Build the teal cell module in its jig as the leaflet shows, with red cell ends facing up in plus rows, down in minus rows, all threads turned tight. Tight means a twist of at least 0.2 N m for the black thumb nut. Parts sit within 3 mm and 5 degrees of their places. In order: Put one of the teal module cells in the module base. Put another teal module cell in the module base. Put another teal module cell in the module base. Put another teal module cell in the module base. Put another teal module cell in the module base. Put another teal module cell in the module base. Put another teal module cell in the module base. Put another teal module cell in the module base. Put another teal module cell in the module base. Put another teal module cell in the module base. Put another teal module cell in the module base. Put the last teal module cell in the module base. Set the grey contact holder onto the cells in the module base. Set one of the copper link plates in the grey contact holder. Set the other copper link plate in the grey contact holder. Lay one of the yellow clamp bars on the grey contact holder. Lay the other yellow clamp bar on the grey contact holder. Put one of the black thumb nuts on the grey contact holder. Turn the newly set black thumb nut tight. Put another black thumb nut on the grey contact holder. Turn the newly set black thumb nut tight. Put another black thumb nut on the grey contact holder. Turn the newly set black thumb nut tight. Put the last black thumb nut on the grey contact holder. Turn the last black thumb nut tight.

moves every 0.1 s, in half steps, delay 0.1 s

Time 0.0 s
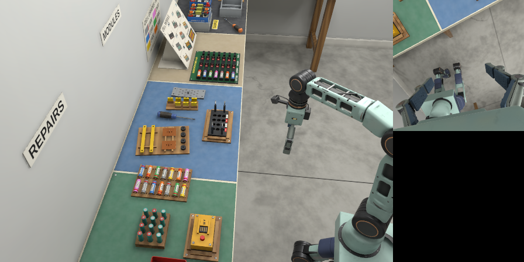C544 R584744489501600500530500596138e639673421

hold
R500496500
R500488500e500488500
R500478500e500474500
R500466500e500464500
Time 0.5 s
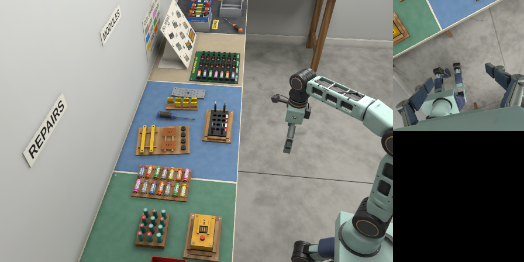C544 R584740489501600500530500596138e639671421

R500456500e500460500
R500448500e500458500
R500450500e500458500
R500456500e500458500
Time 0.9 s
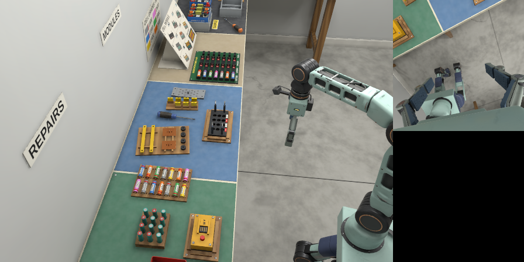C544 R584730489501600500530500596138e639662421

R500460500e500458500
R500460500e500458500
R500460500e500458500
R500458500e500458500
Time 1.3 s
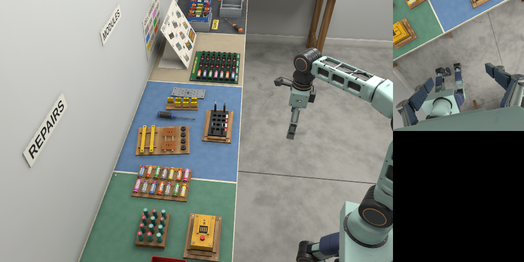C544 R584721489501600500530500596138e639653421

R500458500e500458500
R500458500e500458500
R500458500e500458500
R500460500e500458500
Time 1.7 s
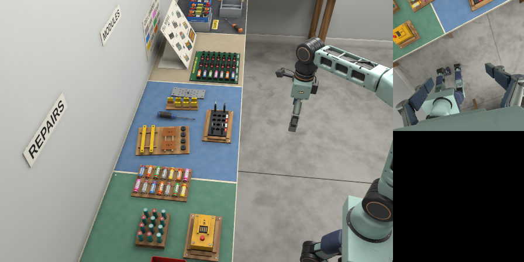C544 R584712489501600500530500596138e639644421

R500460500e500458500
R500460500e500458500
R500460500e500458500
R500460500e500458500
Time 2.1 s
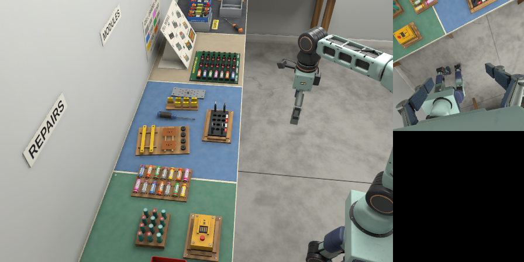C544 R584703489501600500530500596138e639635421

R500462500e500458500
R500472500e500460500
R500484500e500474500
hold
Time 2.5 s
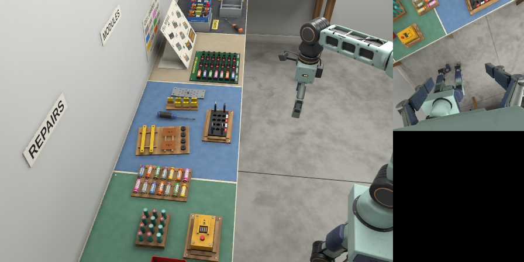C544 R584697489501600500530500596138e639627421

hold
R492498486500494500460
R484498468500486500460
R472498444500476500460
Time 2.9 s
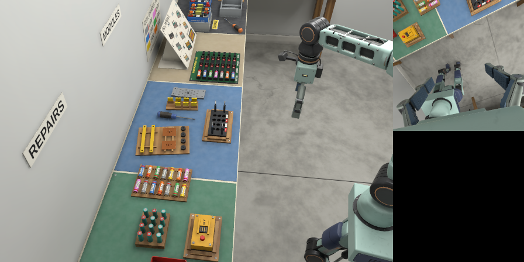C544 R582697484501600500523500597122e640627420

R464498426500468500460
R458498414500464500460
R458498412500462500460
R456498412498462500460
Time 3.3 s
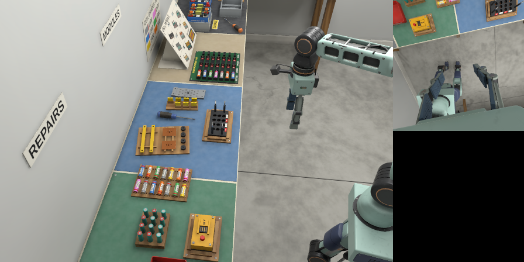C544 R573697466501600501495499600064e643626416

R456498414498462500460
R456500414498462500466
R458500412498462502500
R458498412498462502500
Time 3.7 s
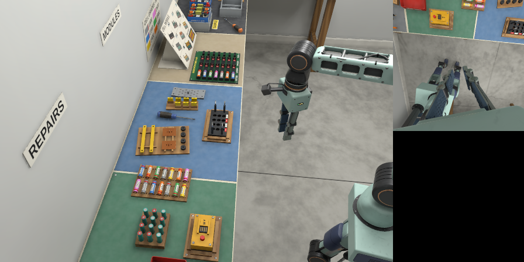C544 R563697447501600500467500594023e644626414

R456498410498462500500
R456500412498462500500
R456500412500462502500
R458498412500462502500
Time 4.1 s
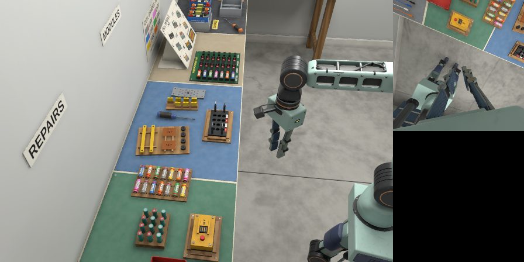C544 R555697431501600501444500583023e641626414

R458498412498462500500
R456500412498462500500
R456500414498462502500
R458500414498462502500
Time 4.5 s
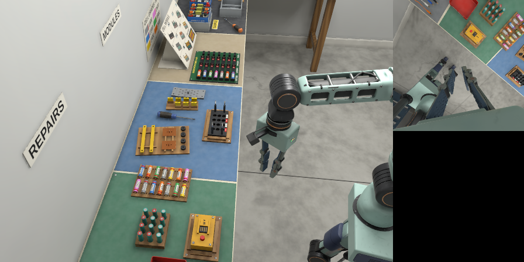C544 R546696412501600500423500564023e633627415

R458500412498462500500
R456500414500462500500
R456500412500462502500
R458500414498462502500
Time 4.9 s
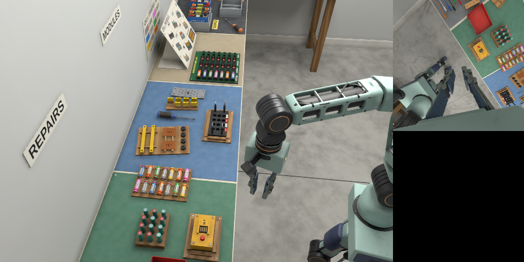C544 R536696393501600501408500539023e621629414

R458498414498462502500
R456500412498462502500
R458500412500462500500
R458500414500462500500
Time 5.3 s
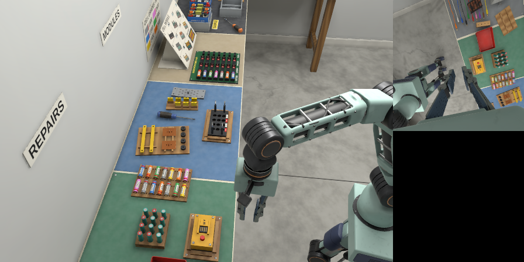C544 R526696371501600501400501507023e606635409

R456500414498462502500
R458500416498464502500
R462500418500466502500
R470502436500472500500
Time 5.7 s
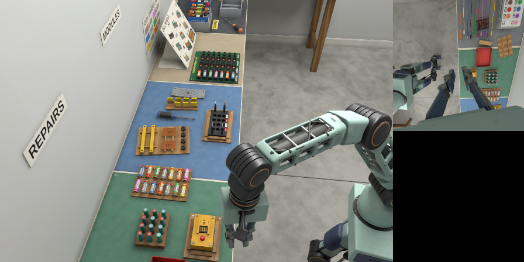C544 R517696353500600501402500481023e591645400

R480502460500482500500
R490498484498492502500
R498498496
hold
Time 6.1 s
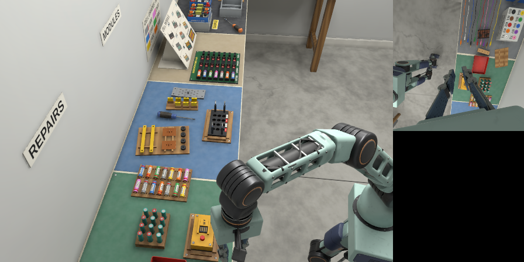C544 R516696350500600500403500475023e587650395

hold
hold
B507498494
B518494484
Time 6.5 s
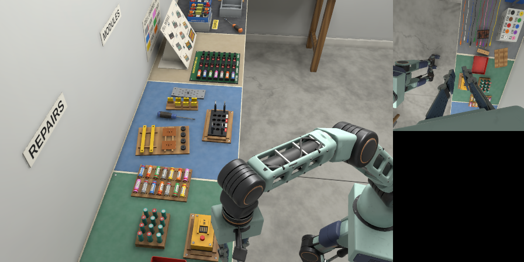C544 R514695352499600500403499477023e586650396

B531489473
B541485463
B550481455
B555479451
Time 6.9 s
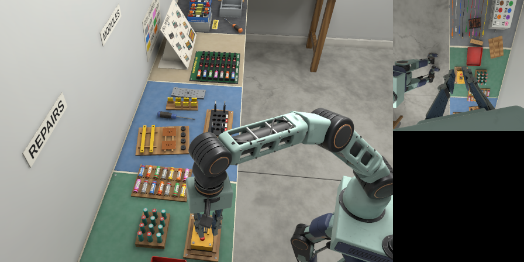C544 R495696377499600500401500486023e571649414

B558478448
B558477448
B555479451
B548482456
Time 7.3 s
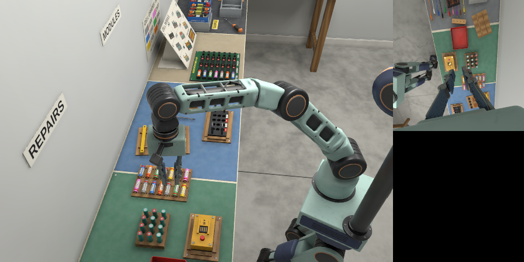C544 R469696423500600500400500503023e552650444

B540485464
B529489474
B517494485
hold
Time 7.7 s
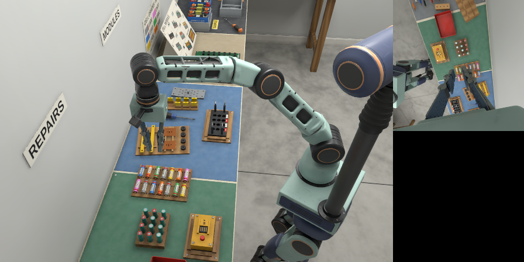C544 R461696443500600499401500510023e543650461

hold
hold
hold
hold
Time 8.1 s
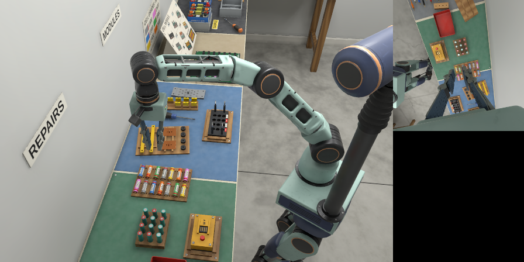C544 R461696442500600500400500510023e544650460

hold
hold
R498516500
R496534500
R492562500
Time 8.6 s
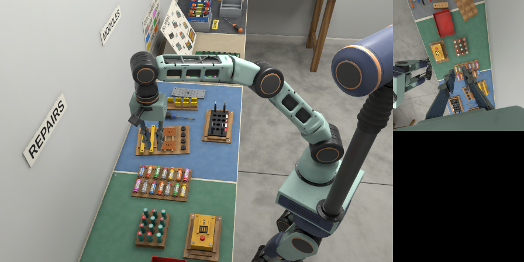C544 R461699442500600500400500510023e544649461

R490586500
R488600500
R486604500
R486604502
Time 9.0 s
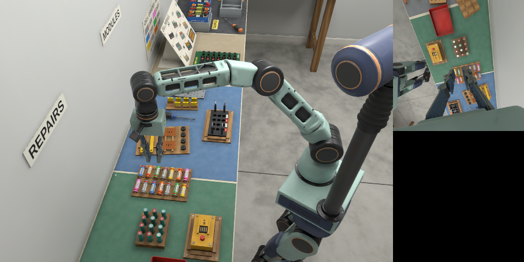C544 R459717442500600500400500510023e543650463

R488604500
R488602500
R488604500
R488604500
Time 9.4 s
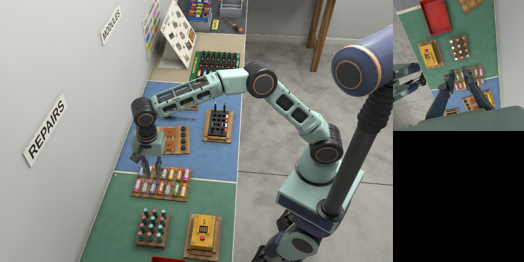C544 R456743442500600500400500510023e538655465

R488604500
R488604500
R488604500
R488600500500502500500
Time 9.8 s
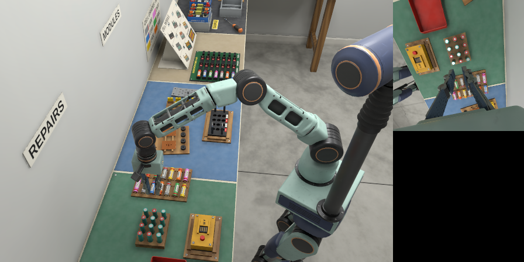C544 R453762442500600500400500510023e531664465

R488594502
R492572502
R498546500
R500518500
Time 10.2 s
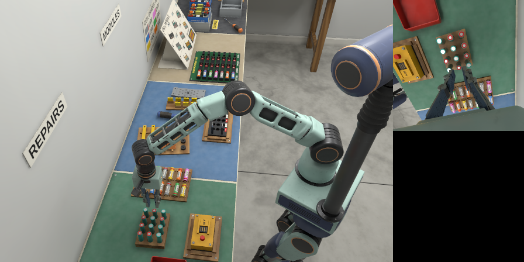C544 R451780442501600500401501511023e526672465

R500506500
hold
hold
R500498500
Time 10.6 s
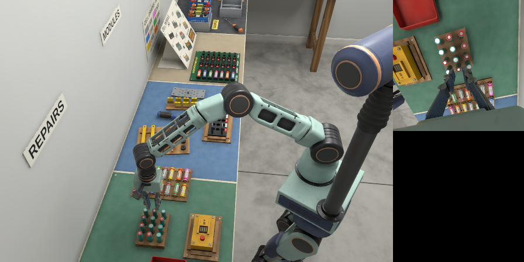C544 R451782442500600500401500511023e526672465

hold
hold
R500498498
hold
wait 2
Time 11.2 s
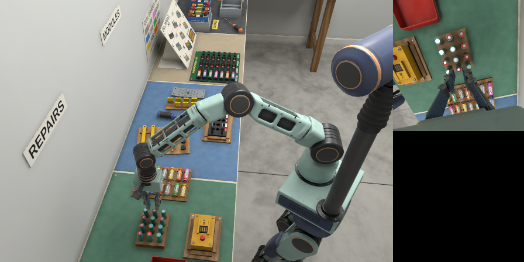C544 R451782442500600500401500511023e526672465

R502512504
R502526506
R502538506500498500500
R500540504
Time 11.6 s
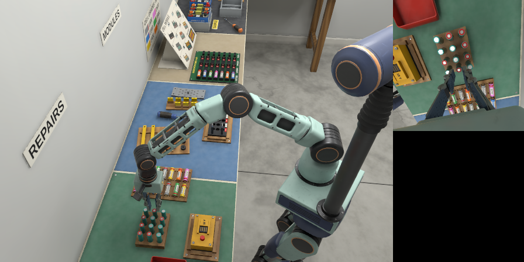C544 R452786443500600500400500510023e525674465

R502536502
R500530500
R500516500
hold
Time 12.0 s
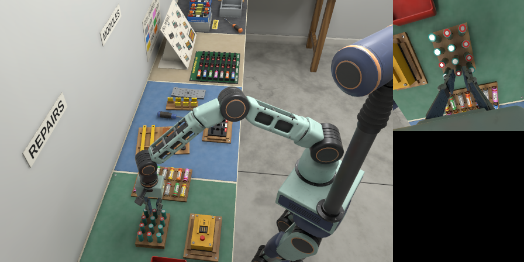C544 R452793443500600500400500510023e523677465

hold
R500498500500500500488
hold
hold
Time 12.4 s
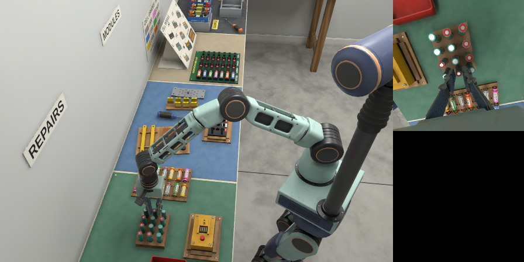C544 R452792443500600500400500510017e523677465

hold
R500498500
R500486500
R500468500500500500490
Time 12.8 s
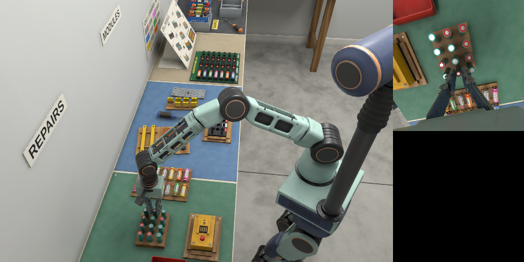C544 R452791443500600500400500510017e524676465

R500444500
R500424500
R502406504
R506400512
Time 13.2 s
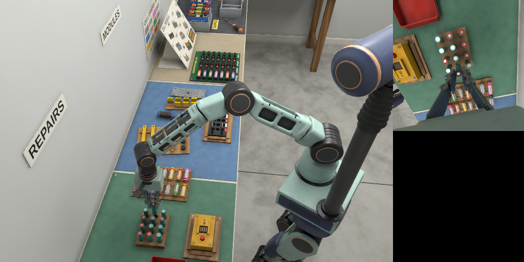C544 R452776444500600500400500510017e528668466

R522418536
R540448564
R548476584500502500500
R552492590
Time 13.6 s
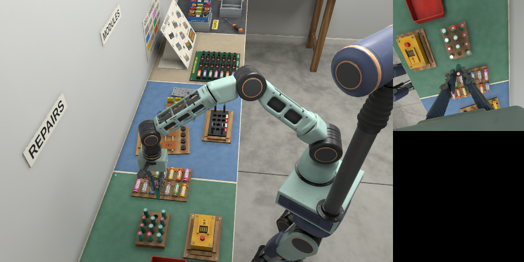C544 R461763458499600500401499510017e538657472

R554502592
R556502592
R556502592
R556502594
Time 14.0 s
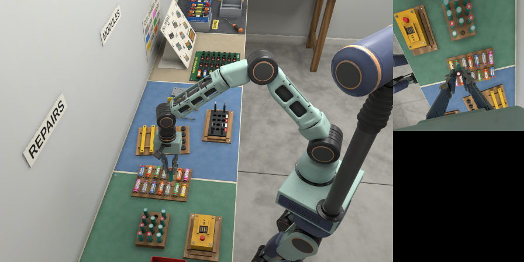C544 R471764476500600500401500510017e548650481

R554502592
R554502592
R554502594500502500500
R556502594
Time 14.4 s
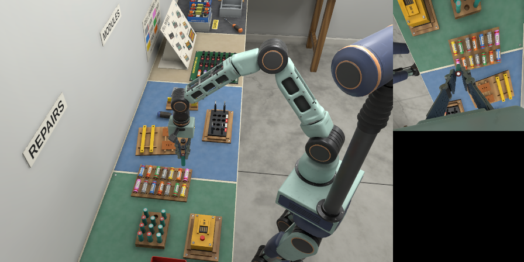C544 R483764496500600499401500511017e557646489

R556500594502502498500
R558502594
R556502594
R556502592
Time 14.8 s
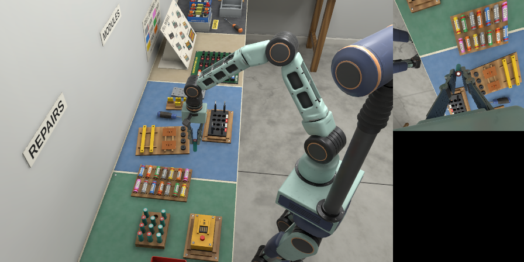C544 R495765516500600500401500512017e564645496

R556502592
R556502594
R556502594
R556502592
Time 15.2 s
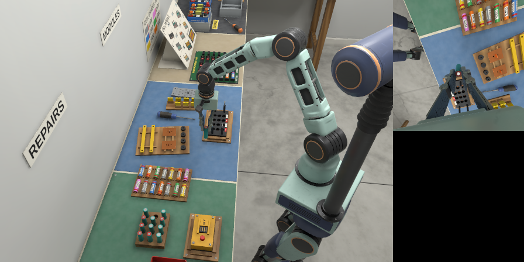C544 R507765536500600500401500512017e571645503

R556502592502502500500
R554502592
R554502592
R552502586
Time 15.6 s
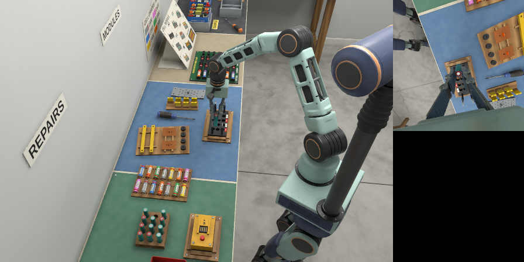C544 R519766556500600500401500513017e577648511

R540502564
R524500540
R510500518
hold
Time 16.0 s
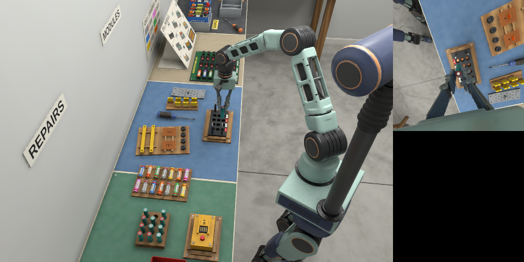C544 R525766566500600500401500513017e580650515

hold
hold
R502512498
R504526494
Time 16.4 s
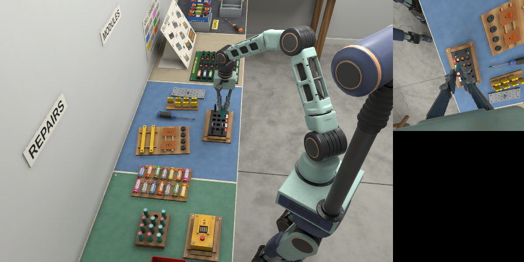C544 R526767566500600500401500513017e579650515

R504546494
R502558498
R500566500
R500564500
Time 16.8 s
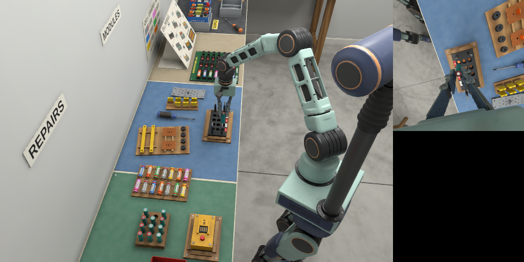C544 R526780565500600500401500513017e577655519

R500548500
R500532500
R500522500
R500522500
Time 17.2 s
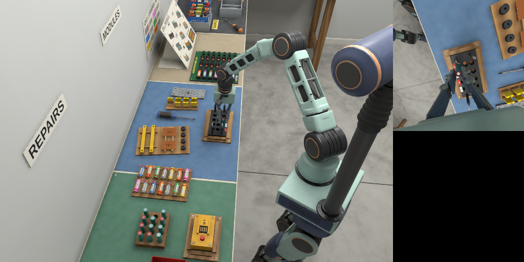C544 R526787565500600500401500512017e575659522

R500520500
R500518500500500500510
R500512500500500500506
hold
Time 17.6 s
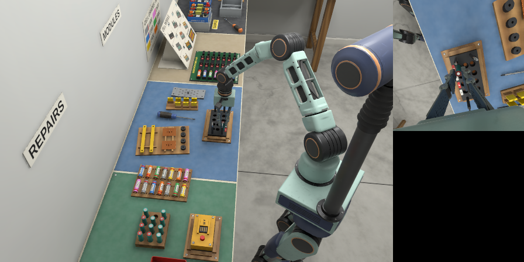C544 R526791565500600500401500512023e574661523

hold
R500496500
R500482500
R500464498
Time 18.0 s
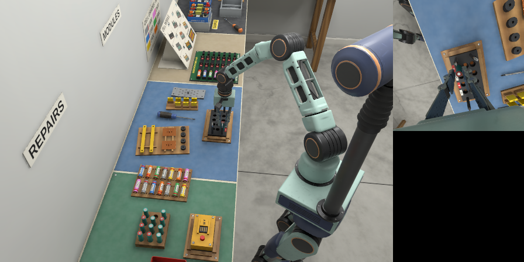C544 R526789565500600500401500512023e574660522

R492436486
R484422468
R468440438
R456474412
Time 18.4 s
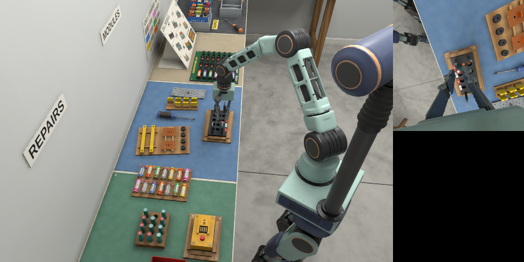C544 R522776558500600501401500512023e576651515

R450494400498500500500
R448500400
R448502398
R448502398
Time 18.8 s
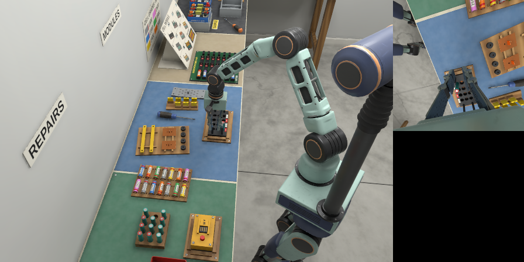C544 R511775537500600500401500513023e570647506

R450502400498498500500
R448500400
R448500400
R448500400
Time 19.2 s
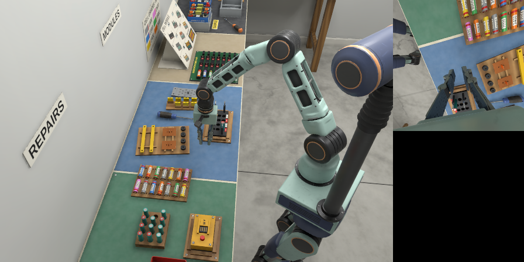C544 R500775515500600500401500512023e563646497

R450502400
R450502400
R450500400
R448500400
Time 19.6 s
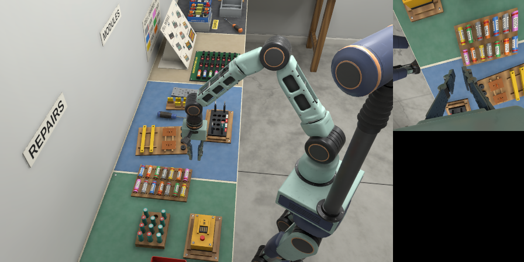C544 R488775490500600500401500512023e555647489

R450502400500498500500
R450502400
R448500398
R450500398
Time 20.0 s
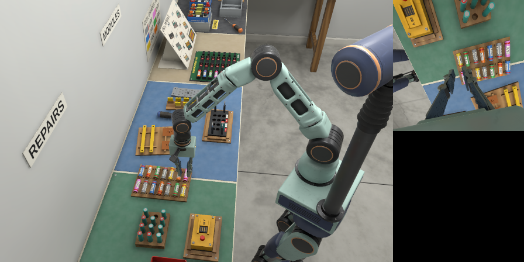C544 R479775471500600501401500511023e546651480

R450502400
R450502400
R448500400
R450504402498498500500
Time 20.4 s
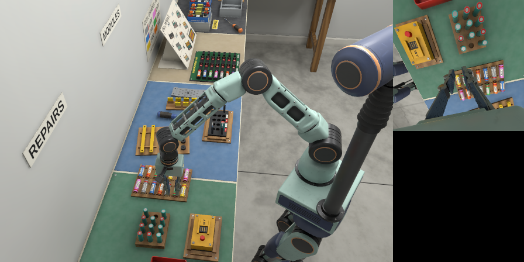C544 R466776447500600501401500511023e537657470

R456518412
R462534428
R478540456
R492538486
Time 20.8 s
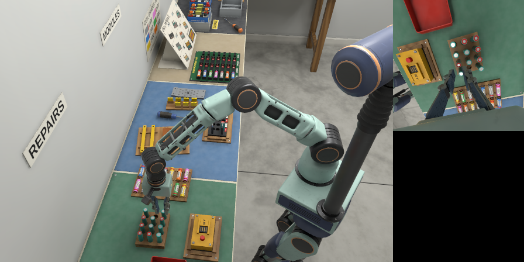C544 R460782434501600500401501510023e529667461

R500522500
hold
hold
R500514502500500502500
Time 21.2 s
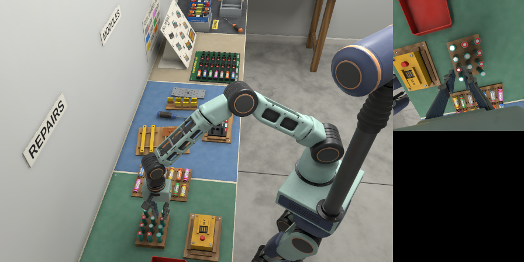C544 R460785434500600500401500510023e528668461

R500530502
R500538502
R500534500
R500520500
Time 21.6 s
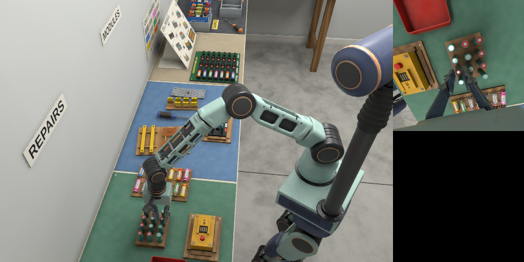C544 R460792434500600500401500510023e526671461

hold
R500500500
R500500500500500500488
hold
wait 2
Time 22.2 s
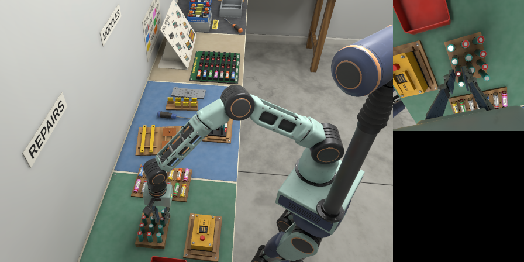C544 R460792434500600500401500510023e526671461

hold
hold
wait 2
R500498500
R500484500500500500490
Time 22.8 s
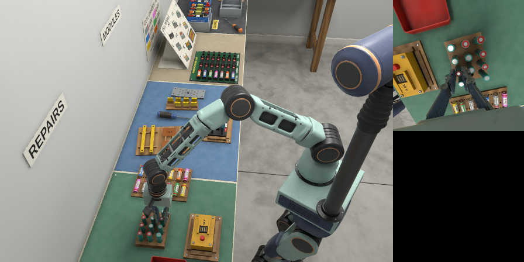C544 R460792434500600500401500510017e526671461

R500466500
R500440500
R502418502
R504402506
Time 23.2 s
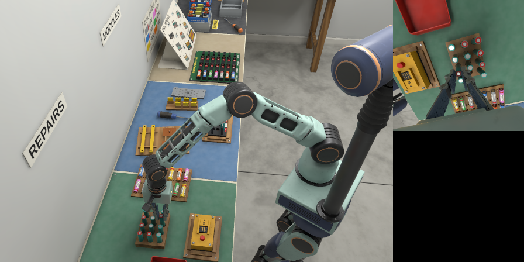C544 R460780434499600500401499510017e530665462

R508400516
R518422546e542450518
R530454578
R540480598
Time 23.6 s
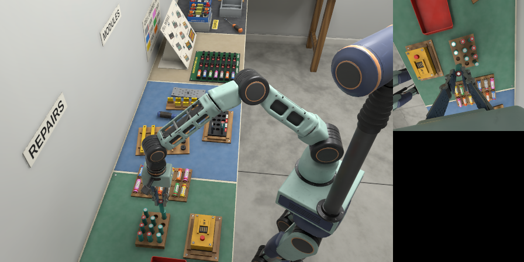C544 R463765441499600500401499510017e539654466

R542494604500502500500
R542500602
R544500604
R542500604
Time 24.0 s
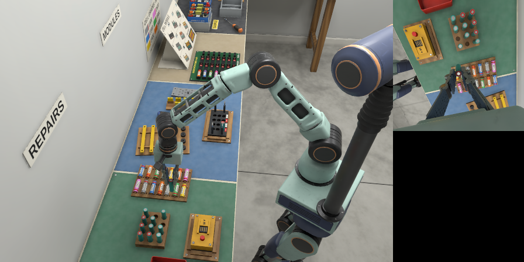C544 R472763463499600500401499511017e548648476

R542500606
R544500604
R542500602
R542500604502502498500
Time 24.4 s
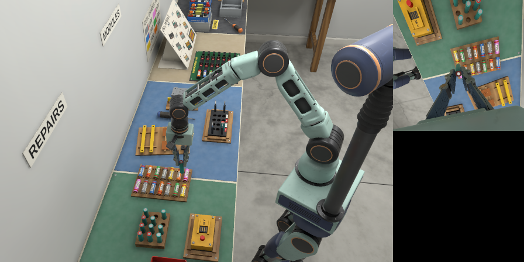C544 R481763486499600499401499511017e556645485

R542500606
R542498606
R544500604
R544500604
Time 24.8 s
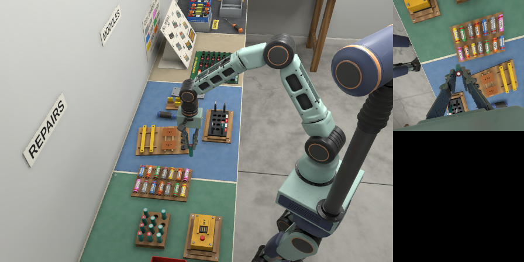C544 R490763508500600500401500512017e562644493

R542500604
R542500604
R542500604
R542500602
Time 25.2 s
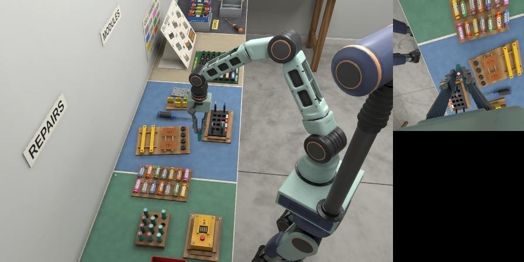C544 R501763534500600500401500512017e567646502

R544500602
R542500602502502500500
R542504602
R538524590
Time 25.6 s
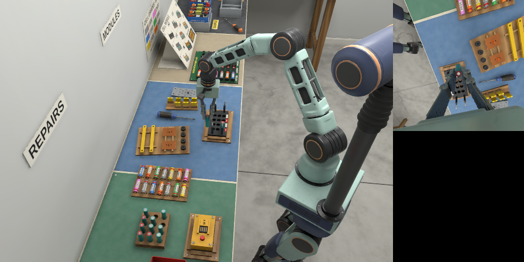C544 R509763553500600500401500512017e571650511

R532548574
R518574544
R506586516
R500574502
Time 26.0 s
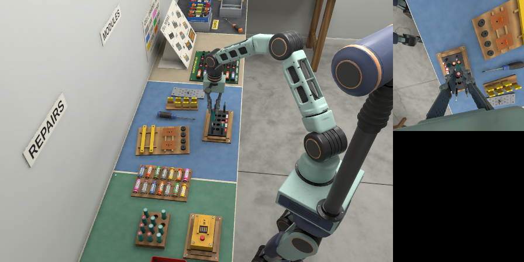C544 R514775567500600499401500512017e570659520

R500548500
R500522498
hold
R498500498
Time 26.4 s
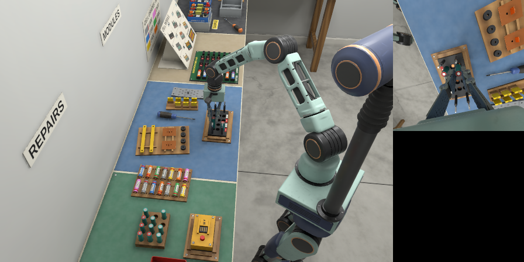C544 R514784567500600500401500513017e568662521

R500500500
hold
hold
R498506500
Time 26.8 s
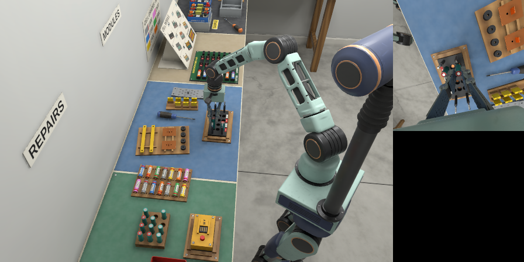C544 R514784567500600500401500512017e568662521

R498514502
R498520502
R500518502
R500520500
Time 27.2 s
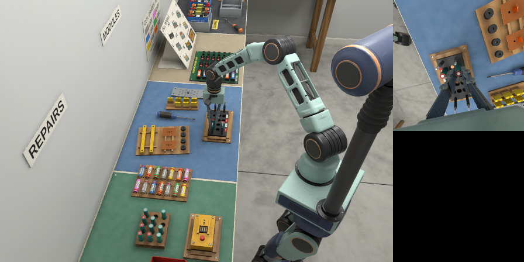C544 R514788567500600500401500512017e567664523

R500520500500500500510
R500512500500500500506
hold
hold
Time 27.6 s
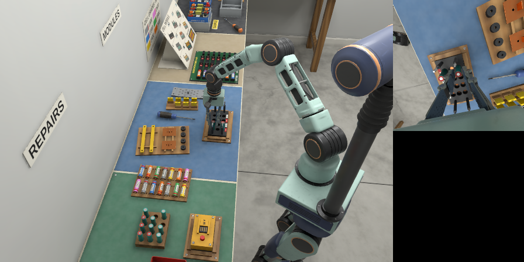C544 R514791567500600500401500512023e567666523

R500498502
R500486502
R500466498
R494438488
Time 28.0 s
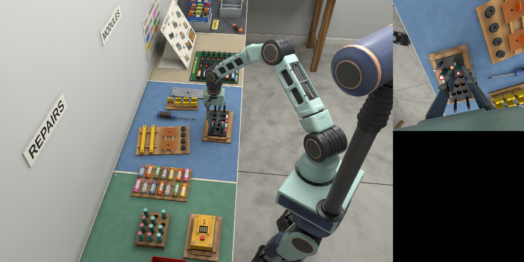C544 R514787567500600500401500513023e568664522

R486424474
R470442446
R456470422
R448490408
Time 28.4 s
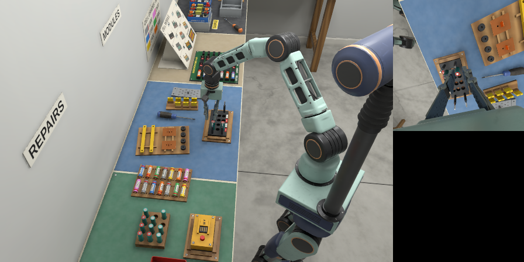C544 R508775556500600500401499512023e567656514

R448498408
R448502406
R448502406498498500500
R448500406
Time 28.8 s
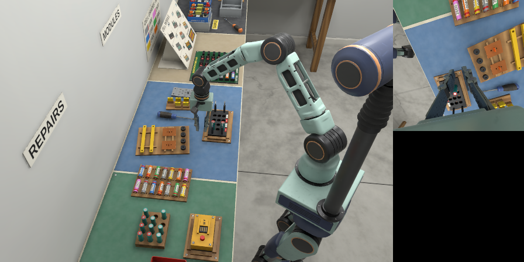C544 R495775533500600500401500512023e561653506

R448500406
R448500406
R448502406e462502456
R448502406
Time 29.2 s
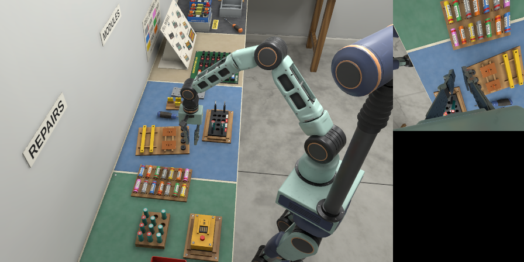C544 R486775516500600500401500512023e553653497

R448500406
R450500408
R450502408
R448502408
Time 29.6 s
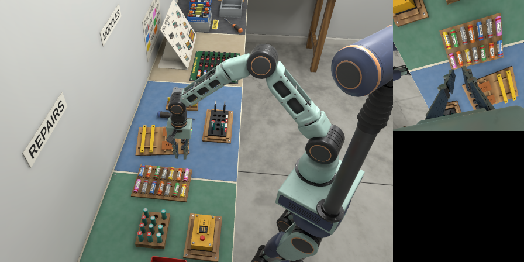C544 R473775493500600500401500512023e546655489

R448500406500498500500
R450502406
R448502406
R448502406
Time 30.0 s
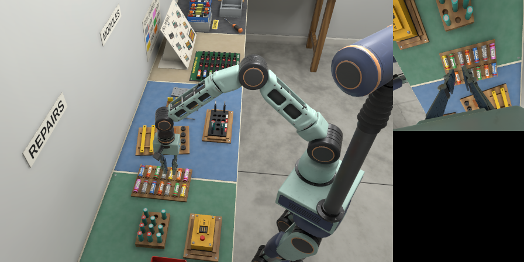C544 R462776473500600501401500511023e537659479

R448500406
R450500406
R450500406
R448502408
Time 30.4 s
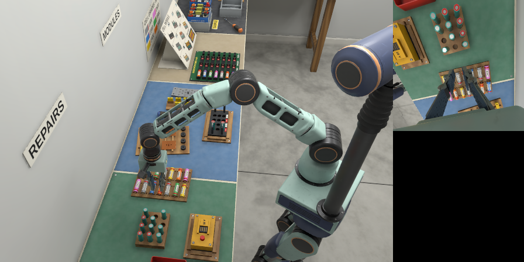C544 R452776455501600501401501511023e529667469

R448504408498498500500
R456520420
R464536436
R480542462500500502500
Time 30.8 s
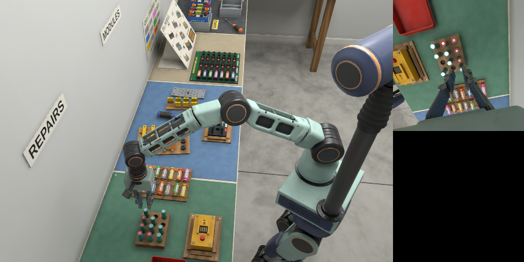C544 R442781436501600500401501510023e522680458

R492536488
R498520500
R500508502
hold
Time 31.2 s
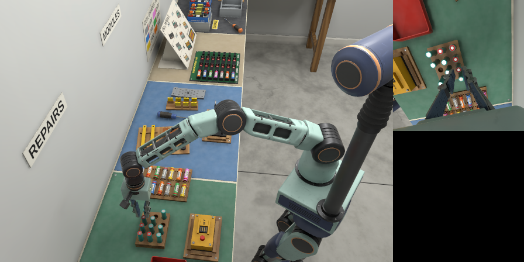C544 R442785436501600500401501510023e520683457

hold
R500512502
R500528502500500502500
R502536502
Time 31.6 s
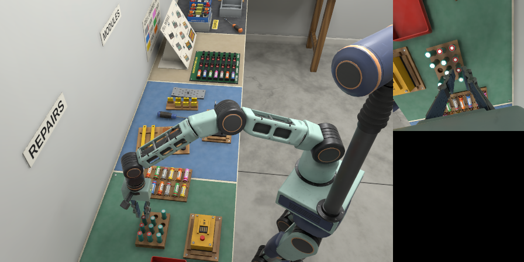C544 R442789436500600500401500510023e520684457

R500532500
R500520500
hold
hold
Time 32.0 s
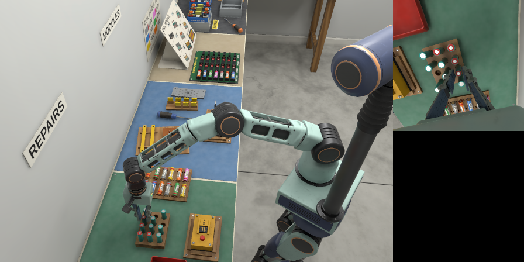C544 R442792436500600500401500510023e519686457

R500500500500500500488
hold
hold
hold
hold
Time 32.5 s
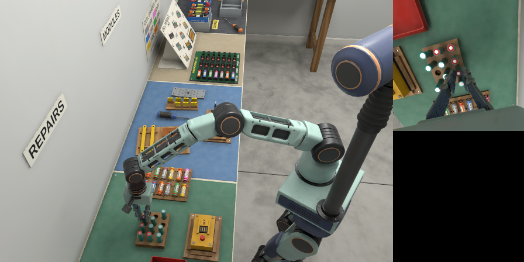C544 R442792436500600500401500510017e519686457

hold
R500498500498500500490
hold
R500500500
hold
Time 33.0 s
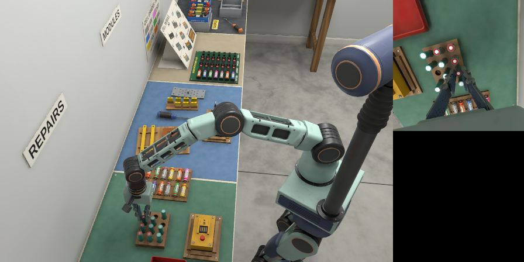C544 R442792436500600499401500510017e519686457

hold
hold
hold
R500484500
R500464500
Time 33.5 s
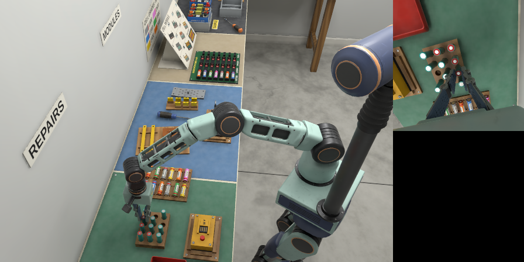C544 R442790436500600500401500510017e519685457

R500440500
R502422500
R504404506
R508400512500502500500
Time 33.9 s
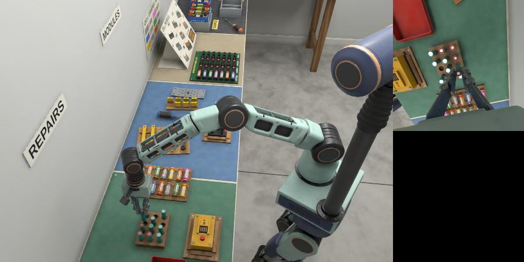C544 R442775436499600499401499510017e523677458

R514424524500512500500
R522456536500522498500
R524480544500530498500
R528490550500534498500
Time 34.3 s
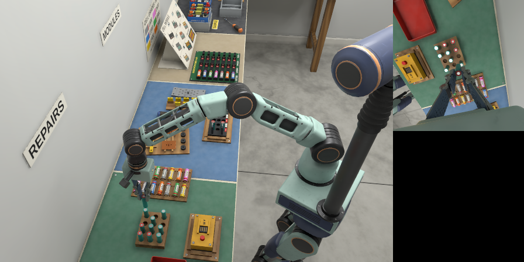C544 R446764443499600500403499524017e528667462

R532496556500538498500
R534500560500538500500
R536500562500538500500
R538500562500538498500
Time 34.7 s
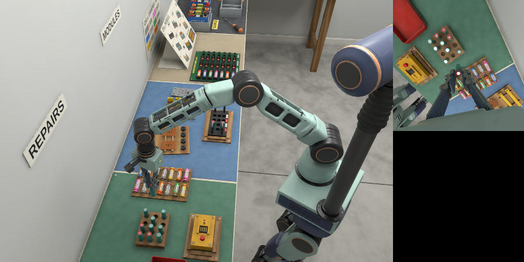C544 R454763458499600500416499554017e535660467

R536500560500538498500
R534500562500538498500
R536498560500538500500
R536500562500538500500
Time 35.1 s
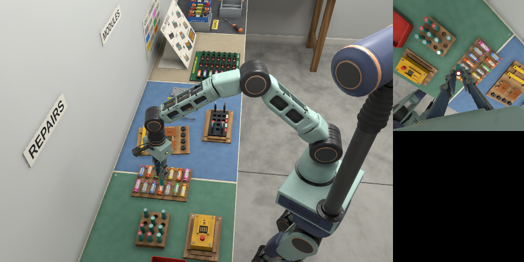C544 R461763469499600500432500573017e540654471

R536500560500536500500
R536500562500536498500
R536498560500538498500
R536500560500538498500
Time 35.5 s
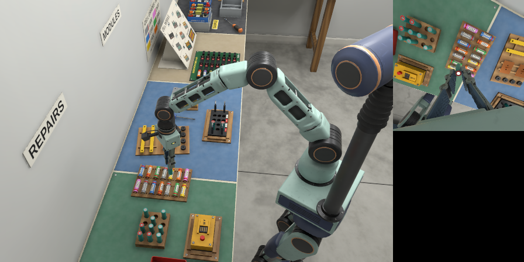C544 R469763482500600499455500589017e545650475

R536500562502538500500
R536500562502538500500
R536498562500538500500
R536500562500538498500
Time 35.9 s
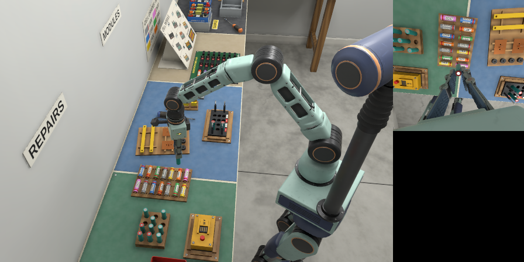C544 R478763497499600500486500599017e550647477

R536500562500536498500
R536500560500536500500
R536500560500538500500
R536498562500538500500
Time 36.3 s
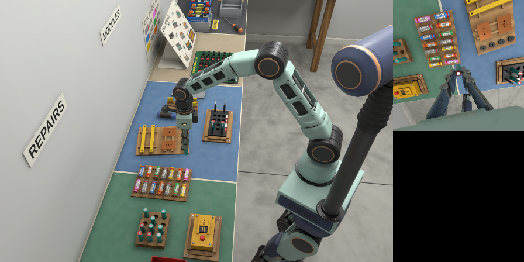C544 R485763509500600500511500599017e553646481

R536500562500538500500
R536500562500538500500
R536498560500538500500
R536498560502536500500
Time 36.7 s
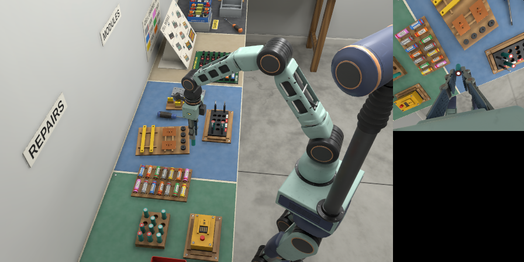C544 R493763522500600500539501592017e556645484

R536500560502536498500
R536500562500538498500
R534500562500538500500
R536500562500538500500
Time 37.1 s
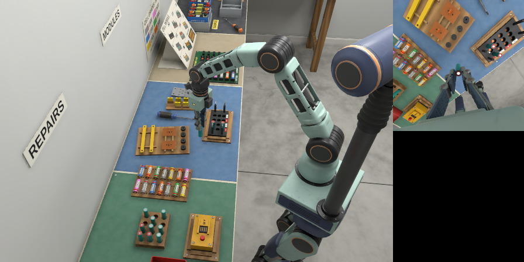C544 R501763537500600500566500575017e557646488

R538500562500538500500
R538500562500538500500
R536500562502538500500e498508516
R536500562502538500500e496510516
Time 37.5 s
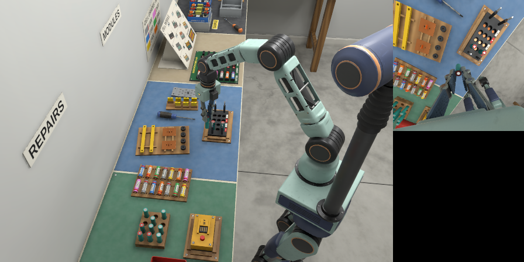C544 R509763551500600500585500553017e557647492

R534500560500536500500
R536500560500536500500
R538500562500538500500
R536498560502538500500
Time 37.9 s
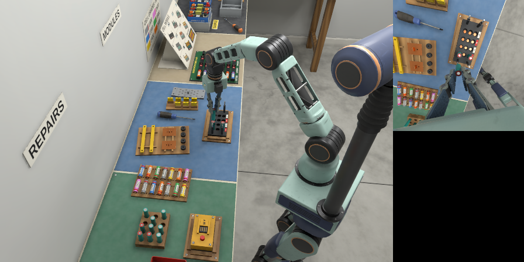C544 R516763562500600500595500531017e557650498

R536500560502538500500
R536500558500538500500
R530502552500536500500
R526508546502536500500
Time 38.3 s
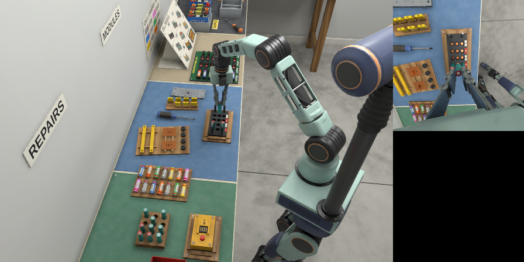C544 R524763575500600500600500503017e557654504

R522526540502528500500
R522546538500518500500
R516570526
R506584510
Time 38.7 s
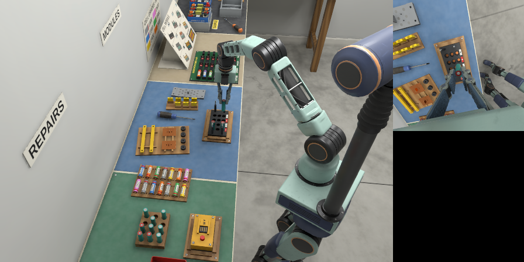C544 R528773582500600499599500488017e556661511

R502572502502500500500
R500548500
R500524498
hold
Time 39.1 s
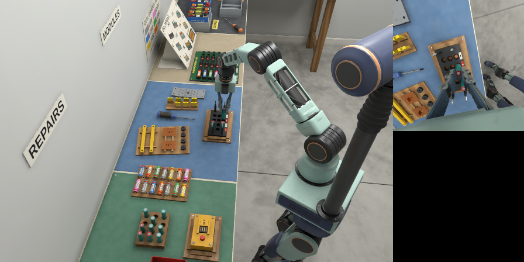C544 R528784582500600500599500488017e554666514

hold
hold
R500506500
R500514498
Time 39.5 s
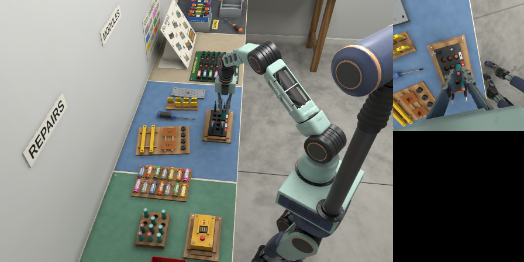C544 R528785582500600500599500488017e553666514

R500518498500502502500
R502520498
R502520500
R500520500500500500510
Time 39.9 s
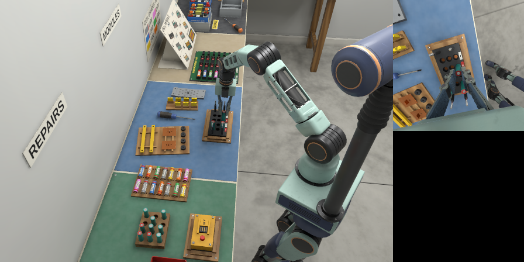C544 R528790582500600500599501487017e553668515

R500512500500500500506
R500504500
hold
R498498500
R500484500
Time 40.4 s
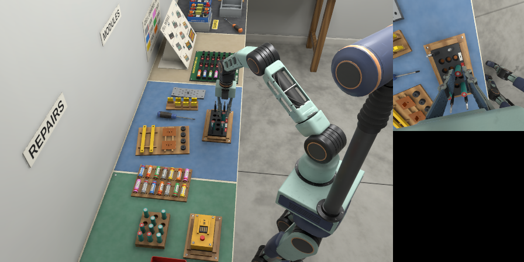C544 R528791582499600500599501487023e553669515

R498464498
R494438488
R484424472
R468442444
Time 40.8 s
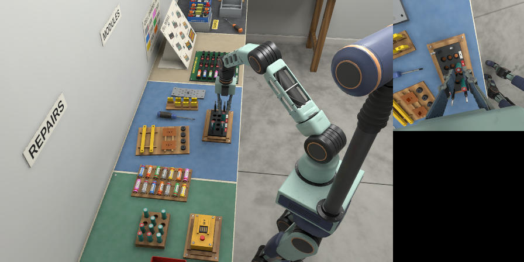C544 R527781580499600501599501487023e554661510

R454472420
R446492406498498498500
R446498406
R446502404
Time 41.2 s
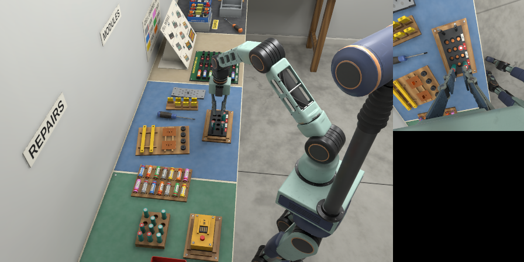C544 R516775560500600500599500488023e551655498

R446502404
R446500404
R444500404e482490444
R444500406e482494444
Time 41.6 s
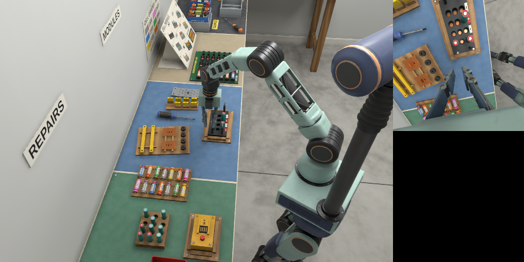C544 R506775542500600500599500488023e548651486

R448502406e484496448
R448502406
R446500406
R444500404
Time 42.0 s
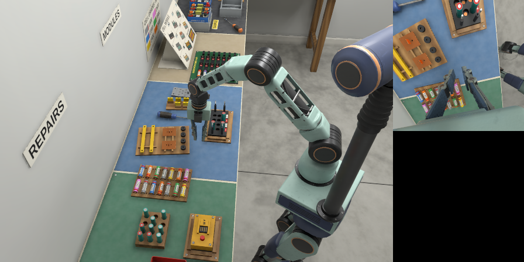C544 R494775522500600500599500488023e545651474

R446500406
R448502406
R446502404498498500500
R446502404
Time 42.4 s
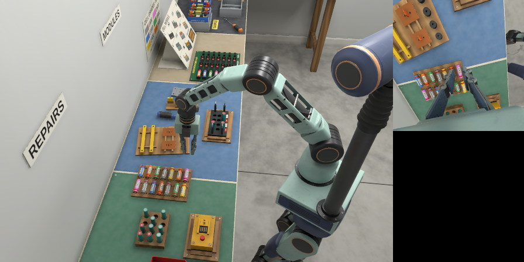C544 R481775499500600500599500488023e541652464

R446502404
R446500404
R446500404
R446500406
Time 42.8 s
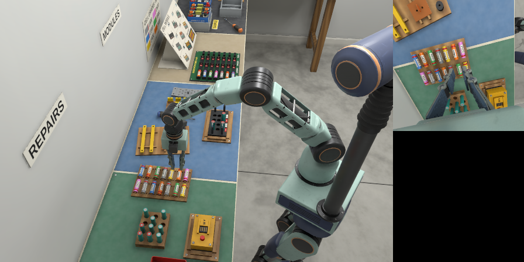C544 R469776478501600500599499489023e537656454

R446502404
R446502404
R448500404500498502500
R448500406
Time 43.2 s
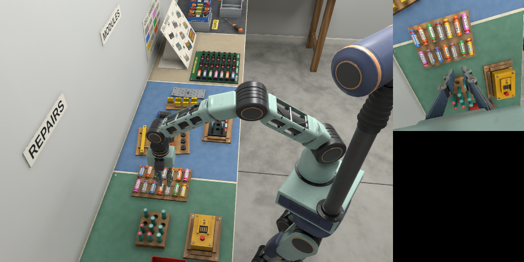C544 R458776457501600501599499489023e533663445

R446500406
R446502406
R448506406
R454520416
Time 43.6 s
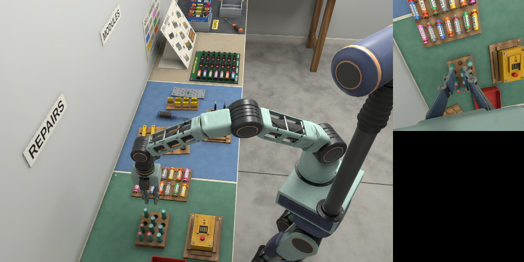C544 R448776439501600501599500489023e528674437

R462534430
R478540460
R492536488
R498522502
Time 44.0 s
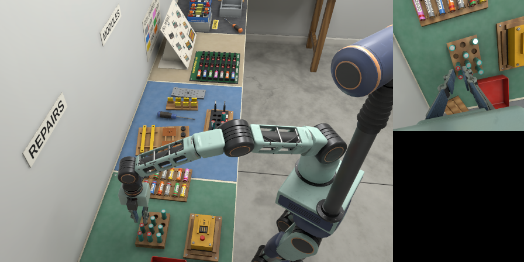C544 R441783427500600501599500489023e523685433

hold
hold
R500498500
R500502500
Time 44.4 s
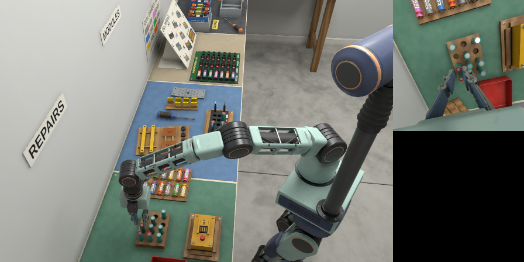C544 R441785427500600501599500489023e523685434

R500514500498500500500
R500526500
R498534502
R498532500
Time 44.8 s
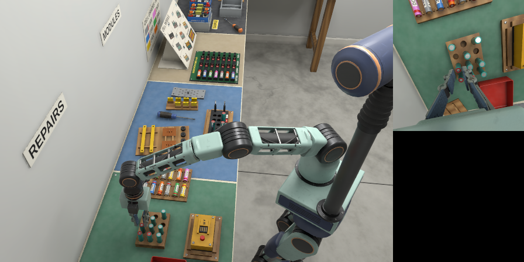C544 R441790428500600500599500489023e522687434

R500520500
hold
hold
R500498500500500500488
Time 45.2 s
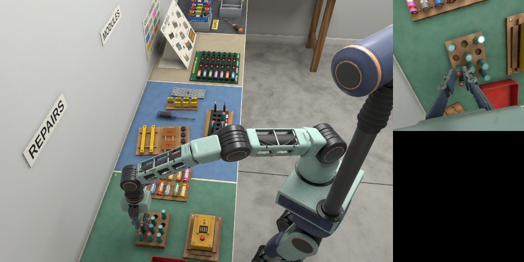C544 R441792428500600500599500489023e522689434

hold
R500500500
hold
R500498500
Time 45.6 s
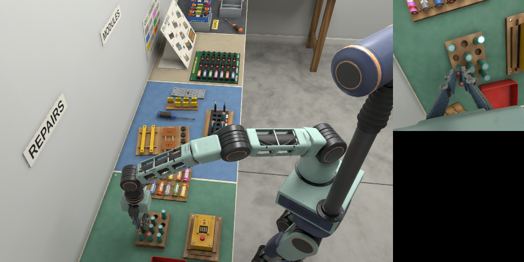C544 R441792428500600500599500489017e522689434

R500486500
R500466500500500500490
R500442498
R502424500
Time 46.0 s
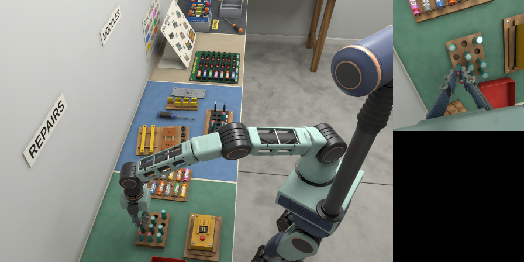C544 R441785428500600500599500489017e523685434

R502406504
R508402514
R520422544
R534452574e530438522
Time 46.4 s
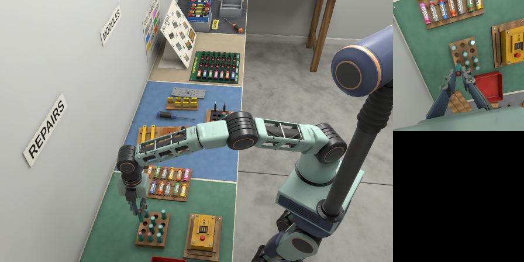C544 R444765434500600500599500489017e528674436

R542476592
R546492596
R548500600
R548500600
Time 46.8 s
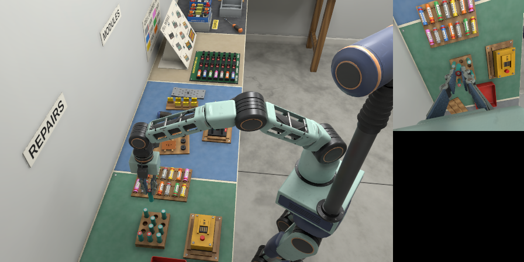C544 R454763455500600499599500489017e534661444

R546500598
R546500598
R548500600
R548498600
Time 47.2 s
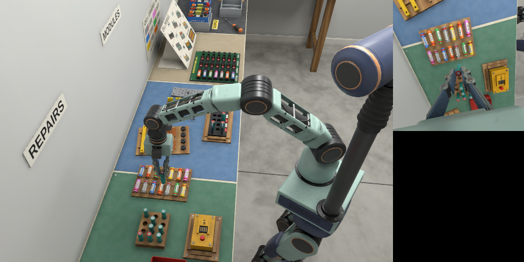C544 R463763473500600499599500489017e539655453

R548500600502502500500
R546500598
R546498598
R548498598
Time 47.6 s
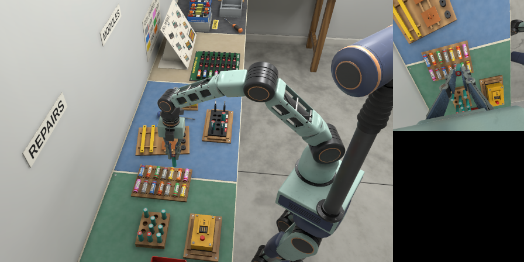C544 R473763495499600499599500489017e543651462

R548500600
R548500598
R546500598
R548500600502502498500
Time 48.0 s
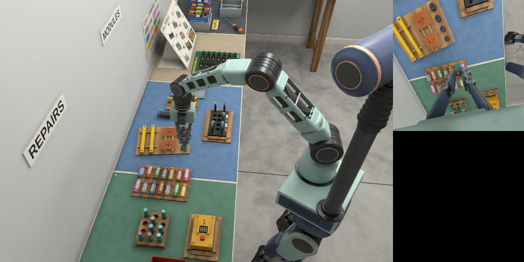C544 R483763516500600499599500489017e545649472

R548500598
R546500598
R548500598e504510542
R548500596
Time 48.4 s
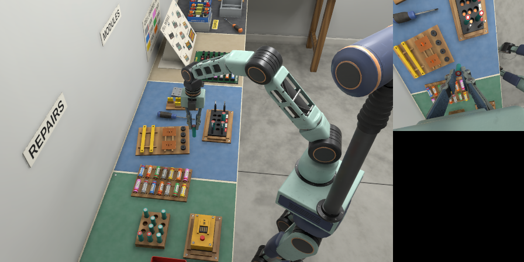C544 R494763538500600499599500488017e547651482

R546498596502500500500
R548500600
R548500598
R548500596
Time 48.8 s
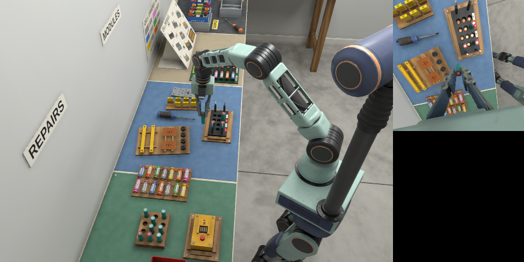C544 R505763561500600500599500488017e548655494

R546500596
R546504596
R540526584
R532552566
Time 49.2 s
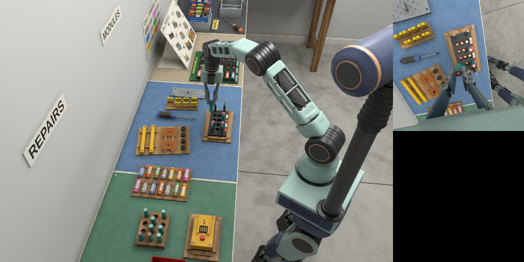C544 R514765579500600499599500488017e550662507

R518576538
R506584514
R500568500
R500548498502502500500
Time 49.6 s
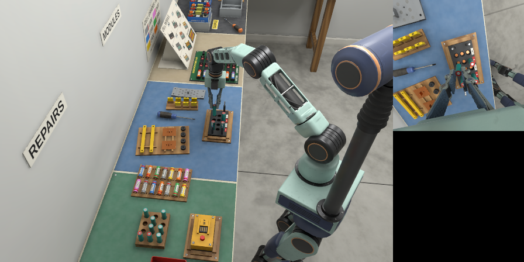C544 R516782584501600500599499488017e549671513

R500522500
hold
hold
hold
R500504500496500502500
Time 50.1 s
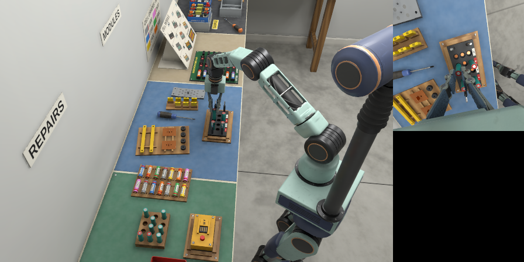C544 R516784584500600500599500487017e548672514

R502510502494500504500
R502516502
R500518500
R498520500
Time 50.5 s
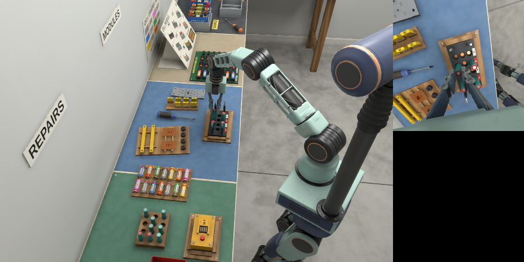C544 R516787584498600498599501487017e549674516

R500522500500500500510
R500514500500500500506
hold
hold
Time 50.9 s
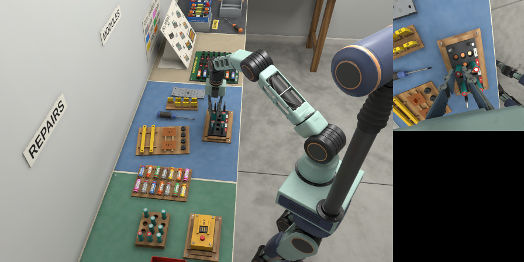C544 R516790584499600498599501487023e548676517

R500496500
R500484500
R500466498
R494438486
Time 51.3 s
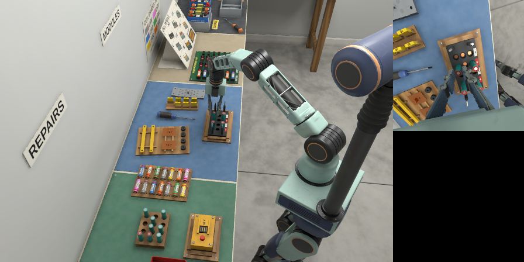C544 R516785584498600498599501487023e549673516

R488424468
R474442438
R464474412
R458494398500498498500
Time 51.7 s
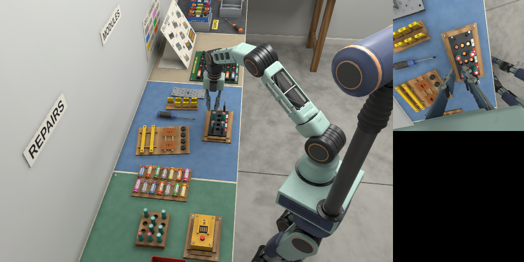C544 R510775569498600498599502487023e549663505

R458498398e480468434
R458500398e482474436
R458502398e486478440
R458502398
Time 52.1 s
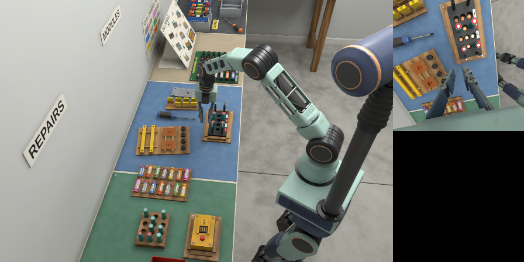C544 R502775550499600499599501488023e546656491

R458500398
R458500398
R458500400
R458502398
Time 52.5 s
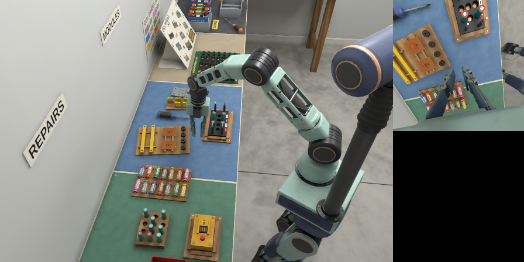C544 R493775528499600499599501488023e544653479

R458500398
R458500398
R460500398
R458502400500498500500
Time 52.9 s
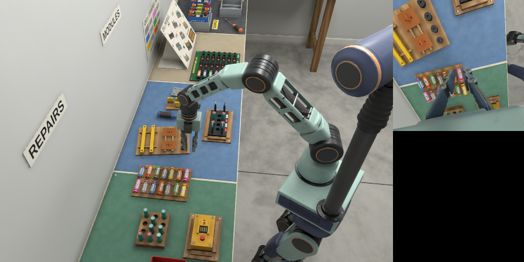C544 R484775505499600499599501488023e542651467

R458500400
R458500398
R460502396
R460502398
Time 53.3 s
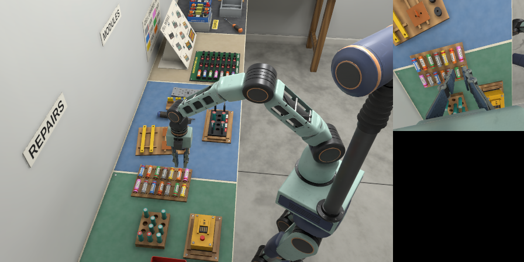C544 R476776483499600500599501489023e540653456

R458500398
R458500400
R460502400
R458502400
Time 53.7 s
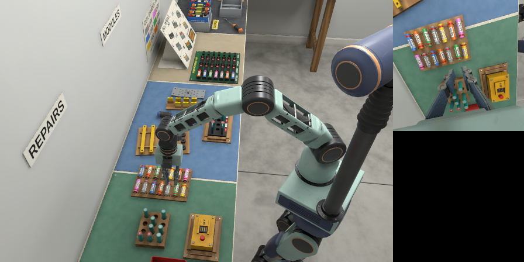C544 R467776462499600500599501489023e538657446

R458500396
R458500398500498500500
R460500398
R460502398
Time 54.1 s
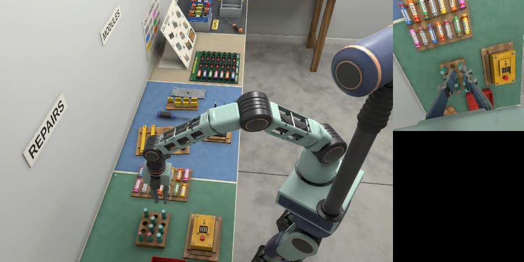C544 R457776439500600500599500490023e535664436

R460504402
R464516410
R470532426
R482540454498500500500
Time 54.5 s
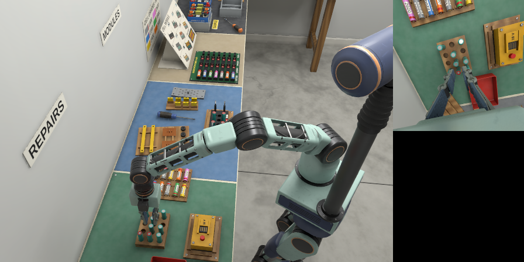C544 R449780419500600500599500489023e530675428

R494536484
R498520500
R500506502
hold
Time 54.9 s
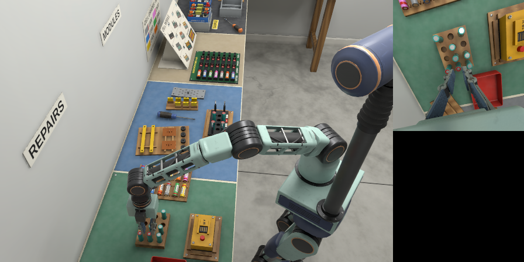C544 R449784418500600500599500489023e528678428

hold
R498514500
R498530500
R500538502
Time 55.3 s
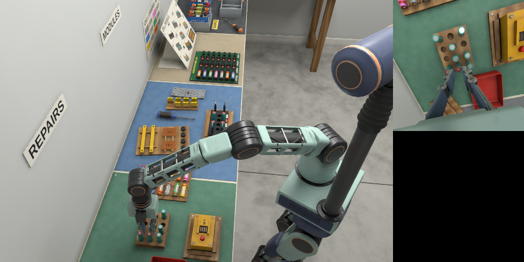C544 R449787418500600500599500489023e528680427

R500534502
R500520500
hold
hold
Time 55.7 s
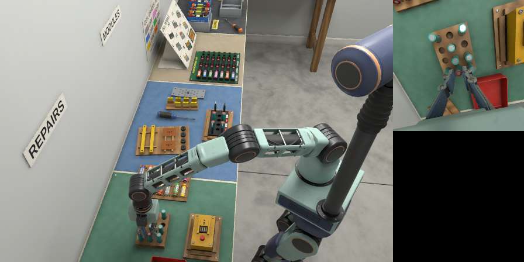C544 R449792418500600500599500489023e527682427

R500500500502500500488
R500500500
hold
hold
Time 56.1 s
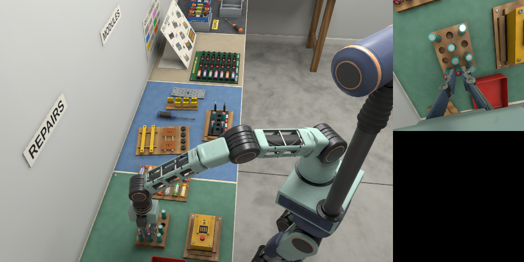C544 R449792418500600501599500489017e527683427

hold
hold
R500496500500500500490
R500484500
R500466500e510482496
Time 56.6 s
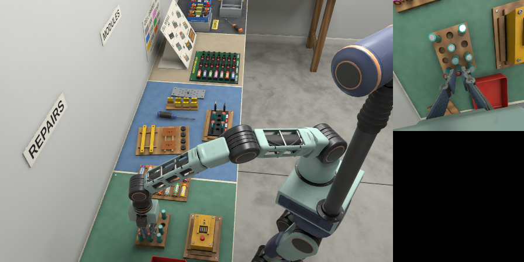C544 R449790418500600500599500489017e527682427

R500440500e516470498
R502420500e518462502
R504402508e522454508
R508400516500498500500
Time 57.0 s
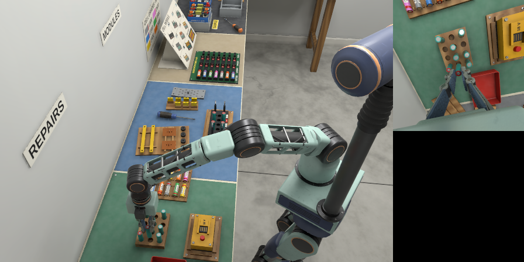C544 R449774419500600500599500489017e531674427

R518424540500488500500
R532456566500478498500
R540480588500472498500
R546494598500470500500
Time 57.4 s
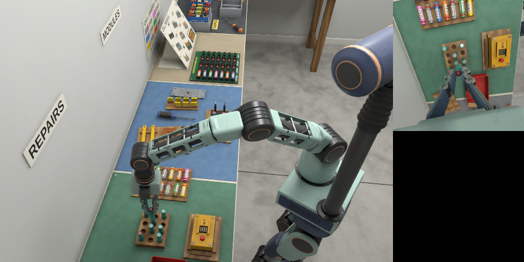C544 R456763434499600500600501507017e537661434

R548500602500470500500
R550500602502470498500
R548500600502470498500
R548500602502470498500
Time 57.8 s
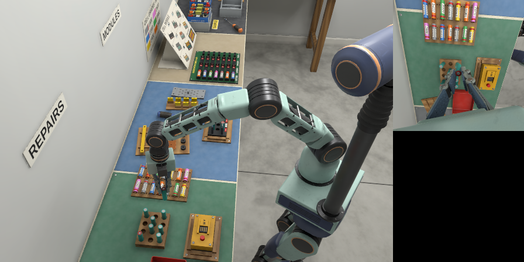C544 R466763454500600500596500526017e543651445

R548498602500470500500
R548500602500470500500
R550500602502470498500
R548500602502470498500
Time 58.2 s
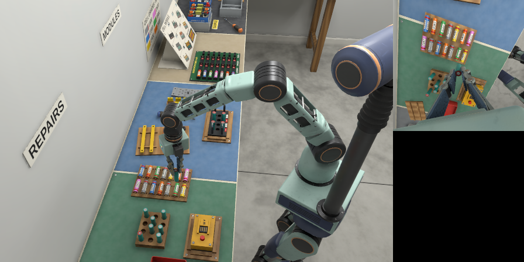C544 R478763478500600500587500550017e548646457

R548498602502470500500
R548498602500470500500
R550500602500470498500
R548500600502470498500e514494540
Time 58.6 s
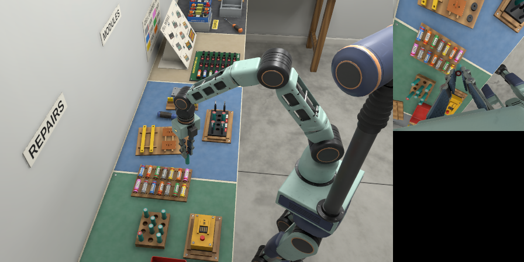C544 R487763498500600499575501566017e553643468

R548500600502468500500e514496538
R550500602502468500500
R550500602502470500500
R548498602502470500500
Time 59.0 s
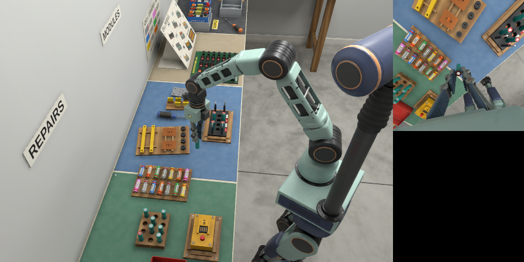C544 R498763519500600500558500582017e556643477

R548498602502470500500
R548500600500470498500
R548500600500470498500
R548500600502470500500
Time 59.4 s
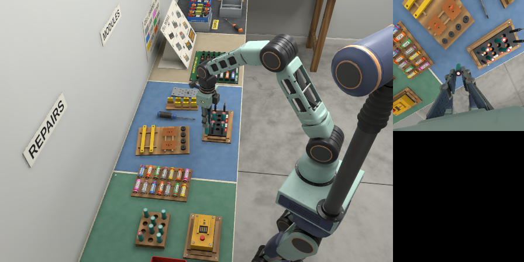C544 R508763541500600499538501593017e559645489

R550502602502468500500
R548504598502470500500
R538524580502476500500
R528546560502482500500
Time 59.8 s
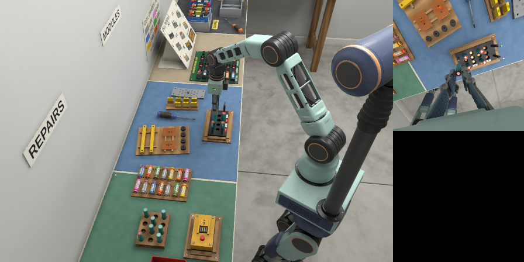C544 R518766563500600500516500599017e561649501

R516572534502490500500
R506586514
R500574502
R500548498
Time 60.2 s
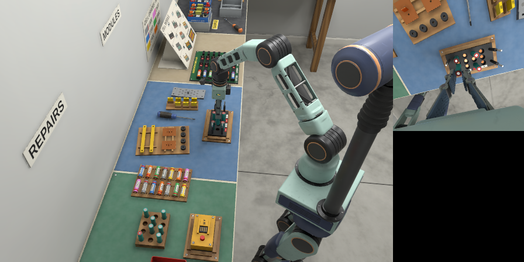C544 R520781566500600500513500599017e558657509

R502524498
hold
hold
hold
R498506498498500498500
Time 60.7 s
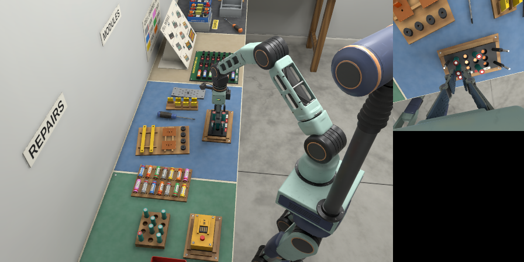C544 R520784566500600500513500599017e558658510

R496512498496498498500
R498518500
R500518500
R500520500
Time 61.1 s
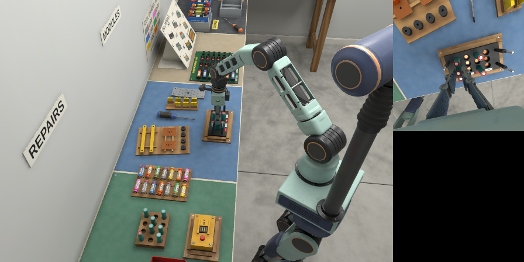C544 R520788566501600498512501599017e556661511

R500520500500500500510
R500514500500500500506
hold
hold
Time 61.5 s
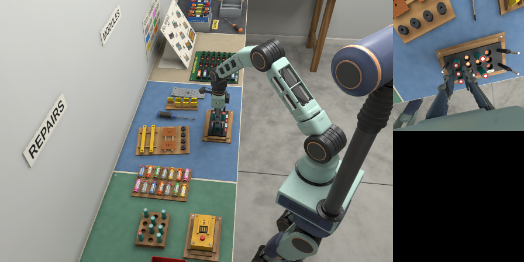C544 R520790566501600499512501599023e556662512

R500496500
R500482500
R498464498
R492438484
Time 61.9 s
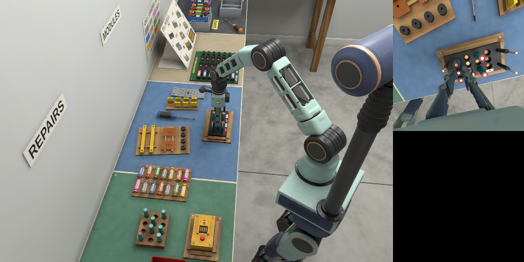C544 R519785566501600499512501599023e557660511

R482422468500498500500
R472440448500486500500e502464454
R462476432498474500500e492476458
R454496416498468500500e488482460
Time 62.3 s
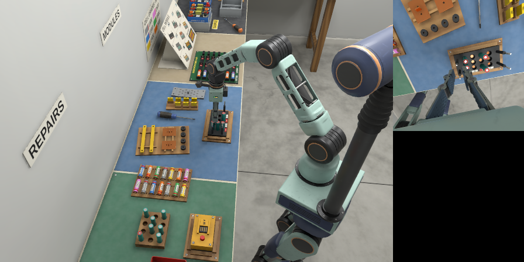C544 R513775553501600498499502600023e558652502

R448498406500468500500e488482460
R446500400500468500500
R444500398500470500500
R446502400500470500500
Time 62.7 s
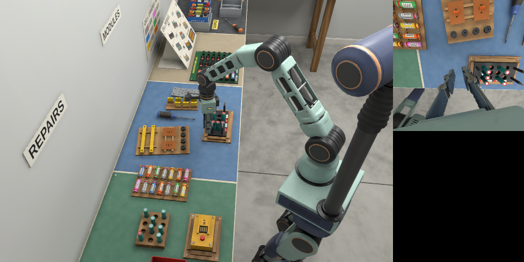C544 R501775532501600499476501597023e555649493

R446502400500470500500
R446502400498468500500
R446500402498468500500
R446500402498470502500
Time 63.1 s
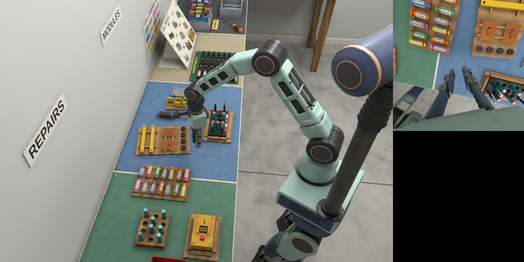C544 R491775513501600499456501590023e551649485

R446500400500470502500
R446500402500470500500
R446500400500470500500
R448502402500470502500
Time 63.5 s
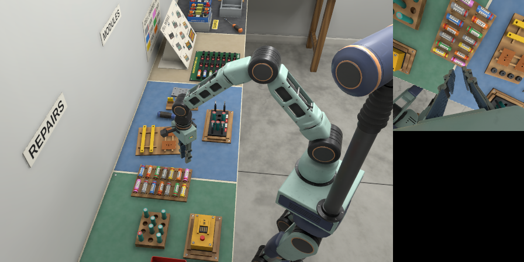C544 R479775492501600500437501578023e546650477

R448502400498470502500
R446500402498470500500
R446500400500468500500
R446502400500468502500e468526456
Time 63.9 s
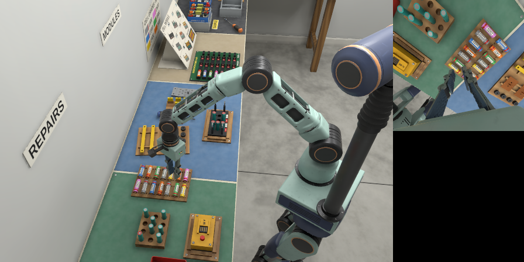C544 R466775468501600500419501559023e539655470

R448502402500470502500
R446500402500470502500
R448500402500470502500
R448500400498470502500
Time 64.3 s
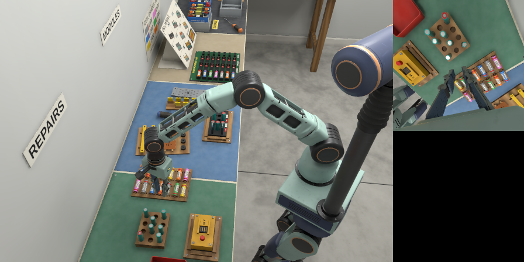C544 R456775449500600500409500541023e532663460

R448502402498470500500
R446502404500470500500
R448504404500470502500
R456516416500474502500
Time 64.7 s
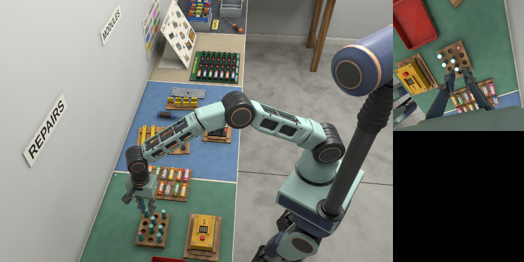C544 R444776425501600500401501517023e524676450

R466528438500480502500
R478538466
R492538488
R498522500
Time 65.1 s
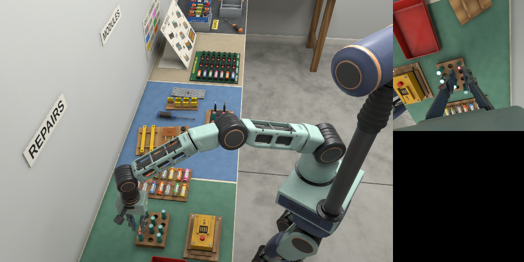C544 R440783419501600500401501511023e520688444

hold
hold
hold
R500510500500498500500
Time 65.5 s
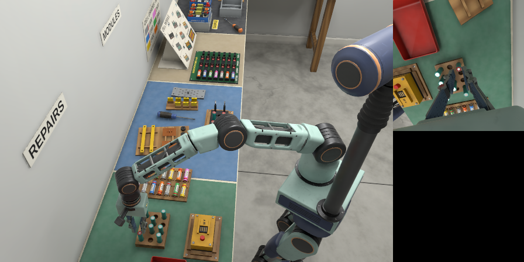C544 R440784419500600500401500511023e520688445

R500520500
R498528500
R498532500500500502500
R500530500
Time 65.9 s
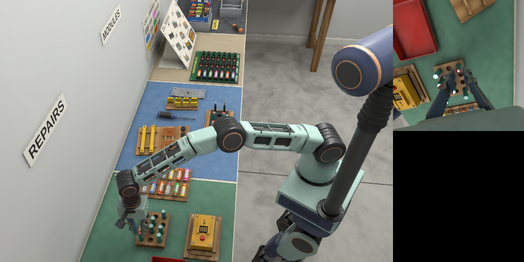C544 R440789419500600500400500510023e519690445

R500522500
R500512500
hold
hold
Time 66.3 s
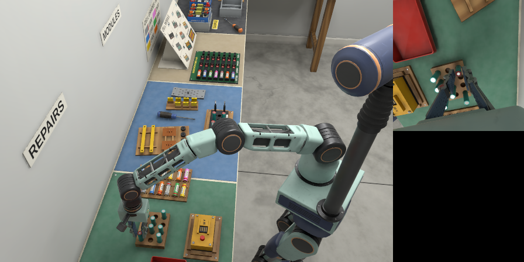C544 R440793419499600500400499510023e518692444

R500498500500500500488
hold
hold
hold
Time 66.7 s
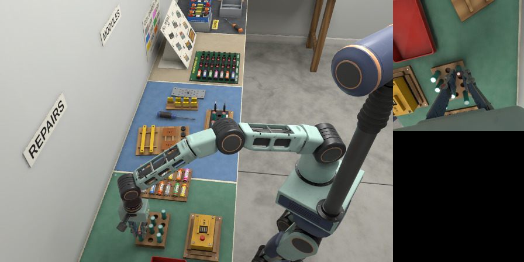C544 R440792419500600500400500510017e518692444

R500498500
R500486500
R500466500500500500490
R500442500
R502422500
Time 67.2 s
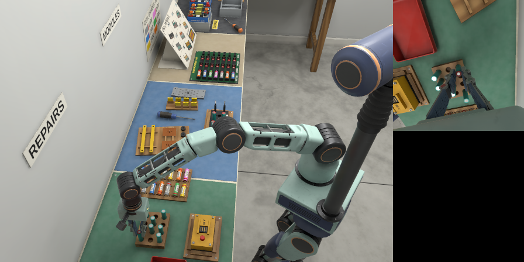C544 R440786419499600500400499510017e520688445

R502404504
R508400512
R518422536500510498500
R530450560500520498500
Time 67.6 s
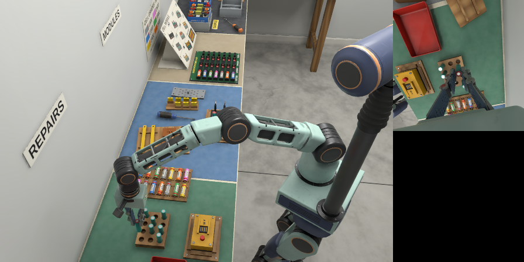C544 R442766422499600500401499513017e524676448

R540476584498524500500
R548490594498526500500
R550498600500528498500
R548500600502528498500
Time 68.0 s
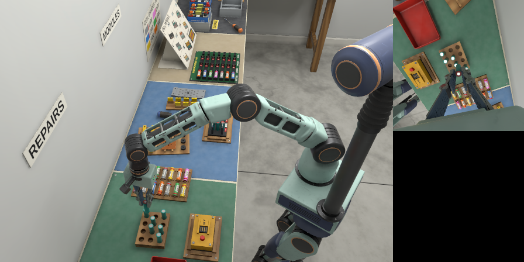C544 R451763442499600499405499532017e532662459

R548502598500528498500
R550500598500526498500
R550500600500526498500
R548500598500528498500
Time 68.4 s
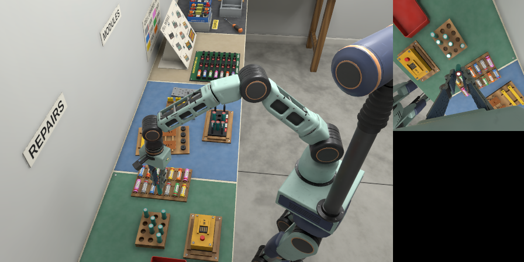C544 R461763461499600499412500548017e541653468

R548500598500528498500e532476524
R548500598502528500500e532478524
R548498598502526500500e530480528
R550498600500526498500
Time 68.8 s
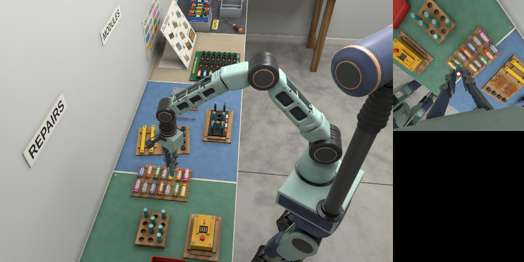C544 R473763484499600500426500567017e548648474

R548500600500528498500
R548500598500528498500
R550500598502526500500
R550500598502526500500
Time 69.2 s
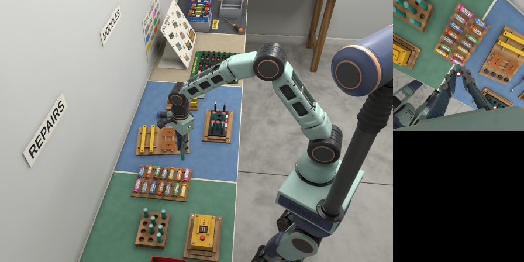C544 R483763506500600500441500581017e553646481

R548500598500528500500
R548500598500528498500
R550500600500528498500
R550500600502528500500
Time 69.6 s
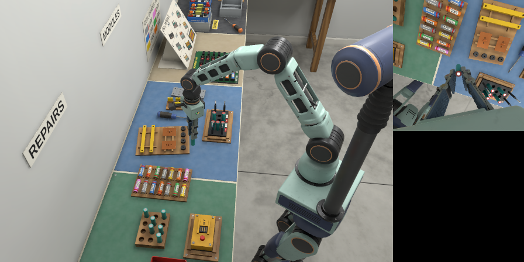C544 R492763525500600499457501590017e556646489

R550500600502526500500
R550500600502526500500
R550500598500528500500
R550498600500528500500
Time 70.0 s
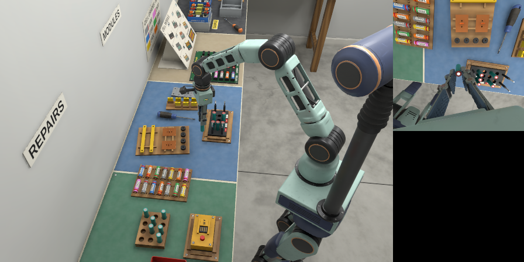C544 R505763549500600500479500598017e559648497

R548500598502528500500
R548500598502528500500
R548502594500528500500
R548506594500528500500e500532544
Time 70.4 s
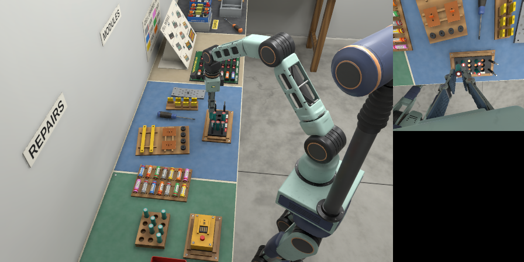C544 R515763570500600499500501600017e561654507

R540526578502522500500
R528550558502514500500
R514574530502508500500
R504584512
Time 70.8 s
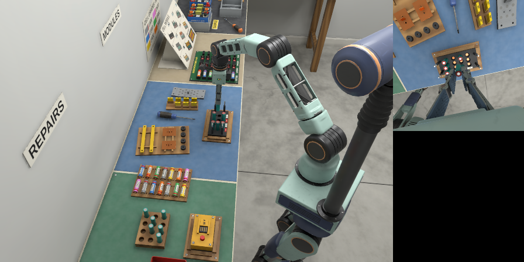C544 R521771582500600499512501599017e560662516

R500572500
R500546500
R500520500
hold
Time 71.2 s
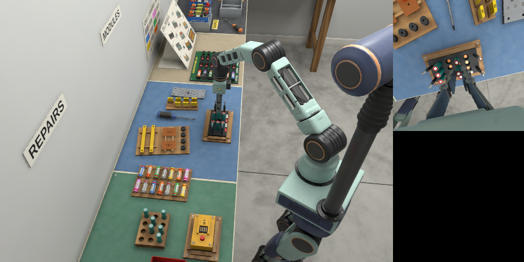C544 R522784583500600500512500599017e558667518

R500500498
hold
R500502500
R500508500
R502514500
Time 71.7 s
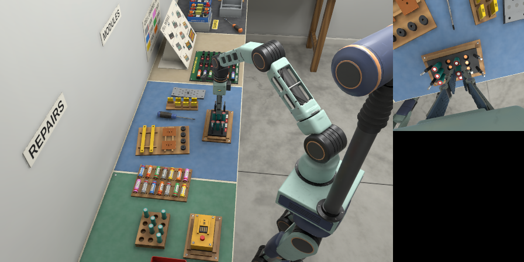C544 R522785583500600500512500599017e558667519

R502516500
R500518500
R500520500
R500520500498500500510
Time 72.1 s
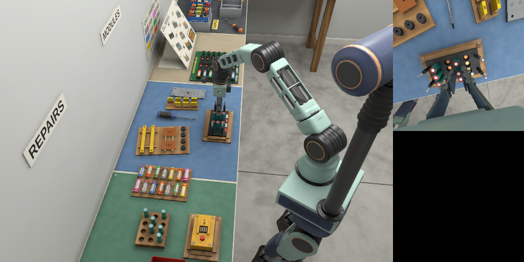C544 R522789583500600500512500599017e557669520

R500512500498500500506
R500504500500500500500
hold
R500496500
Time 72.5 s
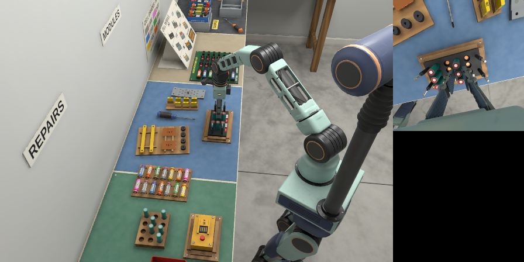C544 R522791583500600500512500599023e557670520

R500482500
R498464498
R494438484
R486424468500498500500
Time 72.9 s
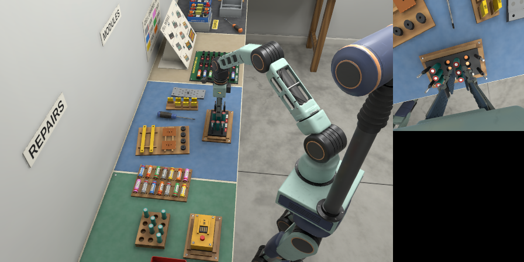C544 R521783582500600500512500599023e558666518

R478440448500484500500
R470474432500472500500
R460496414500466500500
R456500402498466498500
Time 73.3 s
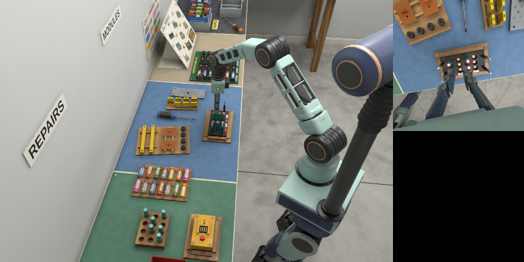C544 R516775570499600500499500600023e559656508

R454500396498466498500
R454500398500466500500
R456500396500466500500
R456500396500468500500e486484454
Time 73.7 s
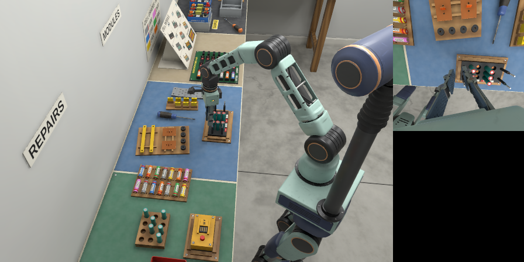C544 R506775548500600500473500596023e557651499

R454502396498468500500e484488456
R454500400498466500500
R456500398498466500500
R456500398500468500500
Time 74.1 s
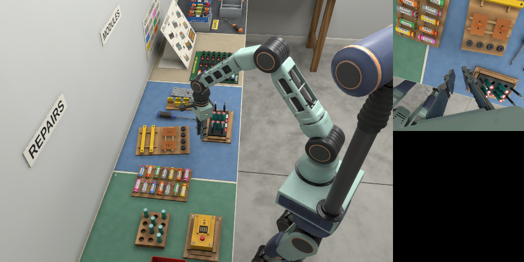C544 R496775523500600500447500585023e553648489

R454502396500468500500
R454502396498466500500
R454502396498466500500
R454500398500468500500
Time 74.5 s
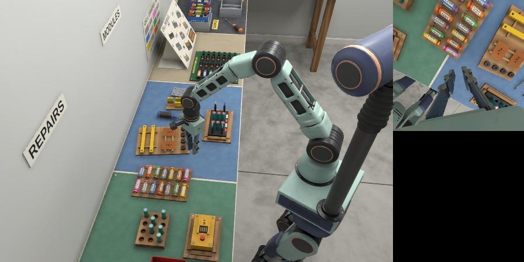C544 R486775501500600500428500569023e550648482

R454500396500466500500
R456500398498466502500
R458500398498468502500
R456500398500468500500
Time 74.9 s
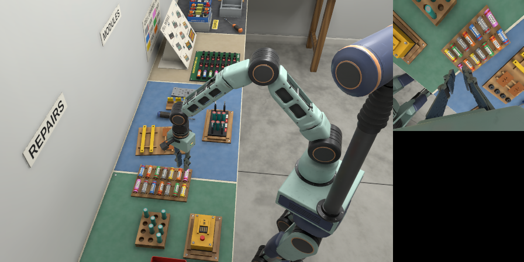C544 R478775481500600500414500551023e545650474

R454502396500466500500
R454502398500466500500
R456500400500468502500
R458504400500468502500e470528456
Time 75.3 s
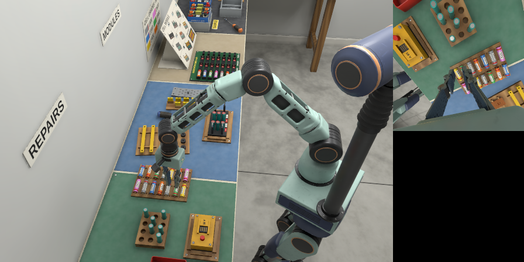C544 R468776459500600500404500528023e538656466

R464518416498472500500e468534462
R474532440498480500500e470536474
R486540470
R496538488500496502500
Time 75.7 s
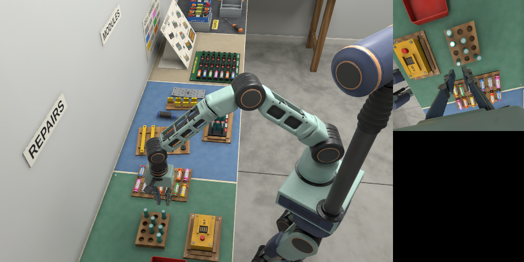C544 R461782442501600500401501510023e531663460

R498522500
hold
R500500502
hold
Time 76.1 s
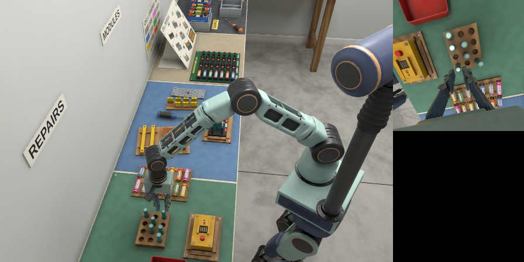C544 R461784442500600500400500510023e531664459

R500502500
R500508500500502500500
R502516500
R502526498
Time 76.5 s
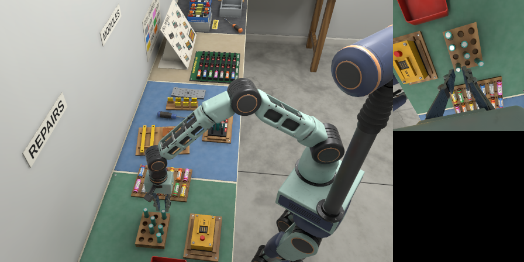C544 R461787442500600500401500510023e530665459

R502532500
R500528500
R500522500
hold
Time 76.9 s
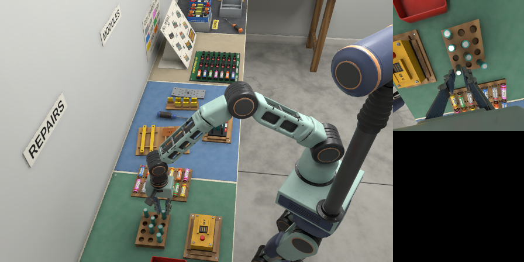C544 R461792442500600500401500510023e528668459

R500504500
hold
R500500500500502500488
hold
hold
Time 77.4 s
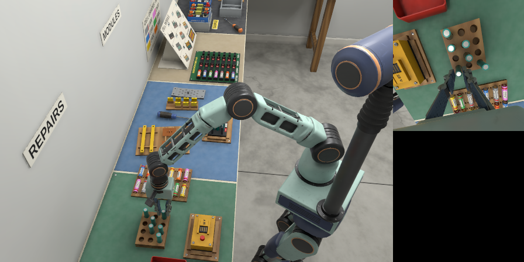C544 R461793442500600500401500511018e528668459

hold
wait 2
R500490500500500500490
R500476500
R500456500
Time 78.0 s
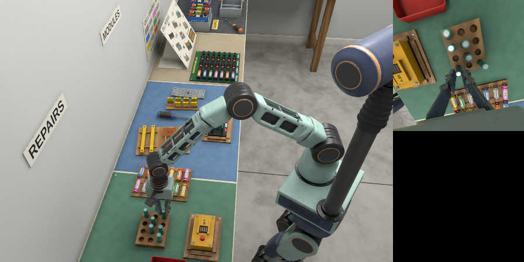C544 R461791442500600500401500511017e529667459

R500436500
R500416502
R502402504
R512408524
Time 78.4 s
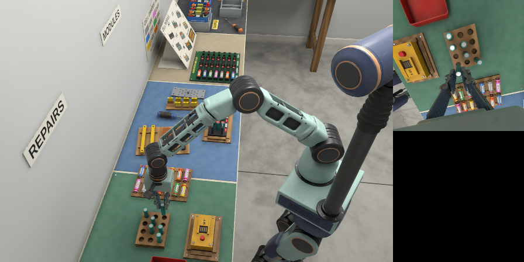C544 R461776443499600500401499511017e535659460

R526428552
R540458578
R546484592
R548498598
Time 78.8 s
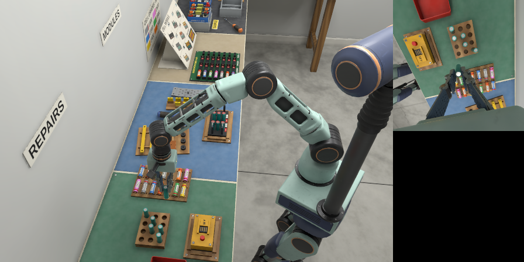C544 R469763458499600500401499511017e545649468

R546502596
R548500596
R548500596
R548500596
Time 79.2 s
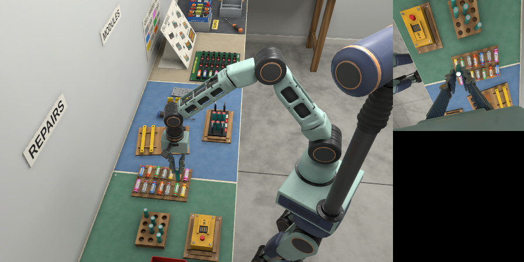C544 R479763478500600500401500511017e552645476

R548500598
R550500596
R548500598
R548500598
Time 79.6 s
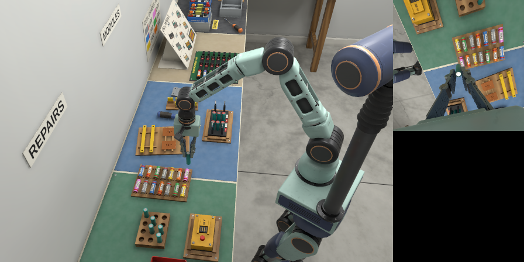C544 R489763499500600499401500511017e559642484

R548500598
R548500594e522496526
R548500594e520498526
R550500598e520502530
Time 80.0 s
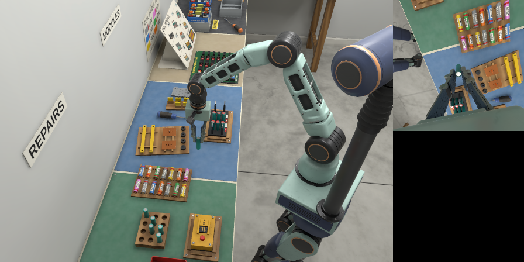C544 R499763518500600499401500511017e564642491

R550500598
R548500598502502500500
R548500598
R550500596
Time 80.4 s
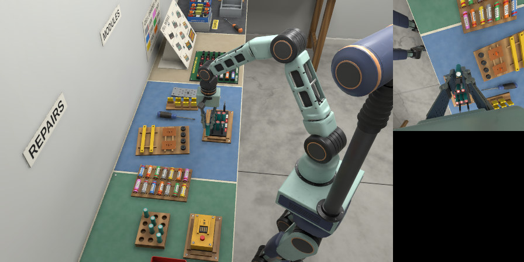C544 R509763539500600500401500512017e569644499

R548498596
R548500596
R548502598
R546516588
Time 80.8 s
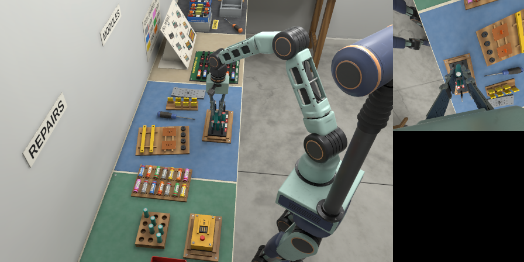C544 R520763560500600499401500512017e573648508

R538540574
R526564550
R512582524
R502578506
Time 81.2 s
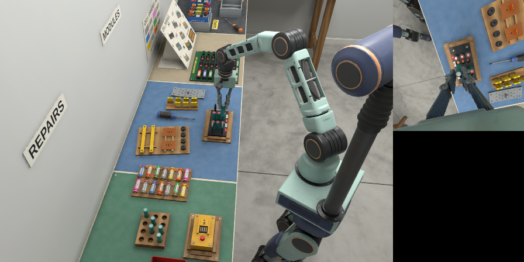C544 R527773574500600499401500512017e572656518

R498560500
R498532498
R500514498
R500502498
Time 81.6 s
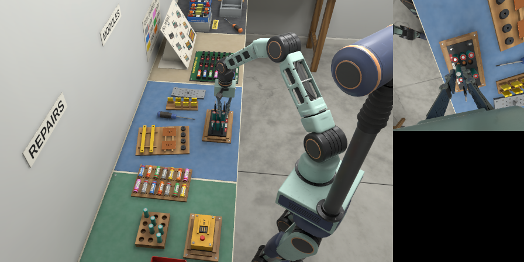C544 R527784574500600500401500512017e570660521

hold
hold
R500506500
R502514500500502500500
R502520500
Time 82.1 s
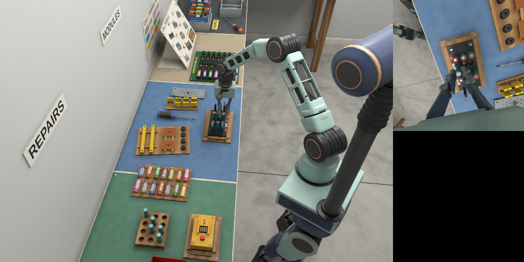C544 R527786574500600500401500513017e570661521

R500518500
R500518500
R500520500500500500510
R500514500500500500506
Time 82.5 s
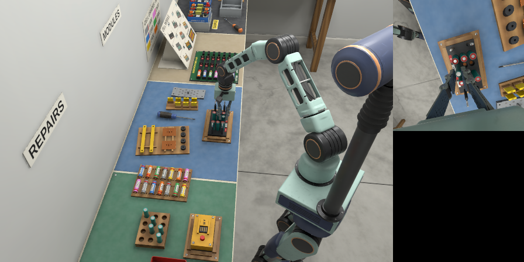C544 R527790574500600500401500513020e569663522

R500504500
hold
R500496500
R500484500
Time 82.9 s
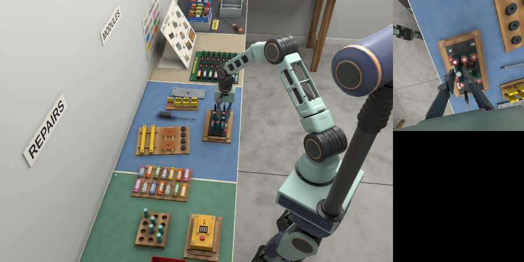C544 R527791574500600500401500513023e569663523

R498464498
R492440486
R482424472
R464442446e488462452
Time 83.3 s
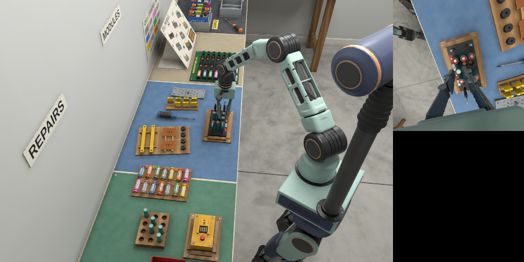C544 R525779571500600500401500513023e571656517

R448472422
R440494408
R440500408
R442500408498498500500
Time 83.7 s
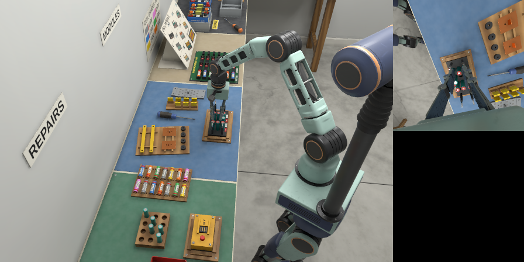C544 R513775553500600500401500513023e565651507

R440500408
R440500410
R440502408
R440502408
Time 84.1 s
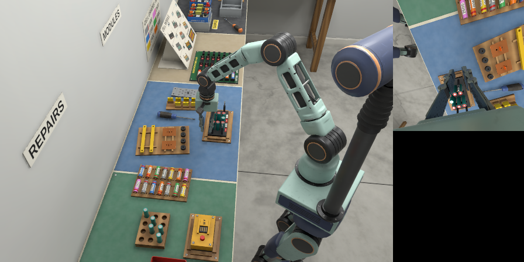C544 R500775533500600500401500512023e559650499

R440500408
R440500408
R440500408
R440502408
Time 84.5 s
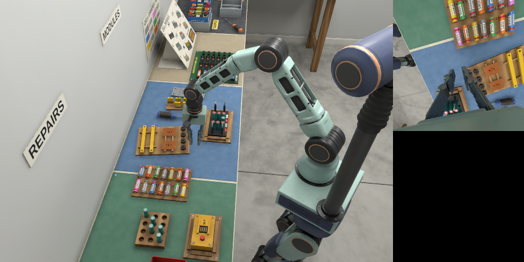C544 R489775515500600500401500512023e552650491

R440502408500498500500
R442500410
R440500408e464514456
R440500410e462518456
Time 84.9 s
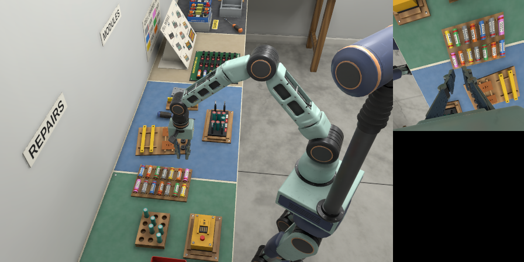C544 R474775493500600500401500511023e544653482

R440500408e464522458
R442500408e464526460
R442500410e464528458
R440500410498498502500e464532456
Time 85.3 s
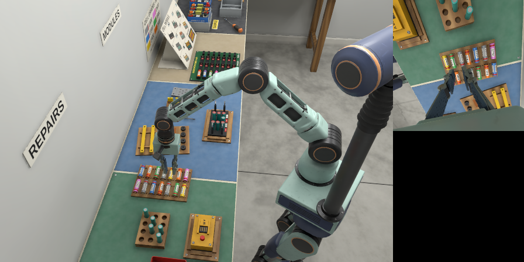C544 R462775473501600501401500511023e536659472

R440502408
R442502408
R444504410
R448518420
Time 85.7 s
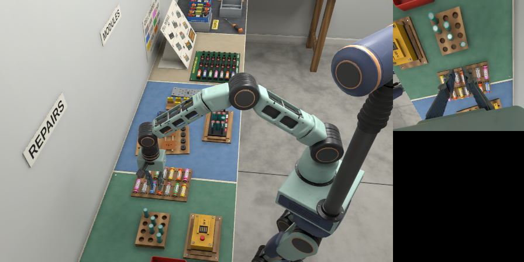C544 R449776453500600500401500511023e528669462

R456534434
R474542462
R492536488
R500520502
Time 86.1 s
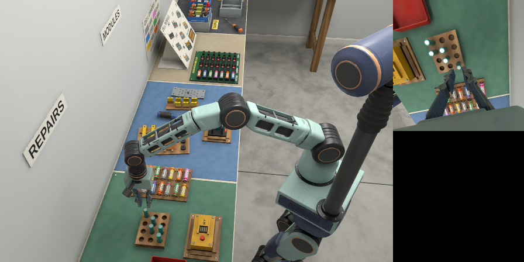C544 R443784444500600500401500511023e522679457

hold
hold
hold
R500508502
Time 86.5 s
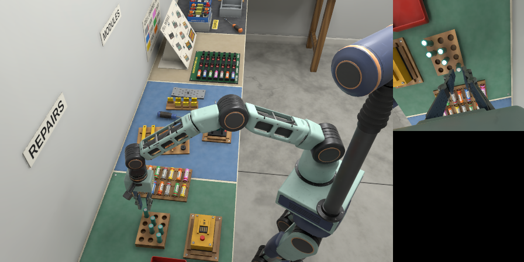C544 R443784444500600500401500511023e522679457

R498518502500498500500
R498526502
R500530500
R502528500
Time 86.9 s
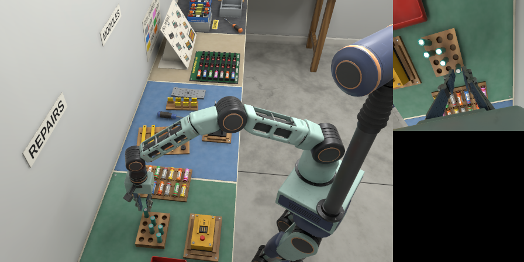C544 R443789444500600500400500510023e521681457

R500522500
R500512500
hold
hold
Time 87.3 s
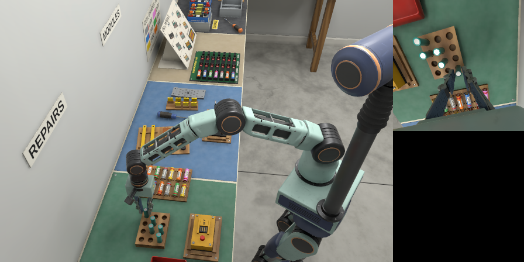C544 R443792444500600500400500510023e520683457

hold
R500500500500500500488
hold
hold
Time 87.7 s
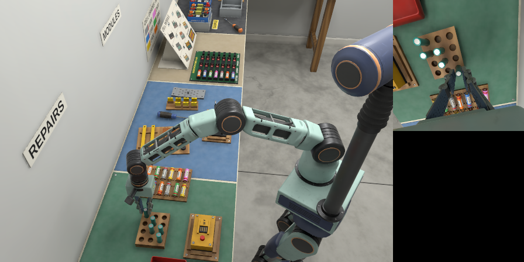C544 R443792444500600500400500510017e520683457

hold
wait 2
R500490500500500500490
R500476500
R500454500
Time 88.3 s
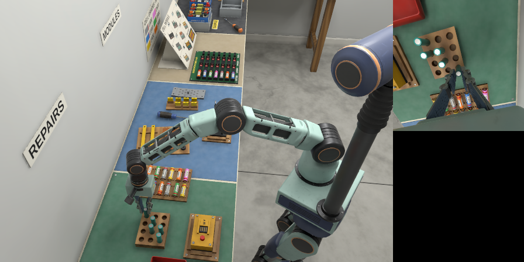C544 R443790444500600500400500510017e521681457

R500434500
R500414502
R502400506
R514408524
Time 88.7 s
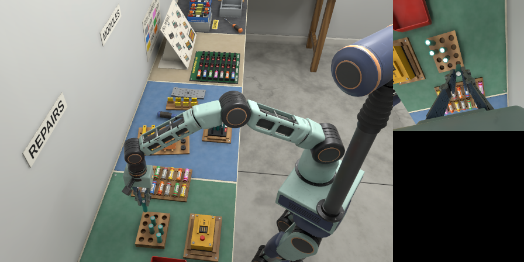C544 R443770445499600500400499510017e525673458

R530434554
R544464580
R550486594
R552498596500502498500
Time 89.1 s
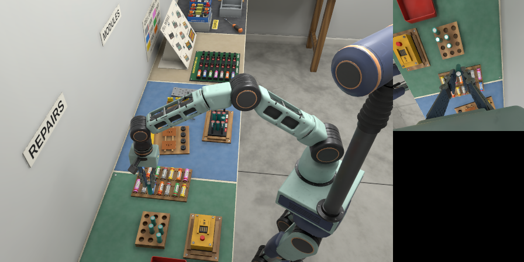C544 R453763463499600499400499510017e533661466

R552500594
R554500596
R554500596
R552500594
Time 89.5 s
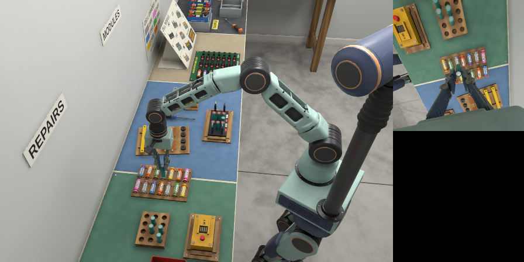C544 R463763481500600499401500510017e541654476

R552500594e532480530
R552500596
R552500596
R552500596
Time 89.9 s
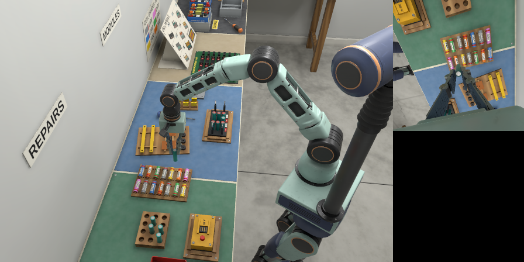C544 R474763501500600499401500510017e549650484

R552500596502502500500
R554500596
R554498596
R552500596
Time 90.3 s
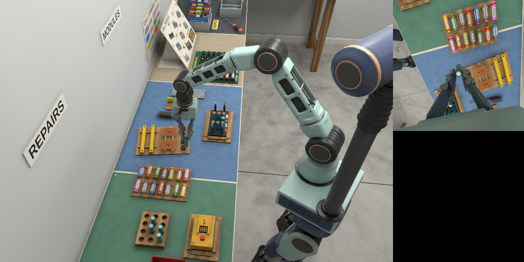C544 R487763525500600500401500511017e555649492

R552500596
R554500596
R554500596
R552500596
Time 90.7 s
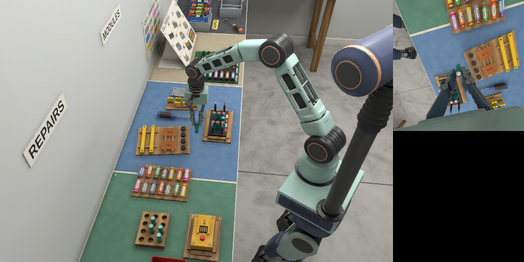C544 R497763543500600499401500511017e560650501

R552500596
R552500594502502500500
R552500594
R548516586e508526538
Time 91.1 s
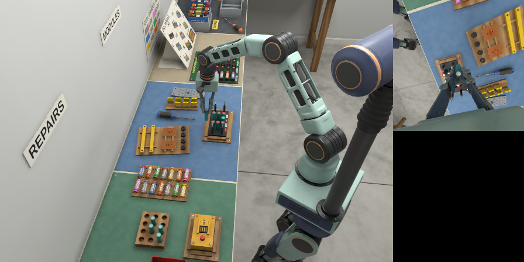C544 R508763564500600500401500512017e565653510

R542540574
R528564552
R514582526
R502580506
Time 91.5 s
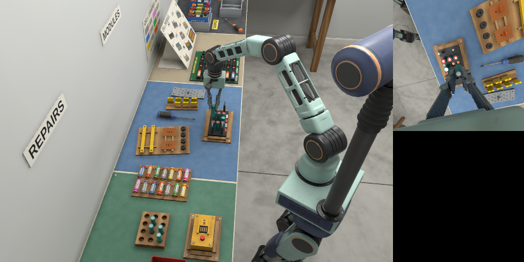C544 R515776575500600499401500512017e565662518

R498558498
R500534498
hold
hold
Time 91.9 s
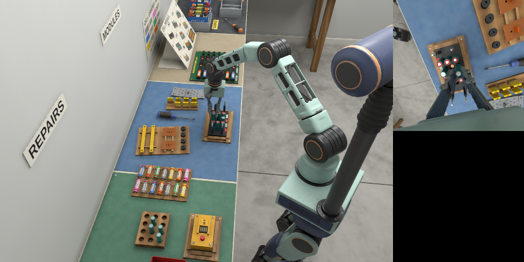C544 R515785575500600500401500512017e563665520

hold
hold
R500506500
R500514500
R500518500
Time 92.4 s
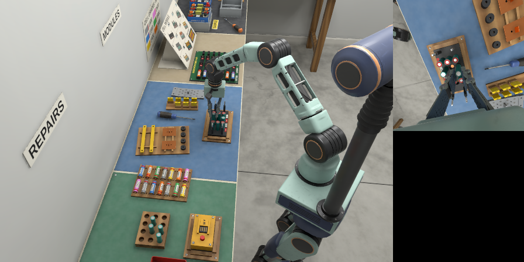C544 R515785575500600500401500512017e563666521

R500518500500500498500
R500520500
R500520500500500500510
R502512500500500500506
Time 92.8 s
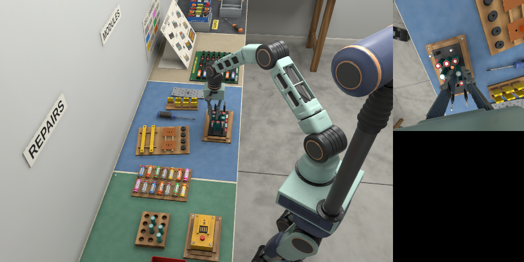C544 R515790575500600500401500512018e561668522

hold
hold
R500496500
R500484500
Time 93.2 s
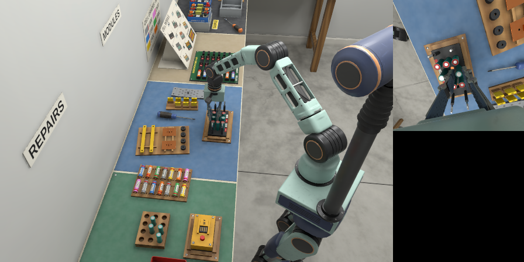C544 R515791575501600500401501512023e561669522

R498466498
R494438486
R486424470
R472442440
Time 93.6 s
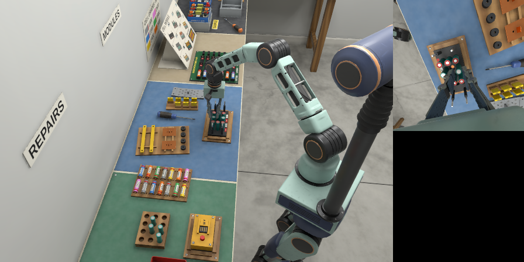C544 R514781573500600500401500512023e563661517

R460474414498500500500
R454494402
R454498402
R454500400
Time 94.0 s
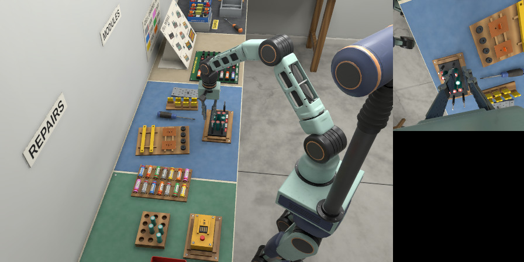C544 R506775555500600500401500512023e560655508

R452500400e474482452
R454502400e474486452
R454500402e476488454
R456500402498498500500e478492458
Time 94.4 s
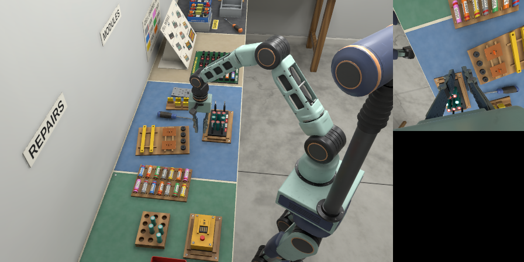C544 R495775531500600500401500512023e555651497

R454500400
R454502400
R454500400
R454500400
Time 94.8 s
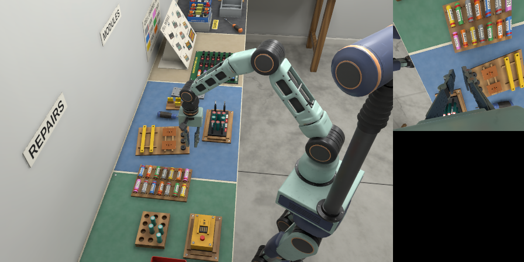C544 R485775509501600500401501511023e550651488

R454500402
R454500400
R456502400
R456502402
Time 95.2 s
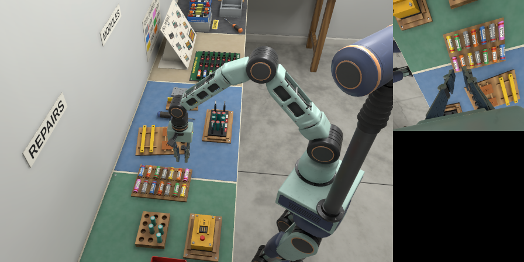C544 R476775490501600500401501511023e544652478

R454500400500498502500
R454500400
R456500402
R454500400498500500500e470526450
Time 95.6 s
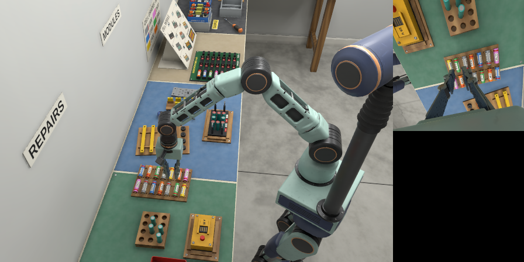C544 R467776469500600500401500511023e538656469

R456502402e470528448
R454502402
R456502404
R460518412
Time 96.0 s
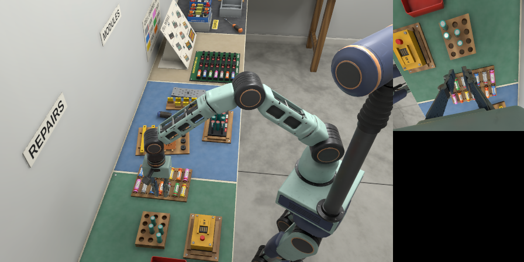C544 R457776448501600500401501511023e531663458

R466532426
R480540458
R494536486498498502500
R500522500
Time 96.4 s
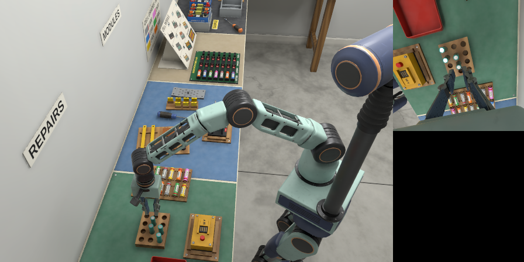C544 R451782435501600500401501510023e526672452

hold
hold
hold
R500508502
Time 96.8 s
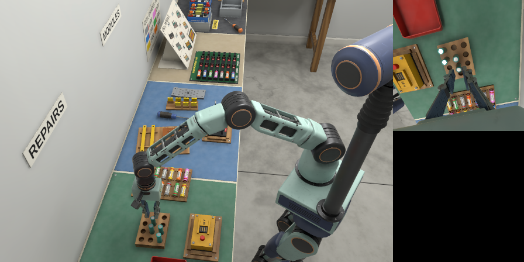C544 R451784435500600499400500510023e526672452

R500518502502502500500
R500528502
R498530500
R500528500
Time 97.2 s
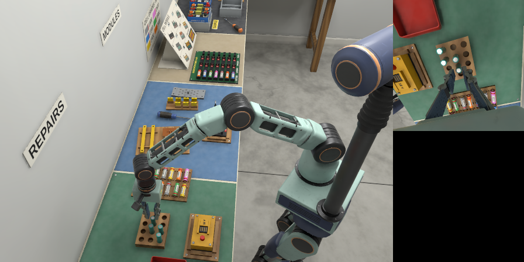C544 R451789435500600500401500511023e524675452

R500522500
R500510500
hold
R500500500
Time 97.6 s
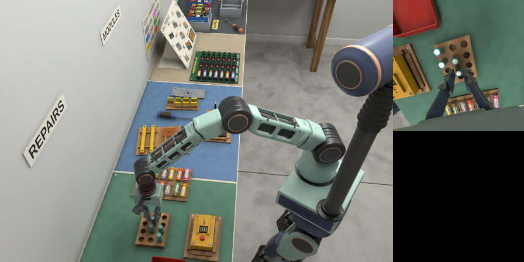C544 R451792435500600500401500511023e524676452

R500500500500500500488
hold
hold
hold
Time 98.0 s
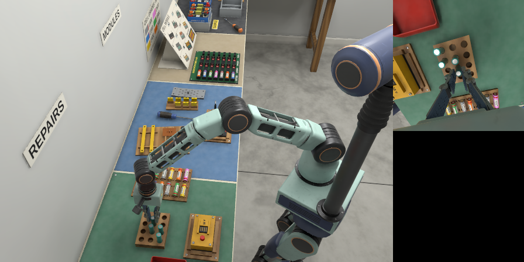C544 R451792435500600500401500511017e524676452

hold
hold
R500500500500500500490
hold
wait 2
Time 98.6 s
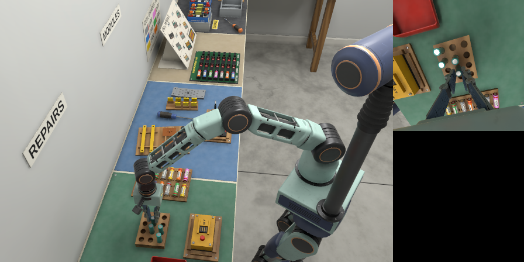C544 R451792435500600500401500511017e524676452

hold
R500484500
R500466500
R500440500
R502420500
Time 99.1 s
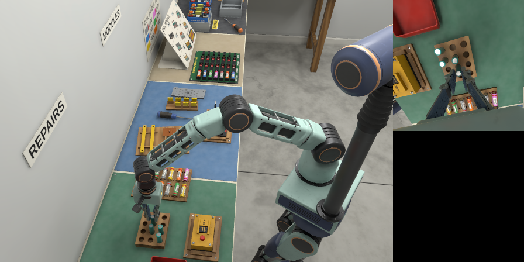C544 R451787435500600500401500511017e526672452

R502404504
R506400510
R512424524500510498500
R518454538500522498500
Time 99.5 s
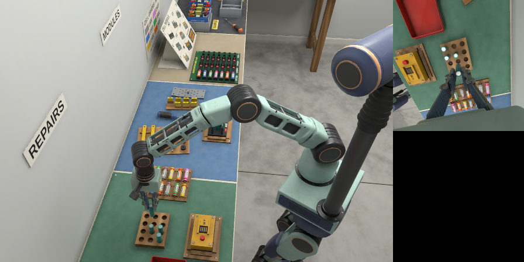C544 R452767436499600500401499511017e532663454

R522480548500530500500
R526490554500536500500
R530496560500538498500
R532500564500538498500
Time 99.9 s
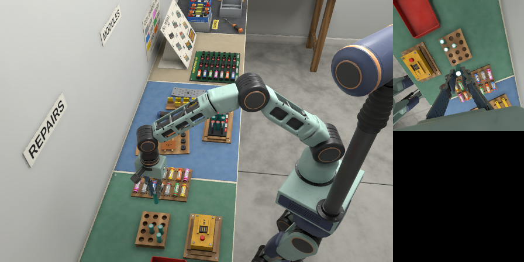C544 R458763449500600500407500538017e537656458

R532500566500538500500
R534500566500538500500e524476512
R532500566500538500500
R530500564500536500500
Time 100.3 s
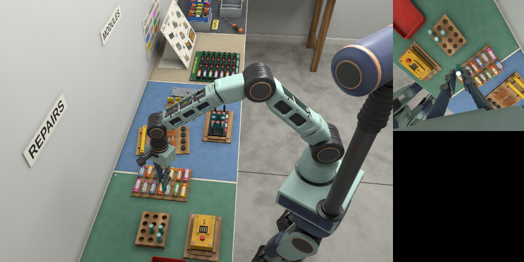C544 R464763461500600500420500560017e542651462

R532500566500538498500
R534500566500538498500
R534500564500538498500
R532500566502538500500
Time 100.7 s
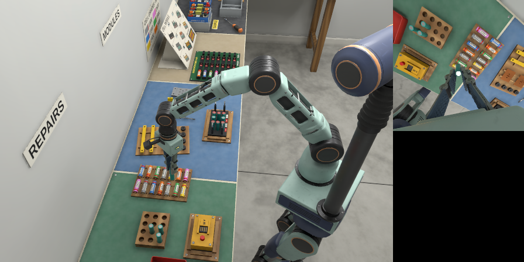C544 R472763477500600500443500582017e546648466

R532500564502536500500
R532500566500538500500
R534498566500538500500
R532500564500538500500
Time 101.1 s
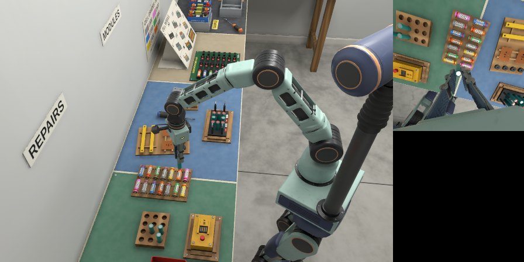C544 R478763490500600500465500594017e550645469

R532500564500538500500
R532500566500536500500
R534500566500536498500
R534500564500538498500
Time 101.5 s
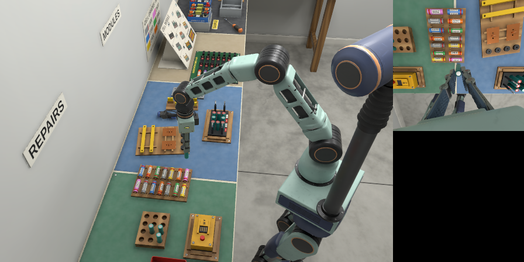C544 R485763504500600500492500600017e552644473

R532500566500538500500
R532500566502538500500
R532500566502538500500e502502512
R532500564500538500500e500504514
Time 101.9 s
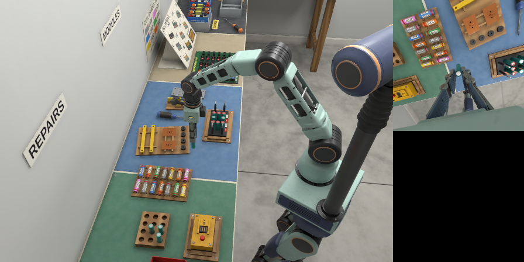C544 R492763518500600500522500598017e553645477

R532498564500536500500e500506518
R534498566500538500500e500506520
R534500566500538500500
R532500566500538500500
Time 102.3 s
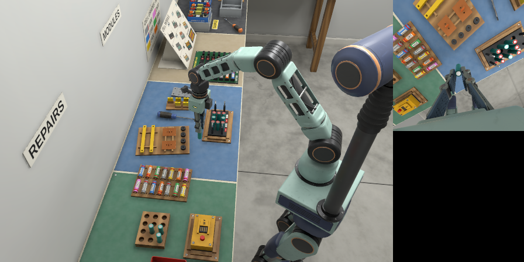C544 R499763532500600500548500588017e553646482

R532500566502538500500
R534500564502538500500
R534500564500536500500
R532500566500536500500
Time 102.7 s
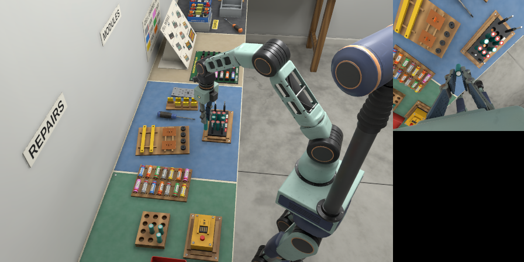C544 R507763546500600500571500570017e552648487

R532502566500538500500
R532500566500538500500
R534500564500538500500
R534500564502538500500
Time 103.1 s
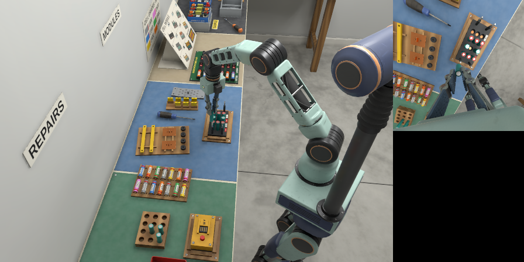C544 R514763560500600499588500548017e552652494

R534500564502538500500
R534500566500538500500
R532500566500538500500
R532500564502536500500
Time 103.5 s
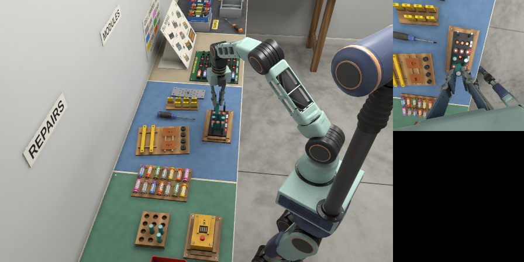C544 R522763576500600499599500517017e551658502

R526502554502536502500
R524508546500536500500
R522526542500528500500
R520548540502518500500e490540532
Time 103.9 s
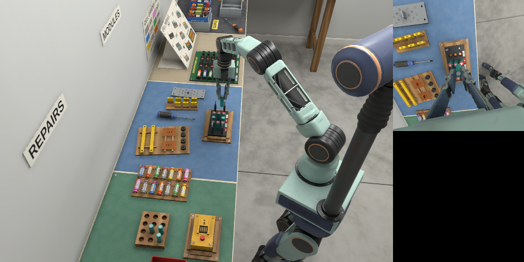C544 R527764586500600499600500493017e551664509

R514572526
R506584510
R500572502500500500500
R500546500
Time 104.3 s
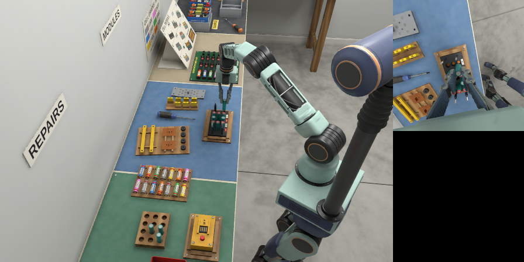C544 R529780591500600500599500488017e549672515

R500522500
hold
hold
hold
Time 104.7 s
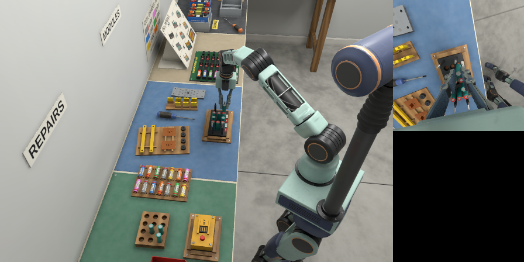C544 R529784591500600500599500488017e549674516

R500506498
R500514498500502500500
R500520498
R500518498
R500518500
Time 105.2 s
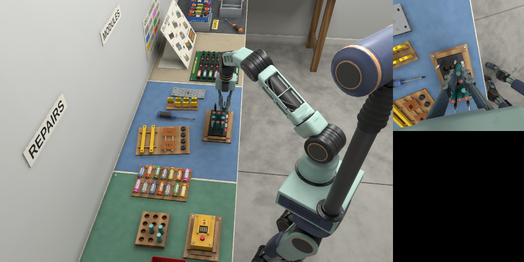C544 R529787590500600500599500487017e548675516

R500520500500500500510
R500514500500500500506
hold
hold
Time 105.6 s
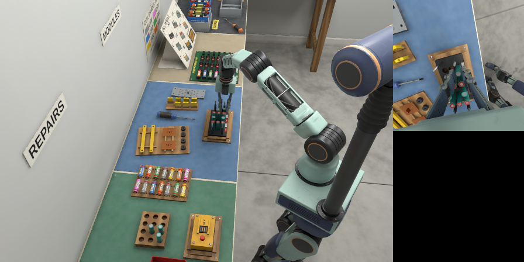C544 R529791590500600500599500487023e548677517

R500496500
R500482500
R498464498
R494440486
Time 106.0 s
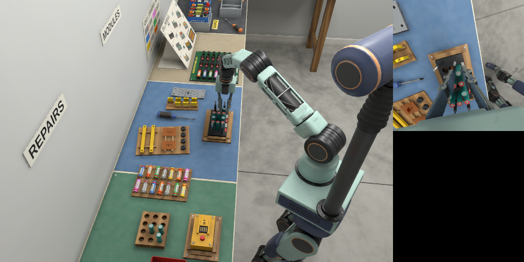C544 R529787590500600500599500487023e548675516

R486424468
R474440438
R464472414
R456494402e480462430
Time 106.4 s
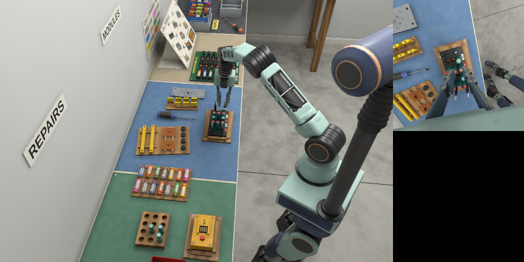C544 R524775578500600500599500487023e548663505

R456498400e480468430
R456500398498498500500e486470432
R458500400
R456500398
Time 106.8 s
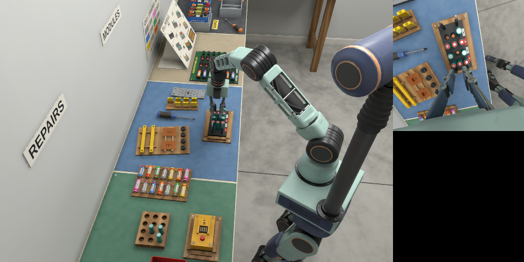C544 R516775559500600500599500488023e545656490

R456500400
R456500398
R456500400
R456502398
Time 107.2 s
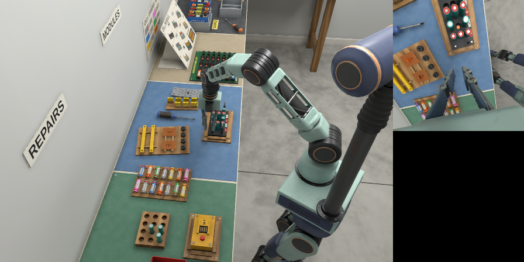C544 R505775534500600500599500488023e544652476

R456500398
R458500400
R458500400
R456500400
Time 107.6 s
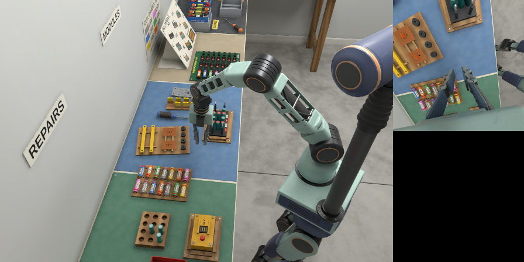C544 R497775515500600500599500488023e544650464

R456500400e496502444
R456500398498498500500e496504444
R458502398e496506448
R458502400
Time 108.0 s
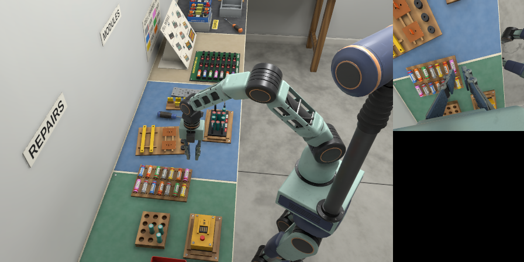C544 R488775493500600500599500489023e543650452

R456500398
R456500398
R456500398
R458500400
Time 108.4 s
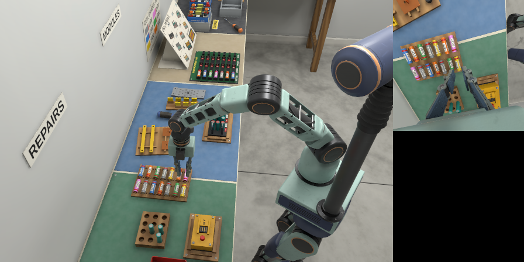C544 R478775471500600500599500489023e542653441

R458502400
R458500400498498502500
R458500396
R456500398
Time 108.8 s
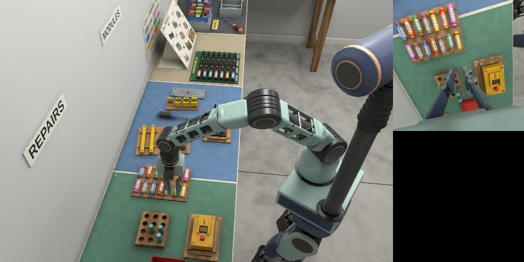C544 R469775449500600500599500489023e541658432

R458504402e488538454
R464518412
R470534426
R482540458
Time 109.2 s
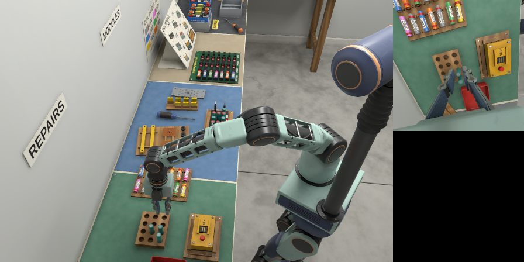C544 R461778429500600500599500490023e537668423

R492538486
R498522500
hold
R502500500
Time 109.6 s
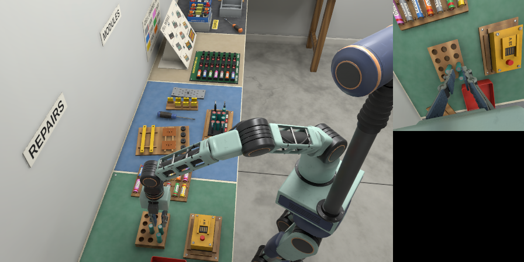C544 R459784426500600500599500489023e535671422

hold
hold
hold
R500508500
R500518502
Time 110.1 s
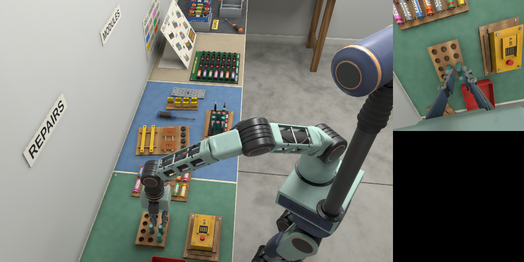C544 R459784425500600499599500490023e535671422

R500528502502500498500
R500534502
R500530500
R500520500
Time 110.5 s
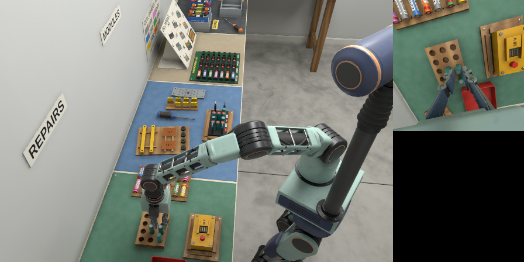C544 R459791426501600500599499490023e533675422

R498510500
hold
R500500500
R500500500500500500488
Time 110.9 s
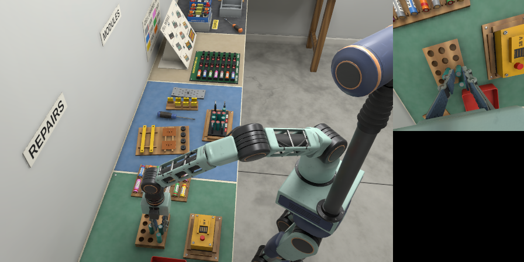C544 R459793426501600500599500490023e533676422

R500500500
hold
hold
R500496500
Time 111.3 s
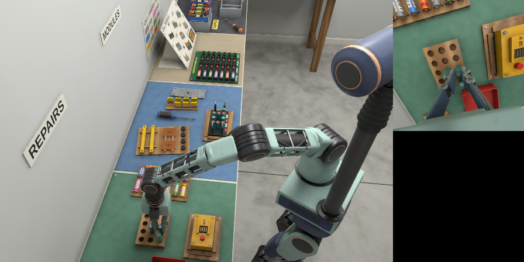C544 R459793426501600500599500490017e533676422

R500484500
R500466500500500500490
R500442500
R502420502
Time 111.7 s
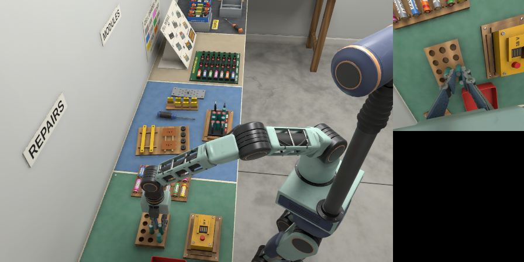C544 R459786426500600500599500489017e535672422

R502404504
R506400512500500500500
R514418544
R526446578
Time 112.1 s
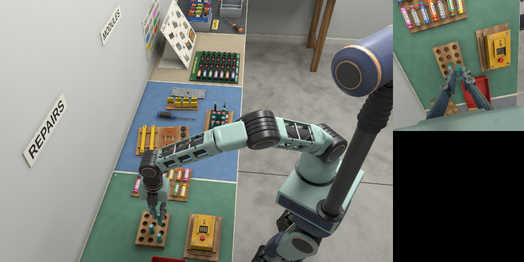C544 R460767428500600500599500490017e541661426

R534476598e518462534
R536494604
R536502602
R536500606
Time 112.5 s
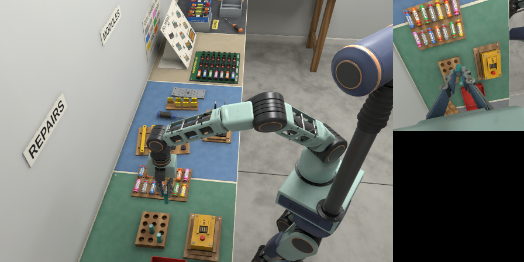C544 R467763449500600500599500490017e544653434

R536500606
R536500606
R536500604502502500500
R536500604
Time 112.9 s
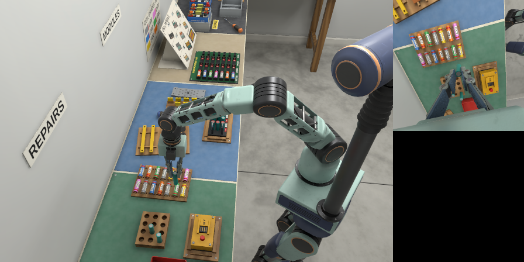C544 R475763471500600500599500490017e546649444

R536500606
R536500604
R538500604e496498542
R538500606e494502542
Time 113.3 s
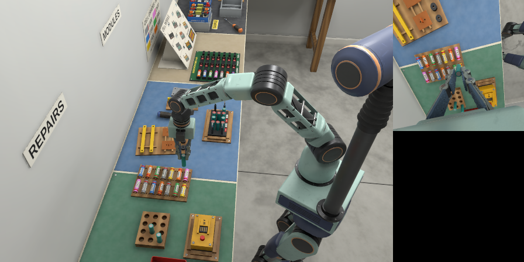C544 R484763497500600500599500489017e546648454

R536500604
R536500604
R536500604
R536500606
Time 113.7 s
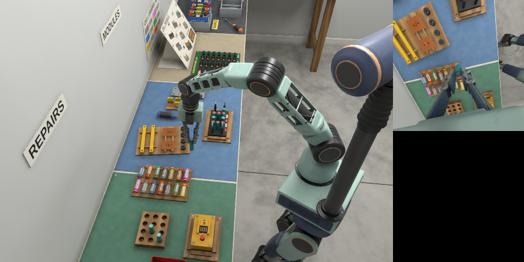C544 R492763520500600500599500489017e545649466

R536500606502502500500
R538500606
R538500604
R538500602
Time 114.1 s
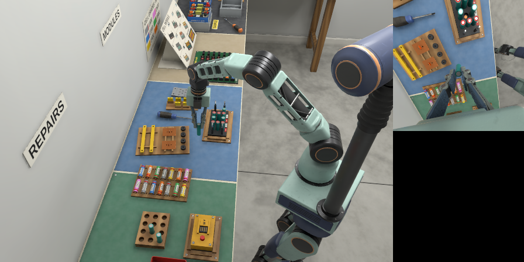C544 R499763540500600500599500488017e544652479

R536500602e494530560
R536500604
R536500604
R538500606
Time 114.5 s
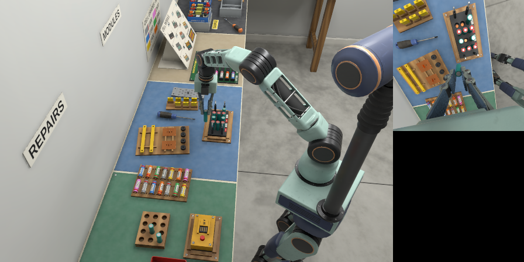C544 R508763565500600500599500488017e544659493

R536502604
R534506600
R532524588500502500500
R526550572
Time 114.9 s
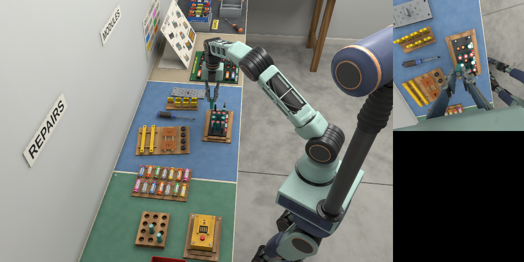C544 R515765586500600499599500487017e546669509

R514576544
R504584516
R500570502
R498548498
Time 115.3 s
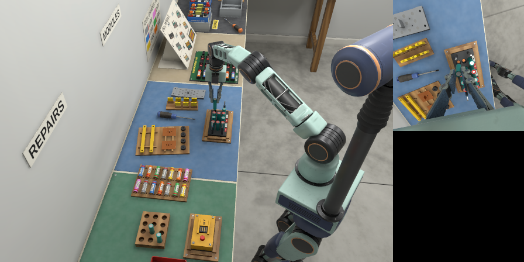C544 R517780592500600499599500487017e545679516

R500524498
hold
hold
hold
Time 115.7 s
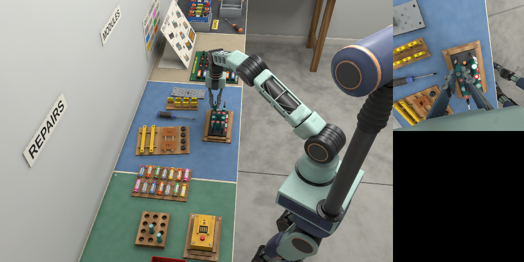C544 R517785592500600500599500487017e545680516

R500506500
R500512500
R500518500
R500518500
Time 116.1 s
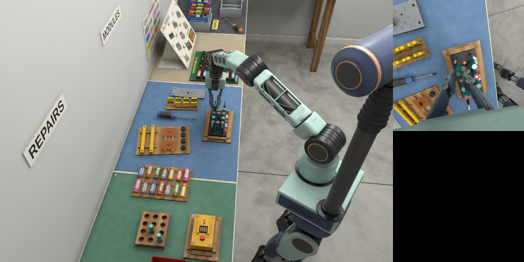C544 R517786592500600500599500487017e545682517

R500520500
R500520500500500500510
R500512500500500500506e496506498
Re494504496
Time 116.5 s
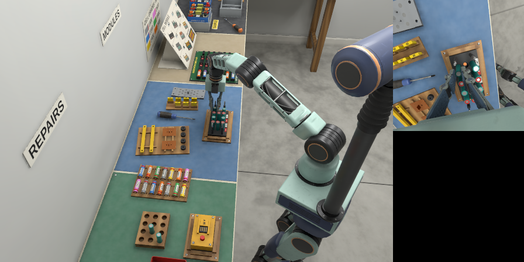C544 R517791592500600500599500487024e544684517

hold
R500498500
R500484500
R498464498
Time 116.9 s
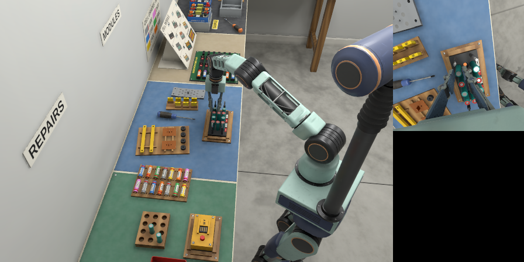C544 R517789592500600500599500487023e544683517

R494438484
R488424468
R476442440
R464474414500500500500
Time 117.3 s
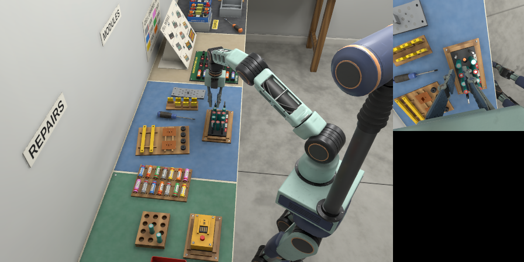C544 R515777587500600500599500487023e544673509

R458492400
R458498398
R458500398
R458502398498498500500e484474432
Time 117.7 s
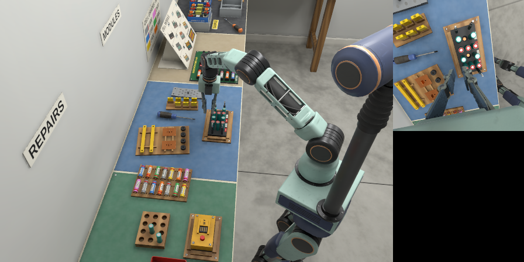C544 R506775566500600501599500487023e540663494

R458500400
R458500398
R460500400
R458500398
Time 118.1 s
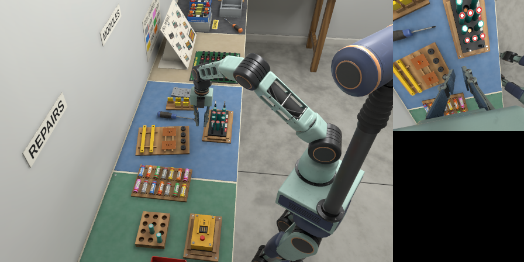C544 R498775544499600500599501488023e538658480

R458500398
R458500398
R458500398
R458500398
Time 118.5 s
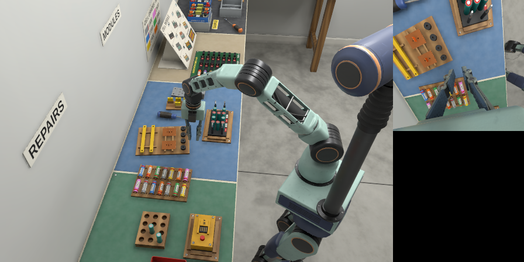C544 R489775522500600500599500488023e538656467

R460500400
R460502398e496504442
R460502398e496506442
R458500398498498500500e496508448
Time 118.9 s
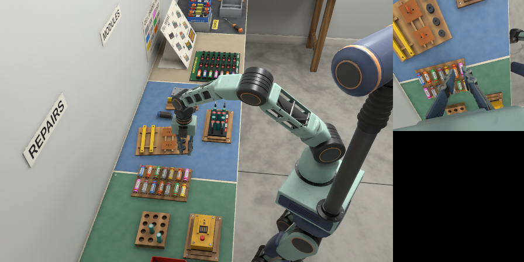C544 R480775500500600500599500488023e537656454

R458498398
R458500398
R460502398
R460502400
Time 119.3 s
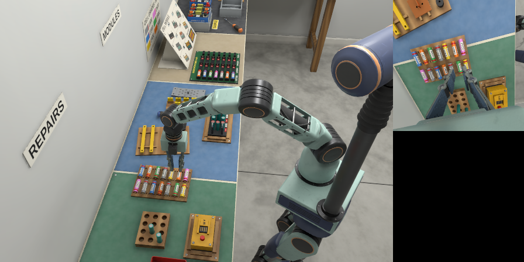C544 R471775478500600500599500489023e537658444

R458500400
R458500398
R460500398
R460500398
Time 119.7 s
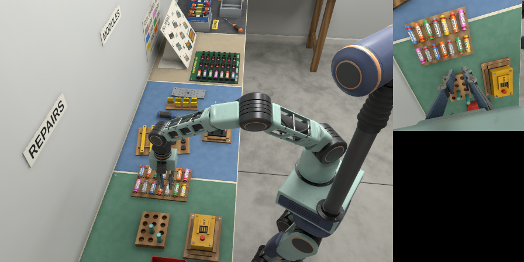C544 R461775453500600500599500489023e536663434

R458500398
R460504400
R466520412498498500500
R472536428e482550470
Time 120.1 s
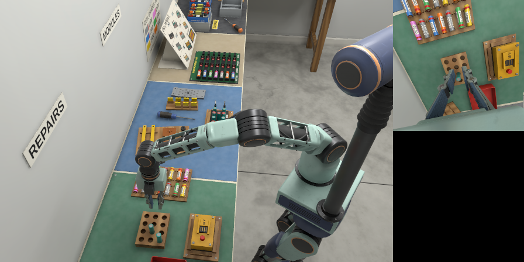C544 R453776434500600500599500489023e533672426

R482542458
R492538484
R498522502
hold
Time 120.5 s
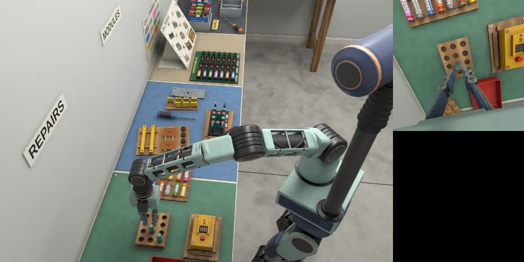C544 R450784426500600500599500490023e530679424

hold
hold
R500508500
R500518500
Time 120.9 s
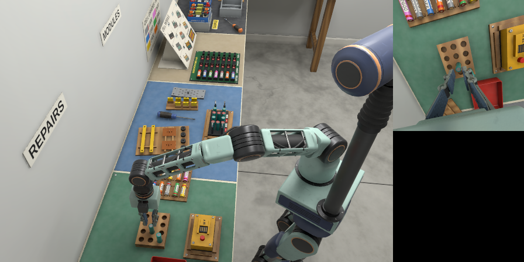C544 R450784427500600500599500490023e530679424

R500528500
R500530500
R500526500
R500520500
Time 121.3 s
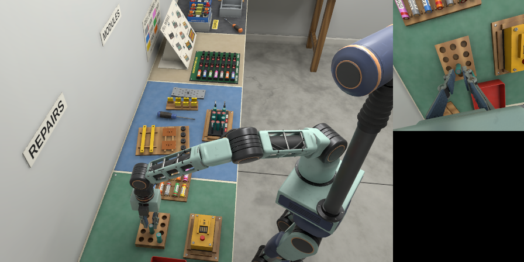C544 R450791427500600500599500490023e528682424

R500512500
hold
hold
R500498500502500500488
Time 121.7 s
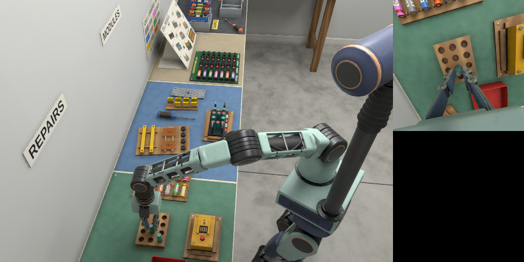C544 R450792427500600499599500490023e528682424

hold
R500500500
hold
hold
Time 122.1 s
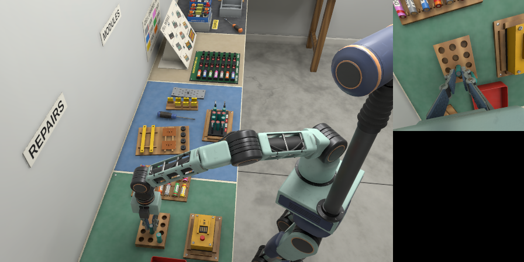C544 R450792427500600500599500490017e528683423

hold
R500498502500500502490
R500484500
R500466500500500500500
R500440500
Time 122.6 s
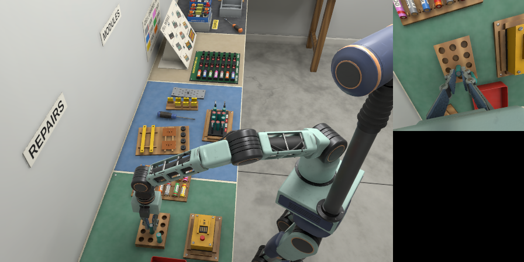C544 R450790427499600500599501490017e529680423

R500420500
R504402504
R508398514
R518422540500490498500
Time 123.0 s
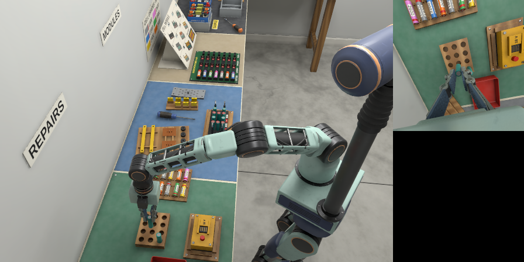C544 R450772427499600500599501490017e534670425

R530452566500478498500
R540480586500472500500
R546492598500470500500e524454536
R550500602502470498500
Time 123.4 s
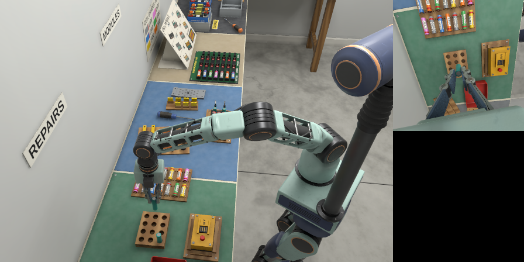C544 R459763445499600499600501509017e540659433

R548500602502470498500
R548500602502470500500
R548500602500470500500
R548500600500470498500
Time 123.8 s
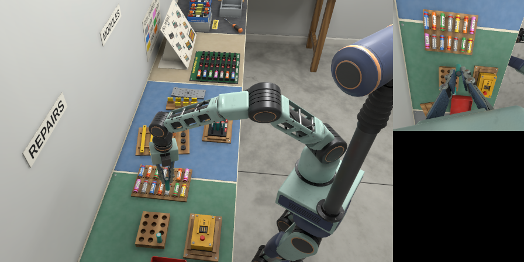C544 R468763465499600500596501528017e543651444

R548500602502470498500
R550500602502470500500
R550498602502470500500
R548498602500470500500
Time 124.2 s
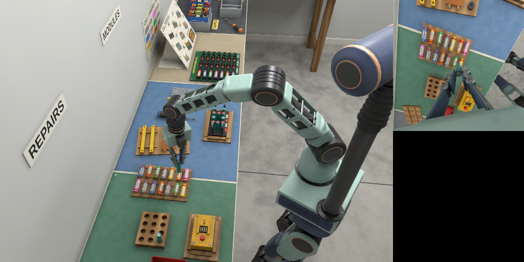C544 R480763489499600500586501552017e547647455

R548500602500468498500
R548500602502468498500e508496546
R550500602502470500500e508498544
R550500602502470500500
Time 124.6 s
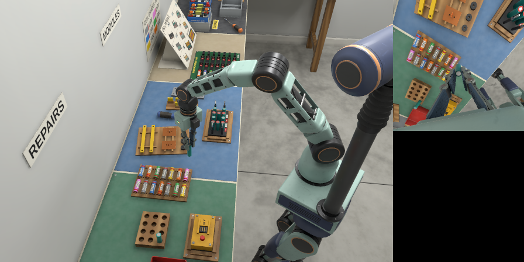C544 R489763508500600500573500568017e549645466

R550500602502470500500
R548500602502470500500
R550500602502470500500
R550500602500470498500
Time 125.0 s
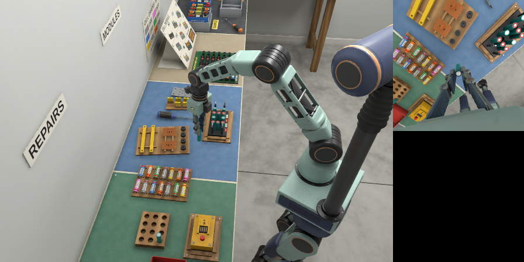C544 R501763533499600500554500584017e552646479

R548500602500468498500
R548500602502468500500
R550500600502470500500
R548500598502470500500
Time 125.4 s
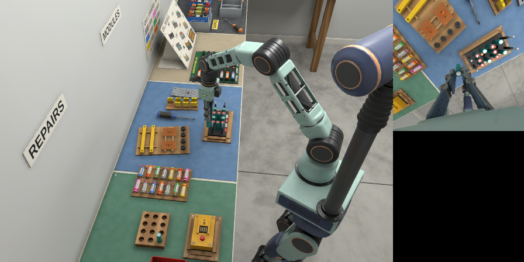C544 R511763553500600500535500594017e554649492

R546504598502470500500e510526558
R540524582500474500500e504532554
R530548560502482500500
R516572534502490500500
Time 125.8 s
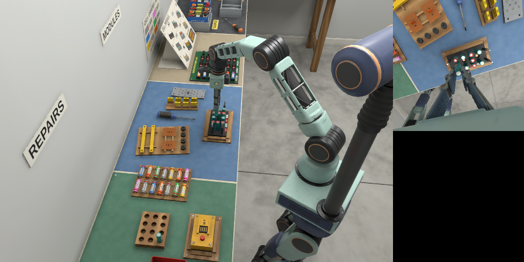C544 R520768573500600499514501599017e555656505

R504584512
R500574502
R500552500
R500524500
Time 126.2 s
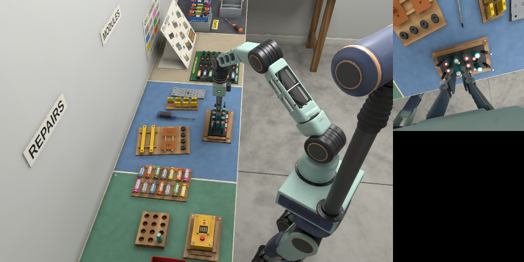C544 R521782575500600500513500599017e553663510

hold
hold
R498504498
R498512498
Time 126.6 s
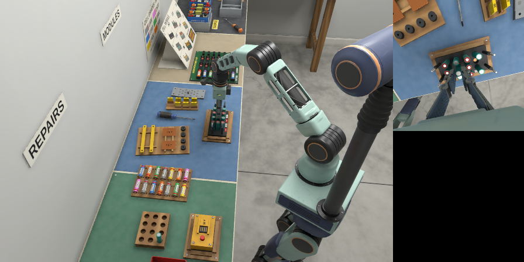C544 R521785575500600500513500599017e552664510

R498518498
R500520498
R500520500
R500520500500500502510
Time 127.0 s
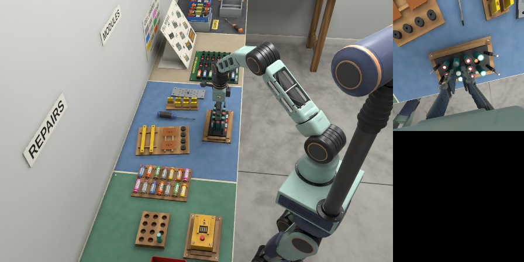C544 R521788574500600500513500599017e551666511

R500512500500500502504
R500502500
R500484500
R500466498
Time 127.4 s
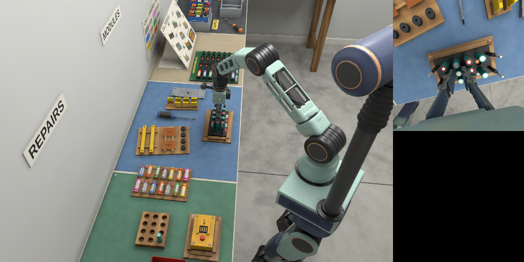C544 R521790574499600500513500599021e552666512

R496440486
R490426472500498500500
R480440452500488500503
R472472434498476498500e496468454
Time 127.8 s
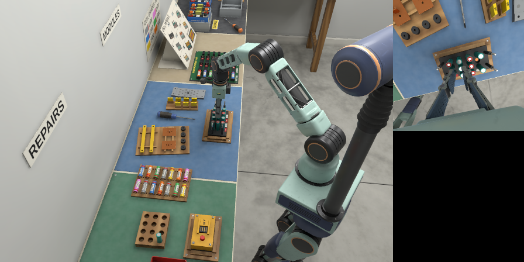C544 R519777570499600501511499599021e554657505

R464492416498470498500
R460498406500470498500
R460500400500472500500
R460502400500472500500
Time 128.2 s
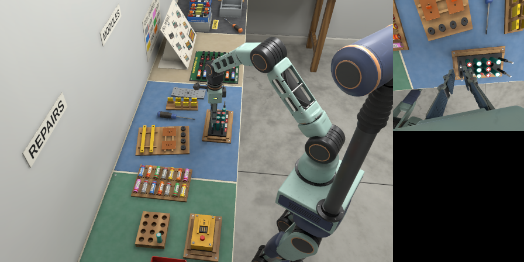C544 R511775549499600500487500599024e553651494

R460502400500472500500
R460500402498472500500
R460500402498470500500
R460500400498470500500
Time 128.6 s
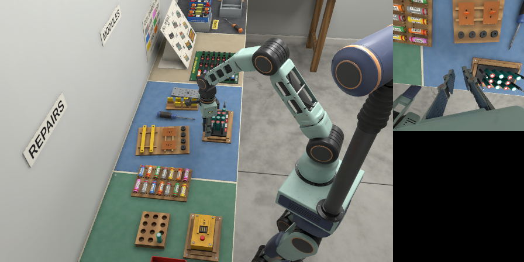C544 R502775527499600500466500594024e553647485

R460500400500472500500
R458500400500472500500
R460502400500472500500e488498456
R460500402498472500500e488500458
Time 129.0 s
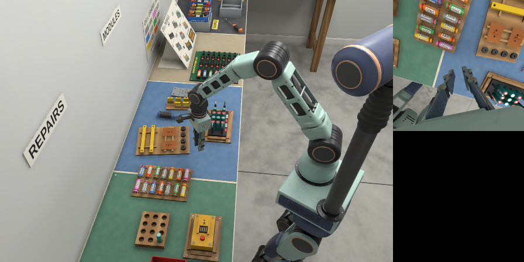C544 R494775508500600500448499586024e551646475

R460500400498472500500
R460500400500472500500
R460502402500470500500
R460500400498470500500
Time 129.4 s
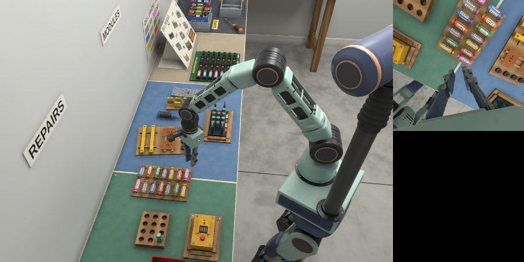C544 R485775484500600500429500571024e548647467

R460500400498472500500
R460500400500472500500
R460502400500470500500
R460502402500472502500
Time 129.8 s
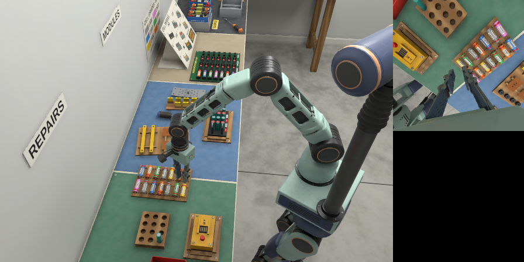C544 R476775463500600500416500554024e544650460

R460500400498472502500
R460500400498472500500
R460500400500470500500e476528456
R460500400500472502500
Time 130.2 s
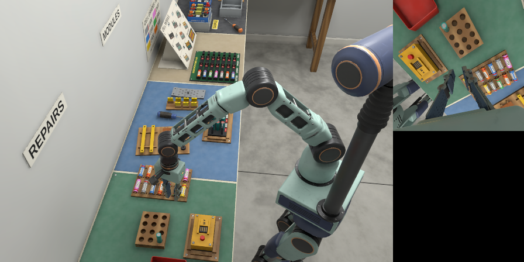C544 R467776441500600500406500534024e538655451

R462500398500472502500
R464504406500472500500
R468520424500476500500
R476534442498482500500
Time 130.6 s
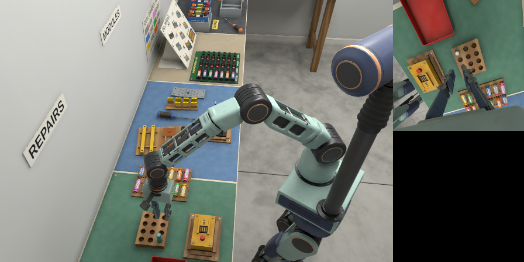C544 R460776423500600501401500516024e532664443

R488540468
R496536490
R500522500
hold
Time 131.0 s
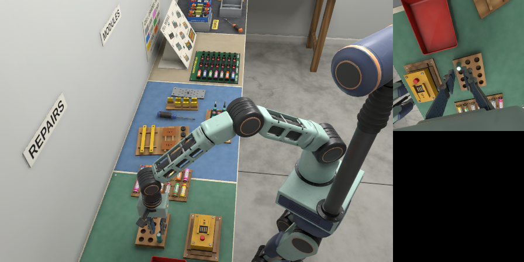C544 R458784417500600500401500511024e529669441

hold
hold
R498508500
R498518500500498502500
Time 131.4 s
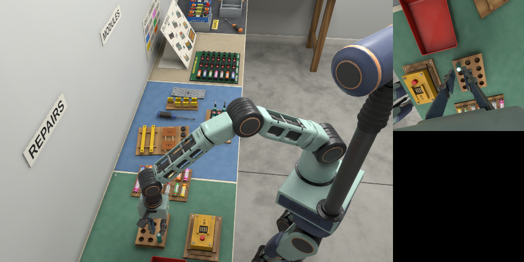C544 R458785417500600500401500511024e529669441

R500528500
R500532500
R500528500
R500522500
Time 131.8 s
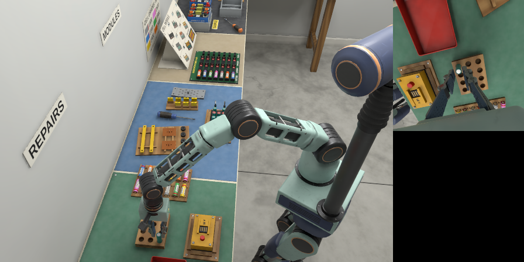C544 R458790417499600500401499510024e527672441

hold
R500504500
hold
R500500500500500500487
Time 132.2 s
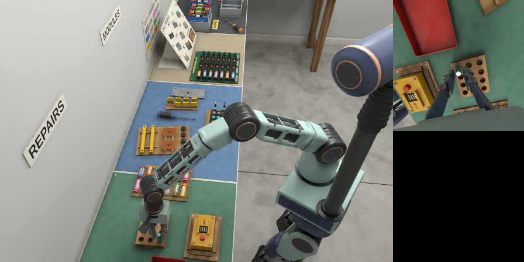C544 R458793417499600500401499510024e527673441

hold
hold
hold
hold
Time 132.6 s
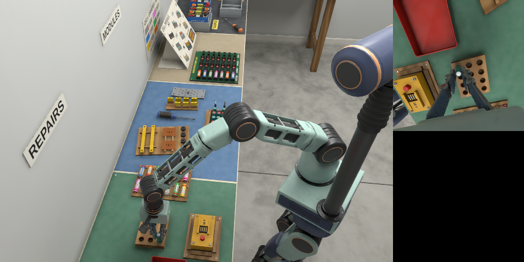C544 R458793417499600500401499510017e527673441

hold
R500490500500500500490
R500476500
R500454500
R500432500
R502412502
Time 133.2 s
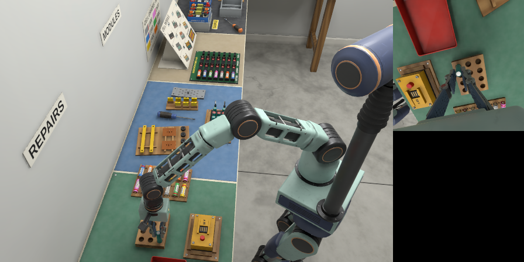C544 R458785417499600500401499510017e530668442

R504400504
R514408516500506498500e536452506
R528434532500514498500
R542464548500522500500
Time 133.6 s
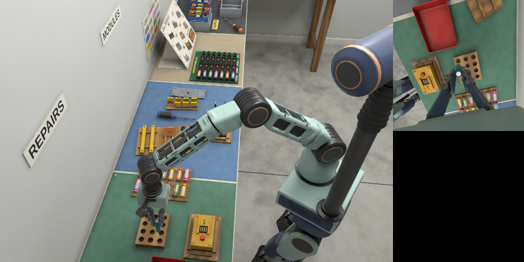C544 R460766420499600500401499513017e538657444

R554484566500532500500
R564496576500536498500
R568500578500538498500
R570500580500538498500
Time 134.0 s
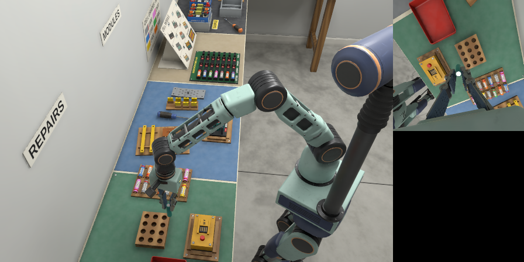C544 R472763434499600500407499536017e548646450

R570498582500538498500
R570498582500538498500
R570500582502538498500
R570500580502536498500
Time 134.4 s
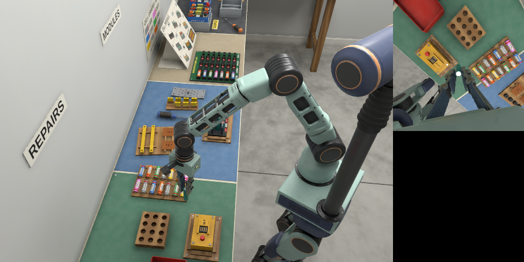C544 R488763452499600499421499561017e559638456

R568498580500536498500
R568498582500538498500
R570500582500538498500
R570500580500538498500
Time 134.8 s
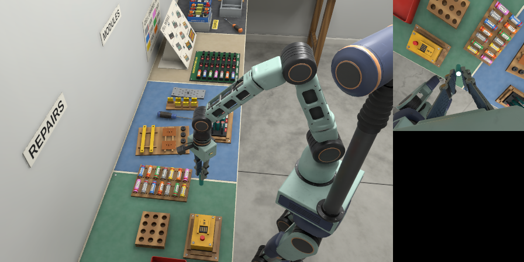C544 R505763471499600500444500583017e569633461

R568500580500536498500
R568500582502536498500
R570500582502538500500
R570498580500538500500
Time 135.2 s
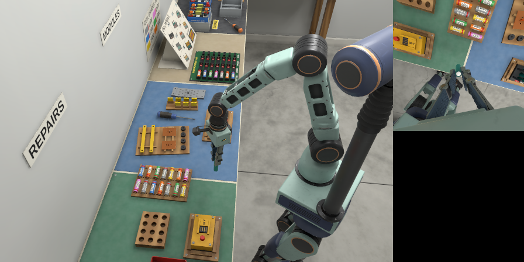C544 R518763486499600500466500594017e577631464

R570498582500538498500
R570500584502538498500
R568500580502536498500
R568498580500536498500
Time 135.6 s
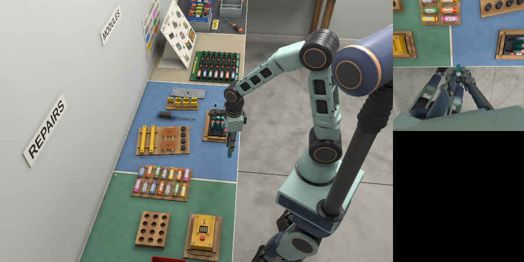C544 R533762504499600500494500600017e583629468

R570500580500536498500e504500512
R570500582502538498500
R570500580502538498500
R570500582502538498500
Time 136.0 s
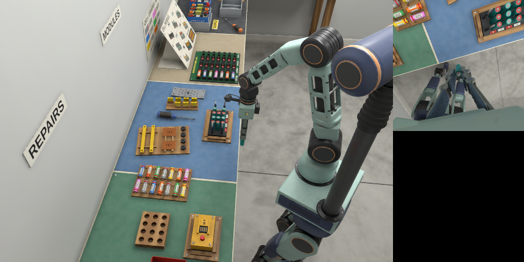C544 R548762521499600499522501598017e583630472

R570500582502536500500
R568500580502536500500
R568498578500536498500
R558500566500530498500
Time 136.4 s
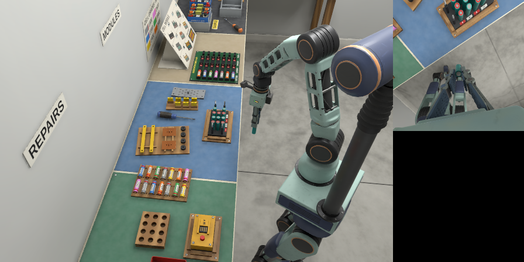C544 R565762541499600499551501586017e581632480

R540500546502520500500
R522500526502512500500
hold
R500500502
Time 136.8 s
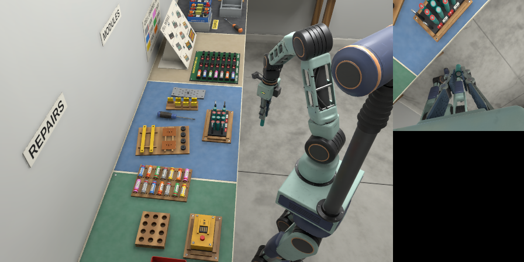C544 R571762547499600500560501580017e580633484

hold
hold
B500499501
B501496504
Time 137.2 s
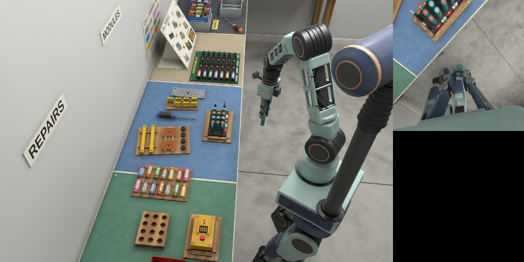C544 R570762548500600500560500580017e580633484

B504492509
B507487514
B509483519
B511479523
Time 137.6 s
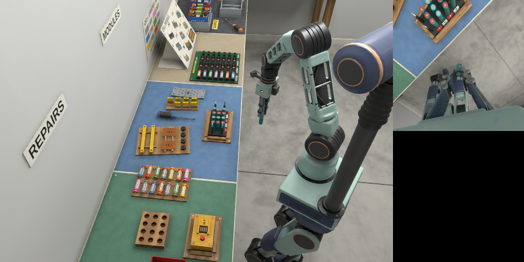C544 R568762551500600500557500582017e580633488

B513475527
B515472530
B516470533
B518468536
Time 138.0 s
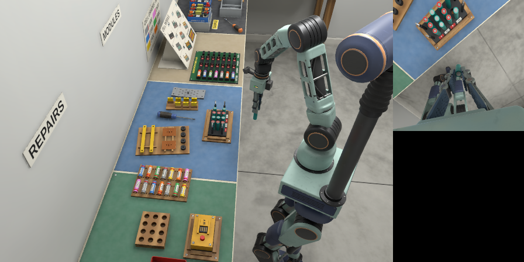C544 R561762560500600500549500587017e579633498

B519465538
B520464539
B520464540
B520463541
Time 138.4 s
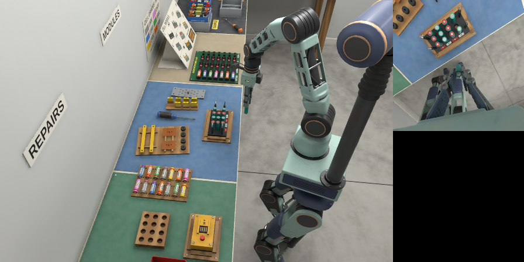C544 R551762571500600500538500592017e576633512

B520463541
B520464540
B519465539
B518467536
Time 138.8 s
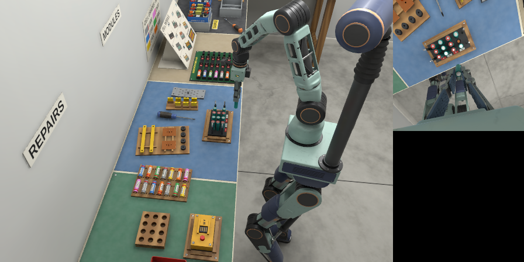C544 R539762581500600500527500596017e572633525

B517469534
B515472531
B513475527
B511478523
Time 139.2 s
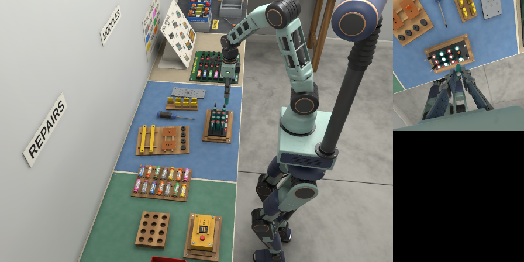C544 R529762588500600500518500598017e567633535

B510482520
B507486516
B505490511
B503494506
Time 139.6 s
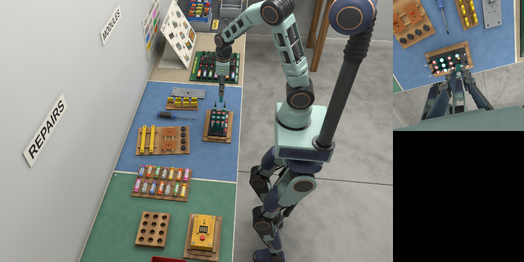C544 R524762591500600500513500599017e564633540

hold
hold
hold
hold
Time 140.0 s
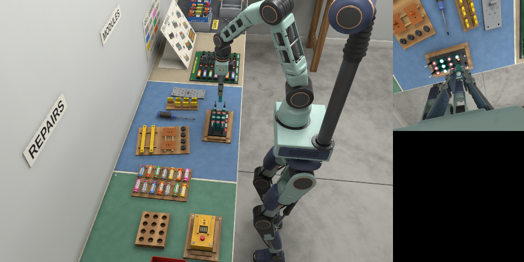C544 R524762591500600500512500599017e564633541

hold
R498514500
R496532500
R498552502
R500566502
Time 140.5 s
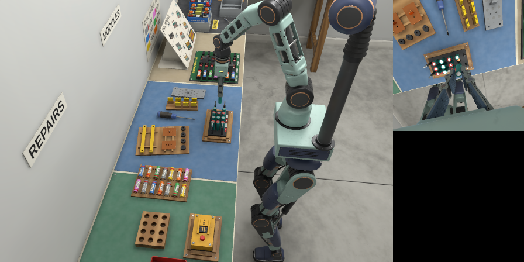C544 R523767591500600499512501599017e559636542

R500572500
R500570498
R502556500
R502540500
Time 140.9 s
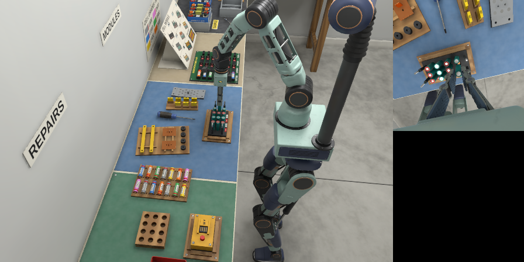C544 R523782591500600499512501599017e550642548

R500528500
R500524500
R500522500
R500520500500500500510
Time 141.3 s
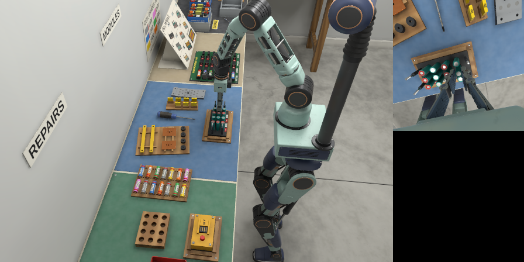C544 R523788591500600500512500599017e547645552

R500512500500500500504
R500502500
R500484500
R498466502
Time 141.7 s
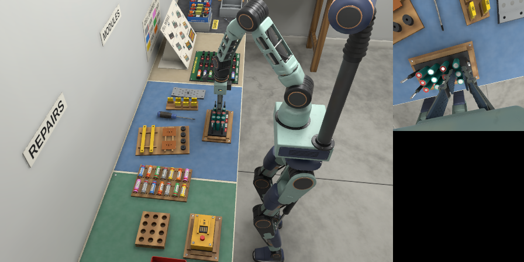C544 R523790591500600500512500599021e547645552

R492440510
R486424520500502500503
R482442524500516500500
R480472526500530498500
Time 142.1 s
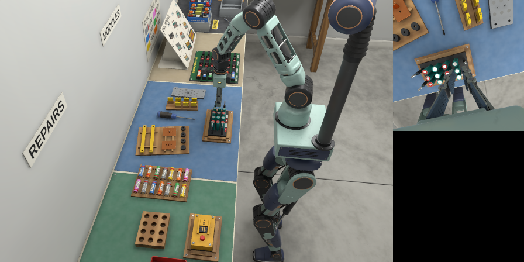C544 R521776595499600500517500599024e552640547

R476492532500536498500
R472498536500536500500e466522502
R470500540500536500500
R468500542500538500500
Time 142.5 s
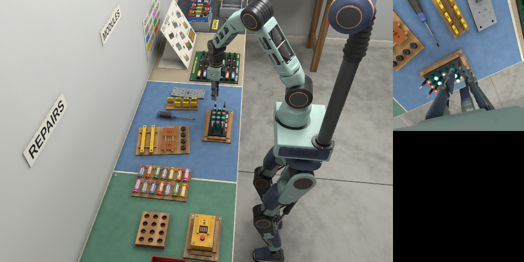C544 R516775601500600500540500592024e546644547

R468500544500538500500
R468500546500536502500
R466500544500536502500
R468500544502536500500
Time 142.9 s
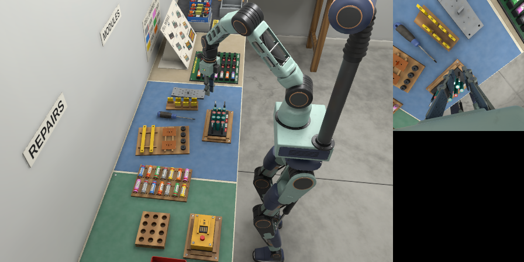C544 R509775611500600499564500577024e539651551

R468500544502536500500
R466500544500538502500
R468500544500538502500
R468500544500536500500
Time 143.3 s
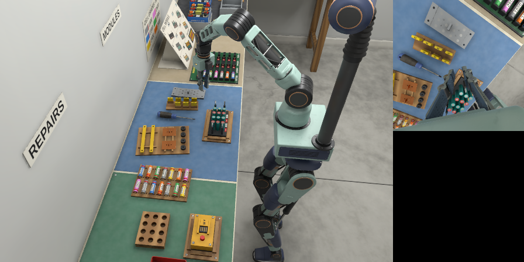C544 R501775622500600499585500553024e532658555

R466500544500536500500
R466502544502536502500
R466502544502536502500
R468500544500536502500
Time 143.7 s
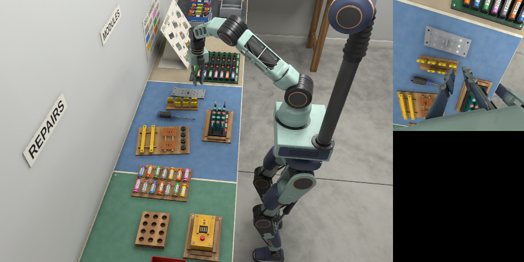C544 R494775630500600500595500531024e527667560

R468500544500536500500
R468500542500536500500
R470504538500536502500
R474510536500536502500e488546524
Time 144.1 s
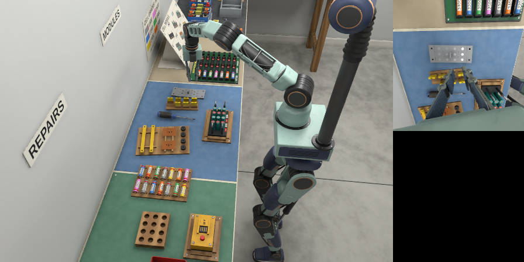C544 R487775639501600499600499504024e524677567

R476524532502530502500
R476542528502522500500
R486566520500512500500
R494580510
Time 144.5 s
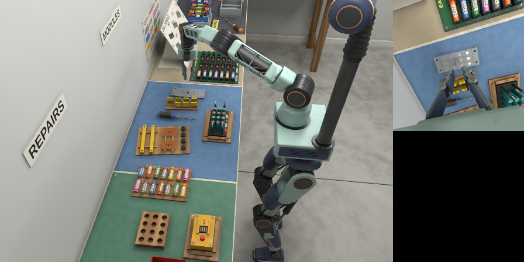C544 R482782646501600500599499484024e522689573

R498570504
R498546500
R500522500
hold
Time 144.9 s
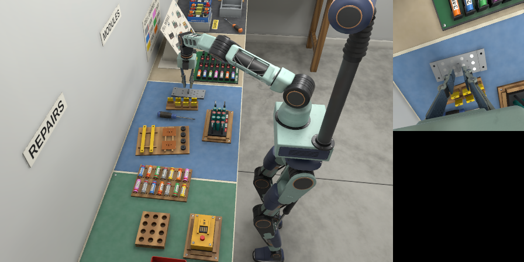C544 R482795647501600500599499483024e521695575

hold
hold
hold
R500510500
R502520502502500502500
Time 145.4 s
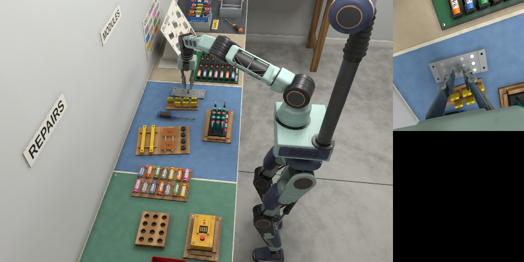C544 R482795647500600500599500484024e521695575

R502528502
R502528500500500500500
R500526500
R500520500
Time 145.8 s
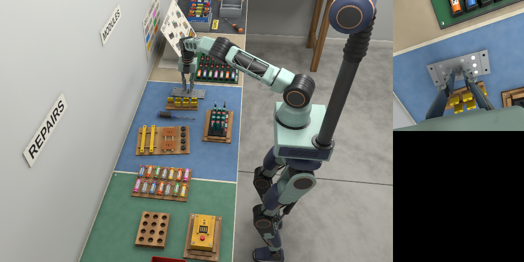C544 R482801647500600500599500484024e521698576

R500510500
hold
hold
R500500500500500500476
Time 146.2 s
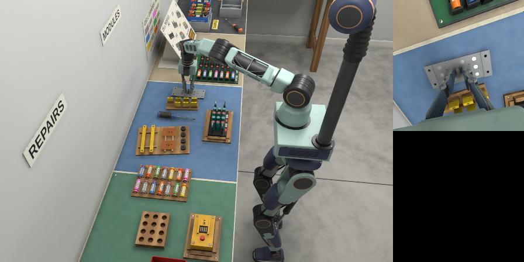C544 R482803647500600500599500484024e521698576

hold
hold
hold
hold
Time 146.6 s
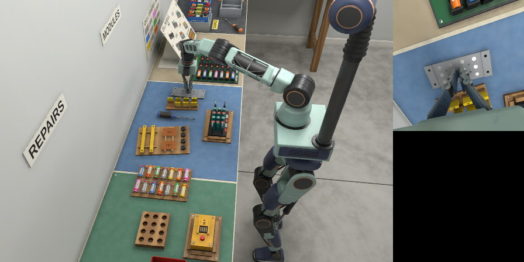C544 R482803647500600500599500484007e521698576

hold
R500492500
R500476500
R500450500
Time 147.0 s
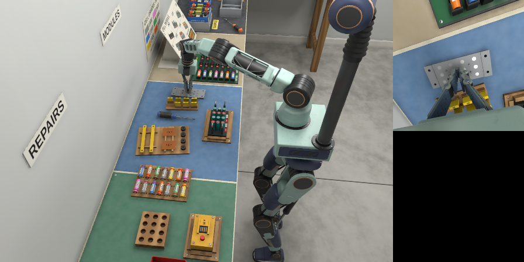C544 R482800647500600500599500484007e521697575

R500420500
R502400498e506450482
R504394494
R508410484500494500500
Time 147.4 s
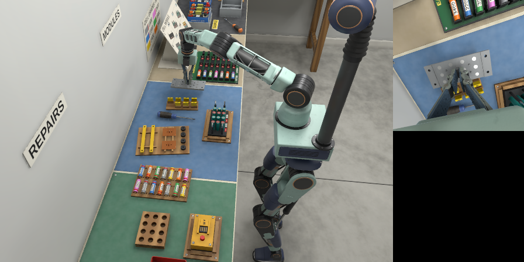C544 R482781646499600501599501484007e522686572

R518440472500482498500
R524466462500472498500
R526484454500466498500
R528492450498464498500
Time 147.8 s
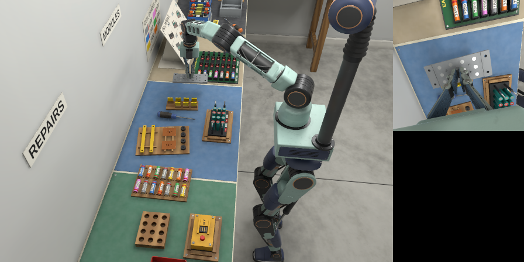C544 R488772637500600501600500506007e525674564

R530496446498462498500
R530498446500462500500
R530498446500464500500
R532496446500464498500
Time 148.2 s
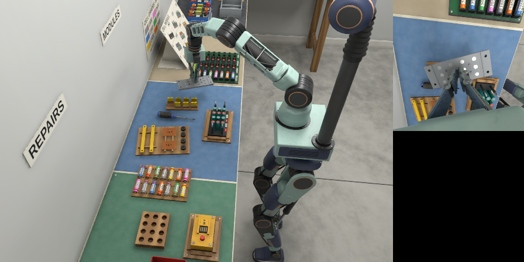C544 R493772627499600501595501530007e529663556

R532498446500464498500
R530498446498464498500
R532498448498464498500e524466470
R530498446500464498500
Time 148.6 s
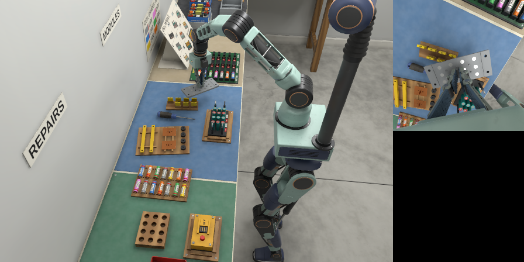C544 R501772614500600500581500558007e534654549

R530496444500464500500
R532496446500464500500
R532498446498464498500
R532498446500464498500
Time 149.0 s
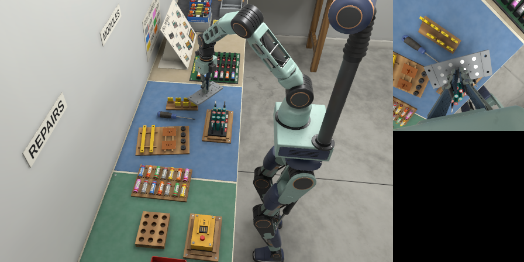C544 R507771603499600500565500576007e542646544

R530498446500464498500
R530496446498464498500
R532498446498464498500
R532498446500464500500
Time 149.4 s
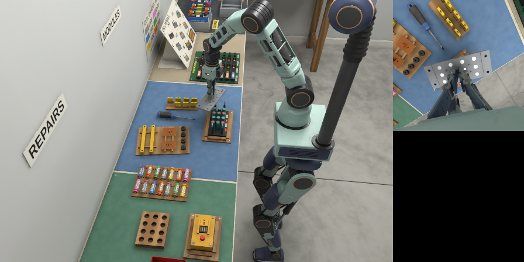C544 R514771592500600500542500591007e551640540

R532498446500464500500
R528500450498466498500
R524508456498468498500
R516518470500478500500
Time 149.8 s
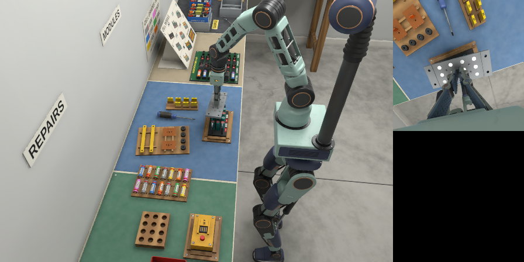C544 R520771581500600500517500599007e558635537

R508526484500490500500
R504526494
hold
hold
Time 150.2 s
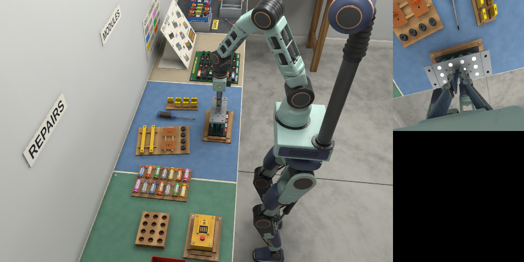C544 R521776579500600500512500599007e556636538

hold
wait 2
R500500500
R498502500
hold
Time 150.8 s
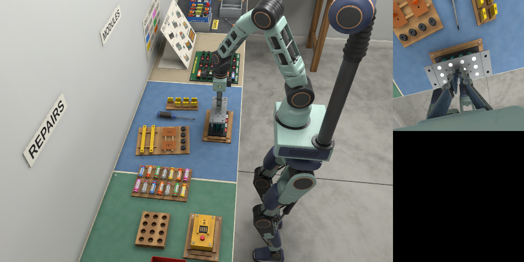C544 R521776579500600500512500599007e556636538

hold
hold
R502502500
R502504500
R502508500
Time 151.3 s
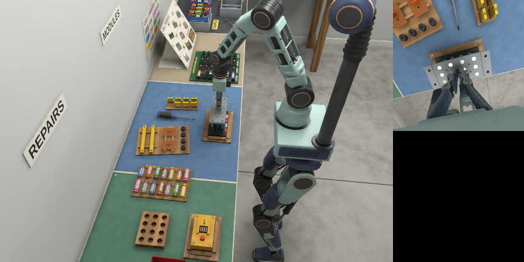C544 R521776579500600500512500599007e556637538

R502508500
R502510502498500502500
R500510502
R500506500
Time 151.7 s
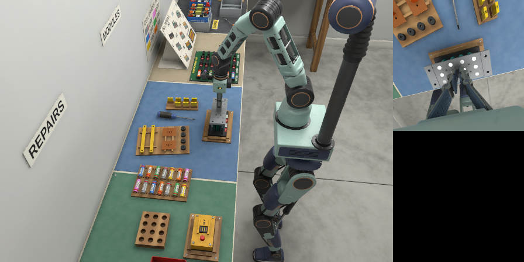C544 R522779579500600499513501599007e555637540

hold
hold
hold
R500510500
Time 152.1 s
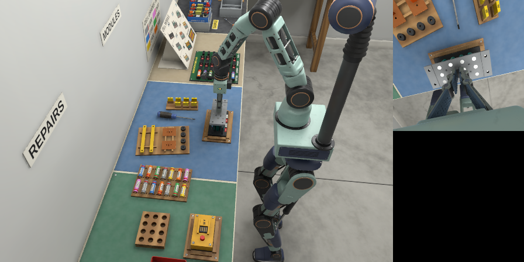C544 R522779579499600499512501599007e554637540

R500522500
R500528500
R500524500500500500510
R500514500500500500509
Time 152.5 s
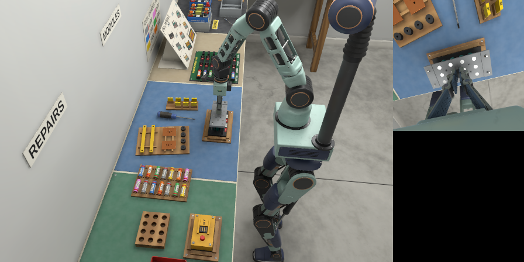C544 R522784579500600499512501599007e551640542

hold
hold
R500498500
R500484500
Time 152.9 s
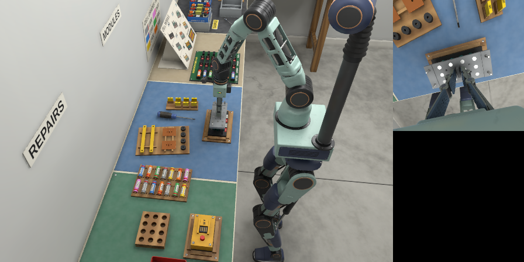C544 R522785579499600499512501599016e550640543

R496470500500502500500
R484460496500508500500e514488470
R470462494500518500500e504494466
R458476490500526500500e492502472
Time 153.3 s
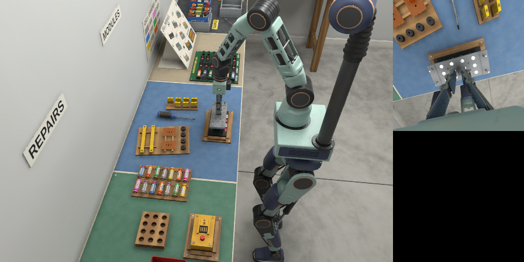C544 R518777578499600499519501598016e553638537

R452492490500532498500e478512480
R446500490500536498500e468518480
R442500490500538500500
R442498488500538502500
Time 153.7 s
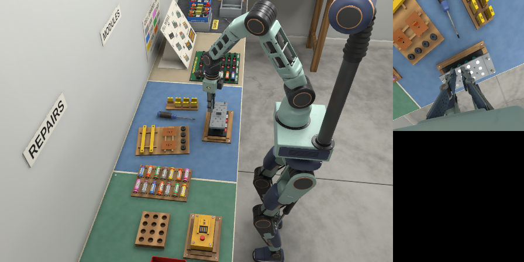C544 R509776576500600499540500591016e547641533

R444498488500536500500
R444500488500536500500
R444500488500536502500
R442498488500536502500
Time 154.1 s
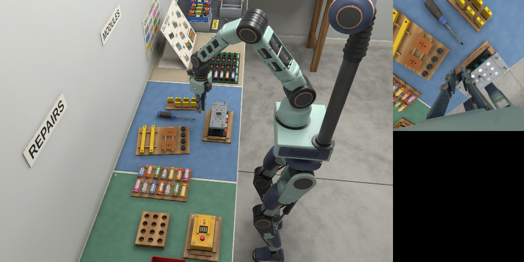C544 R496776574500600500564500577016e541646528

R442498488500536500500
R442500488500536500500
R444500488500536502500
R444500488500536502500
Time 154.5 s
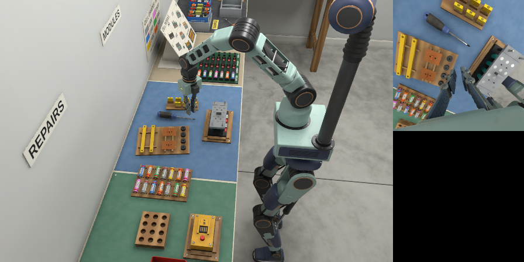C544 R484776571500600500583500556016e534652524

R444498488500536502500
R444500488500536500500e470536480
R444500488500536500500e470538480
R448502488500536502500e474536486
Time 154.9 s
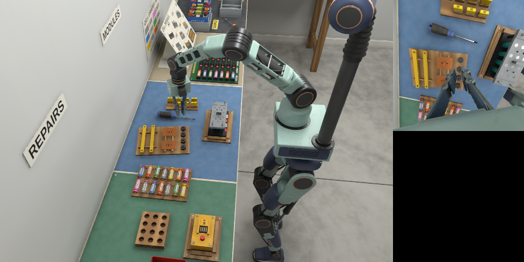C544 R472775569501600500595499532016e527660520

R452506490500536502500
R458520492500532502500
R462536492500524502500
R472560496500514500500
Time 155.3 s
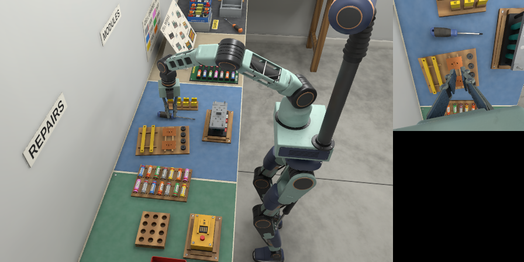C544 R461778566500600500600500507016e522669518

R486576498
R496568500
R498546500
R500522500
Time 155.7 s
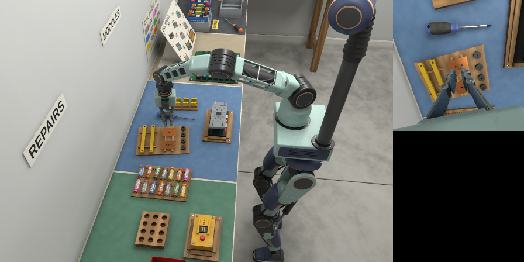C544 R459792566501600500600499503016e517677520

R500506500
hold
hold
R502508500
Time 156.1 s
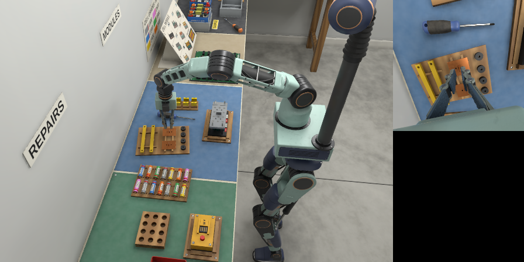C544 R459794566500600500600500503016e517677520

R502516502498500502500
R502524502
R502526502
R502524500
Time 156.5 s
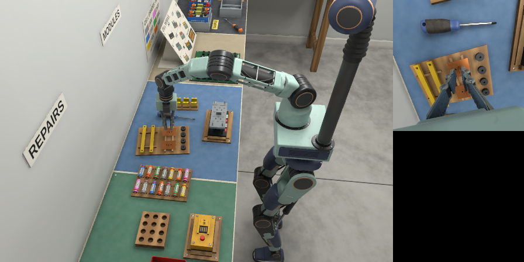C544 R459798566499600499600501503016e516679521

R500518500
hold
hold
R500500498500500500484
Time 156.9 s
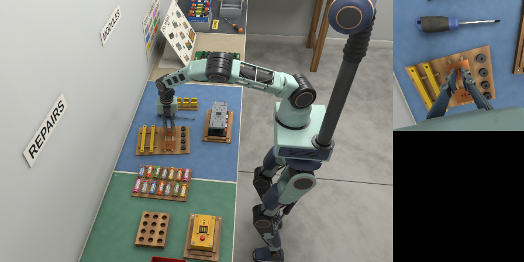C544 R459801566499600500600501503016e515680521

hold
hold
hold
hold
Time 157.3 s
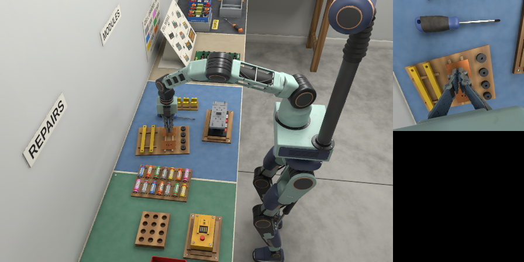C544 R459801566499600500600501503002e515680521

hold
R500498500
R500484502
R500464502e508484490
R500434500
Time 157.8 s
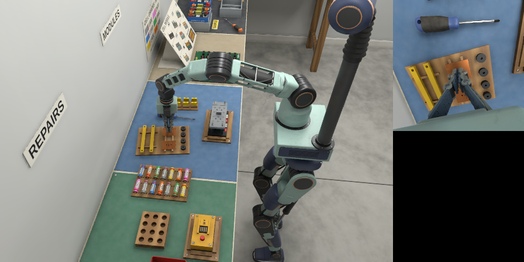C544 R459799566499600499600501503002e516678520

R504410500
R516400502
R534406502500502498500
R564436504500506498500
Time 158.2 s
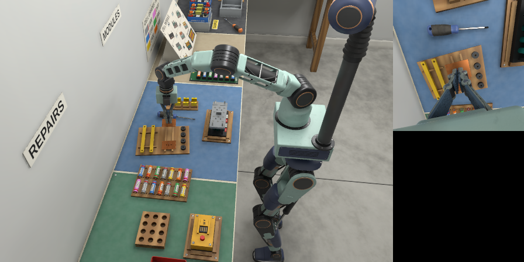C544 R461780566499600500600501503002e523666518

R590470506500508498500
R604488508500508500500e548446488
R606494508500508498500
R608496508500508498500
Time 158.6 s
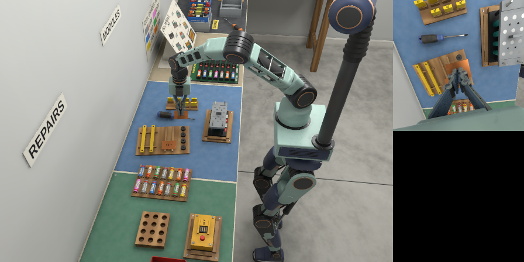C544 R484773568499600499600501497002e535653516

R608496510500508498500
R608496508500508498500
R606496508500508496500
R602502508500508496500
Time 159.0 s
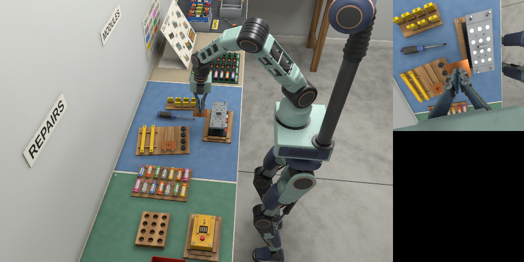C544 R504772569499600499600501491002e547643518

R592510506500508498500
R558522504e510494506
R522530502
R502522502
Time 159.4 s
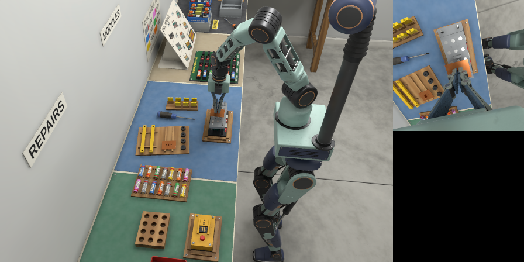C544 R520776570499600499599501487002e550640521

hold
hold
R500500500
R500502500502500500500
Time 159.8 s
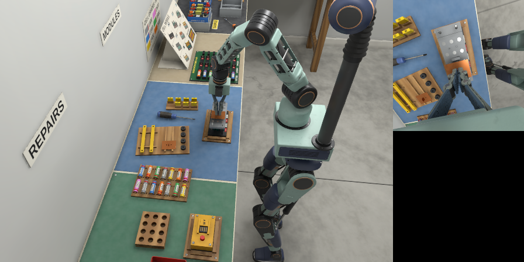C544 R520777570500600500599500487002e549641521

R502502498504500500500
R502506498508502498500
R502516498
R500526500
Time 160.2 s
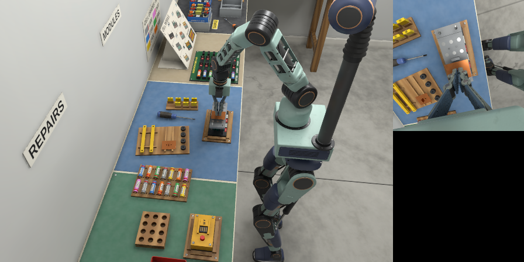C544 R521779570501600504599500487002e548642518

R500524500
R500516500
R502514500
R500512500
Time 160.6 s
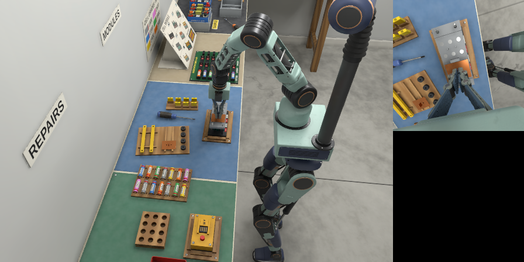C544 R521784570501600504599500486002e545644520

R500508500
hold
hold
R500504498502500500510
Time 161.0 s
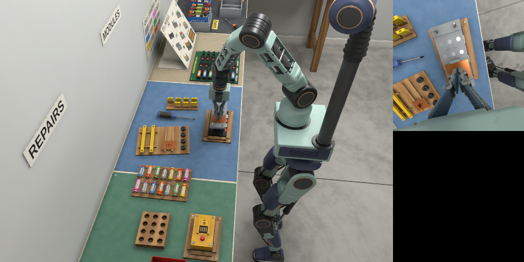C544 R521784570501600503599500486002e544644521

R500504498502500500505
hold
hold
R500494500
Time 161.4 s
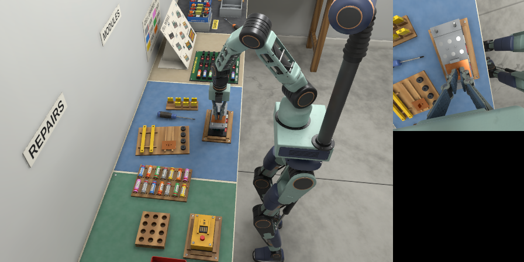C544 R521784570501600504599500487011e544644520

R500478500
R482464492500498500500
R452458478500496500500
R424468466500494500505
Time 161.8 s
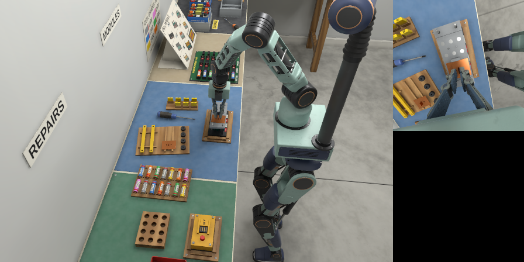C544 R518779569500600504599500487011e548642516

R408486460500492500500
R402496456500492500500
R400498454500492500500
R402498454500492500500
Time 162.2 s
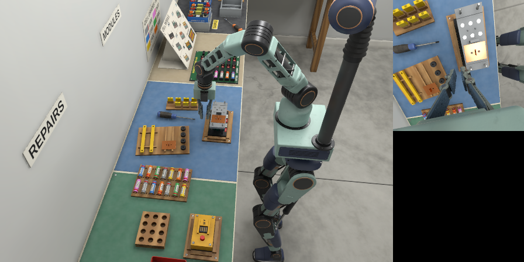C544 R498776560501600504600499493016e542649509

R402500456500494500500e462542470
R400500456500494502500e462544474
R400498454500492502500e464544482
R404508458500492502500e462548488
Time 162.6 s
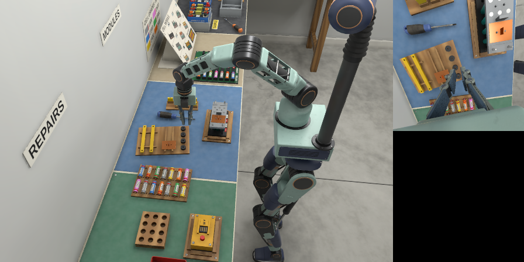C544 R474775549501600505600499499016e534658503

R412526462500492502500e458556492
R434552470
R464576484
R488578496
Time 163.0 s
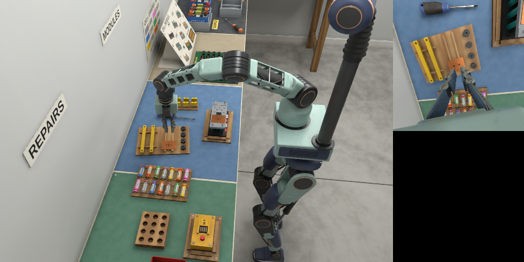C544 R460783543501600505600498502016e525671502

R498558500
R500532502
R502514502
hold
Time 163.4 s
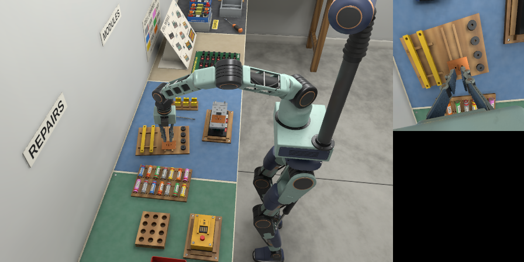C544 R459794543501600505600499502016e522675503

hold
hold
R500506502496498500500
R500514504492498500500
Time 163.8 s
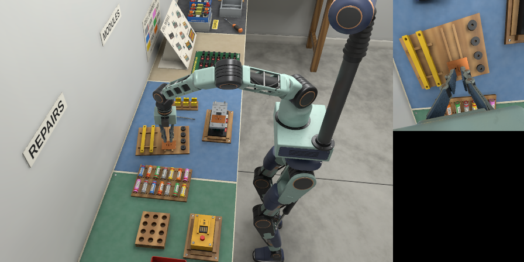C544 R460794543500600505600500503016e522675503

R500522506492500500500
R502526504
R502524502498500500500
R500520500
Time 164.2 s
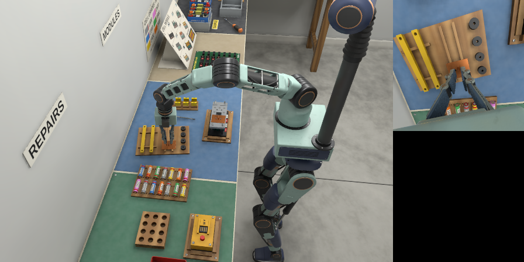C544 R460799544501600500600499503016e519677507

hold
R500504500
R500500500500500502484
hold
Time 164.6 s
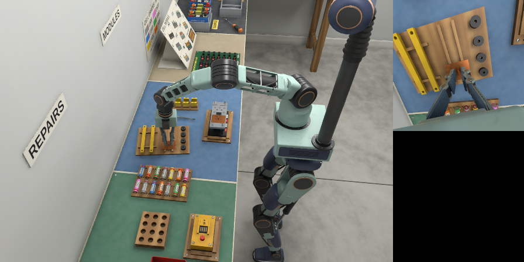C544 R460801544500600500600500503016e519678507

hold
hold
R500498500
R500484500
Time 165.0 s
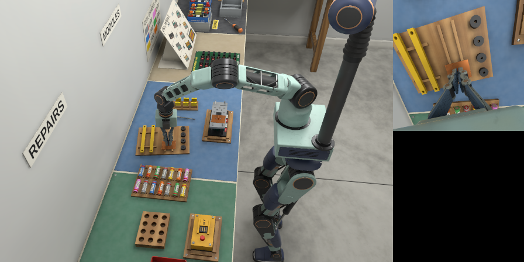C544 R460801544500600500600500503002e519678507

R500462500
R500430500
R502406502e530454492
R516400510e536448494
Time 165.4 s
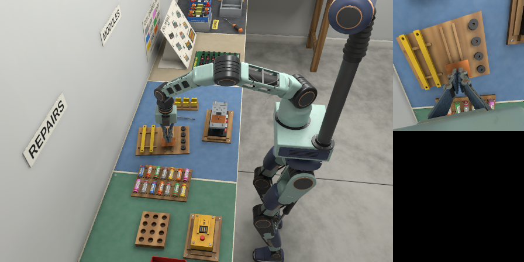C544 R460790544499600500600501503002e524670506

R534410522500502498500
R558438542500504498500
R580472556500506498500
R590492564500508498500
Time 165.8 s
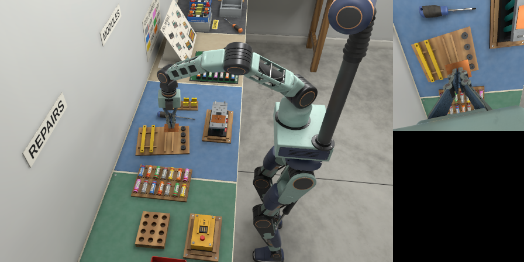C544 R469774550499600500600501501002e533658508

R592496564500508498500
R592496564500506498500
R590496564500506498500
R590496564502506498500e522474528
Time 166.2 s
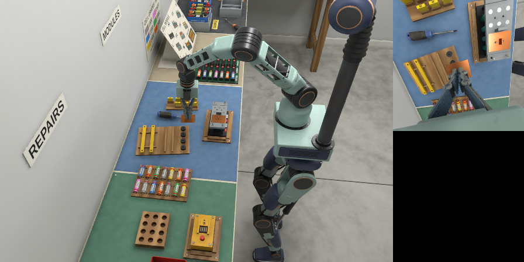C544 R489773564500600499600500496002e539649516

R592496564502506498500e522476528
R592496564500508498500e522476534
R590498564500508498500e520480538
R588502562500506498500e516484540
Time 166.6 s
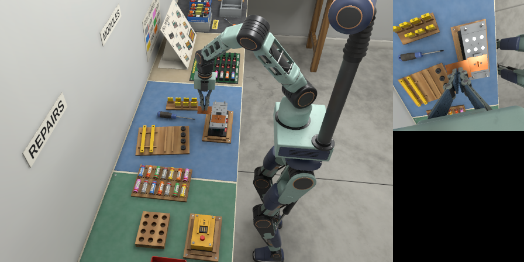C544 R509772578500600499600500491002e544644523

R580510554502506498500
R550522534
R518530514
R502522504
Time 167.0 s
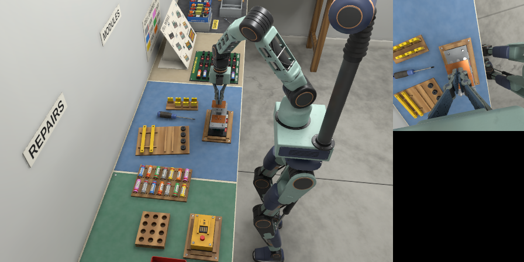C544 R523776587500600500599500487002e544643530

R500508500
hold
hold
R498502500
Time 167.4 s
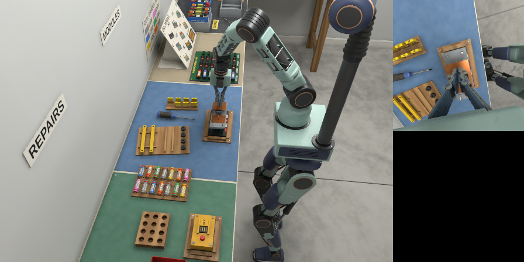C544 R523777587501600500599499487002e543644530

R498508498502500502500
R500516498
R502522500
R500520500
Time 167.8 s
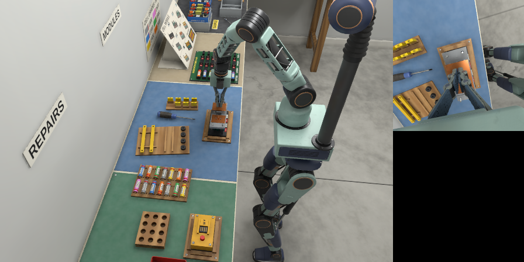C544 R523780587500600501599500487002e542645531

R500516500
R500512500
R500510500
R500506500
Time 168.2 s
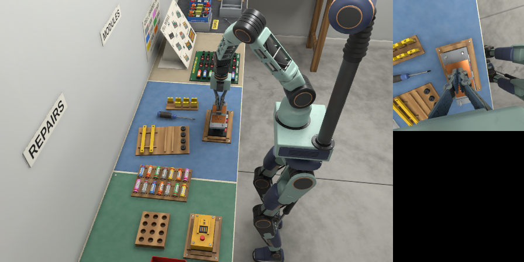C544 R523783587500600501599500487002e540646533

R500502500
hold
R500500500
R500500500500500500510
R500500500500500500505
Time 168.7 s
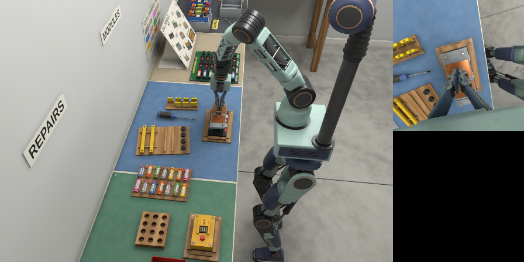C544 R523784587500600501599500488003e540646533

hold
hold
hold
hold
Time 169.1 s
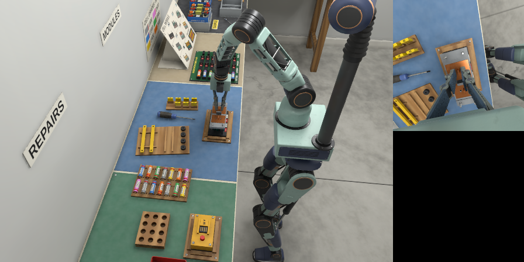C544 R523784587500600501599500488016e540646533

hold
hold
R500498500
R500484500
R494470498
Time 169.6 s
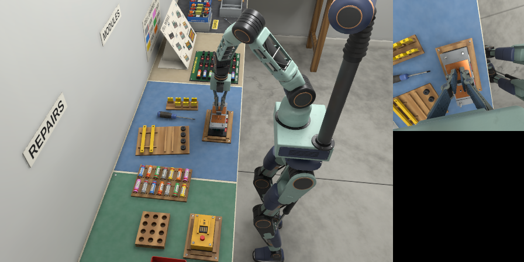C544 R523784587500600501599500487011e541646532

R466464490500498500500
R434466486500496500513
R410478480
R400492478498496500500e462532472
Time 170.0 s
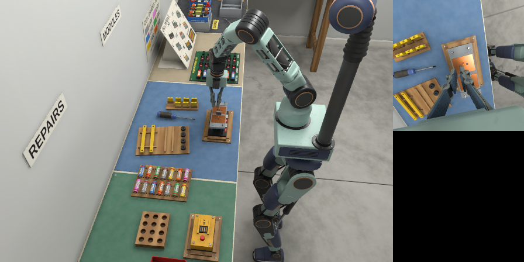C544 R513776585500600501599500489018e541646527

R396500476498494500500
R396500476500494500500
R396498476500494502500
R396498476500494502500
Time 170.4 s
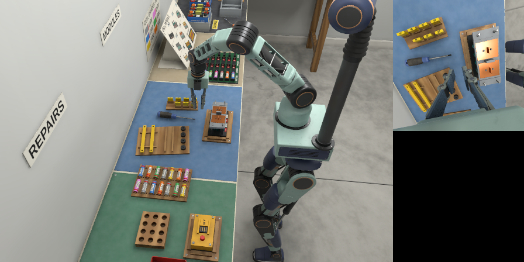C544 R491776580501600501600499493024e531655522

R396500478500494502500
R396500478498494502500
R396498476498494502500
R398498478500494502500e462556504
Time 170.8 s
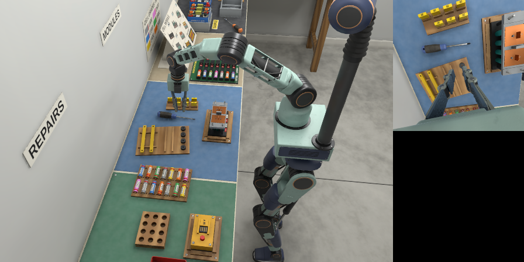C544 R465775575501600500600499498024e523665522

R398500476500494502500e462562508
R398504478500494502500e462566518
R410524482498494502500e464570524
R426548484
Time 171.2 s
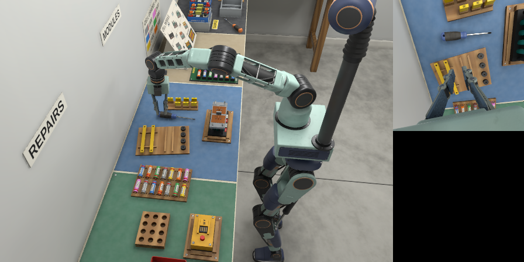C544 R444777570501600500600499502024e514680526

R454572490500498504500
R482580496500498504500
R498566502
R500544502
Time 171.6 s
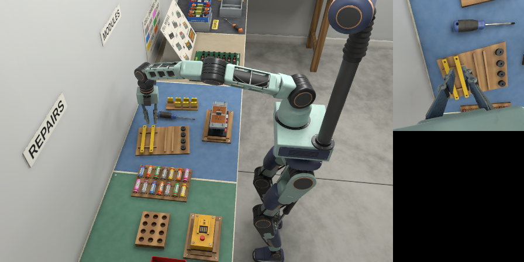C544 R438791568501600500600499503024e510692528

R500522500
hold
hold
hold
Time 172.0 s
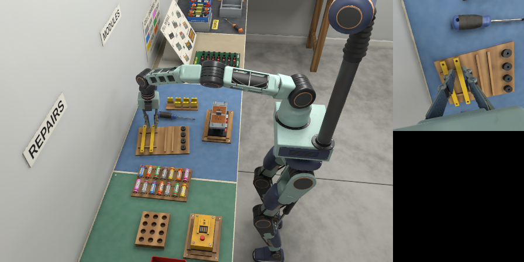C544 R438795569500600500600500503024e510693529

R500510502500500500497
R500518502500502500500
R500526502
R500526500
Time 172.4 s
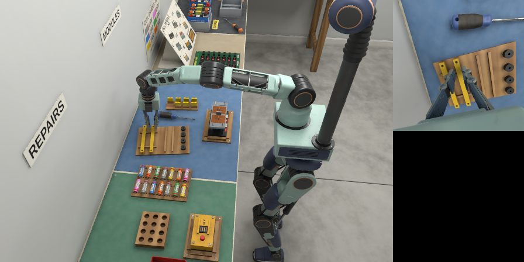C544 R438798569500600500600500502021e509695529

R500524500
R500518500
R500510500
hold
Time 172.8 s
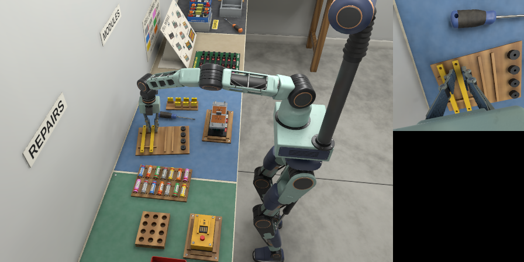C544 R438802569500600500600500502021e509697529

R500500500500500500489
hold
hold
hold
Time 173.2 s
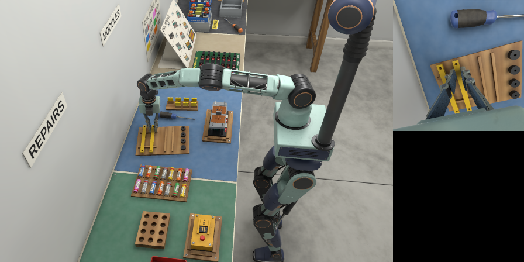C544 R438802569500600500600500503015e509698529

hold
hold
R500500500500500500490
hold
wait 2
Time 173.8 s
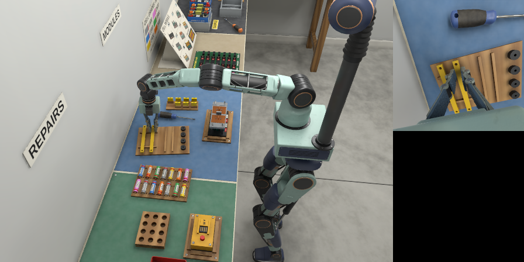C544 R438802569500600500600500502015e509698529

R500498500
R500486500
R500466500
R500436500
R502412500
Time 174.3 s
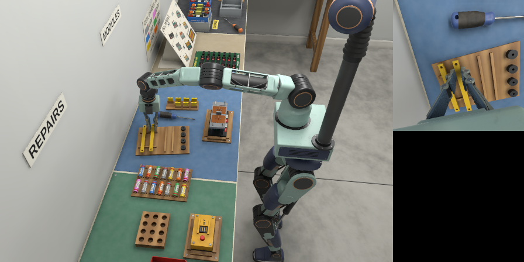C544 R438797569500600500600500503015e510693529

R514402504e518446486
R530408510e524438482
R558436518500504498500
R584466526500506498500
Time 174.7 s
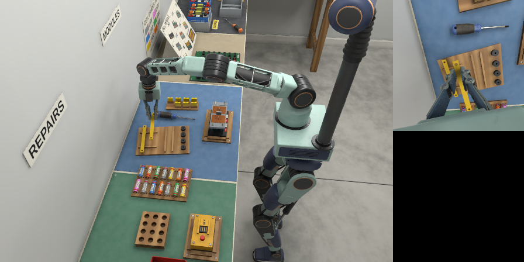C544 R443778570499600500600501502015e515679525

R598488532500506498500
R600494532500506498500
R602496534500506498500
R600498532500506498500
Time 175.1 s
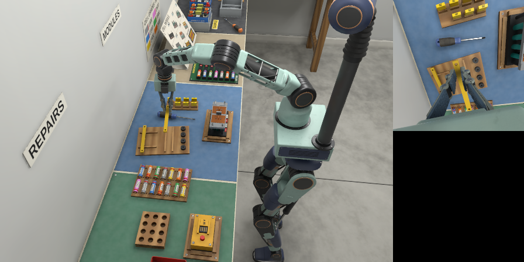C544 R464775577499600500600501497015e524664524

R602498532500506498500
R600496532500506498500e532460504
R600496534500506498500
R600498532500504498500
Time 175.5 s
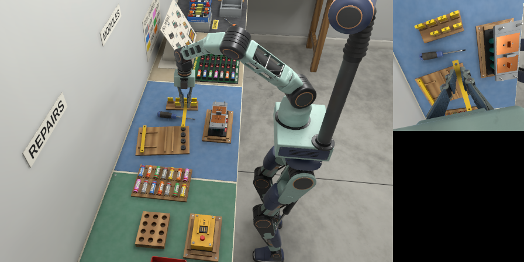C544 R488774584499600500600501493015e531655526

R602498534502506498500
R600498532500506498500
R596502530500506498500
R586510528
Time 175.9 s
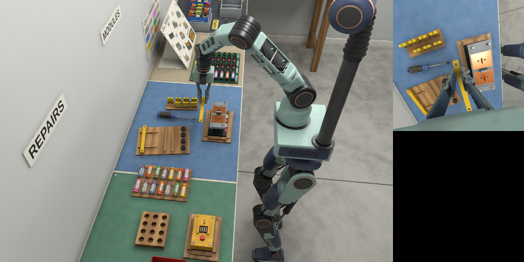C544 R507774590499600500599501489015e539647531

R554522518500502498500
R520530506
R504522502
R500508500
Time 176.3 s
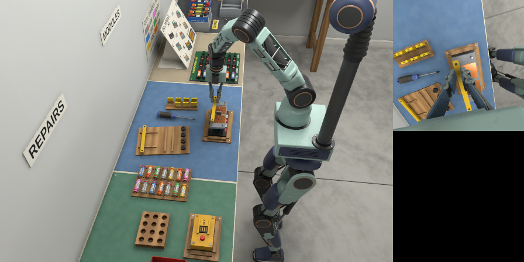C544 R517779594500600500599500488015e539648535

hold
hold
R500502500
R500506500
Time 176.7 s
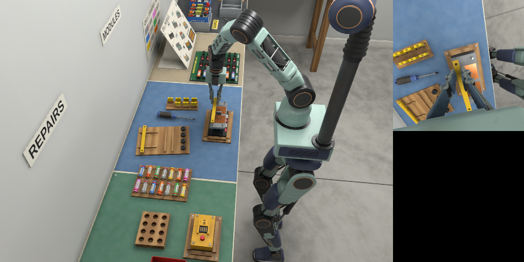C544 R517779594500600500599500488015e539648535

R500510500e492508496
R500510500
R500510498
R500510500
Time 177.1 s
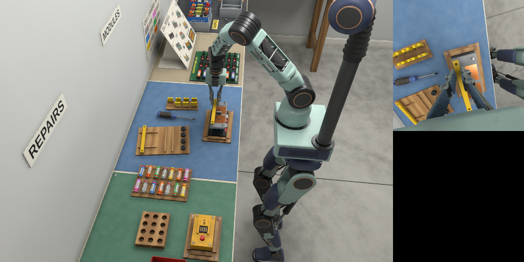C544 R517781594500600500599500488015e537649535

R500508500
hold
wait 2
R500504500
R500510500
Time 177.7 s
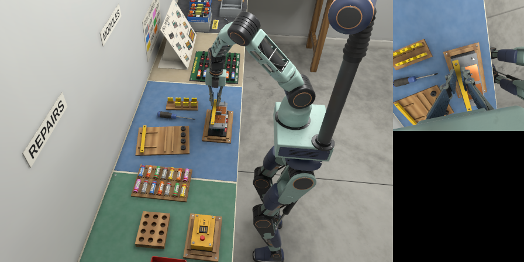C544 R517783594500600500599500488015e536650535

R500514500
R500514500500500500510
R500508500500500500509
hold
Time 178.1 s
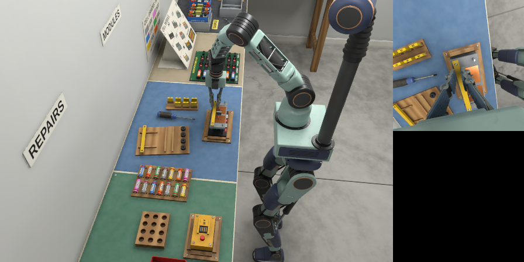C544 R517785594500600500599500488018e535651536

hold
R500498500
R500484500
R494468496
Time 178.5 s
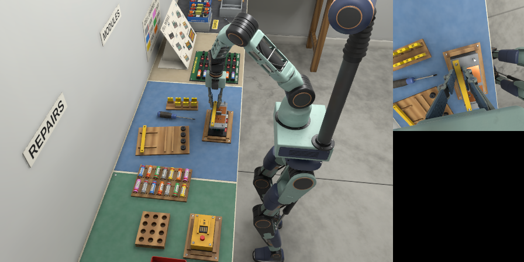C544 R517784594500600500599500488024e536650536

R470456480
R440456464500498500500
R418474452500496500500
R408492446500496500500
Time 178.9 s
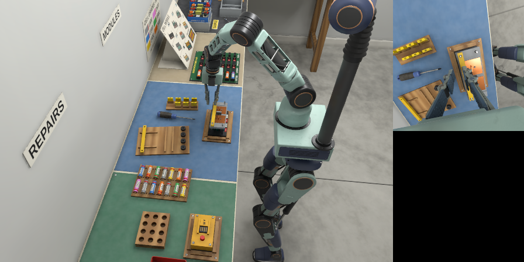C544 R508776588500600500599500489024e538649528

R404500442500496500500
R402500440500494500500
R404500440500494502500e472532464
R404500442500496502500e472534466
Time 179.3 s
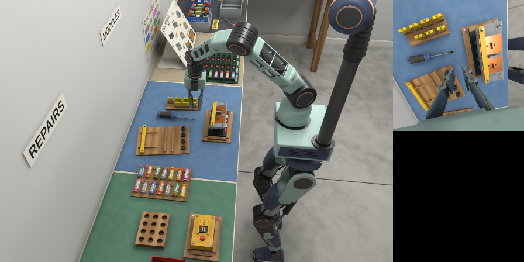C544 R485775574501600500600499493024e532655519

R404498442498496502500e472536474
R406498444498494502500
R404500442
R404500442500496502500
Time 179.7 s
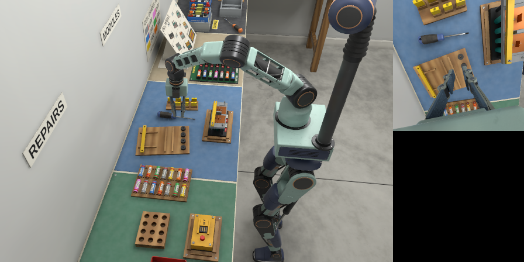C544 R467775564501600500600499496024e525664514

R404500442500494502500
R406500444
R404500442498496502500
R406502444498494502500
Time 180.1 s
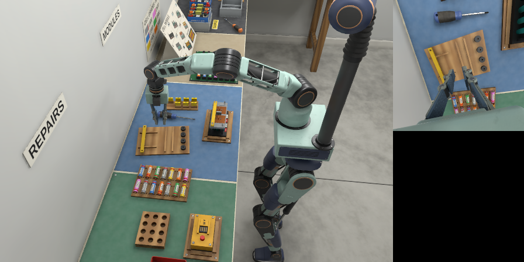C544 R444775549501600500600499499024e518676513

R414520448
R426542458500496502500
R454570476
R480584490
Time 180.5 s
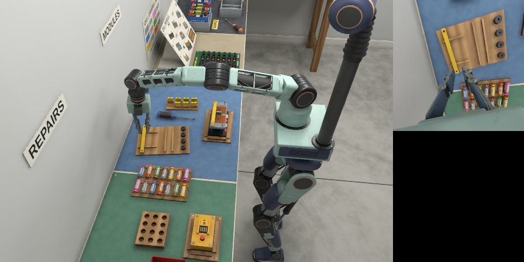C544 R429781541501600501600499502024e511694518

R494574500
R498548500e496524496
R500524500e498512494
Re500504494
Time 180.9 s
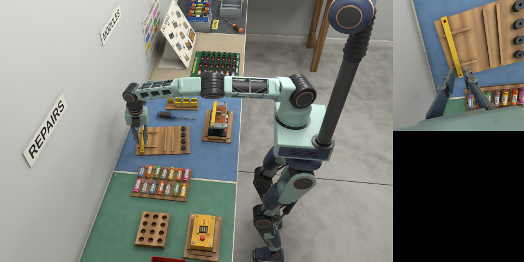C544 R428795540500600500600500502024e509700518

hold
hold
R498508502
R498516502
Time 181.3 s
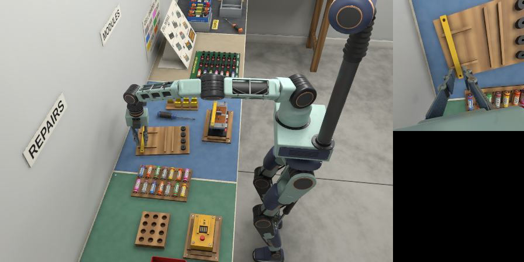C544 R428796540500600500600500502024e509701518

R500524500
R500526500
R500524500
R500516500
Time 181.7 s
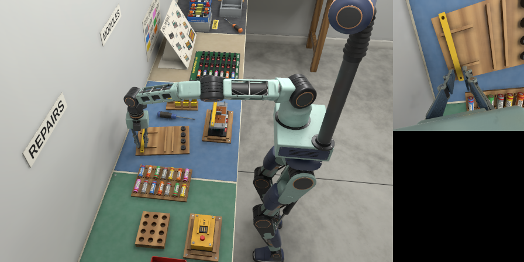C544 R428801540500600500600500502024e508704518

R500508500
hold
hold
R500502500500500500485
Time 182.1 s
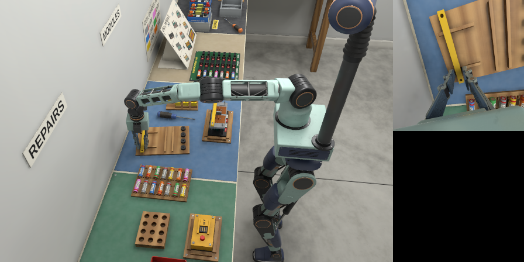C544 R428802540500600500600500502024e508704518

hold
R500500500
hold
hold
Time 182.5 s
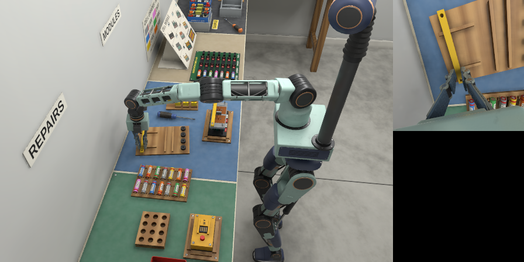C544 R428802540500600500600500502015e508705518

hold
R500498500
R500484500
R500462500
R500430500
R504408500
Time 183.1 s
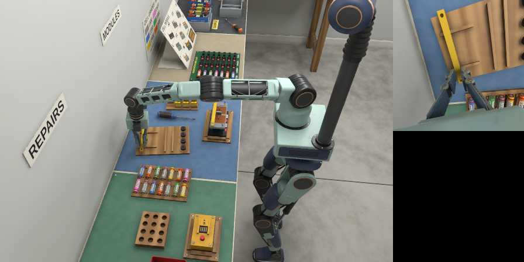C544 R428796540500600500600500502015e509699518

R520400504
R540408510
R568440518500502500500e536414466
R592474524500506498500
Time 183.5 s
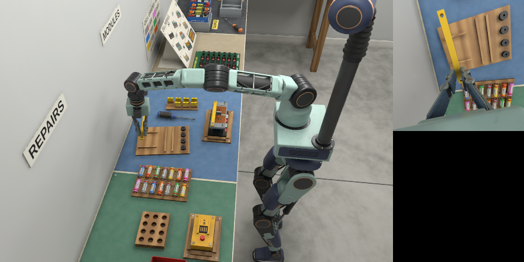C544 R436776542499600500600501502015e516681513

R608492526500506498500
R610496526502504498500
R608498528502504498500
R608498528500506496500
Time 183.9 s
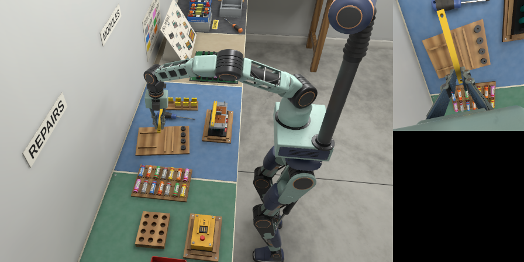C544 R457775547499600500600501498015e527664508

R606498528500506496500e544448494
R606498526502504498500e546452496
R606498526502504498500e548452502
R608498528500506498500e548454510
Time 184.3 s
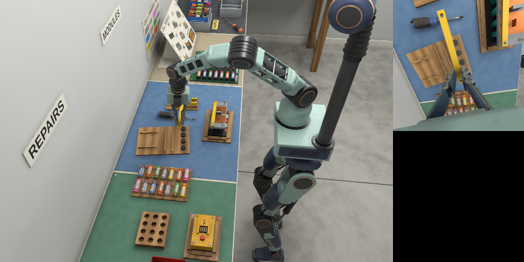C544 R480774553499600500600501495015e538652508

R606496528500506498500
R608498528
R606498526502504498500
R606498528500506498500
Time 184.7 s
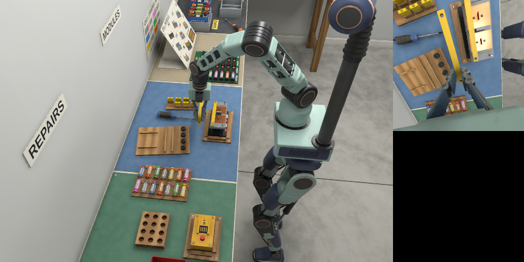C544 R504774558499600500600501491015e549642513

R602502526500506498500
R594510524
R560522516502502498500
R522530508
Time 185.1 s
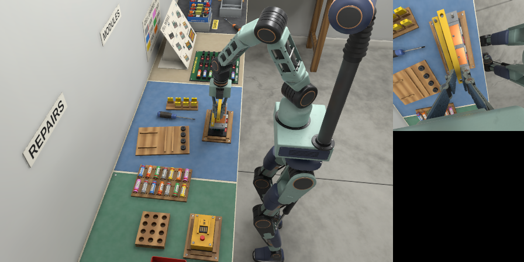C544 R525775563499600500599501488015e557637519

R502524502
R498508500500500498500
hold
hold
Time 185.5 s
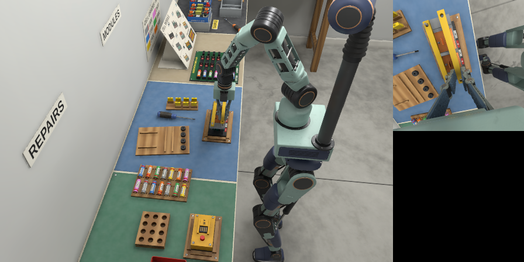C544 R526779564500600500599500488015e554638520

R500504500
R502508500
R502510502
R500510502
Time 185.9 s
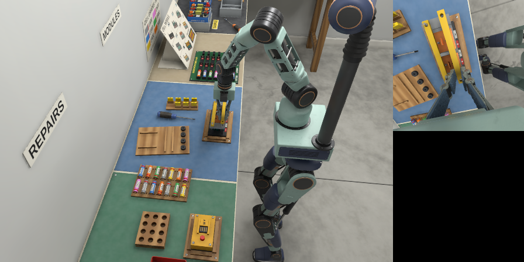C544 R526780564500600500599500487015e552639520

R500512500
R500512500
hold
R500502500
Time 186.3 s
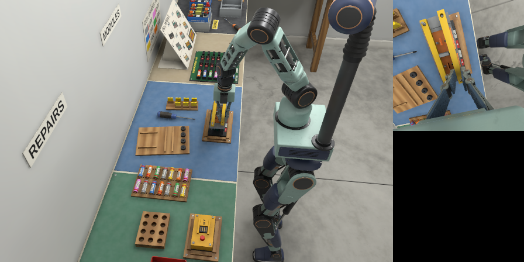C544 R526782564500600500599500487015e550640521

hold
hold
R500506500
R500510500
R500512500
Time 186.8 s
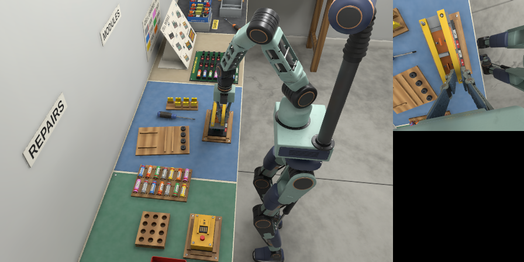C544 R526784564500600500599500488015e549641521

R500512500500500500510e486508500
R500508500500500500509
hold
hold
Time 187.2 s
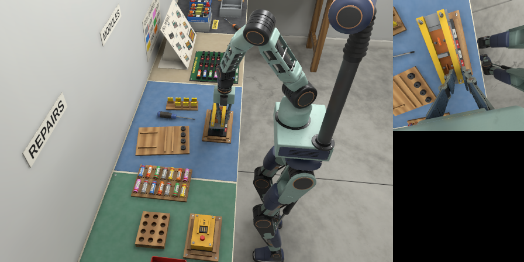C544 R526785564500600500599500487024e548642521

R500500500
R500486500
R496472500
R484464502500492500500
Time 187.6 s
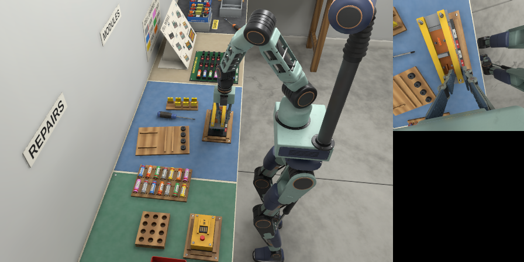C544 R526783564500600500599500487024e550640520

R468466506500484500510
R452482508500474500500
R440500510500468500500
R436512510500464500500
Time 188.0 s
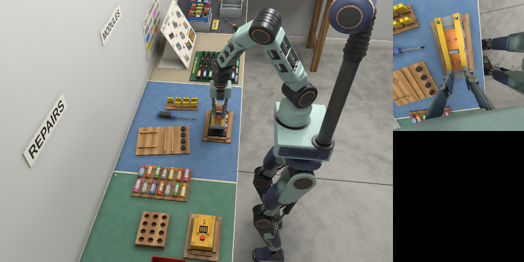C544 R518778565500600500600500502034e549641520

R436514510500464500500
R434512510500464502500
R432512510500464502500
R434512512500464500500
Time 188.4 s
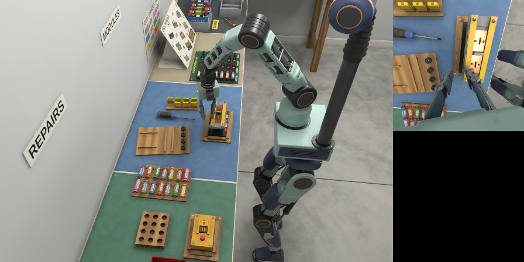C544 R504781568500600500596500529034e540647522

R434512512500464500500e464532508
R434512510500464502500e466530510
R436512510500466502500
R438514512500466502500
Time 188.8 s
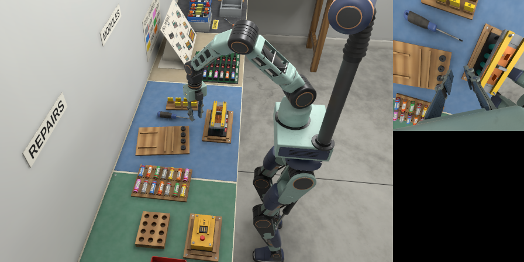C544 R487783570501600500583500556034e532654525

R442518510500466502500
R452530506500472502500
R464544506500482502500
R480546504
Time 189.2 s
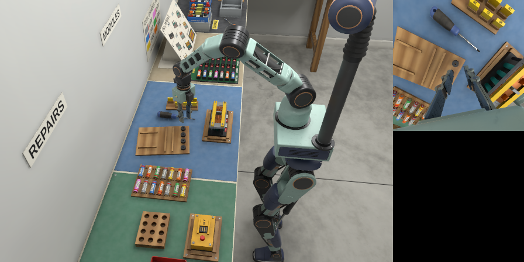C544 R478789572501600500570500571034e525661529

R492536502
R500520500
hold
hold
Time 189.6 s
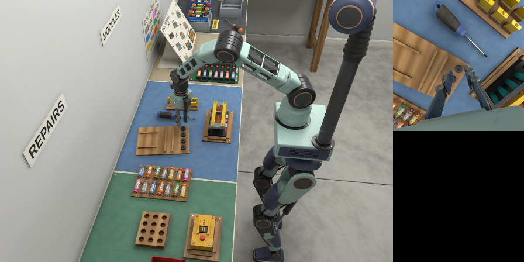C544 R476795572500600500569500572034e523664530

hold
R500508496
R502520494502498500500
R502528496
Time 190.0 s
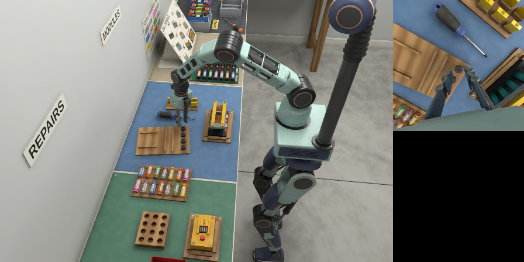C544 R476796572500600500569500572034e523665530

R500528498
R502524500
R500520500
R500510500
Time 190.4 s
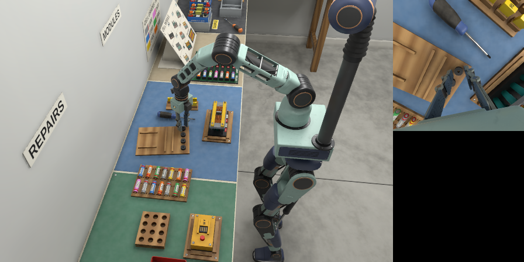C544 R476802572500600500568500573034e521668531

hold
hold
R500500500500500500484
hold
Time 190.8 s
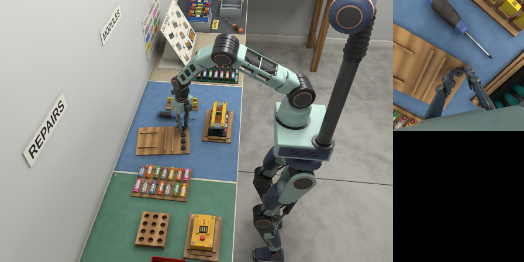C544 R476803572500600501568500573028e521668531

hold
hold
R500498498
R500484498
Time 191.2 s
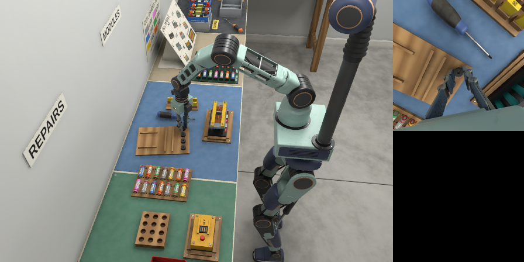C544 R476803572500600501568500573025e521668531

R502464500500500500490
R510440498500498500500
R518428494500492500500e536452482
R520446492500480498500
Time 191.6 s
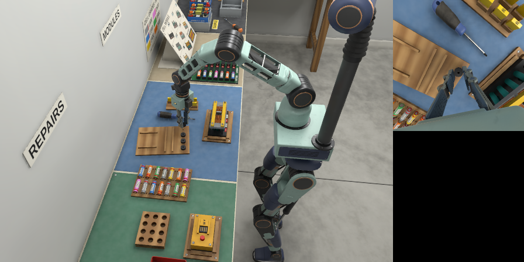C544 R479790571499600501565500576025e526660529

R516474494500468498500
R516488496500462498500
R518488496500462500500
R522486494500462500500
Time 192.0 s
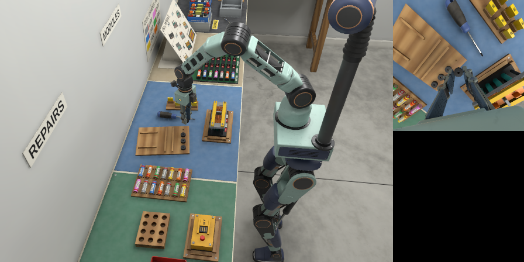C544 R482787570500600500545500589025e531655530

R524488492500462498500
R524488492500464498500
R526488490500462500500
R526488492500462500500
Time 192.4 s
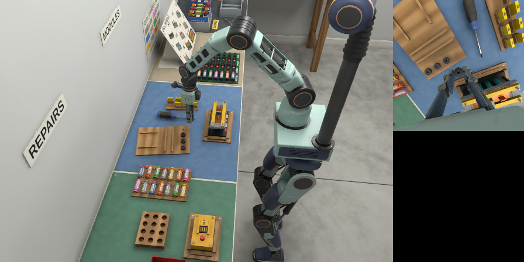C544 R488784568500600500518500598025e536650532

R526488492500462498500
R524488492500464498500
R524488490500464500500
R526488490500462500500
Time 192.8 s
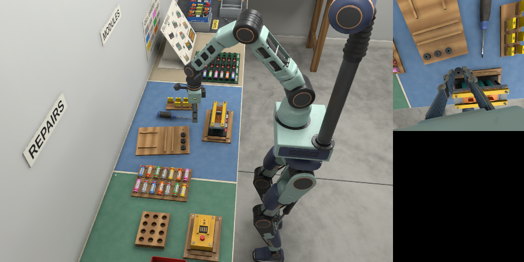C544 R493781566500600500490500599025e541645534

R526488492500462498500
R526488492500462498500
R526488492500462500500
R526488490500462500500
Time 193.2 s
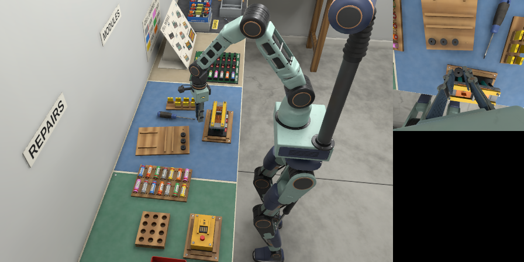C544 R499779564500600500461499592025e547641535

R526488492500462500500e524484500
R526488490500462498500
R526488490500464498500
R526490492500464500500
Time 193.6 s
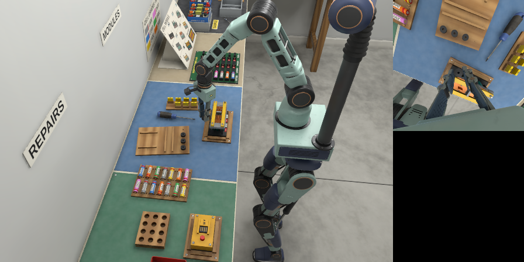C544 R505776562500600500434500575025e553638535

R524488492500462500500
R524488492500462500500
R524490492500462498500
R522494492500464498500
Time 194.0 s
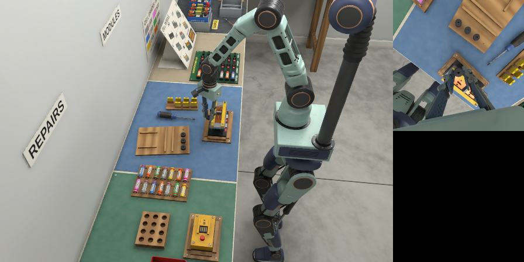C544 R510774560500600500417500556025e559635537

R518500494500468498500
R512516496500480500500
R510528498
R506522498
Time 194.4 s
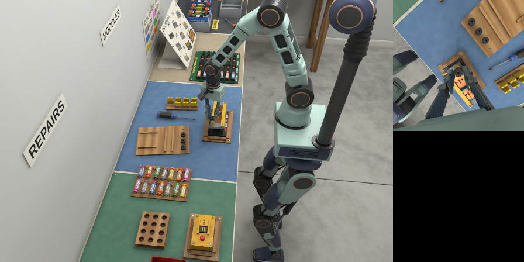C544 R513777559500600500410500543025e559635538

hold
R500500500
hold
hold
R500504500
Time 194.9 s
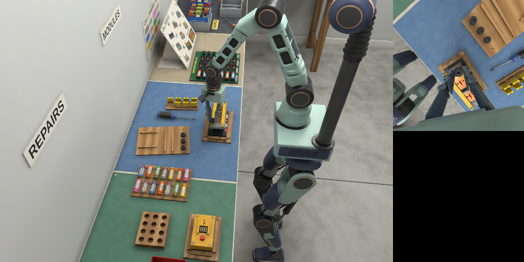C544 R513778559500600500410500543025e558635538

R500508502
R500510502498498500500
R498510500
R498510500500500502500
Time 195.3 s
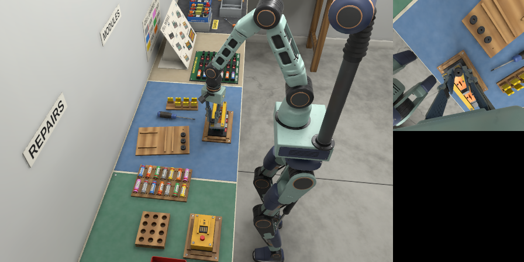C544 R513780559500600499409500542025e556636539

R500510500
hold
hold
hold
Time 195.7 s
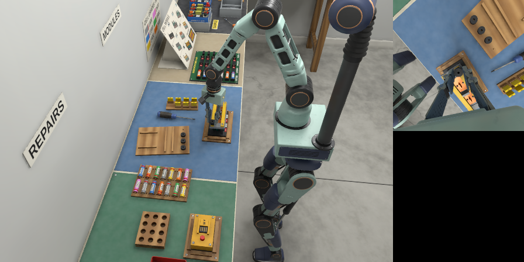C544 R513781559499600500410500543025e556637539

R500502500500544500500
R500502500500590500500
R500502500498608500500
R500502500498608500500e486506468
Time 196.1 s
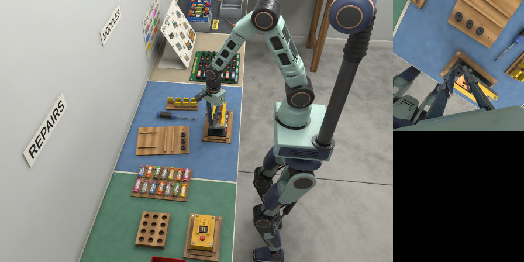C544 R513781559499600500443500582025e555637536

R502502500498608500500
R502502500498608498500
R502502500498610498500
R500502500498610500500
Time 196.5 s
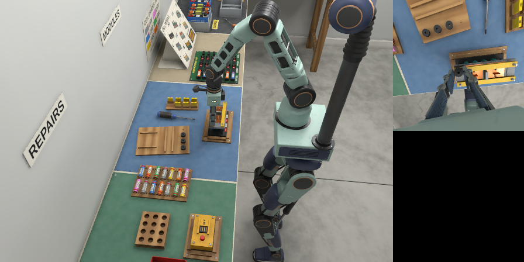C544 R513781559500600500529500596025e552638529

R502502500498606500500
R500502500498606500500
R500502500498608500500e484514462
R500502500498610500500
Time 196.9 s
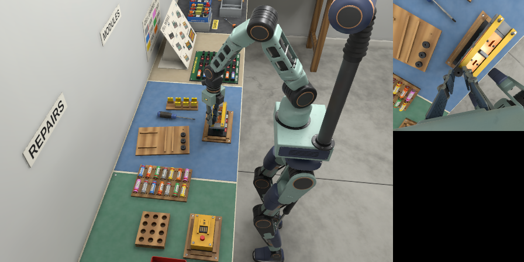C544 R513781560500600500584500554025e549640522

R500502500498608500500
R500502500498608500500
R500502500500606500500
R500502500500606500500e484522454
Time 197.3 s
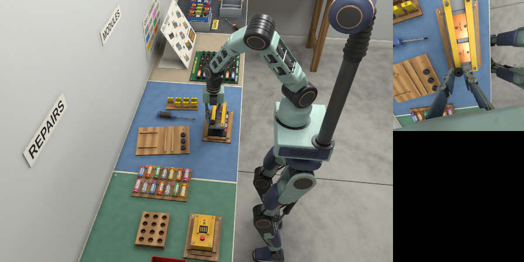C544 R513781560500600499595500468025e546644514

R500502500500608500500
R500502500500608500500
R500502500500606500500
R500502500500608500500
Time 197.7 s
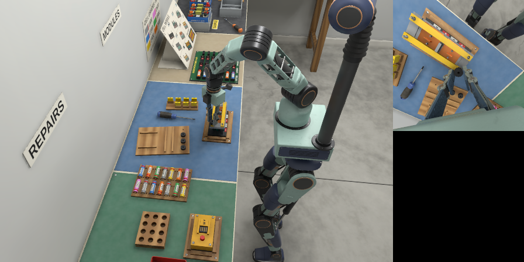C544 R513781559500600500552500415025e543649505

R500502500500608500500e482536454
R500502500498606500500
R500502500498606500500
R500502500498600500510e484536464
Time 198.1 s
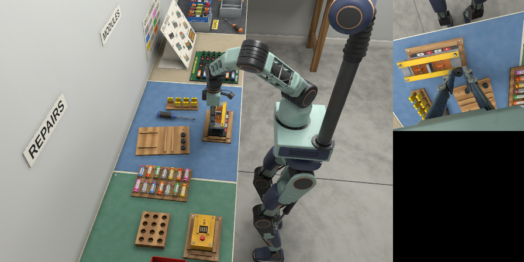C544 R513781559500600500465499406025e540656496

R500500500500560500507
R500500500500508500500
R500500500500452500500
R500500500500410500500
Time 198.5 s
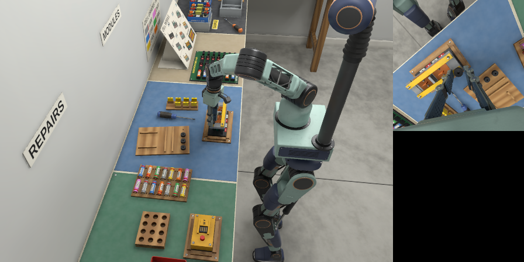C544 R513781559500600499473499404032e539657495

R500500500502392500500
R500500500502388500500
R500500500502388498500e514470538
R500500500500388498500
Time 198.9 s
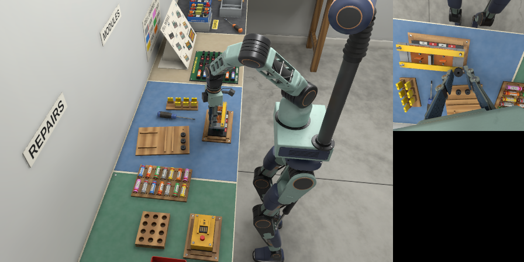C544 R513781559500600500553500415032e543650504

R500500500500388500500
R500500500500390500500e516474540
R502498500502390500500
R500500500502388500500
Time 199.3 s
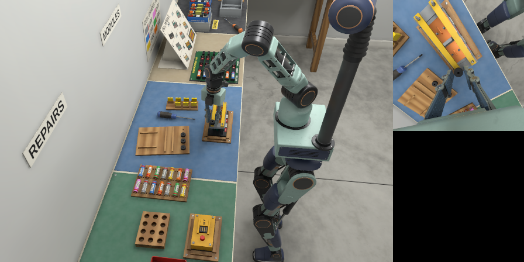C544 R513781559500600500596500473032e546644513

R500500500500388500500
R500500500500390500500
R500500500500390500500e512488534
R500500500502388500500
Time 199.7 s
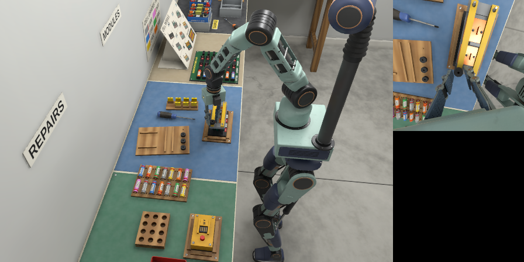C544 R513781559499600500579501562032e549640522

R500500500502388500500
R500500500500390498500
R500500500500388498500
R500500500500390500500
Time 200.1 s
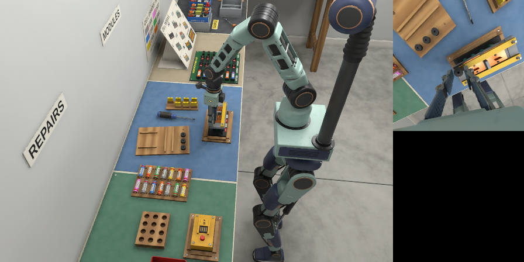C544 R513781559500600500506500600032e552638529

R500498500500390502500
R500500500502390500500
R500500500502390500500e508496522
R500500500500388500500
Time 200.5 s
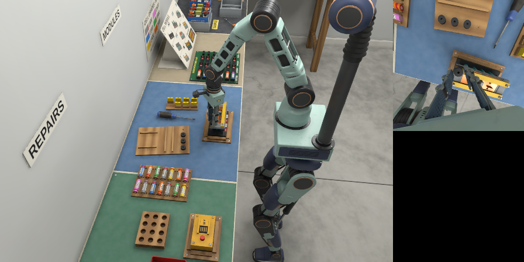C544 R513781559500600500431500572032e554637536

R500500500500388500500
R500500500500388500500
R500500500502388500500
R500500500502390500500
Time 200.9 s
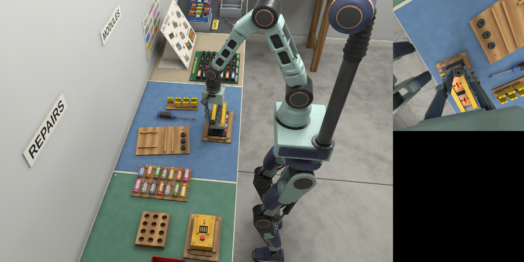C544 R513781560500600500400500496032e556637542

R500500500500390500500e508500522
R500500500500398500500
R500500500500436500500
R502500500500476500500
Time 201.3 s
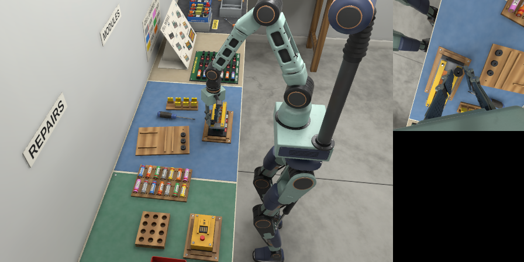C544 R513781560500600500419500441032e558637546

hold
hold
R498500500500506500486
R498502500500516500500
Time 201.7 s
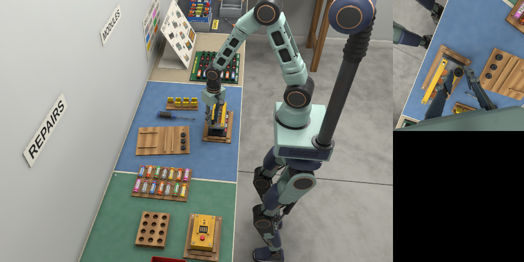C544 R513781560500600500419500441032e558637546

R500502500500552500500
R500500498500590500500
R500500500498608500500
R500500500498610500500
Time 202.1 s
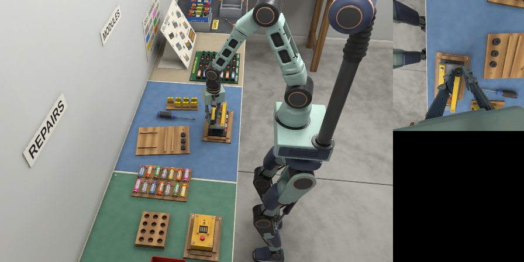C544 R513781560500600500400500494025e557637543

R500500500500610500490
R500500500500612500500
R500500500498612500500e488502466
R500500500498612500500
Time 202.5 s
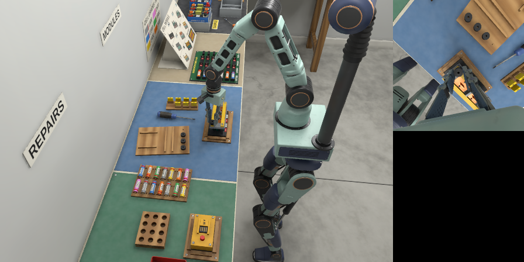C544 R513781560499600499429500570025e555637537

R500500500500610500500
R500500500500610498500
R500500500498612500500
R500500500498612500500
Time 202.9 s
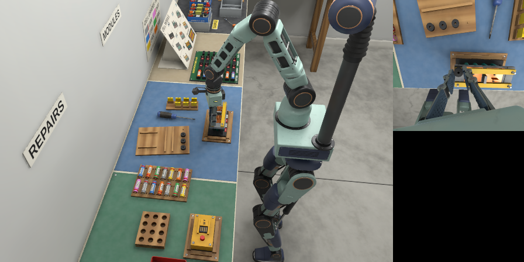C544 R513781559500600500504500600024e552638530

R500500500498612500500
R500500500498612500500
R500500500498612500500e486512462
R500500500498612500500
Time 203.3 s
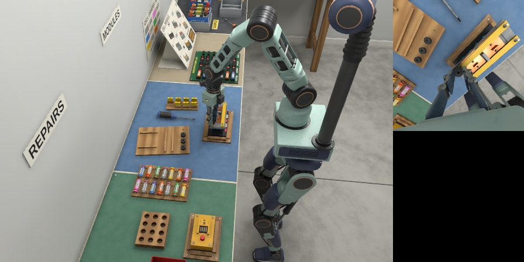C544 R513781559500600500577500563024e549640523

R500500500500610500500
R500500500500610502500
R500498500500612502500
R500498500500612500500e484522454
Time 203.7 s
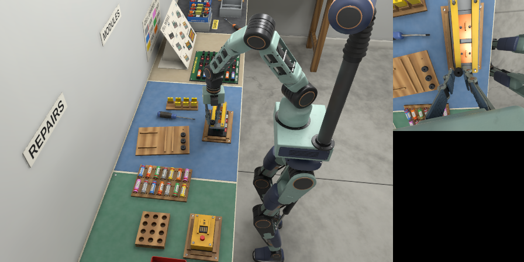C544 R513781559500600499599500485024e547644515

R500498500500610500500
R500498500500612500500
R500498500500612500500
R500498500500612500500e482532452
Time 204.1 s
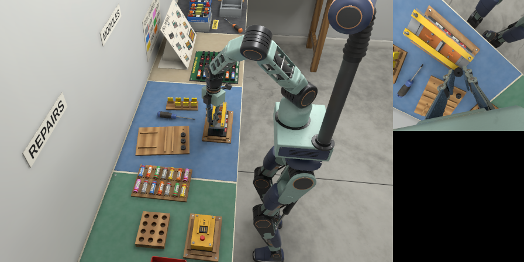C544 R513781559500600500555500417024e543649505

R500498500498612500500
R500498500498612500500
R500498500500612500500e484538456
R500498500500604500510
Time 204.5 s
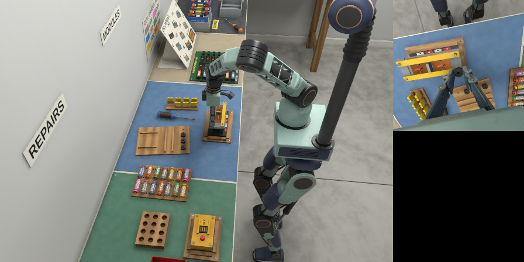C544 R513781559500600500466500406025e539657496

R500498500500560500508
R502500500500510500500
R500502500500452500500
R500500500500410500500
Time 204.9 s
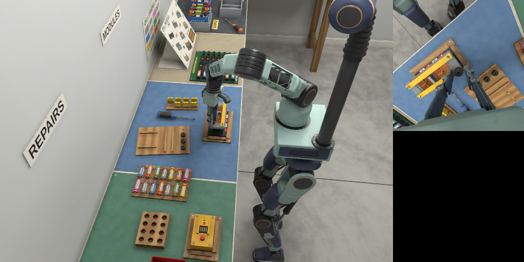C544 R513781559500600499473499404033e539658495

R500500500502392500500e516468534
R502500500502388500500
R502500500502388500500
R500500500500388500500
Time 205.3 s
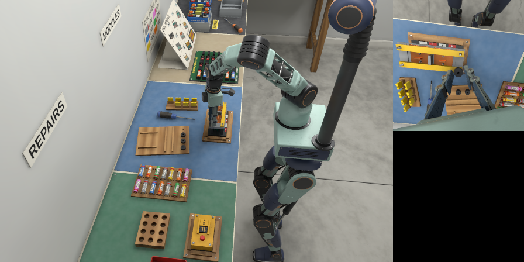C544 R513781559499600500544500410033e542650503

R500500500500388498500
R500500500502388498500e516478536
R500498500502388500500
R500498500500388500500
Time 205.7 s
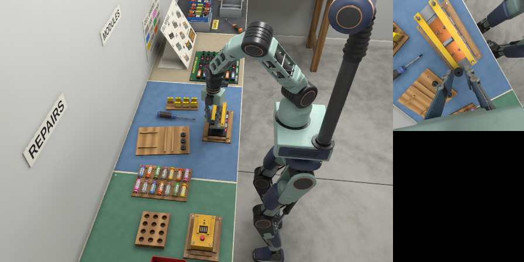C544 R513781559500600500599500483033e546645512

R500500500500390500500
R500500500500390500500e512484536
R500500500500388500500
R500500500502390500500
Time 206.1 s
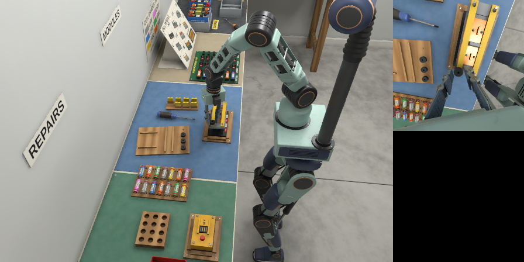C544 R513781559500600500585500553033e549641521

R500500500502388500500
R500500500500388500500
R500500500500388500500
R500500500500390500500
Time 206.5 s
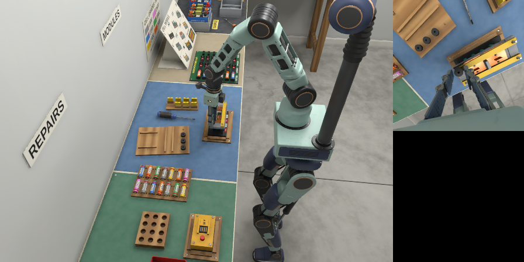C544 R513781560500600500517500599033e552638529

R500500500502390500500
R500500500502390500500e508496522
R500500500500388500500
R500500500500388500500
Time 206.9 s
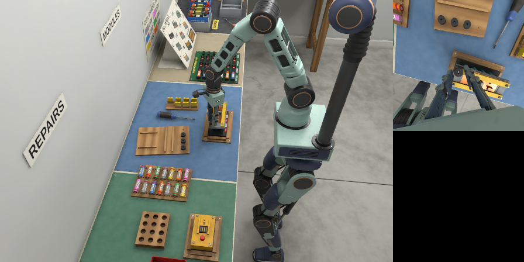C544 R513781559500600500430500572033e554637535

R500500500502388500500
R500500500502388500500
R500500500500390500500
R500500500500390500500
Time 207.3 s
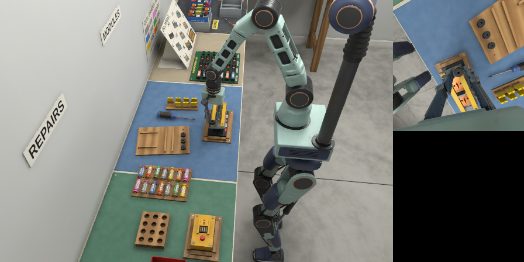C544 R513781560500600500400500507033e556637542

R500500500500388500500e508500520
R502500498502396500500
R500500500500436500500
R500500500500478500500
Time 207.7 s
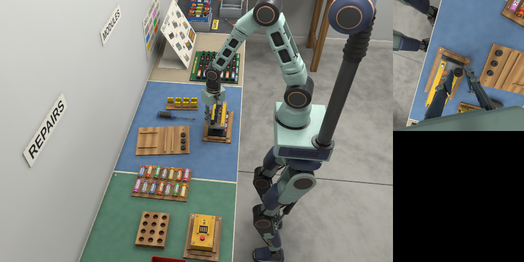C544 R513781560500600500420500440033e558637546

R500500500
hold
R500500500500502500486
R500500500500504500500
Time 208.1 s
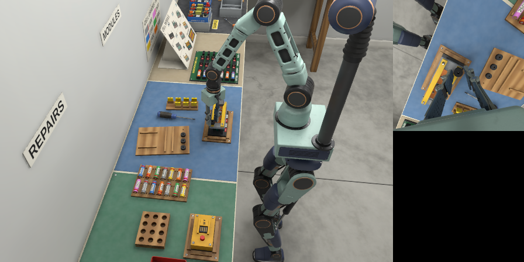C544 R513781559500600500420500440030e558637546

R500500500500514500500
R500500500500550500500
R500500500498590500492
R500500500498608500500
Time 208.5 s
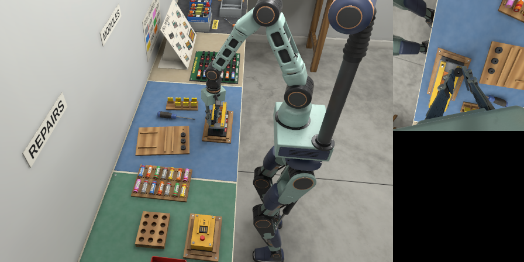C544 R513781559500600499401500483023e557637544

R500500500500612500500
R500500500500612500500
R500500500500612500500
R500500500498610500500
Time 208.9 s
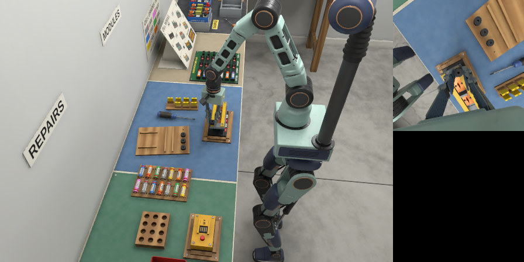C544 R513781559500600500416500554023e555637538

R502500500498610500500e488502468
R502500500498610500500
R500500500500612500500
R500498500498612500500
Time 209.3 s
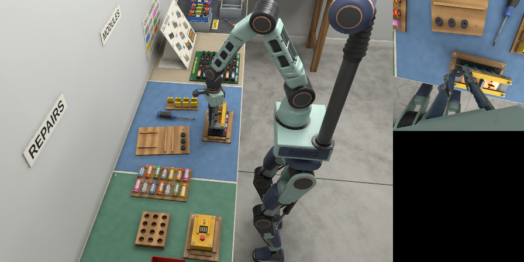C544 R513781559499600500483500598023e553638531

R500498500498612500500
R500498500498612500500
R500498500498612500500
R500498500498612500500e486512460
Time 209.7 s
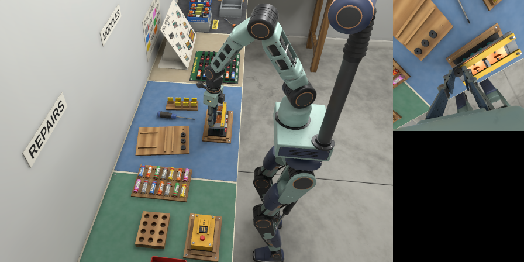C544 R513781560500600500562500579023e550639525

R500498500498612500500
R500498500498612500500
R500498500498612500500
R500498500500612500500
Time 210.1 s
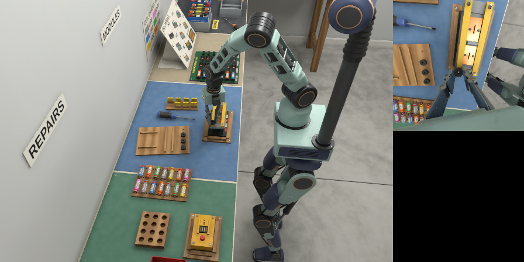C544 R513781560500600499600500507023e547643516

R500498500500612500500e484522454
R500498500500610500500
R500498500500610500500
R500498500500612500500
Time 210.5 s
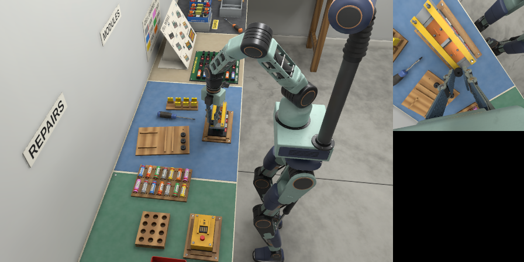C544 R513781560500600500572500430023e544648507

R500498500500612500500e484532452
R500498500500612500500
R500498500500612500500
R500498500498612500500e484538458
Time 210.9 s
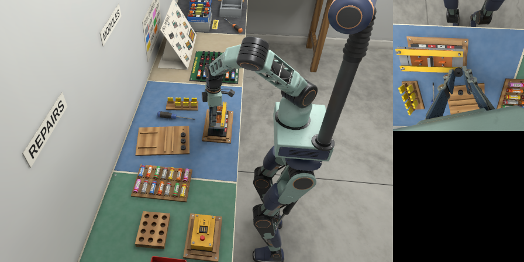C544 R513781559500600500496500400023e540655498

R500498500498604502510
R500498500500562500509
R500498500500510500500
R500500500500452500500
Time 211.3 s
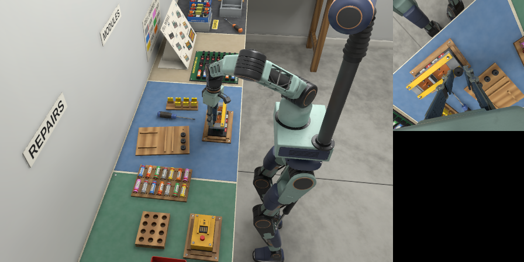C544 R513781559500600500452500412033e538659493

R502502500500410500500
R502500502502392500500
R500500502502388500500e514468536
R500500500502388500500
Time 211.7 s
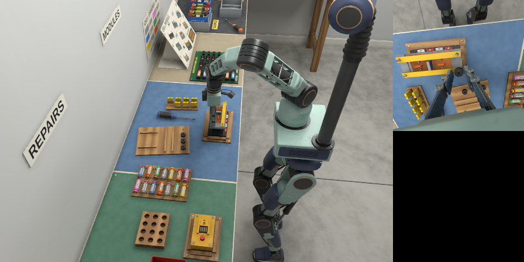C544 R513781560499600500524500403033e541652501

R500500500502388500500
R500498500500388500500
R500500500500388498500
R500500500502390500500
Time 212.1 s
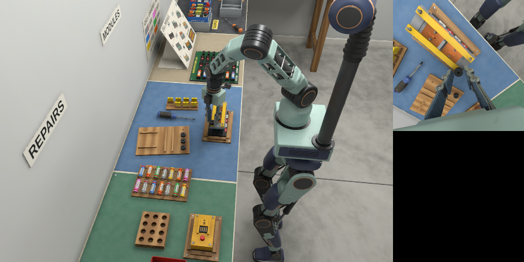C544 R513781560500600499588500453033e545646510

R500500500502388500500e516480536
R500498500500388500500
R500500500500388500500
R500500500502388500500
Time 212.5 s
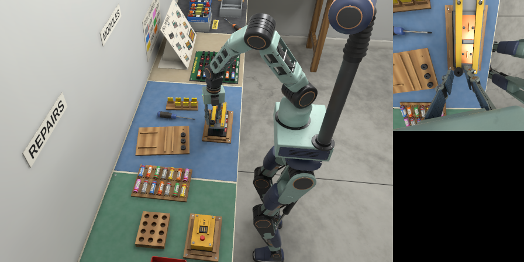C544 R513781560499600499594501535033e548641519

R500500500502390500500
R500500500500388500500
R500500502500388500500e510492530
R500500500502390500500
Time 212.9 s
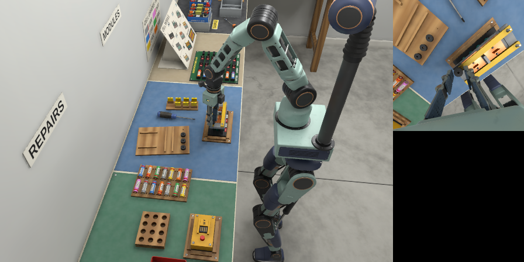C544 R513781560499600500527501596033e551639527

R500500498502388500500
R500500500500388500500
R500500500500390500500
R500500500502390500500
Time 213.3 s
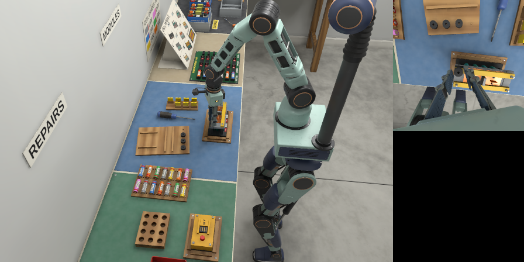C544 R513781560499600499447500585033e554638534

R500500500502390500500
R500500500502388500500
R500500500500390500500
R502500500500388500500e508498522
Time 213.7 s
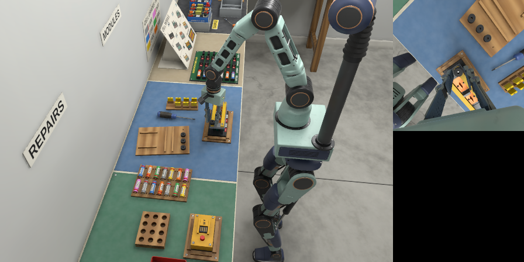C544 R513781560500600500402500517033e556637540

R500500500502390500500
R500500498502388500500
R500500500500396500500
R500500500500436500500
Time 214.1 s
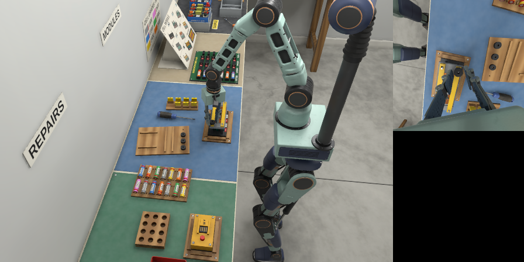C544 R513781560500600500417500444033e558637545

R500500500500478500500
hold
R500500500500500500500
R500500500500500500486
R500502500500504500500
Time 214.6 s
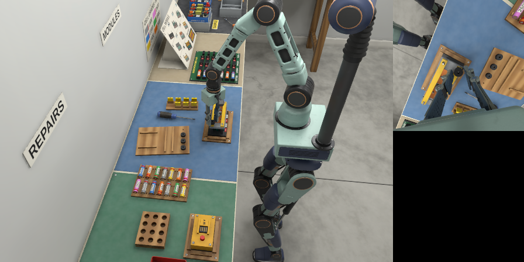C544 R513781560500600500420500440032e558637546

R502502502500514500500
R500502500500552500500
R500502500498590500500
R500502500498608500500
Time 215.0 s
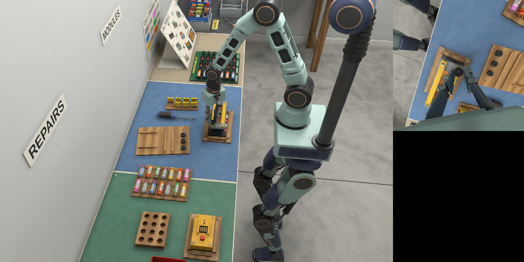C544 R513781560500600500407500463025e557637544

R500502500500614500490
R500502500500612500500
R500502502500612500500e486504468
R500502502498612500500
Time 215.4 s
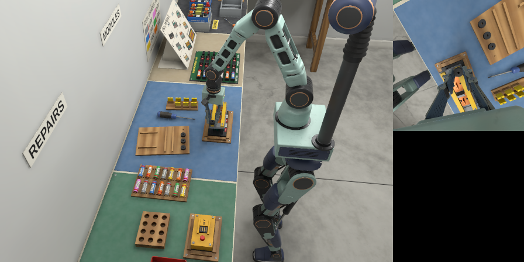C544 R513781560499600500410500544025e555637538

R500502502498612500500
R502502502498612498500
R502502500500612498500
R500500500500612498500e486508462
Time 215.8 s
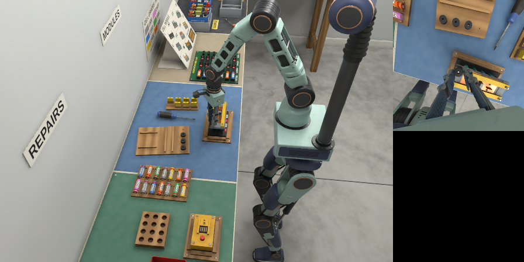C544 R513781560499600500473500596025e553638532

R500500500498612500500
R500500502498612500500
R500500502498612500500e484510462
R500500500500612500500
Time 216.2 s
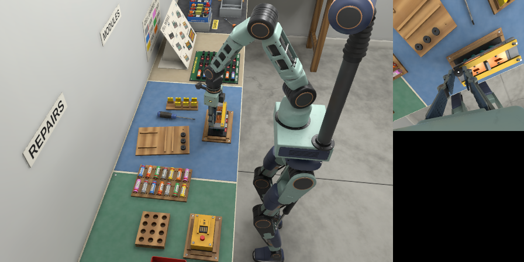C544 R513781560500600500553500585025e550640524

R500500500500612500500
R500500500498610500500
R500500500498612500500
R500500500500612500500
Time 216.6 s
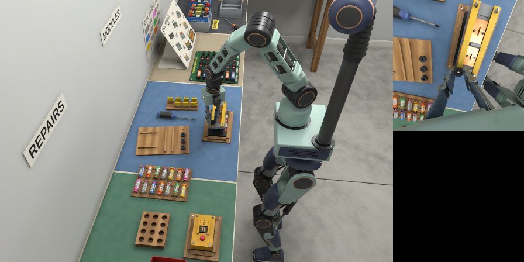C544 R513781560500600499600500507025e547643516

R500500500500612500500e484524452
R500500500500612500500
R500500500500612500500
R500500500500612500500
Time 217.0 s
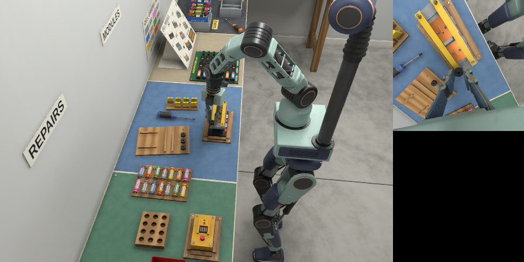C544 R513781560500600499579500438025e543648507

R500500500500612500500e482534452
R500500500500612500500
R500500500500612500500
R500500500498610500500
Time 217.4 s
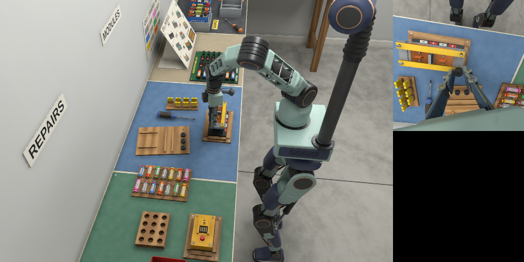C544 R513781559500600500496500400025e540655497

R500500500498604500510e484536464
R500500500500562500508
R500500500500510500500
R502500502500452500500
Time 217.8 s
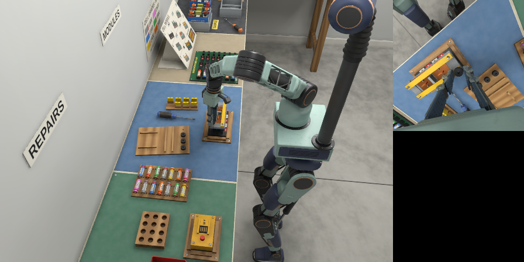C544 R513781559499600500450500413033e538660492

R502500502500410498500
R500500500502392498500
R500500500502388500500e516466536
R500500500500388500500
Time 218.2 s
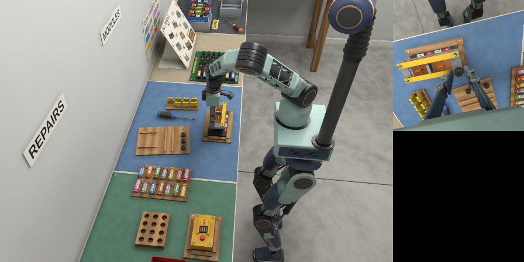C544 R513781560500600500524500403033e541653500

R500500500500388500500
R500500502500388500500
R500498500502390500500
R500498500502388500500e518476538
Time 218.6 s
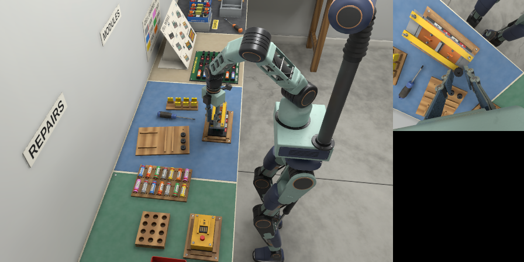C544 R513781560500600500588500453033e544646510

R500500500500388500500
R500500500500388500500
R500500500500388500500
R500500500502388500500
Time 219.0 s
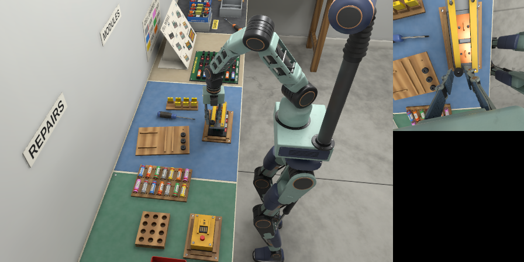C544 R513781560500600500594501535033e548642519

R500500500502390500500e512490530
R500500500500388498500
R500500500500388500500
R500500500500388500500
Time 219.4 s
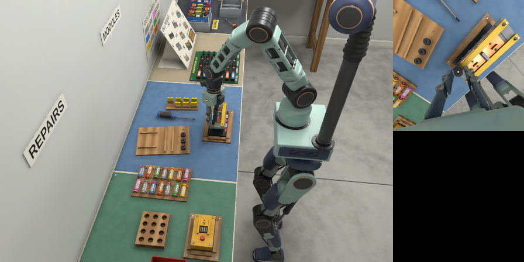C544 R513782560500600500537500593033e550639527

R502500500502390500500
R500500500502390500500
R500500500500390500500
R500500500500388500500e508496526
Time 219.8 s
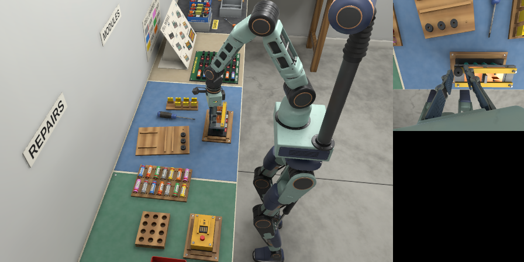C544 R513781560500600500466500594033e553638534

R500500500500388500500
R500500498502388500500
R500498500502390500500
R500500500500388500500
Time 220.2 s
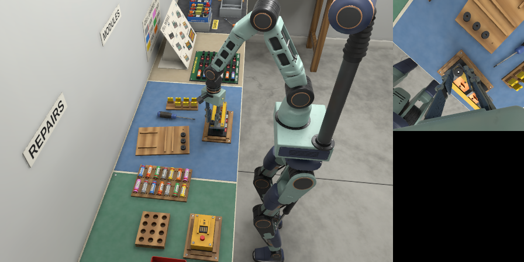C544 R513781560500600500407500537033e555637539

R500500500500388500500
R500500500500388500500
R500500500500396500500
R500500500500434500500
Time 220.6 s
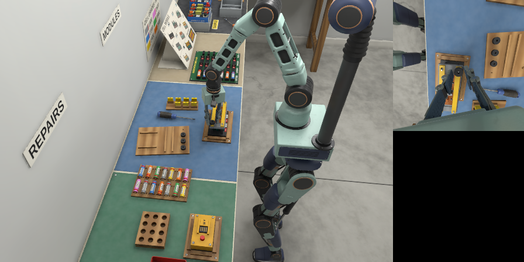C544 R513781560500600500410500456033e557637546

hold
hold
hold
R500502500500504500485
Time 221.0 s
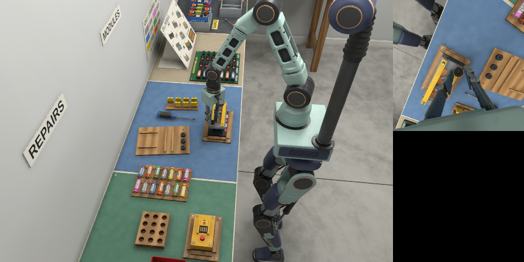C544 R513781560500600500420500440033e558637547

R500502500500514500500e496500490
R500502500500548500500
R500500500500584500500
R500500500500604500500
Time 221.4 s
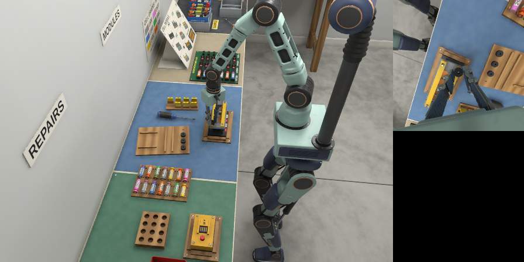C544 R513782560500600500404500470025e556637544

R500500500500608500500
R500500500500606500490
R500500500498606500500
R500500502498606500500e488504470
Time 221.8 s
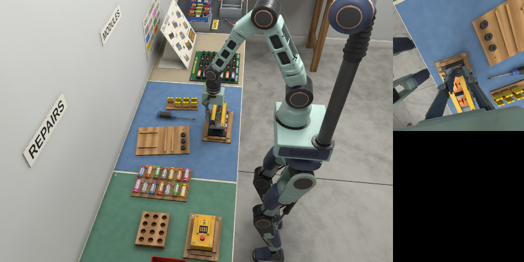C544 R513782560500600500412500548025e555637539

R500500502500606500500
R500500500500606498500
R500500500500604500500
R500500500498606500500
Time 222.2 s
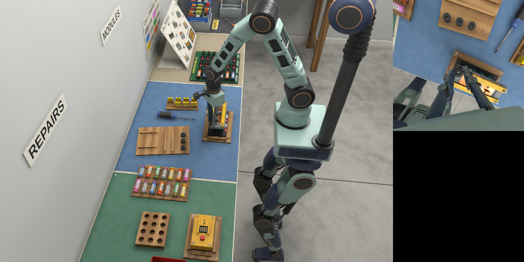C544 R513782560500600500473500596025e552638532

R500500500498606500500
R500500500498606500500
R500500500498606500500e486510464
R500500500498604500500
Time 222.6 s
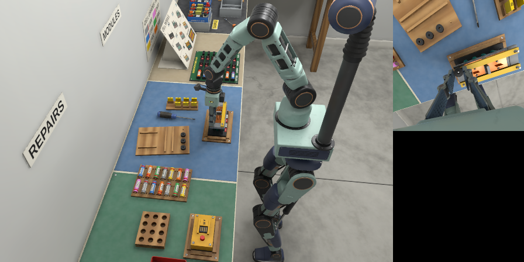C544 R513782560500600500550500587025e550640525

R500500500498604500500
R500500500498606500500
R500500500500606500500
R500500500500606500500e486518458
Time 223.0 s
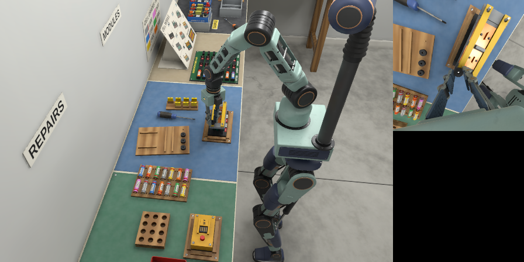C544 R513782560500600499594500535025e547643518

R500500500500606500500
R500500500500608500500
R500500500500600502500
R500500500500560502490
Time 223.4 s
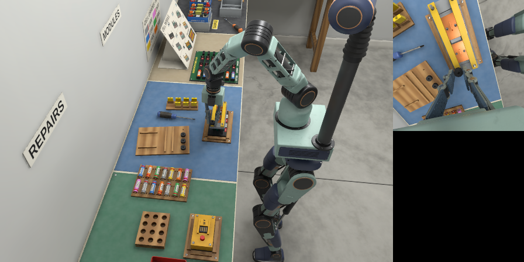C544 R513782560500600500587500451024e544647509

R500500500500522500500
R500500502500506500490
hold
hold
hold
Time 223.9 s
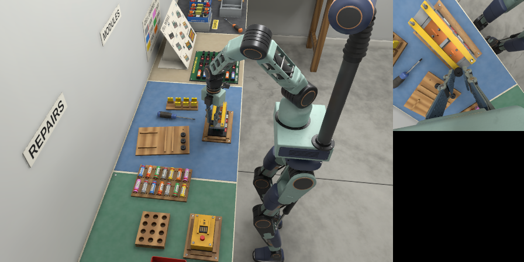C544 R513782560500600500582500443024e544647508

hold
R500500500500530500500e492512482
R500500500500556500500
R500500500500544500500
hold
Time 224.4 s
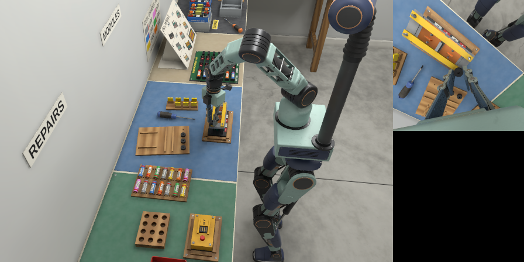C544 R513782559500600500566500424025e542650505

hold
R500500502500502500510
R500500502500502500508
R500500500
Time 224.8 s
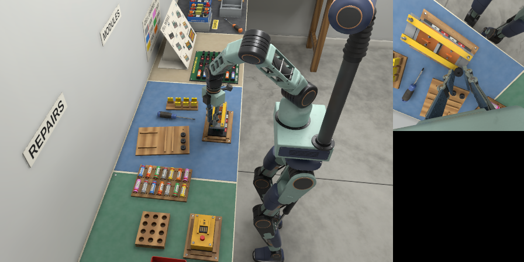C544 R513782560500600500564500423033e542650505

hold
R500498498
R496486500
R492476500500498500500
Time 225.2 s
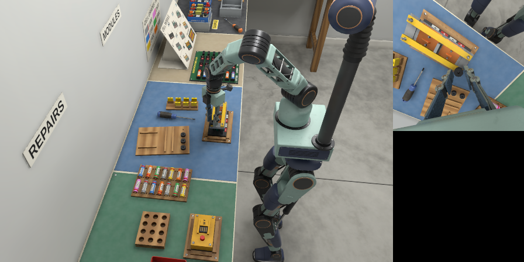C544 R512780560500600500564500423033e543649504

R488480500500486500500
R486492500500474500500
R480502500500466500500
R474506502500464500500
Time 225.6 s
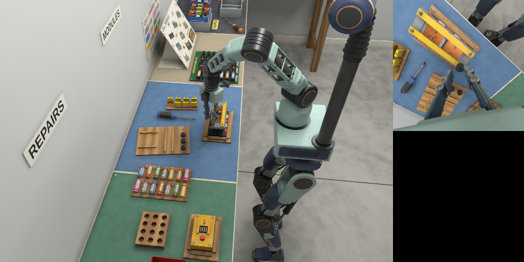C544 R509778560499600500578500438033e544648506

R474506502500464500500
R474506500500464500500
R474506500500464500500
R472508500502464500500
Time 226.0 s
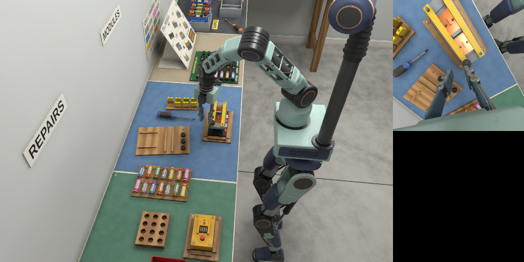C544 R503779560500600499592499461034e541649509

R472508502502464500500e486510506
R470510502500464502500e486510508
R472508500500464502500
R474506500500464500500
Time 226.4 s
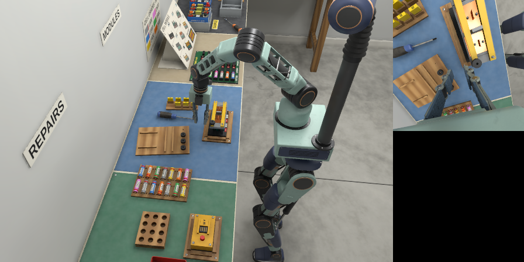C544 R498781560500600500599500484033e538651510

R474506500500464500500
R474508500500466500500
R474506502500464500500
R472506500500464502500
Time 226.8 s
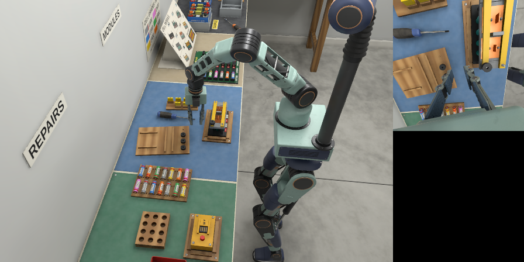C544 R491783560500600500599500515033e535653513

R472506500500464502500
R472506500500464500500
R472508500500464500500
R474508502500464500500
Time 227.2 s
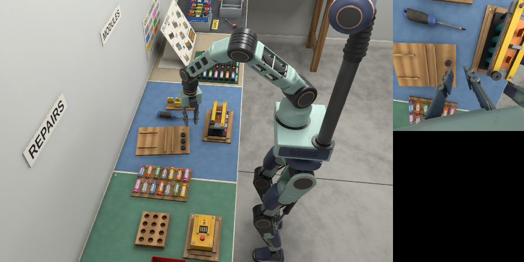C544 R486784560500600500592500538033e533655516

R476506502500464500500
R476506500500464502500
R480508500500466502500
R482512500500466500500
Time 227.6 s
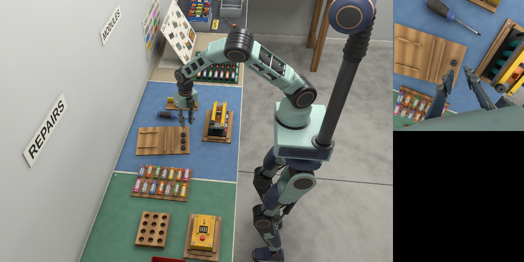C544 R481786560500600500579500561033e531656519

R480528500500472500500
R478542500500482500500
R486544500500492500500e474530502
R494536500
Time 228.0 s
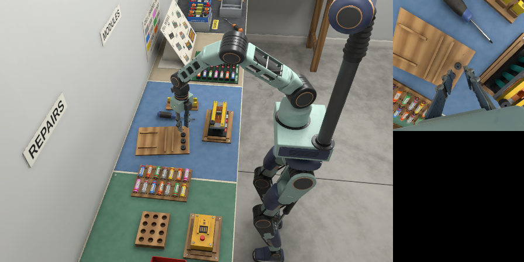C544 R477794561501600500569500573033e526662521

R498520500
R500506500500500502500
hold
hold
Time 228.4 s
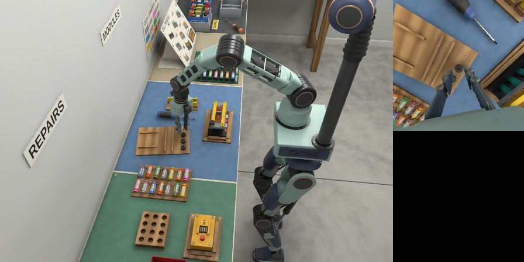C544 R477796560500600500569500573033e524663522

R500508502
R500518502502500500500
R500524502
R500524500
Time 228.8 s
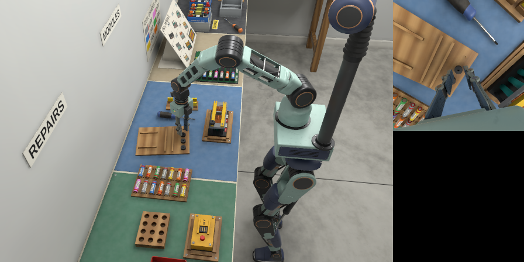C544 R477799561500600500569500573033e523665522

R500522500
R500518500
R500510500
R500504500
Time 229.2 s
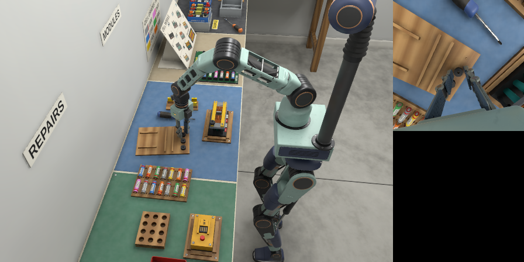C544 R477803561500600500569500573033e522667523

hold
hold
R500498500500500500486
hold
R500500500
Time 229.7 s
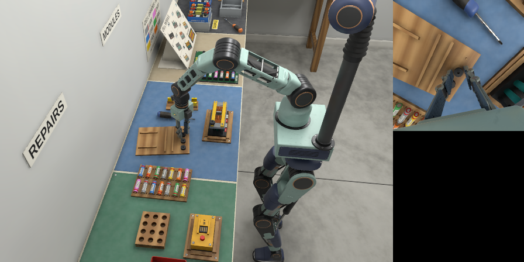C544 R477803561500600500569500573026e522667523

hold
hold
hold
R500498500500500500490
R500486500
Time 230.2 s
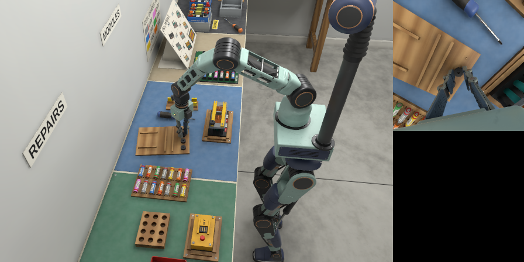C544 R477803561500600500569500573025e522667523

R500466500
R500436500
R502412500
R508400506
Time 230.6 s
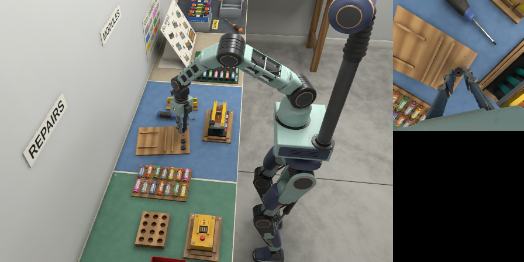C544 R477790561499600501569500573025e527660521

R514404512500498498500e544454492
R518432518500486498500e536464502
R522466520500470498500e524476516
R526486526500464498500e518480524
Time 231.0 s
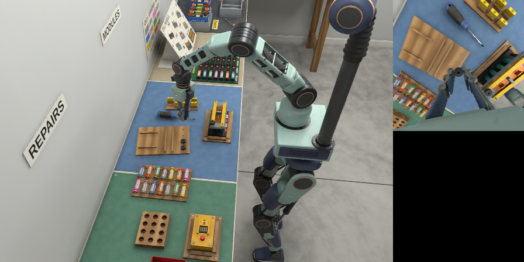C544 R481775564500600501560500580025e536651522

R530492530500464500500e516482526
R534496532500464500500
R536498534500464498500
R534498534500464498500
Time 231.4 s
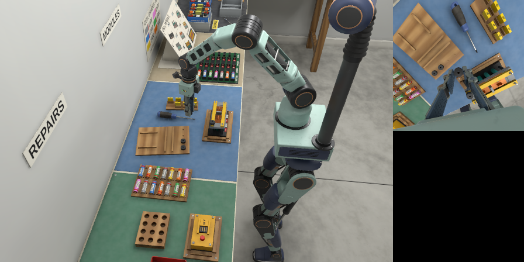C544 R488774571500600500536500593025e539647528

R534498532500464500500
R534498534502464500500
R536498534500464500500
R536498534500464498500
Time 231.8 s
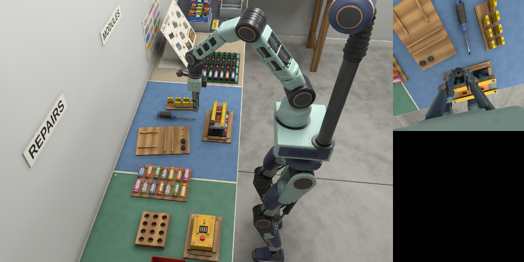C544 R495773578500600500510500600025e543644534

R536498534500464500500
R536500534502464500500
R536498534500464500500
R534498534500464498500
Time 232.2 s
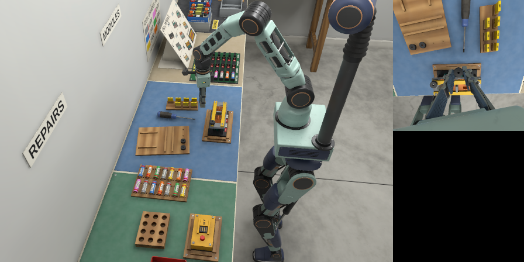C544 R503773586500600500482500598025e547642541

R534498534500464498500
R536498534502464500500
R536498534500464500500
R536498532500464500500
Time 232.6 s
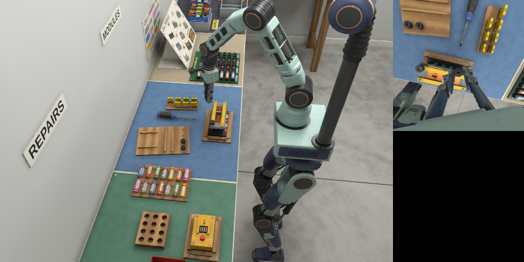C544 R512773594500600500453500588025e551640547

R534500532500464500500
R532504530502466500500
R526512524500472498500
R516522514500484498500e490510514
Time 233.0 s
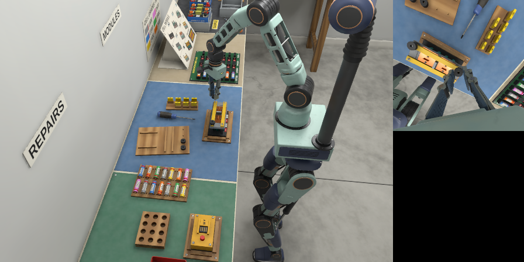C544 R517774599500600500435500576025e554640552

R506528508e484512510
R502520502e490508506
Re496502502
hold
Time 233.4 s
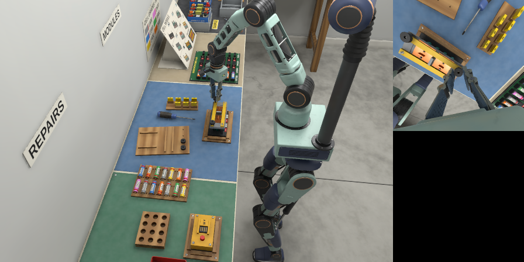C544 R518778600500600500434500575025e552642553

hold
R500504500500500502500
R500506498
R500508498
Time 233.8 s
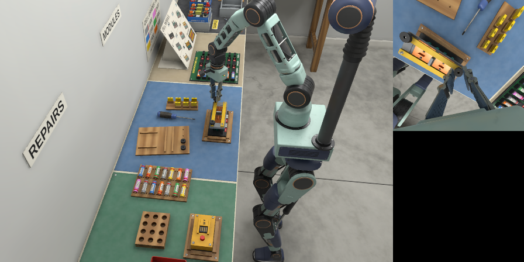C544 R518778600499600500434500575025e552642554

R500510498
R500510500
R500510500
hold
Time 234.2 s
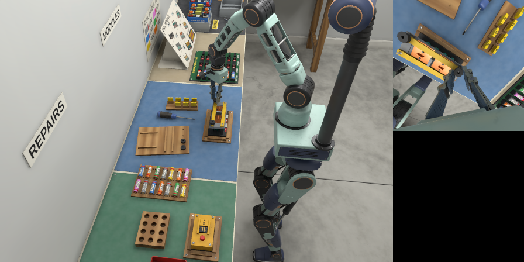C544 R518780600499600500434500575025e551643555

hold
R500502500500544500500
R500502500498590500500
R500502500498610500500
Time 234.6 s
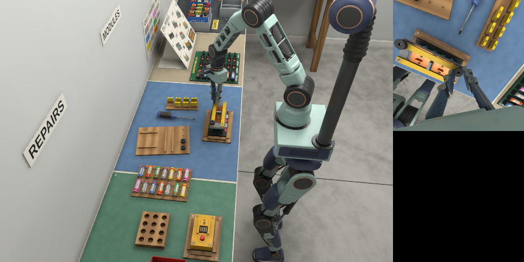C544 R518781600499600500460500592025e549643553

R500502500498612500500e470512468
R500502500498612500500
R500502500498610500500
R500502500498612500500
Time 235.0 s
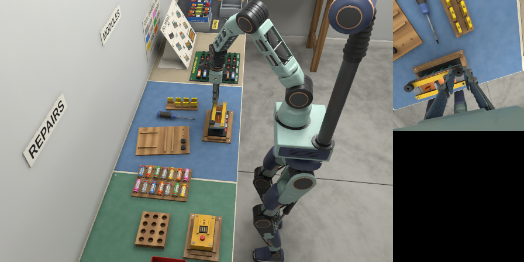C544 R518781600499600500540500591025e544646546

R500502500498610500500
R500500500498610500500e468520468
R500500500498610502500
R500500498500610502500
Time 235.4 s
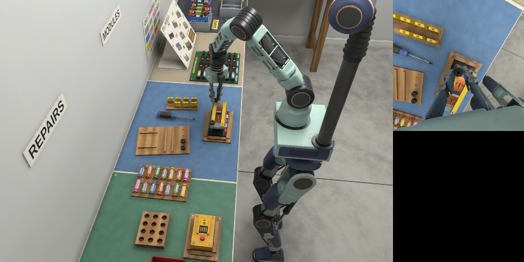C544 R518781600500600500595500533025e537649540

R500500498500610502500
R500500498498608502500e470528470
R500500500498610502500
R500500498500610500500
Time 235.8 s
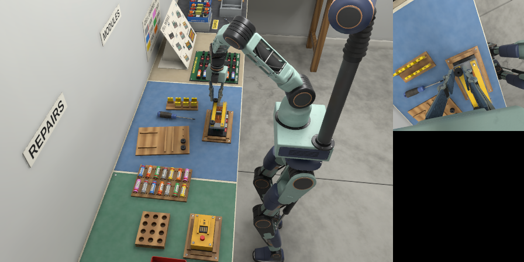C544 R518781600499600500588500453025e531655533

R500500498500610500500
R500500498498608502500
R500500500498610502500e472536474
R500500500500610500500
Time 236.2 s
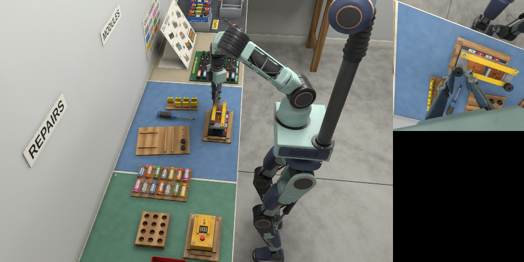C544 R518781600499600500525500403025e526662527

R500500500500610498500
R500500500498608500500
R500500500498610500500e478536480
R500500500498608500500
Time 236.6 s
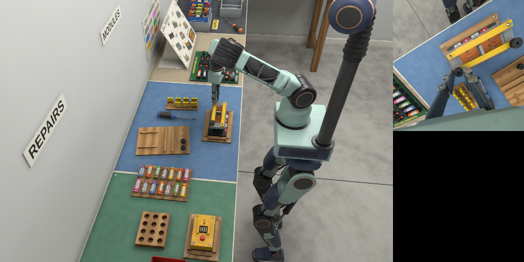C544 R518781600500600500447500415025e521669522

R500500500500602500510
R500500500500562502507
R500500500500510500500e496506498
R502500500500452500500e504490506
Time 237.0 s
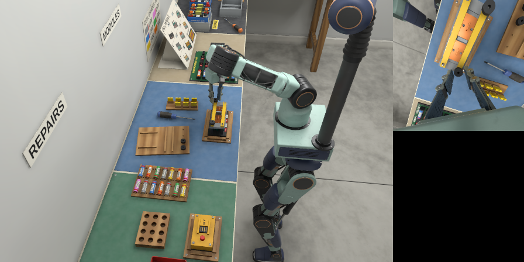C544 R518781600500600500415500447032e518673520

R500500500500410500500
R500500500500392500500
R500500500502388498500
R500500500502388498500e520468518
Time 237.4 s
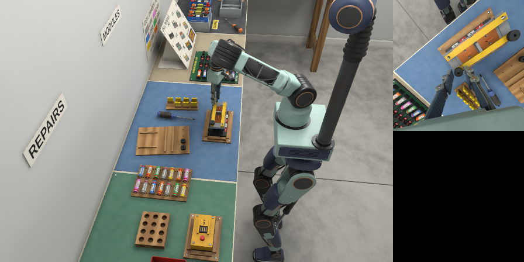C544 R518781600500600500483500401032e522666524

R502500500500390500500
R500500500500388500500
R500500500502388500500e524470522
R500500500502388500500
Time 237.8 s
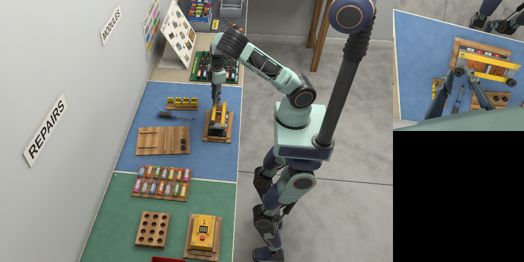C544 R518781600499600500554501416032e527659529

R500500500500388498500
R500498500500390498500
R500498500502388500500
R500500500502388500500e528474528
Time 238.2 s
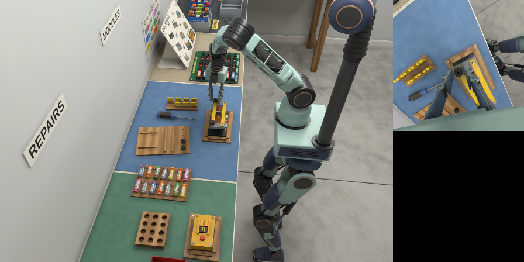C544 R518781600499600500600501494032e534652536

R502500500500390498500
R500500500500390498500
R500500500500388500500
R500500500500390500500
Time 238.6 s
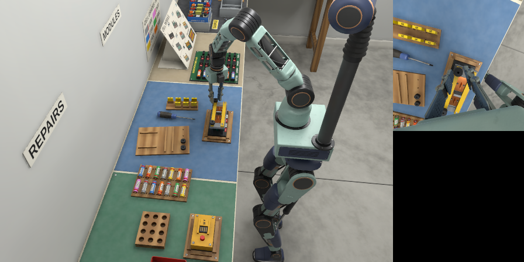C544 R518781600500600500572500570032e540648543

R500500500500390500500e526486526
R500500500502388500500
R500500500502388500500
R500498500502388500500
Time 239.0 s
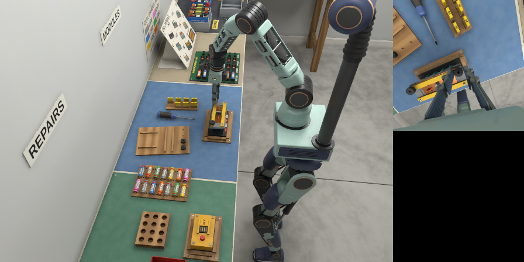C544 R518781600499600500496500600032e546645549

R500498500500390498500
R500500500500388498500
R500500500500388500500e520494524
R500500500502388500500
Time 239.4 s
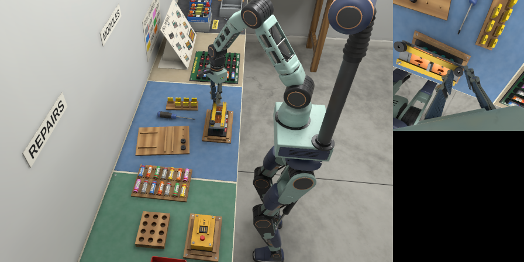C544 R518781600500600500423500564032e551643555

R500500498502388500500
R500500500500390500500
R500500502500398500500
R500500500500434500500
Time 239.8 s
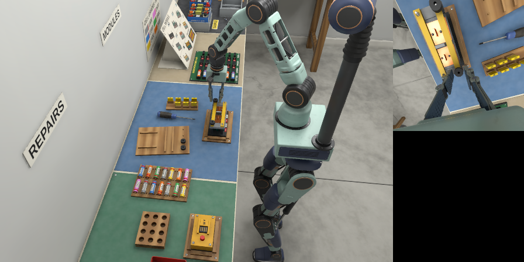C544 R518781600500600500400500498032e556642560

hold
hold
R500500500500500500500
hold
R500500500500502500486
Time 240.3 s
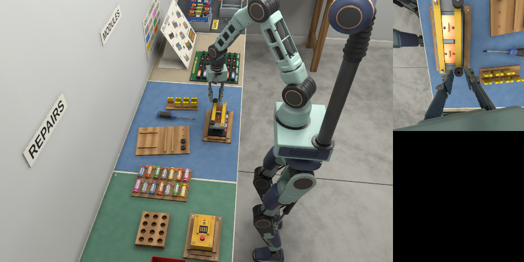C544 R518781600500600500401500487032e557642561

R500502500500504500500
R500502500500514500500
R500502500500550500500
R500502500500590500500e478504476
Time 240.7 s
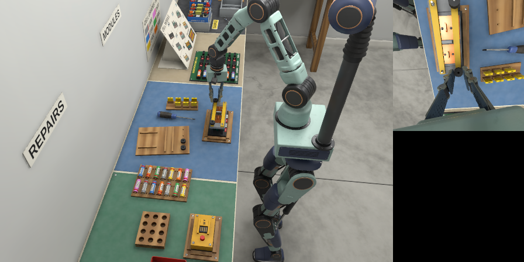C544 R518781600500600500401500514024e556642560

R500500500498608500500
R500500500498612500490
R500500500500612500500
R500500500500610500500e470508470
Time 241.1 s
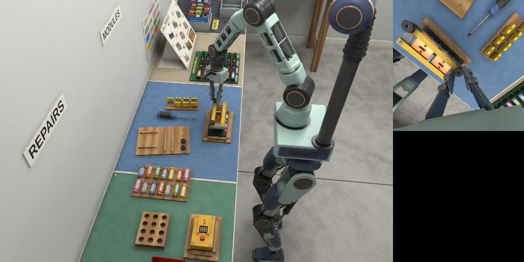C544 R518781600499600500436500577024e551643554

R500500500498612500500
R500500500498612500500
R500500500498610500500
R500500500498612500500e472514468
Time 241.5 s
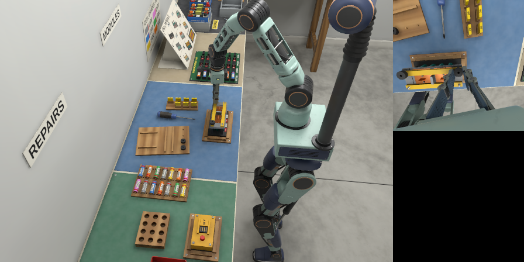C544 R518781600499600500514500599024e545645548

R500500500498612500500
R500500500498612500500
R500500500500610500500
R500500500500610502500e470520468
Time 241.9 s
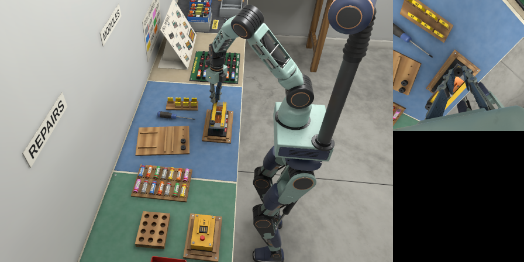C544 R518781600500600500583500556024e539648542

R500500500500612502500
R500500500498612500500
R500500500498612500500
R500500500500612500500
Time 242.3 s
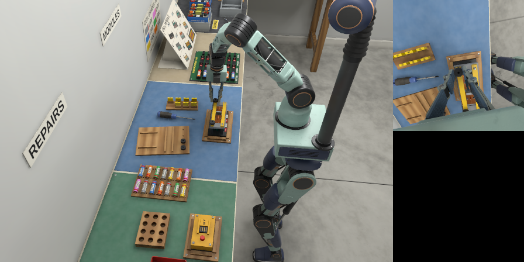C544 R518781600499600499594500466024e533653535

R500500500500610500500e470532466
R500500500500612500500
R500500500500612500500
R500500500500610500500e472534472
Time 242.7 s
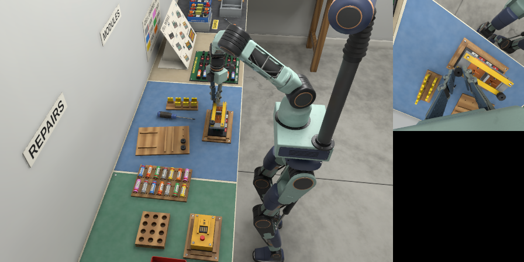C544 R518781600500600500537500407024e527660529

R500500500500610500500
R500500500498612500500
R500500500498614502500e478538478
R500500500500612502500
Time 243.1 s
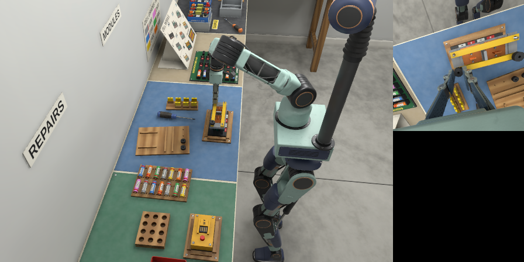C544 R518781600499600500456499410024e521668523

R500500500500610500500
R500500500498602500510e482534484
R500500500500560500509
R502500500500512500500
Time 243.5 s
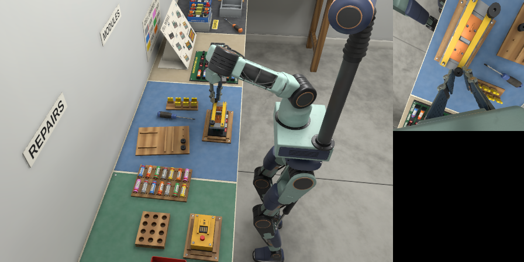C544 R518781600499600500414500449033e518674520

R502500500500454500500
R502500500500410500500
R500500500502392498500e516468516
R500500500502388498500
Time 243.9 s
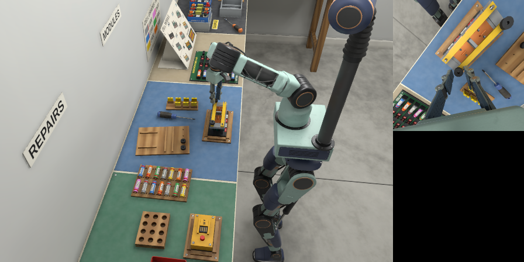C544 R518781600500600500453500412033e521669522

R498500500500386500500
R500500500500388500500e522466522
R502498500502390500500
R500500500502388498500
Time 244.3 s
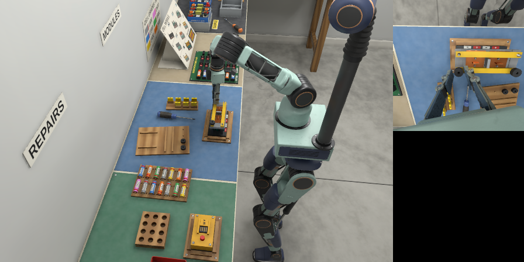C544 R518781600499600500535500406033e525661527

R500500502500388498500
R500500500500388500500e526470528
R500498500500388500500
R500500500502390500500
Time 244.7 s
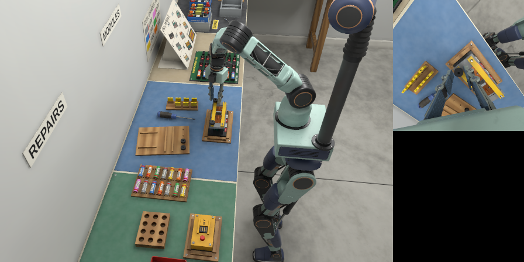C544 R518781600500600500596500473033e531655534

R500500500502390500500
R500500500500388498500
R500500500500388498500e526482528
R500500500500388500500
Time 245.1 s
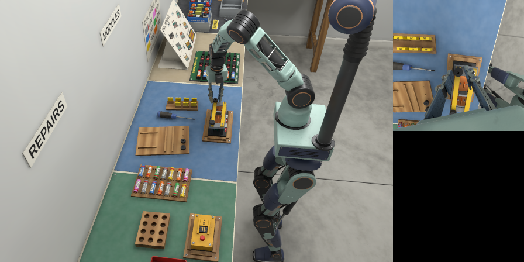C544 R518781600500600500590500545033e538649540

R500498498500388500500
R500498500502390500500
R500500500502390500500e524486526
R500500500500388500500
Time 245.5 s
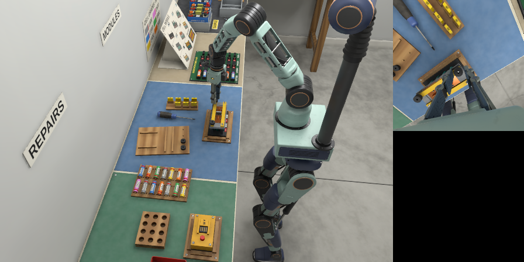C544 R518781600499600500517500599033e544645547

R500500500500388498500
R500500500502388500500
R500500500502388500500
R502500500500390500500e520494524
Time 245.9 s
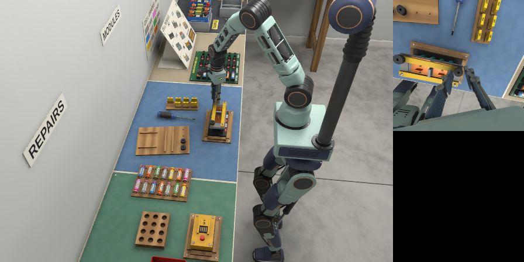C544 R518781600499600500446499584033e550643553

R500500500500390500500
R500500500502390500500
R500500500502388500500
R500500500500396500500
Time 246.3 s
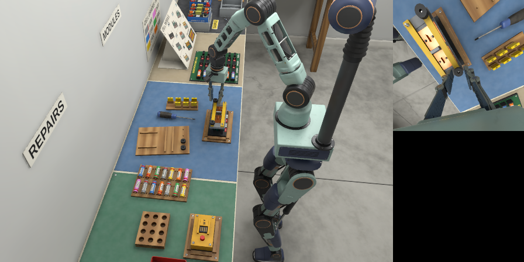C544 R518781600499600500400499507033e554642559

R500500500500436500500
R500500500500476500500
hold
hold
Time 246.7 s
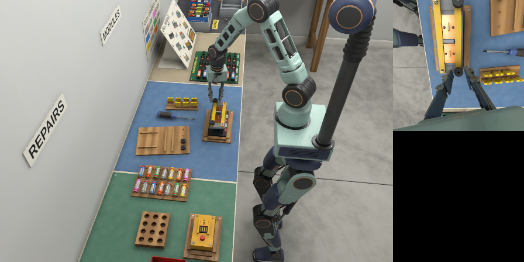C544 R518781600499600500401499487033e556642561

R500500500500506500485
R500502500500516500500
R500502500500552500500
R500500500500590500500
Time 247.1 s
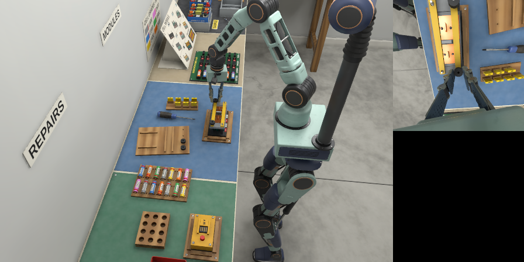C544 R518781600499600500400499505024e555642560

R500500500498608500500e474504470
R500500500498610500491
R500500500500610500500
R500500500500610500500
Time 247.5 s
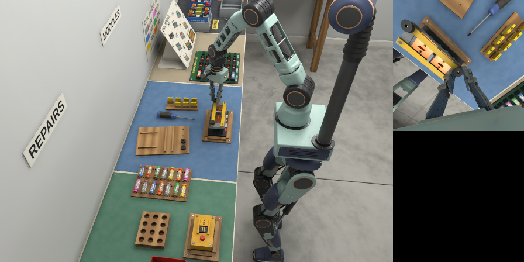C544 R518781600499600500444500583023e550643554

R500500500498612500500
R500500500498612500500
R500500500498612500500e470512468
R500500500498612500500
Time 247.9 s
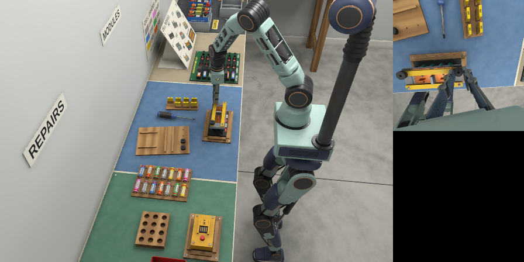C544 R518781600499600500513500599023e544645548

R500500500498612500500
R500500500498612500500
R500500500498612500500e470520468
R500500500498612502500
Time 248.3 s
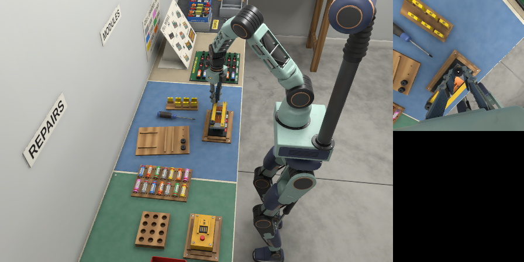C544 R518781600500600500583500556023e538649541

R500500500500612502500
R500500500500610500500e470524468
R500500500500610500500
R500500500500612502500e470530468
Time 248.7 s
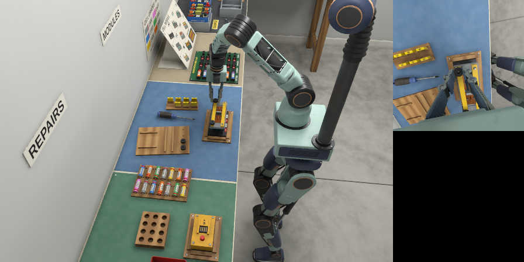C544 R518781600500600500597500476023e532654534

R500500500500612502500
R500500500500610500500
R502500500500610500500
R502500500498612502500e474536474
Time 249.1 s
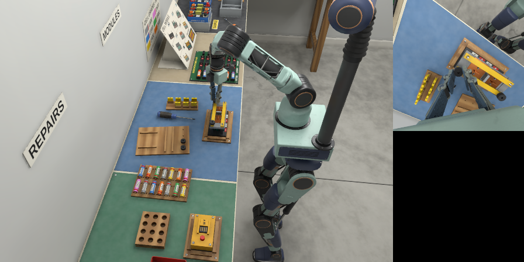C544 R518781600500600500538500407023e526661528

R502500500498612502500
R500500500500610500500
R500500500500612500500
R500500500498612500500e478536480
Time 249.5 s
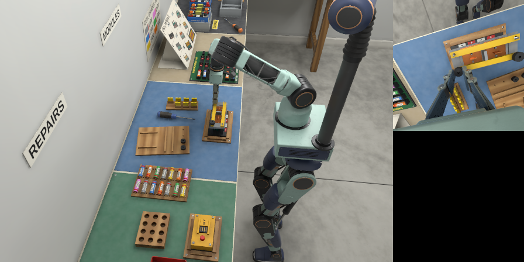C544 R518781600499600500466500406023e521668523

R500500500498612500500
R500500500498602500510e482534484
R500500500498564500509
R500500500500512500500
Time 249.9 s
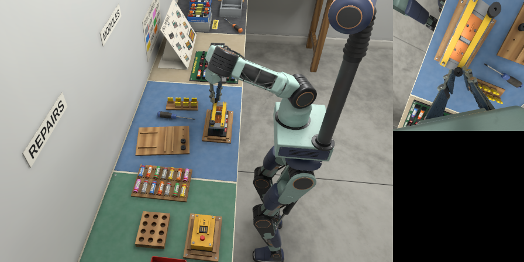C544 R518781600499600500414499449033e518675520

R502500500500452500500
R502500498500408500500e514472512
R500500500502392500500
R500500500502390498500
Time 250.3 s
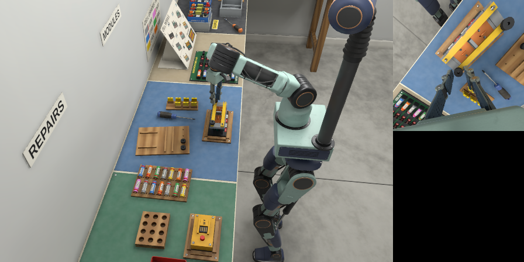C544 R518781600499600500463500407032e520670522

R500498500502388498500
R500498500500388500500e520466522
R500500500500388500500
R500500502502388498500
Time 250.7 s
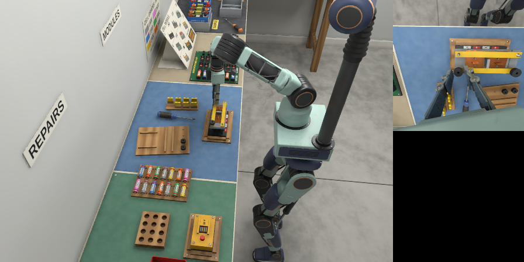C544 R518781600499600500535500406032e525662527

R500500502502388498500
R500500500500388500500e526470528
R500500500500388500500
R500500500500390500500
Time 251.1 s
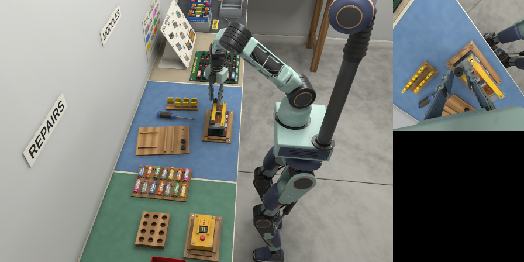C544 R518781600499600500593500463033e531655533

R500498500502388500500
R500498500502388500500
R500500500500388498500e526480526
R500500500500390498500
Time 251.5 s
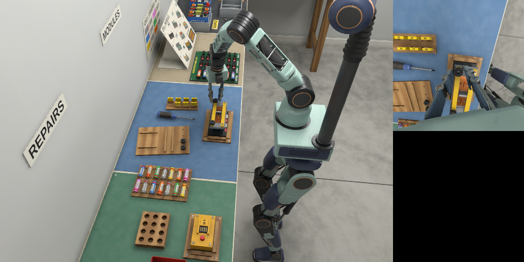C544 R518781600500600500584500554032e537650540

R500500500500390500500
R500498500502390500500
R500500500502390500500e524486526
R500500498500390500500
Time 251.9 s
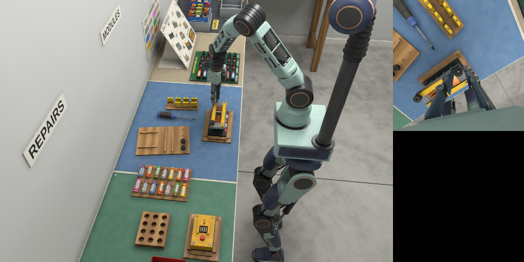C544 R518781600499600500517500599032e543646546

R500500500500388498500
R500500502502388500500
R500500500502388500500
R502500500502390500500e520492524
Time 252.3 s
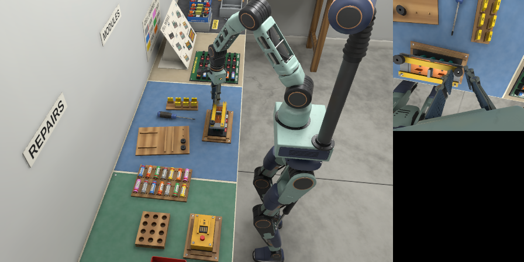C544 R518781600499600500438499578032e549643553

R500500498500390500500
R500500498500390500500
R500500502502388500500
R500500500502396500500
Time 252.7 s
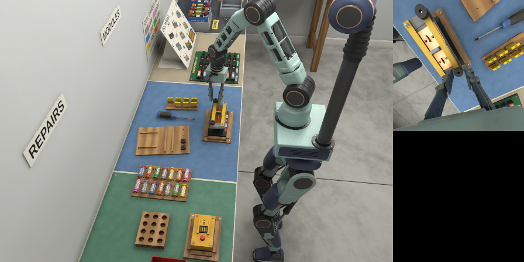C544 R518781600499600500400499507032e554642559

R500500500500436500500
R500500500500476500500
hold
hold
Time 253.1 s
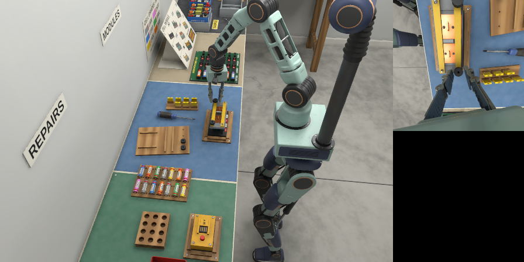C544 R518781600499600500401499487033e556642561

R500500500500504500486
R500502498500514500500
R500502498498552500500e484504482
R500502498498590500500
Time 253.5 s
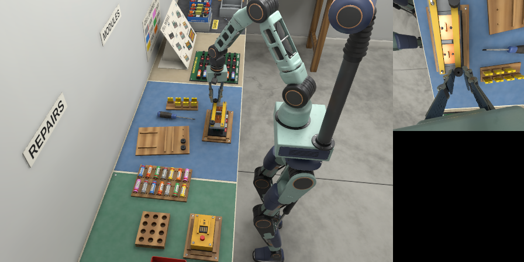C544 R518781600499600500401499514025e554642559

R500502498498608500500
R500500498498612500500
R500500498498614500490
R500500498500610500500
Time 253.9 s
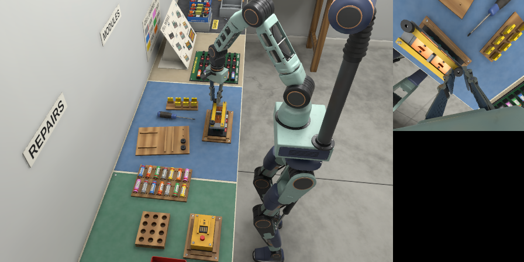C544 R518781600499600500436499577025e550643554

R500500500498612500500
R500500500498612500500e468512468
R500500500498612500500
R500500500498612500500
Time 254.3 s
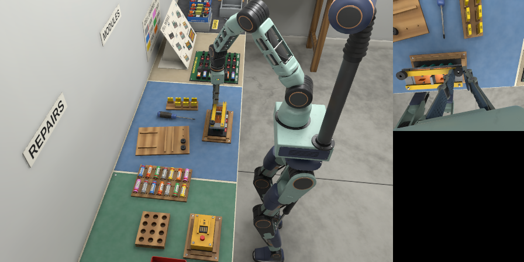C544 R518781600499600500524500597025e544645547

R500500500498610500500
R500500500498612500500
R500500500498612500500e468522468
R500500500498610500500
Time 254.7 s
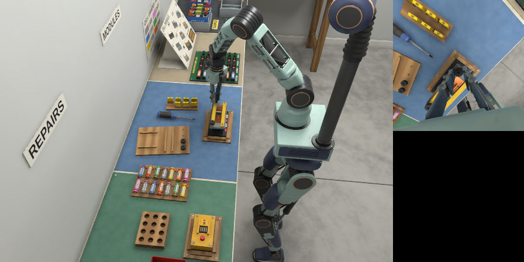C544 R518781600500600500588500547025e538649541

R500500500498612500500
R500500500498612502500
R500500500500612502500e470528466
R500500500500612500500
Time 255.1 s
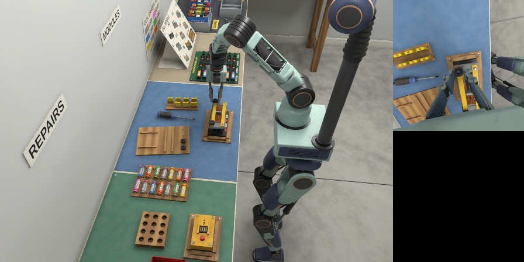C544 R518781600500600500594500466024e531655534

R500500500500610500500
R500500500500610500500
R500500500500610500500e474534470
R500500498500612500500
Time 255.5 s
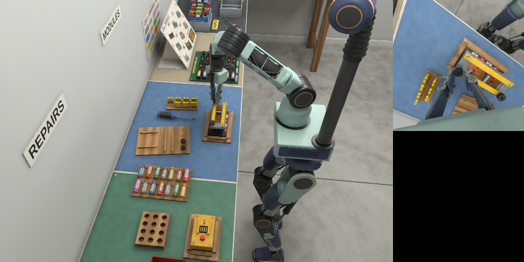C544 R518781600500600500538500408024e526661528

R500500498500612502500e476536474
R502500498498612502500
R500500500498612500500
R500500498498612500500e478540478
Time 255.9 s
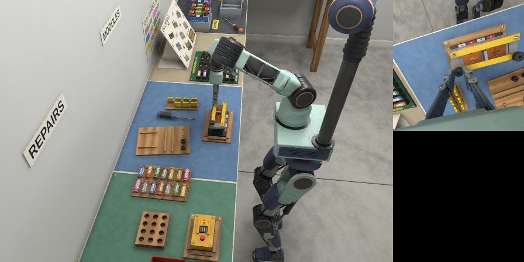C544 R518781600499600500466500406024e521668523

R500500498498610500500
R500500498498602500510
R500500498500562500508
R500500498500512500500
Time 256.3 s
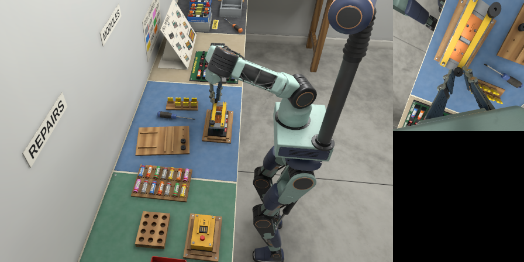C544 R518781599499600500414500449033e518675519

R502500502500454500500e504490508
R502500502500410498500
R500500500500390498500
R500500500500388500500e518466520
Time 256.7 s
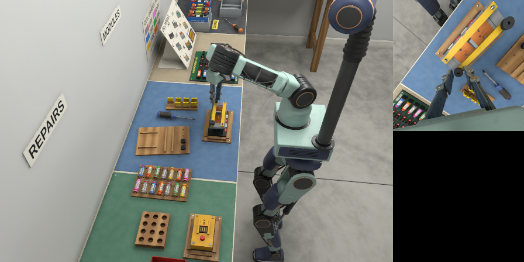C544 R518781600500600500463500407033e520670522

R500500502502388500500
R500500500502388500500
R500498500500390500500
R502498500500388498500e522468524
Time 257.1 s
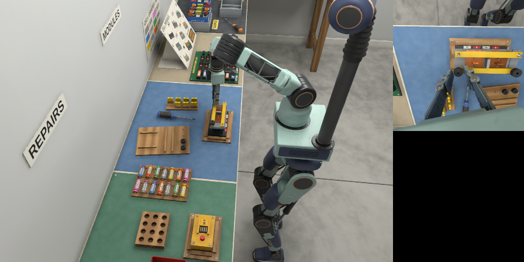C544 R518781600499600500544500410033e525662527

R500500500502388500500
R498500500502388500500
R500500502502390500500e526472526
R500500500500388498500
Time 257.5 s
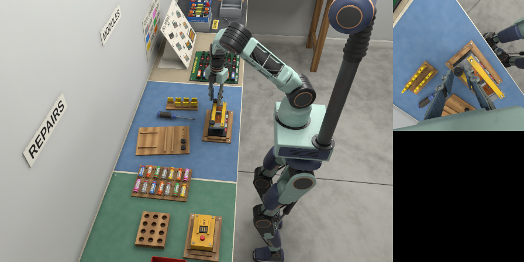C544 R518781600499600500593501463033e530656533

R500500498500388498500
R500498502500390500500
R502500500500388500500e528476530
R500500500502388500500
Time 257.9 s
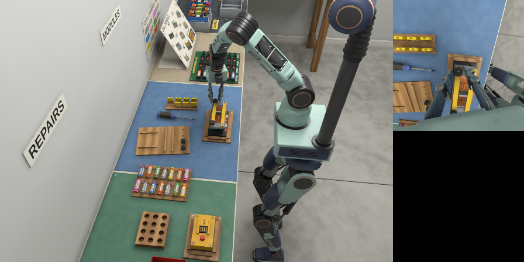C544 R518781600500600500590501544033e537650540

R500500500502388500500
R500498500500388500500
R500500500500388498500
R500500500502388498500e522488524
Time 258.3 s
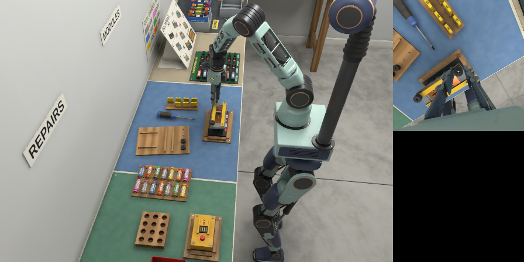C544 R518781600500600500527500596033e543646547

R500500500502390500500
R500500500500388500500
R500500500500388500500
R500500500502388500500e524492524
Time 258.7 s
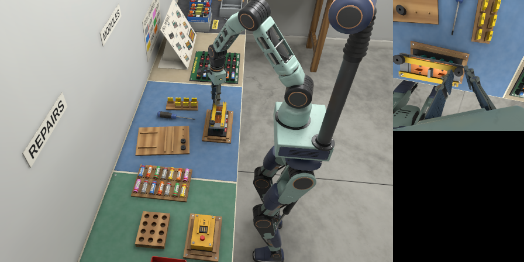C544 R518781600500600500446500584033e548644553

R502500500502390500500
R500500500500388500500
R500500500500388500500
R500500500502396500500
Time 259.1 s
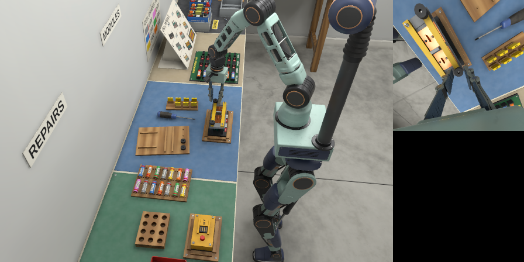C544 R518781600499600500401499516033e554642559

R500500498502436500500
R500500500500476500500
R500500500
hold
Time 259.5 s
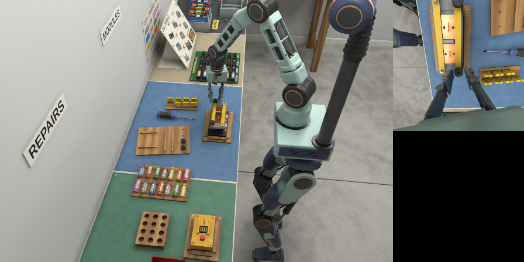C544 R518781600499600500401499487033e556642561

R500500500500502500486
R500500500500504500500
R500500500500514500500e490502490
R500500500500548500500
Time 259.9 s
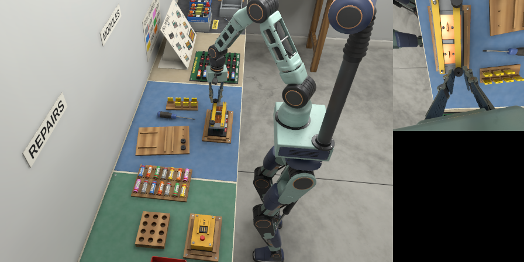C544 R518781600499600500400499492025e555642560

R500500500498584500500
R500500500498600500500
R500500500498602500490
R500500500500602500500
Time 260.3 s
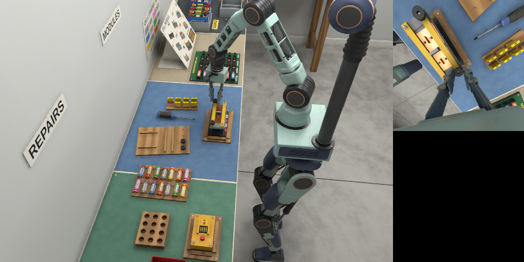C544 R518781600499600500424499565025e551643556

R500500500500604500500
R500500500498604500500e472510470
R500500500498604500500
R500500500498602500500
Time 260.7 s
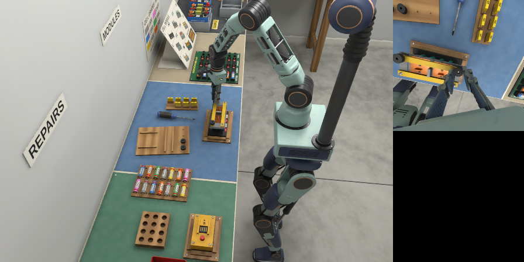C544 R518781600499600500482500598025e546645549

R500500500498602500500
R502500500498602500500
R502500500498602500500e472518470
R500500500498604500500
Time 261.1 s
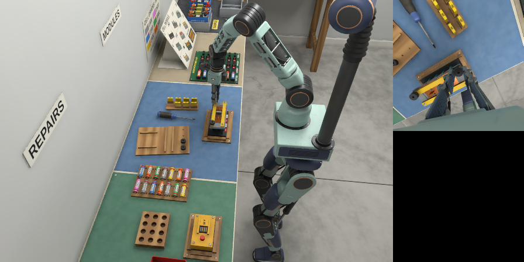C544 R518781600499600500563500578025e540647543

R500500498498604500500
R500500498498604502500
R500500498498602502500
R500500498498604502500e470524470
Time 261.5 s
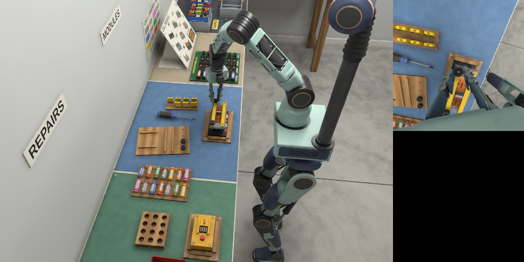C544 R518781600500600500599500511025e535652537

R500500498498604502500
R500500498498602500500
R500500500500602500500
R500500502500604500500e474532470
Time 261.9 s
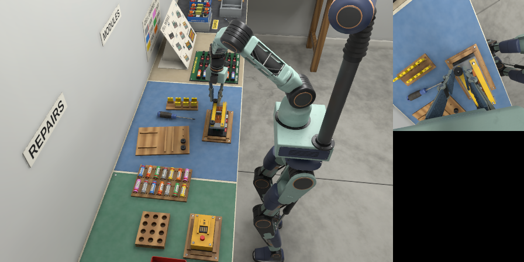C544 R518781600500600500579500439024e529657531

R500500500500606502500
R500500500500604500490
R500500500498598500490
R502500500500562500490e484522486
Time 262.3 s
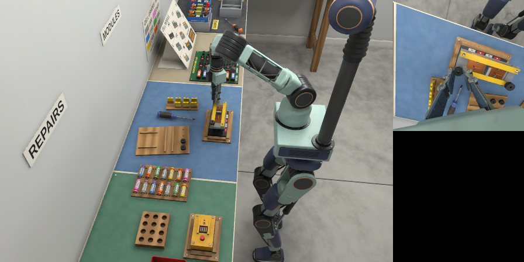C544 R518781600500600500520500402026e524664526

R502502500500526500490
R502502498500506500490
hold
hold
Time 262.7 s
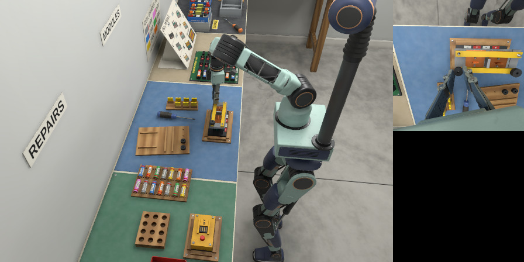C544 R518781600499600500515500401025e523665525

hold
R502502498500528500500
R502502498500554500500
R500502498500540500500
hold
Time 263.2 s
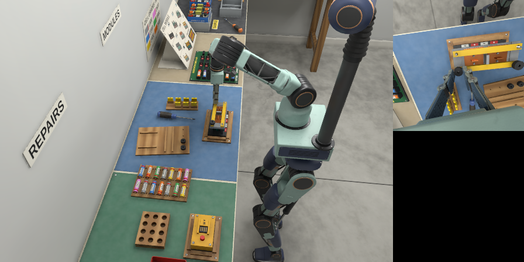C544 R518781600499600500490500401024e522667524

R500500498498502500500
hold
hold
R500500498500498500510
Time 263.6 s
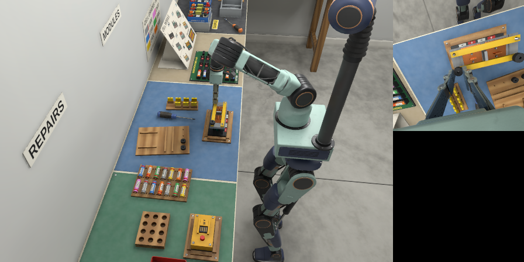C544 R518781600499600500488500401024e522667524

R500500498500498500509
hold
hold
R500498500
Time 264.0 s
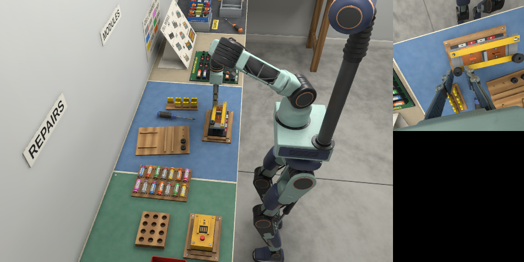C544 R518781600499600500489500401033e522667524

R498484498
R494472494500498500500
R490476488500486500500e508490484
R488490484500472500500
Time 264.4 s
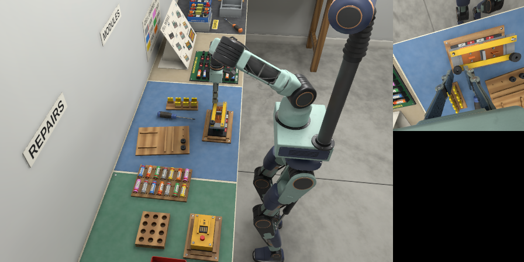C544 R517777599499600500491500400033e524665521

R484498480500466498500
R480498476500462498500
R478498474500462500500
R478500472500462500500
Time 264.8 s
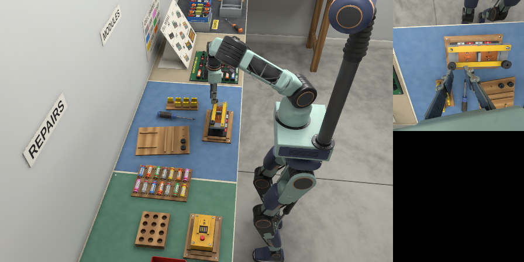C544 R513777593500600500520500402033e526662519

R478500474500462500500
R476498474500462500500
R478498474500462500500
R478498474500462500500e510494486
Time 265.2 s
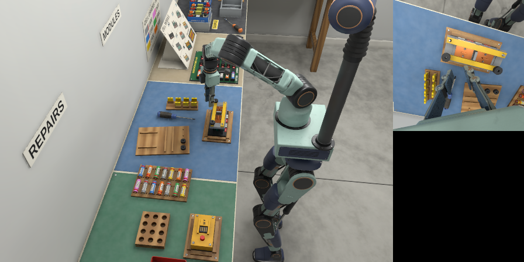C544 R509776588500600500544500410033e528659516

R478498472500462500500e510494486
R478500472500464500500e510492488
R480500474500464500500e510490492
R478500474500462500500e510492492
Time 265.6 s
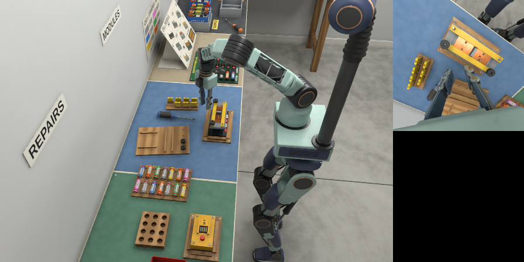C544 R504776583500600500567500426033e531658513

R478498472500462500500e510492492
R478498474500462500500e508492494
R478498474500462500500e508492496
R478500474500462500500e508492496
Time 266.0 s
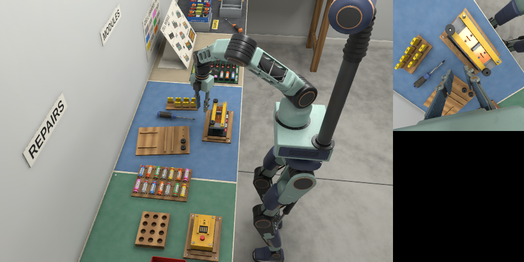C544 R499776577500600500586500449033e533656512

R478500472500464500500e508494496
R478500472500464500500e508494496
R478498474500462500500e506494496
R480498474500462500500e506494496
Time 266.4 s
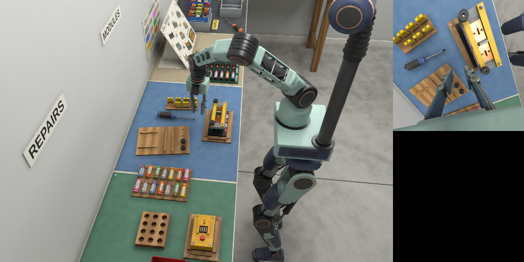C544 R495776571500600500597500474033e534655511

R480500474500462500500e506496498
R478500472500464500500e506496498
R478498474500464500500e504496498
R478498474500462500500e504496498
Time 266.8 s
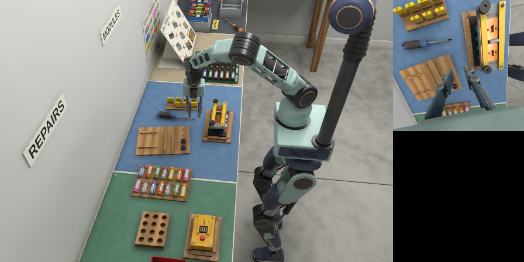C544 R490776565500600501600500503033e535654510

R478500474500462500500e504498498
R478498472500462500500e504498498
R478498472500462500500e502498500
R480500474500464500500e500498500
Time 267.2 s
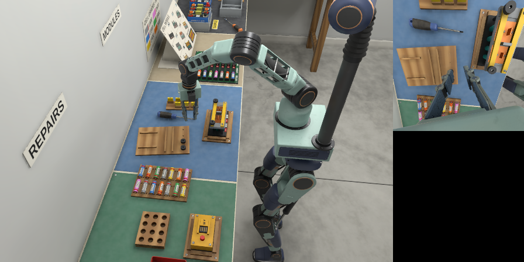C544 R485775559500600501594500535033e536654509

R480502476498462500500e500500502
R482502478500462500500
R484504482500462500500
R484508482500464500500
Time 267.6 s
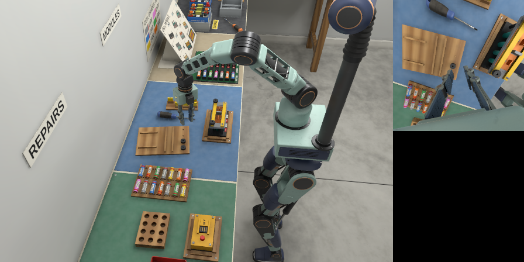C544 R481776554500600500582500557033e536654510

R482524480500470500500
R482540476500478500500
R486566484500488500500
R494582494
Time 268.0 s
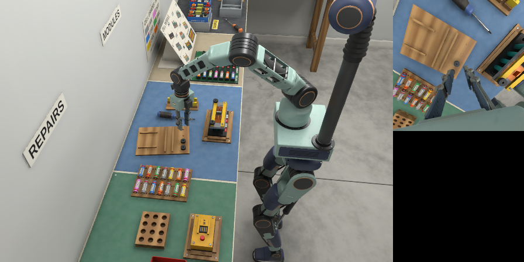C544 R477782550500600501569499572033e531658510

R500572498
R500546500
R500522500
hold
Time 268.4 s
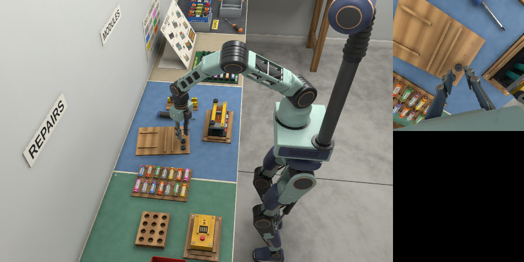C544 R477796550500600500569499573033e526664511

hold
hold
R500508500e496506498
R500518500498500502500e492510500
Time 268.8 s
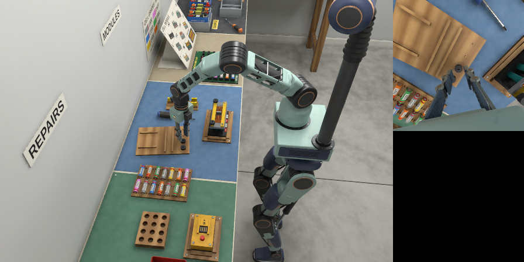C544 R477796550500600500569500573033e526664511

R500524500e490512502
R500524500e490512504
R500522500
R500518502
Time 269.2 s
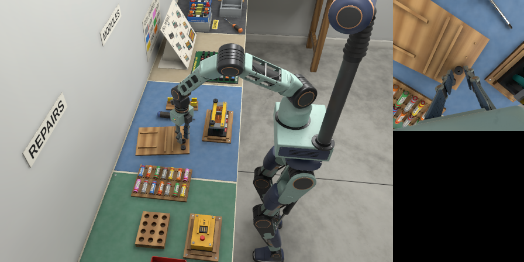C544 R477802550499600499569501573033e524667512

R500510500
hold
R500500500
R500500500500500500486
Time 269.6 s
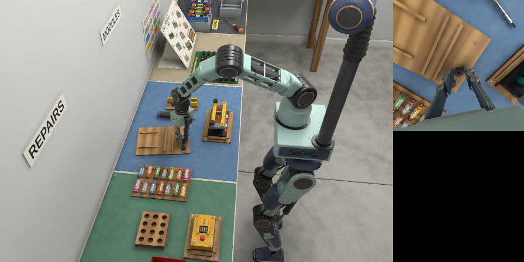C544 R477803550499600499569501573033e523668512

hold
hold
hold
R500498500
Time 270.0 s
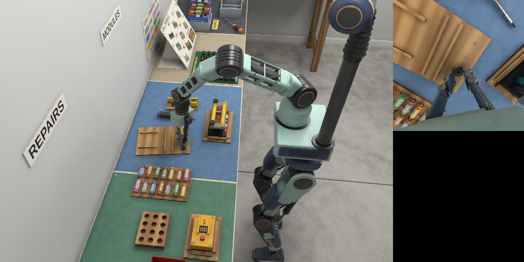C544 R477803550499600499569501573025e523668512

R500484500
R502464502500498500490
R512440502
R522428504500494500500
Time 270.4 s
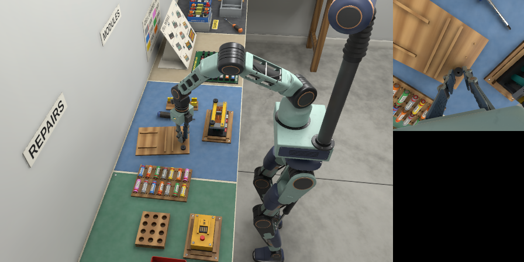C544 R478796550499600499568501573025e527663512

R524446504502480500500
R520472504502468498500
R520486504500464498500
R524488506500464498500
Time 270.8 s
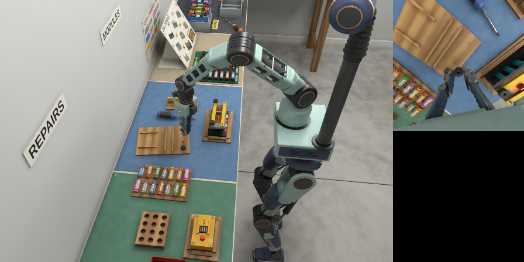C544 R484787551499600500549501587025e533655514

R530488506500462500500
R532488504500462500500
R534488506500464498500
R536488506500462498500e522478510
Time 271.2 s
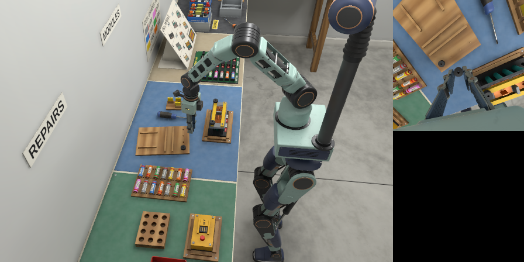C544 R490785552499600500526501596025e538649518

R534488506502462500500
R532488504502464500500
R534488506500464498500
R534488506500462498500
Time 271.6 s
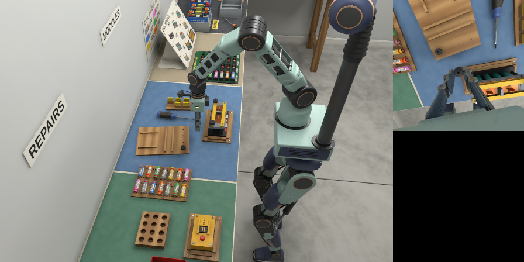C544 R497782553500600500498500600025e544645521

R534488506500462500500
R534488506500464500500
R532488504500464498500
R532488506500462498500
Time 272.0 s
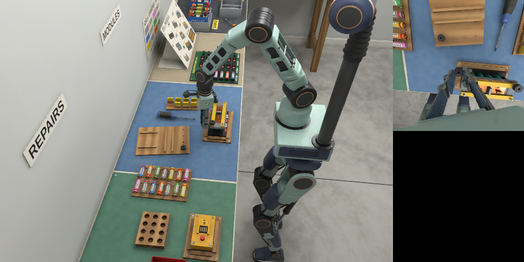C544 R505779554500600500470500595025e550640525

R534488504500462500500
R534488506500464500500
R534488506502464498500
R532488506502462498500
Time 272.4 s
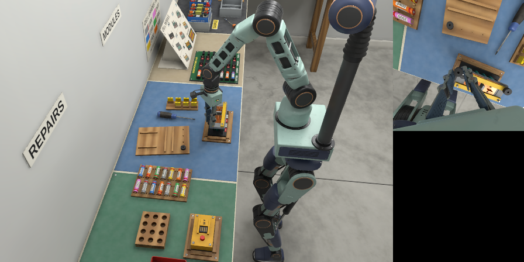C544 R512777555500600500444500583025e556636529

R532488504500464500500
R534488506500464500500
R534488506500462500500
R532488504500462498500
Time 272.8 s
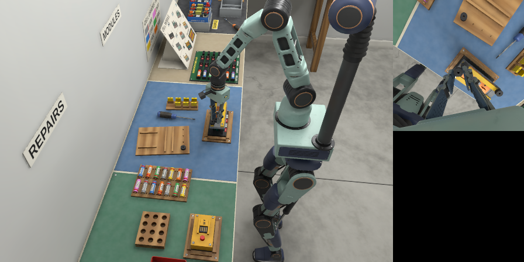C544 R519774556499600500423500564025e564633532

R530494506500464498500
R524502504500470500500
R516516502500482500500
R508526502
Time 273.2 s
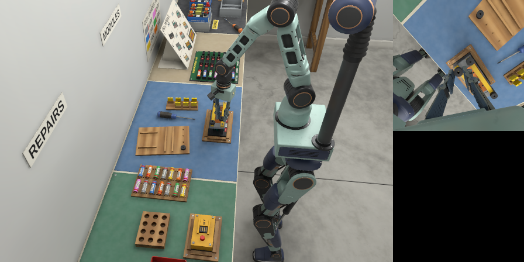C544 R525775557500600500411500545025e567632534

R504522500
hold
hold
hold
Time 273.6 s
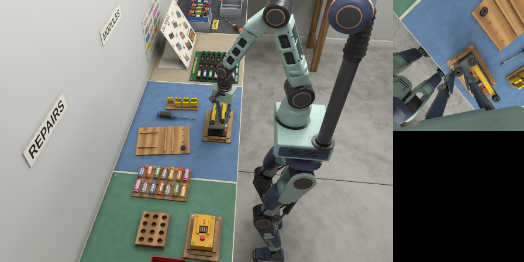C544 R525777557500600500411500545025e564632534

R500502502
R500506504
R500508504
R500508502502500500500
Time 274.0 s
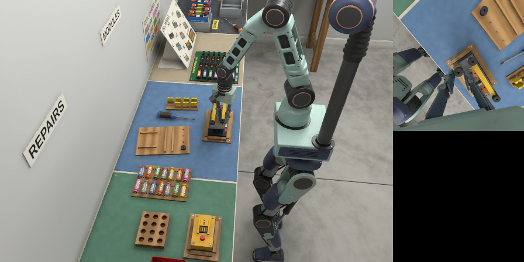C544 R525778558500600500411500546025e563633535

R500510500
R502510498
R500510500
R500508500
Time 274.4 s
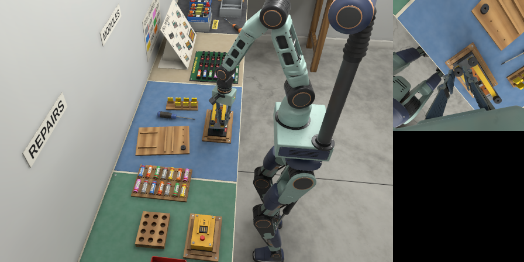C544 R525781558500600500411500545025e561634535

hold
hold
R500502500500546502500e492504484
R500502500498590502500
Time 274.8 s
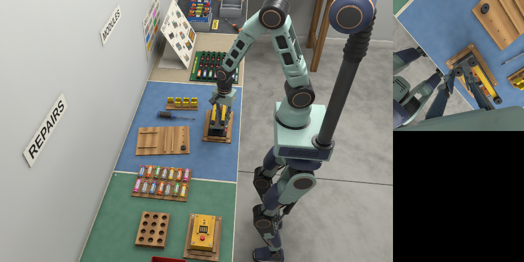C544 R525781558500600500417500556025e560634533

R500502500500608500500
R500502500500610500500
R500502500498612500500
R498502502498610502500
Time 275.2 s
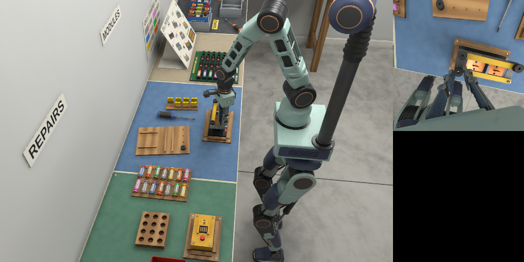C544 R525781558500600500484500599025e558635528

R498502502500612500500e484510464
R498502502500612500500
R500502502500610502500
R500502502500610502500e484514460
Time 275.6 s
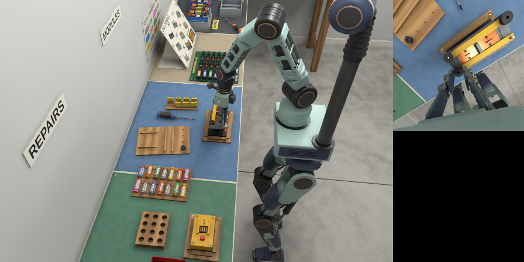C544 R525781558500600500561500580025e556637521

R500502502498612502500
R498502502498612500500
R500502502500612500500
R500502502500610502500e480524452
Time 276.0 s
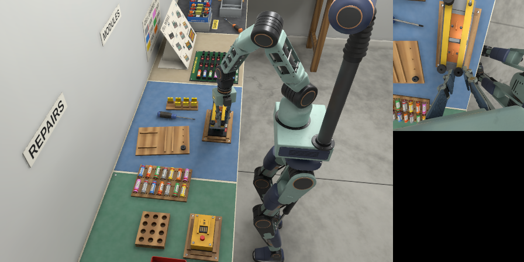C544 R525781558500600500600500499025e552641512

R500502502500610502500
R500502502500610500500
R500502502500612500500
R500502502500610500500
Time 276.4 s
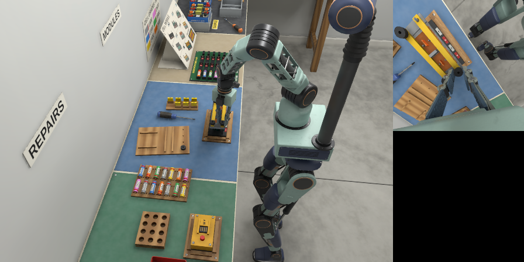C544 R525781558500600500568500426025e548647502

R500500502500610500500e480538450
R500500502500610500500
R500500502500610500500
R500500502500610500500
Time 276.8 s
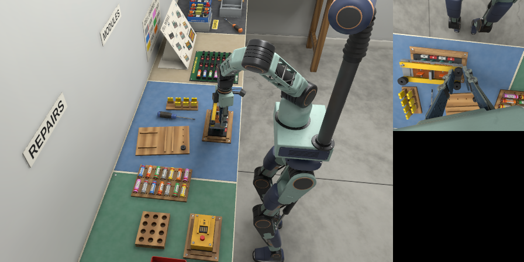C544 R525781558500600500492500400025e544654493

R500500500500610502500e482542460
R500500500500602502510
R500500500500560500507
R500500500500510500500
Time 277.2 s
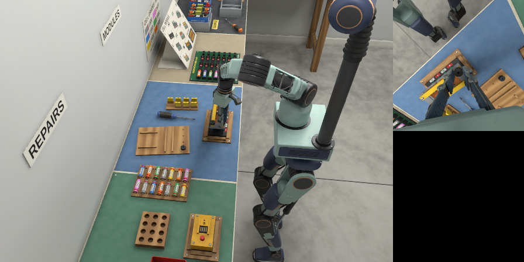C544 R525781558500600500440500420032e541661487

R500500500500452500500
R500500500500410498500
R500500500500392498500e514466532
R500500500502388500500
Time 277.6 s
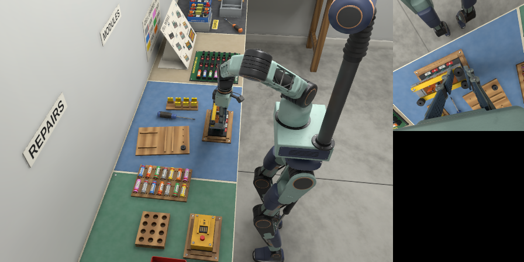C544 R525781558500600500490500400032e543656492

R500500500502388500500
R500500500500388498500
R500500502500388498500e516468542
R500500500502390500500
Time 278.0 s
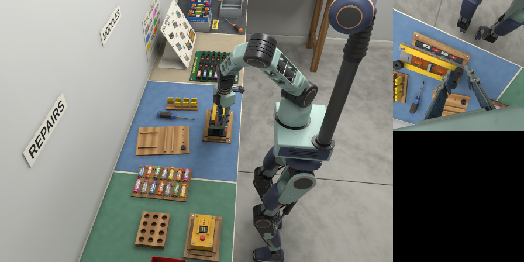C544 R525781558500600500575500434032e547648501

R502500498502390500500
R500500500500390498500
R498500502500390498500e516476542
R498500500500390500500
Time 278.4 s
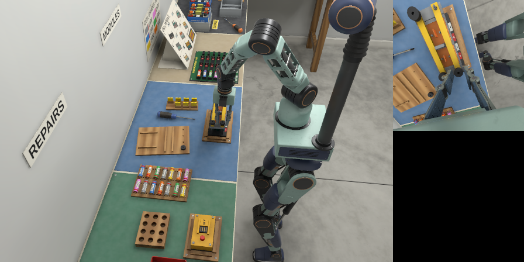C544 R525781558500600500600500501032e551642511

R502500498500388500500
R502498500502388500500
R500500500502390498500e514486532
R500500500502390498500
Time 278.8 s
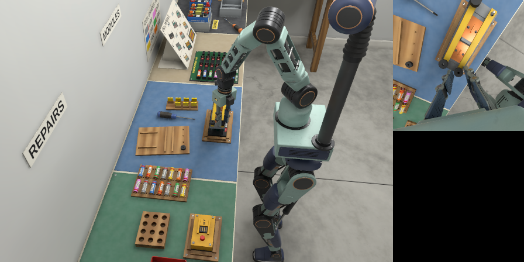C544 R525781558500600500567500575032e555638520

R500500500500388498500
R500500500500388500500
R500500500500388500500e510492528
R500500500502388500500
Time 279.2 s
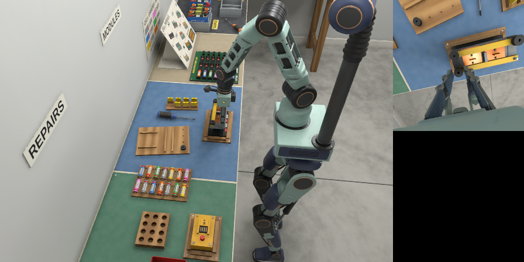C544 R525781558500600500478500598032e558635527

R500500500502388498500
R500500500500390498500
R500500500500390500500
R500500500500388500500
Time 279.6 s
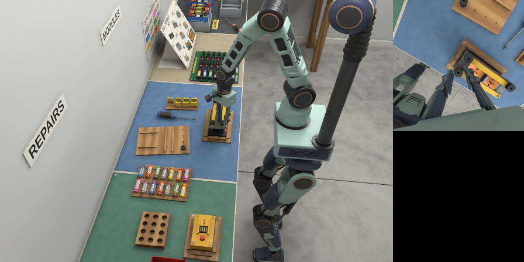C544 R525781558500600500419500559032e560634533

R500500500502388500500
R500500500502390500500
R502500500500388500500e506498518
R500500500500396500500
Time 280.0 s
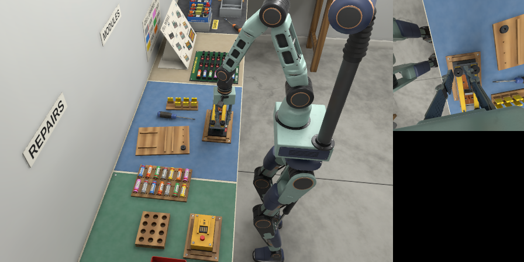C544 R525781558500600500402500478032e562634538

R498500500500436500500
hold
R500500500500496500500
hold
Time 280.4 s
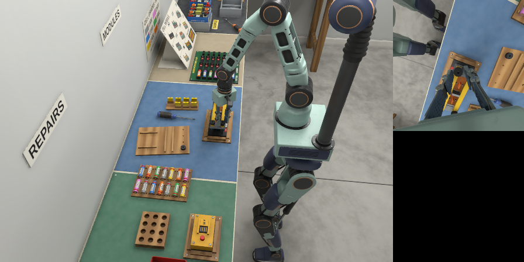C544 R525781558500600500413500451032e562634540

R500500498500502500486
R502500500500504500500
R502500500500514500500
R500500500500552500500
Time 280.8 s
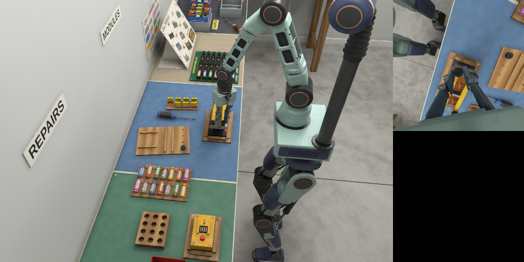C544 R525781558499600500411500455025e562634540

R500500500500590500500
R500500500500608500500
R500500500498612500490
R500500500498612500500
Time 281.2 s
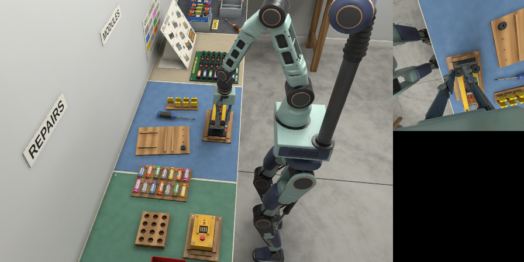C544 R525781558500600500404500527024e561634536

R502500500500612500500
R502500500500610500500e490504468
R502500500498610500500
R500500500500612500500
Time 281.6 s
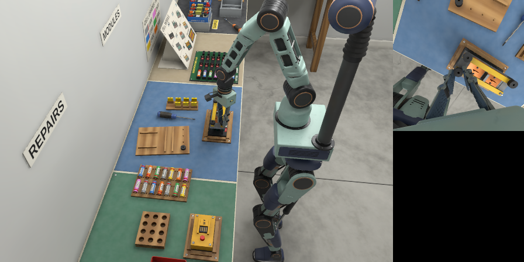C544 R525781558500600500465500594024e559635530

R500500500500612500500
R500500500498612500500
R500500500498612502500e488510464
R500500500498612502500
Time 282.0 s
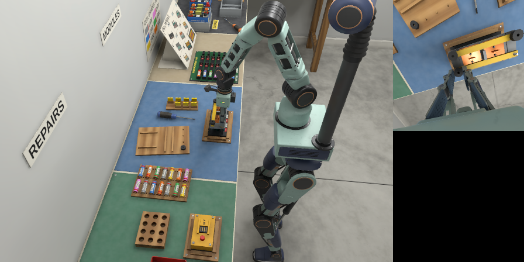C544 R525781558500600500538500593024e556637523

R500500500500610500500
R500500500500610500500
R500500500500612502500
R500498500498610502500e482518456
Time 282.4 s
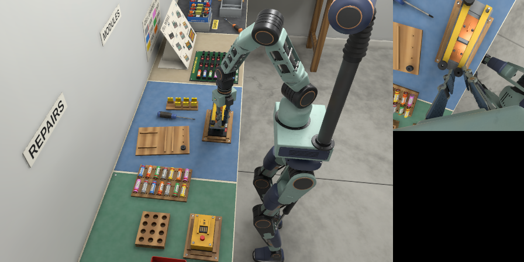C544 R525781558500600500597500524024e553640515

R500498500498612502500
R500500500500612500500
R502498500500610500500
R502498500500610500500
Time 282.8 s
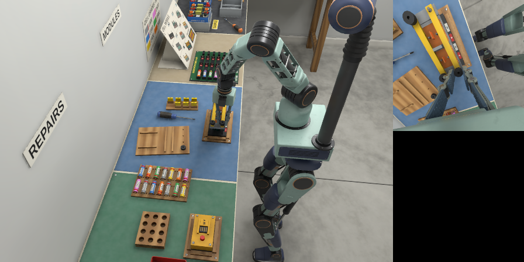C544 R525781558500600500583500444024e548645505

R502498500500610500500e480536448
R500498500500612500500
R500498500500612500500
R500498500500610500500
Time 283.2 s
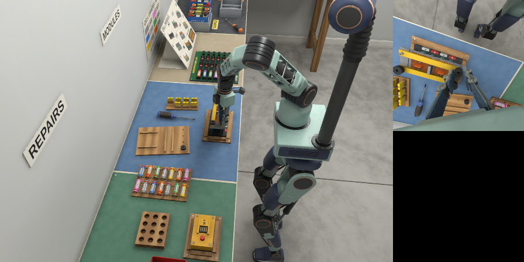C544 R525781558500600500515500401024e544653495

R500498500500612502500e484540458
R500498500500612502500
R500498500500604500510
R500498500500562500508
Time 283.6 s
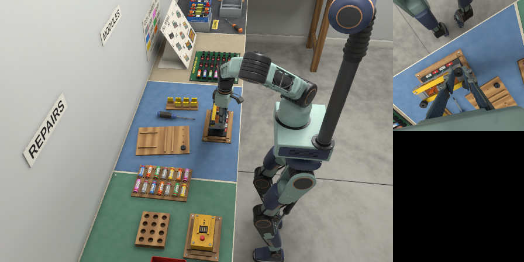C544 R525781558500600500447500415026e541661487

R502500500500512500500
R502502500500454500500e504488512
R500500502500410500500
R500500500500390498500
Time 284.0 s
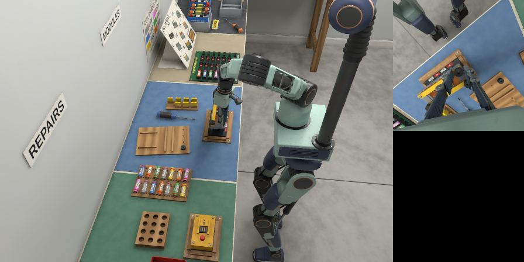C544 R525781558500600500469500405032e542658489

R500500502502386498500
R500500500502388500500e520464536
R500498500500388500500
R500498500500388498500
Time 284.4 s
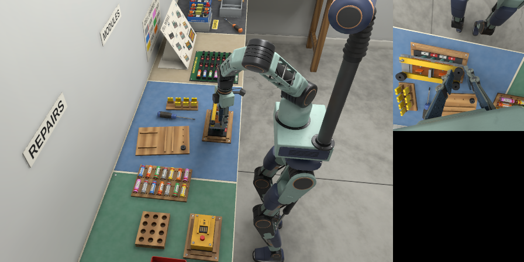C544 R525781558500600500551500414032e546650498

R500500500502390500500
R500500500502388500500e520468544
R502500500500388498500
R500500500500390498500
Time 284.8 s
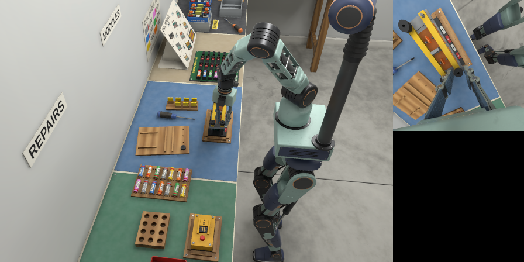C544 R525781558500600500598500481032e550643508

R500500500500390500500
R500500500502388500500e518480540
R500500500502388498500
R500500498500390498500
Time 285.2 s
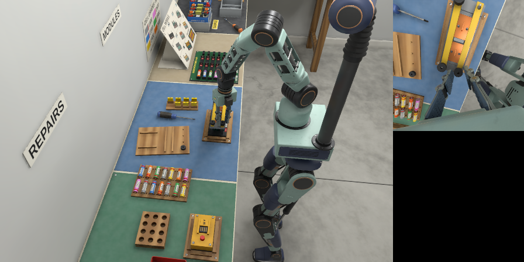C544 R525781558500600501580500560032e554639517

R500498500500390500500
R500498502500390500500
R500500500502388500500e512492528
R500500500502388498500
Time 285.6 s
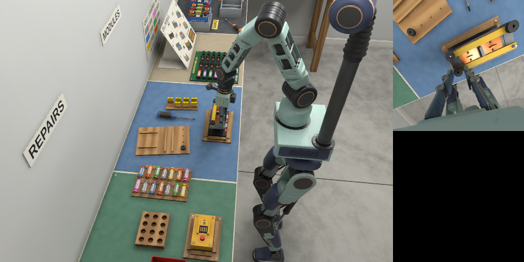C544 R525781558499600500510500600032e557636525

R502500500502388498500
R500500500500390500500
R500500500500390500500
R500500500502388500500
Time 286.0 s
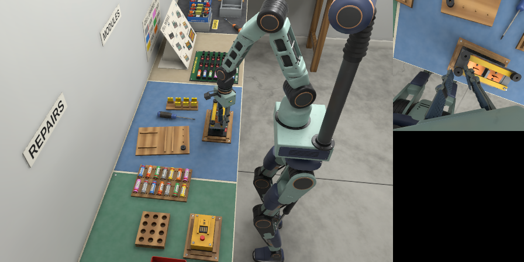C544 R525781558499600500432500574032e560634532

R500500498502390498500
R500500498500390498500e506500518
R500500500500388500500
R500500500500388500500
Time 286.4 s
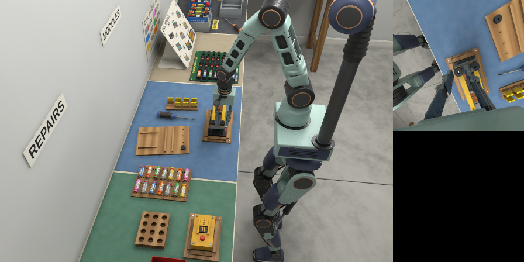C544 R525781558500600500400500499032e562634537

R500500500502396500500
R498500500500434500500
R500500500500476500500
hold
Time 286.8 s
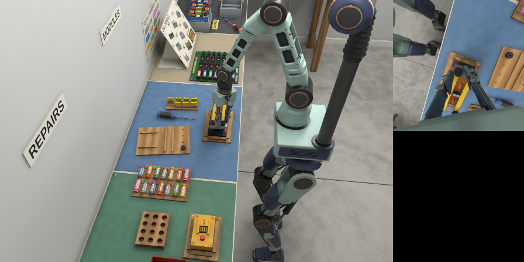C544 R525781558500600500413500451032e563634540

hold
R500500500500506500486
R500502500500516500500
R500502500500550500500
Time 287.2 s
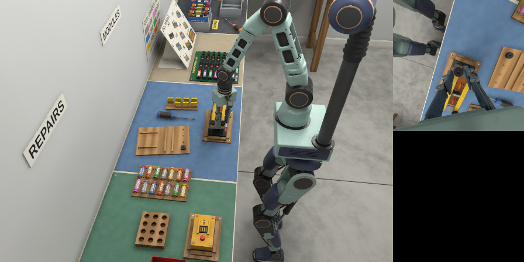C544 R525781558500600500410500455025e563634540

R500500500498590500500
R500500500498610500500
R500500500500610500492e488502470
R500500500500612500500
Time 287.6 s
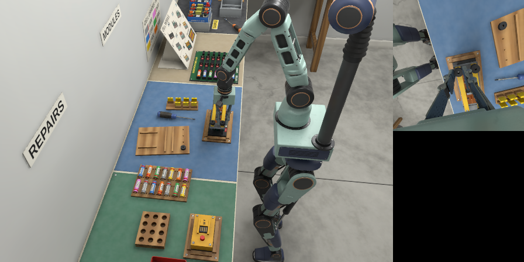C544 R525781558500600500404500528023e561634535

R500500500500612500500
R502500500500612502500
R502500500498612502500e490506470
R502500500498612502500
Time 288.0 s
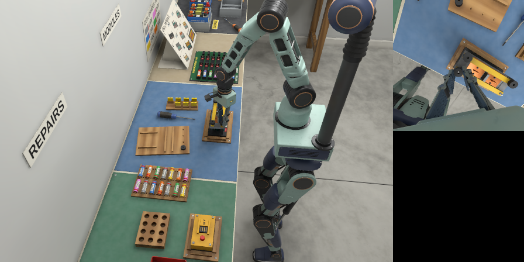C544 R525781558499600500457500590023e559635529

R500500500500610500500
R500500500500610500500
R500500500498612500500
R500500500498612500500
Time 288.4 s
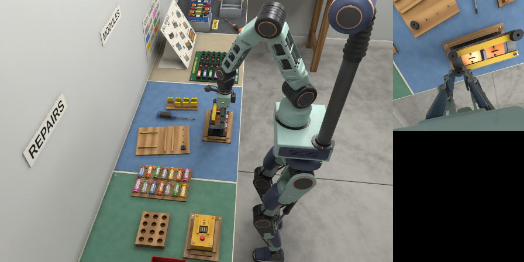C544 R525781558500600500547500588023e556637522

R500500500498612500500e484514462
R500500500498612502500
R500500500500610502500
R500500500500612502500e480520454
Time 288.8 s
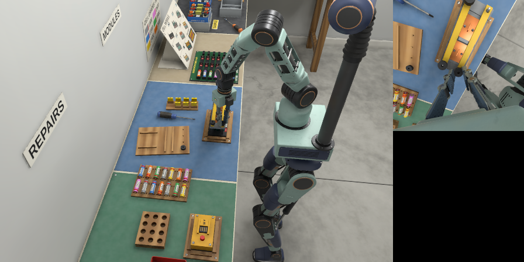C544 R525781558500600500594500535023e553640514

R500500500498612502500
R500500500500612502500
R500500500500612502500e482530450
R500500500500612502500
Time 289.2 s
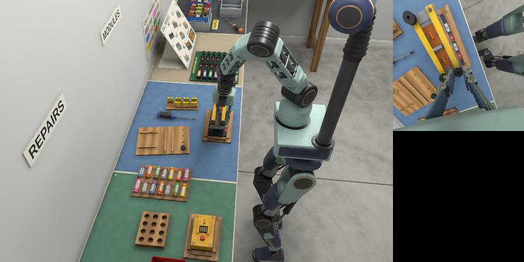C544 R525781558500600500588500453023e548646504

R500500500500610502500
R500500500500610502500
R500500500500612500500e482540454
R500500500500612500500
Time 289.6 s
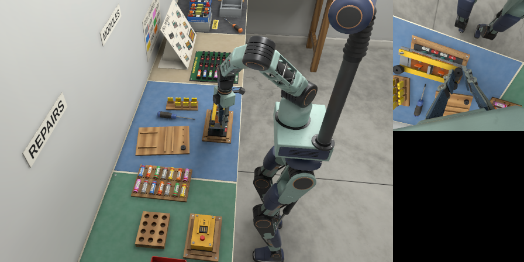C544 R525781558500600500514500401023e544653494

R500500500500612502500e482542460
R500500500500610502500
R500498500498602502510
R500498500498562500509
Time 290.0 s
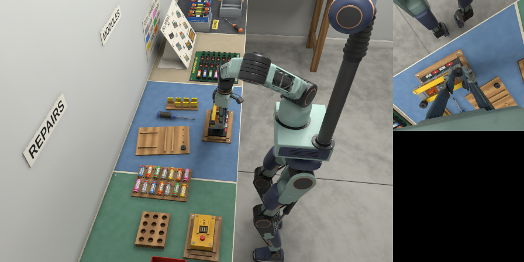C544 R525781558499600500447500415025e541661487

R502500500500512500500e498508494
R502502500502452500500
R500500500502410500500
R500500502500390498500
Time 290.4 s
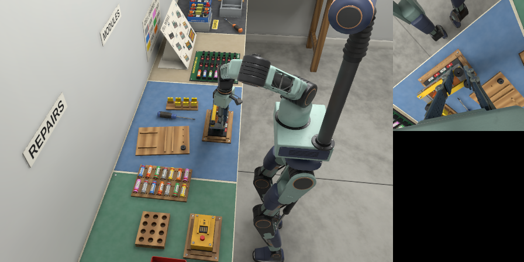C544 R525781558499600500479500402033e542659489

R500500502500388498500e514464534
R500500500502388500500
R500500500502390500500
R500498500502388498500
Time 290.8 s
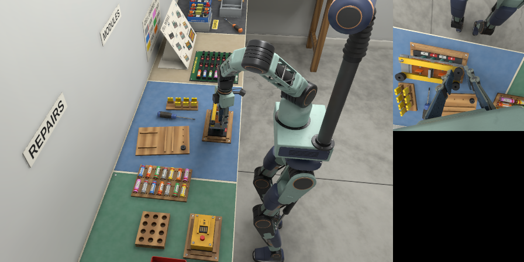C544 R525781558499600500550501414033e545650497

R500498500500388498500e518468542
R500500500500390500500
R500500500500388500500
R500500500502390498500
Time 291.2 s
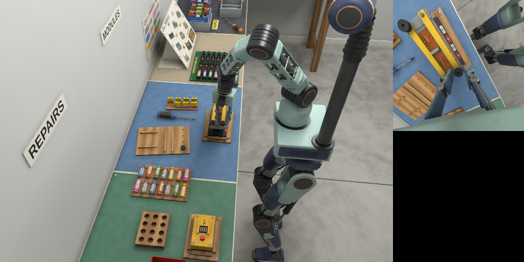C544 R525781558500600500598500480033e550643508

R500500500502388498500e516478540
R500500500500388500500
R500500500500390500500
R500500500502390500500e516486536
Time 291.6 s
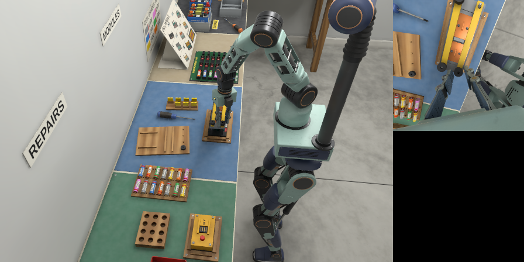C544 R525781558499600500580500560033e554638517

R500500500502390498500
R500500500500388498500
R500498502500388498500
R500500500500388500500
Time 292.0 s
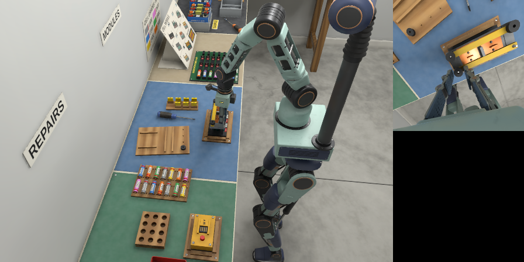C544 R525781558500600500499500600033e557636525

R500500498502388500500
R500500500502388500500e510494522
R500500500500390498500
R500500500500388498500
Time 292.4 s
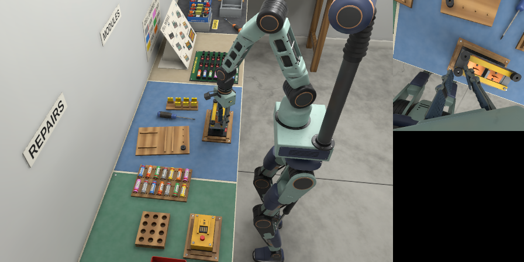C544 R525781558500600500433500574033e559635531

R500500500500388500500
R500500500502388500500
R500500500502390500500
R500500498500388500500
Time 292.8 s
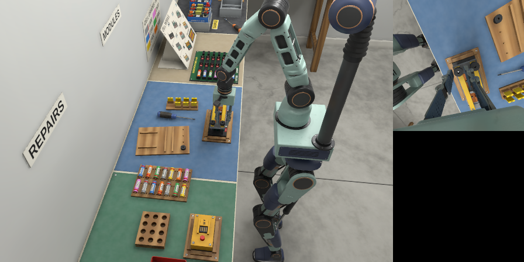C544 R525781558500600501400500499033e561634537

R500500500500396500500e508500518
R500500500500436500500
R500500498500476500500
hold
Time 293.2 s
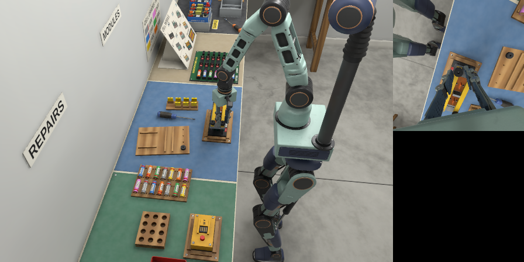C544 R525781558500600500413500451033e562634539

hold
R500500502500504500486
R500500502500514500500
R500500500500552500500
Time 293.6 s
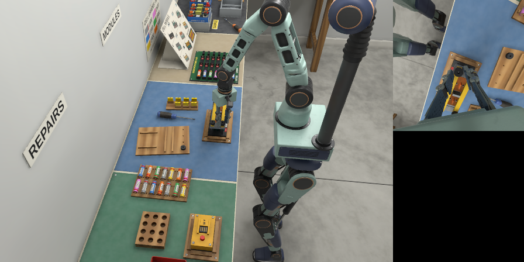C544 R525781558500600500409500459025e562634539

R500500500500590500500
R500500500500608500500
R500500500498612500500
R500500500498612500490
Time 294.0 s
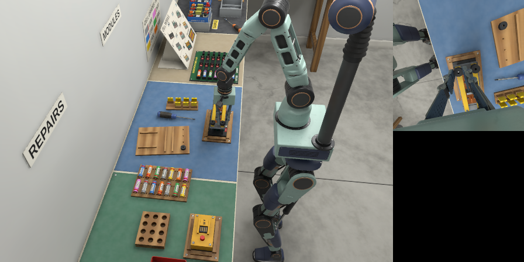C544 R525781558500600500404500527025e561634535

R500500500500612500500e488504470
R500500500500612500500
R500500500500610502500
R500500502500610502500e488506468
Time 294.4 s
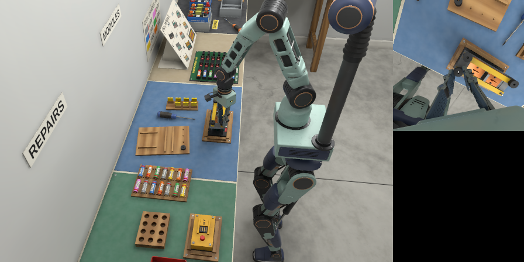C544 R525781558500600500456500590024e558635530

R500500502500612500500
R500500500500612500500
R500500500498610500500
R500500502498610502500e486512464
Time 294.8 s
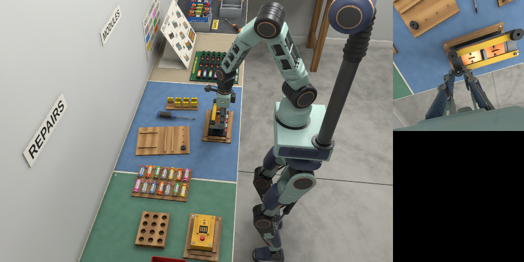C544 R525781558500600500547500588024e555637522

R500500502500610502500
R500500500500612500500
R500500500500612500500
R500500500500610500500
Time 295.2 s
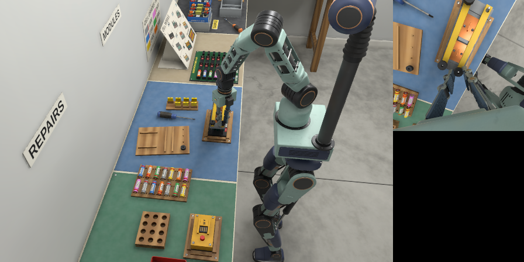C544 R525781558500600500594500534024e552640513

R500500502500610502500e480524454
R500500502500612502500
R500500500500612502500
R500500500500610502500e482532454
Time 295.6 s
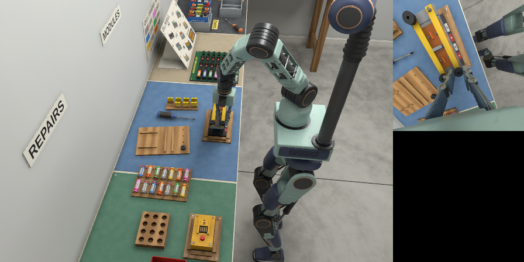C544 R525781558500600500588500453024e548646504

R500500500500612502500
R502500500500610502500
R502500500500610502500e484538456
R502500500500612500500
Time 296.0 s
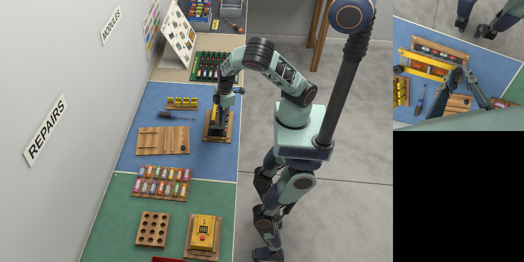C544 R525781558499600500524500403024e544654494

R500500500500612500500
R500500500500610500500e484540464
R500500500498602500510
R500500500500564500508
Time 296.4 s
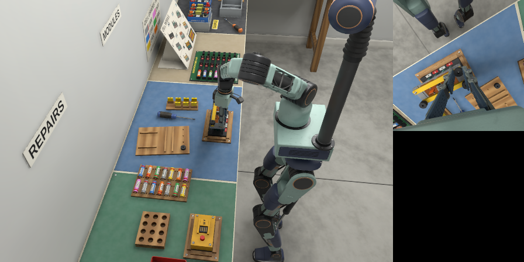C544 R525781558500600500446500416025e540662487

R502500500500510500500
R502500500500452500500e506488510
R500500500500410498500
R500500500502392498500
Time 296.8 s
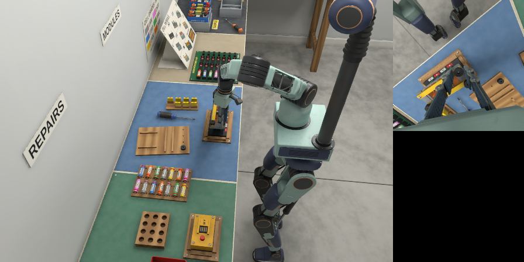C544 R525782558500600500470500405032e541660488

R500498500502388500500
R500500500500388500500e516462538
R500500502500388498500
R500500502502388498500
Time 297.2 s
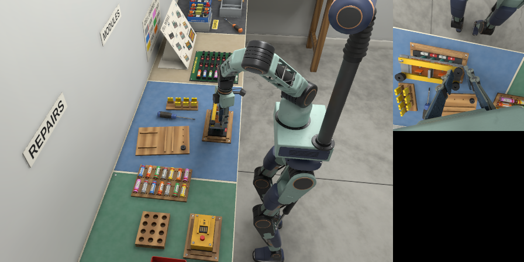C544 R525781558500600500559500420032e545651497

R500498500502388500500
R500500500500388500500e518468544
R500500500500388498500
R500500500502388498500
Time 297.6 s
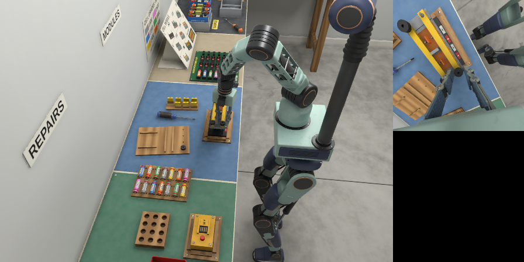C544 R525782558500600500598500480032e549644506

R500498500502388500500
R500500500500388500500
R500500500500390498500e514482540
R500500500502388498500
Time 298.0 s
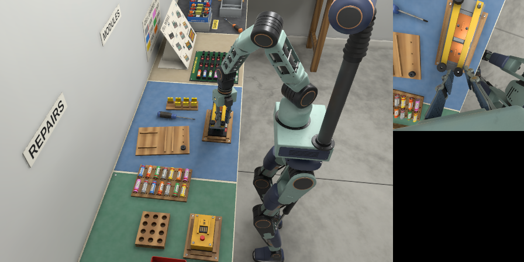C544 R525781558500600500581500559032e553639516

R500500500500388500500
R500500500500388500500e514488536
R500500500502390500500
R500500498502390498500
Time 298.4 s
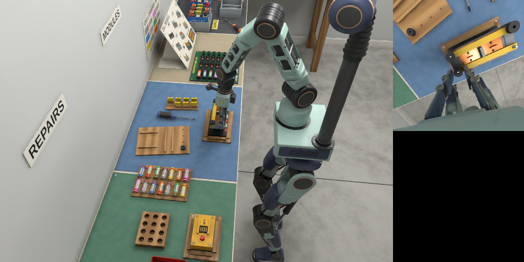C544 R525781558499600500509500600032e556636524

R500500500500390498500
R500500500500390498500
R500500500500388500500
R500500500502388500500e510496522
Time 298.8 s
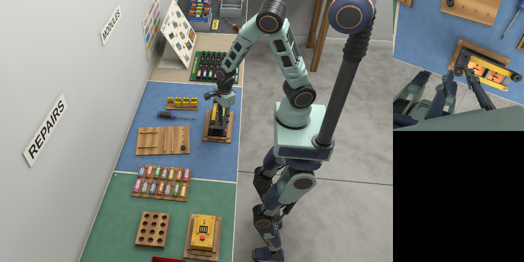C544 R525781558500600500425500566032e559635532

R500500500502390500500
R500500498500388500500
R500500500500388500500
R500500502502388500500
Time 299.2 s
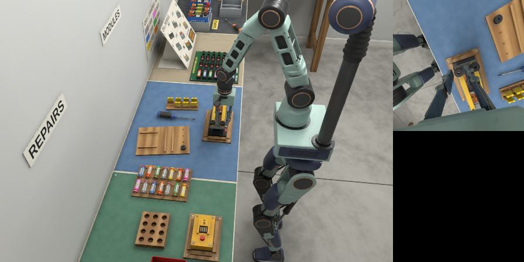C544 R525781558499600500401499488032e561634537

R500500500502396500500
R500500500500436498500e502500508
hold
R500500498500498500500
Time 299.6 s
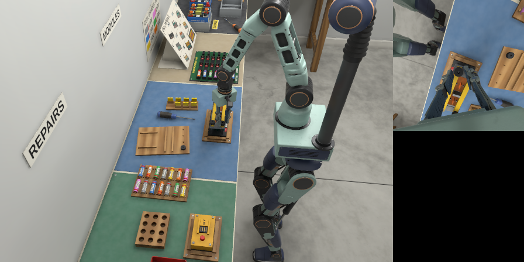C544 R525781558500600500413500451032e562634539

hold
R500500500500502500486
R500500500500504500500
R500500500500514500500
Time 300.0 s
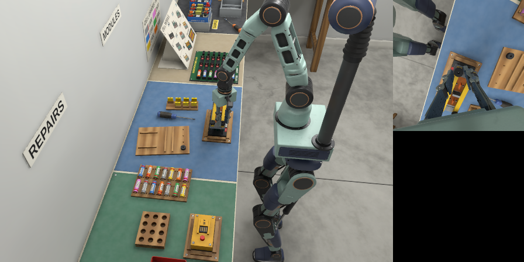C544 R525781558500600500412500452026e562634539

R500500500500550500500
R500500500498590500500
R500500500498608502500
R500500500500612502490
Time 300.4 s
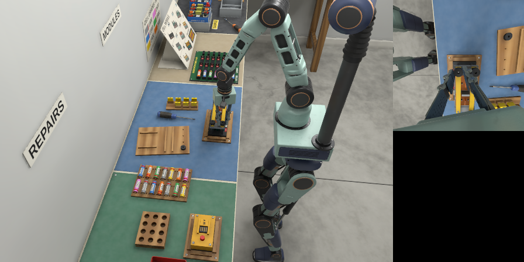C544 R525781558500600500400500507025e561634536

R502500500500612500500e486504468
R502500500500610500500
R502500500500612500500
R502500500498612500500
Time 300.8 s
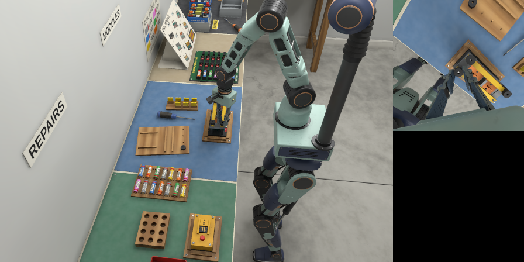C544 R525782558500600500447500585025e558635530

R502500500498612500500
R502500500500612500500e486508466
R502500500500610500500
R502500500498610500500
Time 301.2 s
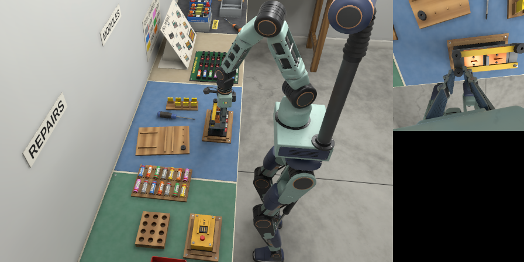C544 R525782558500600501517499599025e556636524

R502500500498612502500e484514462
R502500500498610502500
R502500500498612500500
R502500500498612500500
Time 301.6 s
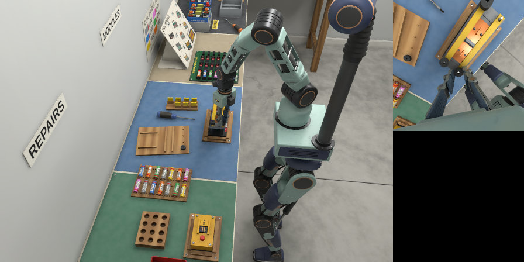C544 R525782558500600500590500544025e552640515

R502500500498612500500e482522454
R502500500500612500500
R500500500500612500500
R500500500500606500500
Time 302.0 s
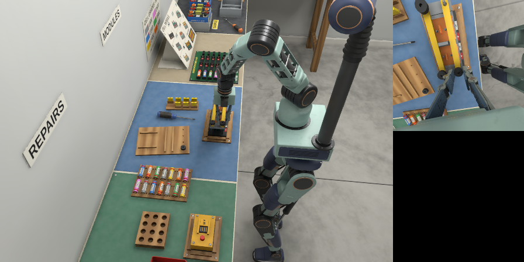C544 R525782558500600500593500464024e549645506

R500500500500564500490e488520470
R502500500500524500500
hold
hold
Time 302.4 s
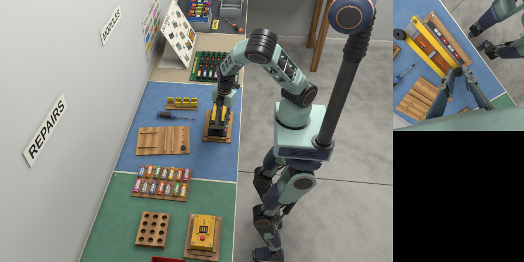C544 R525782558500600500585500447023e547647502

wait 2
R502500500500532500500
R502500500500556500500
R502500500500542500500
R500500500500518500490
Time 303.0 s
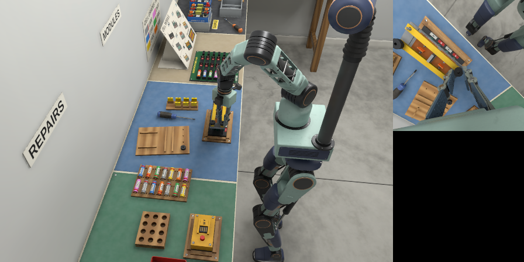C544 R525782558500600500570500429025e546649499

R500500500500506500490
R500500500500502500490
hold
hold
R500500500500502500510
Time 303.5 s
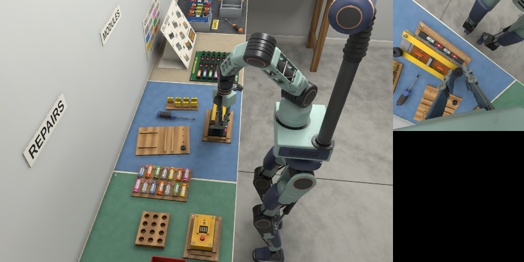C544 R525782558500600500568500427024e546649499

R500500500500502500508
hold
hold
R498492500
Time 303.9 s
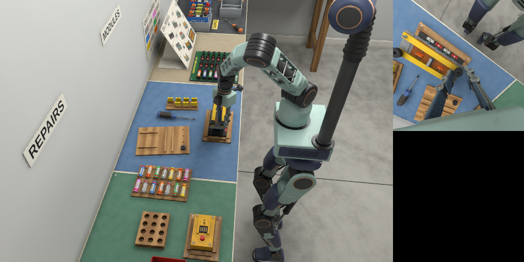C544 R525782558500600500568500426033e546649499

R494478498
R490476494500492500500
R486486492500478500500e510496494
R482498492500468500500
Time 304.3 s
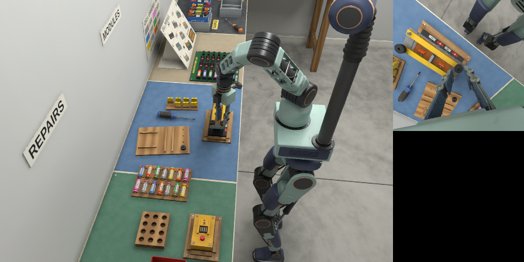C544 R523778557500600500573500431033e549648498

R476504492500464500500
R472506490500462500500
R472506488500462500500
R470504488500462500500
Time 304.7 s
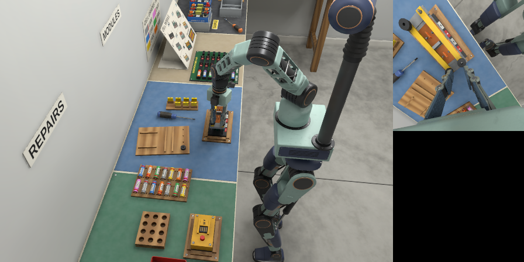C544 R518779555500600500589500455033e548648499

R470504488500464500500
R470506488500464500500
R472506488500464500500
R472506488500462502500
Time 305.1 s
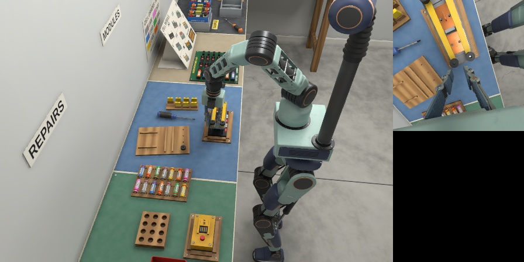C544 R510780552500600500599500484033e546648500

R472504490500462502500e492504502
R472504490500464500500e490508500
R472506486500464500500
R472506488500464500500
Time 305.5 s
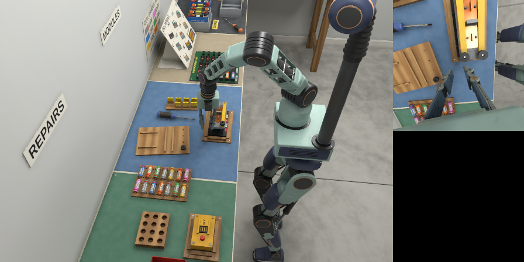C544 R505781550500600500600500509033e545649501

R472504490500464500500
R472506488500462500500
R470506488500462500500
R472506488500464500500
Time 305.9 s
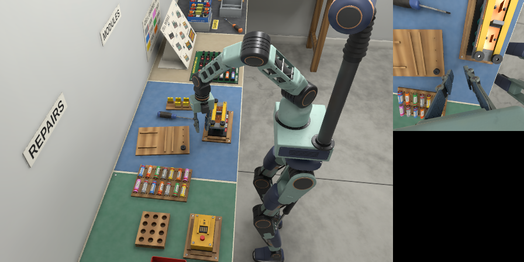C544 R498782547500600500592500540033e542651503

R472504488500464502500
R472504488500464502500
R472506488500464500500
R470506488500464500500e488510500
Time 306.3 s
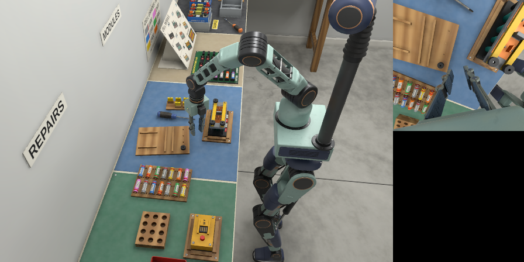C544 R493783545500600500580500560033e540652504

R470506490500462500500
R472506488500462500500
R472504488500464500500
R472504488500464502500
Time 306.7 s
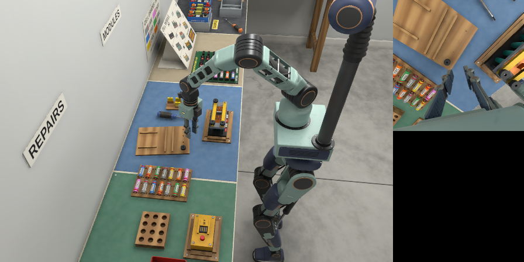C544 R486785542500600500557500582033e538654505

R474506490500464502500
R476506490500462500500
R480508492500462500500
R480516492500468500500
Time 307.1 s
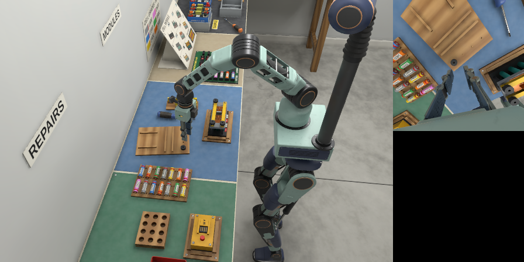C544 R481786540500600500531500595033e535655507

R478532490500476500500
R480542492500486500500e472530498
R490544496e476528498
R498530500e486518500
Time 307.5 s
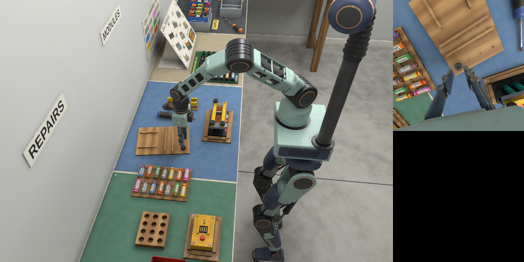C544 R477794539501600500523500597033e530661507

R500512500500500502500
R500502500
hold
hold
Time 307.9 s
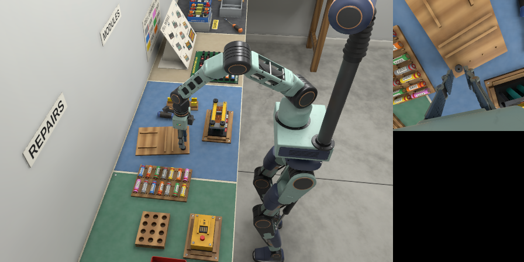C544 R477796539500600500523500597033e529662507

R500508500
R500518500
R500526502
R498526502
R500524500
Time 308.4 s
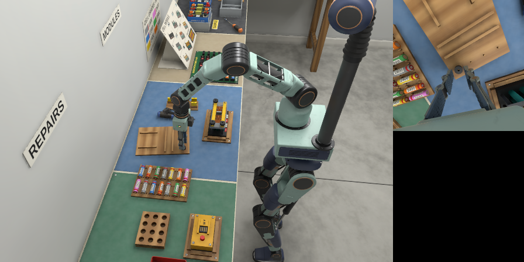C544 R477800539500600500523500597033e527665508

R500520500
hold
hold
R500500500
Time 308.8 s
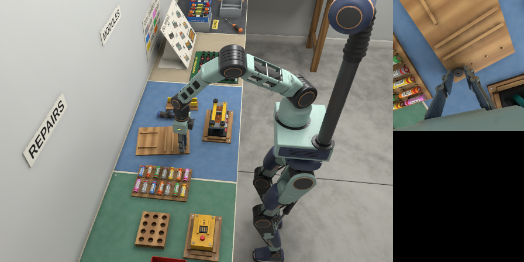C544 R477803539500600500523500597033e526666509

R500500500500500500486
hold
hold
hold
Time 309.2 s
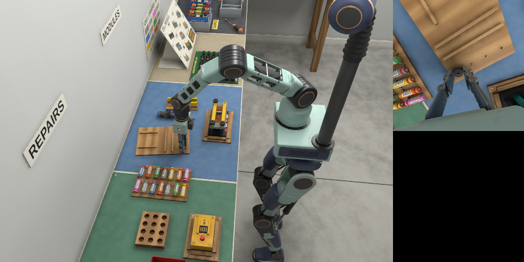C544 R477803539500600500523500597024e526666509

hold
hold
R500492500
R500476500500500500490
R500450500
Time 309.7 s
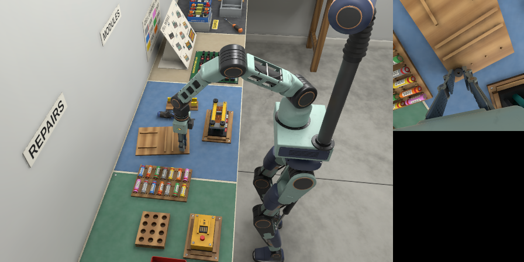C544 R477801539500600500523500597024e527665509

R500422498
R504404504
R510398510e550448494
R524414526500492498500
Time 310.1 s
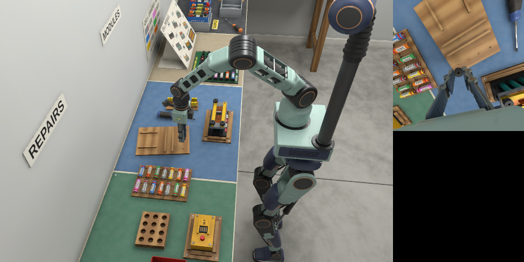C544 R478782540499600500523500597024e536654508

R542444546500478498500
R556474566500468498500
R566490576500466498500
R570496580502466500500
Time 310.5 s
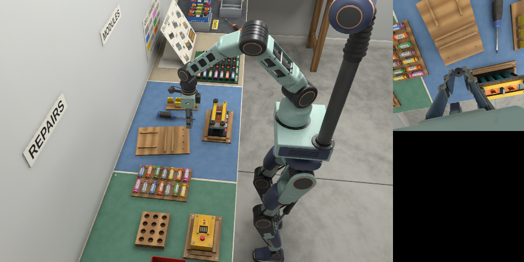C544 R489774552500600499503501600024e544645517

R572498582502466500500
R572498582502466498500
R572498582502466498500e520484548
R570498580500466498500e520486546
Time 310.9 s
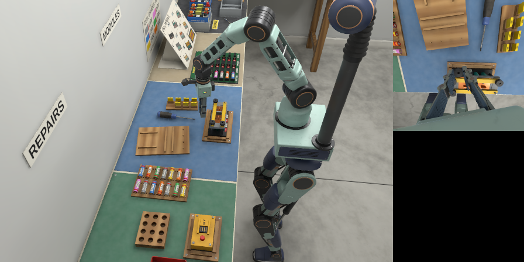C544 R505773570499600500477500597024e550640529

R572498582502464500500e522488548
R572498582502464500500
R572498580502466498500
R568500578502468498500
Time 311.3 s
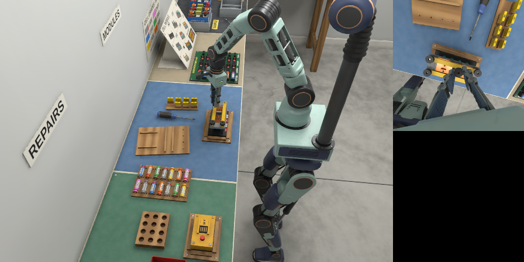C544 R522773590499600500450500587024e555637540

R560504570502470498500
R544514548500476498500
R522528524
R506528508502498500500
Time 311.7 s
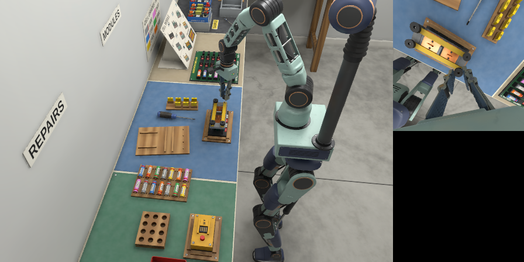C544 R530776598500600499439501579024e555638549

R500514502
hold
hold
R500502498
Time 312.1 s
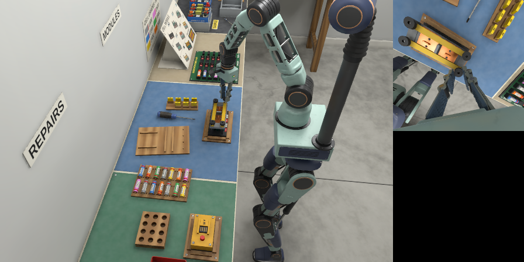C544 R530778599500600500439500579024e554639549

R500506496
R500510498
R500512500
R500512500
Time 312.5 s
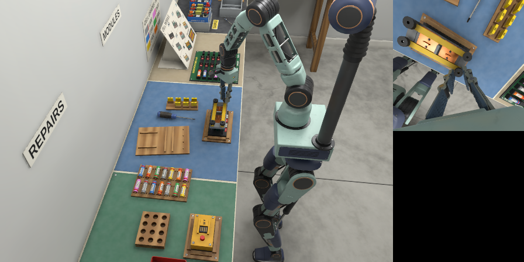C544 R530780598500600500439500579024e553640550

R500508500
R500504500
R500502498
hold
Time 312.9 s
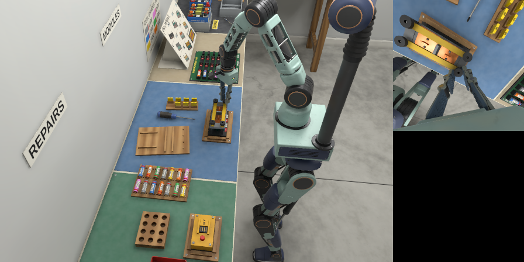C544 R530781598500600500439499579024e553640551

hold
R500502498498542500500e484508488
R500502498498586500500
R500502498498604500500
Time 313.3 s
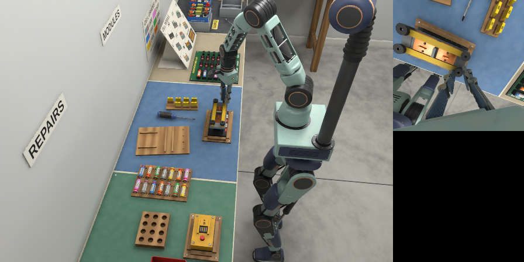C544 R530781598499600500466500594023e550641548

R500500498498606500500
R500500498498604500500e468516472
R500500498498604500500
R500500498498604500500
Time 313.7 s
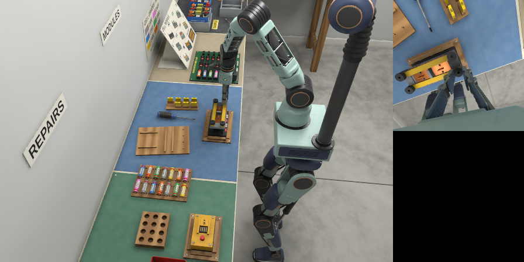C544 R530781598500600500551500586023e544644542

R500500498498604500500
R500500498498604500500e466524470
R500500498498604500500
R500500498498604500500
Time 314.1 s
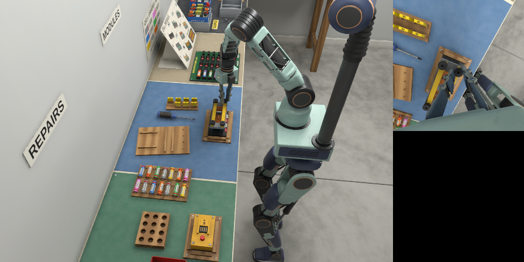C544 R530781598500600500597500525023e537649536

R500500498498606502500e468528472
R500500498500604502500
R500500498500604500500
R500500498498604500500
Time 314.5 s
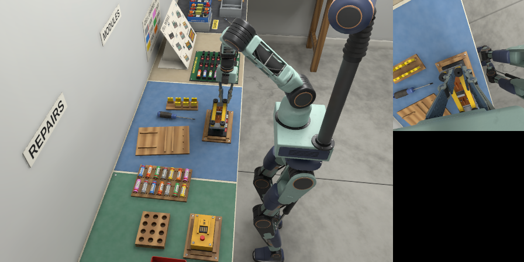C544 R530781598500600500591500458023e531655530

R500500498498604502500e470536476
R500500498500602502500
R500500498500604500500
R500500498500604500500
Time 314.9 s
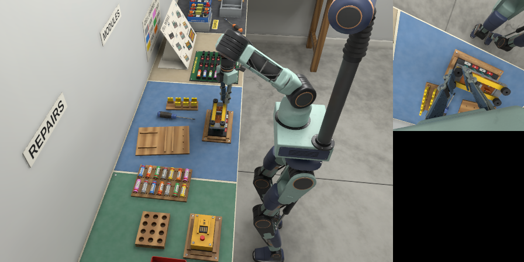C544 R530781598500600500536500407023e525662525

R500500498500606500500e476538478
R500500498500606500500
R500500498500602500500
R500500500500604502500e480534486
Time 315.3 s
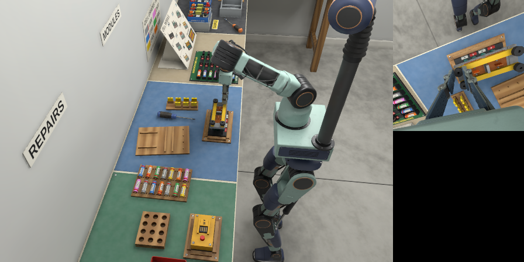C544 R530781598500600500459500409023e521670521

R500500500500606500500
R500500500500604500500e484534488
R500500500500596500510
R500500500500556500509
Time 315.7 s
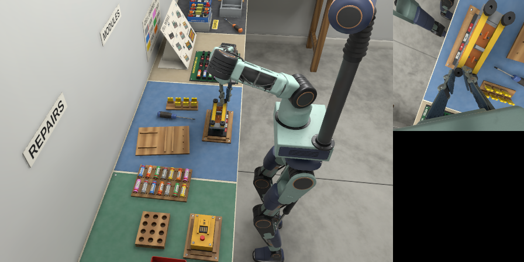C544 R530781598500600500407500462024e517677518

R500500500500508500500
R502500500500454500500e504490506
R502500500500410500500
R500500500500390500500e516468514
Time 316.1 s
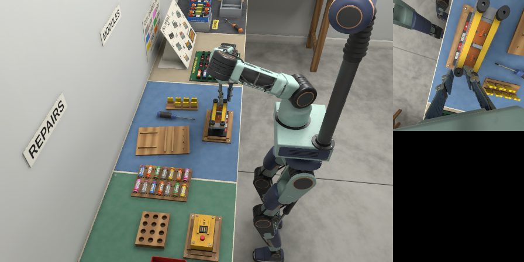C544 R530781598500600500421500439032e518674519

R500500500500388500500
R500500500500388498500
R500498500500388500500e520466516
R500500500500388500500
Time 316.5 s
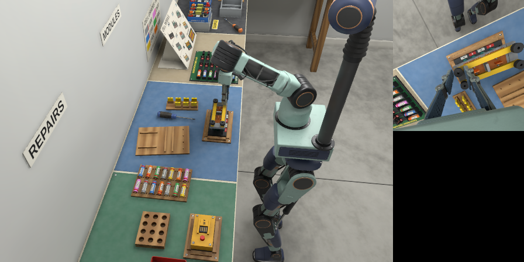C544 R530781598500600500492499400032e522667523

R500500500502388500500
R500498502502388500500
R502500500500388498500e524466522
R500500500500388498500
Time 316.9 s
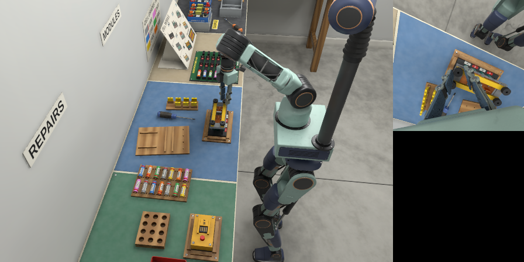C544 R530781598500600500569500428032e528659527

R500500500500390500500e528468526
R500498500500390500500
R500500500500390500500
R500500500500388500500e530470530
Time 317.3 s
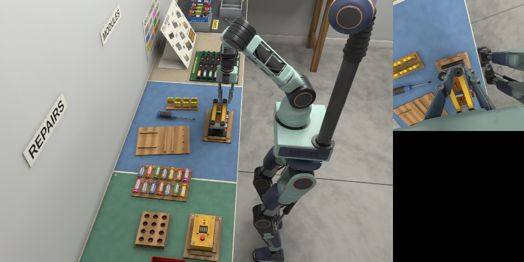C544 R530781598500600500600500503032e535652534

R500500500500388500500
R500500500502390500500
R500500500502388500500
R500500500500390498500e530482526
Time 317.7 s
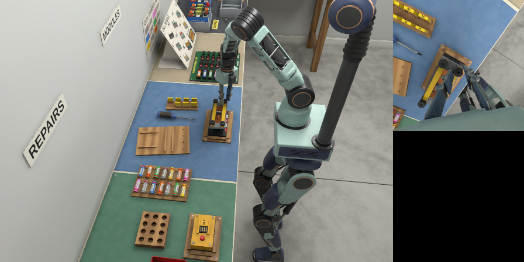C544 R530781598500600500556500583032e542646540

R500500500500388498500
R500500500500390500500
R500498500500390500500e526486526
R500500500500390500500
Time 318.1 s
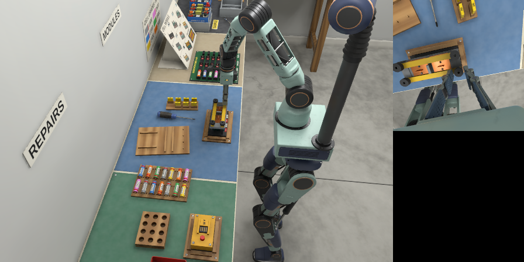C544 R530781598500600500476500597032e548642546

R498500498500388500500
R502500500502390500500
R502500500502388500500e524492522
R500500500500388500500
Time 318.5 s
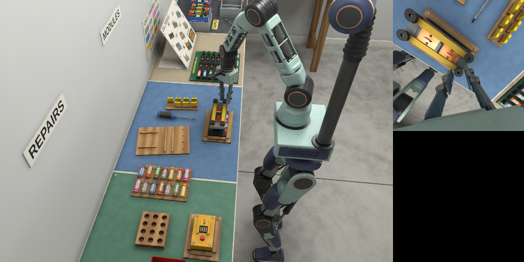C544 R530781598500600500412500548032e554640552

R498500500500396500500
R500498500500434500500
R500500500500476500500
R500500500
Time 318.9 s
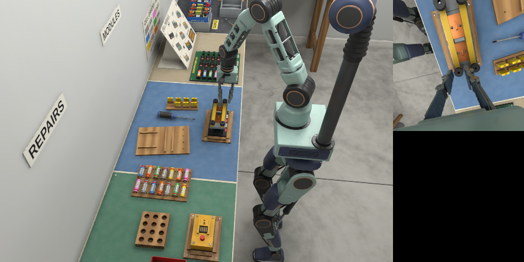C544 R530781598500600500400500509032e557639555

hold
hold
hold
R500500500500504500486
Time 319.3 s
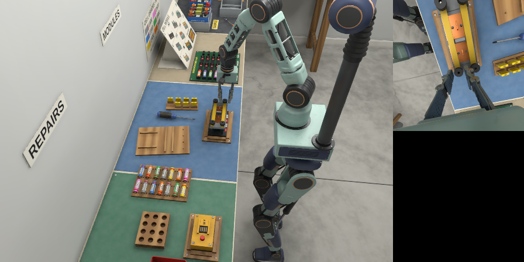C544 R530781598500600500400500510032e557639555

R500500500500514500500
R500500500500550500500
R500502500500590500500e476508478
R500500500500608500500
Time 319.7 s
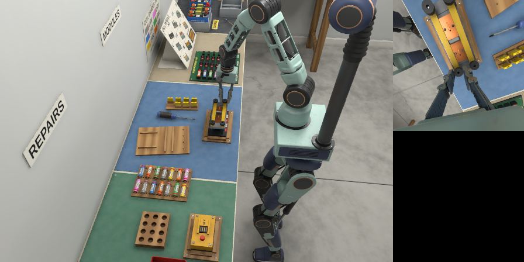C544 R530781598500600500411500545025e555640553

R500500500498610500500
R500500500498612500490
R500500500500612500500e468512470
R500500500500612500500
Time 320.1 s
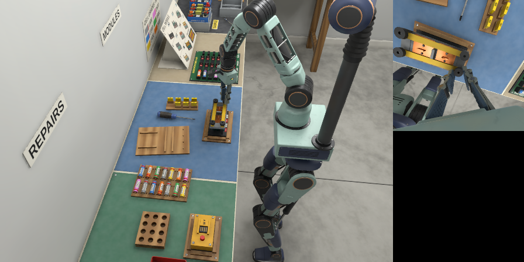C544 R530781598500600500484500599025e549642547

R500500500500610500500
R500500500500610500500e466518468
R500500500498612500500
R500500500498614500500
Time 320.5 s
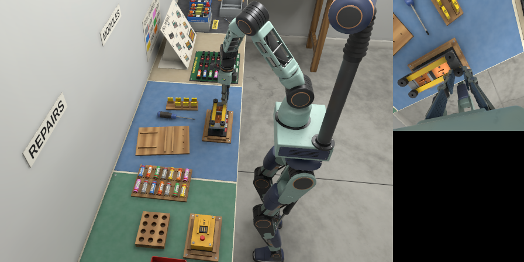C544 R530781598500600500554500584025e542645541

R500500500498612500500
R500500500500612500500e464528466
R500500500500612500500
R500500500500612500500
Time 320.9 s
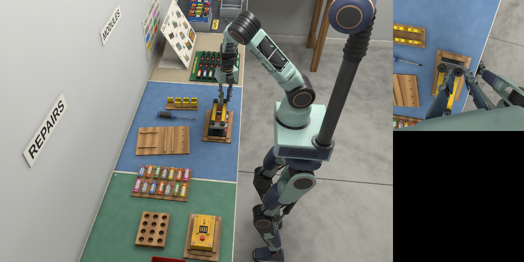C544 R530781598500600500600500505025e535651534

R500500500500612502500e468532470
R500500500500610502500
R500500498500610500500
R500500498500612500500e470536472
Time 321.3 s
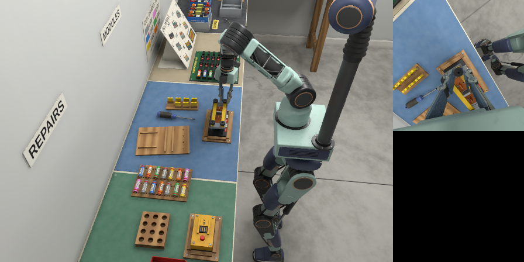C544 R530781598500600500578500437025e528658528

R500500498500610500500
R500500500500610500500e472538476
R500500500500612502500
R500500498500612502500e478538480
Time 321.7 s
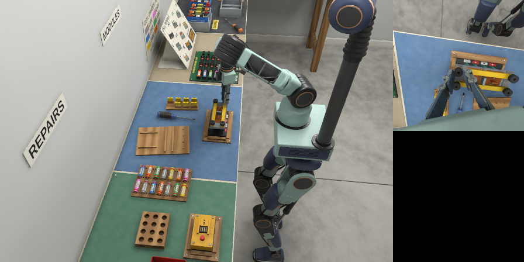C544 R530781598500600500506500400025e523666523

R500500498500612500500
R500500498500612500500e480538482
R500500500498612500500
R500500498498610500500e482536486
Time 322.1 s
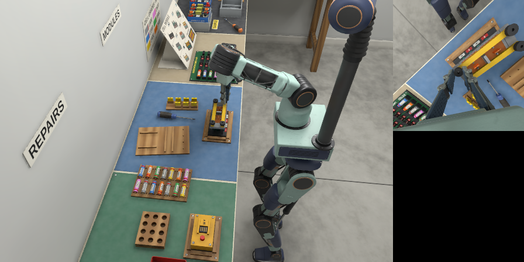C544 R530781598500600500423500436025e518674519

R500500498500604500510
R500500498500562500508
R500500500500510500500
R502500502500454500500e506488508
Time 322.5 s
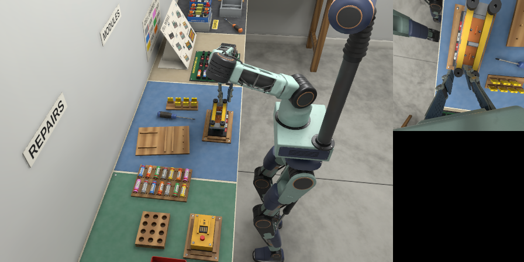C544 R530781598500600500406500467033e516678517

R502500500500410500500
R502500500500392500500e516468514
R500500500500388500500
R498500500500388498500
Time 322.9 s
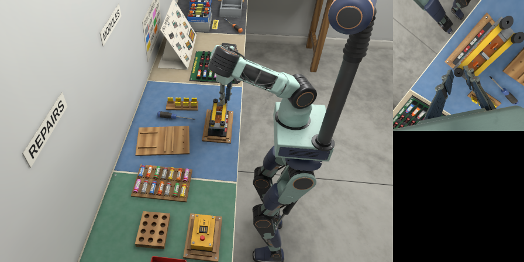C544 R530781598500600500452499412033e520671520

R500498502502388498500e518466516
R502498500500386500500
R500500500500388500500e522464520
R500500500500388500500
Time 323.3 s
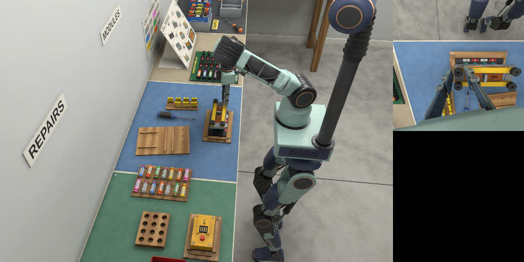C544 R530781598500600500534500406033e524663525

R500500500500388500500
R500500500500388500500e528466522
R500500500502388500500
R500500500502390500500
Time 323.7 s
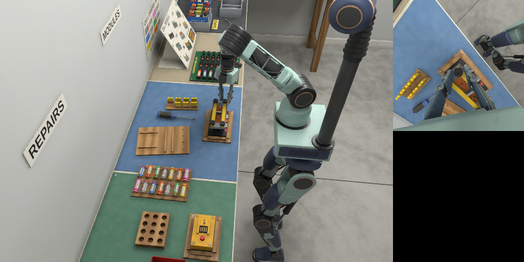C544 R530781598500600500592500462033e530656530

R500498500500388500500e530468528
R500498500500390498500
R498500500500388498500
R500500500500388500500
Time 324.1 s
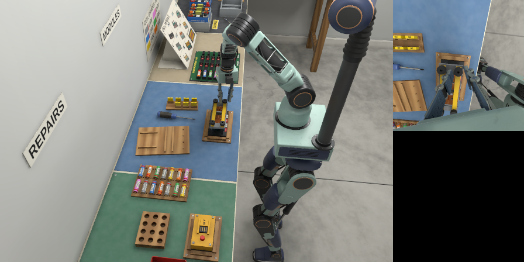C544 R530781598500600500585500553033e537649536

R502500500500390500500e532476528
R500500500502390500500
R500500500502388500500
R500500500500388500500
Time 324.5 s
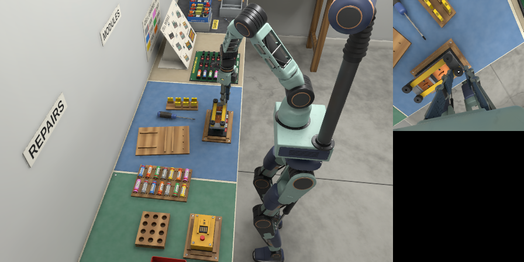C544 R530781598500600500518500598033e545644543

R500500500500388498500e526488526
R500500500500388498500
R500500500500390500500
R500500500500390500500e526490524
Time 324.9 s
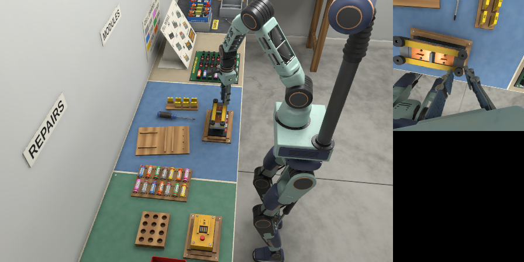C544 R530781598500600500439500579033e551641549

R500500500500388500500
R500500498500388500500
R500498500500398500500
R500498500500436500500e510496510
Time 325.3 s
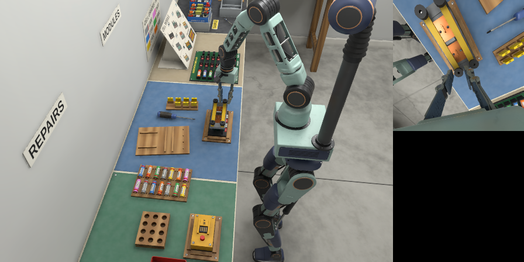C544 R530781598500600500402500520033e556640554

R500500500500476500500
hold
hold
R502502500500506500486
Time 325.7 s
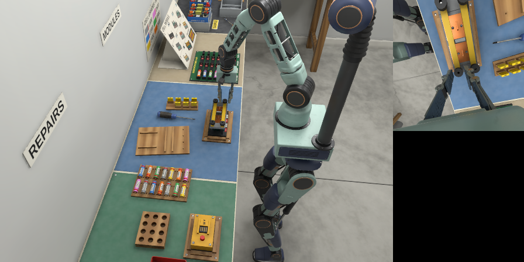C544 R530781598500600500400500509033e556640555

R500502500500514500500
R500502502500550500500
R502500502500590500500
R502500502500608500500
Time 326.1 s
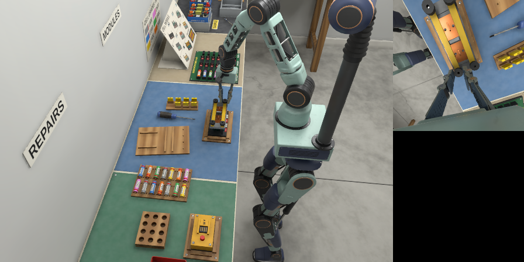C544 R530781598500600499410500544025e554640553

R502500502500614500500e470510470
R502500500500614500490
R502500500500612500500
R502500500500612500500
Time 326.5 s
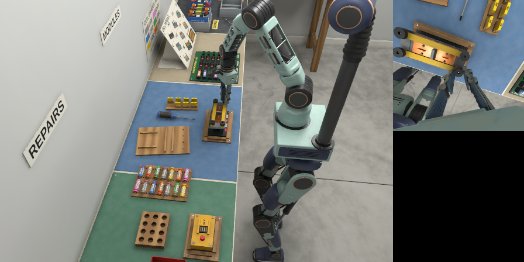C544 R530781598499600500484500599025e549642547

R502500500500610500500e466516468
R502500500500612500500
R502500500498614500500
R502500500498612500500
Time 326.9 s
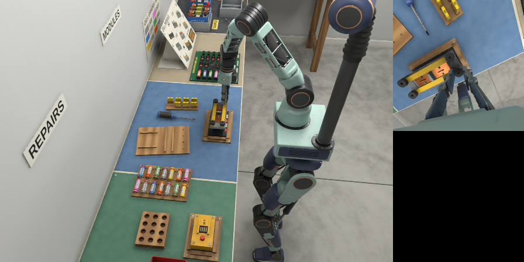C544 R530781598499600500555500584025e542646541

R502500500498610500500e464526468
R502500500498612500500
R502500500498612500500
R502500500500612500500e464532468
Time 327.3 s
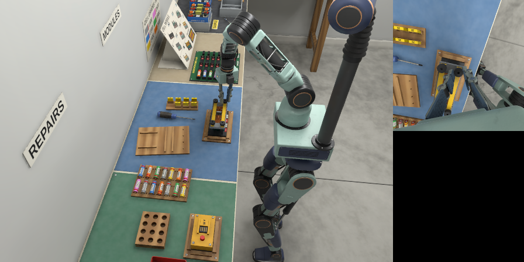C544 R530781598500600500599500516025e535651534

R500500498500612500500
R500500498500612500500
R500500500500612500500e468538470
R500500500500612500500
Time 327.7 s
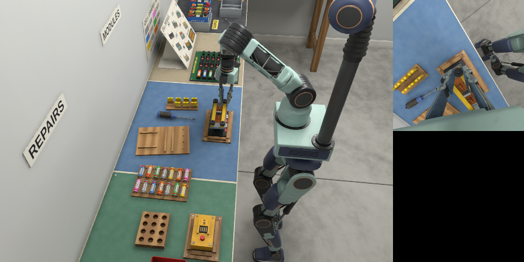C544 R530781598500600500571500430025e528659528

R500500500500612500500e472540474
R500500500500612500500
R500498500500612500500e476538480
R500498500500612500500
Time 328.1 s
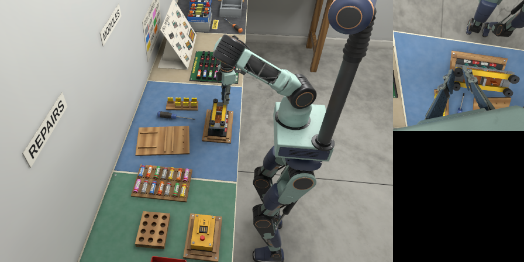C544 R530781598500600500496500400025e522667523

R500498500500612502500e478538482
R500498500500612502500
R500498500500612500500
R500498500498612500500e484536488
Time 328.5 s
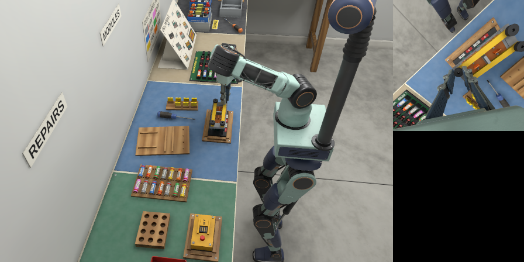C544 R530781598500600500430500428025e518674519

R502498500498604500510
R502498500500562500508
R502500500500510500500
R500502500500454500500e504488504
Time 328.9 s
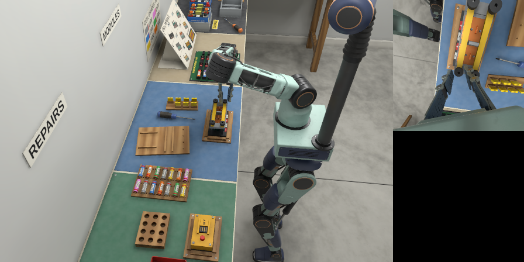C544 R530781598500600500406500467033e516678518

R500500500500410500500
R500500500500392500500e514468512
R500500500500388500500
R500500500502388500500e518468512
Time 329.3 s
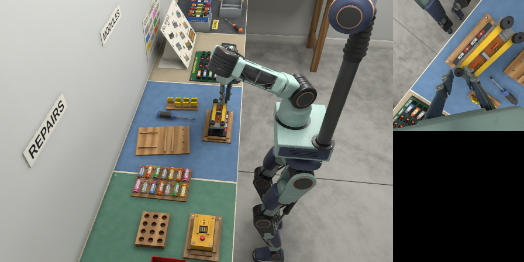C544 R530781598500600500462499407033e519672521

R500498500502388500500
R500500500500390498500
R500500500500388498500e522464520
R500500500500388500500
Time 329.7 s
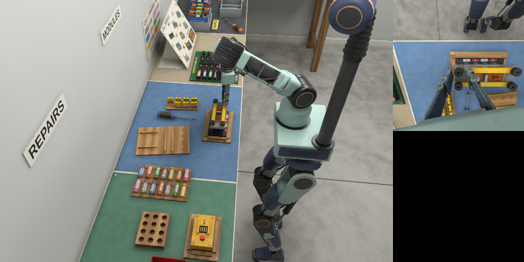C544 R530781598500600500543500410033e524664524

R500500500500388500500e526464522
R500500500500390500500
R500500500500388500500e528466524
R502498500500388500500
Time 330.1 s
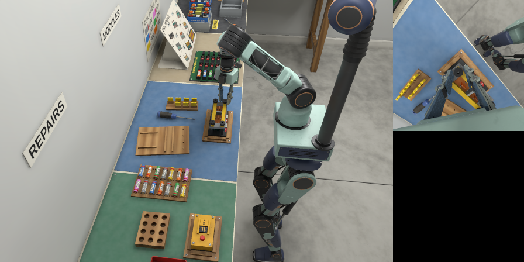C544 R530781598500600500596500472033e530656530

R502498500502388500500
R500500500502388500500e530470526
R500500500500388498500
R498500500500388498500
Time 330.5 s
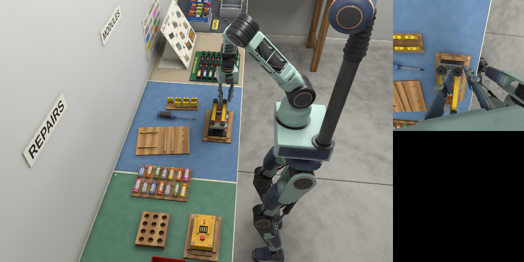C544 R530781598500600500585500553033e537650536

R500500500500390500500
R500500500500390500500e532478528
R500500500500390500500
R500500500500390500500
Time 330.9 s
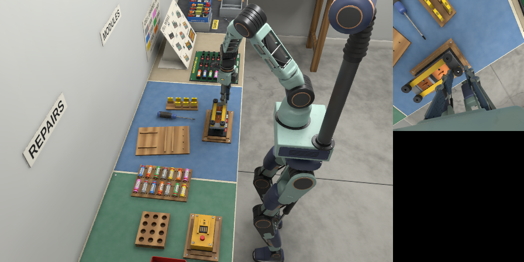C544 R530781598500600500518501598033e544645543

R500498500502390500500e528484526
R500498500502388500500
R500500498500388500500
R500500500500390500500
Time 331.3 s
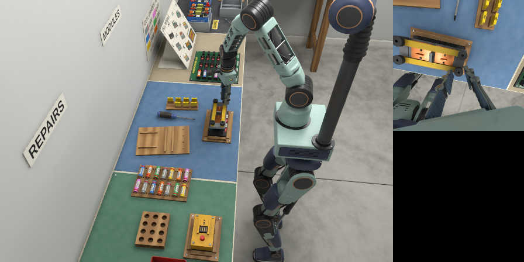C544 R530781598500600500439500579033e550641549

R500500502500390500500e522494520
R500500500502388500500
R500500500502398500500
R500500500500436500500
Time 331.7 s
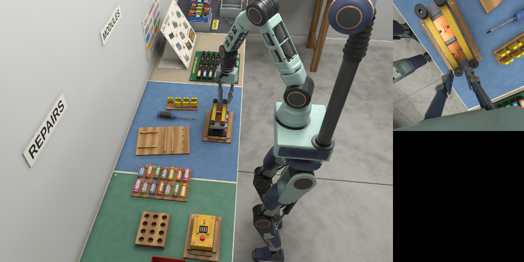C544 R530781598499600500401499514033e556640554

R500500500
hold
hold
R500500500500504500485
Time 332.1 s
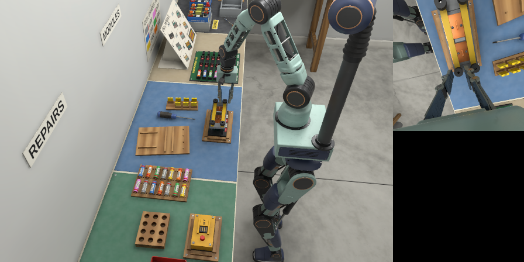C544 R530781598500600500401500510033e556640554

R500502500500514500500
R500502500500552500500
R502500500500590500500
R502500500500608500500e472508474
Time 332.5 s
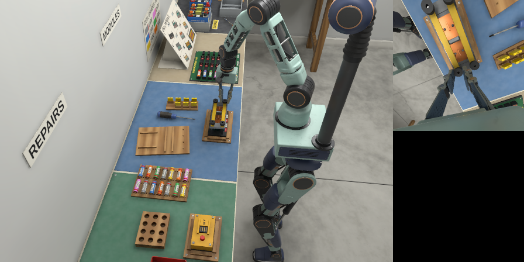C544 R530781598500600500410500545024e554640552

R502500500498612500500
R500500500498612500492
R500500500500612500500
R500500500500612500500e466516468
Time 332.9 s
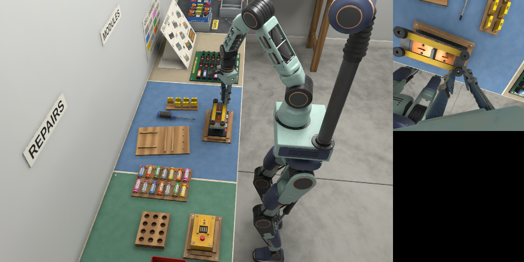C544 R530781598499600500474500597023e548642547

R500500500498610500500
R500500500498610500500
R500500500498612500500e466522468
R500500500500612500500
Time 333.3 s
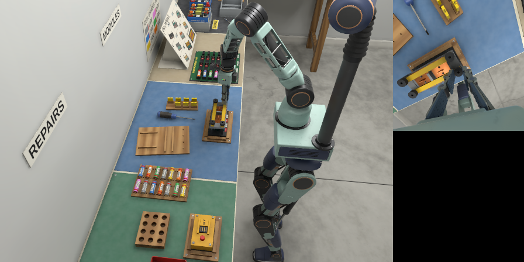C544 R530781598500600500554501584023e541646540

R500500500500612500500
R500500500500612500500
R500500500500610500500e464530470
R500500500498612500500
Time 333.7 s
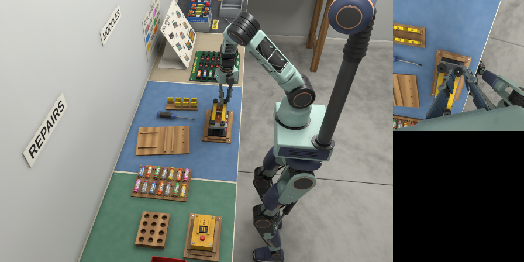C544 R530781598500600500599500516023e534652533

R500500500500612500500e466536470
R500500500500610500500
R502500500500610500500e468538472
R502500500500612500500
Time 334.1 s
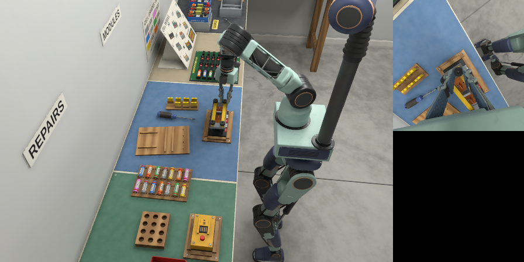C544 R530781598500600500578500438023e527659528

R502500500500612500500
R502500500500612500500e474540476
R502500500500612500500
R502500500500612500500e476540480
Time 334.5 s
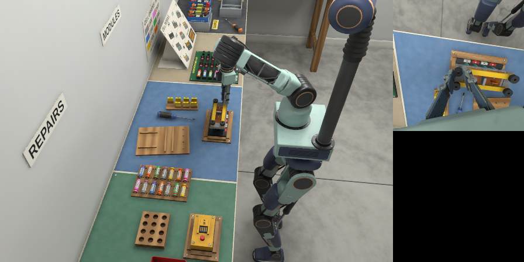C544 R530781598500600500507500400023e522667523

R502500500498614500500
R502500500498612500500e480536484
R502500498500610500500
R502500498500612500500e486534488
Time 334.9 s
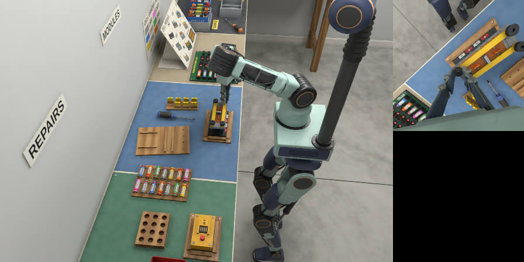C544 R530781598500600500430500428023e518675519

R502500498498606500510
R502500498498564500509
R500500498500510500500
R500500500500454500500e504492502
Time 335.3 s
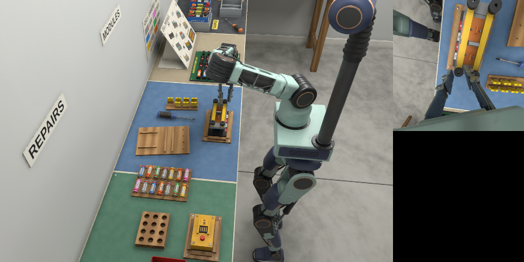C544 R530781598500600500405500467033e516678518

R500500500500414500500
R500500502500398500500e512472510
R500500500500394500500
R500500500502392500500
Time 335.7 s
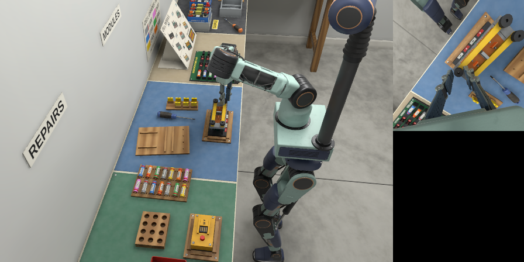C544 R530781598500600499449499414033e519673520

R500500500502394500500e516468512
R500500500500392498500
R500500500500394498500
R500498500500394500500e524466518
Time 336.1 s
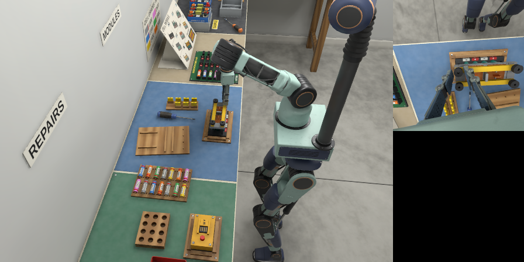C544 R530781598500600500536500407033e523665524

R500498500500394500500
R500500500500394500500
R500500500500394500500e526466522
R502500500502394500500
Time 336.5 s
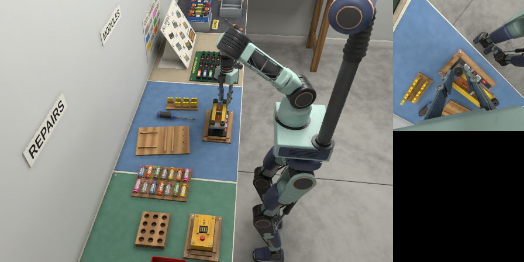C544 R530781598500600500592500461033e528658529

R500500500500394500500
R500500500500394500500e526472526
R500500500500392500500
R500500498502394498500
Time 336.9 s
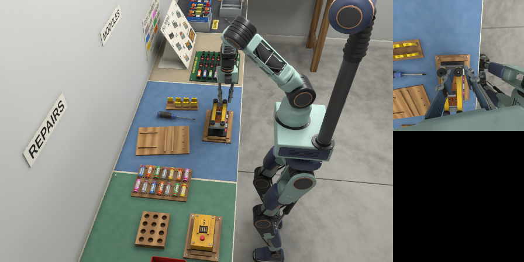C544 R530782598500600499595501530033e535651534

R500498502502394500500
R500498500500394500500
R500500500500394498500e526482526
R500500500500394498500
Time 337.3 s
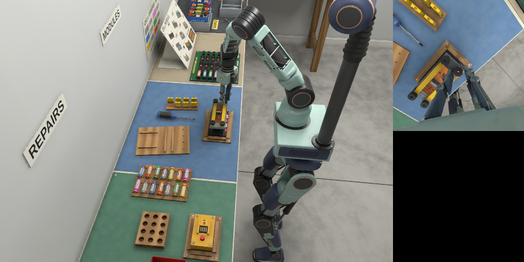C544 R530781598500600500545500589033e542646541

R500500500500396500500
R500500502500394500500e530484526
R500500500500394500500
R498500498500394500500
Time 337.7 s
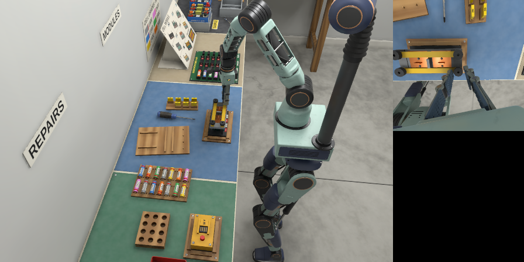C544 R530781598500600500468500595033e548643547

R500500500500394500500e524488524
R502500500502394500500
R500500500500400500500
R500500500500438500500
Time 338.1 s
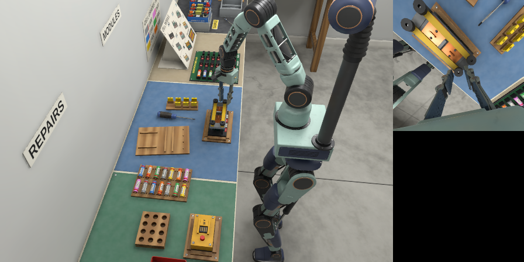C544 R530781598500600500410500544033e553640552

R500500500500480500500
hold
hold
R500500502500504500486
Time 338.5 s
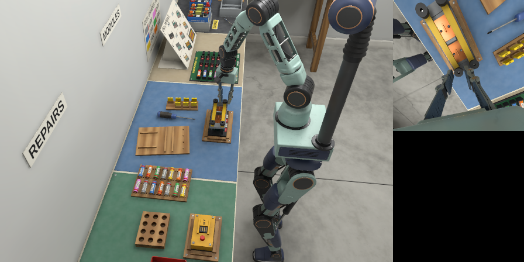C544 R530781598500600500407500536033e554640553

R500500500500514500500
R500500500500550500500
R500502500500586500500e476508478
R500500500500602500500
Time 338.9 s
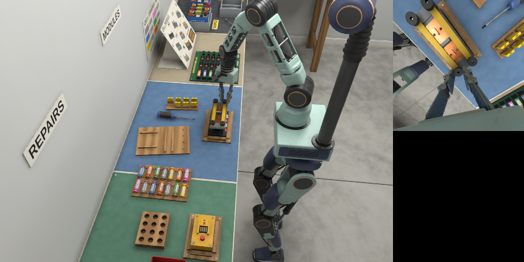C544 R530781598500600500425500566024e552641550

R500500500500608500500
R500500500500608500490e470514472
R500500500500606500500
R500500500500608500500e468518470
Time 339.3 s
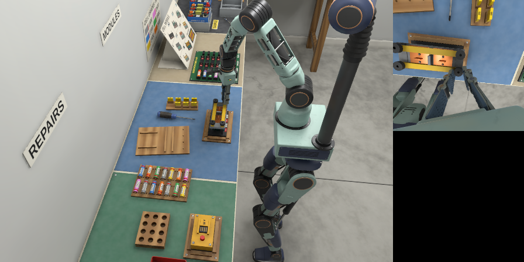C544 R530781598500600500496500600023e546644545

R500500500500608502500
R500500500500606502500e468520470
R500500500498606500500
R500500500498606500500
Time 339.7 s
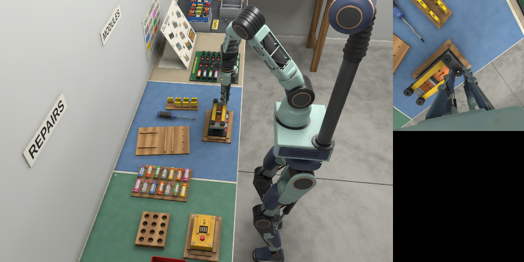C544 R530781598500600500569500573023e539648538

R500500500500608500500
R500500502500606500500e466530468
R500500502500606500500
R500500502500608500500
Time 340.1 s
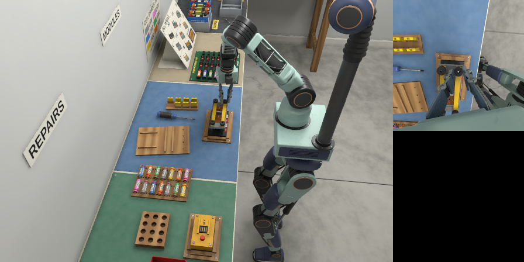C544 R530781598500600499600500501023e532654532

R500500500500608500500e468534472
R502500500500608500500
R502500500500606500500
R502500500500608500500e472538474
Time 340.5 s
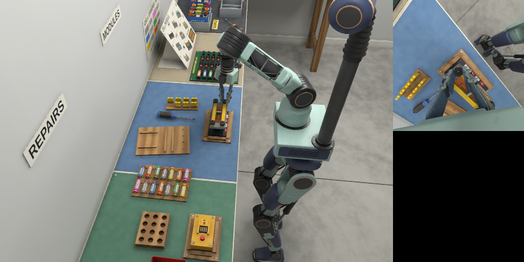C544 R530781598499600499571500429023e526661527

R502500500500612500500
R500500498500610500490
R500502500500602500490e480536484
R500502500498564500490
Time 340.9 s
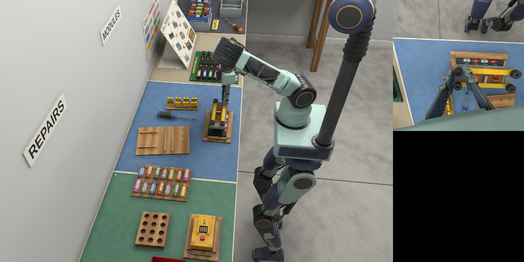C544 R530781598500600500499500400024e521668522

R500502500500524500490
R502500500500506500490
R502500500500502500490
hold
hold
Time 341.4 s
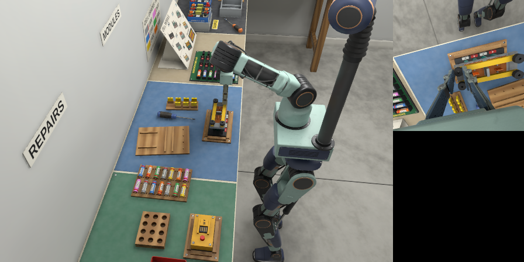C544 R530781598499600500489500401024e521669522

R502500500500530500500
R502500500500554500500e488522490
R500500498500542500500
R498502500500518500500
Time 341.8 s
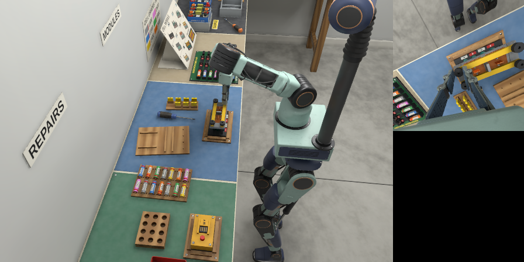C544 R530781598500600500464500407025e519672520

hold
hold
R498502500500500500510
R498500500500500500508
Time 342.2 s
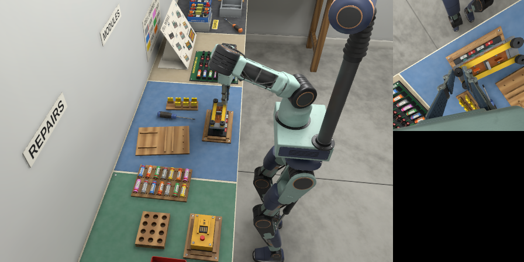C544 R530781598500600500463500407027e519672520

hold
R500500500
R500498500
R500488500
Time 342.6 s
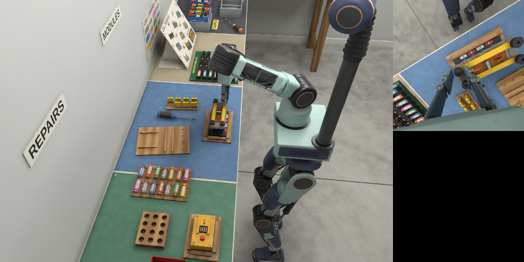C544 R530781598500600500463500407033e519672520

R502474500
R504452498
R506432494
R518424480e530466464
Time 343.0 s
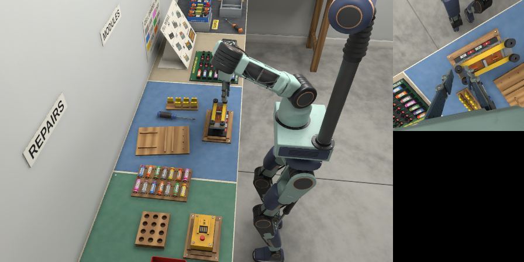C544 R531769597499600500463500407033e523667517

R532428468500500498537
R542444458
R546458454
R536472464498500500500
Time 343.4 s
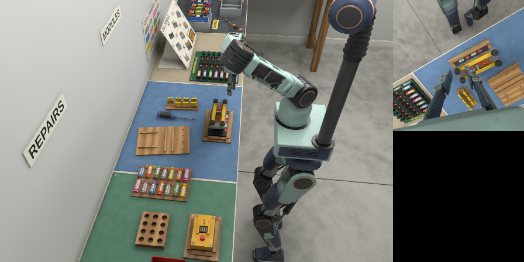C544 R539759589500600500463500407052e531660506

R522484476
R510494490
hold
R500500500
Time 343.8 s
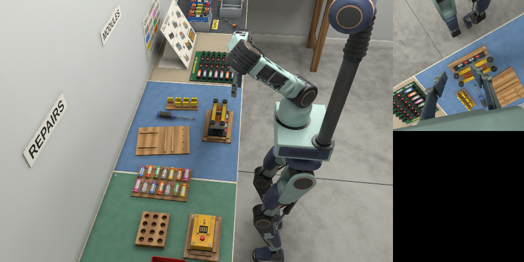C544 R542756586500600500463500407070e534658504

hold
hold
hold
hold
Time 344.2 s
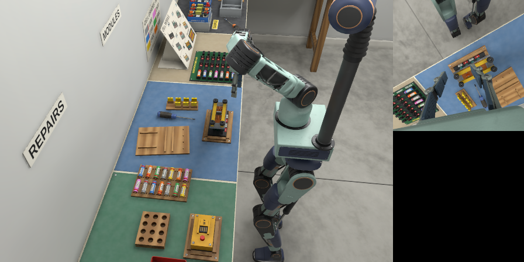C544 R542756586500600500463499407070e533658504

hold
hold
hold
hold
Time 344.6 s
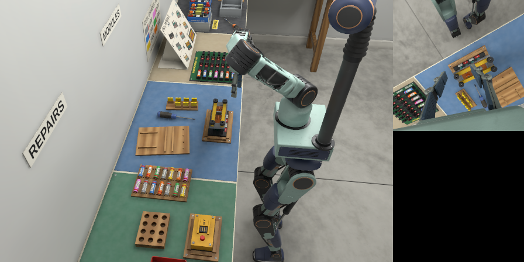C544 R542756586500600499463499407070e533658504

done
